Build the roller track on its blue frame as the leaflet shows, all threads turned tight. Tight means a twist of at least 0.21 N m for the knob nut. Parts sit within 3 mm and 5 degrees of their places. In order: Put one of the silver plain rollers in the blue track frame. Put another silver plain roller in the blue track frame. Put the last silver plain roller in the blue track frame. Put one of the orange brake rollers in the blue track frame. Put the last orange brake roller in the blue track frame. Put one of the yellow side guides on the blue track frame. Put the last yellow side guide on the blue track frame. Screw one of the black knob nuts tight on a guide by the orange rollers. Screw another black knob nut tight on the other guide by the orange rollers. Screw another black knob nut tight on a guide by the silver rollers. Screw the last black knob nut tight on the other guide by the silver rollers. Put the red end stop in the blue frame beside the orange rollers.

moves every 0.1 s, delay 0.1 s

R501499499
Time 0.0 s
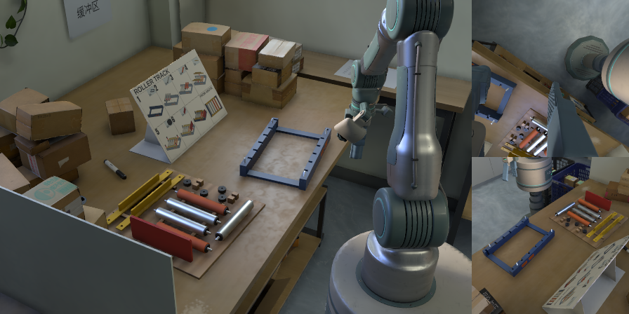C534 R589714573500600501485501401090e590585503

B501496500
B503487500
R500499500 B507474500
B511461500
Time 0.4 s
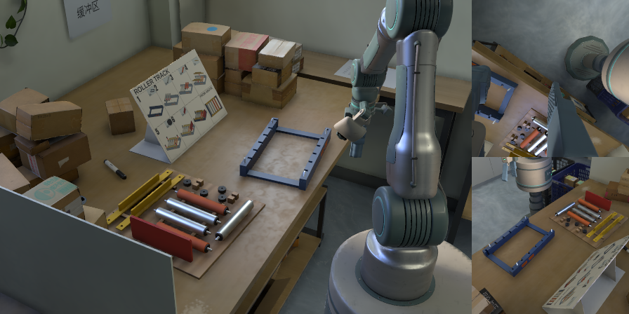C534 R588713577500600501485501401090e590585508

B514449500
B515441500
B517437500
B517435500
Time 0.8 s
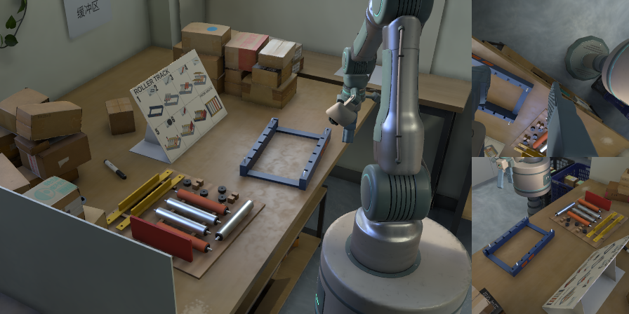C534 R586714601500600500485500401090e587585532

B517437501
B515442501
B513450500
B511460500
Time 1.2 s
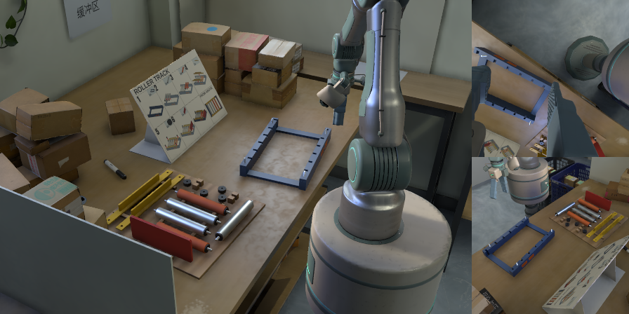C534 R583714626500600500485500401090e585585555

B507473500
B504487500
hold
hold
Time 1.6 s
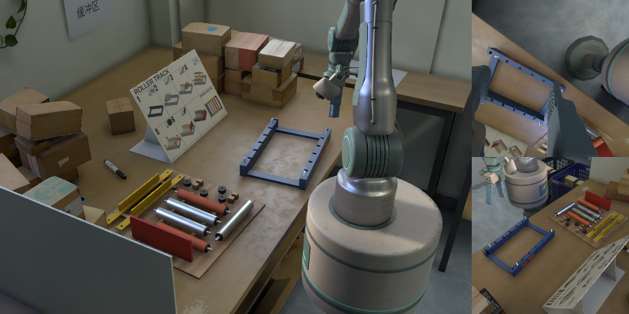C534 R582714633500600500485500401090e584584563

hold
hold
hold
hold
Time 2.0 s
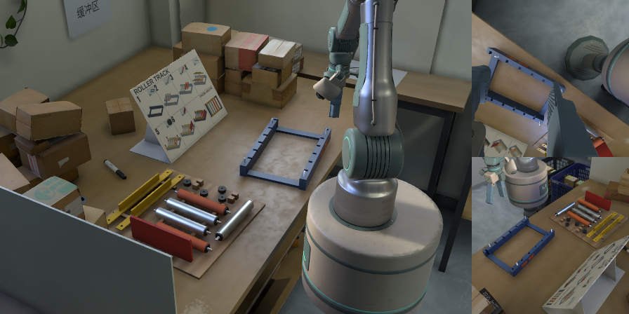C534 R582714633500600500485500401090e584585563

hold
R494502494500504500460
R486505488500510500460
R474510479500517500460
R465513473500523500460
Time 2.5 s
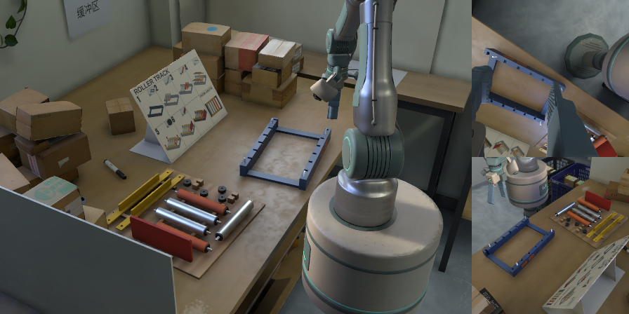C534 R578715630500600500476500403069e582584562

R459516468500527500483
R456518466500529500500
R456518465500529501500
R455519465500529501500
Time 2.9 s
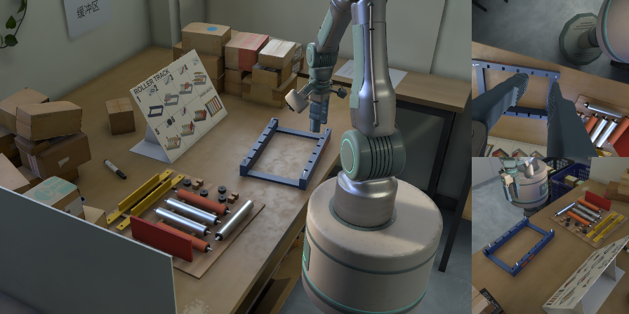C534 R562722617501600500442501419039e574584560

R456518465500530501500
R455519465500530501500
R455518465500530501500
R455518465500530501500
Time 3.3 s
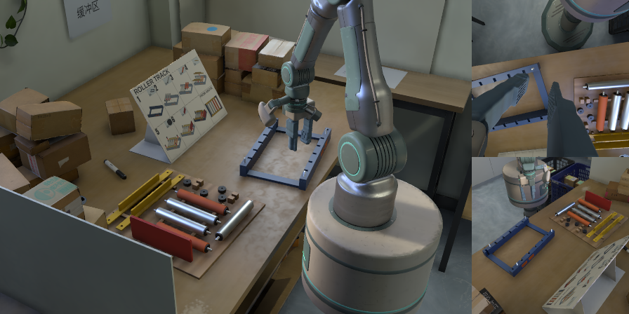C534 R546729605501600500417501445039e567585559

R455518465500530501500
R455519465500530501500
R455519465500530501500
R455519465500530501500
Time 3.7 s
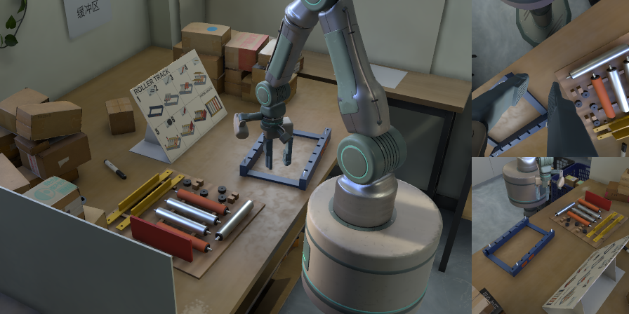C534 R525738590501600500401501489039e550589558

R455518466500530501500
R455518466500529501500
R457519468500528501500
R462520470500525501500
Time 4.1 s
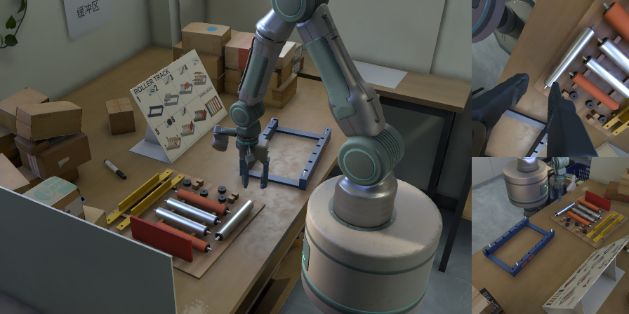C534 R507746576501600500404501530039e535595554

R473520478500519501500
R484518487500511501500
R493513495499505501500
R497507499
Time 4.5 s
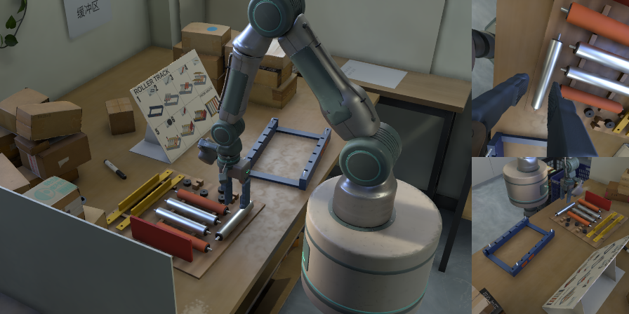C534 R497754568501600500414501551039e525601553

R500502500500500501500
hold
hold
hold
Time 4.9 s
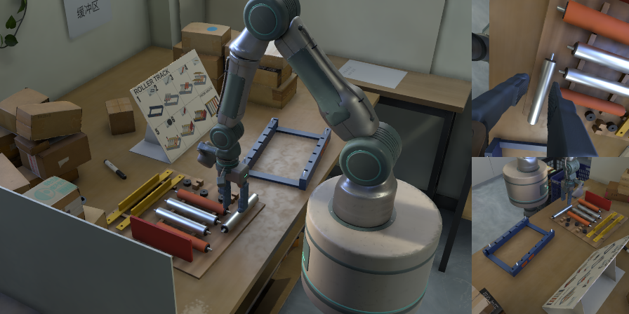C534 R497756568500600500414500551039e525602553

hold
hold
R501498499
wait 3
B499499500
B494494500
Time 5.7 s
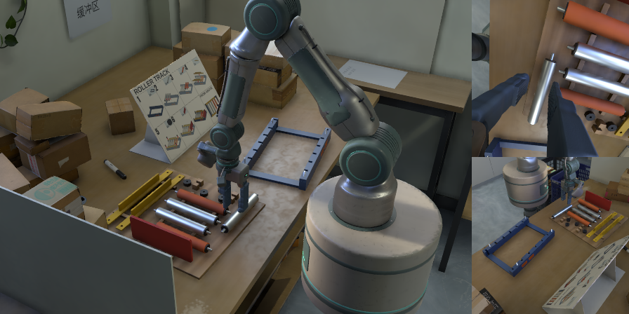C534 R497755568500600500414500551039e525602553

B485483500
R503498500 B475471500
B466461500
B461455500
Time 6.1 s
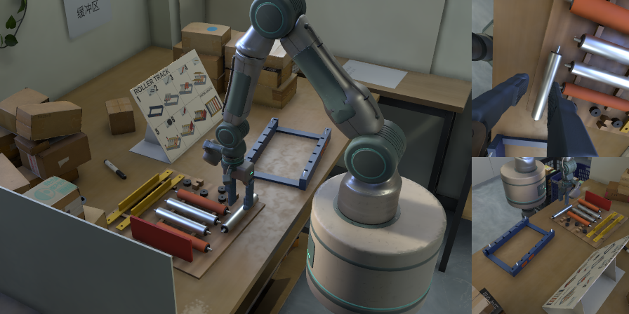C534 R505755574500600500414500551039e536601562

B461454500
B464458499
B470466499
B480477500
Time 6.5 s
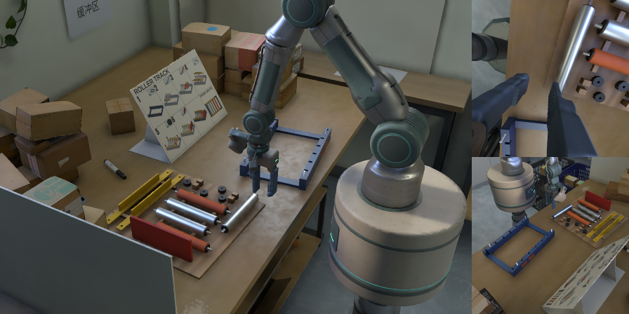C534 R523755590500600500414500551039e552602576

B491490500
hold
hold
hold
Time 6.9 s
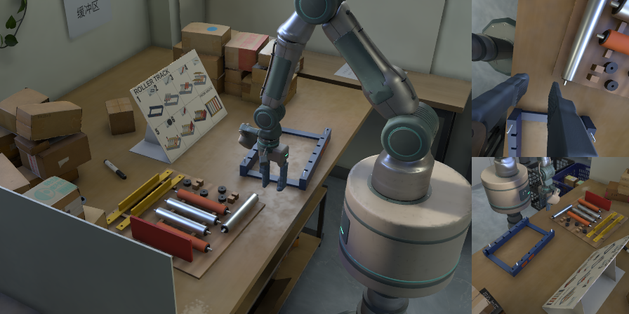C534 R527755593500600500414500551039e555602578

hold
hold
hold
hold
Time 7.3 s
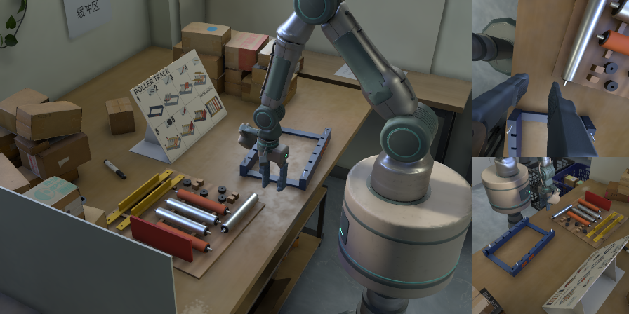C534 R527755594500600500414500551039e555602579

R494499496
R486500492
R474500487
R467501482
R462501481
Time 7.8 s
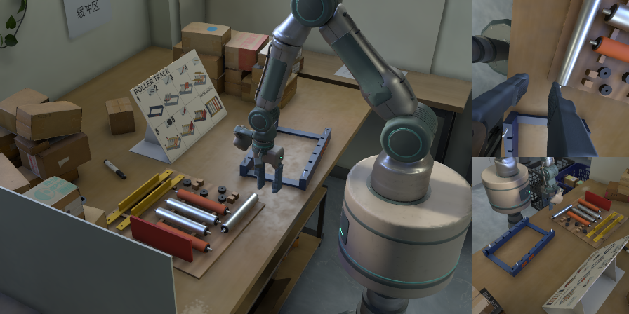C534 R519755590500600500414500551039e551604575

R464501482
R472500486
R482500490
R490499494
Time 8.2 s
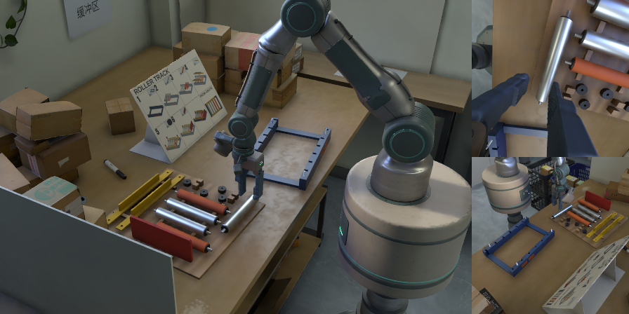C534 R506756583501600500414501551039e545607570

R495499497
hold
R500499499
hold
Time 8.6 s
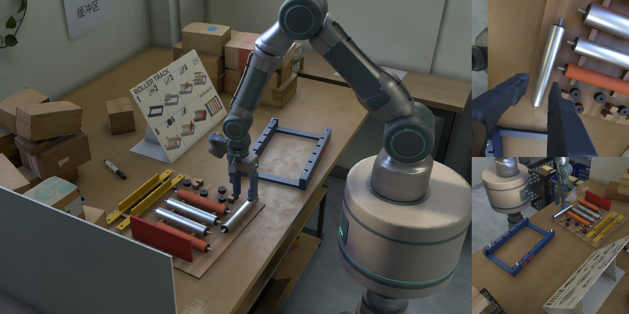C534 R504756582500600500414500551039e545607569

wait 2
R501507499
R501516498
R500525498
R500528498500500501500
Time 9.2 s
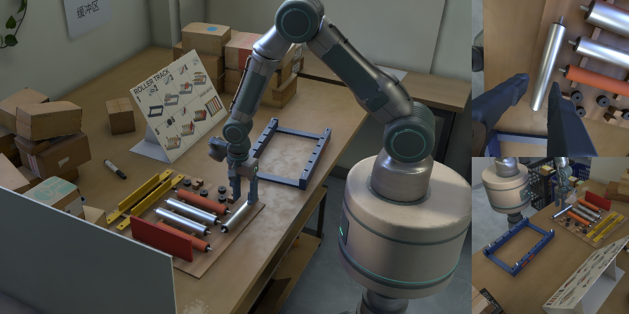C534 R504762582501600500414501551039e541611570

R501526499
R502520499
R502510499
R501503499
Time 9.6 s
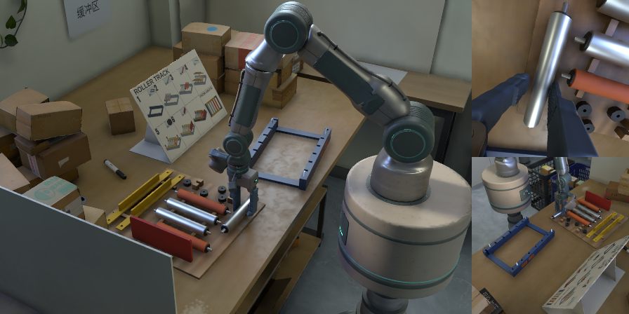C534 R504771582500600500414500551039e536618572

hold
R501498500500500500461
hold
R501499499
R501499499
hold
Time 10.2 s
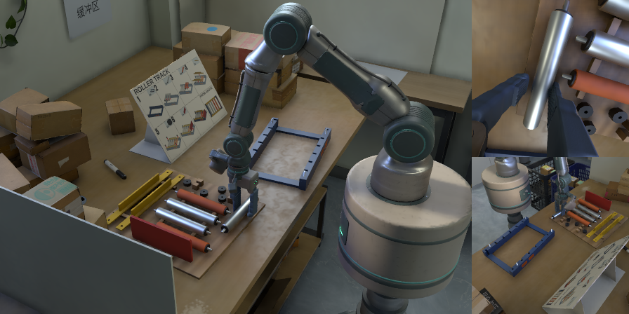C534 R504771582500600500414500551039e536618572

hold
hold
hold
hold
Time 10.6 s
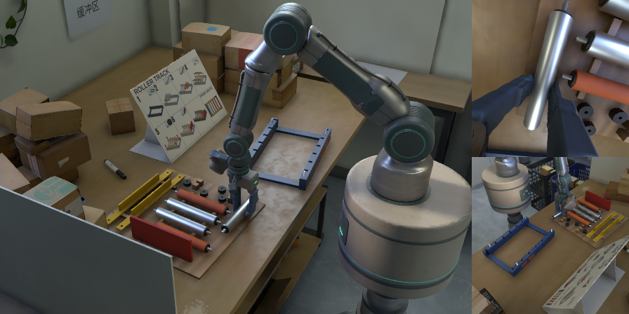C534 R504771582500600500414500551031e536618572

hold
R501491501500501500500
R503483503500503500500
R510475512500509500500
R517474522500516500500
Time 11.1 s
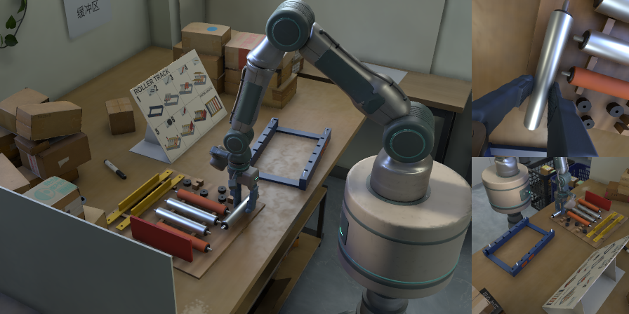C534 R505766583500600500417500556031e540614572

R523478532500523500500
R527486538500527500500
R529491541500529499500
R530493542500530499500
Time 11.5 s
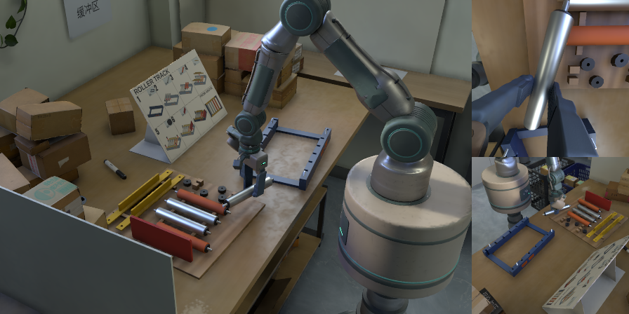C534 R514760596499600499438500578031e547609579

R530492541501529499500
R530492541501529500500
R530492541501529500500
R530492541500530499500
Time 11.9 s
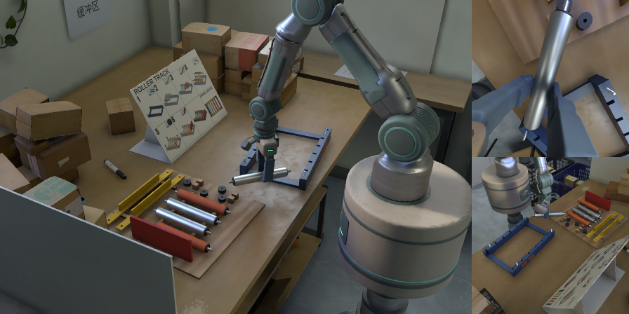C534 R526757613499600499475500597031e556606589

R529492541500530499500
R529492540501529499500
R527494538501527499500
R524497533501524499500
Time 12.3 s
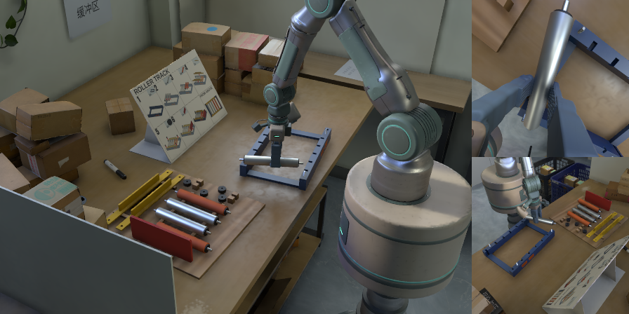C534 R539755632499600499520501598031e567606601

R517504523501517500500
R510509513501509500500
R504509504
R501505500500501500500
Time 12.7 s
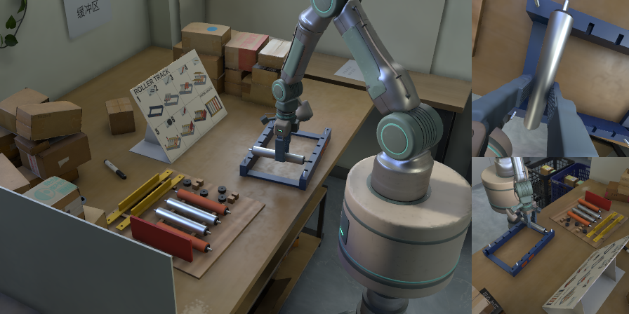C534 R544758639500600500536500593031e569608606

R500500499
hold
hold
R500502496
R499506493500500501500
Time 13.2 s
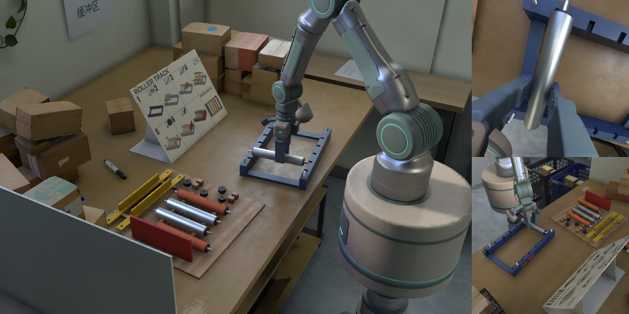C534 R543759639500600500537500593031e569609606

R499508492
R499507495
R500506498
R501506499
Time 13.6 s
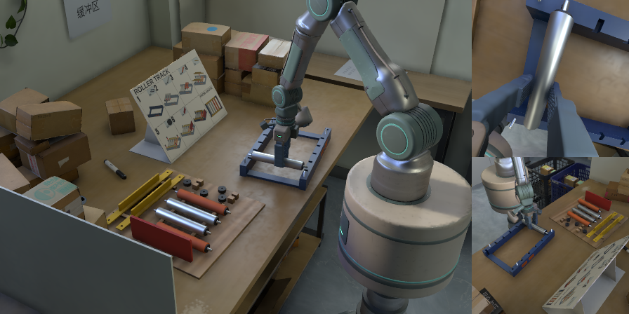C534 R543762637499600500537501593031e567611607

R501508499
R501509499
R500506499
hold
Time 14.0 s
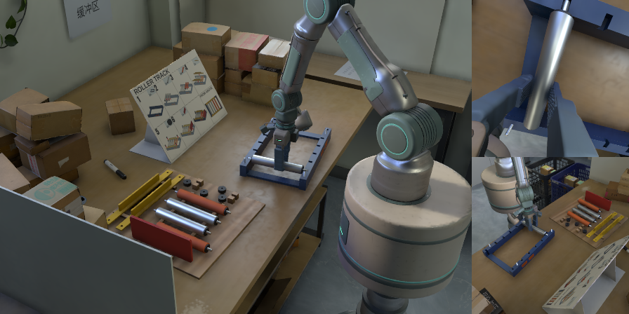C534 R543766637499600500537501593031e566614609

hold
R501499499501500500510
R501499499501500500506
hold
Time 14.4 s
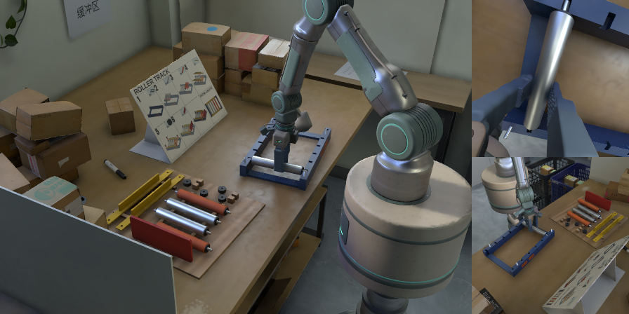C534 R543766637499600500537500593031e565614609

hold
R501498499
R501491500
R501482500500499500500
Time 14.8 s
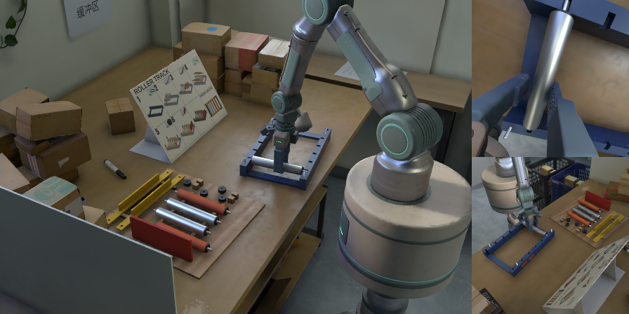C534 R543766637499600500537500593037e566613609

R498474498500493500500
R494472494501485500500
R488479489502473499500
R484490486502464498500
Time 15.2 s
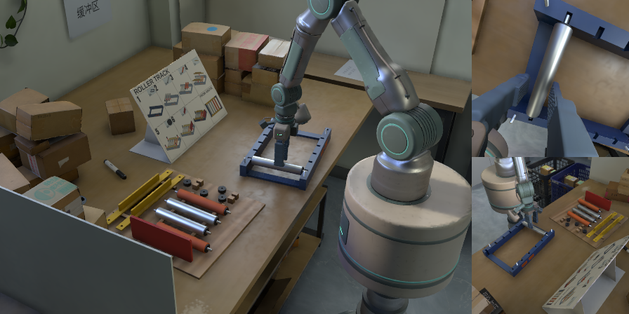C534 R541757636499600501523499597037e568606602

R482497484502458497500
R482498484502457497500
R483497483501457497500
R482497483501458497500
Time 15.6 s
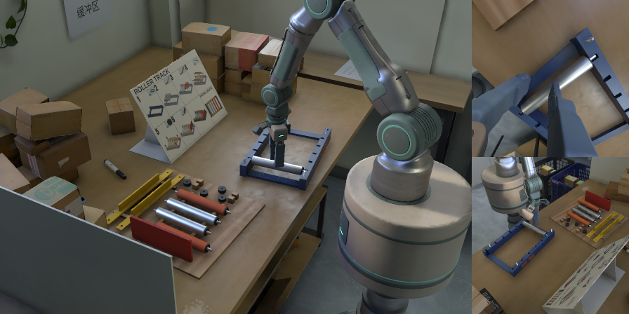C534 R534755630502600505466496594037e562606597

R482497484501458497500
R482497483501458496500
R482498483500458496500
R482498483500458496500
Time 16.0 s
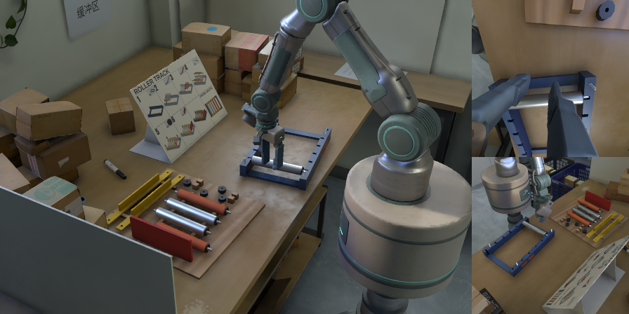C534 R527755624504600507423498564037e558606592

R483498484500458495500
R483497483500458494500
R482497483499458494500
R482498484499458494500
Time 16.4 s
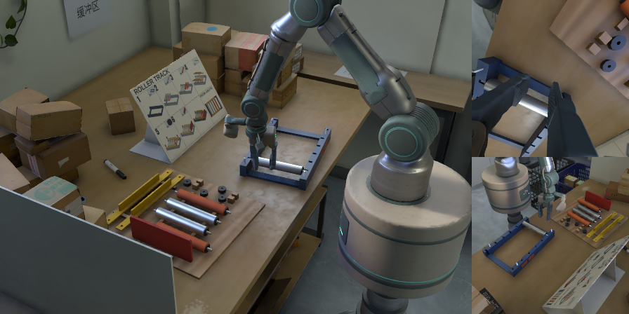C534 R519754617507599511400506503037e552607585

R482498483499458494500
R479498481499458493500
R472496475498459493500
R466496470498462493500
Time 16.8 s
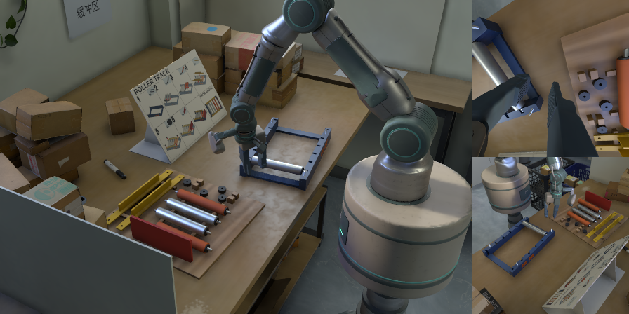C534 R511754610509598515417516446037e547609578

R461496466499469495500
R460497464499477496500
R458496463499486497500
R457496462499493499500
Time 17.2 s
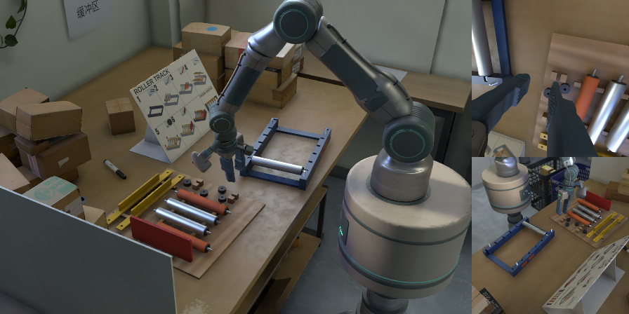C534 R495753596510598517446520418037e539612568

R458496462
R459497463
R461498466
R464501469
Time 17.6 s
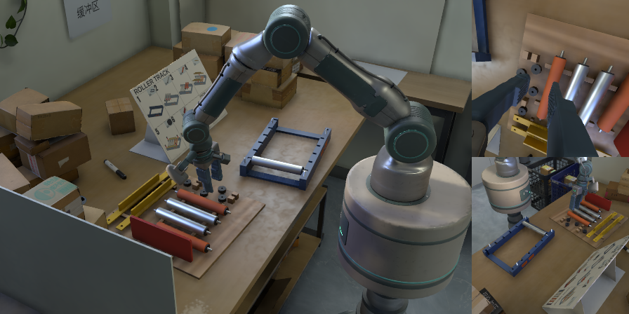C534 R479752583510598517449520416037e534617561

R475506478
R486511487
R496510496
R499505499
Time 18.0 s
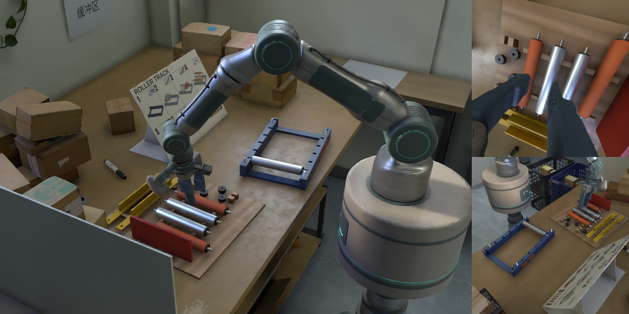C534 R468755573510598517449520416037e528625555

hold
R501500500
R501499500500499500500
hold
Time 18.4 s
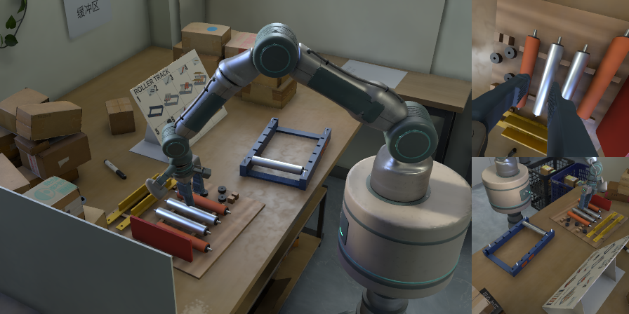C534 R468756572510598517449520416037e528625555

R501499500500500500500
R501503500
R501511501
R501520502
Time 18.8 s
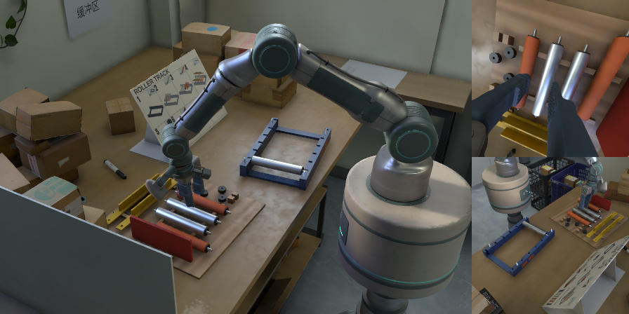C534 R468757572510598517450520416037e528625555

R501527502
R501528501
R501524501
R501515501
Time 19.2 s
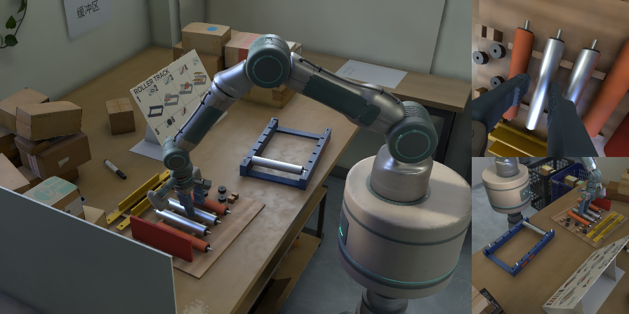C534 R468768573510598517450520416037e524632556

R502507501
R501500500
hold
R501498500500500500463
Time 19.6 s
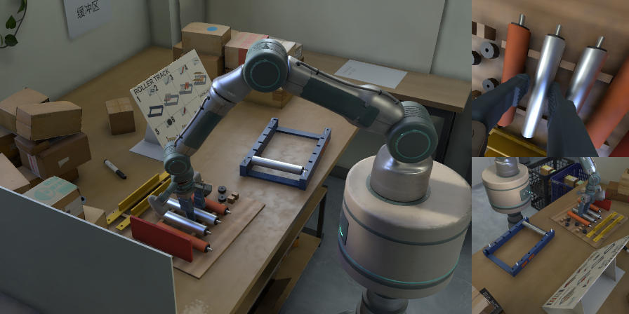C534 R468771573510598517450520416037e523635556

hold
hold
hold
hold
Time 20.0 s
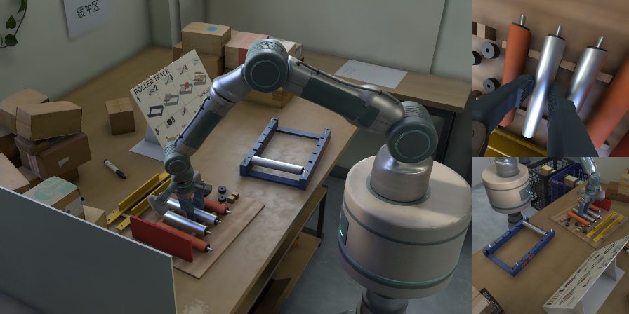C534 R468771573510598517450520416030e523635556

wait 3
R501491500
R501481500
R502466502
R507457505
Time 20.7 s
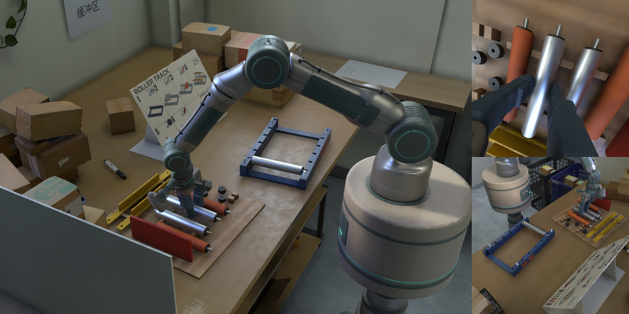C534 R468764574510598517450520416030e525630556

R518459516499499501500
R530470526498498501500
R539484535497498501500
R541493537497498500500
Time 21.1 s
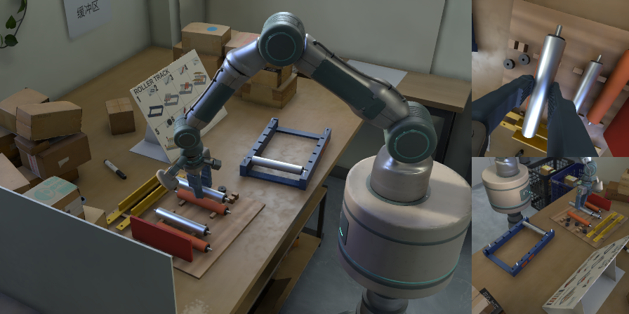C534 R476753581508599515451517415030e532620559

R543498538497497500500
R543498537498497501500
R543498537498498501500
R543498537498498501500
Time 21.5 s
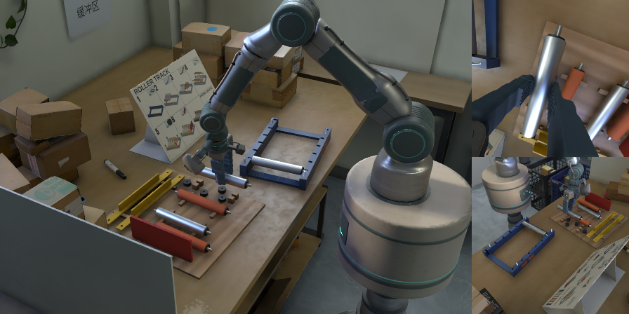C534 R495752598506599511454512412030e543610573

R542498538497498501500
R542498537497497501500
R542498537498497501500
R543498537498498501500
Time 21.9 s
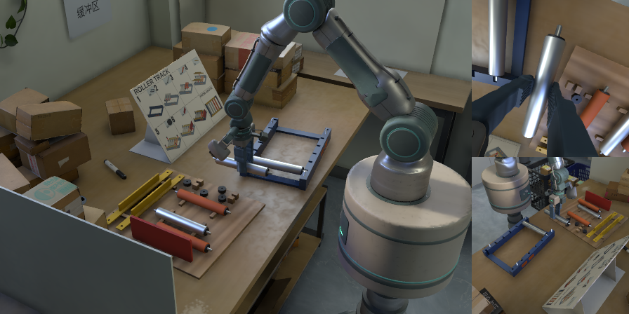C534 R512752614504600506458507410030e552607584

R543499537498498501500
R543499537498498501500
R542498537498497501500
R542498536498497501500
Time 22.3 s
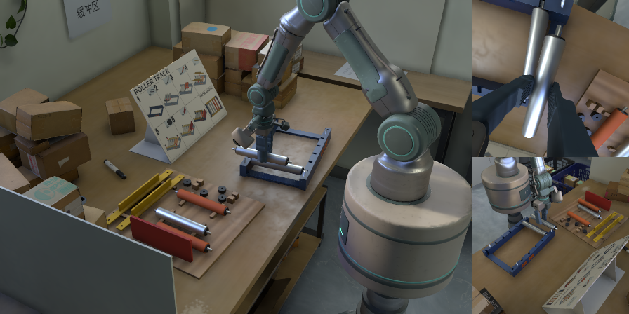C534 R527752628502600503460504408030e560606593

R539501534498498501500
R535504529499498501500
R524508520
R514511510500499500500
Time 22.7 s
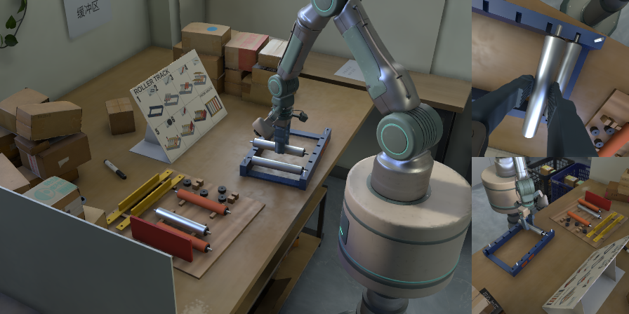C534 R542754641500600500463500407030e570606604

R505510503
R501505501
R500501499
hold
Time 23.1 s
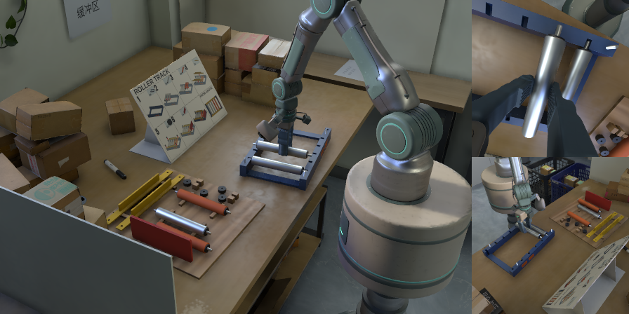C534 R544758643500600500464500407030e570609608

hold
hold
R501504500
R502510500500501500500
R502512499
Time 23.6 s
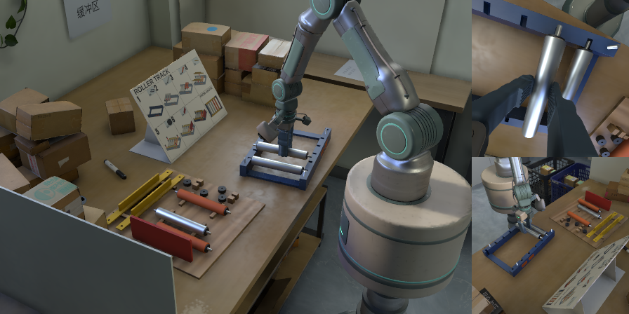C534 R544760643500600500463500407030e569611609

R501510499
R501509499
R501509499
R501505499
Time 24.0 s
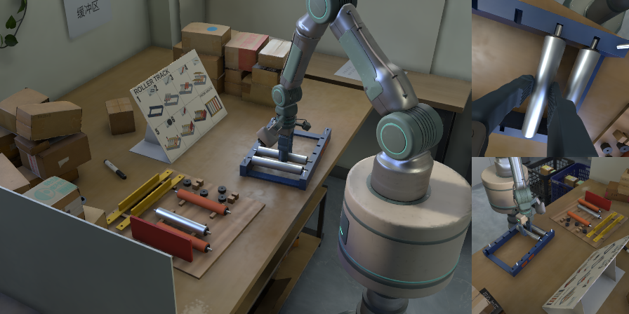C534 R544765643500600500463500407030e568614611

hold
hold
R501500499500500500510
R501500499500500500506
hold
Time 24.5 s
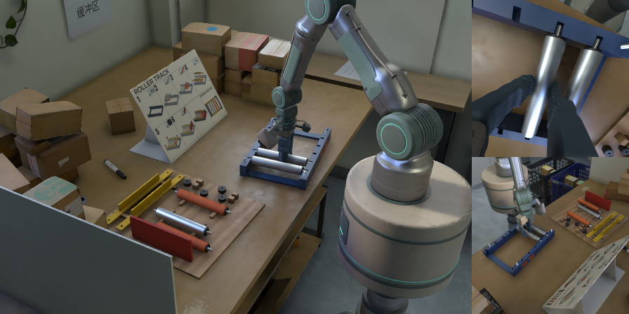C534 R544765643500600500463500407030e568615611

hold
R500494499
R500486498
R499474497
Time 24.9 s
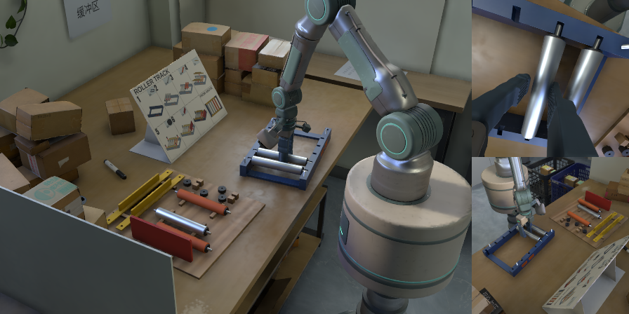C534 R544765643500600500463500407036e568615611

R498462496
R489462488500500500503
R475474475500501500500
R464488463500502500500
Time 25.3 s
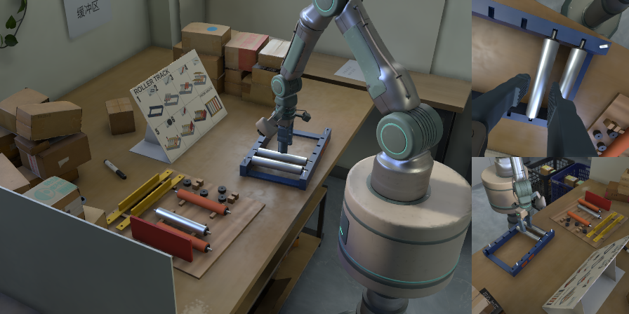C534 R541752640500600500463500407039e570604601

R459496459500503500500
R460498459
R460499460500502500500
R460499460500502500500
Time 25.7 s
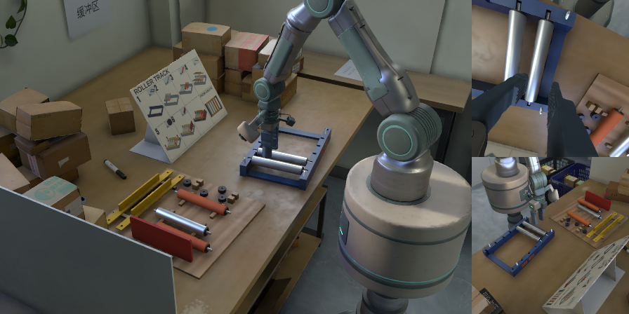C534 R527750626500600500460501408039e563604594

R459499459499502501500
R460499459499502501500
R460499460499503501500
R459499459
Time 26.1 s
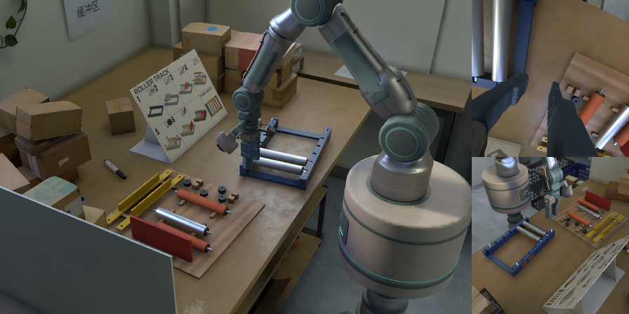C534 R508750608501600500457501410039e551606581

R459499459500502501500
R459499459500502501500
R460499460500502500500
R459498460499502501500
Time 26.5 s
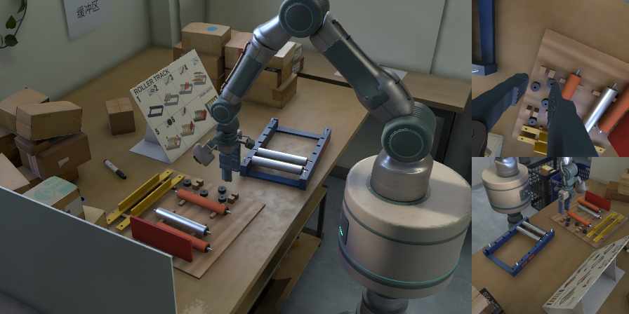C534 R492750591500600500454501411039e543610571

R460499460499502501500
R460499460500503501500
R460499460
R461500461500502501500
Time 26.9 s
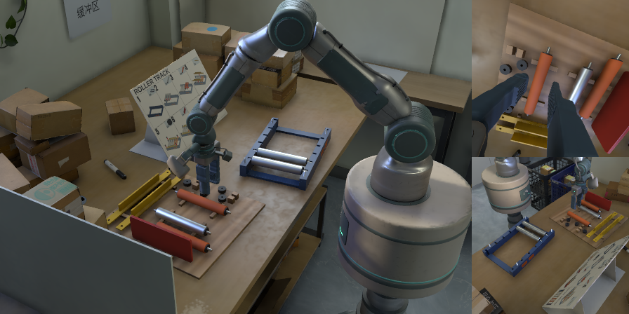C534 R475750575501600501451501413039e536615561

R464503464499502501500
R472508472
R483512483
R493513493
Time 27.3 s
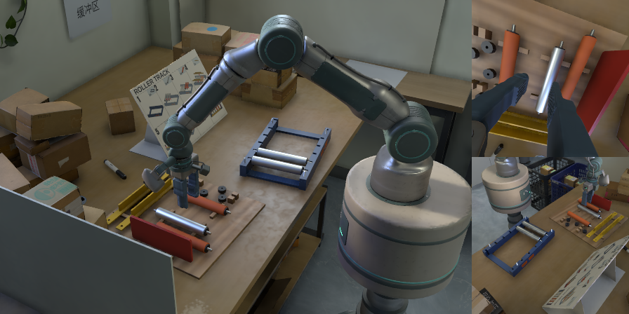C534 R462752563500600500449500414039e530621556

R499509498
R500503500
hold
hold
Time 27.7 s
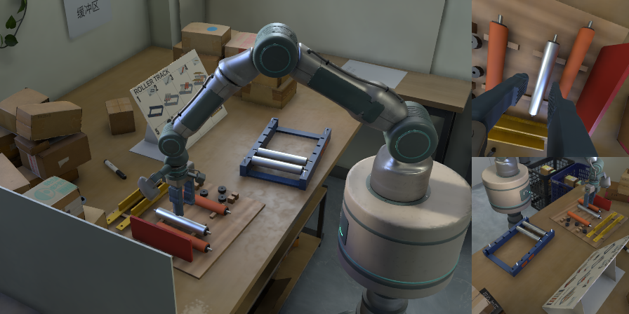C534 R460756561500600500449500414039e528625555

hold
hold
hold
R502499501
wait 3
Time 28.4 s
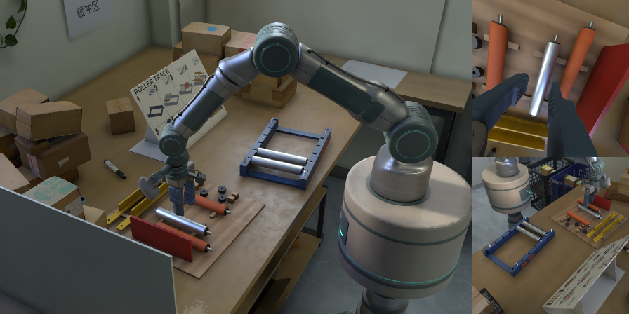C534 R461756561500600500449500414039e528625555

R500507500500501500500
R500516499
R501525499
R500527500
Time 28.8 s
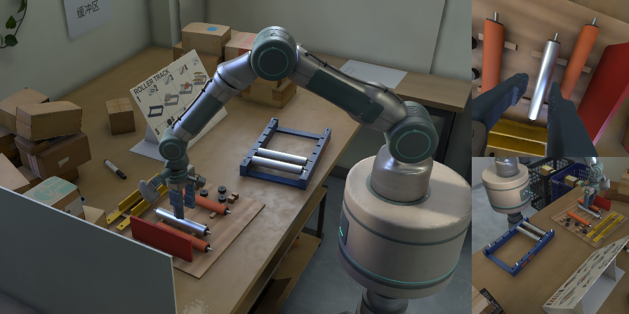C534 R460760561500600500448500414039e527627555

R502526501
R502521501
R502511500
R501503500
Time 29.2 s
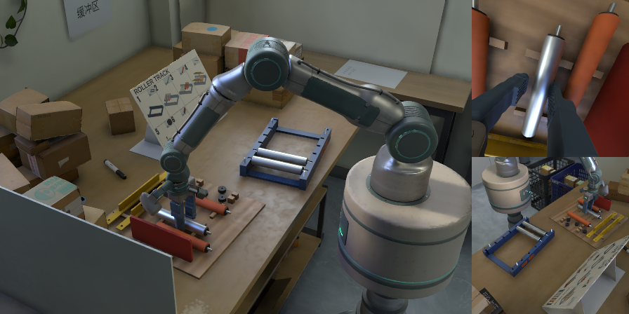C534 R460771561500600500448500414039e523634555

hold
R500498500500500500461
hold
R501499501
hold
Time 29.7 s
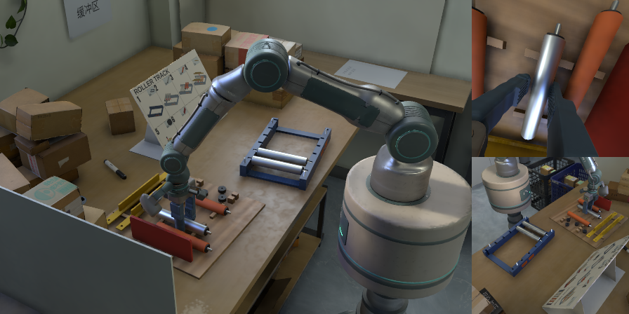C534 R460771561500600500448500414031e523635555

hold
hold
R501490500
R501480500
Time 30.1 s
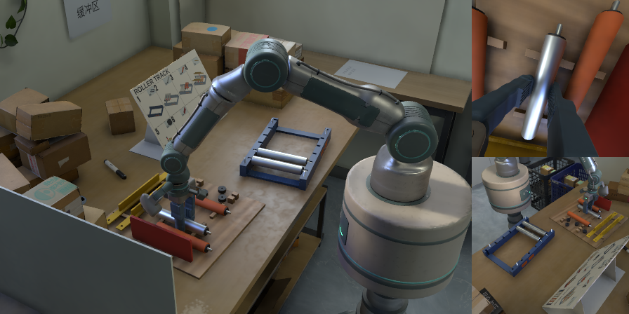C534 R460770561500600500448500414031e523634556

R503464502
R508456506
R518459518500499500500
R529471530500498499500
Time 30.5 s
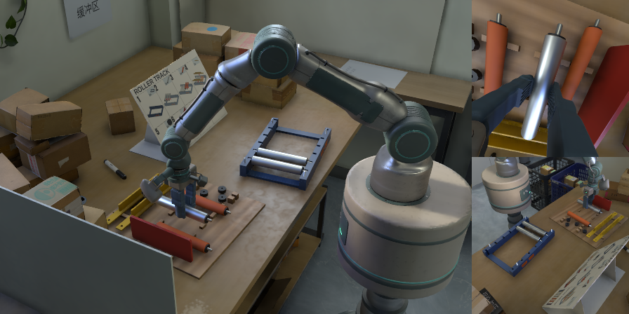C534 R463755564499600500449500414031e530623557

R537486540500498499500
R540494542500498500500
R541498543500498500500
R541498542501498500500
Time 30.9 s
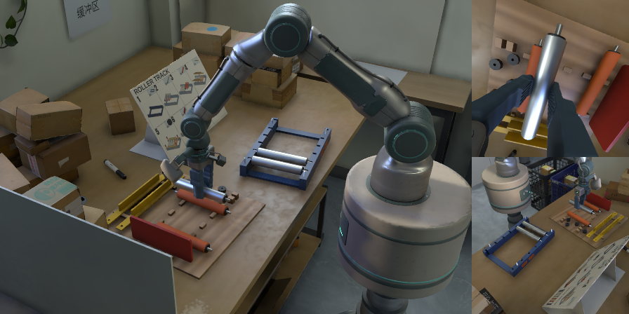C534 R477752578499600499451499413031e536616564

R541498542501498499500
R542498542501498499500
R541498542501498499500
R541498542501498500500
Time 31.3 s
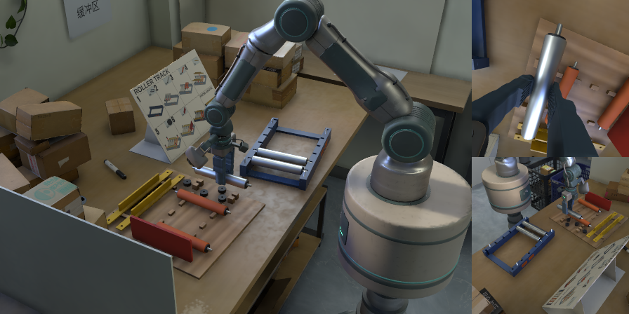C534 R495752598500600500454499411031e545610577

R541499542500498500500
R541499542500498499500
R540498542501498499500
R540498541501498499500
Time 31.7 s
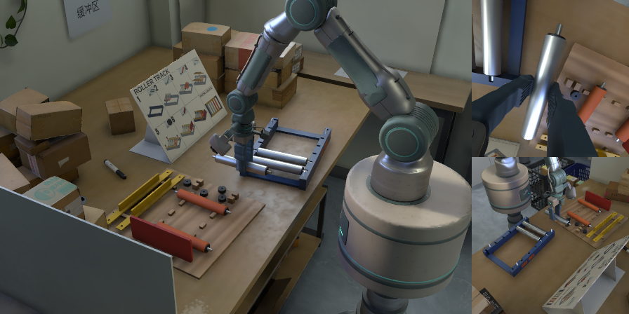C534 R511752616500600499457499410031e553608588

R541498541501498500500
R541498541501498500500
R541498542501498500500
R540498542500498499500
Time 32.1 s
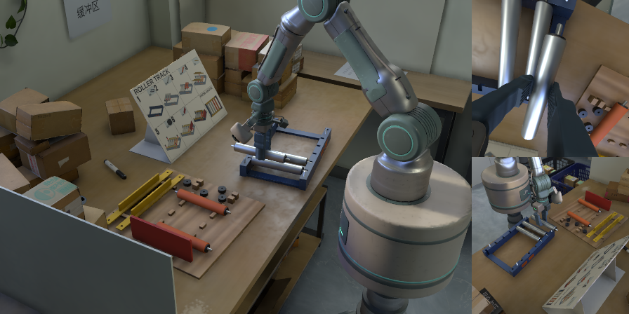C534 R527752633499600500460499409031e563607598

R540499542500498499500
R540499541501498499500
R538502538501498500500
R533505534501498500500
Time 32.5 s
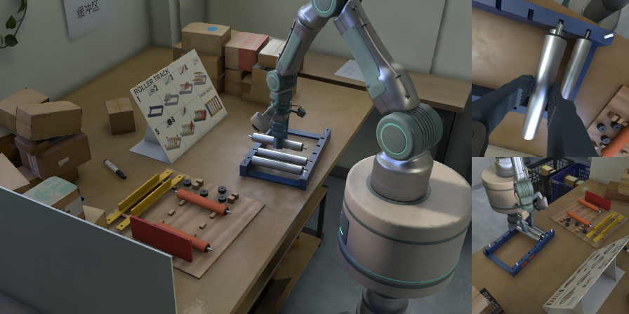C534 R541752648500600499462499408031e570608606

R523511523
R512514511
R504511503
R501505500
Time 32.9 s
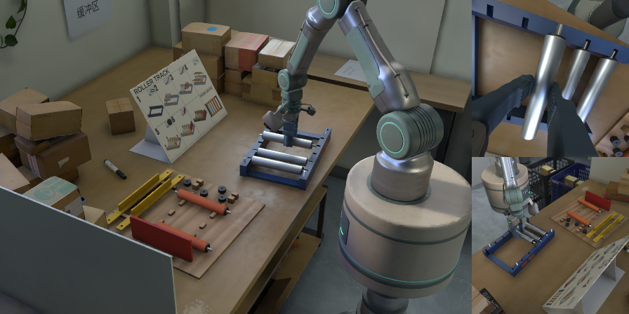C534 R549758657500600499463500407031e575613614

R500501499
hold
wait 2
R501498499
hold
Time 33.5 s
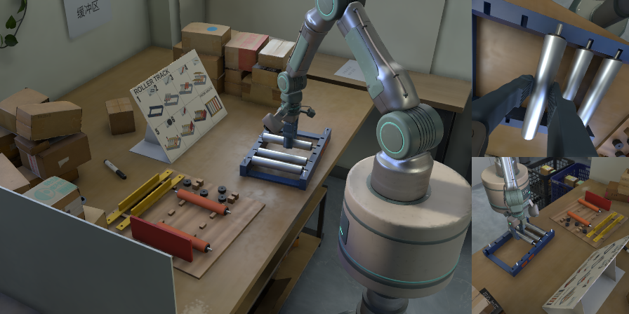C534 R549759657500600500463500407031e575613614

R501498498
hold
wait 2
R501504499
R501510499500500499500
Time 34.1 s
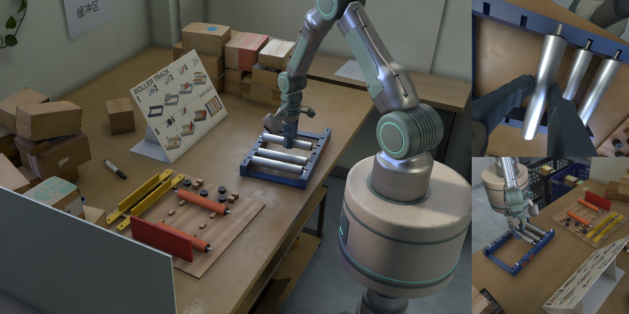C534 R549759656500600500463500407031e574613615

R501512498
R500510499
R501509499
R501509499
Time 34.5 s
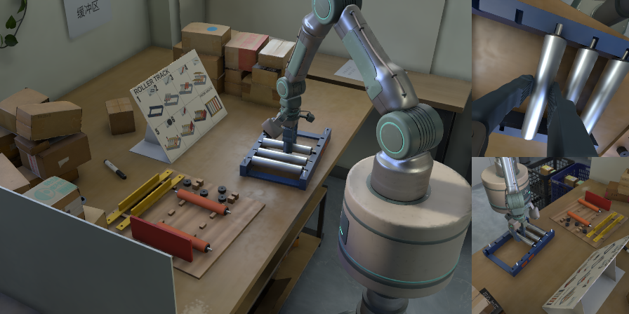C534 R549764656501600500463500407031e573617617

R501506499
hold
hold
R500499499500500500510
R501499499500500500506
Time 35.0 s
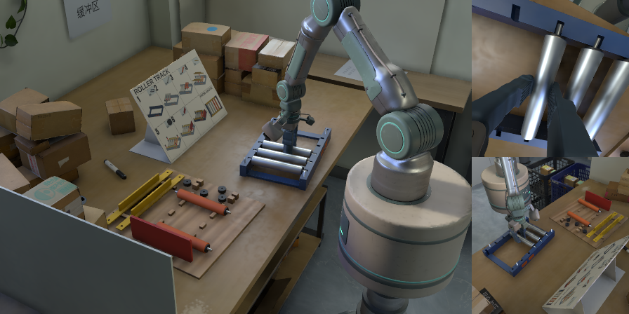C534 R549766656501600500463500407031e572618618

hold
R501499499
hold
hold
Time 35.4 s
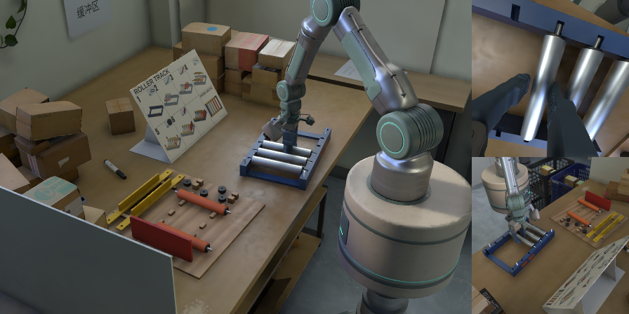C534 R549766656501600500463500407037e572618618

R500497499
R500491499
R500482498
R499469497
R496461494500500500503
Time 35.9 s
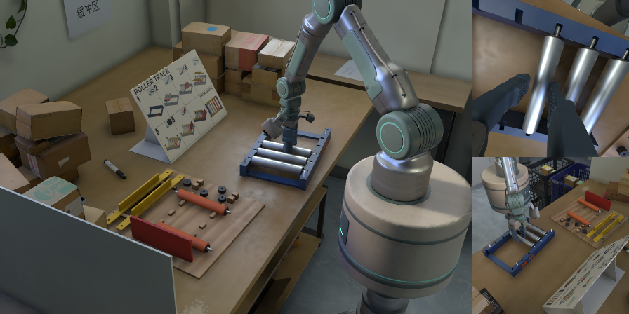C534 R549760656501600500463500407037e574614615

R484467483500501500500
R470480470500502500500
R461492462500502500500
R459497461500502500500
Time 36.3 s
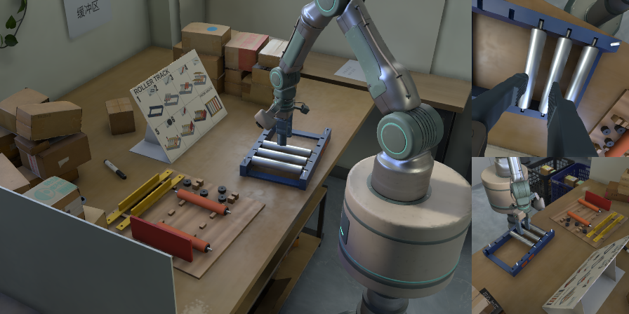C534 R539751646501600500461501408040e570607605

R460499461499503501500
R460499460499503501500
R461499460500502501500
R460499460500502501500
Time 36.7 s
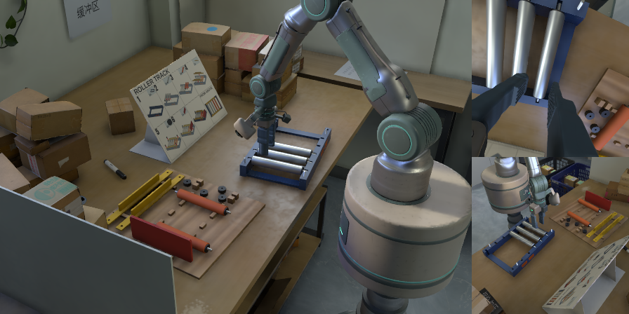C534 R524751632501600500458500409040e563607598

R460499461500502501500
R460499461500503500500
R460499461
R460498461499502501500
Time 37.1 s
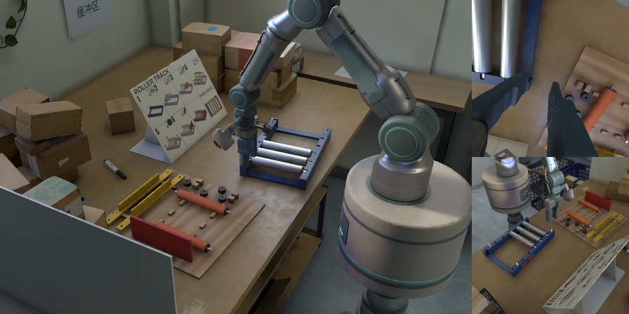C534 R508751616501600501455501411040e553608588

R460498461499502501500
R460499461500503501500
R460499461500503501500
R460499461500502501500
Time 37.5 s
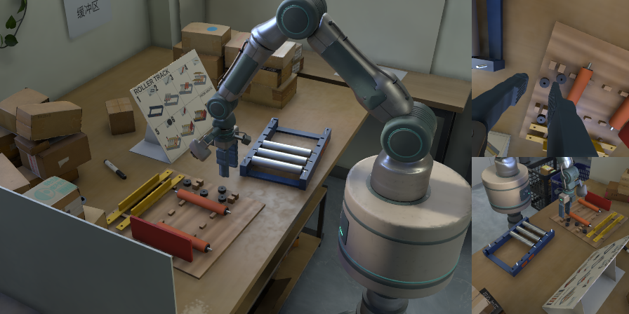C534 R489751599501600501452501413040e543612576

R463501464500502501500
R467504468500502501500
R478508478
R488511487
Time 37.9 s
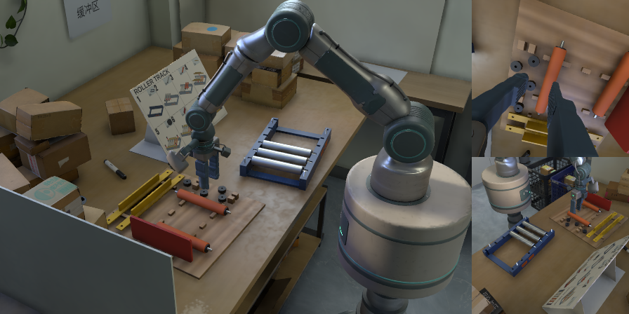C534 R476753586500600501449501414040e536617569

R497510495
R499505499
R501501500
hold
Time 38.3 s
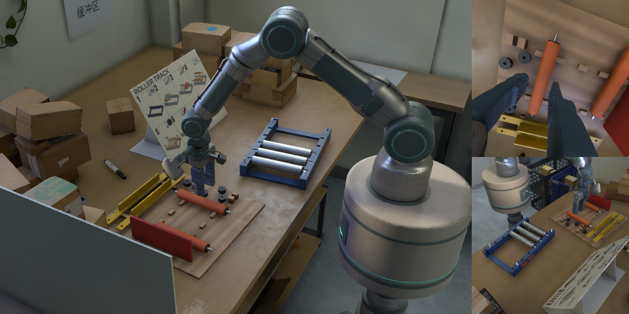C534 R475756585500600500449500414040e534619568

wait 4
R501499500
hold
hold
R501507500
R501516500500501500500
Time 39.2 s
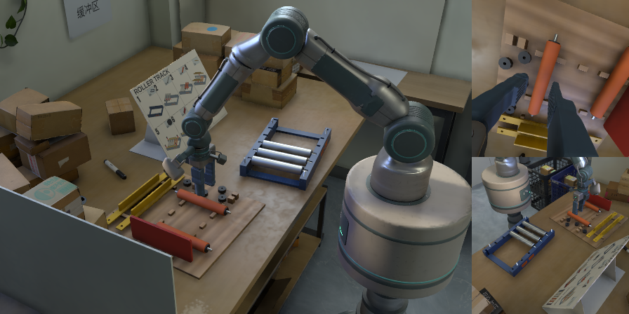C534 R475757585500600500449500414040e534620569

R501526500
R500528500
R502526500
R502520500
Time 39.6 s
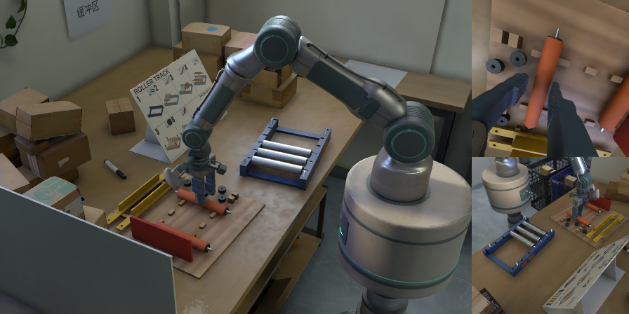C534 R475767585500600500449500414040e530625570

R502510500
R501503500
hold
R501499500500500500460
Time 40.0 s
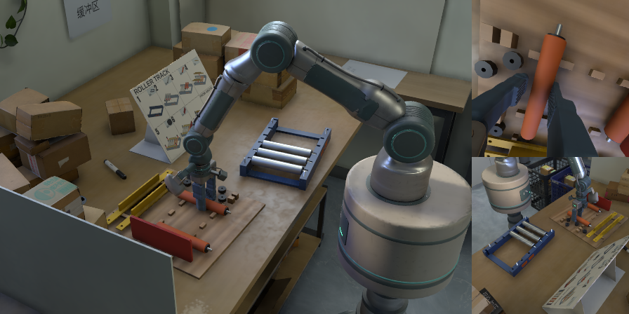C534 R475771585500600500449500414040e528629570

R501499500
hold
hold
hold
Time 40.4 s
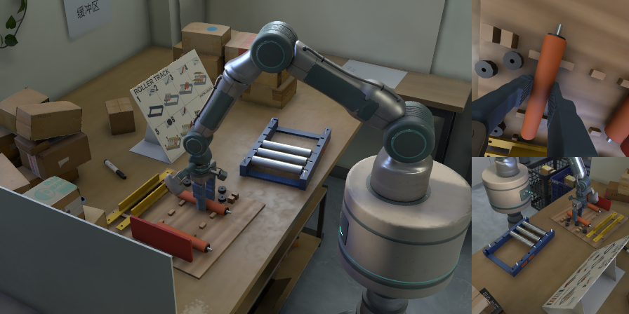C534 R475771585500600500449500414031e528629571

hold
R501490500
R501480500
R502465502
R507458505
R517460517500499500500
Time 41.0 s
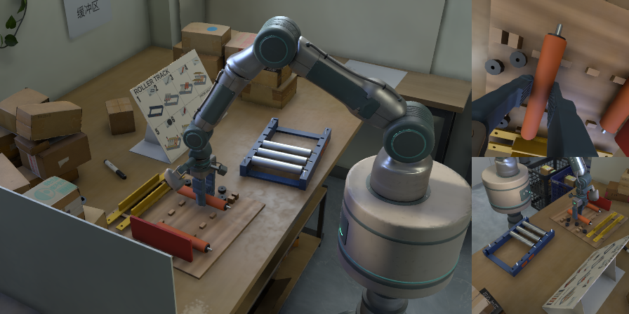C534 R475764585500600500449500414031e531624570

R528470528
R536484537500498500500
R539493540500498500500
R541498541500497499500
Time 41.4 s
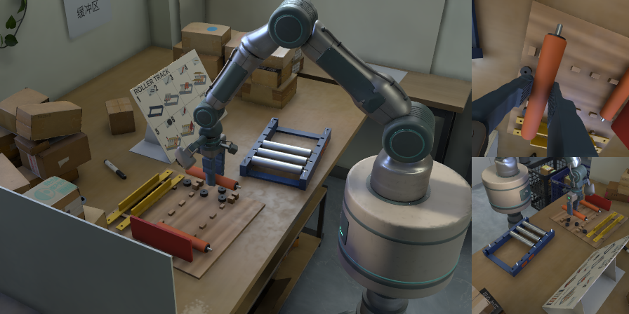C534 R485752596499600500450500413031e541614575

R540498541
R541498541501498499500
R541498541501497500500
R540498541501497500500
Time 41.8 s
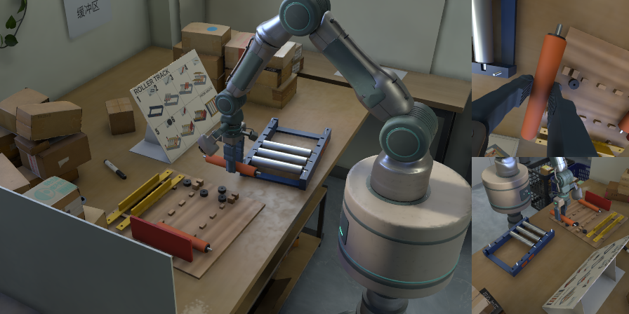C534 R501752613500600499453499412031e549611585

R540498540500498499500
R540499540500498499500
R540499540501498500500
R541498540501497500500
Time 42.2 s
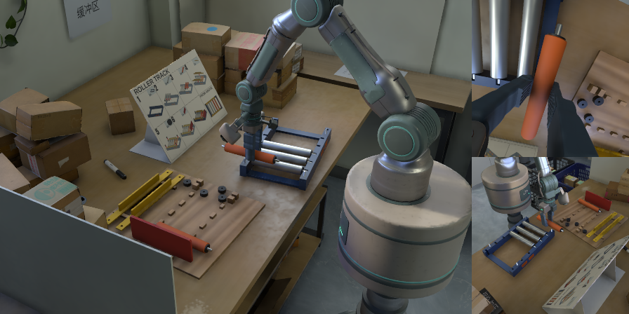C534 R517752630500600499456499410031e557609596

R540498540
R540498541501498499500
R540499541501498499500
R540498541501497500500
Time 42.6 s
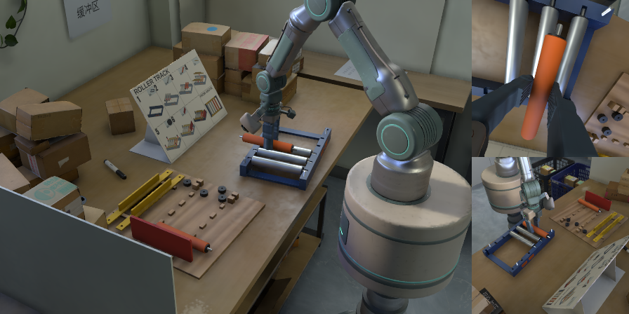C534 R535752649500600499459499409031e569610608

R540498540
R537501537501498500500
R532505533501498499500
R522511521
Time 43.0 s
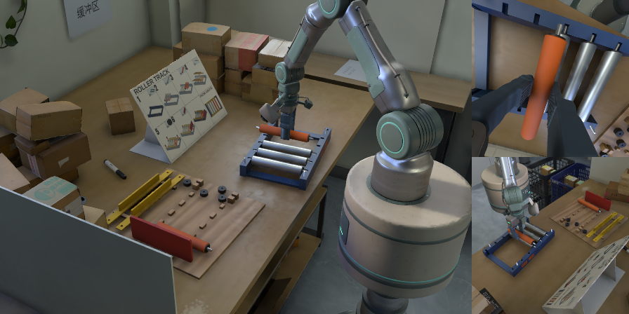C534 R548753663499600500462499407031e577612614

R512513511
R504511502
R501505500
hold
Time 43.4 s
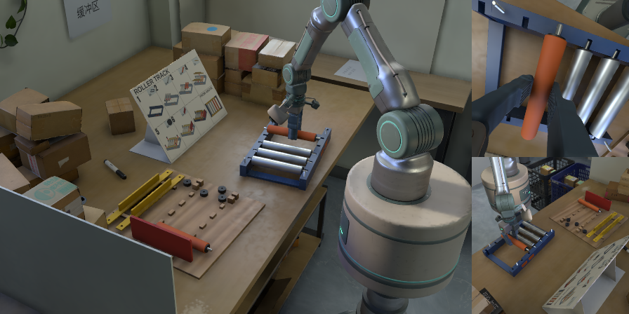C534 R554758670500600500463500407031e579617620

R500499499
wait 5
R501498498
hold
hold
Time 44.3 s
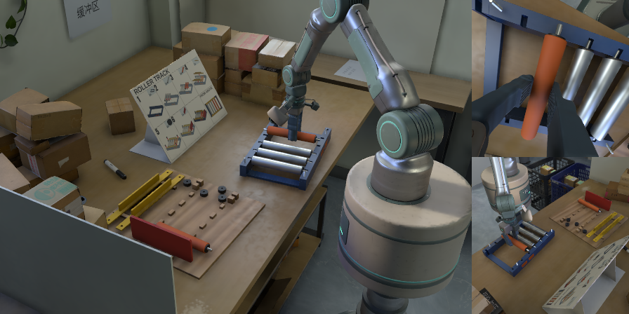C534 R554759669500600500463500407031e579617620

hold
R501504499
R501510499
R501512498
R501509499
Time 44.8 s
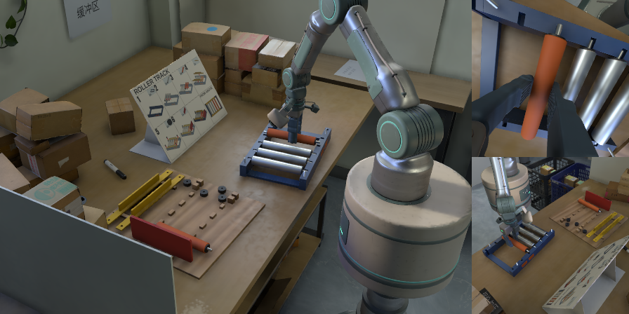C534 R554762669500600500463500407031e578619622

R501508499
R501508499
R501505499
hold
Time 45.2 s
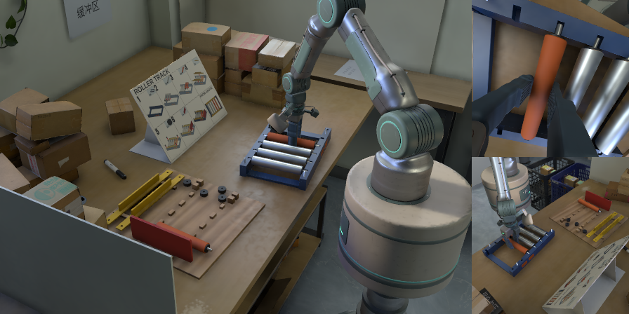C534 R555766669500600500463500407031e577621623

hold
R500499499500500500510
R500499499500500500506
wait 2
R501497499
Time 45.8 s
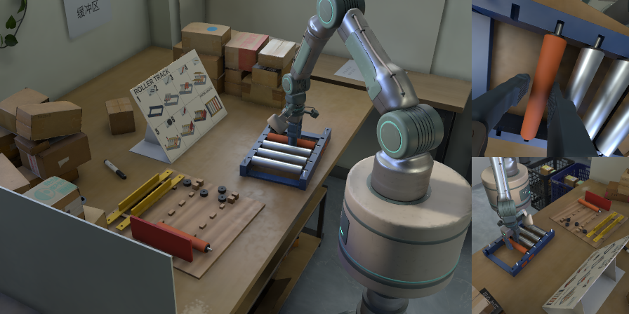C534 R554766669500600500463500407037e577622623

R501490499
R500481498
R498467496
R495459491500500500503
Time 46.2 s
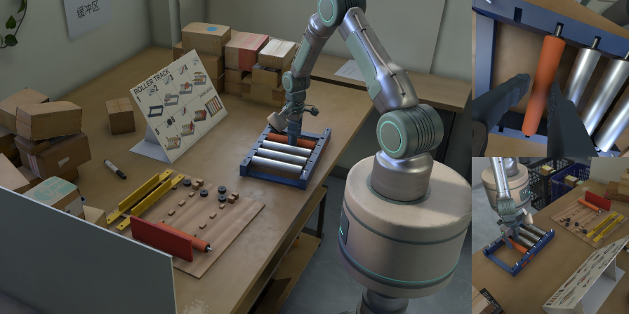C534 R554762669500600500463500407037e578617620

R484467478500501500500
R472482463
R464494454500502500500
R463497453
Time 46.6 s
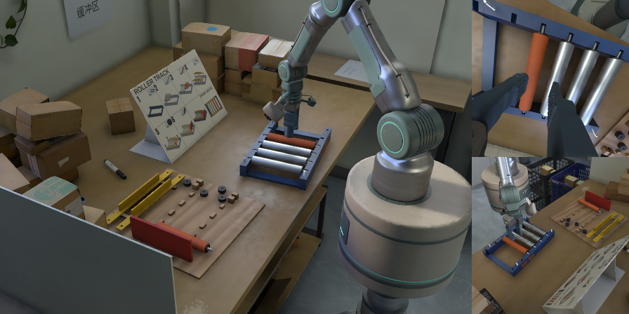C534 R546751659501600500462501407040e574609610

R464499454499502500500
R465499454499502500500
R464498454
R464498453500502501500
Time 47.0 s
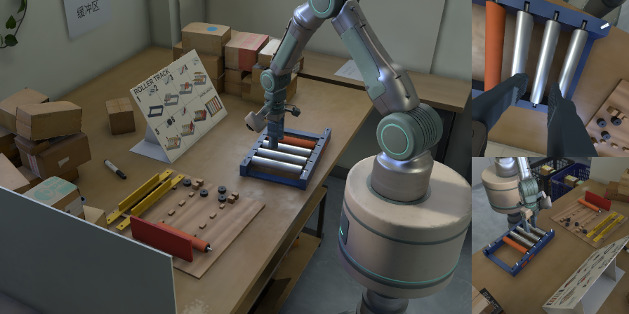C534 R531751640501600500459501409040e565607600

R464498454
R465499453499502501500
R464499454499502501500
R464499454
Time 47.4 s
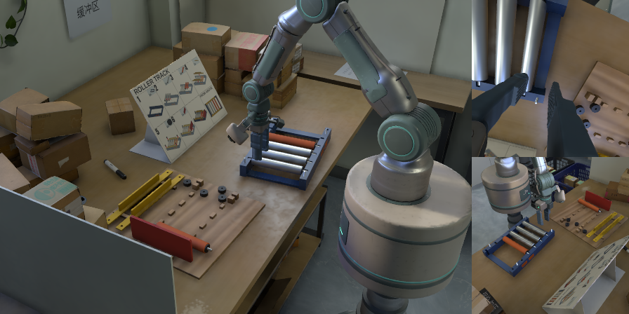C534 R517751621501600500457501410040e556606589

R464499454500502500500
R464499453
R464499454500502501500
R464499454499502501500
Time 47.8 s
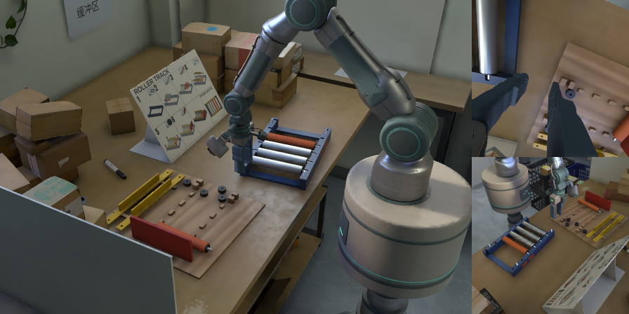C534 R502751603501600501455501411040e548608578

R464499454499502501500
R463498454
R464498454500502501500
R464499454
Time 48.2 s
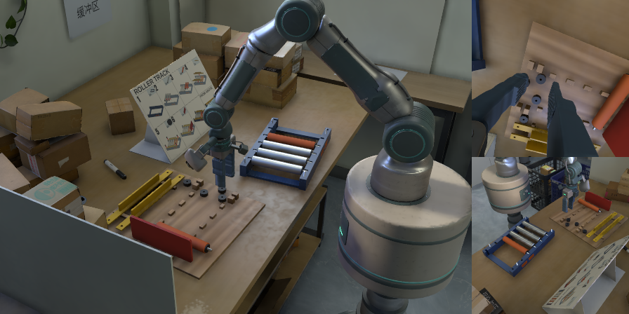C534 R487751584501600500453501412040e541611567

R464499454499502501500
R464499454499502500500
R464499455
R464500455500502501500
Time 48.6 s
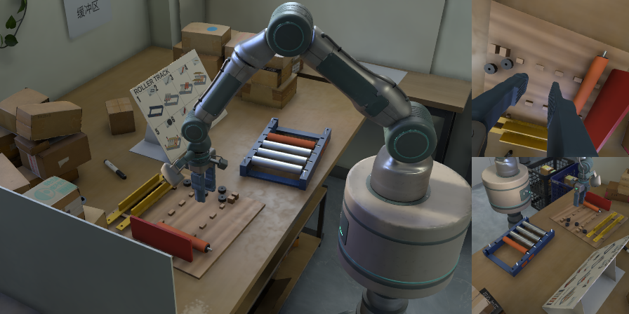C534 R472751566501600500450501413040e534616556

R466501457
R470503461499502501500
R479508473
R488511485
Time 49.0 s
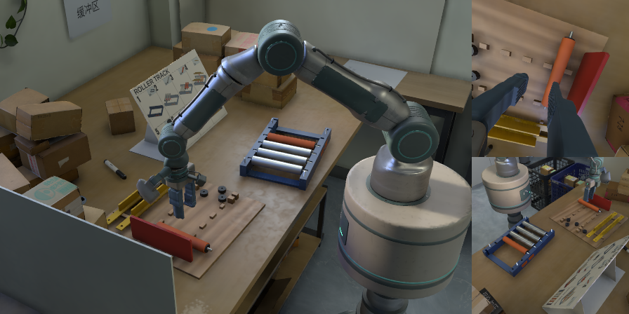C534 R459752549501600500448501415040e528624547

R496510494
R499506498
hold
hold
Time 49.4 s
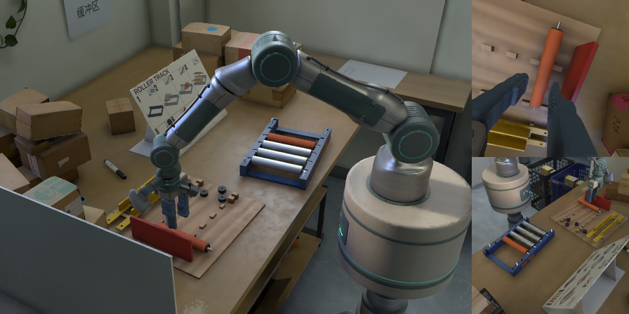C534 R457756546500600500448500415040e527627546

hold
hold
R502499501
R502499502
hold
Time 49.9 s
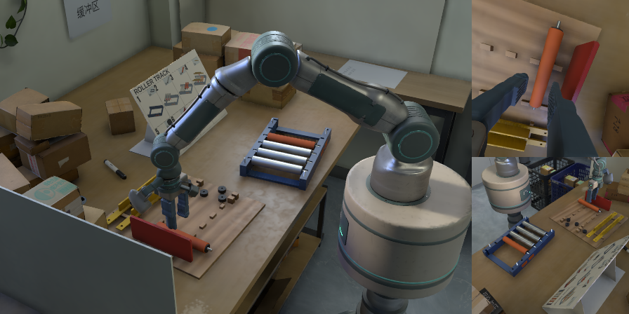C534 R457756546500600500448500415040e527627547

hold
hold
R501507500
R501516501
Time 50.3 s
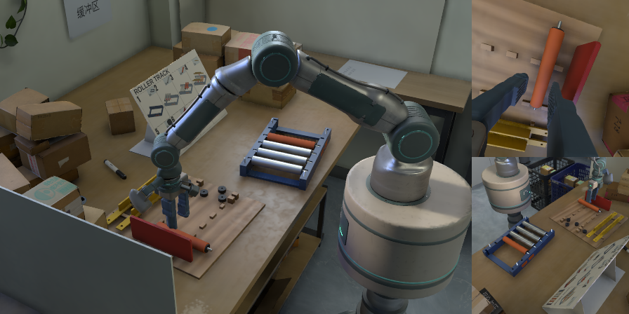C534 R457757546500600500448500415040e526627547

R501525501
R500528501
R501526500
R501520501
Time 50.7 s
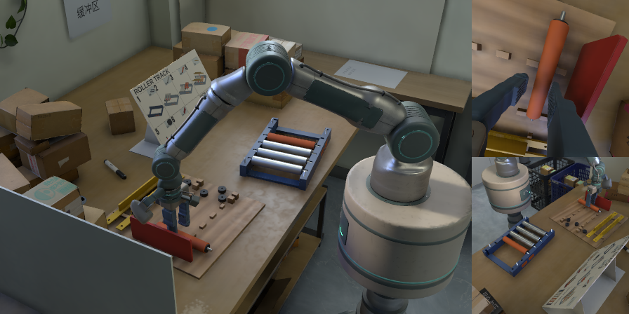C534 R457767547500600500448500415040e523633547

R501510501
hold
hold
R501499500500500500460
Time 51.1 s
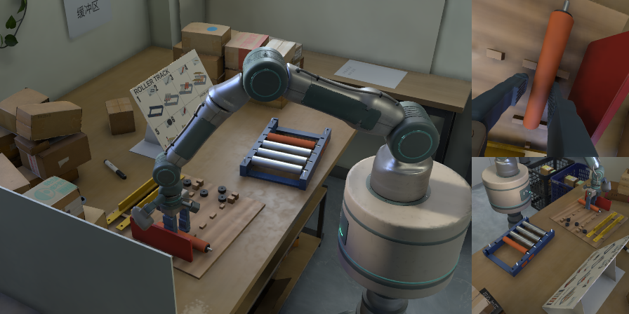C534 R457771547500600500448500415040e521637547

hold
R502499501
hold
hold
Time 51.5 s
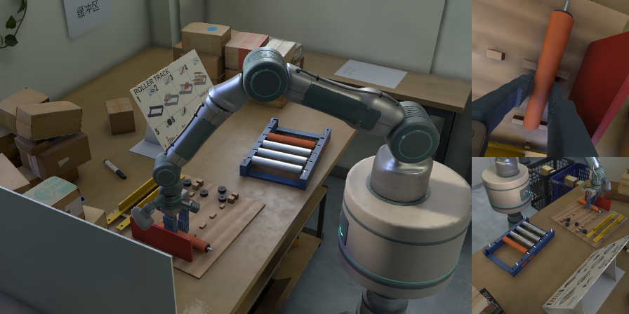C534 R457771547500600500448500415031e521637547

hold
R501490500
R501479501
R502463503
R506455508
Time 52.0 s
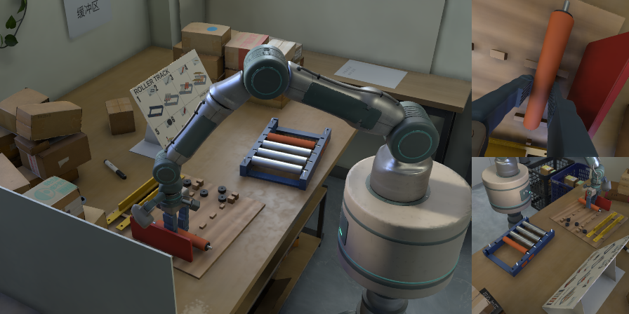C534 R457768547500600500448500415031e523634547

R516459521
R526472535500499500500
R533486545500498500500
R534494548
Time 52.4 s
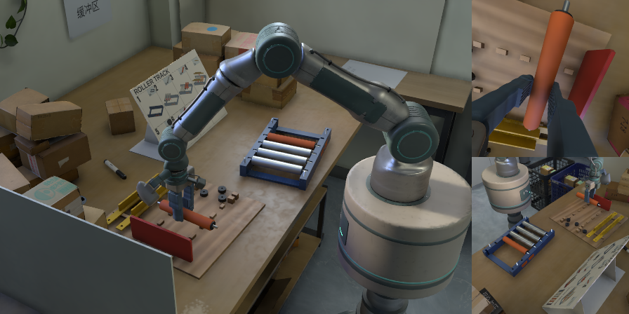C534 R462753555499600500448499414031e530621551

R536498549501498499500
R535498549501498499500
R536498548
R535498547500498499500
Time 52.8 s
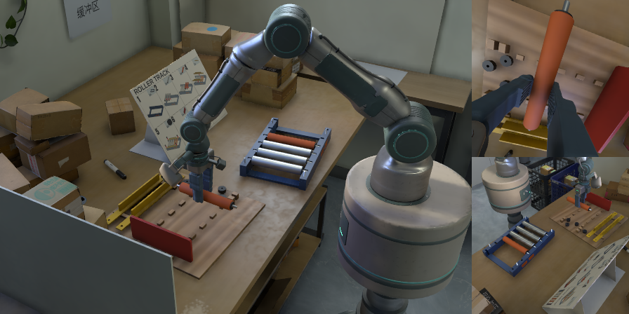C534 R478752577499600500451500413031e538614565

R536498547
R535498548501498500500
R535498548501498500500
R535498548
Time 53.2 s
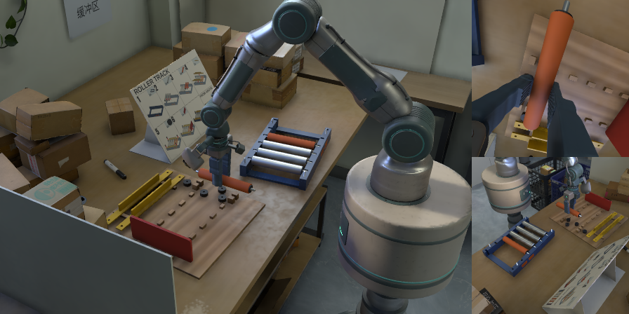C534 R490752594499600499453499412031e543611574

R535498548500499499500
R535498547500498499500
R535498547
R535498547501498500500
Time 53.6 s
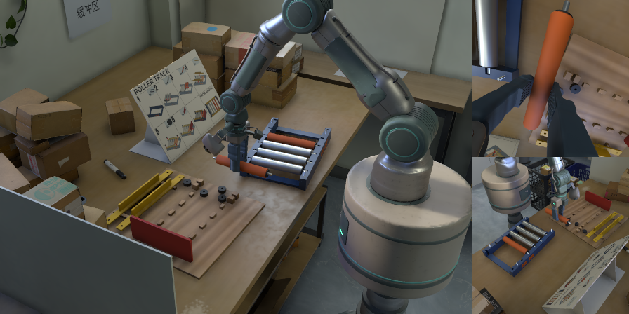C534 R505752616500600499456499410031e552609589

R535499547
R535498547501498499500
R535498547501498499500
R534498547
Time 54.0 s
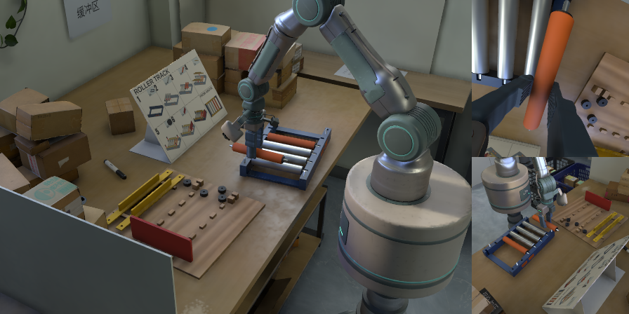C534 R519752636500600499458499409031e561610600

R535499547501499500500
R534498548501498500500
R535498547
R535498547501498499500
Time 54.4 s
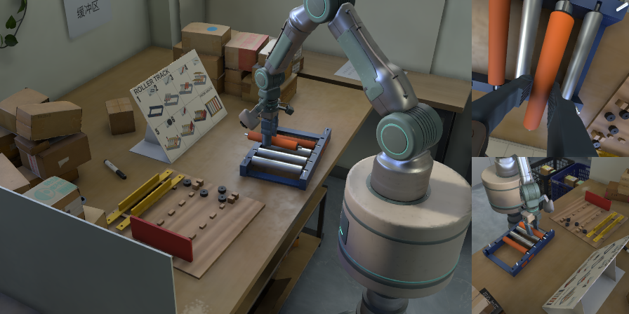C534 R533752656499600499460499408031e569613611

R535498547501498499500
R534499547
R532501544500499500500
R529505540501498500500
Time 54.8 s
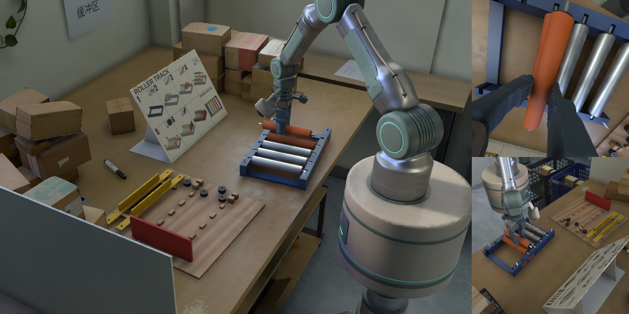C534 R547752675500600500462500407031e578618620

R520510527
R511514513
R504511503
R501506500
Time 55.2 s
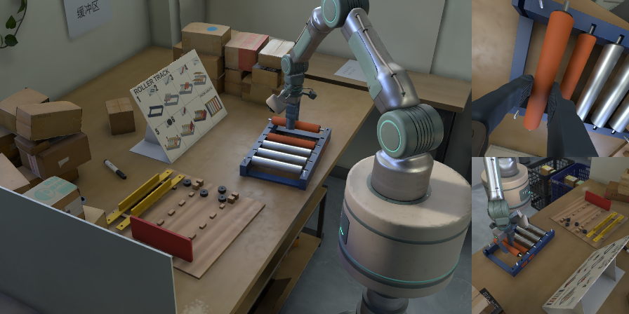C534 R554757685500600500464500407031e580624626

hold
R500499499500500500500
hold
hold
hold
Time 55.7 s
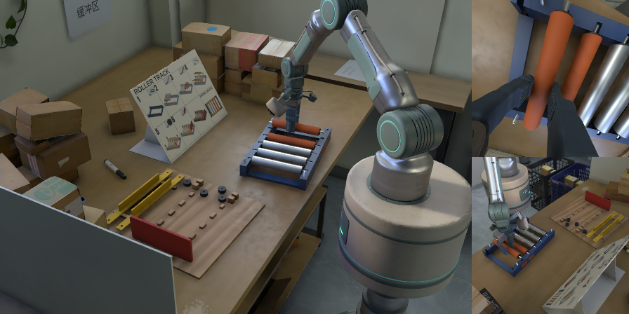C534 R554759685500600500464500407031e580624626

hold
R500497497
hold
hold
R501498499
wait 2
R501504499500500499500
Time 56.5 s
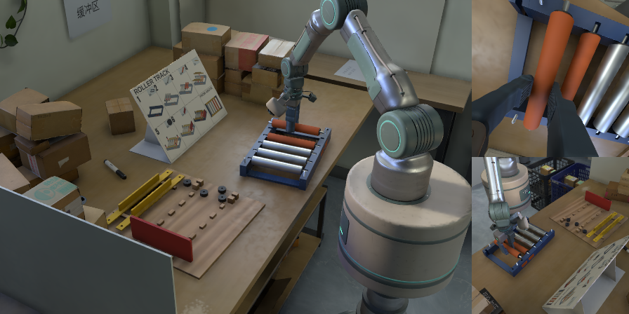C534 R554758685500600500464500407031e580624626

R501510499
R501512499
R501509499
R501508498
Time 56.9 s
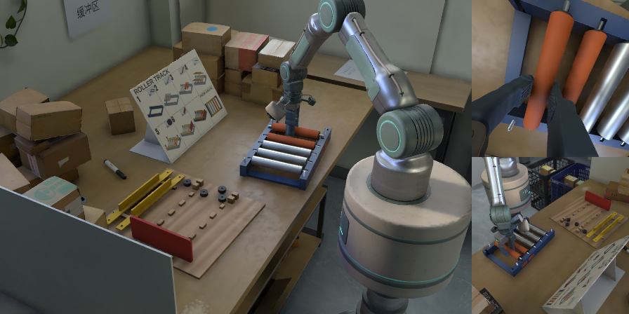C534 R554763685501600500464500407031e579627628

R501509498
R501506499
hold
hold
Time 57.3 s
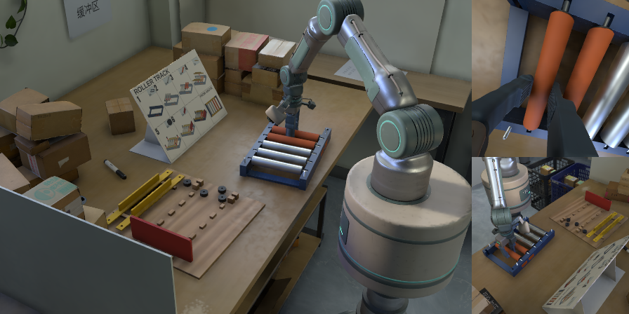C534 R554766685501600500464500407031e579629628

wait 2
R501499499500500500510
R501499499500500500506
hold
R501499499
hold
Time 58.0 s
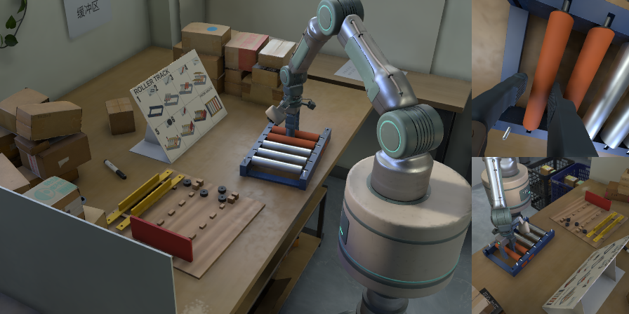C534 R554766685501600500464500407037e578629629

hold
R501497499
R500490499
R500481498
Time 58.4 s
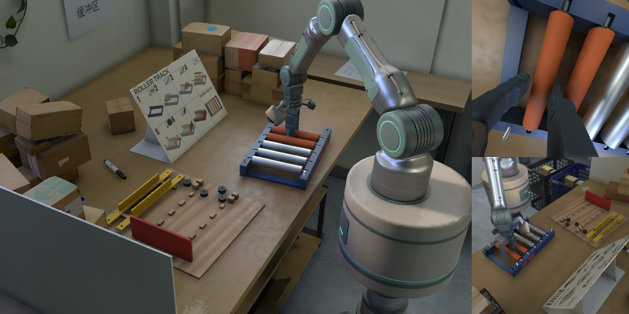C534 R554766685501600500464500407037e579629628

R498468497
R495461494500498500483
R481466485500493500500
R466480473499487500500
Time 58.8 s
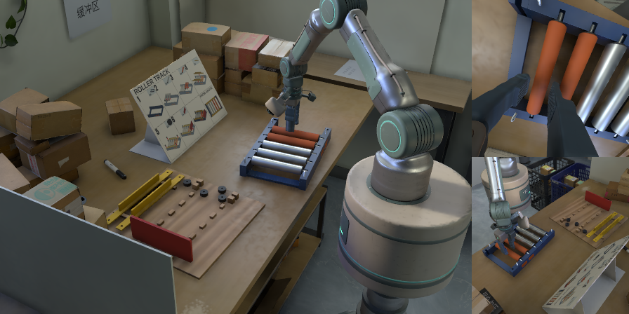C534 R552753683501600500465500406029e579620622

R456491466499484500500
R454496466500484500500
R455497466500484500500
R455498465499483501500
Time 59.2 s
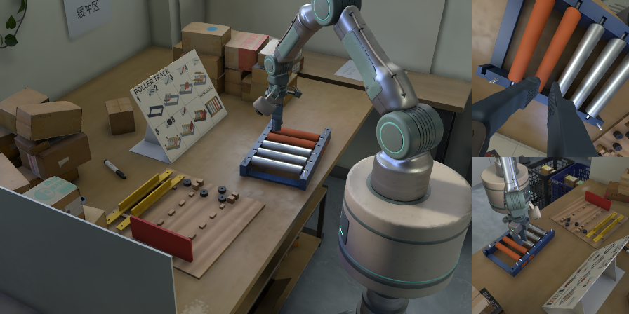C534 R535750670501600500486500401020e569617614

R455497465499483501500
R455497466500484501500
R455497466500484501500
R455498466500484501500
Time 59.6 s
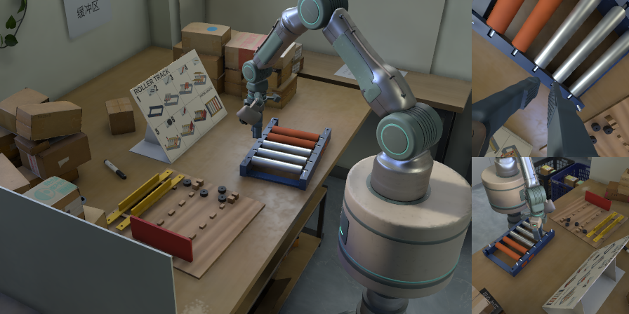C534 R516750657501600500510500400020e559617606

R455498465499484501500
R455498465499484500500
R455497466500483501500
R455497466500483501500
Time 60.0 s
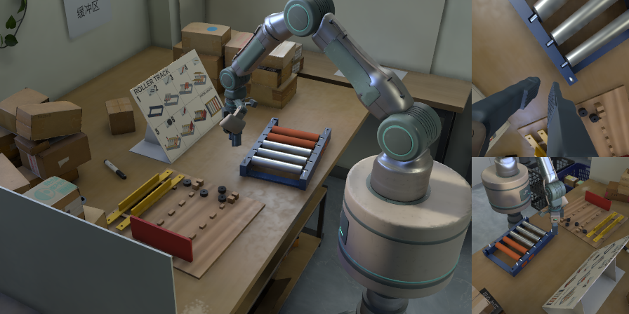C534 R498749643501600500532499405020e549619598

R456497466500484501500
R455498466499484501500
R455498466500484501500
R455498465500484501500
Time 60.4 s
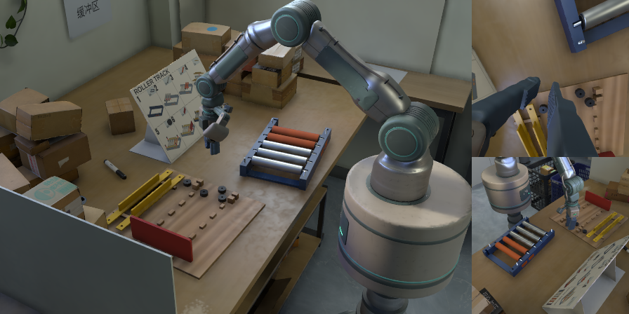C534 R482749631501600500551500414020e542623592

R455497465500484501500
R455497466499483501500
R455497466500483501500
R455498466500484501500
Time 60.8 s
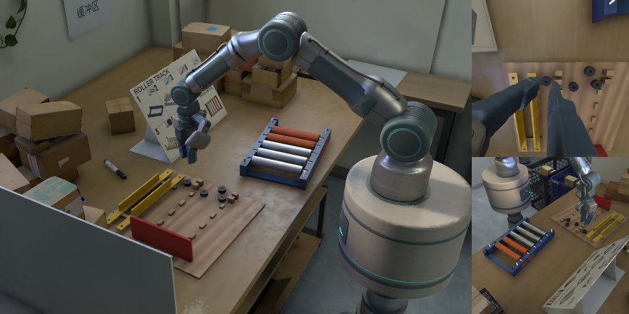C534 R461748615500600500571499430020e531631582

R458500467500485500500
R463503471500486500500
R474508480500490501500
R486511488500495501500
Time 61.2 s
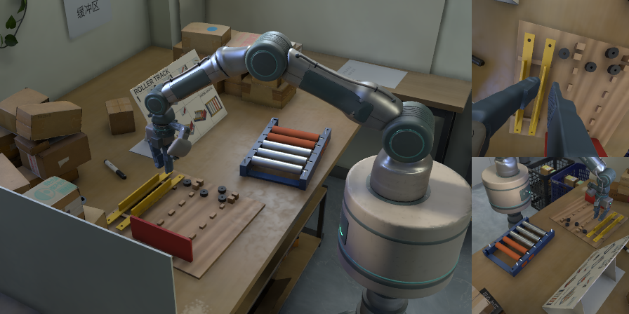C534 R444749603501600500584499446020e524642576

R495509495500498501500
R499505498
hold
hold
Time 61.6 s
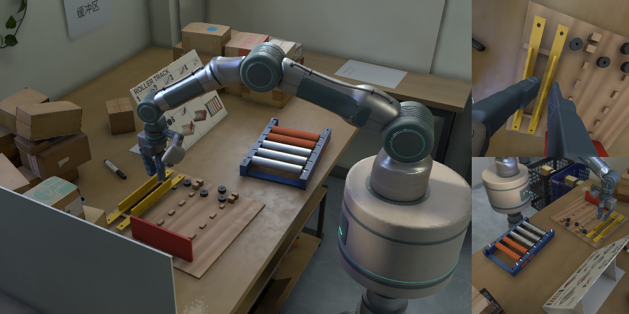C534 R441753601500600500586500449020e523645575

hold
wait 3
R502499500
hold
hold
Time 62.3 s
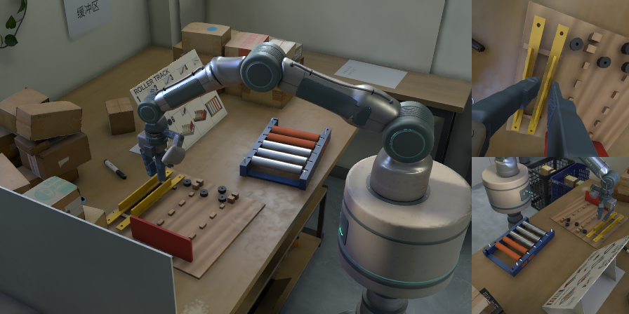C534 R442753601500600500586500449020e523645576

hold
R501507500
R502517500
R502526500
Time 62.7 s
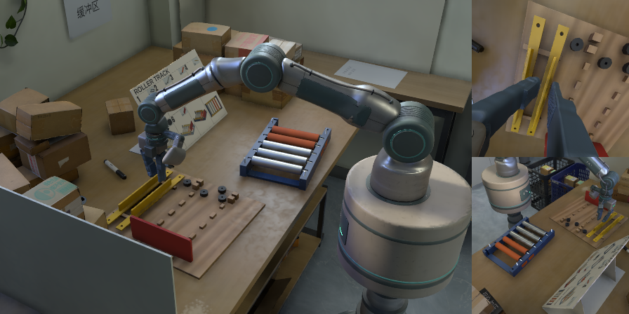C534 R442756601500600500586500449020e522647576

R501527500
R500525500
R499519501
R499509501
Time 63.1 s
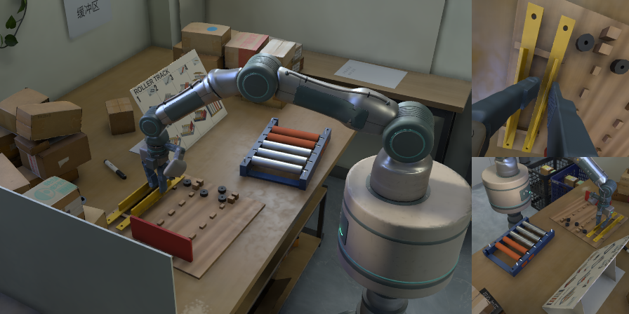C534 R441767602500600500586500449020e520655577

R500502500
hold
R501498499500500500480
hold
hold
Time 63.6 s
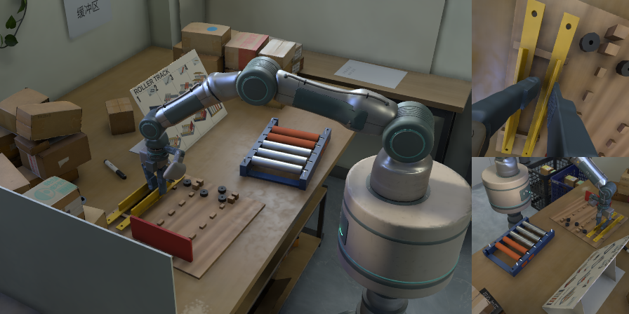C534 R441768602500600500586500449020e520656577

hold
hold
hold
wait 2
R501490500
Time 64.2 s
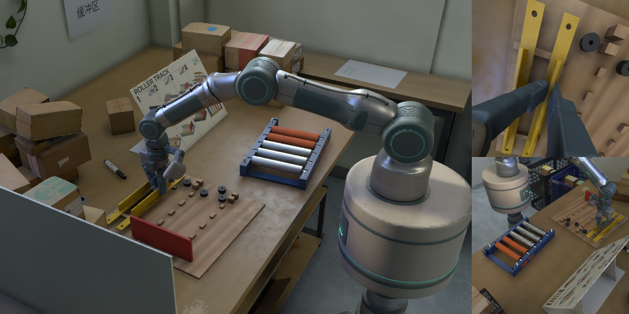C534 R441768602500600500586500449005e520656577

R503480502
R510469509
R520466518499499500500
R531472529499498500500
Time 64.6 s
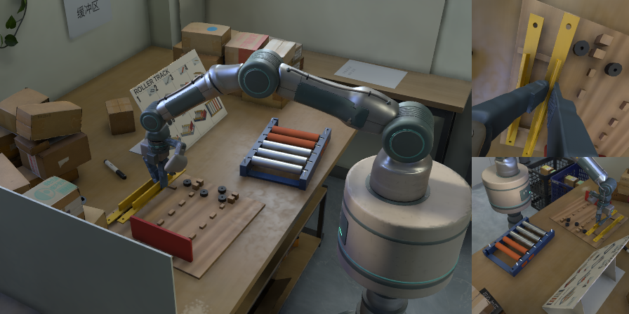C534 R445758606500600500586500449005e523646579

R539483537499498500500
R542492540500498500500
R542493540500498500500
R542493540500497500500
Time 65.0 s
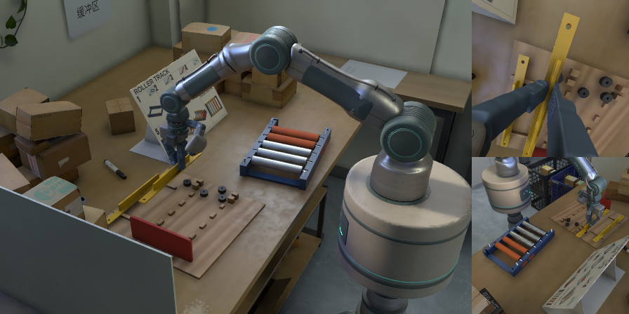C534 R460754622500600500588500452005e531636587

R543492540
R543492540500498499500
R542493540501498499500
R542493540501497500500
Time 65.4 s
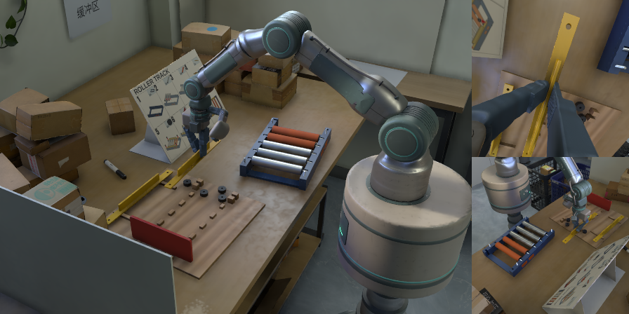C534 R475752636500600499589500455005e538630595

R542493540500497500500
R542493540500498500500
R542494539500498499500
R542493539500498500500
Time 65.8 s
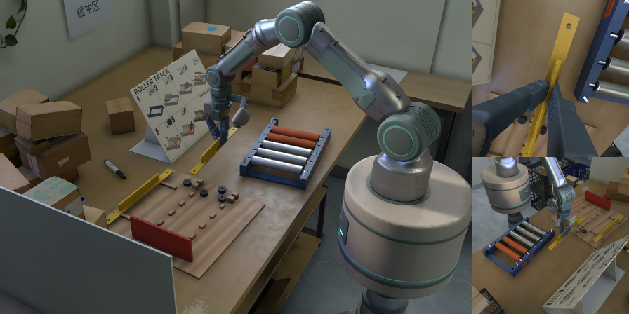C534 R494750655500600500591500458005e550626606

R542492540500498500500
R542492540501498500500
R542493540501497500500
R540495538
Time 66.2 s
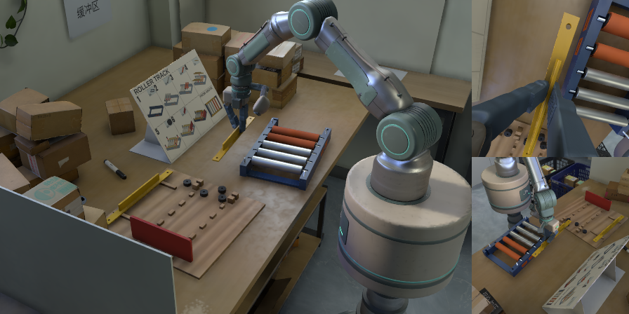C534 R511748672500600500592500462005e559625614

R536498534500498500500
R526504524
R516508514
R507508505
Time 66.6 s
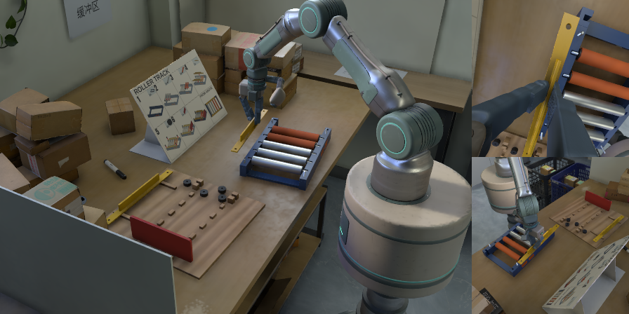C534 R521749683499600499593500464005e565627619

R503505501
R501501499
hold
hold
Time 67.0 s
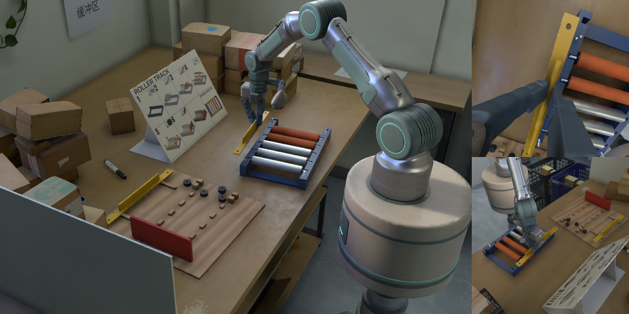C534 R522751684500600500593500463005e565629621

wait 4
R500497498
hold
hold
hold
R507499496500500499500
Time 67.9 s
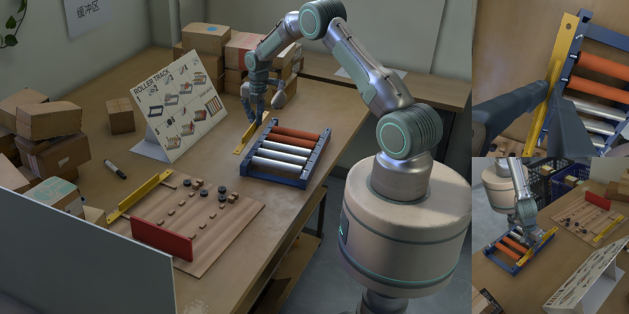C534 R522751684500600500593500463005e565629621

R513500493
R517501492
R515501494
R510502496
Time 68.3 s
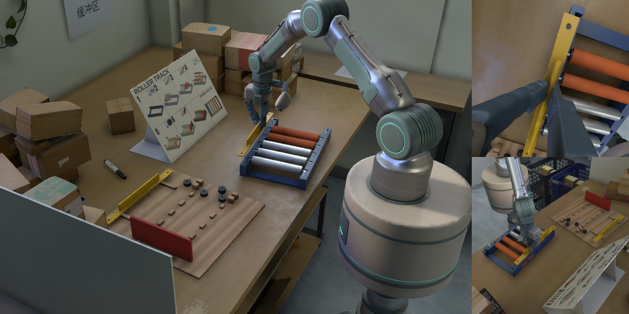C534 R527752681501600500593499464005e567626620

R505503498
R502505498
R501506498
R501507498
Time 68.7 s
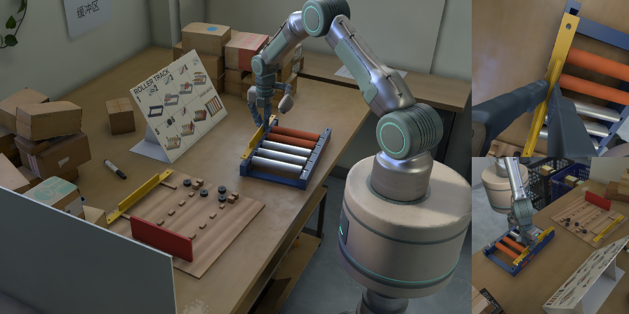C534 R528755681501600500593499463005e567627621

R501509499
R501511499
R501511499
R501506499
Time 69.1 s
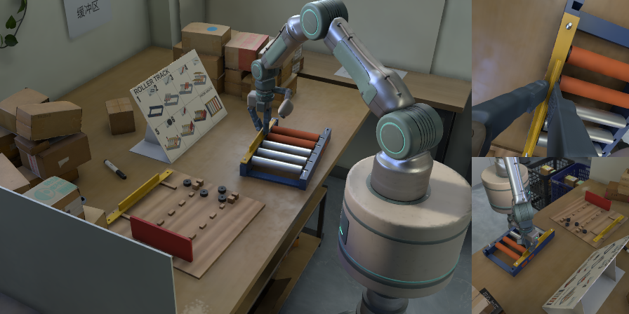C534 R528760681501600500593499463005e566630622

hold
hold
R501500499500500500510
hold
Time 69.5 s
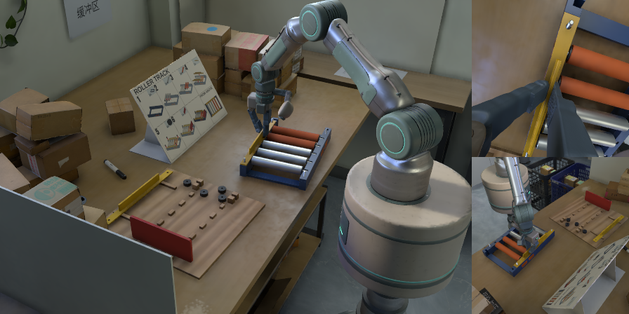C534 R528760681501600500593499463006e566631623

hold
hold
hold
R501494499
R501485499
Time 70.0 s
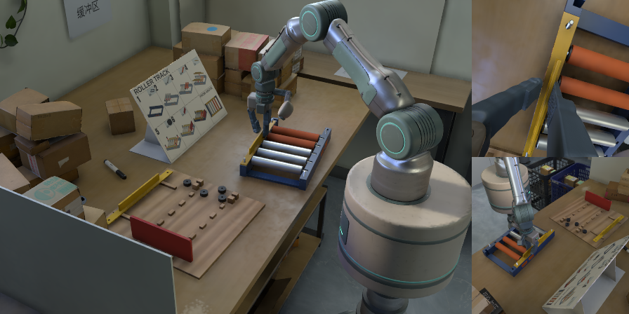C534 R528760681501600500593499463016e566631623

R499470497
R496459494501500500506
R482463485501501500500
R467478474500502501500
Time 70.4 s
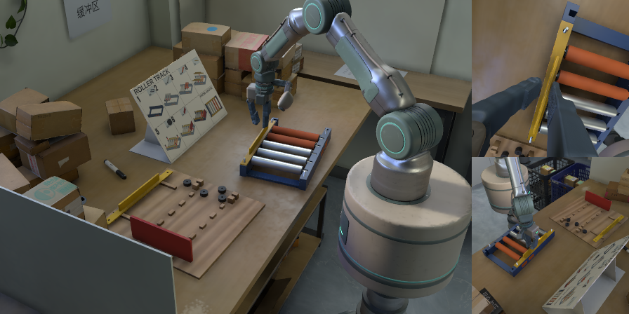C534 R526747679501600501593500463022e567622617

R455492466500502501500
R452497464500502501500
R452498464500502501500
R453498464500502502500
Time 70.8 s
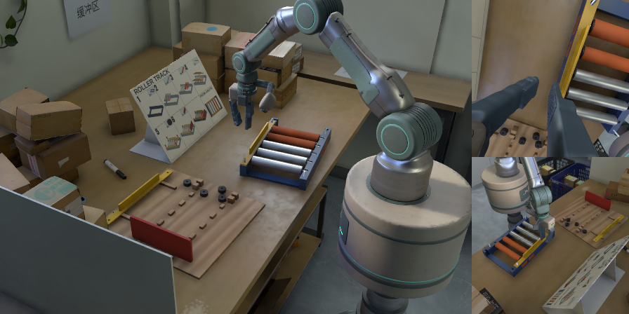C534 R507745665500600501592501460022e558621609

R453498464501502502500
R453498463501503502500
R453499463
R453499464500502502500
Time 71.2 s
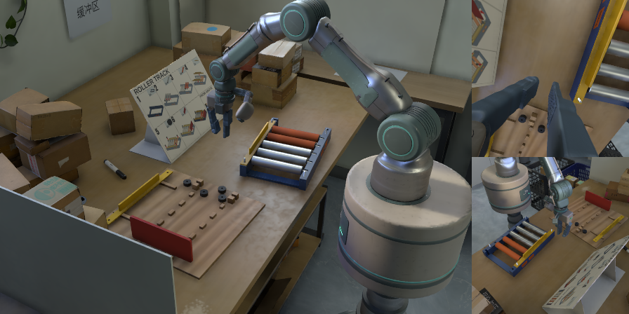C534 R488745650498600502590503457022e548623601

R453499464500502502500
R452498464500502502500
R453499464500502502500
R452498464501502502500
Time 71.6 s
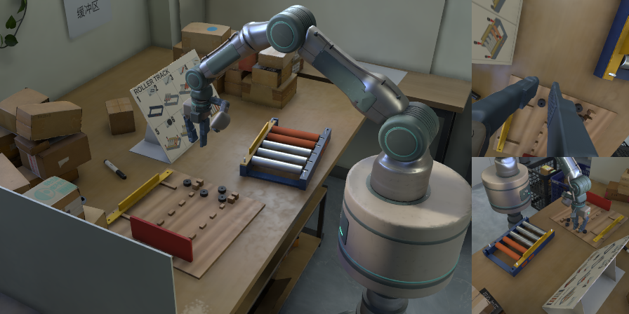C534 R468745636497600503589504454022e539628593

R453499464501502502500
R453498464500502502500
R454499465500502502500
R453499465500502502500
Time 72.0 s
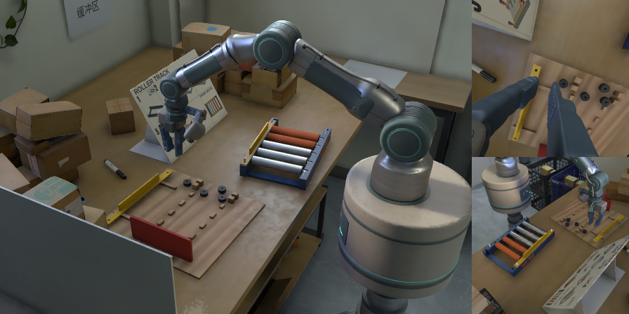C534 R449745621495600503587506452022e530637585

R455502465501502502500
R458507468500502502500
R471513477
R485517487500501501500
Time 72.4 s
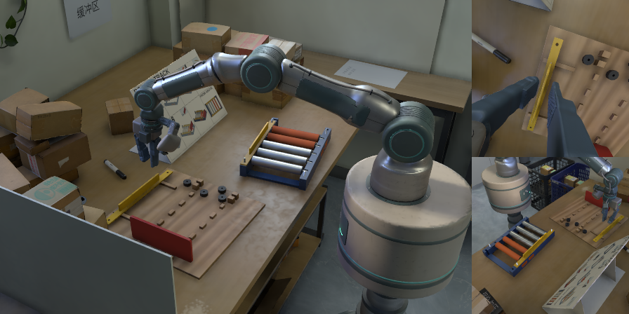C534 R432748609494600504586507449022e521652578

R496514496
R500508498
R501503500
hold
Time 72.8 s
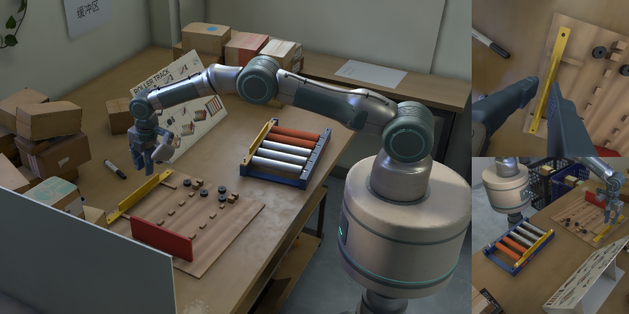C534 R431752608493600504586508449022e520656578

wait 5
R502499499
hold
hold
hold
R502507499
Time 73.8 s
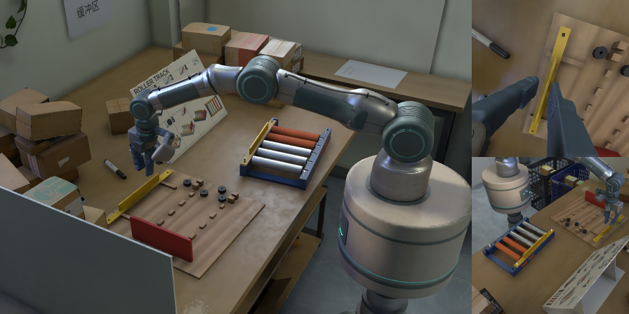C534 R431753608493600504586508449022e520655578

R502516500
R502526500
R502528500
R501526500
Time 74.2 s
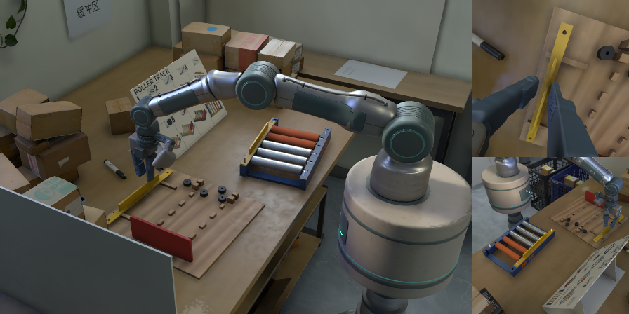C534 R431760608493600504586508449022e520660578

R499519501
R499509500
hold
R501498499
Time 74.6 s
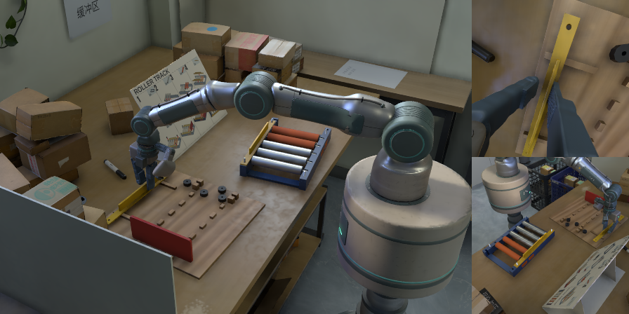C534 R430767609493600504586508449022e519667579

R501498499500500500478
hold
hold
hold
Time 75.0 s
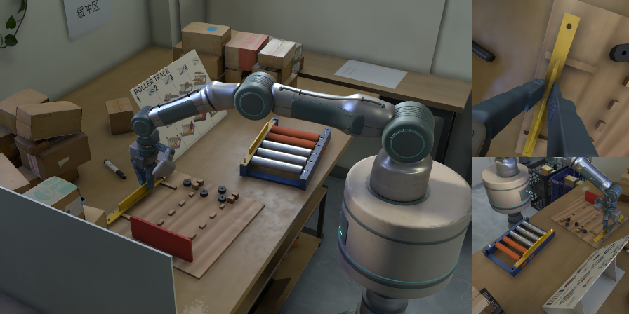C534 R430767609494600504586507449005e519668579

R501499500
hold
hold
hold
R501490499
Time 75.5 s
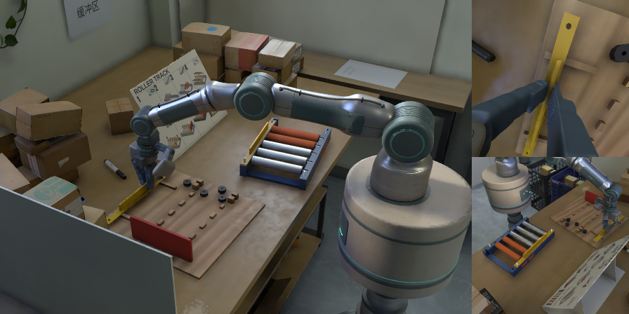C534 R430767609494600504586507449005e519668579

R502479500
R507463501
R517457504
R533462511500499500500
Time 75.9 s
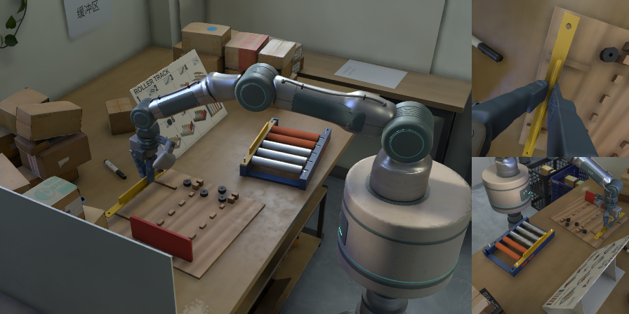C534 R432756610493600504586508449005e521655579

R548477517499498499500
R556489520
R557494521499499499500
R557496520500498498500
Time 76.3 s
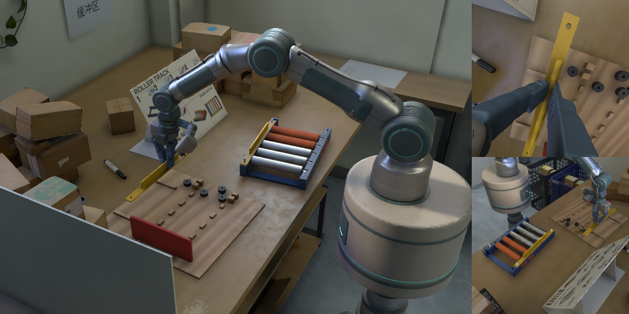C534 R453750618493600503587508451005e530634584

R558496520499498498500
R557495520499498498500
R557495521
R557496521500498499500
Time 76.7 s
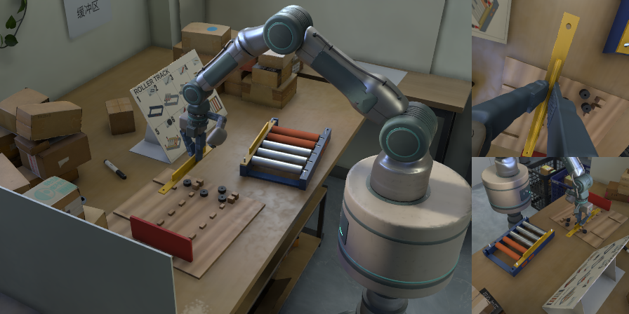C534 R475749627495600503588506453005e541622589

R558496520500498499500
R557496520500498498500
R557496520499499498500
R557496521499499498500
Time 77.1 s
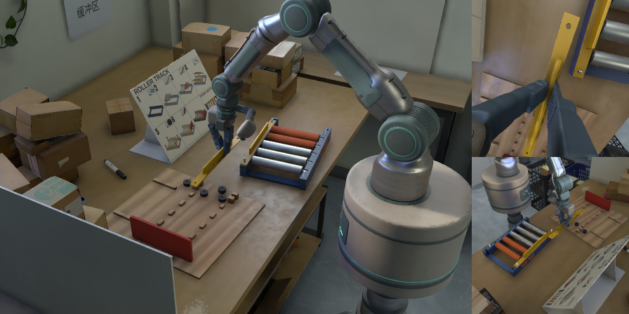C534 R498749636496600502590505456005e552614595

R557496521499498499500
R557495520500498499500
R557496520500498499500
R556496520
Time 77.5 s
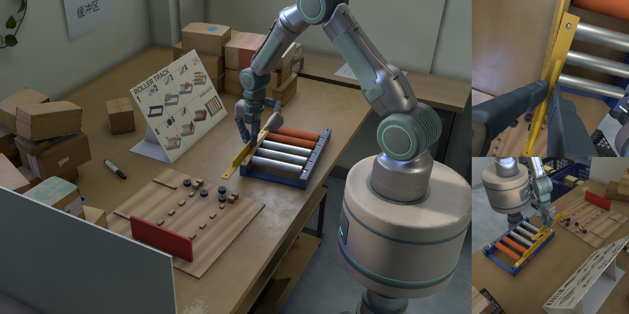C534 R519748643497600501591504458005e561610600

R557497521500498498500
R557496521
R557496520499498498500
R556496520
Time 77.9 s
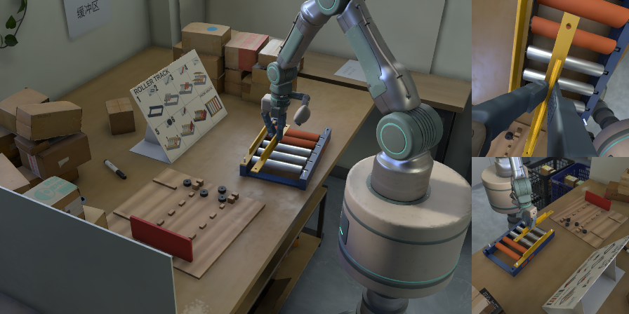C534 R541747652498600501592502460005e573606605

R556496521499498499500
R554498520500498499500
R550500518
R537505513500499499500
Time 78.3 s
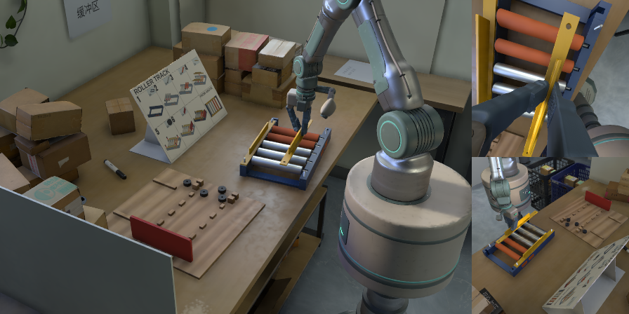C534 R566747662499600500593501463005e587604612

R523510508
R510510503
R503506501
hold
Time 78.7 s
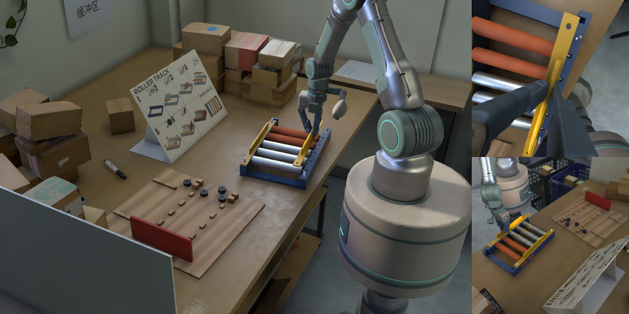C534 R572751664500600500593500464005e590607616

hold
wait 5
R500499498
hold
hold
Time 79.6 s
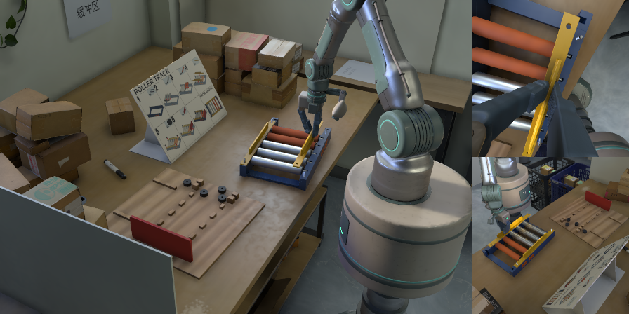C534 R572751664500600500593500464005e590607616

hold
R507499496
R513500493
R517500492500501500500
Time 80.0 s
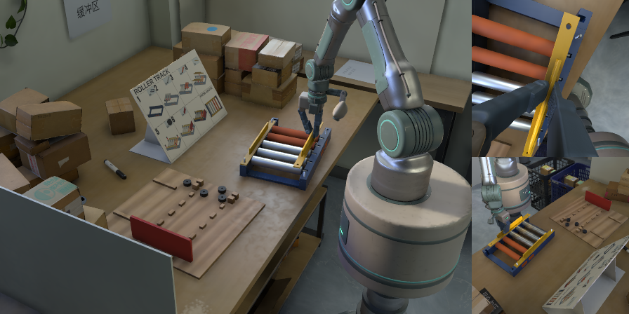C534 R574752663500600500593500464005e591607616

R516501493
R511502495
R505504496
R501504498
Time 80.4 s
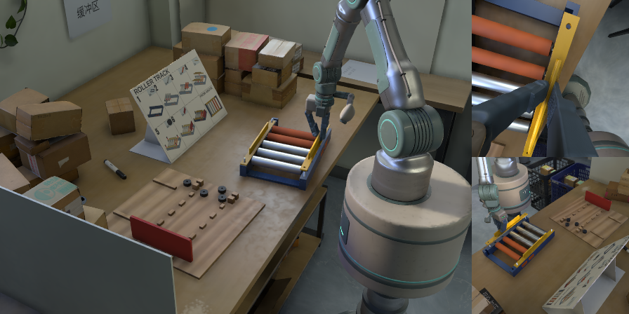C534 R578753661500600500593500463005e593607616

R500506499
R501507499
R501509499
R501511499
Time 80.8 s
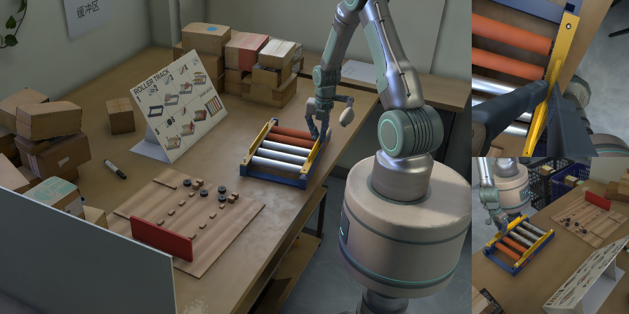C534 R578757661500600500593500463005e592609618

R501512499
R501508498
hold
hold
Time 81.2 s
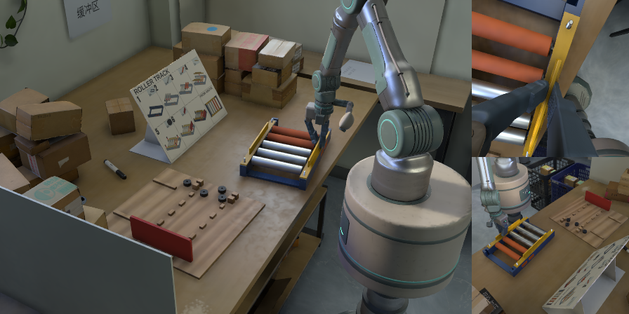C534 R578760661500600500593500463005e591611620

R500500499500500500510
hold
hold
hold
R501497499
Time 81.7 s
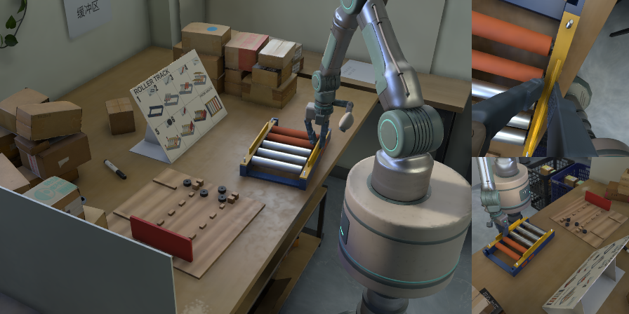C534 R578761661500600500593500463016e591612621

R502489499
R502480498
R498467497500501500500
R492460493500504500519
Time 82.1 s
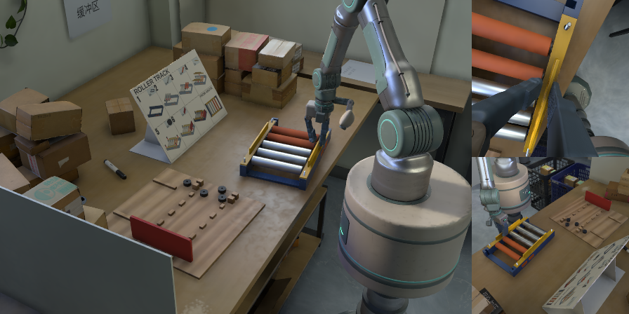C534 R578756661500600500593500463016e593607616

R476467484500511500500
R461482474500517500500
R451494468500521500500
R449498468500522500500
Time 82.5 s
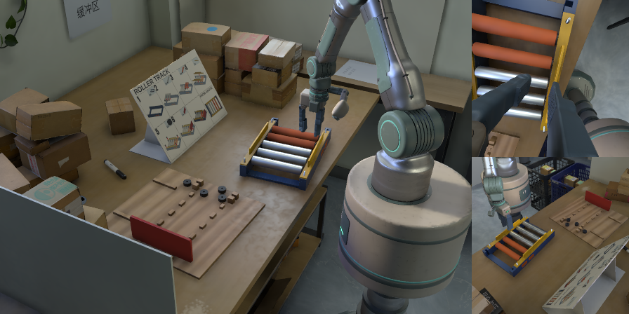C534 R567745654500600500585500447035e586600606

R451499467500522500500
R451499467500522501500
R450499467500522501500
R450499467500522501500
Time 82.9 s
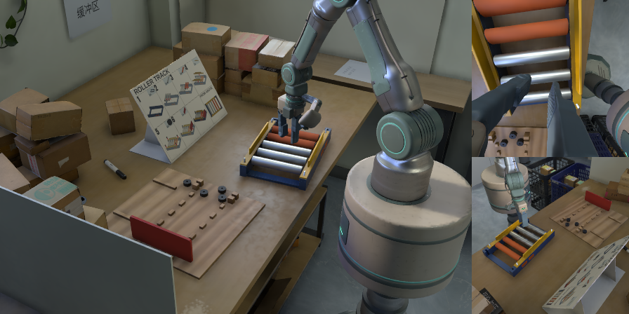C534 R549745642501600501568500426035e577600601

R449499468499522501500
R450500467499522501500
R450500467500522501500
R450499467500522501500
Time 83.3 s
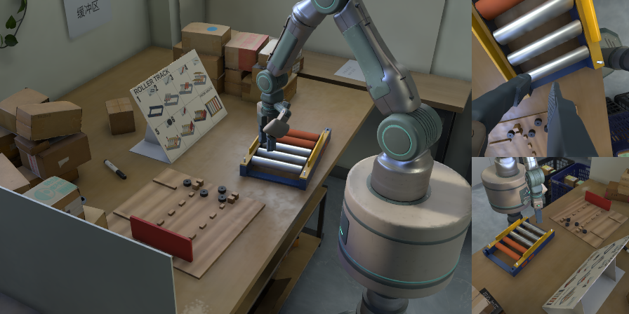C534 R526745628501600500538500408035e563602591

R449499468500522501500
R450500468499522501500
R450501467500522501500
R452503468500521501500
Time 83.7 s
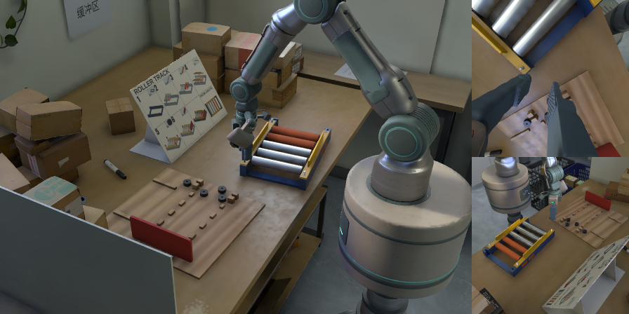C534 R506745615501600500508500400035e553606583

R460515473500518501500
R471527480499513501500
R484530489499507501500
R494524496
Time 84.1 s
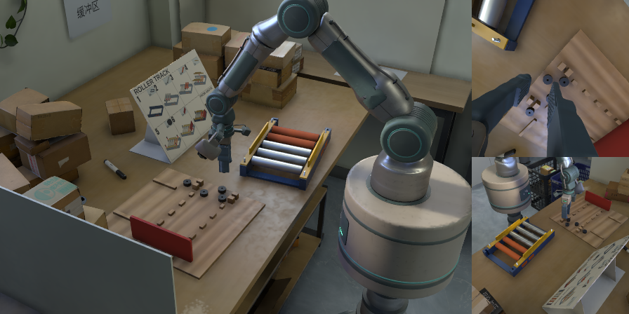C534 R491753605501600500486500401035e542614580

R501515499
R502507500
hold
hold
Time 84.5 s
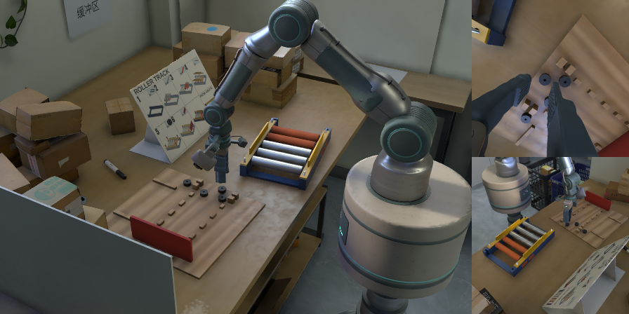C534 R490758604500600499485500401035e541617581

R501499499
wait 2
R500499499501503500500
R500499500501507500500
R499499500500511500500
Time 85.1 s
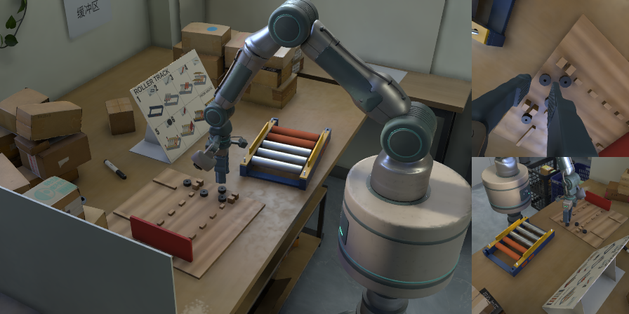C534 R490759604500600500481500402035e540617581

R499499500500515500500
R498499500500518500500
R498499499500519500500
R498499500500519500500
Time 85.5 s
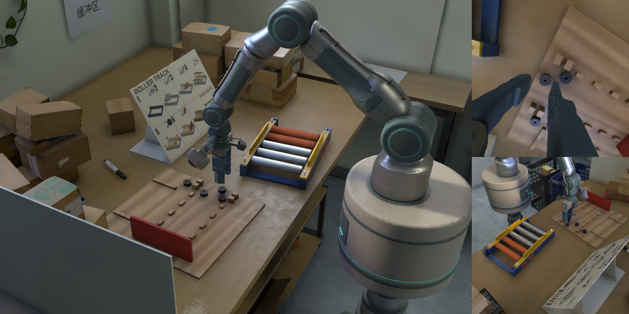C534 R489759605500600500458500409035e540618581

R498499500501519500500
R498499500501520500500
R498500499500520500500
R499500499500518500500
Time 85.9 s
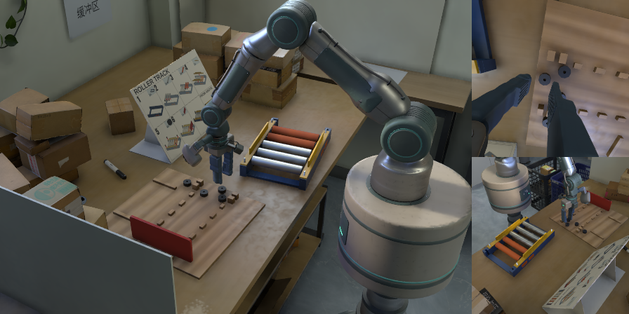C534 R488759605500600500438500422035e540618581

R499499500500516500500
R499499500500513501500
R499499500500509501500
R500499499501505500500
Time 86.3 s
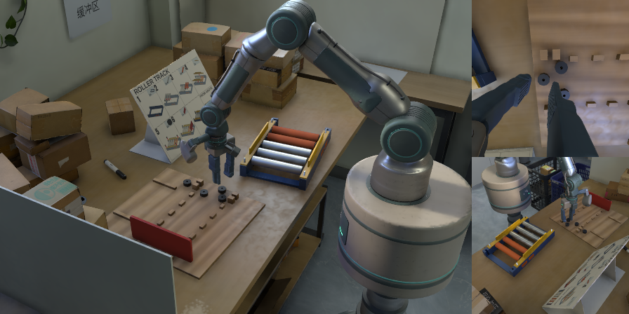C534 R487759605500600499422499438035e539619582

hold
R501499499500501500500
hold
hold
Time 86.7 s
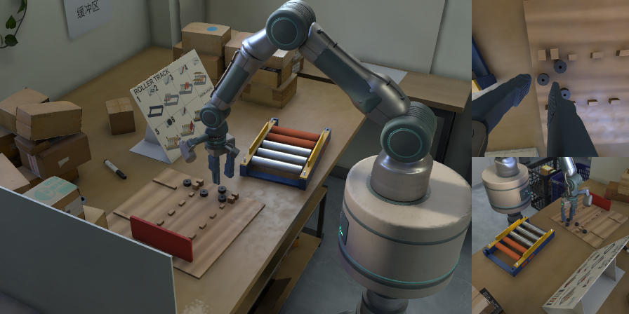C534 R487759605500600500420500440035e539619582

hold
R501505499
R501513498
R501522498
R501524499
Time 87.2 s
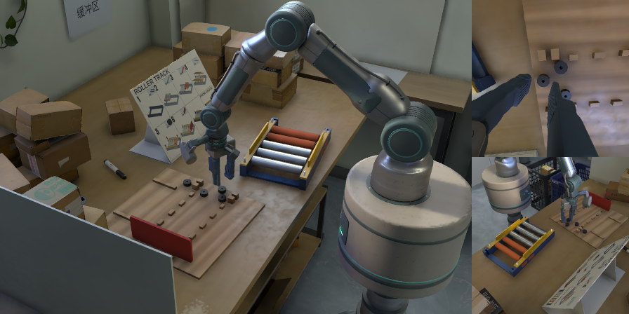C534 R487763605500600500420500440035e537622582

R502521500
R503514501
R502507500
hold
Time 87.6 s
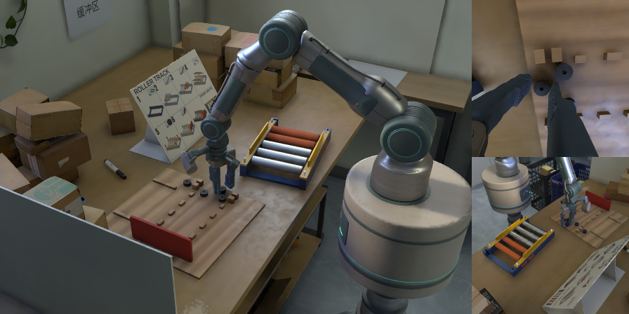C534 R488771605500600500420500440035e535627584

R501499499
R501499499500501500465
hold
hold
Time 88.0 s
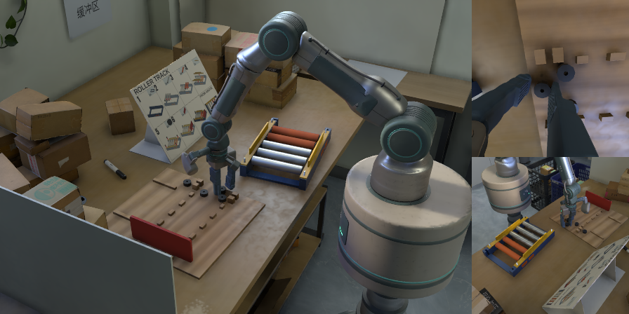C534 R488772605500600500420500440026e534627584

R501498500
hold
hold
R501499499
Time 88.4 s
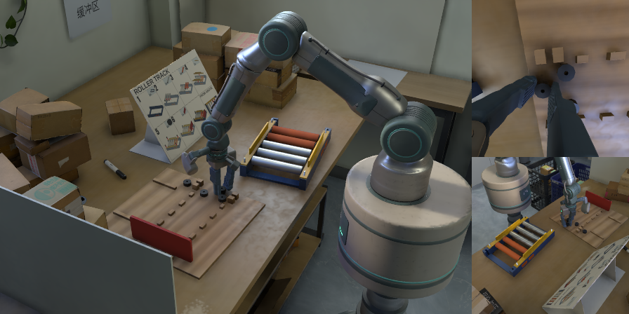C534 R488772605500600500420500440025e535627584

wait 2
R501490499
R501479499
R502463502
R504455507
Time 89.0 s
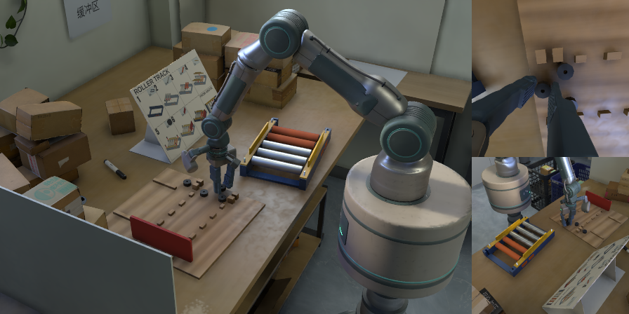C534 R488768605500600500420500440025e536625584

R510458522
R517470537500501500500
R522484549500502500500
R524491553
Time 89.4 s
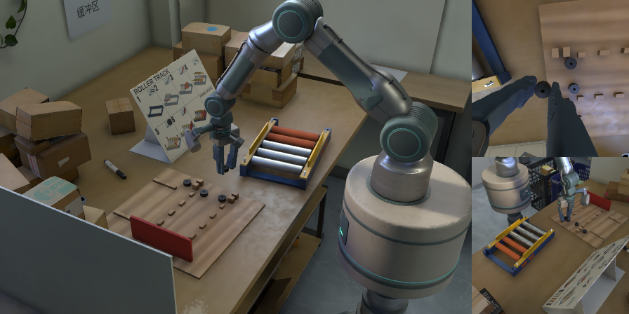C534 R493752616499600500419499441025e546614588

R525496554501502499500
R525496553
R525496553501502500500
R525496553
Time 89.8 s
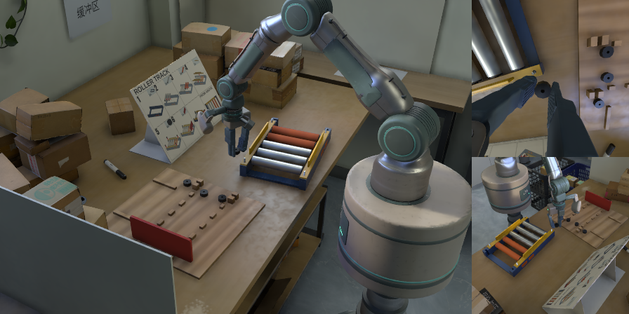C534 R502751638500600500418500443025e553616600

R525496554500502500500
R525496553
R525496553501502500500
R525496553
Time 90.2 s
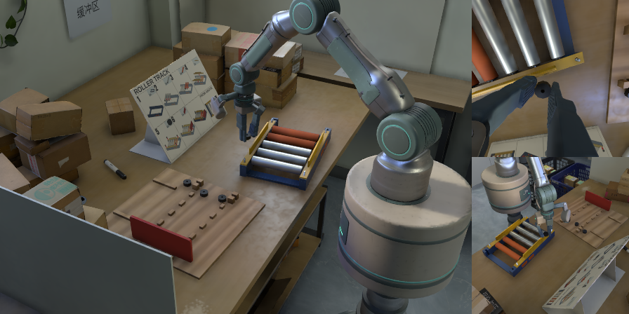C534 R511750658500600499417499445025e558620608

R525496553501502500500
R525496553
R525496553501502500500
R524496553
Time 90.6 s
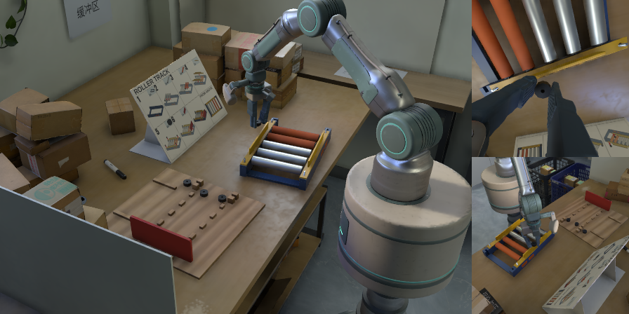C534 R522749683500600499415499447025e566629621

R523498551501502500500
R522500546
R516506533
R510510520
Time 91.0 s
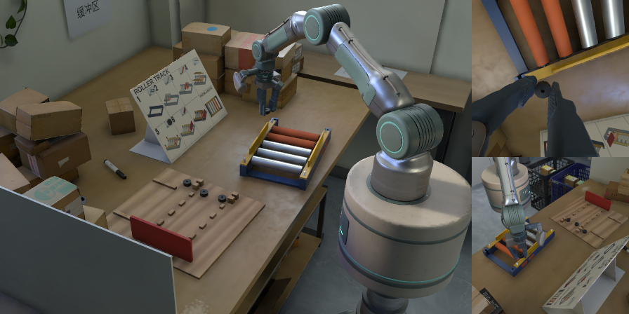C534 R530748701500600499414499448025e570637629

R504509507
R502505502
hold
hold
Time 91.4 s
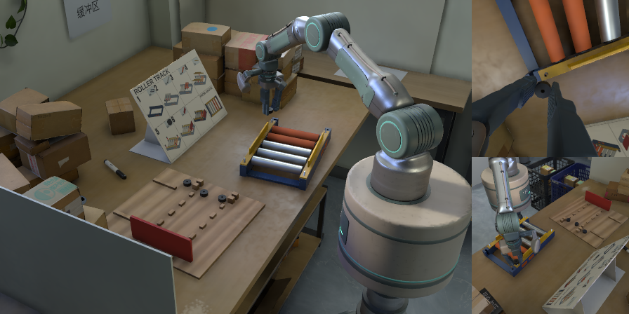C534 R532752707500600500414500448025e571643632

hold
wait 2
R503502494
R506505490
R507507489
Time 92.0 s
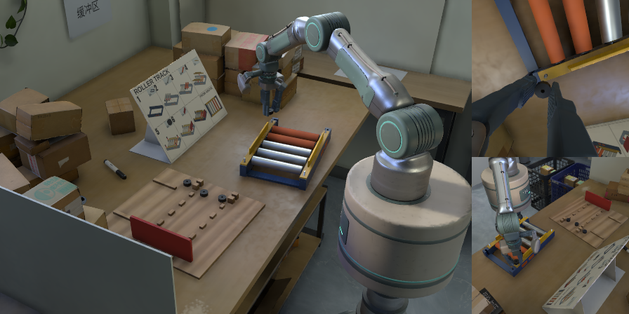C534 R533753706500600500414500449025e571643632

R506506493
R504507496
R502507498
R501508498
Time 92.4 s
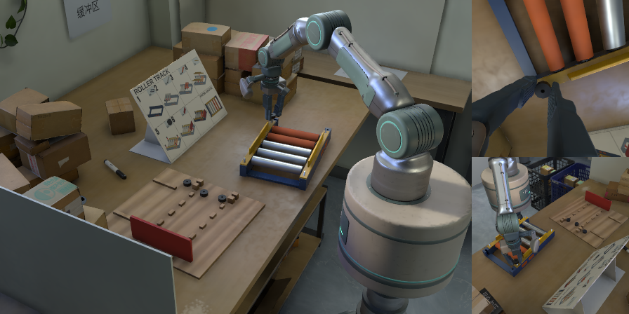C534 R535756703500600500414500449025e572641632

R501512498
R500507499
R500502499500502500500
R500502500500508500500
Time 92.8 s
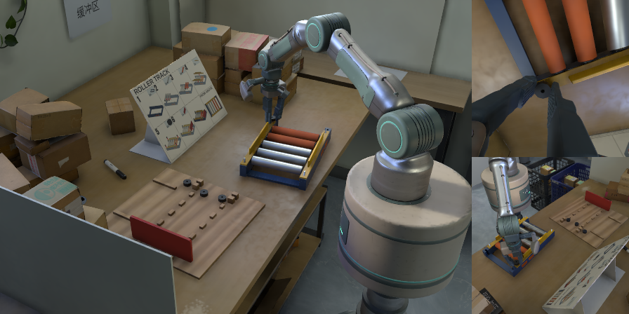C534 R535759703500600500414500449025e571643632

R499502501500517500500
R499502502500529500500
R499502503501538500500
R500502504501542499500
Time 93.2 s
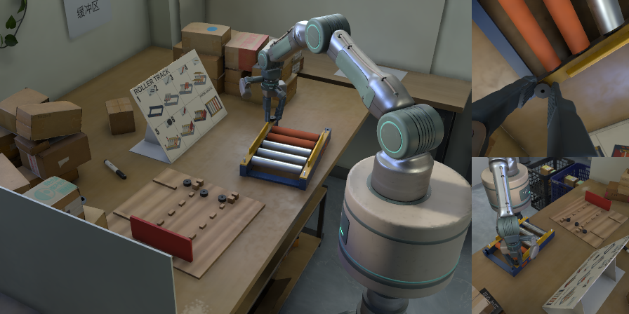C534 R534759704500600500401500483025e571645633

R500502504500542499500
R501502503500535500500
R501501502501526500510
R501501501501514500505
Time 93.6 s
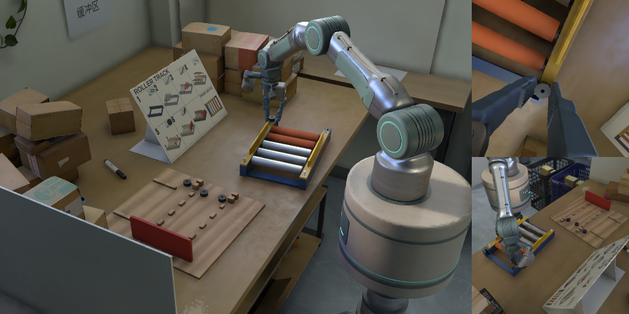C534 R534759706500600500405500531025e571646633

R501500501
R505499507500501500500
R507496513
R504497512
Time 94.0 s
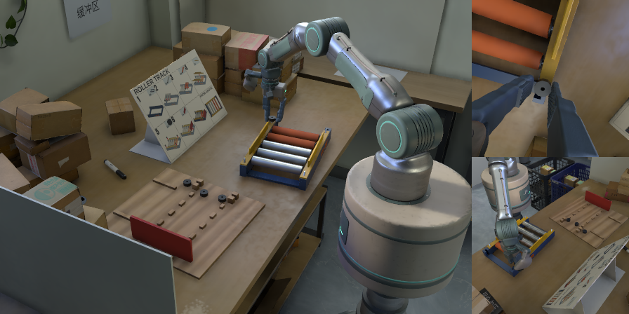C534 R535759709500600500407500536030e572649634

R497498504
R489498485
R487498470
R493497472
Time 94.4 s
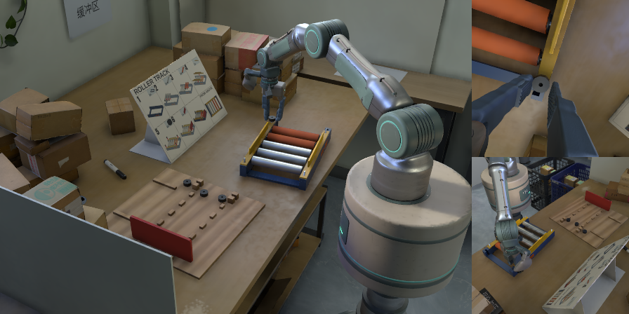C534 R533760707500600500406500535032e571649634

R502497487
R513499512
R515499528
R509499525
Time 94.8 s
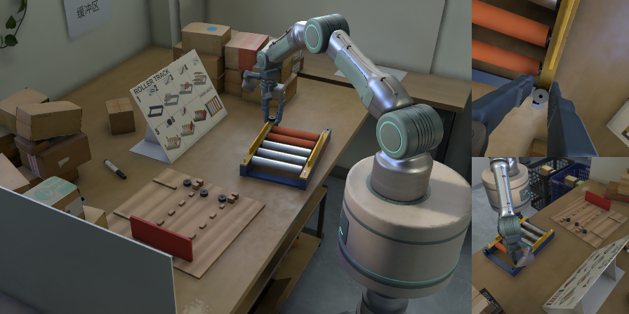C534 R535759708500600500407500536031e572647634

R499498509
R489497486
R486497470
R493498472
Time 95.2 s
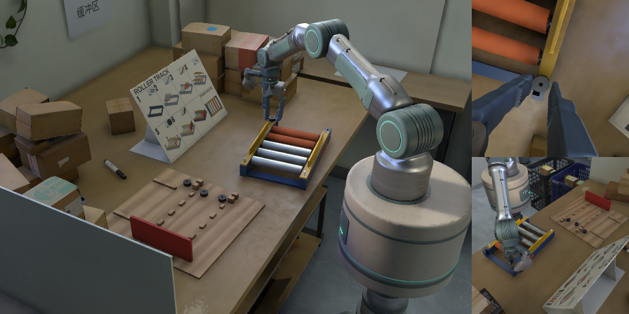C534 R533759706500600500406500535031e570646633

R502498487
R512498511
R515498528
R509499525
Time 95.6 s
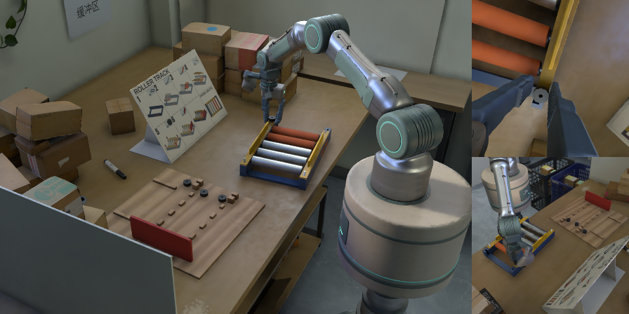C534 R535759708500600500407500536031e572647634

R499499509
R489498485
R486497470
R493497473
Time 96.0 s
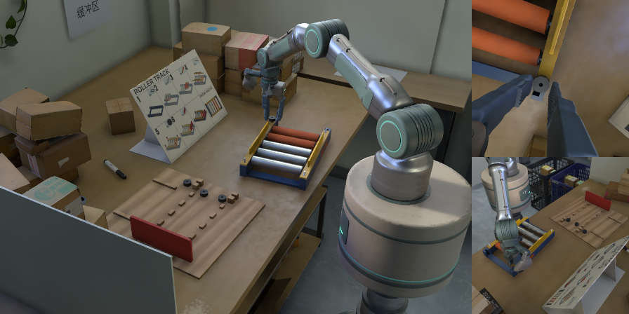C534 R533759706500600500406500535032e570646633

R503497487
R512498511
R515499527
R509499526
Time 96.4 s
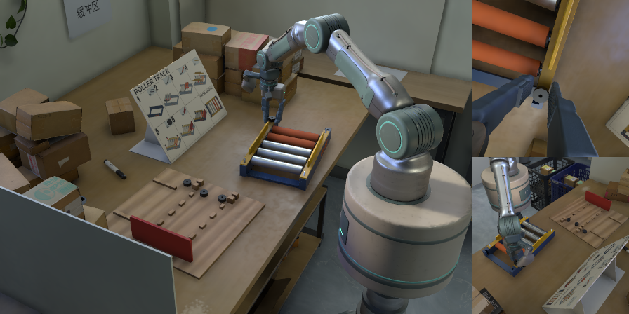C534 R534759708500600500406500535030e572647634

R499499510
R489498486
R487497470
R493497472
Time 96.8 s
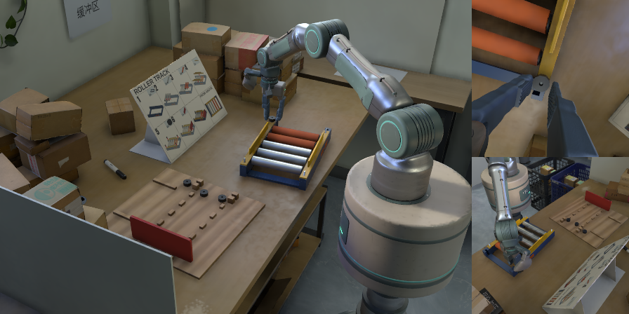C534 R533759706500600500406500535031e570646633

R502498487
R512499511
R515499527
R509498525
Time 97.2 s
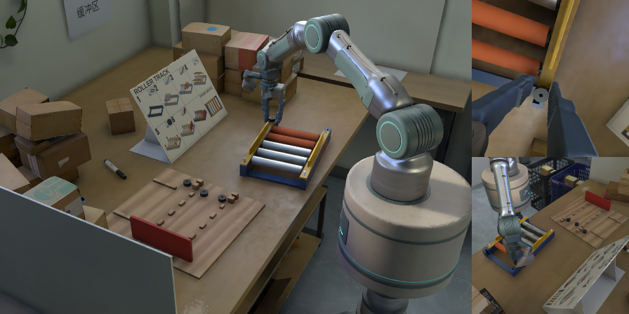C534 R535759708500600500406500535030e572647634

R498498509
R489498486
R486498470
R491498473
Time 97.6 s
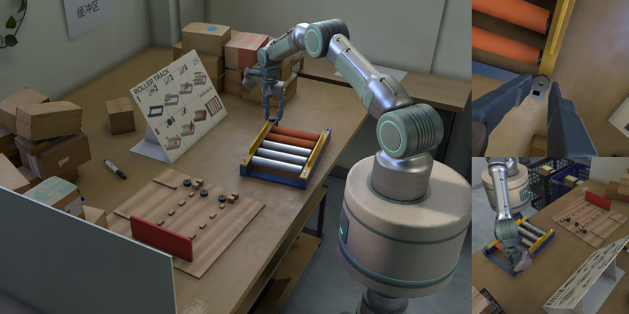C534 R533759707500600500407500536032e571649634

R498498486
R503498496
hold
hold
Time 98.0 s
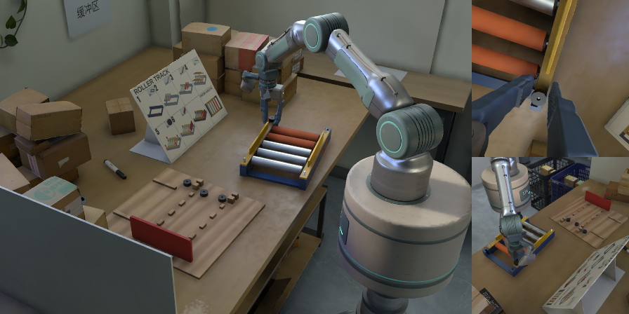C534 R532759702500600500407500536030e570643631

hold
R504498507
R507499514
R507499512
hold
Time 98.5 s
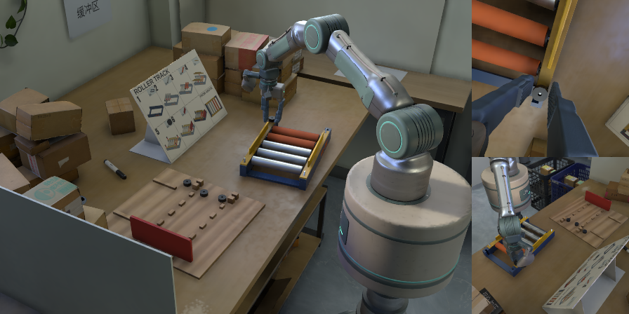C534 R533759705500600500407500536030e571645633

hold
hold
hold
R506499507
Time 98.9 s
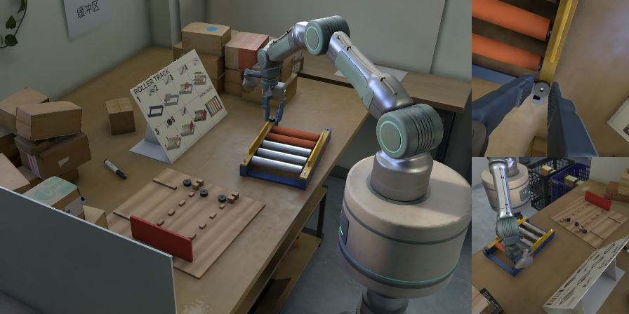C534 R534759706500600500407500536030e571646633

R509499513
R505499513
R497499504
R489498485
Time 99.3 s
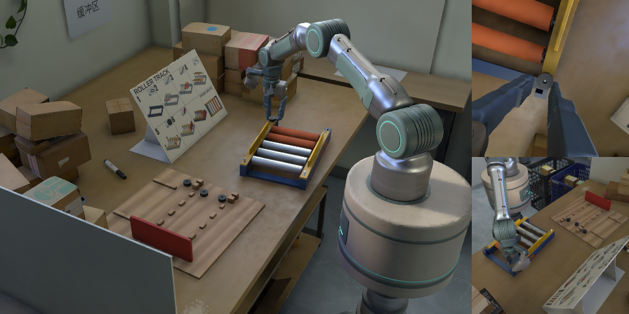C534 R536759711500600500407500536030e572650635

R487498470
R493498472
R502498487
R512499511
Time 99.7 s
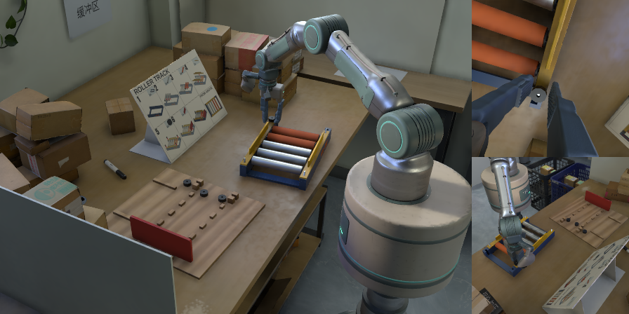C534 R532759702500600500406500535030e570643632

R515498528
R509499525
R499498510
R489498485
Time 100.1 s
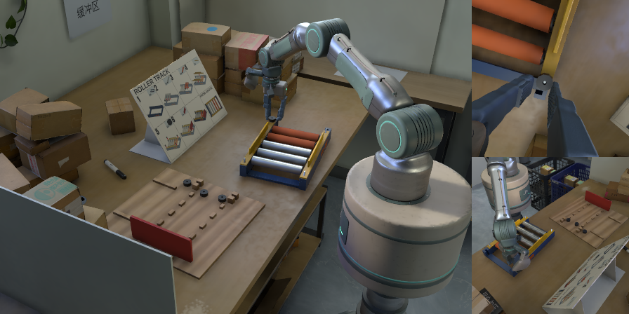C534 R535759711500600499407500536030e572650635

R487497470
R493498472
R502498487
R512499511
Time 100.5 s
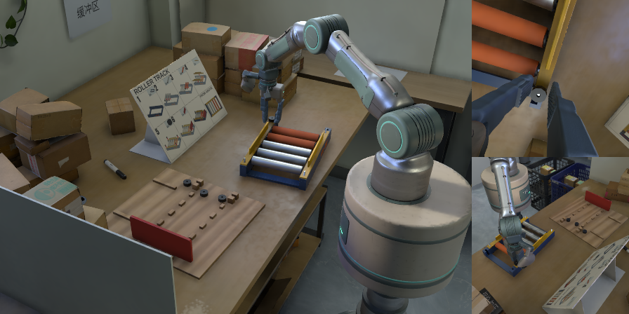C534 R532759703500600500406500535031e570644632

R515498527
R509499525
R499499510
R489498486
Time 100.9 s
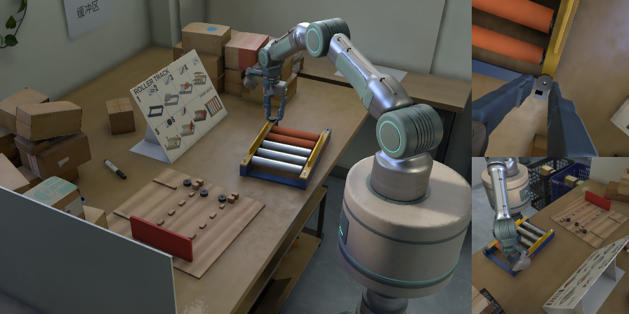C534 R535759711500600499407500536030e572650635

R486497470
R493497472
R502498487
R513499511
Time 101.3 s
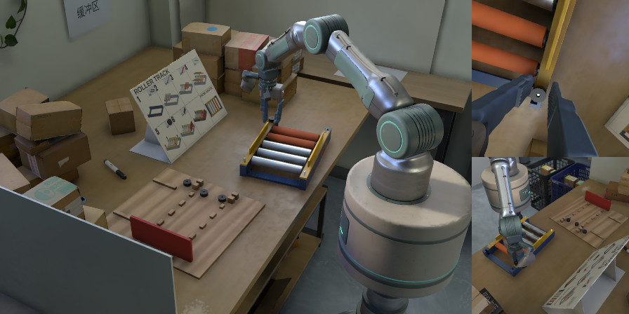C534 R532759702500600500406500535030e570643632

R515499527
R509499525
R498498510
R489498486
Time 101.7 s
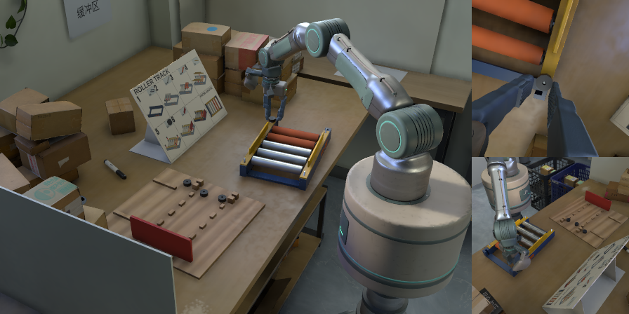C534 R536759710500600500407500536030e572649635

R486497470
R493497472
R503498487
R512499511
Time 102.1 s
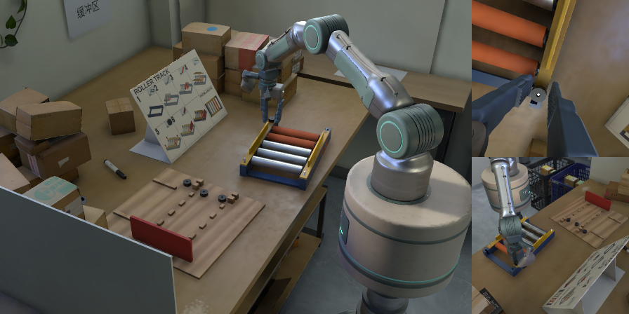C534 R532759702500600500406500535030e570643632

R514499527
R509499525
R499499510
R489498486
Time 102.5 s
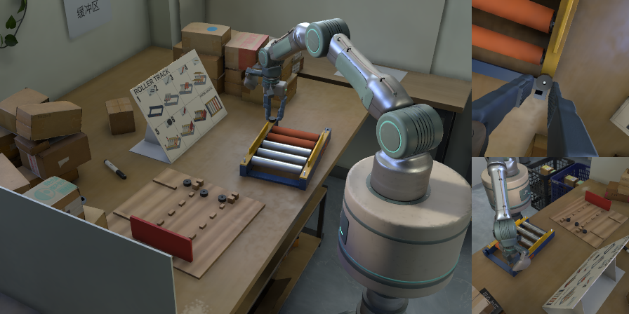C534 R536759710500600500407500536030e572650635

R486497470
R493497472
R502498486
R512499511
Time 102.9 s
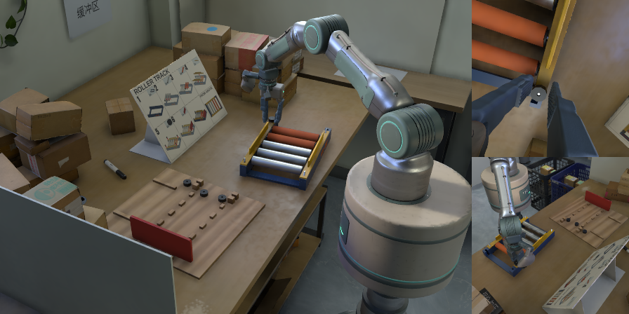C534 R532759703500600500406500535031e570644632

R515499527
R509499526
R499499510
R489498486
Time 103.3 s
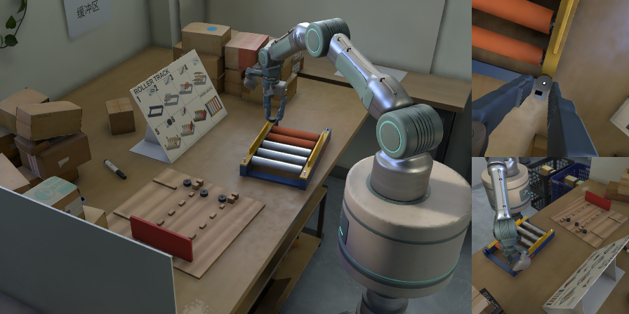C534 R535759711500600499407500536030e572650635

R487497470
R493498471
R502498486
R512499511
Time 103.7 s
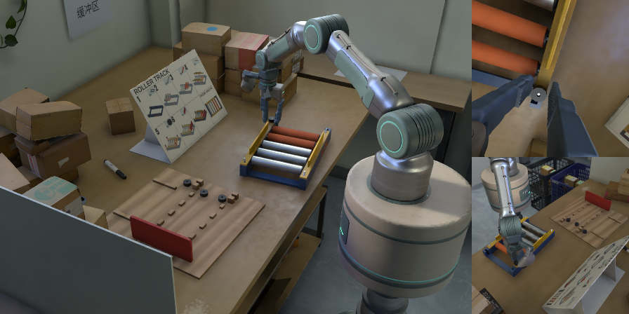C534 R532759702500600500406500535030e570643632

R515498528
R509499526
R499499510
R489498486
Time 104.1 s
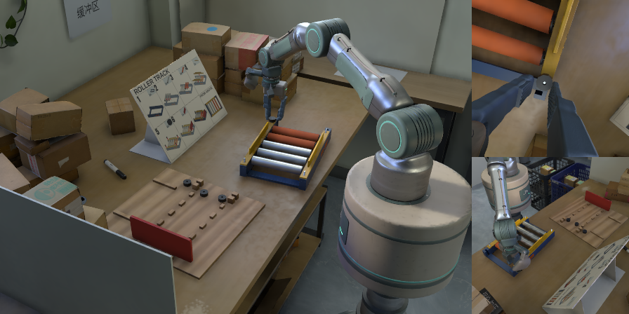C534 R536759710500600500407500535030e572649635

R486497470
R491498472
R498498486
R506500503
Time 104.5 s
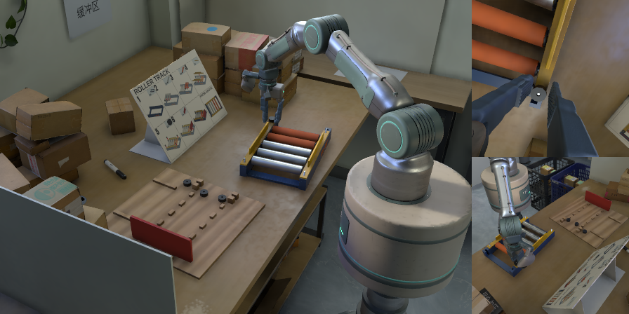C534 R532759703500600500406500535031e570644632

R509500513
R507499511
hold
hold
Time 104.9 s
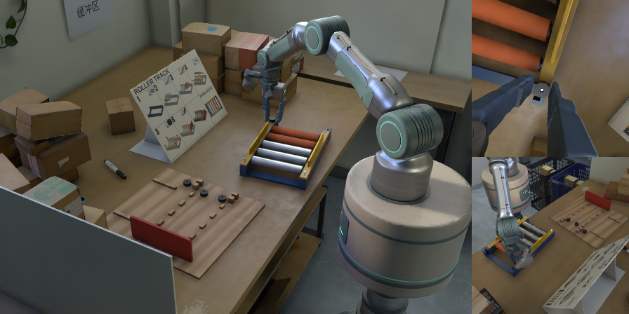C534 R534759707500600500407500536030e571647633

hold
hold
R501500498500495500500
R501502497500490500500
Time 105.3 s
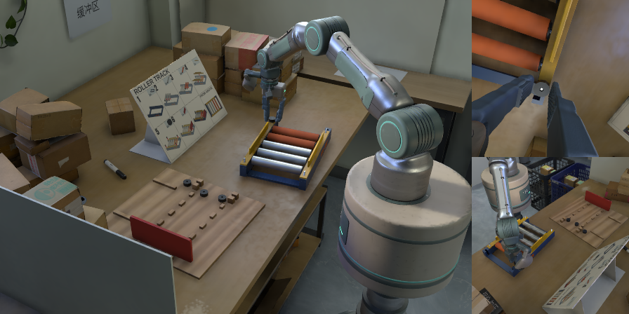C534 R534759706500600500407500536030e571646633

R501502497500491500500
R501500498500496500469
hold
hold
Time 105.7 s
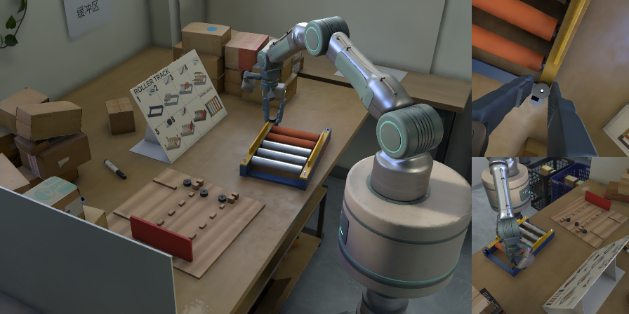C534 R534760706500600500403500526030e571647633

hold
R501498499501502500500
R501498500501507500500
R501498501500515500500
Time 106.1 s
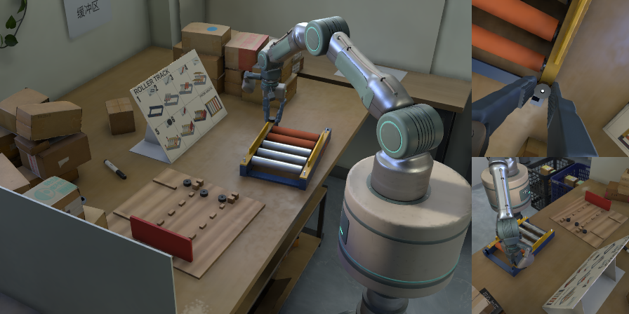C534 R534760706500600500404500527025e571646633

R502498502500525500500
R503498502500531500500
R503498502501529500500
R503498501501523499500
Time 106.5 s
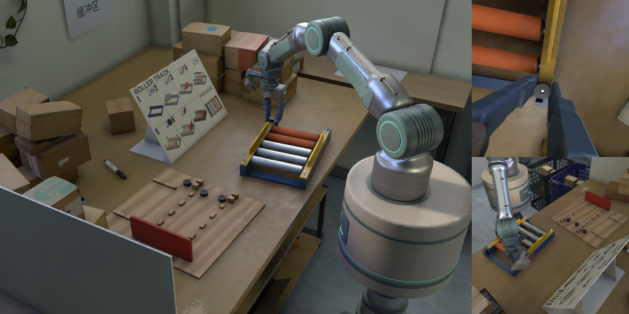C534 R535760707500600500418500557026e572647634

R502498501500514499500
R502498499
hold
hold
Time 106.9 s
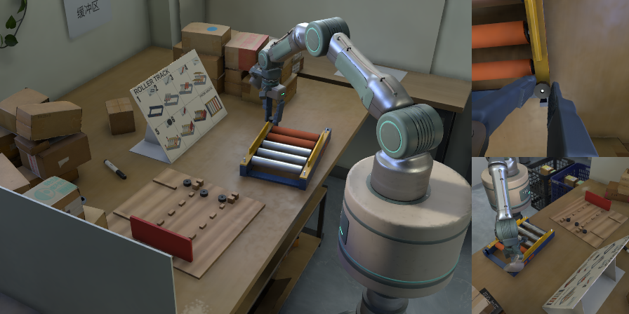C534 R535760707500600500427500569026e572647634

R501498499500501500510
R501498499500501500508
hold
hold
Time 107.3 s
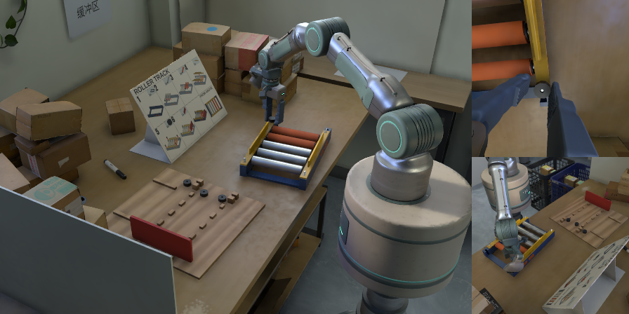C534 R535760708500600500428500569034e572647634

R501494498
R501486499
R499474497500499500500
R498462493500497500500
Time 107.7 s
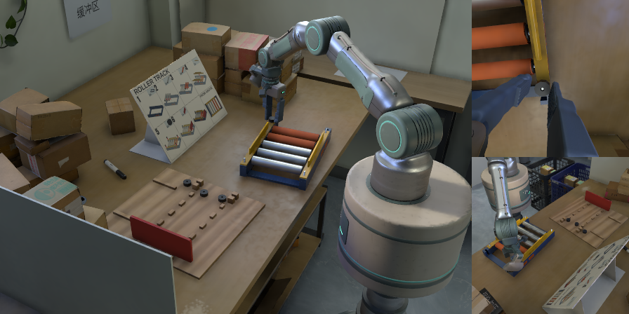C534 R535756707500600500428500569034e572645633

R492464481500492500500
R485476464500484500500
R479490450500478500500
R478496446500476500500
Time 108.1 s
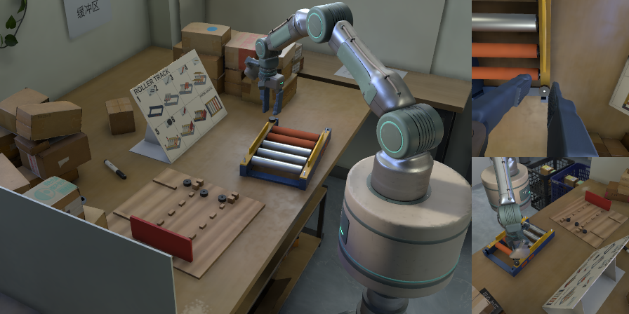C534 R529746695500600500416500554034e570631625

R479497446500476500500
R479498447499476500500
R478498447499476500500
R478499447499476500500
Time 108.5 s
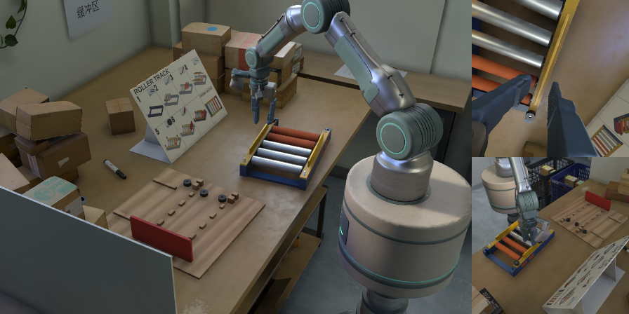C534 R520746674500600500403500522034e564621615

R478498446499477500500
R478498446499477501500
R478498446500476501500
R479499446500476500500
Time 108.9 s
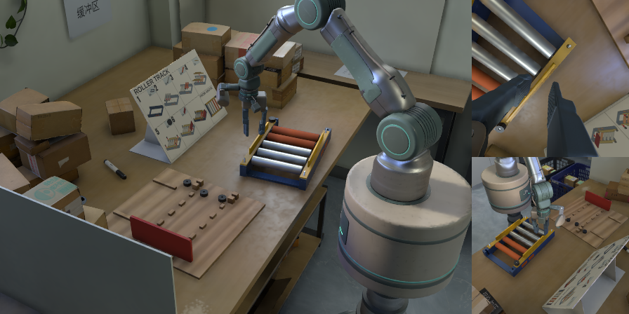C534 R511746652500600501401500489034e559614604

R478498447499476500500
R478498447499476500500
R478498447499476500500
R478499446499477500500
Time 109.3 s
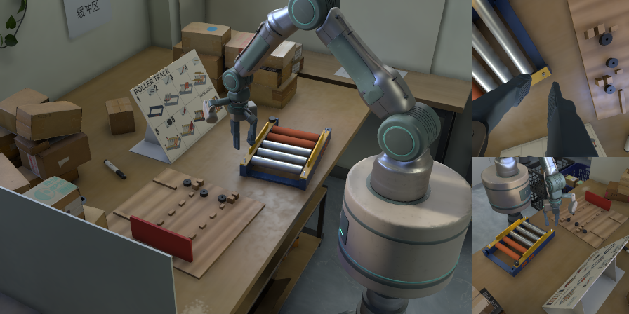C534 R502746631500600501410501456034e553611592

R478499447499477500500
R478498447499476501500
R479499447499476501500
R479501447499477501500
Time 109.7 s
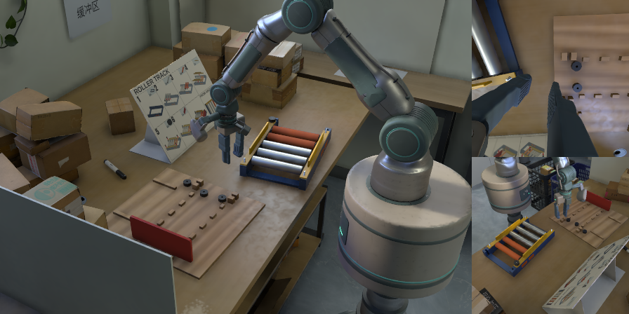C534 R493746609500600500430500429034e548609581

R481510453500479500500
R485522463500484500500
R492529477499490500500
R497526490
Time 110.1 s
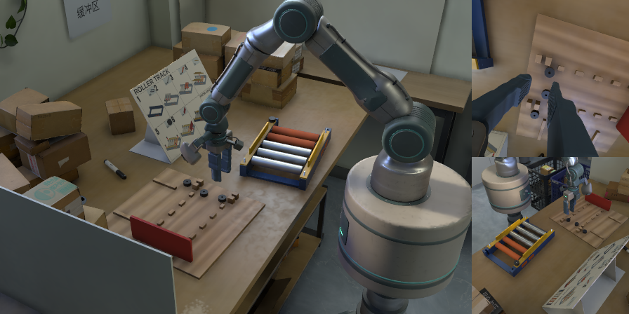C534 R487752595500600501447501415034e543611574

R500517498
R501509500
R501503500
hold
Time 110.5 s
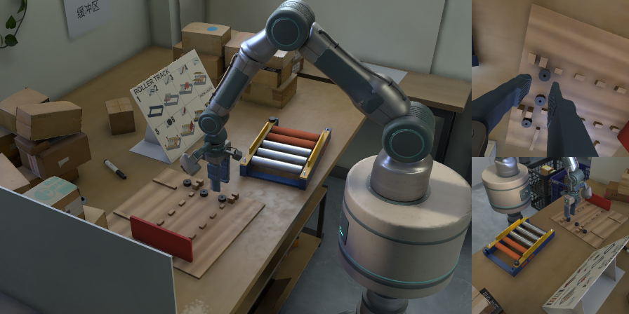C534 R487759593500600500449500414034e538617575

hold
hold
R500506500
R500514500
R501522499
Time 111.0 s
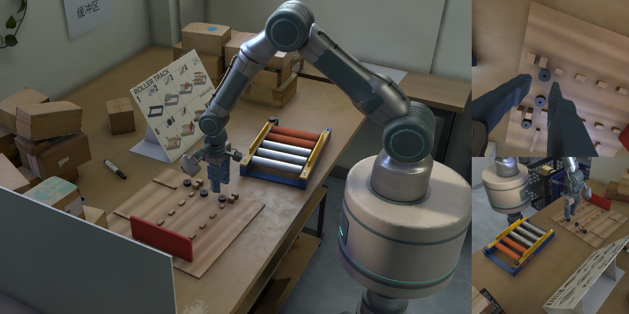C534 R486761594500600500449500414034e538617575

R501524499
R502522500
R502516501
R502507501
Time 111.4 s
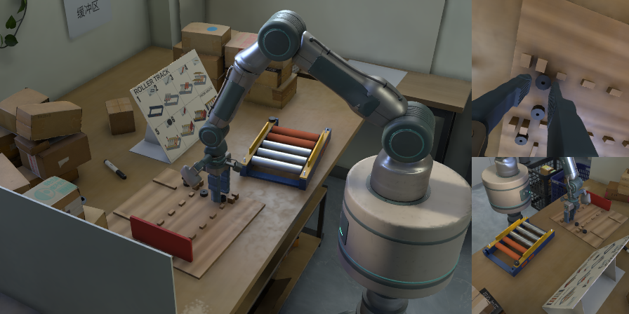C534 R487771594500600500449500414034e533625577

hold
R501499500
R500499500500500500466
hold
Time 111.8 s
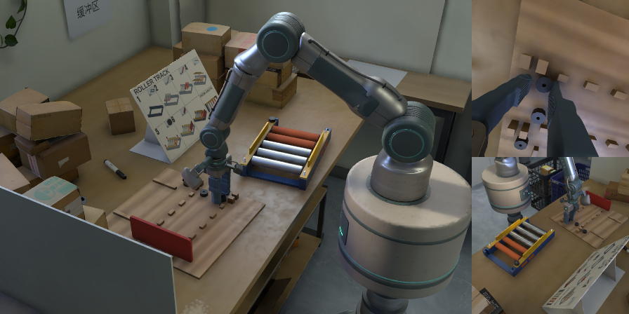C534 R487772594500600500449500414034e533626577

R501498500
hold
hold
hold
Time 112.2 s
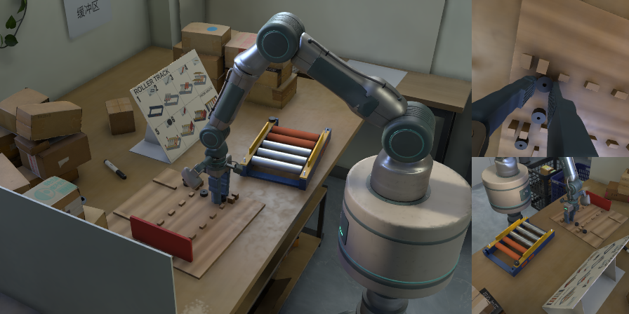C534 R487772594500600500449500414025e533626577

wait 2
R501490499
R502480500
R506467505501502501500
R514462513500504500500
R526467524500506500500
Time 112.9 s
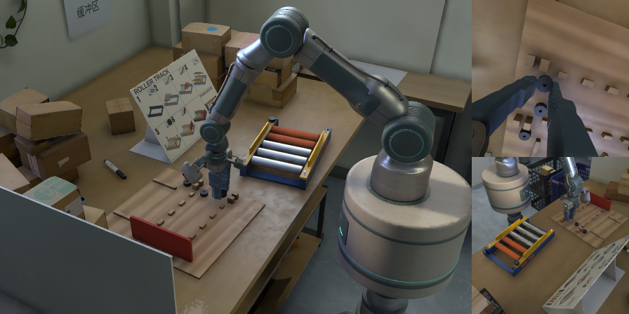C534 R488763596499600500447500415025e539617577

R535479534500508499500
R540490540500510499500
R542494541500511499500
R543495540500510500500
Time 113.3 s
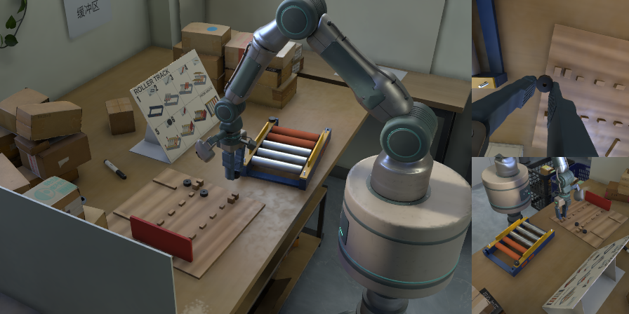C534 R502755610500600499438499422025e549611586

R543494540501510500500
R542494541501510500500
R542495540501511499500
R542494540501511499500
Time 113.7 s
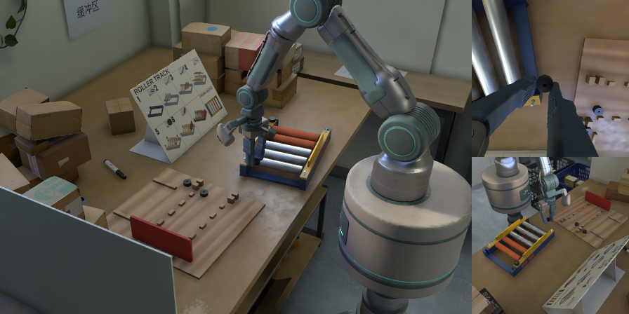C534 R519754627499600499427499432025e559608596

R542494540501510499500
R542494541501510499500
R542495541500510499500
R542495541500510500500
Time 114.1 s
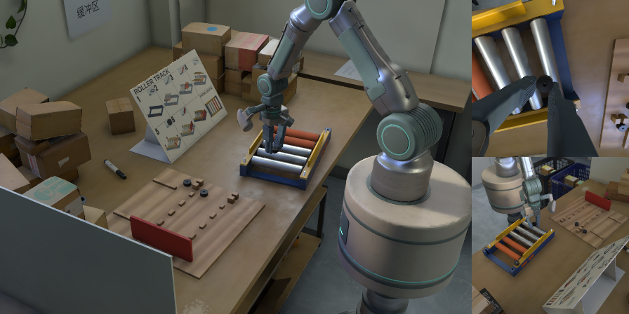C534 R536752644500600500418500443025e570608605

R542494540501510500500
R542494540501511499500
R542494540501511499500
R542495540500510499500
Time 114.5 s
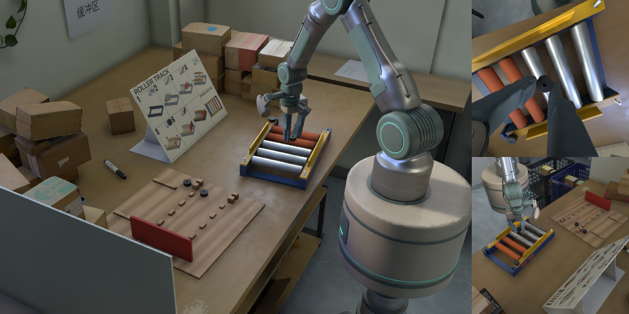C534 R552750660500600499410499456025e581609613

R542495541501510500500
R542495541501510500500
R542495540501510499500
R540496538501510499500
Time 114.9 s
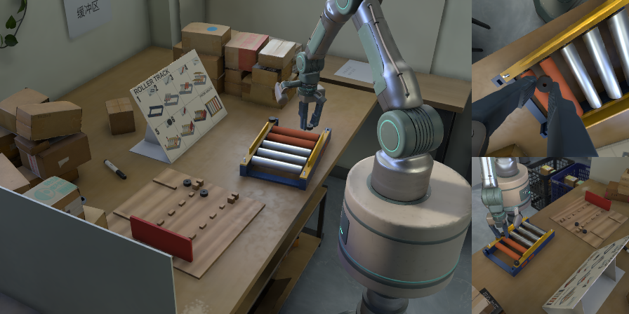C534 R569748678499600500405499469025e591612621

R536499534501509499500
R526504525500507500500
R516509514500504500500
R507509506
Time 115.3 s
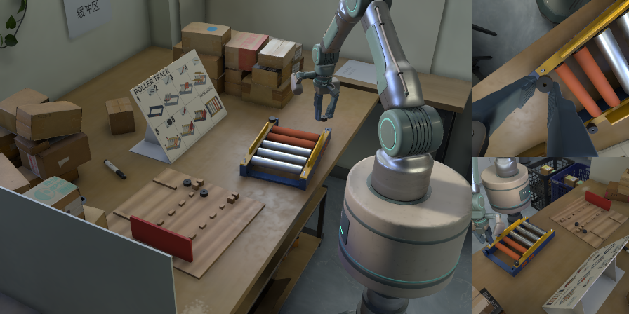C534 R582749690500600499402499480025e597617627

R502506501
hold
hold
hold
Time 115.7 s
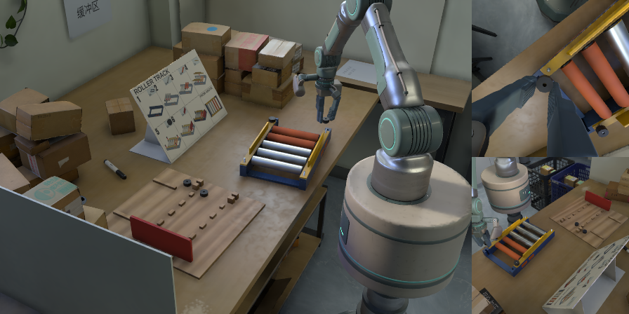C534 R583752691500600500402500481025e597618628

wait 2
R502502494
R502506489
R503508488
R502507491
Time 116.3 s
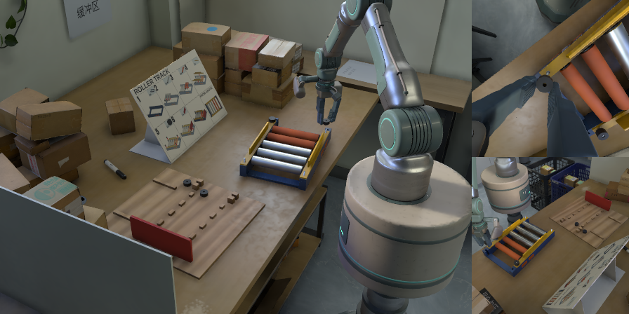C534 R583754689500600500402500481025e597618628

R502506495
R501506497
R500508498
R501510498
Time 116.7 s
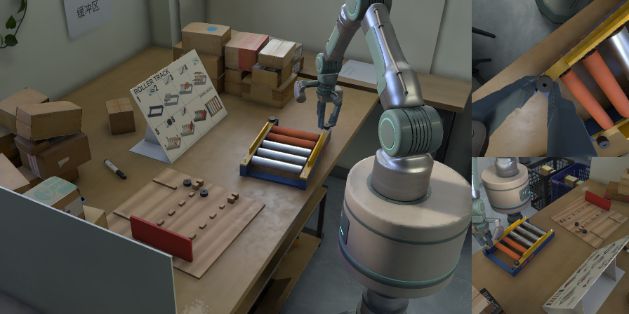C534 R584757687500600500402500481025e597620629

R501507499
R501501499500502500500
R502500500500509500500
R502500501500517500500
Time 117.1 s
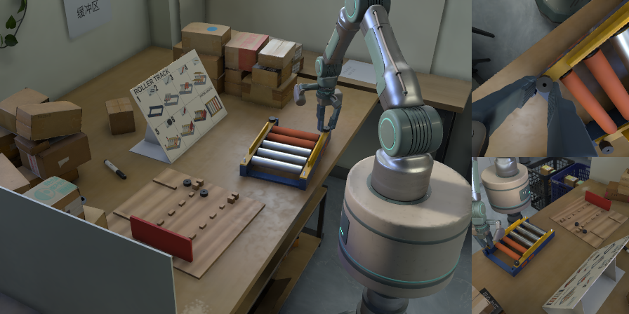C534 R584759687500600500402500483025e597621629

R504500502500529499500
R505500503500538499500
R506500502500542499500
R507500502500541499500
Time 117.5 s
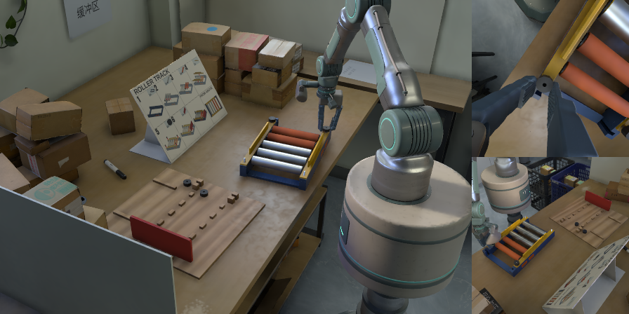C534 R585759689500600500403500525025e598622630

R506500501500535499500
R505500500500526499510
R503499499500515499505
R503498499
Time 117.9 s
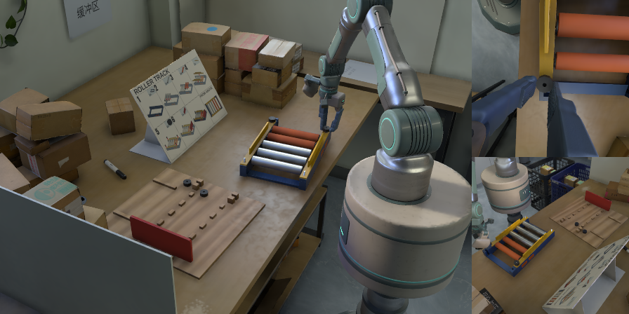C534 R586759689499600500423499563025e599622630

R504498501
R506498503
R504498505
R497498503
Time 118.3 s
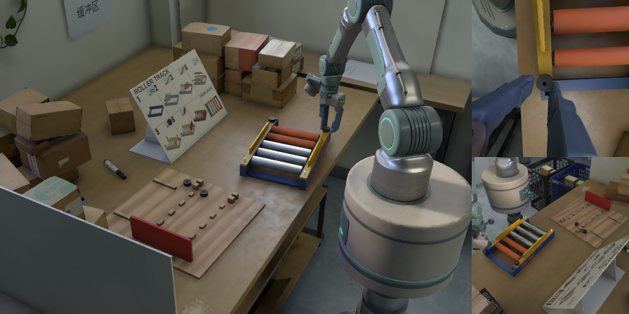C534 R587759690499600500424499565030e599622630

R485498490
R478498477
R485498477
R499498488
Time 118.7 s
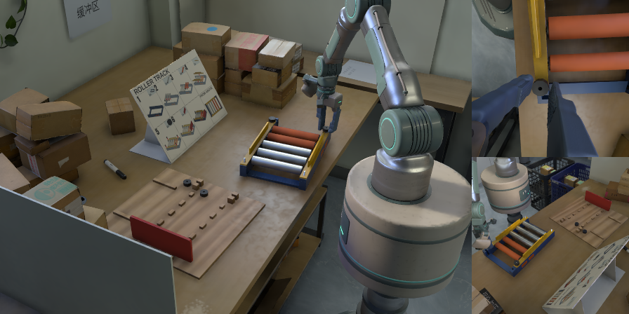C534 R583759687500600500424500565031e596621629

R516499507
R524499521
R518499520
R504498510
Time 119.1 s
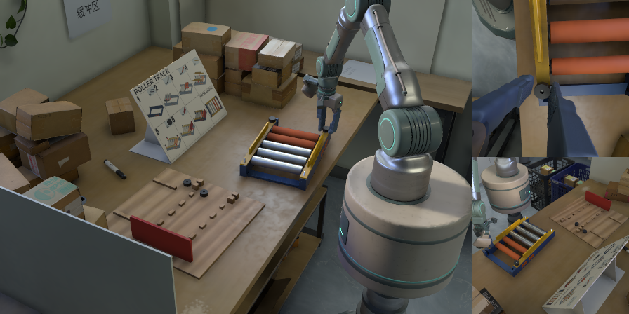C534 R587759690500600500424500565030e599622631

R486498491
R478498477
R485499477
R499498488
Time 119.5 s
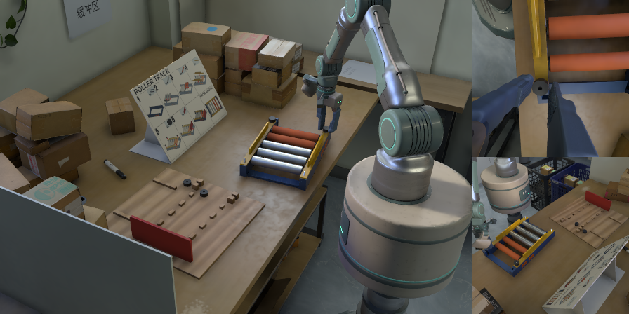C534 R582759686500600500424500565031e595620628

R516499507
R524499521
R518499520
R503499510
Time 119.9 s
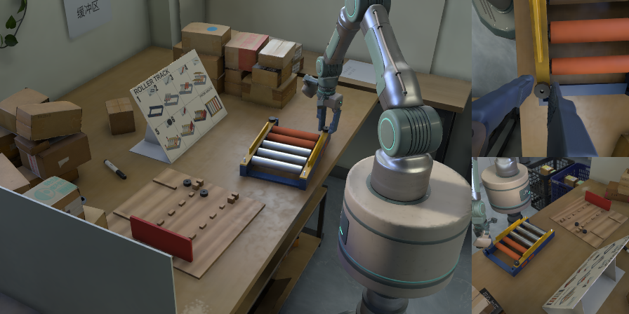C534 R587759690500600500424500565030e599622631

R486498491
R478498477
R485498477
R499498488
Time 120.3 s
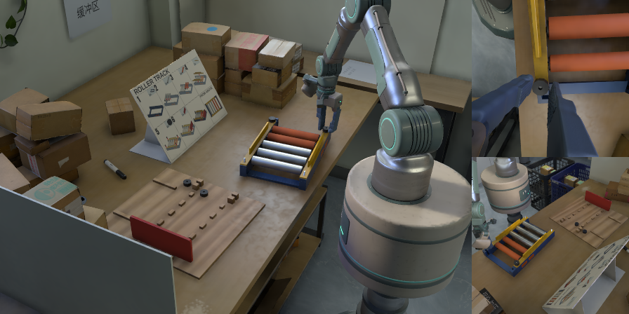C534 R583759687500600500424500565031e596621629

R516499507
R524499521
R518500520
R503499510
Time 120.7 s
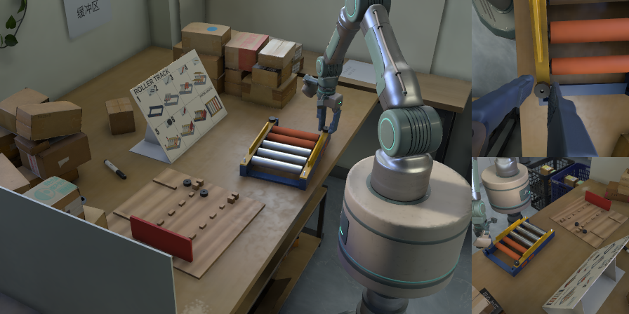C534 R587759690500600500424500565030e599622630

R486498491
R478498477
R485498477
R499498488
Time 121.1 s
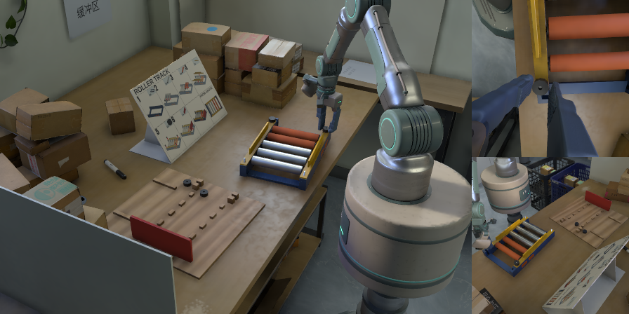C534 R583759687500600500424500565031e596621629

R516499507
R524500521
R518500520
R503499510
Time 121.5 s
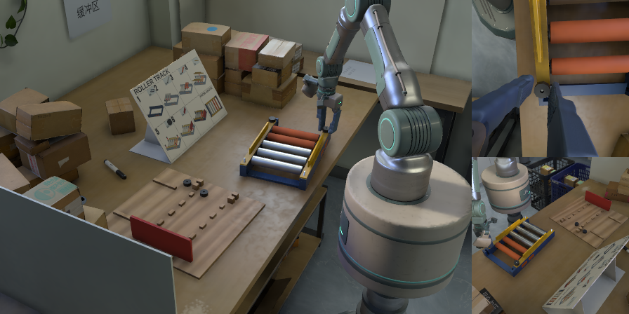C534 R587759690500600500424500565030e599622631

R486498491
R478498478
R484498478
R494498488
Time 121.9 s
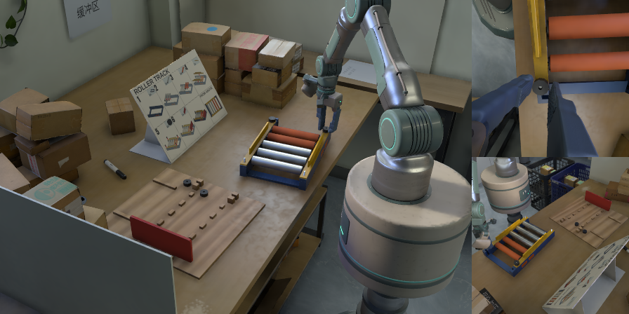C534 R583759687500600500424500565031e596621629

R502499496
hold
hold
hold
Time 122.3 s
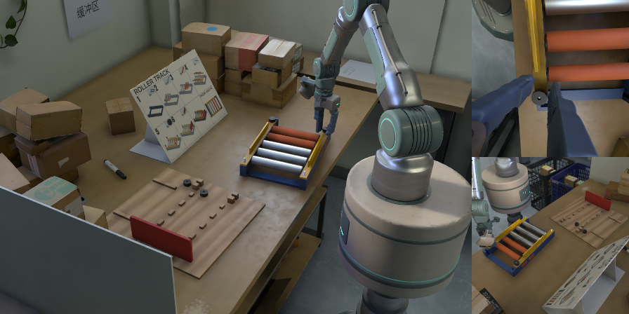C534 R582759684500600500424500565030e595620628

R507498505
R512498510
R511499509
R504499503
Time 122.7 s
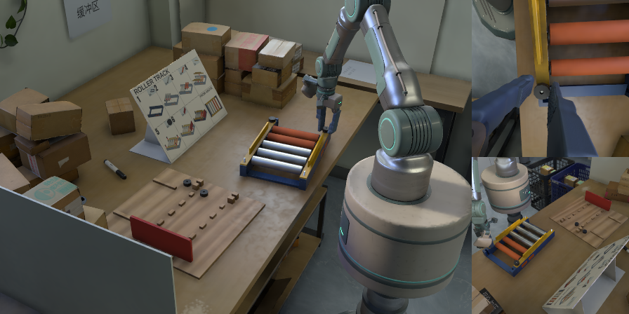C534 R584759688500600500424500565030e597621629

hold
hold
R508498504
R513498510
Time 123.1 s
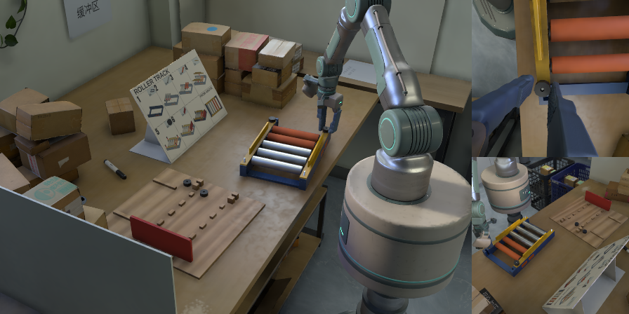C534 R585759688500600500424500565030e598621630

R510498511
R500498505
R485498490
R477498477
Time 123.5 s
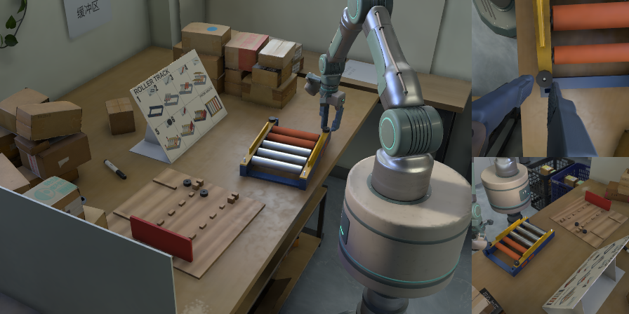C534 R586759690500600500424500565032e598622630

R485498477
R499498488
R516499507
R523500521
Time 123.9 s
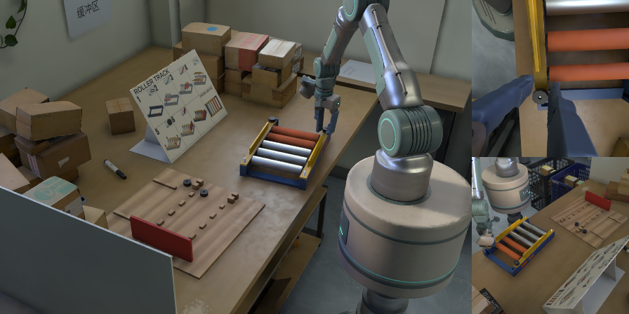C534 R583759686500600500424500565030e596620628

R517499520
R503499509
R485498491
R478499477
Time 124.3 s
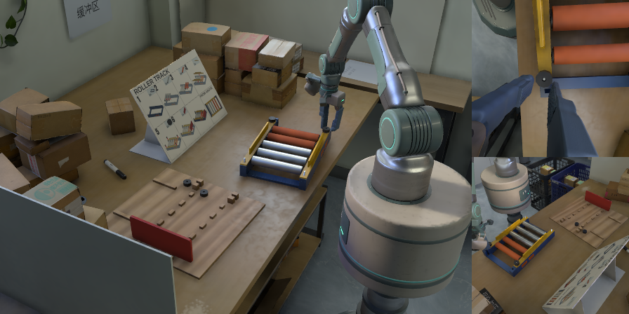C534 R586759691500600500424500565031e599622631

R485499477
R499501487
R516501507
R524498521
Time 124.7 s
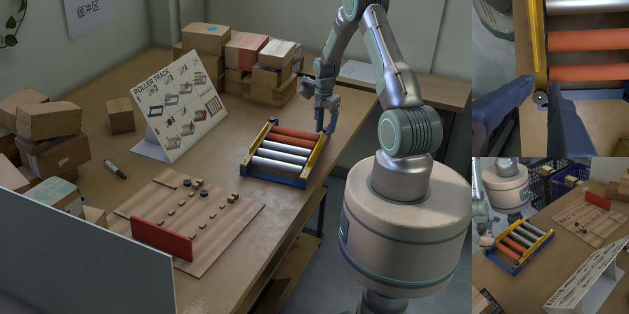C534 R583759686500600500424500565030e596620629

R517498520
R503498510
R486498491
R478498477
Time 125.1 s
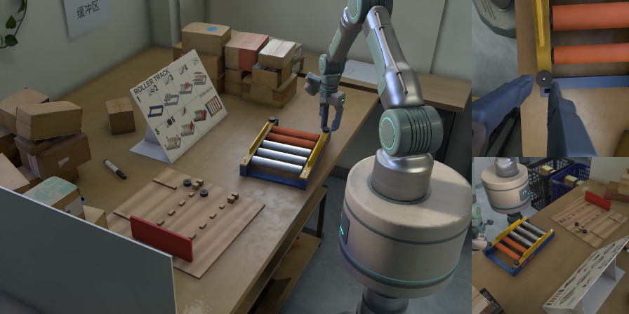C534 R585759690500600500424500565031e598622630

R485499476
R499502486
R516500507
R524498521
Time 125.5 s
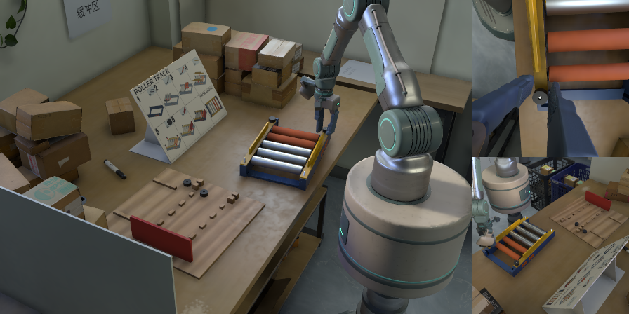C534 R582759685500600500424500565030e595619628

R518498520
R505498511
R486499491
R477499477
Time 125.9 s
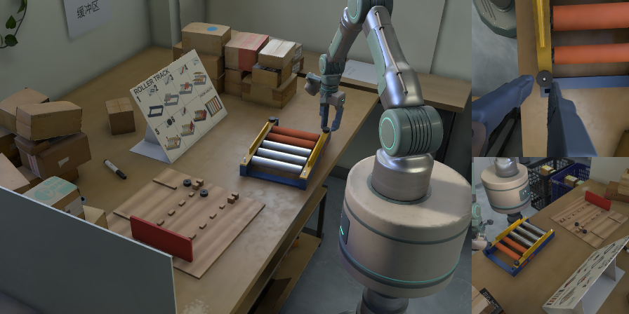C534 R585759690500600500424500565031e598622630

R485498477
R498503485
R516500508
R524499521
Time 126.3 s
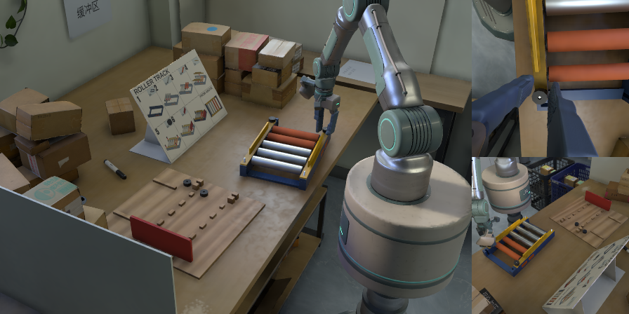C534 R583759685500600500424500565030e596620628

R518499522
R504498511
R485498491
R477498477
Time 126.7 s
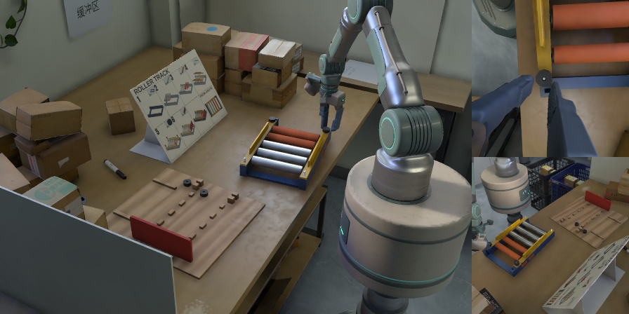C534 R586758691500600500424500565031e598622630

R483500476
R495502486
R508501501
R513499510
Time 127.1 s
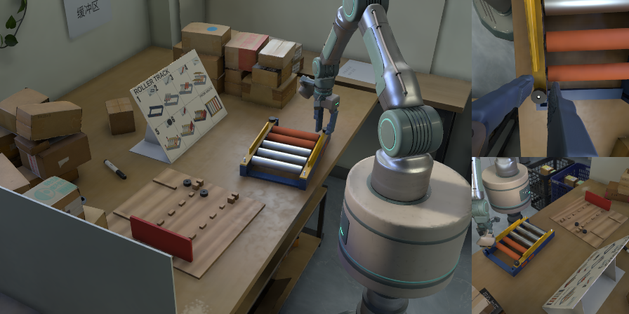C534 R582759685501600500424500565030e596620628

R510498509
R504498503
hold
hold
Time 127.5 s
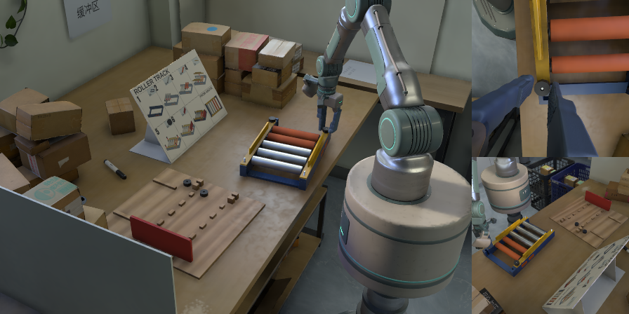C534 R585759688500600500424500565030e597621629

R501501499
R501503498
hold
R501500498500500500470
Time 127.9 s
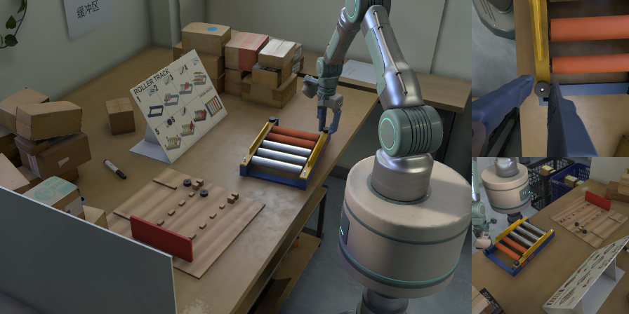C534 R585760687500600500424500565030e597621630

hold
hold
hold
hold
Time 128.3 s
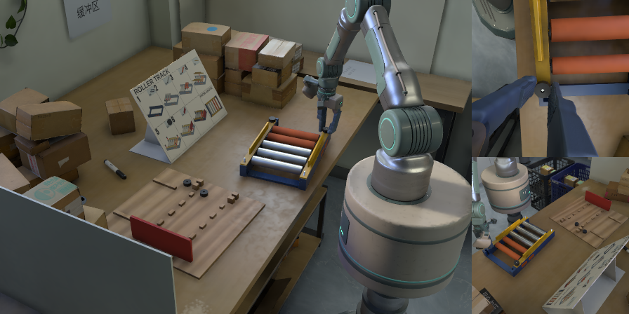C534 R585760687500600500424500565026e597621630

hold
R501498499500502500500
R501498500500507500500
R502498500500515500500
R503498501500525500500
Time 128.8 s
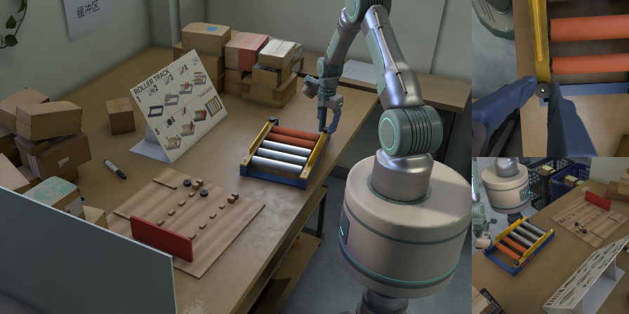C534 R585760687500600500428500569025e598621630

R504498501500532499500
R504498501500530499500
R504498500500523499500
R503499499500513500500
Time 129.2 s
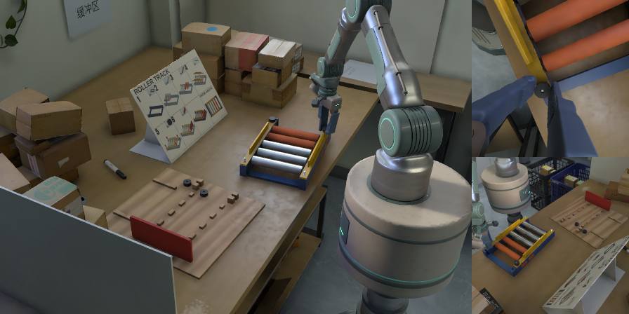C534 R586760688500600500458500591027e598621630

hold
hold
R501499498500501499510
R501499498499501499507
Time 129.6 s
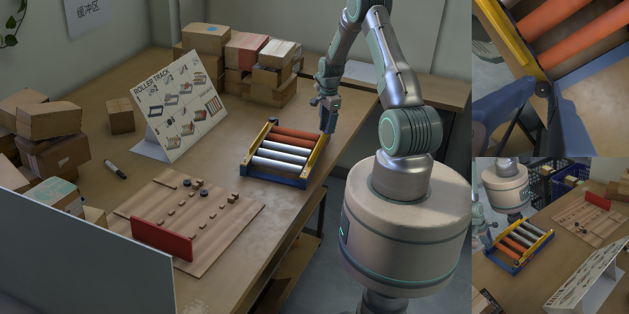C534 R586760688499600501464499593026e598621630

hold
hold
R501497498500500500500
R501490499
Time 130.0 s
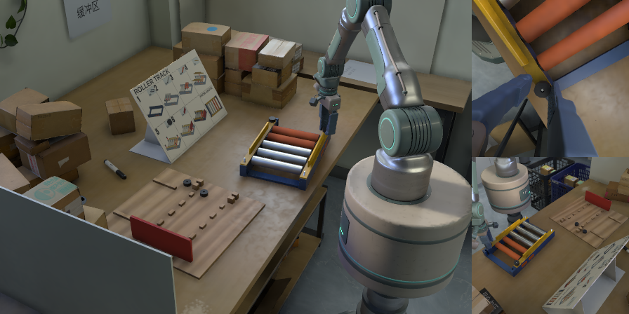C534 R586760689500600500465500594033e598621630

R500480499
R496466496500499500500
R489461491500497500500
R474471480500493500500
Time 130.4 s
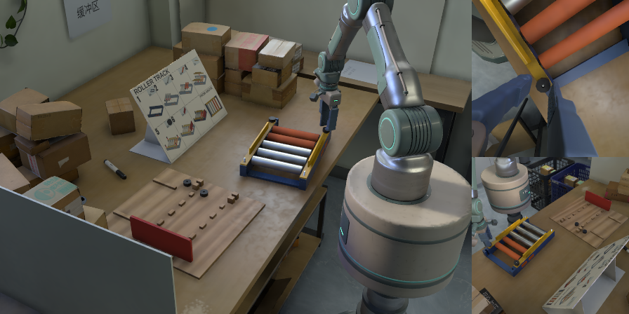C534 R585751688500600500465500594033e598614625

R461486470500489500500
R453495465500487500500
R452498464500487500500
R453498464499487501500
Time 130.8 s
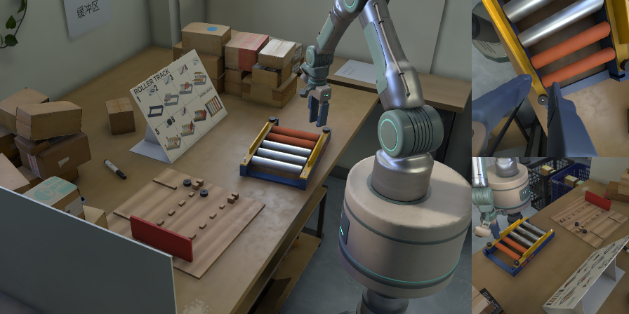C534 R569746676500600501451500587033e588609617

R453499463499487501500
R453498464500487501500
R453499464500487500500
R453498464500488500500
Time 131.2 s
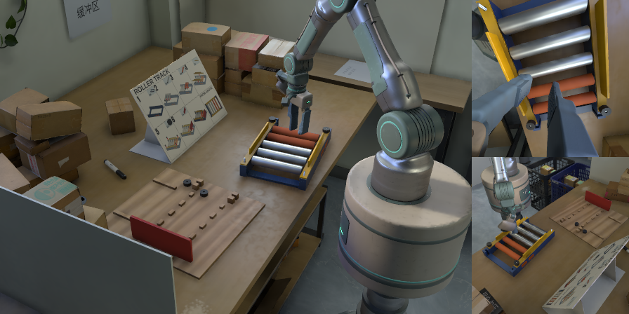C534 R550746662500600501436500577033e577607609

R453499464499488501500
R453499464499487501500
R453499464499487501500
R452498464500487501500
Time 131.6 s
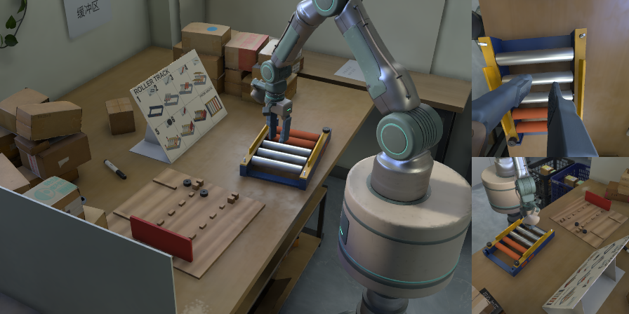C534 R533746649501600500425500566033e569606603

R453498464500487501500
R453499464500487501500
R453499464499488501500
R453499464499488501500
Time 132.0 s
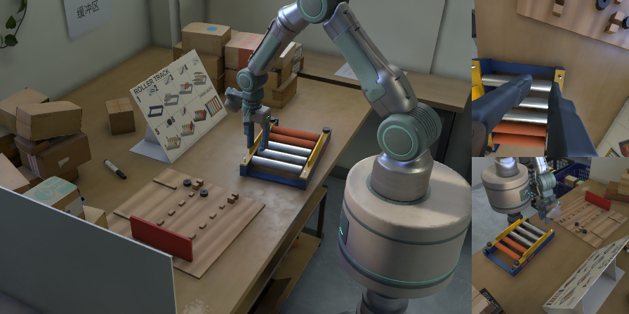C534 R511746633500600501413500549033e556608593

R453498465500487501500
R453499464500487501500
R453499464500487500500
R453500464499488500500
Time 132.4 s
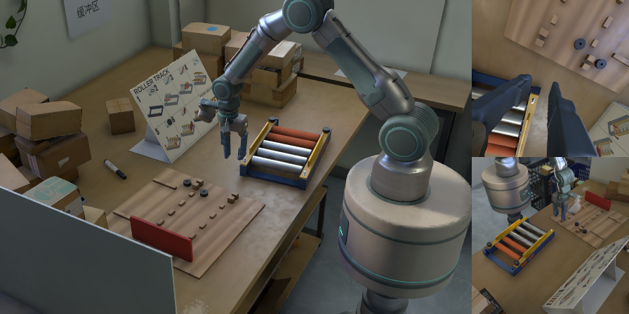C534 R494746620500600501406500535033e549611587

R454503466499488501500
R461514471500490501500
R471525477500492501500
R485529487
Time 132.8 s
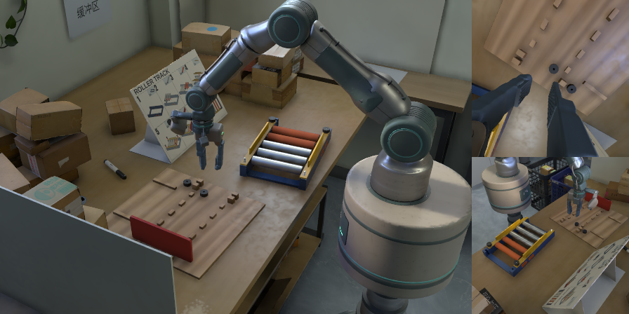C534 R474750605501600501402501518033e536621579

R495524495
R501515500
R502507500
R501502500
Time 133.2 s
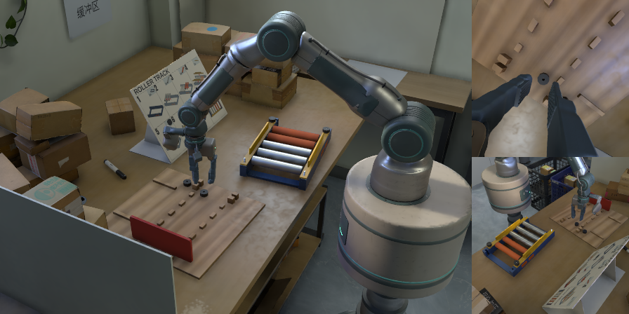C534 R472759603500600500401500516033e533626579

hold
R501499499500499500500
hold
hold
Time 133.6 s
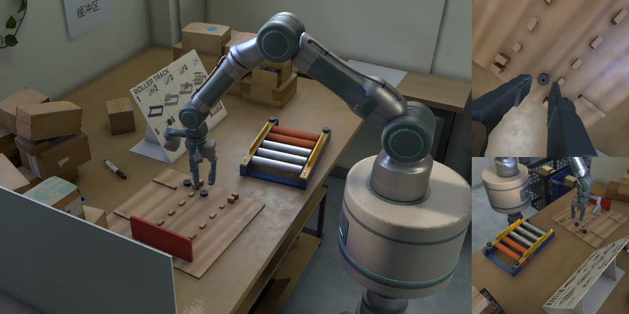C534 R472759603500600500401500515033e533626579

R501506499
R501514499500501500500
R501522499
R501523499
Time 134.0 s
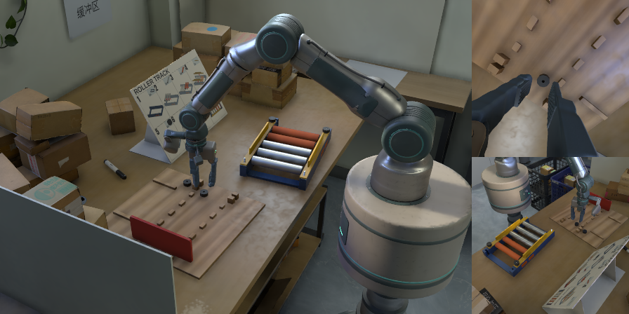C534 R472763603501600500401501516033e531630580

R502521499
R504515499
R503508499
hold
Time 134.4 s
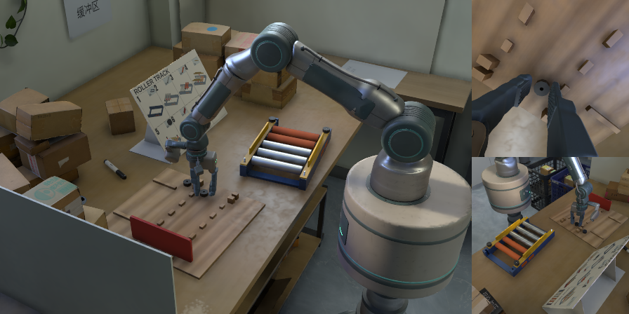C534 R472771603501600500401501516033e529634581

hold
R501498499500500501466
hold
hold
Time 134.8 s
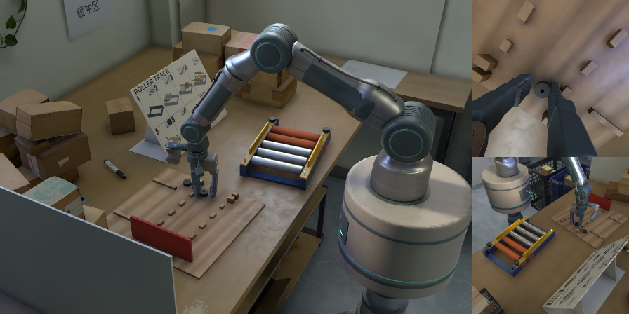C534 R472772603500600500401500516033e529634581

hold
hold
hold
R501490499
R502481500
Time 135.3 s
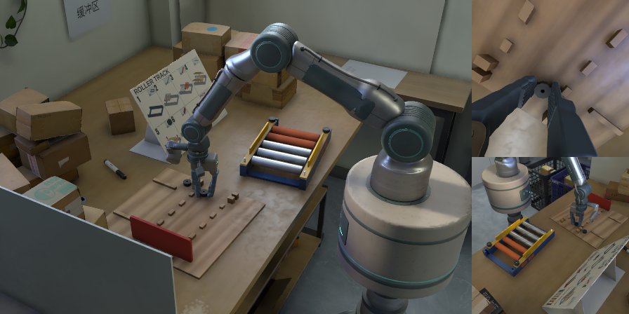C534 R472772603500600500401500516025e530633581

R505469503500498500500
R510463508500495499500
R518465517500489499500
R526473525500485500500
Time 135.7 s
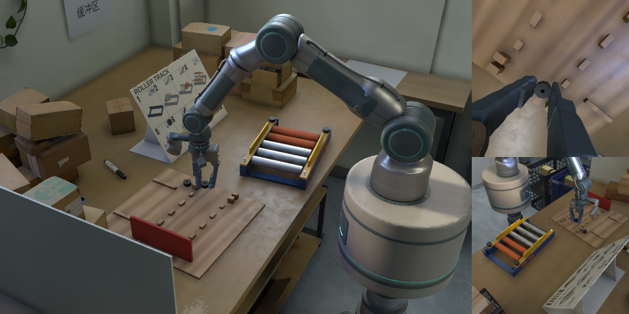C534 R474761605500600500401500513025e534626580

R531483530500482500500
R532487531500482500500
R532490531500481499500
R532489531500481499500
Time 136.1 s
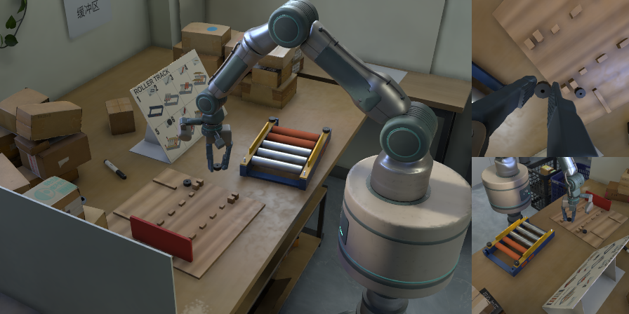C534 R485753616499600500401499489025e542618586

R532489530500481500500
R532490530500482500500
R530492528501483500500
R526495525501485500500
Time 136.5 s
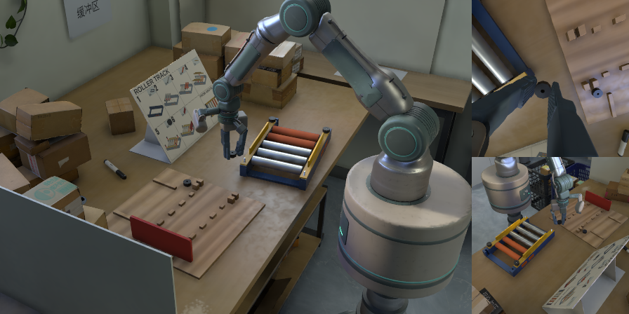C534 R499749631499600499408499461025e552614594

R518502516501489499500
R511508509500494499500
R505509503
R502505501
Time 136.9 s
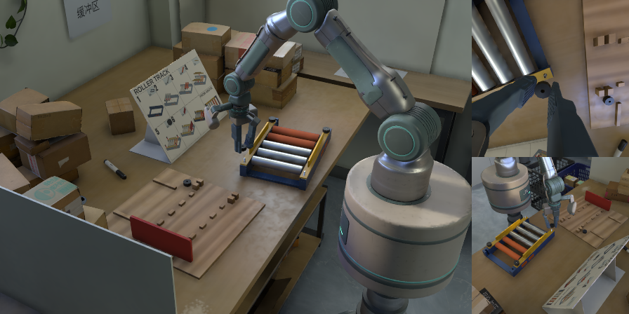C534 R506751637500600500414500449025e553615598

hold
hold
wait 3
R502503495
R504507491
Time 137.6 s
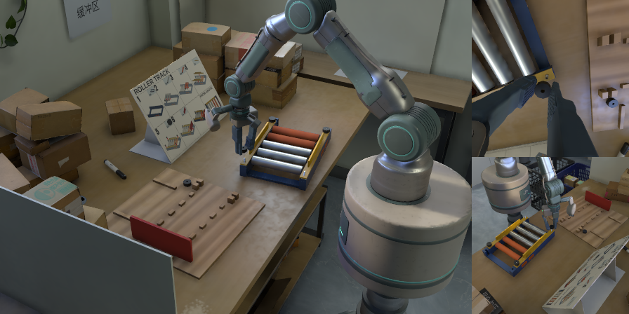C534 R506752637500600500414500449025e553615598

R505509490
R503507494
R502506497
R501506498
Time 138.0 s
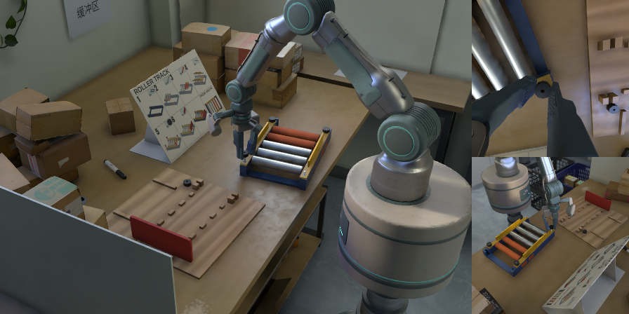C534 R507756635500600500414500449025e552616598

R501508499
R501509499
R501506499
R501501499500501500500
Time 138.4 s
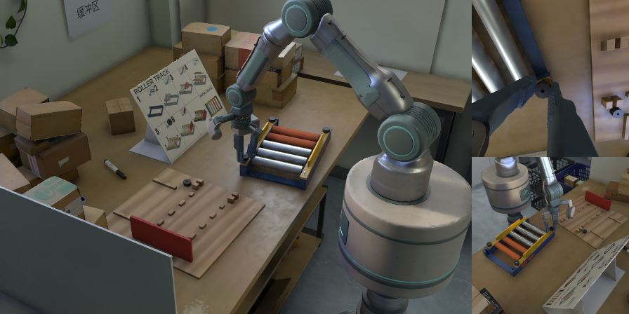C534 R507759635500600500414500449025e551618599

R500501500500508500500
R500501501500518500500
R500501502501529500500
R500501503501537500500
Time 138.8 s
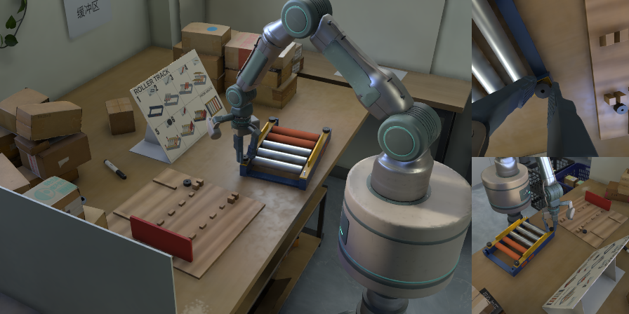C534 R507759635500600500407500463025e551619600

R500501504501542500500
R501501504501542500500
R501501503500535500500
R502500502500525500510
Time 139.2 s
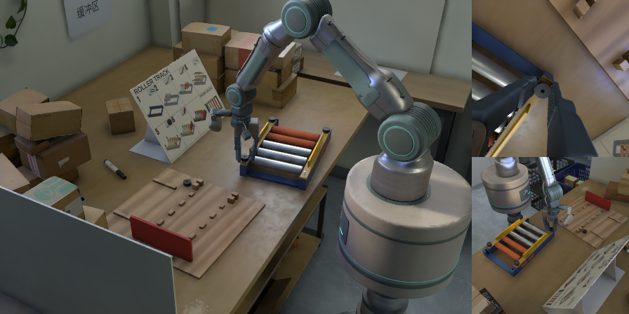C534 R507759637500600500402500518025e551619600

R501500501501514500505
R502499501
R506498507
R508497513
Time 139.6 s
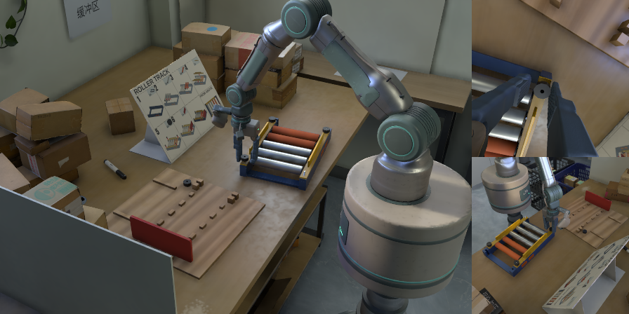C534 R507760638499600500406499535030e551619601

R504497513
R497497504
R489498486
R487499471
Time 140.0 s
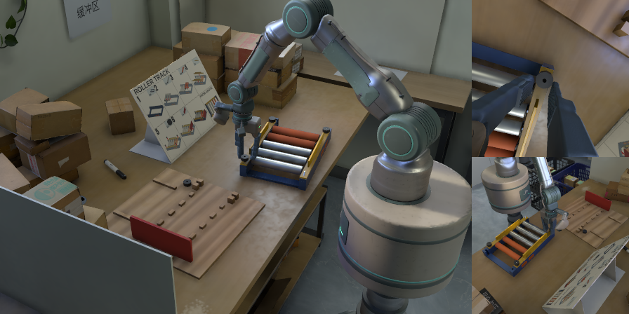C534 R507759641499600500406499535031e551620602

R494498473
R503498488
R512498512
R514499527
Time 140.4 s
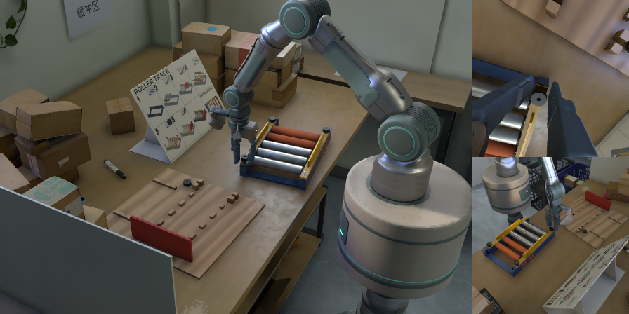C534 R505759634499600501406499534030e550619599

R509499525
R500499510
R490498486
R487498470
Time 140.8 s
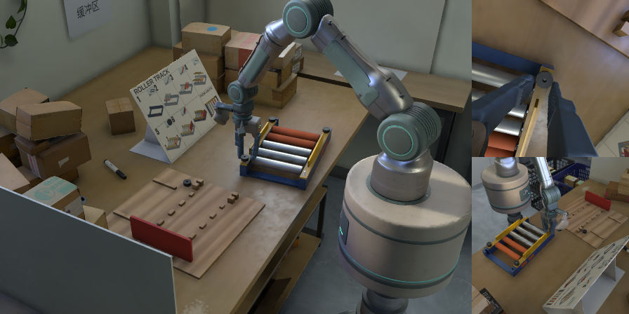C534 R507759642499600500406499535030e552620603

R493498472
R503498488
R513498512
R515498528
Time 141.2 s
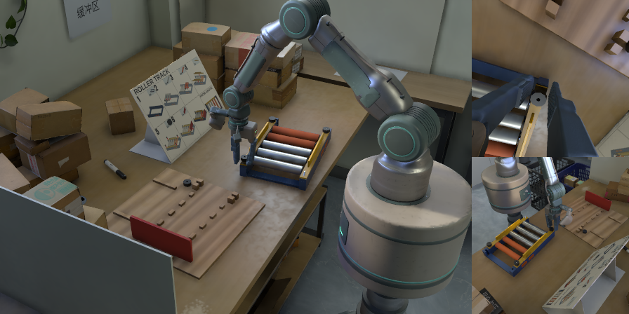C534 R505759634499600501406499534030e551618599

R510499525499501499500
R499498510
R489498486
R487498471
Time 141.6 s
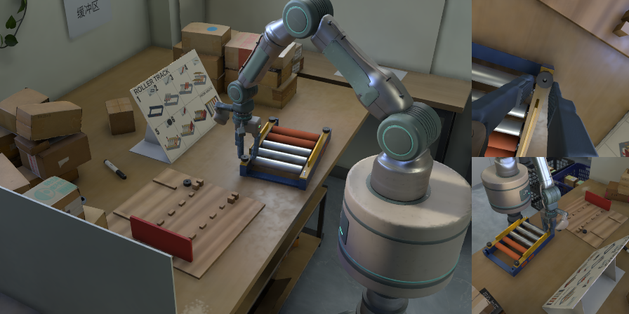C534 R507759642500600499406500535030e552620603

R494498473
R503498488
R512499512
R514499528
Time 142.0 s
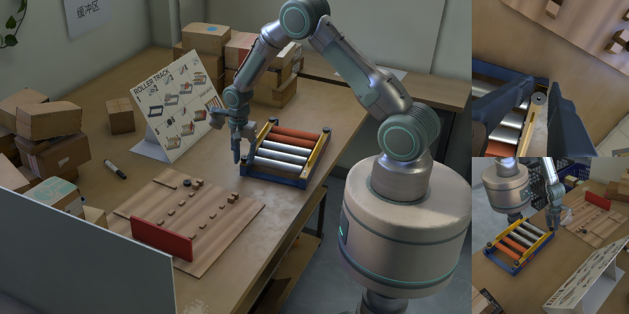C534 R505759634500600500406500535030e550619599

R509499525
R499498510
R489498486
R487498470
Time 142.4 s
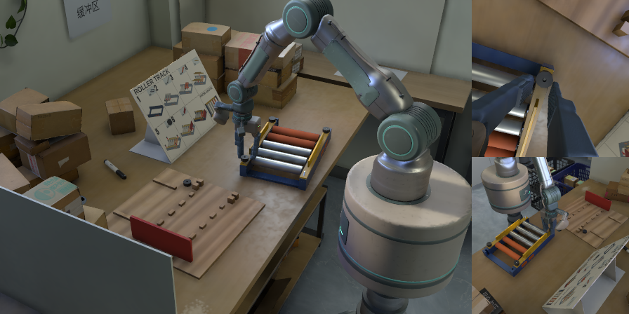C534 R507759642500600500406500535031e551620602

R494498473
R503498488
R512499512
R514499528
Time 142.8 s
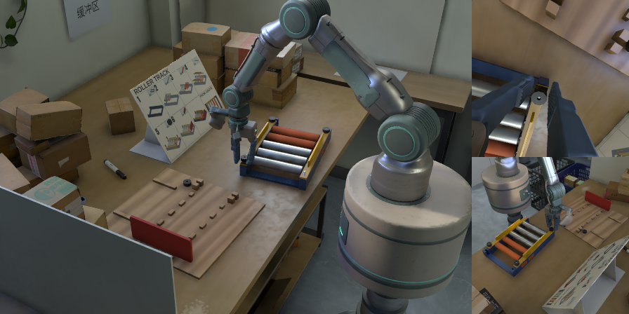C534 R505759634500600500406500535030e550619599

R510499525
R499498510
R489498486
R486498471
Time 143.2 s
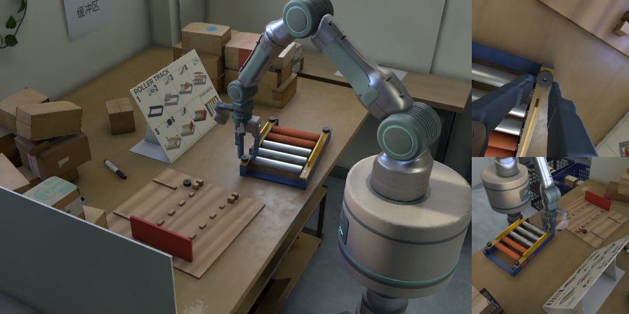C534 R507759642500600499406500535030e552620603

R492499473
R499498486
R504500496
hold
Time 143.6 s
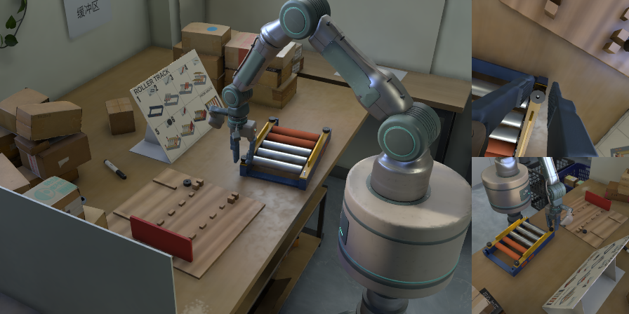C534 R505759633501600500406500535030e550619598

hold
hold
R504498507
R507499514
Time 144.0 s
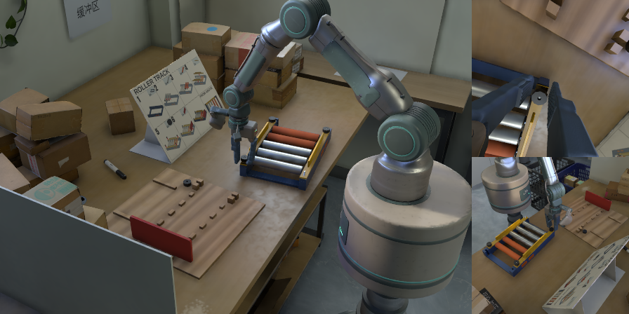C534 R505759633500600500406500535030e550619598

R506499512
R503499504
hold
hold
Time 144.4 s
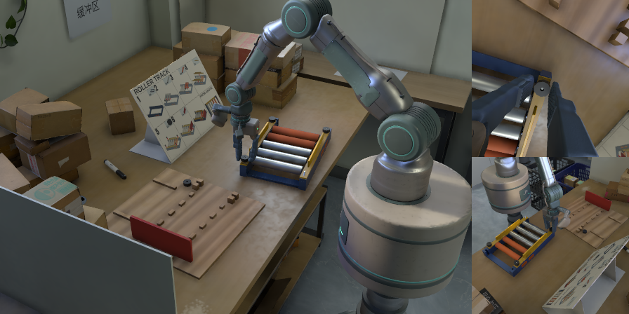C534 R506759638500600500406500535030e551619600

R505499506
R509499513
R505499513
R497499504
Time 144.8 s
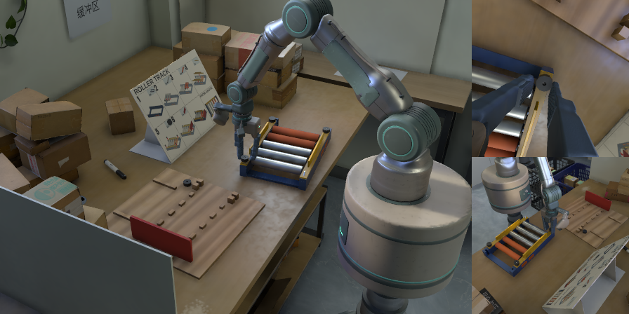C534 R508759642500600500406500535030e552620603

R490498486
R487498471
R494498473
R503498487
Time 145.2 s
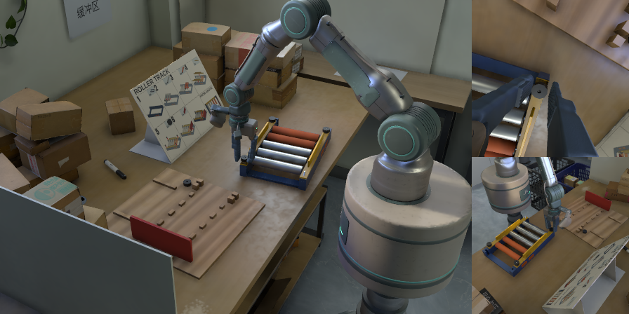C534 R504759634500600500406500535030e550619598

R512499511
R514499528
R510499525
R499498510
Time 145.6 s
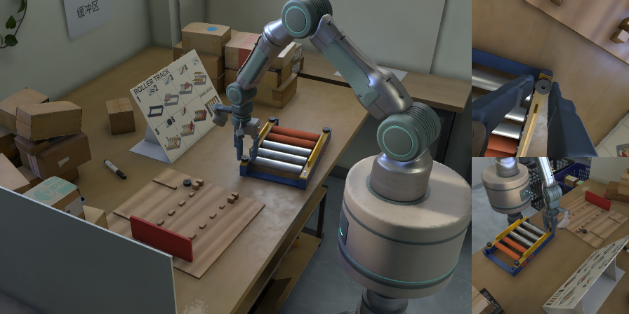C534 R508759641500600500406500535030e552620603

R489498486
R487498471
R494500472
R504503487
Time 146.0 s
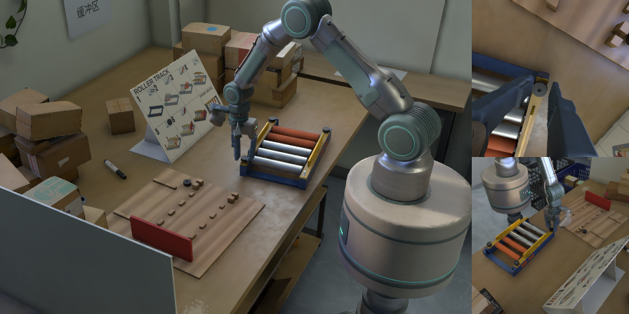C534 R504758635500600500406500535030e550619600

R513501512
R514498528
R509498525
R500498510
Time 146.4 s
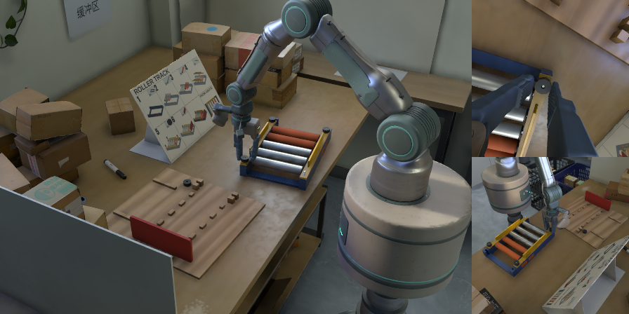C534 R508759641500600500406500535030e552620603

R489498486
R487498470
R493498473
R504501488
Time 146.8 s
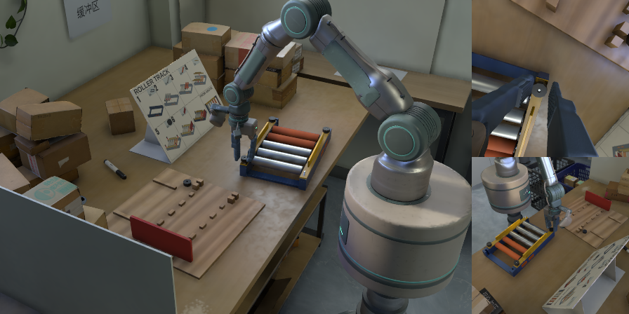C534 R504758634501600500406500535030e550619598

R513501512
R514498528
R510498526
R500498511
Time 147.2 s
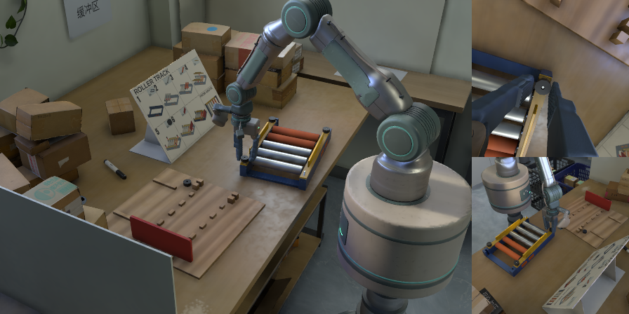C534 R508759641500600499406500535030e552620603

R490499487
R487499470
R494499472
R503503485
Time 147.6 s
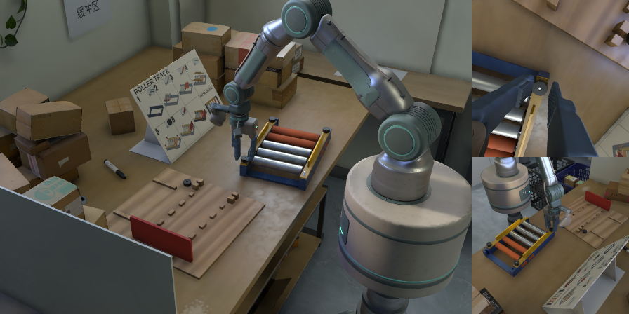C534 R504759634501600500406501535030e549619598

R512499512
R514497528
R510498527
R500499512
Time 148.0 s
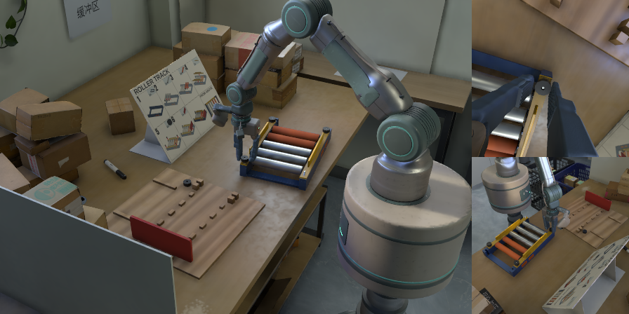C534 R507759640500600500406500535030e551619601

R489499487
R486498470
R492500472
R500503485
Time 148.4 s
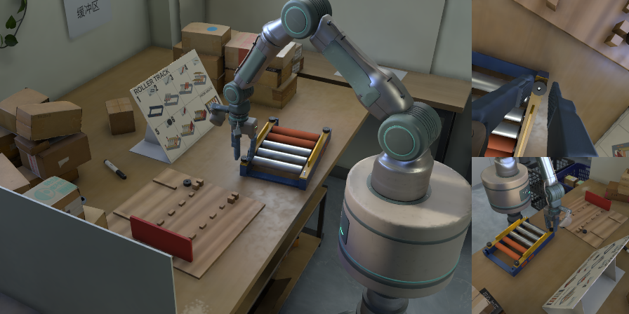C534 R504758634501600500406501535030e549619598

R507501503
R509499513
R506498512
hold
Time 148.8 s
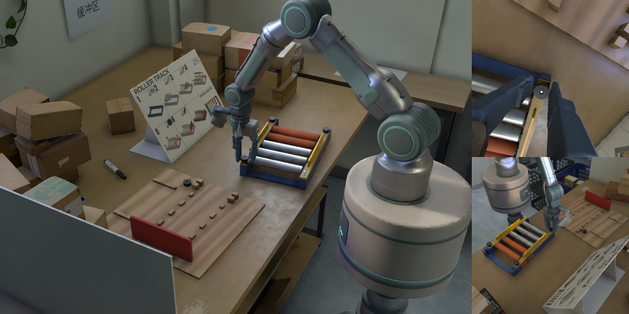C534 R506759637500600500406500535030e551619600

hold
hold
R501498499
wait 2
R501501499500501500500
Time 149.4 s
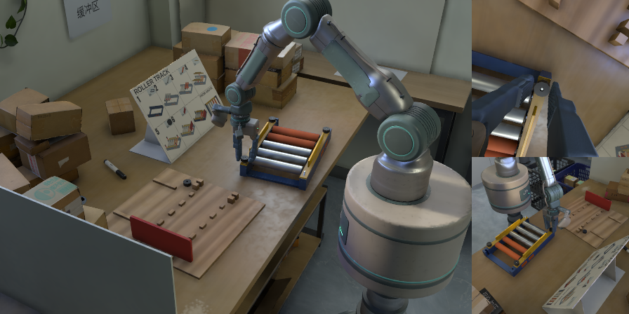C534 R506759638500600500406500535030e551619600

R502502499
R502502499500501500500
R501500499500501500469
R501499499
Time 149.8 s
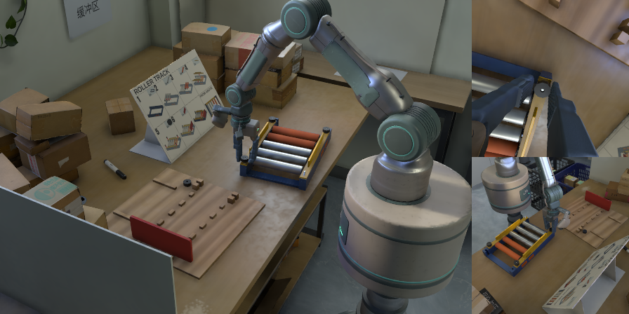C534 R507760638500600500407500536030e551620601

hold
hold
hold
hold
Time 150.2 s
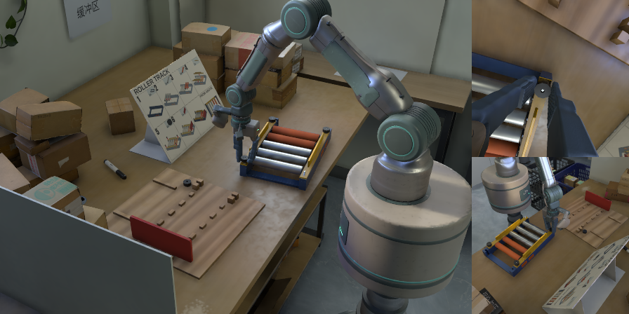C534 R507760637500600500407500537025e551620601

R501498499500501500500
R501498500500507500500
R502498501500515500500
R503498502501525500500
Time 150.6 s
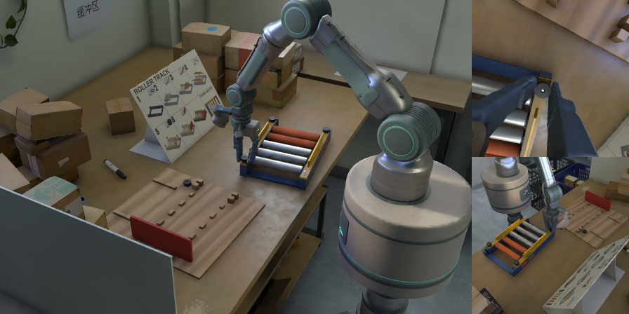C534 R507760638499600500410500544025e551620601

R503498502501531499500
R504498502500529499500
R504498502500523499500
R503498500500514500500
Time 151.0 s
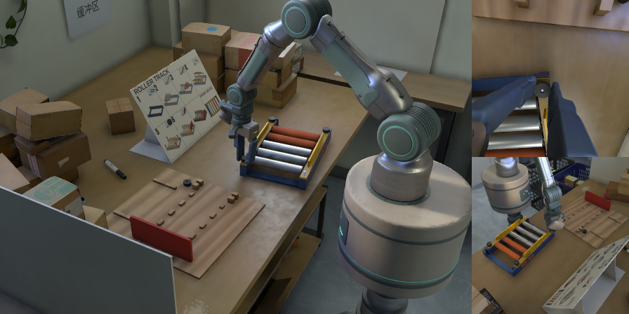C534 R507760639499600500429500571027e551620601

hold
hold
R501498498500501499510
R501498498500501499507
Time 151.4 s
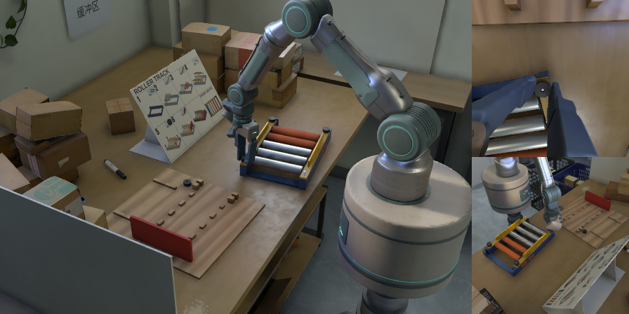C534 R508760639499600500435499576026e551620601

hold
hold
R501497498
R501490499
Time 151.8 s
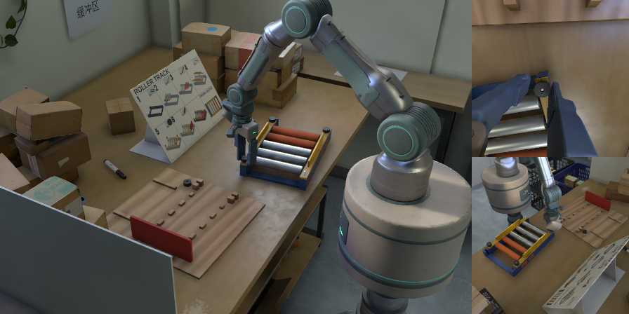C534 R508760639500600500436500577036e551620601

R500482499500499500500
R497476497500491500500
R492476495500481500500
R487484493500470500500
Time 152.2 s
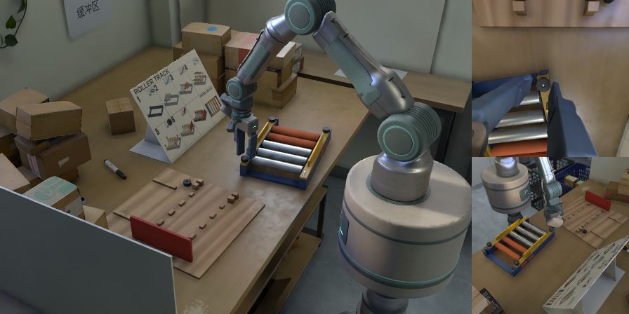C534 R506752638500600500427500568033e553615599

R484493491500462500500
R482499489500458500500
R482499489499457501500
R483498489499457501500
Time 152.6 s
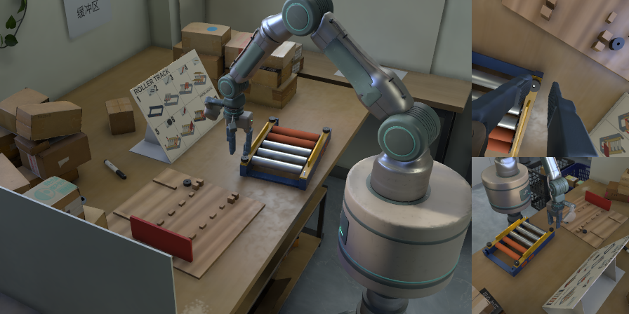C534 R499751634500600500402500519033e550616596

R483498490500457501500
R482499489500457500500
R482499488500457500500
R480499488500457500500
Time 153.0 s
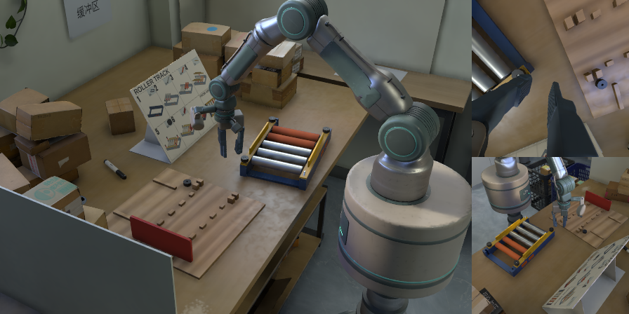C534 R492751630500600500409500459033e546618593

R477498487500457501500
R469498483499458501500
R462499478499462500500
R455499474500474500500
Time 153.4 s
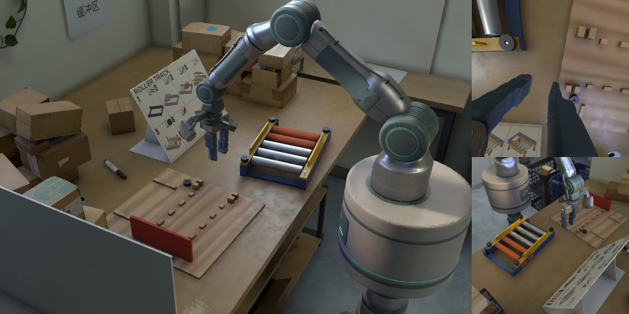C534 R482751625500600500441500419033e543621591

R453500473500486500500
R455505475500495501500
R462512479
R477517486
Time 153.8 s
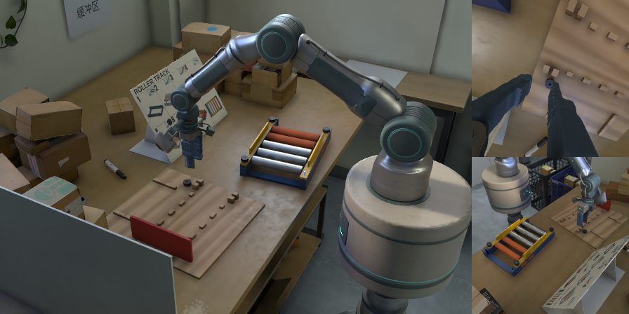C534 R463752615501600500458500409033e533629584

R490517493
R499512498
R501506499
hold
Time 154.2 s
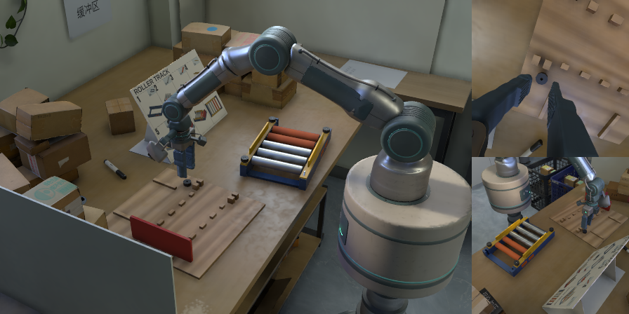C534 R458759612500600500457500410033e529637583

R501500499
hold
hold
hold
R502505501
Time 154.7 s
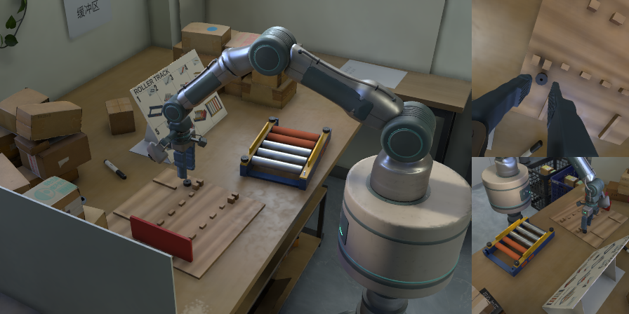C534 R458759612500600500457500410033e529637583

R503513502
R503521502
R502524501
R502521501
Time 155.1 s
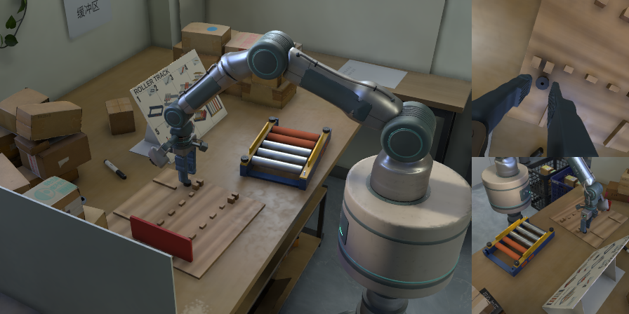C534 R459767613500600500457500410033e527642585

R502515501
R501507501
hold
hold
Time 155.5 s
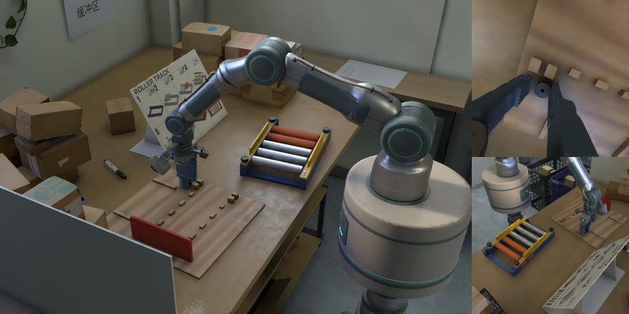C534 R459772614500600500457500410033e526646585

R501498498500500500466
R501498499
hold
hold
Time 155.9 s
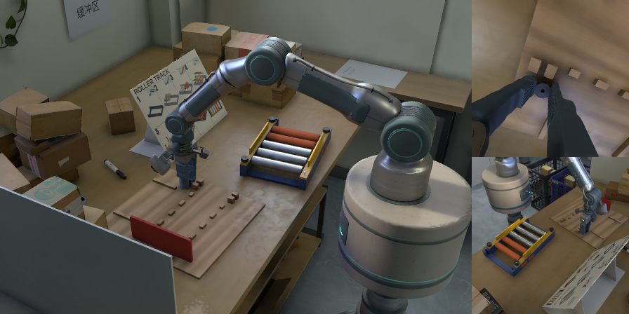C534 R459771614500600500457500410025e526645585

hold
hold
R501490499
R502480499500499500500
R509467499500498500500
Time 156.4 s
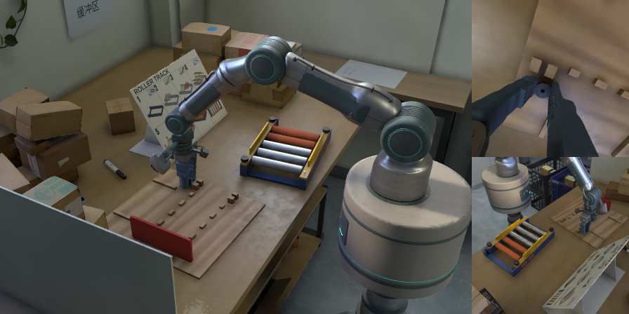C534 R460768614500600500457500410025e527643585

R518462499500496500500
R534466498500493500500
R548477498500490500500
R557487498500488499500
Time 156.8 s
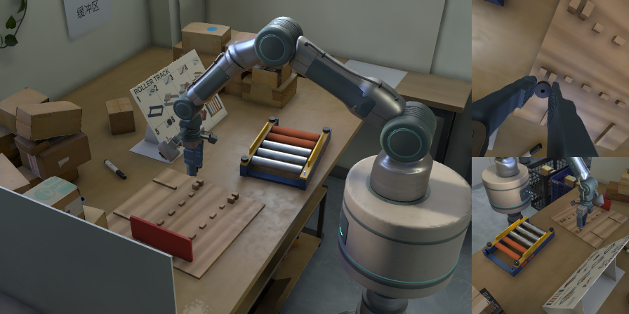C534 R472756614499600500466500406025e535626584

R558491498500488499500
R558493498500488499500
R558492498500488499500
R558492498500488499500
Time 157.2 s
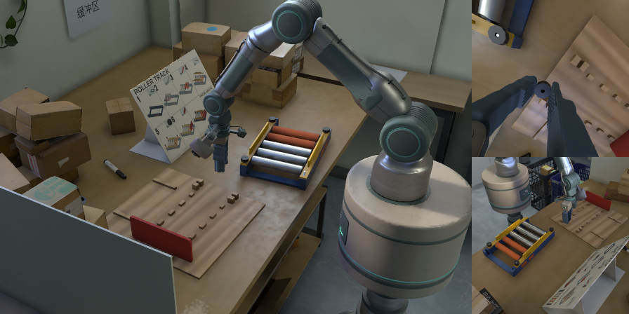C534 R495753614499600500483500402025e546613585

R558492497500487499500
R558493497500487499500
R558493498500488499500
R558493498500488499500
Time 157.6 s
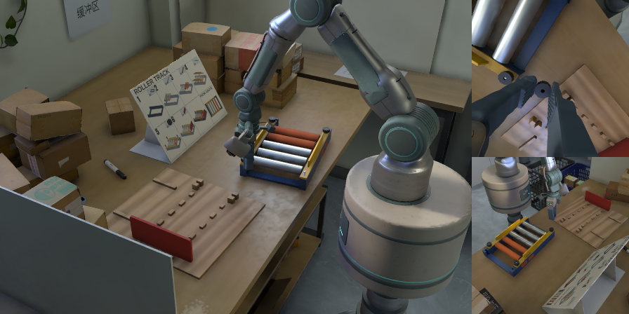C534 R515751613499600500498500400025e554606586

R558493497500488499500
R558493497500488499500
R558493497500488499500
R555495498500488499500
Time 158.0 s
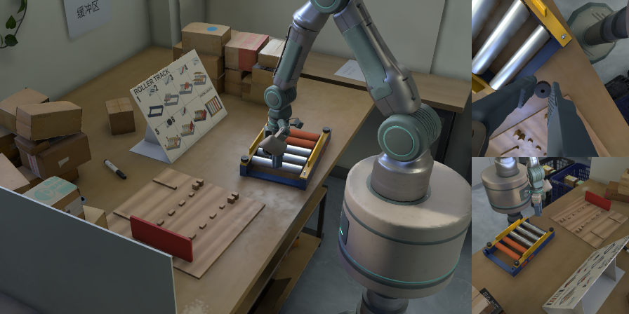C534 R538749613499600500515500401025e566598588

R549498498500489499500
R535504499500493499500
R521509499500496499500
R509509499
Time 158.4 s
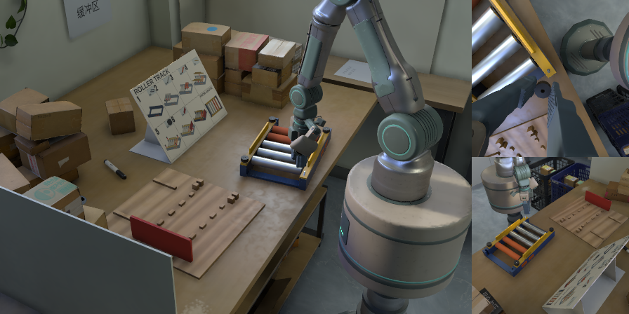C534 R556749613500600500528500404025e575595590

R503506499
hold
hold
hold
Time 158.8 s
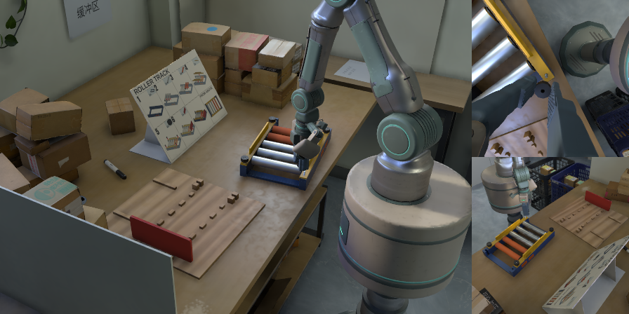C534 R557752613500600500529500404025e574597593

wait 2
R505503500
R509507501
R510509502500500501500
R507508501
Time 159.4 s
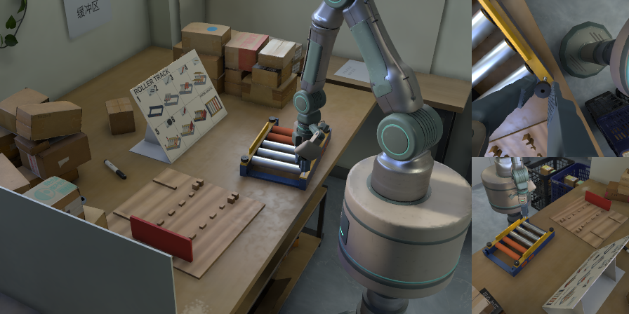C534 R560755613500600500529500404025e574598596

R504507500
R502507499
R501508499
R501509499
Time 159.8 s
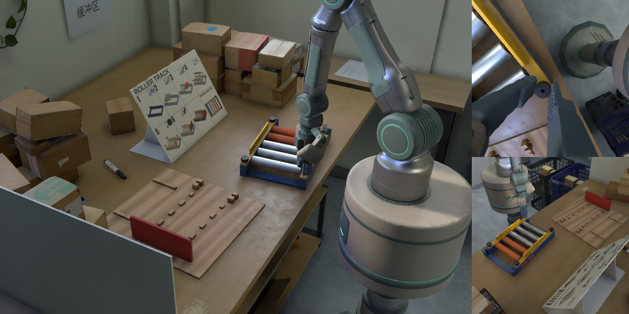C534 R560758613500600500529500404025e573601599

R501506499
R501501499500501500500
R500500499501508500500
R499500499501518500500
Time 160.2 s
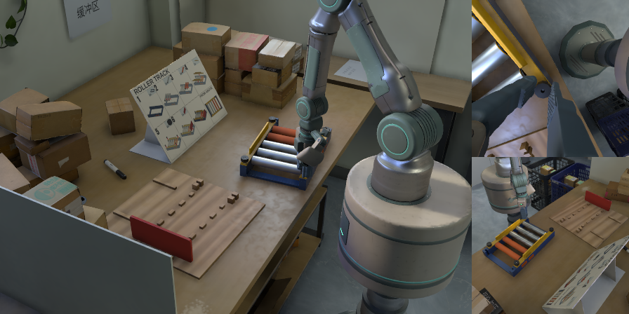C534 R560760613500600500528500404025e572602600

R497500499501529500500
R496500499501538500500
R496500500501542500500
R496500501501542500500
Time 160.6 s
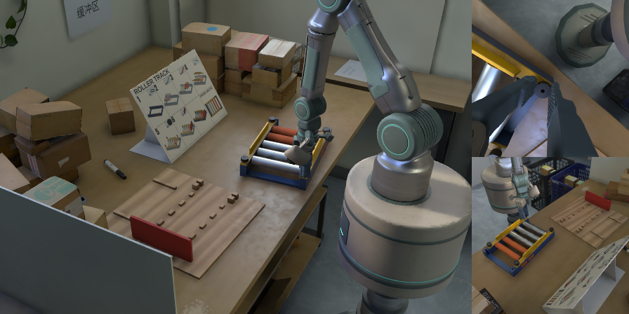C534 R559760613500600500478500402025e571602599

R496500501501535500500
R497500501500526500510
R499499500500514500505
R499498501
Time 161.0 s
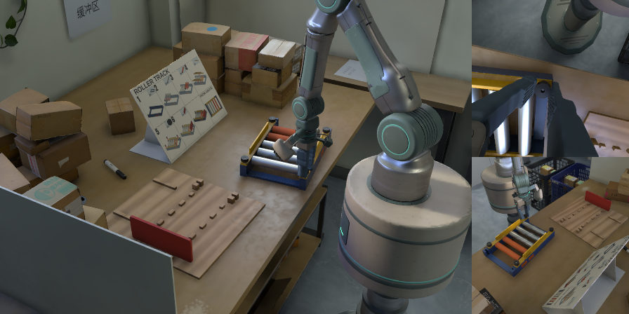C534 R558760614500600499444500417031e570603599

R494498506501501500500
R488498510
R487498507
R494498497
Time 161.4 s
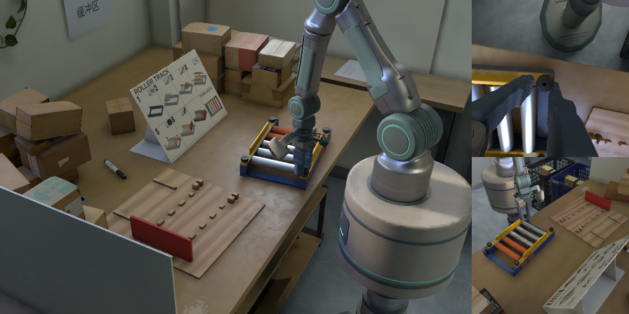C534 R554759616500600500443500418030e569603599

R511498484
R525498478
R526499485
R513499498
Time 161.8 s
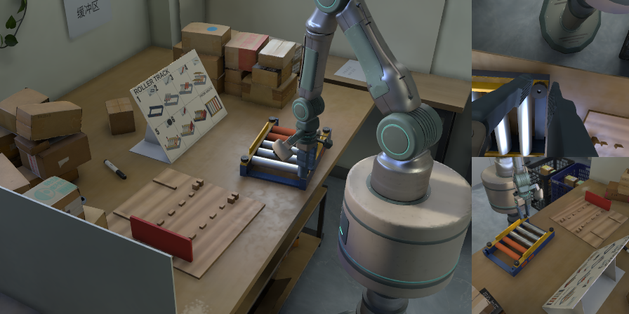C534 R560759611500600500443500418030e571602598

R491499513
R476499519
R475499515
R489499501
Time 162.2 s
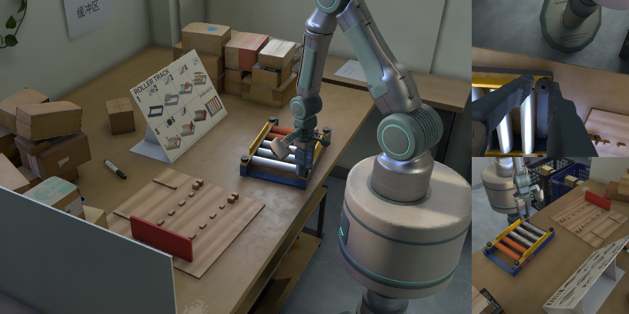C534 R554759616500600500443500418030e569603599

R511499485
R525498478
R526498485
R513498498
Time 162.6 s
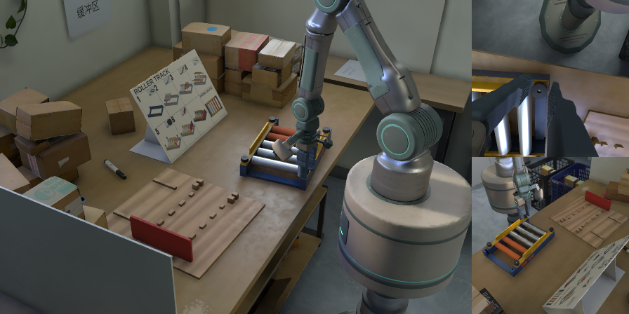C534 R560759611500600500443500418031e571602598

R491499513
R476500519
R476499515
R489499501
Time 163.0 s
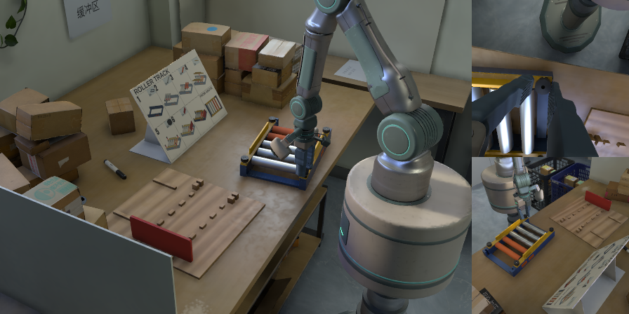C534 R555759616500600500443500418030e570603599

R511499485
R525498478
R526498485
R513498498
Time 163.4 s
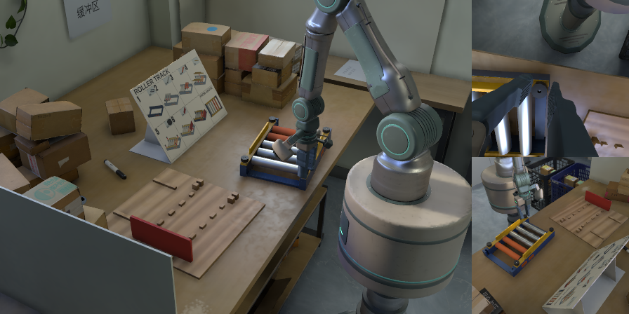C534 R560759611500600500443500418030e571601598

R491499513
R476500519
R476499515
R489499501
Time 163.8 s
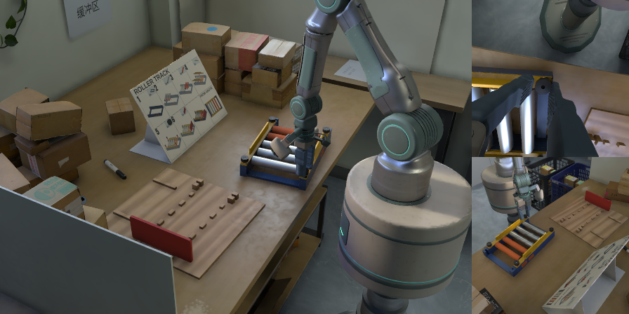C534 R554759616500600500443500418030e569603599

R511499485
R525498478
R525498485
R513499498
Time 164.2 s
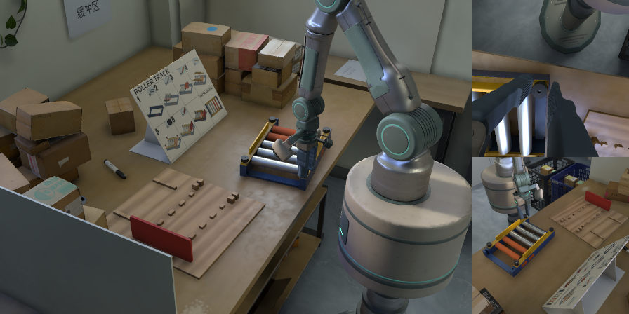C534 R560759611500600500443500418031e571601598

R491499513
R477499519
R475499515
R489499501
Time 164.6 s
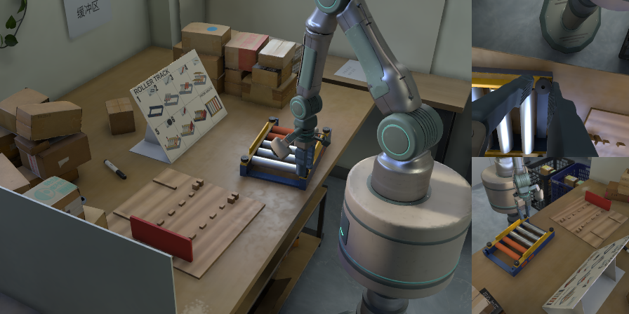C534 R554759616500600500443500418030e569603599

R510499485
R525498479
R524498484
R513498494
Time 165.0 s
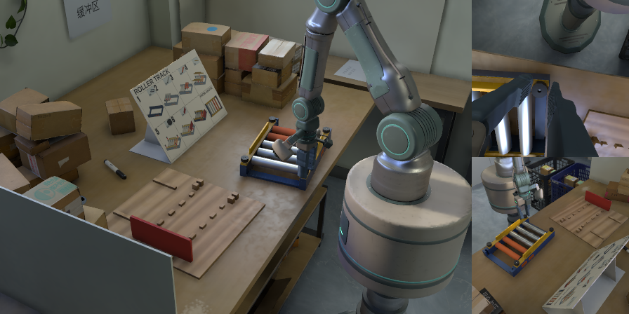C534 R560759611500600500443500418030e571601598

R504499501
hold
R501499499
hold
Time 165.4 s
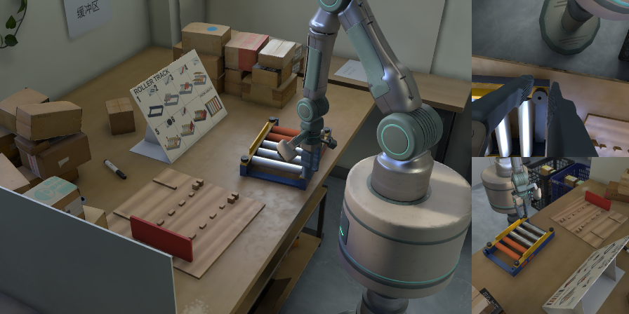C534 R561759611500600500443500418030e571601598

hold
R494499504
R488499509
R489499508
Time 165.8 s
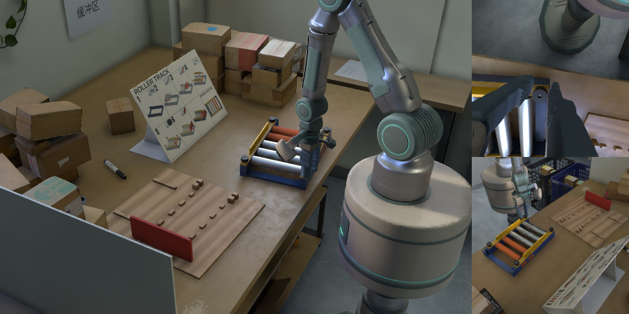C534 R558759613500600500443500418030e571602598

hold
hold
hold
hold
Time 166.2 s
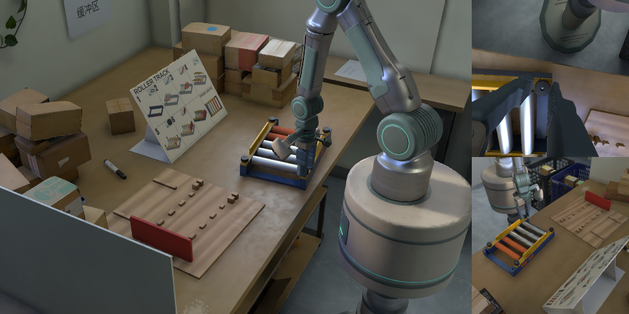C534 R557759614500600500443500418030e570602598

R494499506
R489500510
R488500506
R495499496
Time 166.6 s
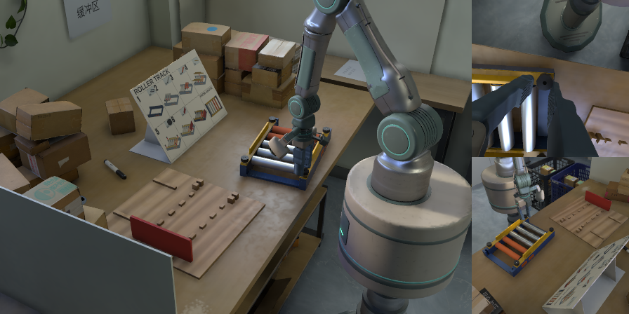C534 R554759616500600500443500418030e570603599

R511499484
R525498479
R526499485
R513499498
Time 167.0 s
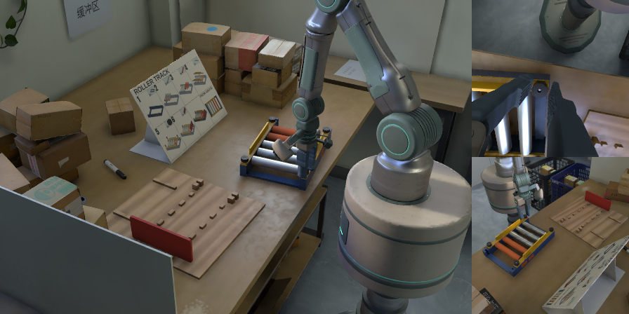C534 R560759611500600500443500418030e571601598

R491499513
R477499519
R477499514
R490499500
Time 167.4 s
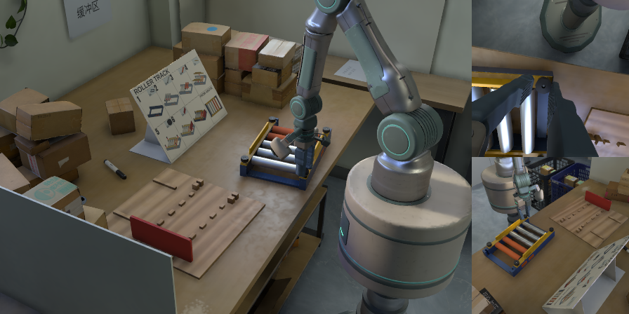C534 R554759616500600500443500418030e569603599

R511499485
R525498479
R525498486
R512499498
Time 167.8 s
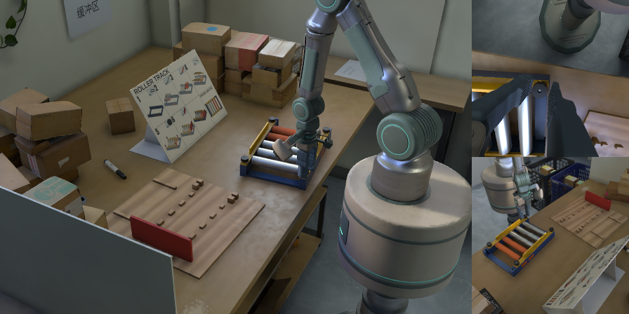C534 R559759611500600500443500418031e570602598

R491500513
R477500519
R476499515
R489499501
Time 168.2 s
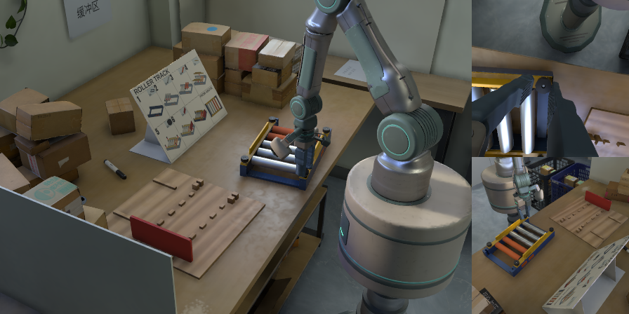C534 R555759615501600499443500418030e570602599

R511499485
R525498478
R526499485
R513501498
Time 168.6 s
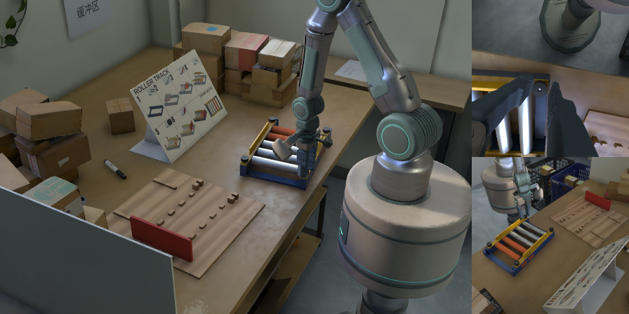C534 R560758611500600501443501418030e571601598

R492502513
R476499519
R475499515
R489499501
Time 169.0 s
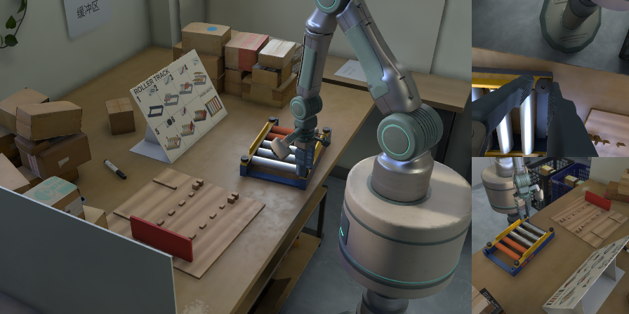C534 R554759616500600500443500418030e569603599

R511498485
R525498479
R525499485
R513502498
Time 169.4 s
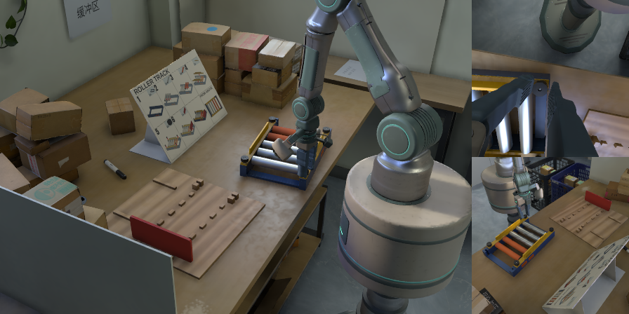C534 R559758611500600500443501418030e570601597

R492501513
R477499519
R476499515
R488499501
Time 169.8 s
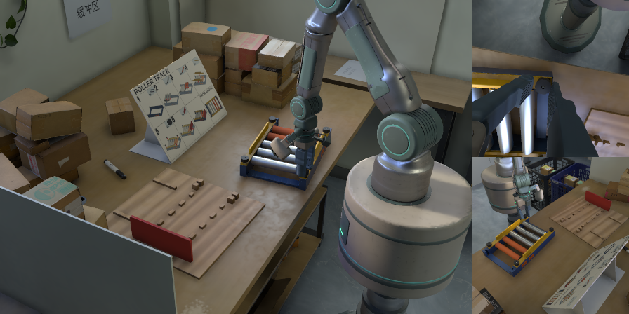C534 R554759616500600500443500418030e569603599

R510498485
R525498479
R527498485
R514502498
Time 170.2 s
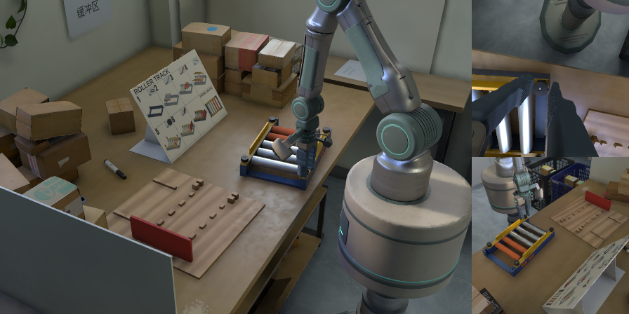C534 R560759611500600500443500418030e571601598

R491501514
R476500519
R474499516
R487499502
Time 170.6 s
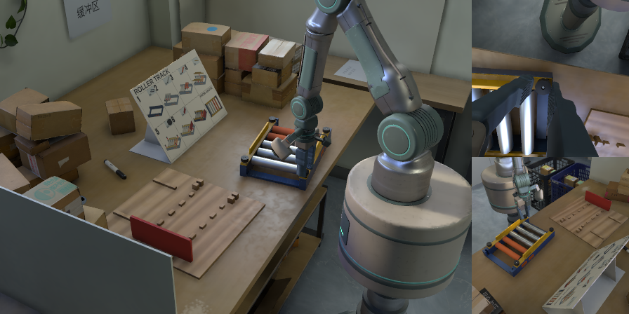C534 R554759616501600500443500418030e569603599

R510498485
R525498478
R525498484
R514502494
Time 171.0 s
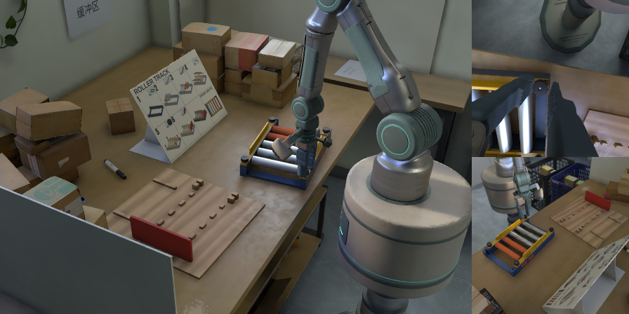C534 R559758611500600501443501418030e570601597

R497501506
R489499510
R490498507
hold
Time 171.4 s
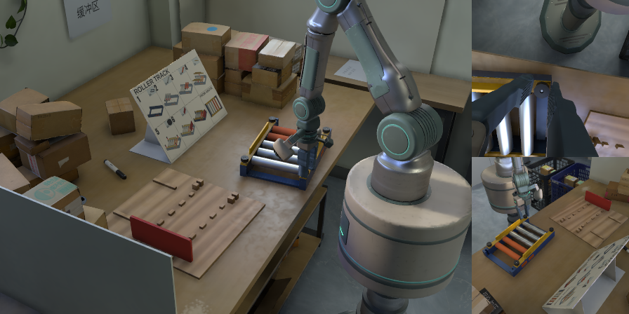C534 R557759614500600500443500418030e570602599

R500499499
hold
hold
R501501499500498501500
R502503499500496501500
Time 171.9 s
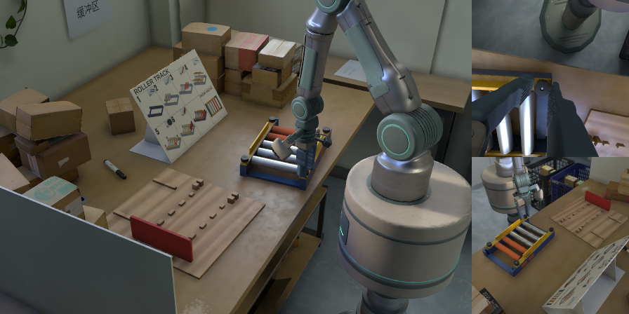C534 R557759614500600500443500418030e570602599

R502503499500496500500
R501500500500498500469
hold
hold
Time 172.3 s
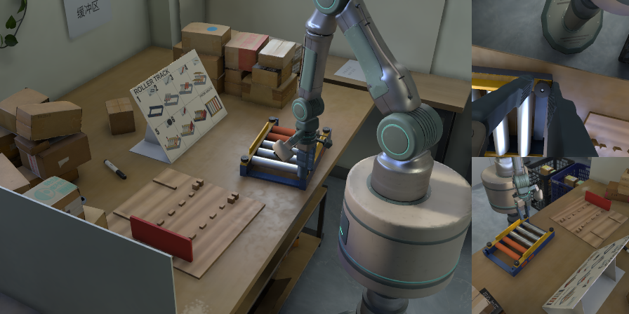C534 R558760614500600500447500415026e570603600

R501499499
R501499499501501500500
R500499499501507500500
R500499500501515499500
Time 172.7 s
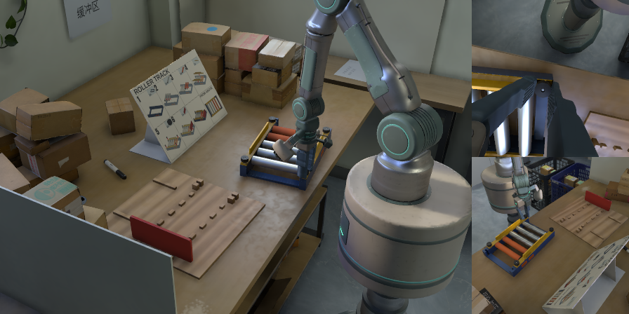C534 R558760614500600500446500416025e570603600

R499499501500525500500
R498499502500531500500
R498499502500530500500
R499499502501523500500
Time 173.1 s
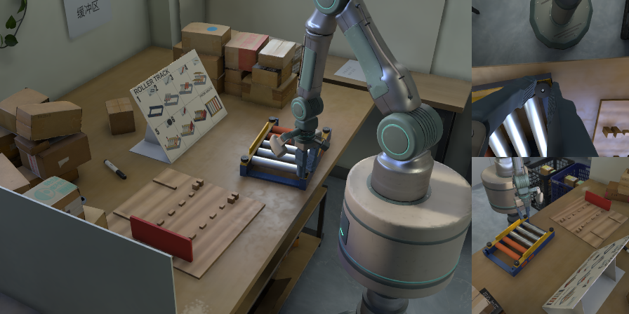C534 R557760614500600499422500438026e570603600

R500499501501514500500
hold
hold
hold
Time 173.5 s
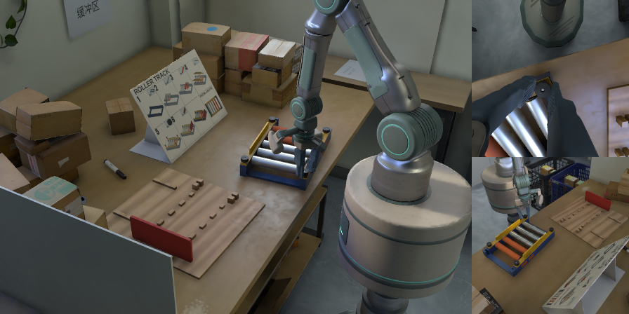C534 R556760615500600500413500451026e570603600

R501499499500501500510
R501499499500501500508
hold
hold
R501495499
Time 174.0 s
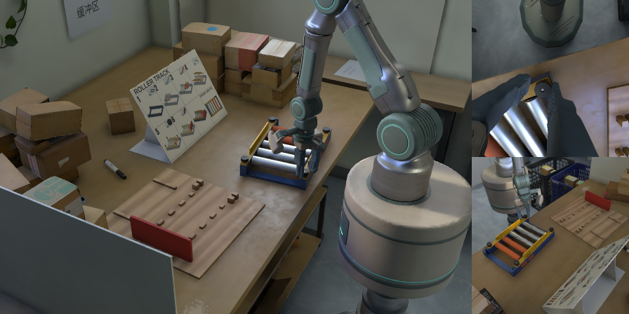C534 R556760615500600500413500451034e570603600

R500487499
R497477496501499500500
R491469491
R480471483500497500490
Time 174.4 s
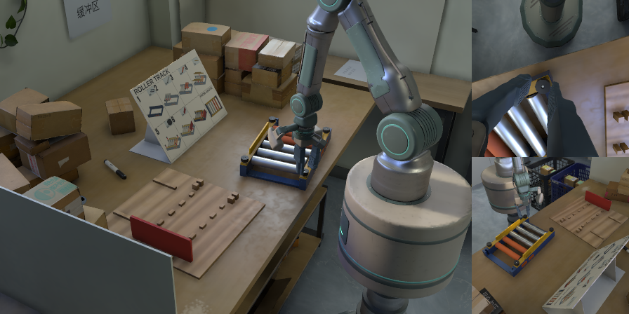C534 R556756615500600500413500451034e572600596

R467481475500495500500
R458491468500493500500
R455495465500493500500
R455495465499493500500
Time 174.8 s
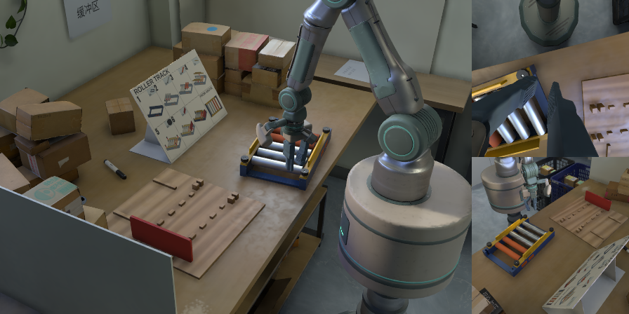C534 R544748606500600501416501446024e569595584

R456495465499493501500
R455495465499493501500
R455495464499493501500
R455495464499493501500
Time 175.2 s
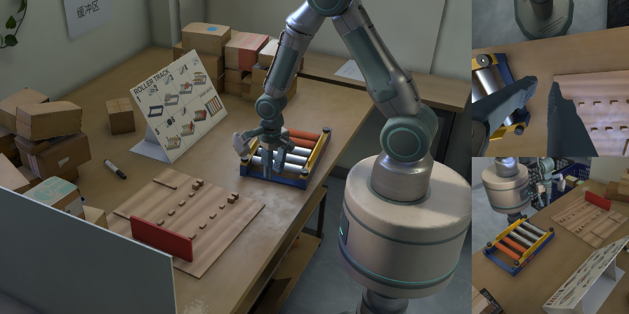C534 R524746590501600501422501437024e559596571

R455495465499493501500
R455495465500493500500
R455495465500493500500
R455495465499493501500
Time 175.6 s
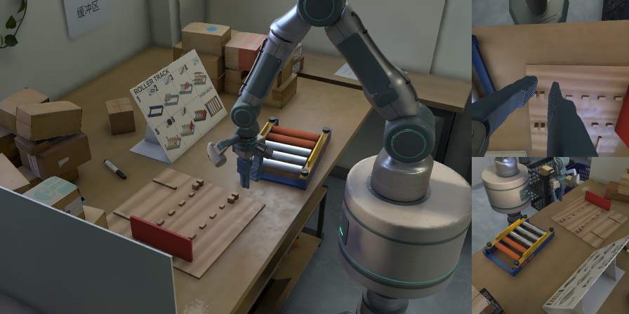C534 R505744576501600501429501430024e552599562

R455496466499493501500
R455495466499493501500
R455495466499493501500
R455495466499494501500
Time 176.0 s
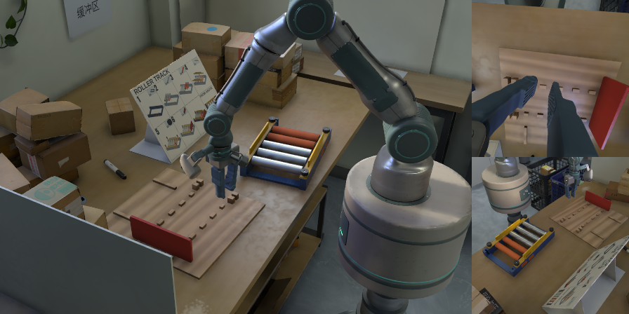C534 R487742562501600501436501423024e544604554

R455495466500494501500
R455495466500493501500
R456495466499493501500
R458496467499493501500
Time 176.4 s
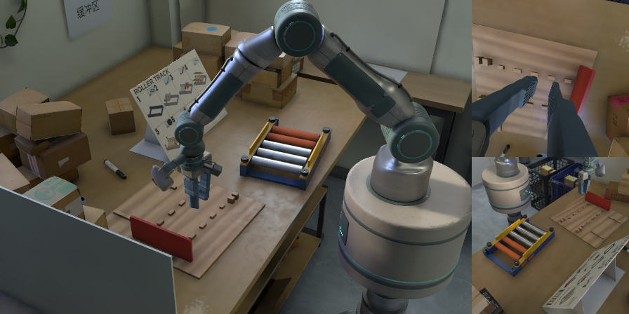C534 R471741549500600501442501418024e539610548

R460498469499494501500
R468503476500495501500
R480508485
R491510493499498501500
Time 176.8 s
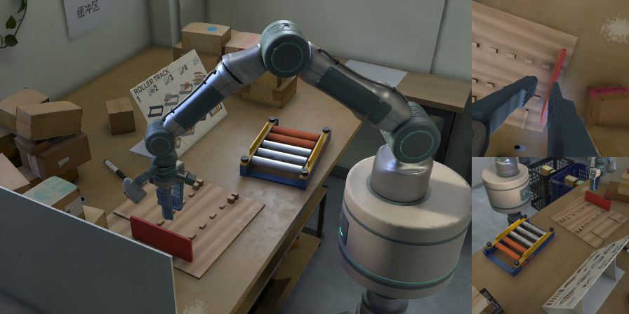C534 R454741536500600501450501413024e530622541

R498507498
R500503501
hold
hold
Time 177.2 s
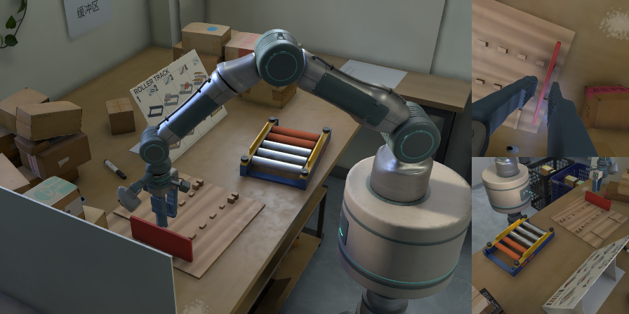C534 R452744535500600500451500413024e529623540

hold
hold
hold
R502498502
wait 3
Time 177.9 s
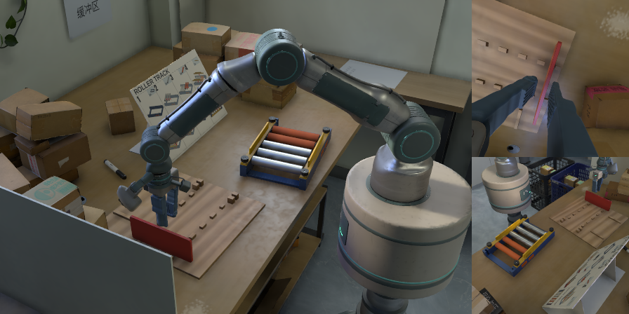C534 R452744535500600500451500413024e529623541

R500507500
R499516500
R499524500
R500526501
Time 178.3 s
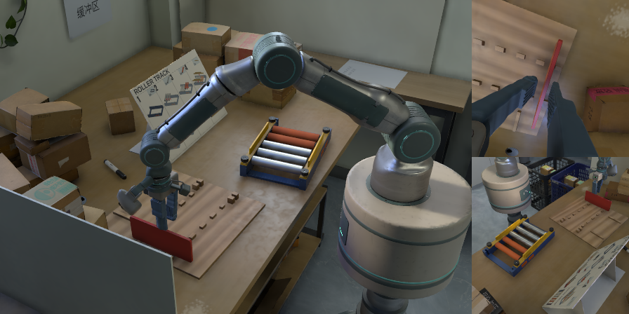C534 R452748535500600500451500413024e528625541

R502523502
R503517504
R503508503
hold
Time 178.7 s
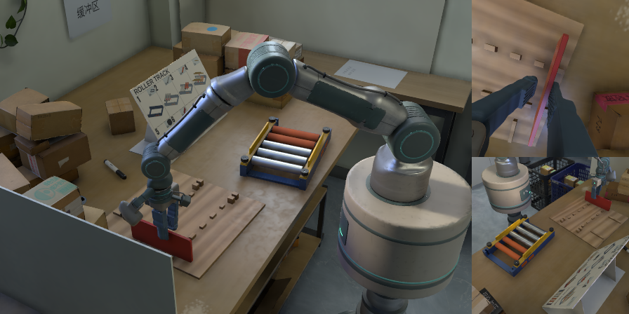C534 R452757536500600500451500413024e524631541

hold
R501498500500500500475
R501498501
hold
hold
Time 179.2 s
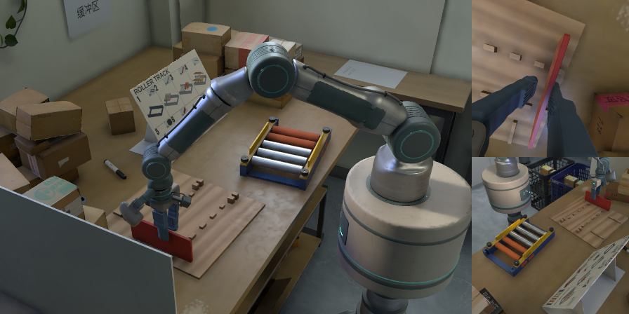C534 R452757536500600500451500413017e524631541

hold
hold
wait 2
R501489500
R501478501
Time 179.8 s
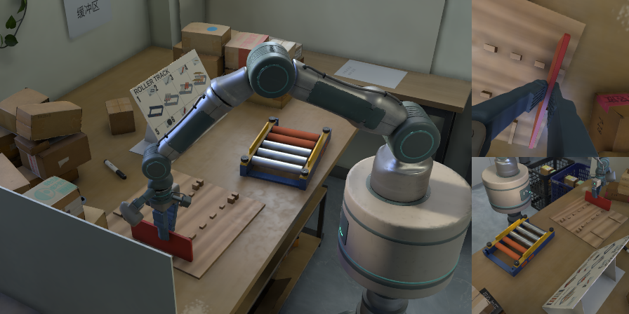C534 R452757536500600500451500413007e525631541

R501462501
R503452503
R510450513
R519457526
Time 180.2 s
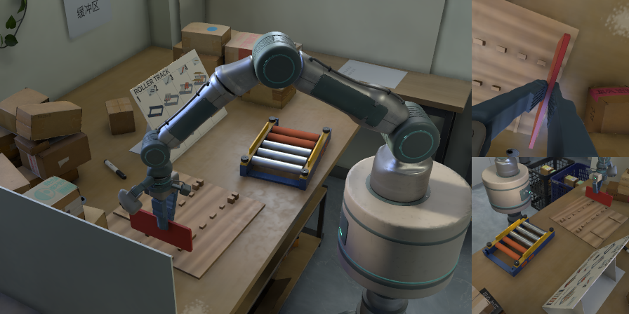C534 R452742537500600500451500413007e531620542

R529473539500499500500
R534487547
R536497550501499499500
R536499550501499499500
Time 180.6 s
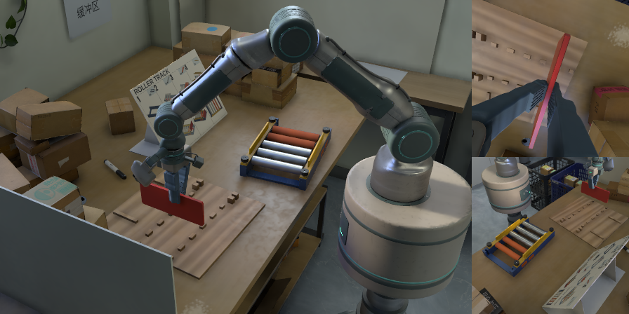C534 R464733553499600500452499412007e540609551

R537498549
R537498549500499500500
R537498549
R536498549500498499500
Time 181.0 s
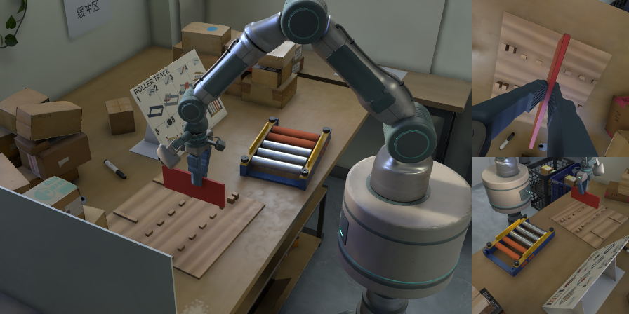C534 R478733573499600499453499412007e547603561

R536498549
R536498549501499500500
R536498549501499500500
R536498548
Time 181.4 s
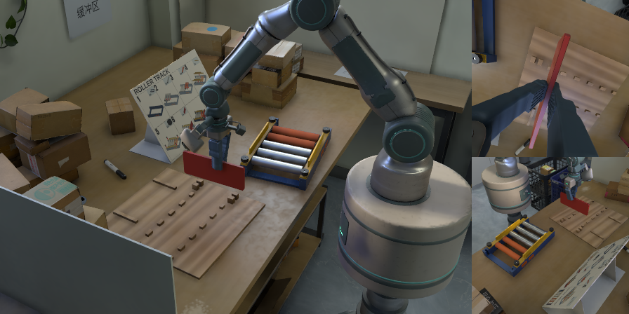C534 R492733593499600499455499411007e554599571

R536498548501499500500
R536498548501499500500
R536498548501498500500
R536499548
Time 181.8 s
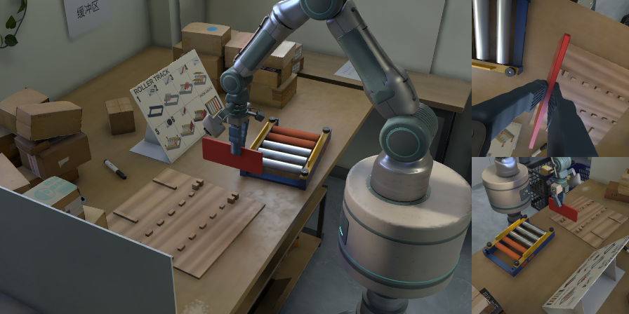C534 R505733610499600499456499410007e560598579

R536498548501499499500
R536498548501499499500
R535498548
R536499548501499500500
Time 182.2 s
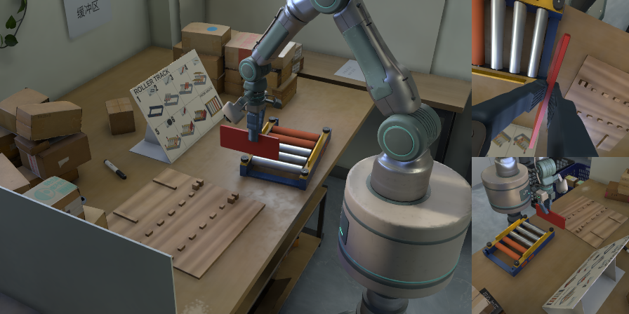C534 R521733633500600500458500409007e569599591

R536498548501498500500
R536498548
R535498549
R535499548500499500500
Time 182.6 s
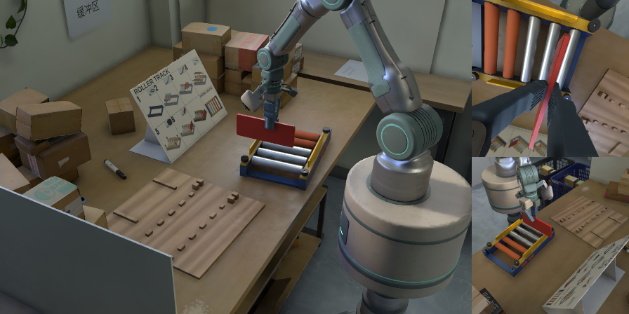C534 R533733650499600500460500408007e574600599

R535498548
R536498548501499500500
R536498548501499499500
R536498548501498499500
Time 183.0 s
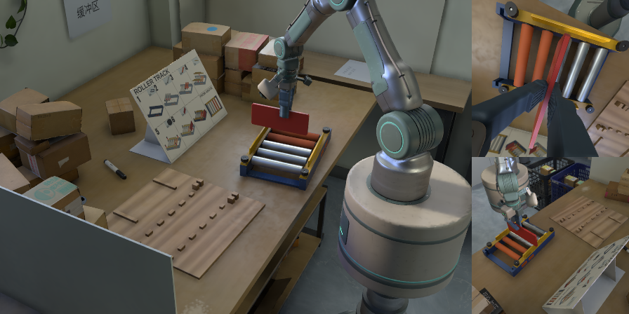C534 R549734673499600499461499408007e583606612

R535498549
R535500547501499500500
R532508542
R527517535501499500500
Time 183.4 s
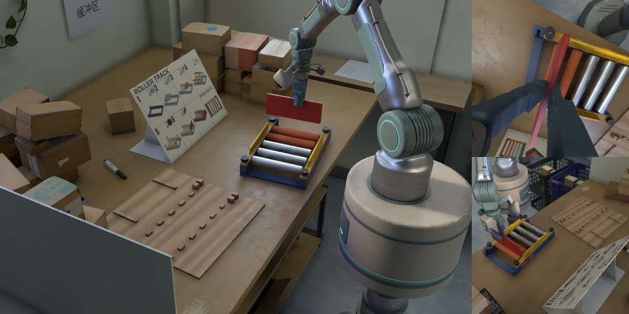C534 R563734692500600499463499407007e589614622

R516523521
R507522508
R501514500
R500506498
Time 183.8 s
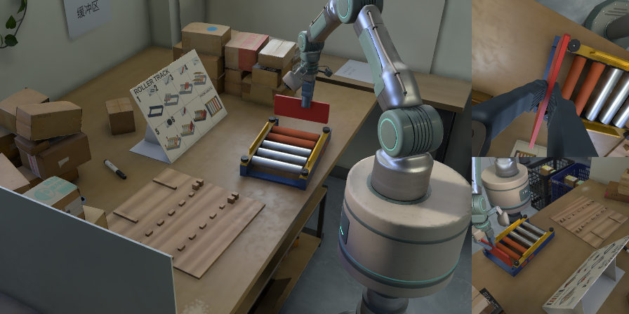C534 R569743700500600499464500407007e591622628

R500501498
hold
hold
hold
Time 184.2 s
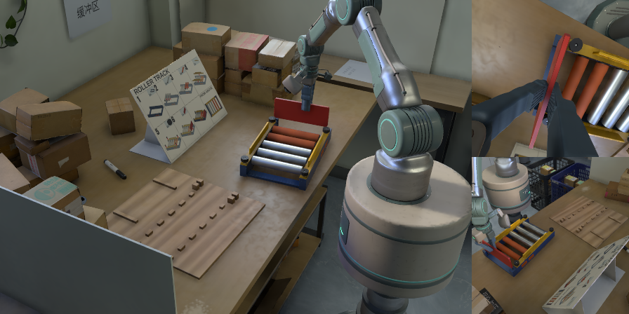C534 R569745700500600500464500407007e590622628

hold
hold
hold
R500498497
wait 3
R503501499
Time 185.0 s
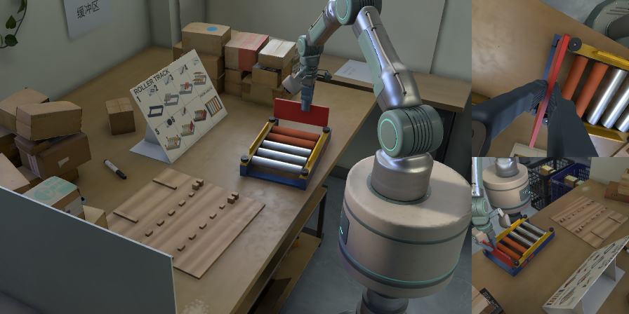C534 R569745700500600500464500407007e590622628

R504504499500501501500
R504506498
R502505499
R501505499
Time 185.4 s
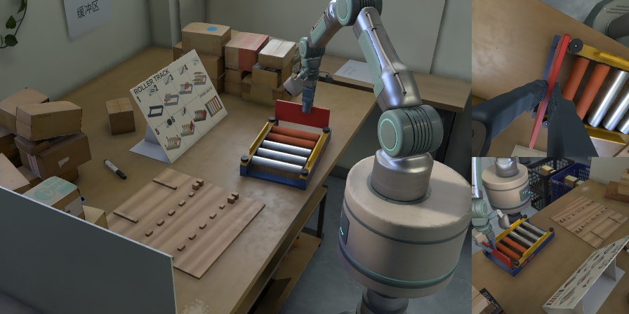C534 R570747700500600500463499407007e591623629

R500505499
hold
hold
R501498499
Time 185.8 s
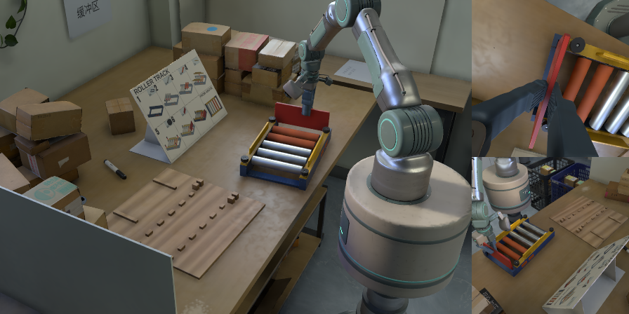C534 R570749700500600500463500407007e591624630

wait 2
R501506499
R501514499
R501518498
R500514499
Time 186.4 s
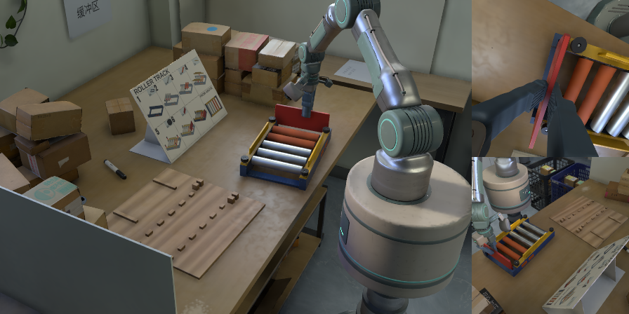C534 R570754700500600500463499407007e590627632

R500507498
hold
hold
R501500499
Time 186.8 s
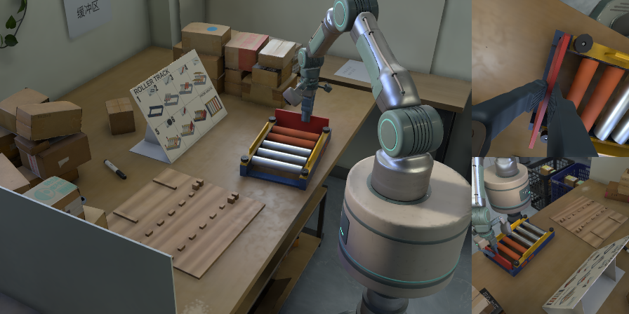C534 R570756700500600500463500407007e590628632

hold
R501501499500500500513
hold
hold
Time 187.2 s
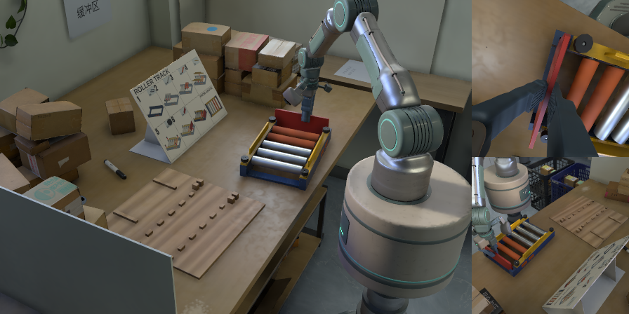C534 R570756700500600500463500407007e590628632

hold
hold
hold
R500493498
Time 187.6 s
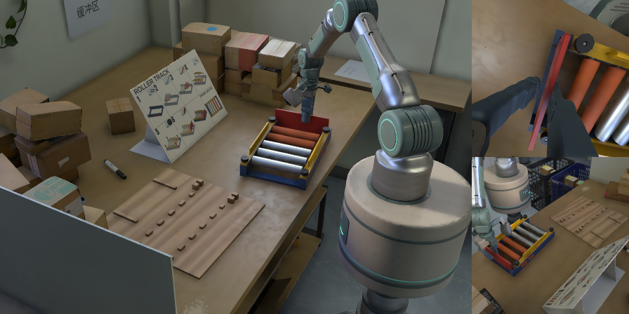C534 R570757700500600500463500407020e590629632

R500486498
R501473496
R502462493
R504453490500500500534
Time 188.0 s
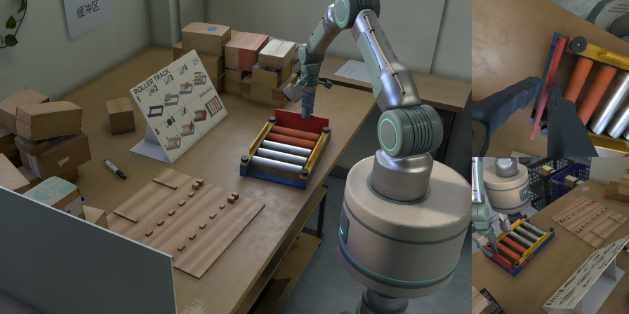C534 R570748699500600500463500407020e591622629

R505453486
R506459485
R505470487
R503481491
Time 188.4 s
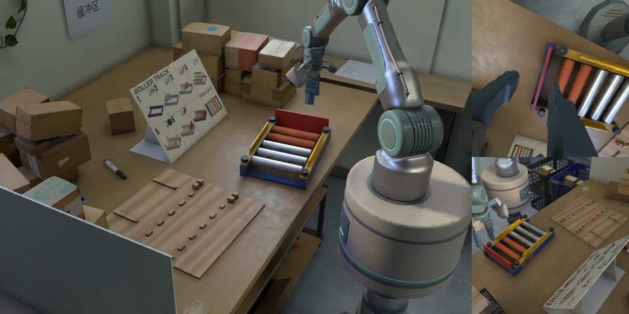C534 R571733694500600500463500407054e593613622

R502489495
R501494497
hold
hold
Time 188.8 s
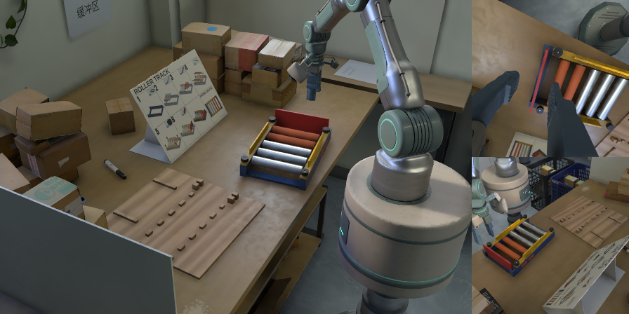C534 R572729692500600500463500407054e594609619

hold
hold
hold
hold
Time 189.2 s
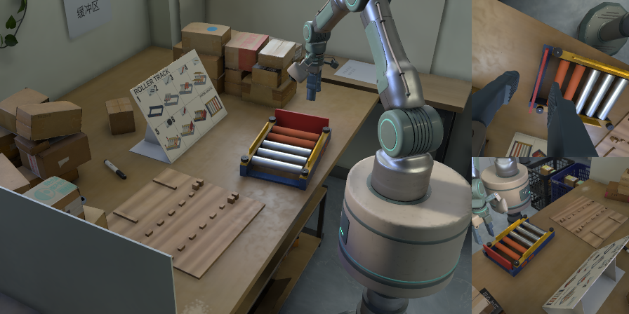C534 R572729692500600500463500407054e594609619

hold
hold
hold
hold
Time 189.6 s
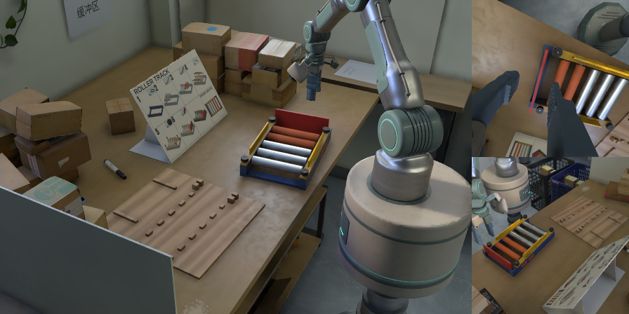C534 R572729692500600500463500407054e594609619

done
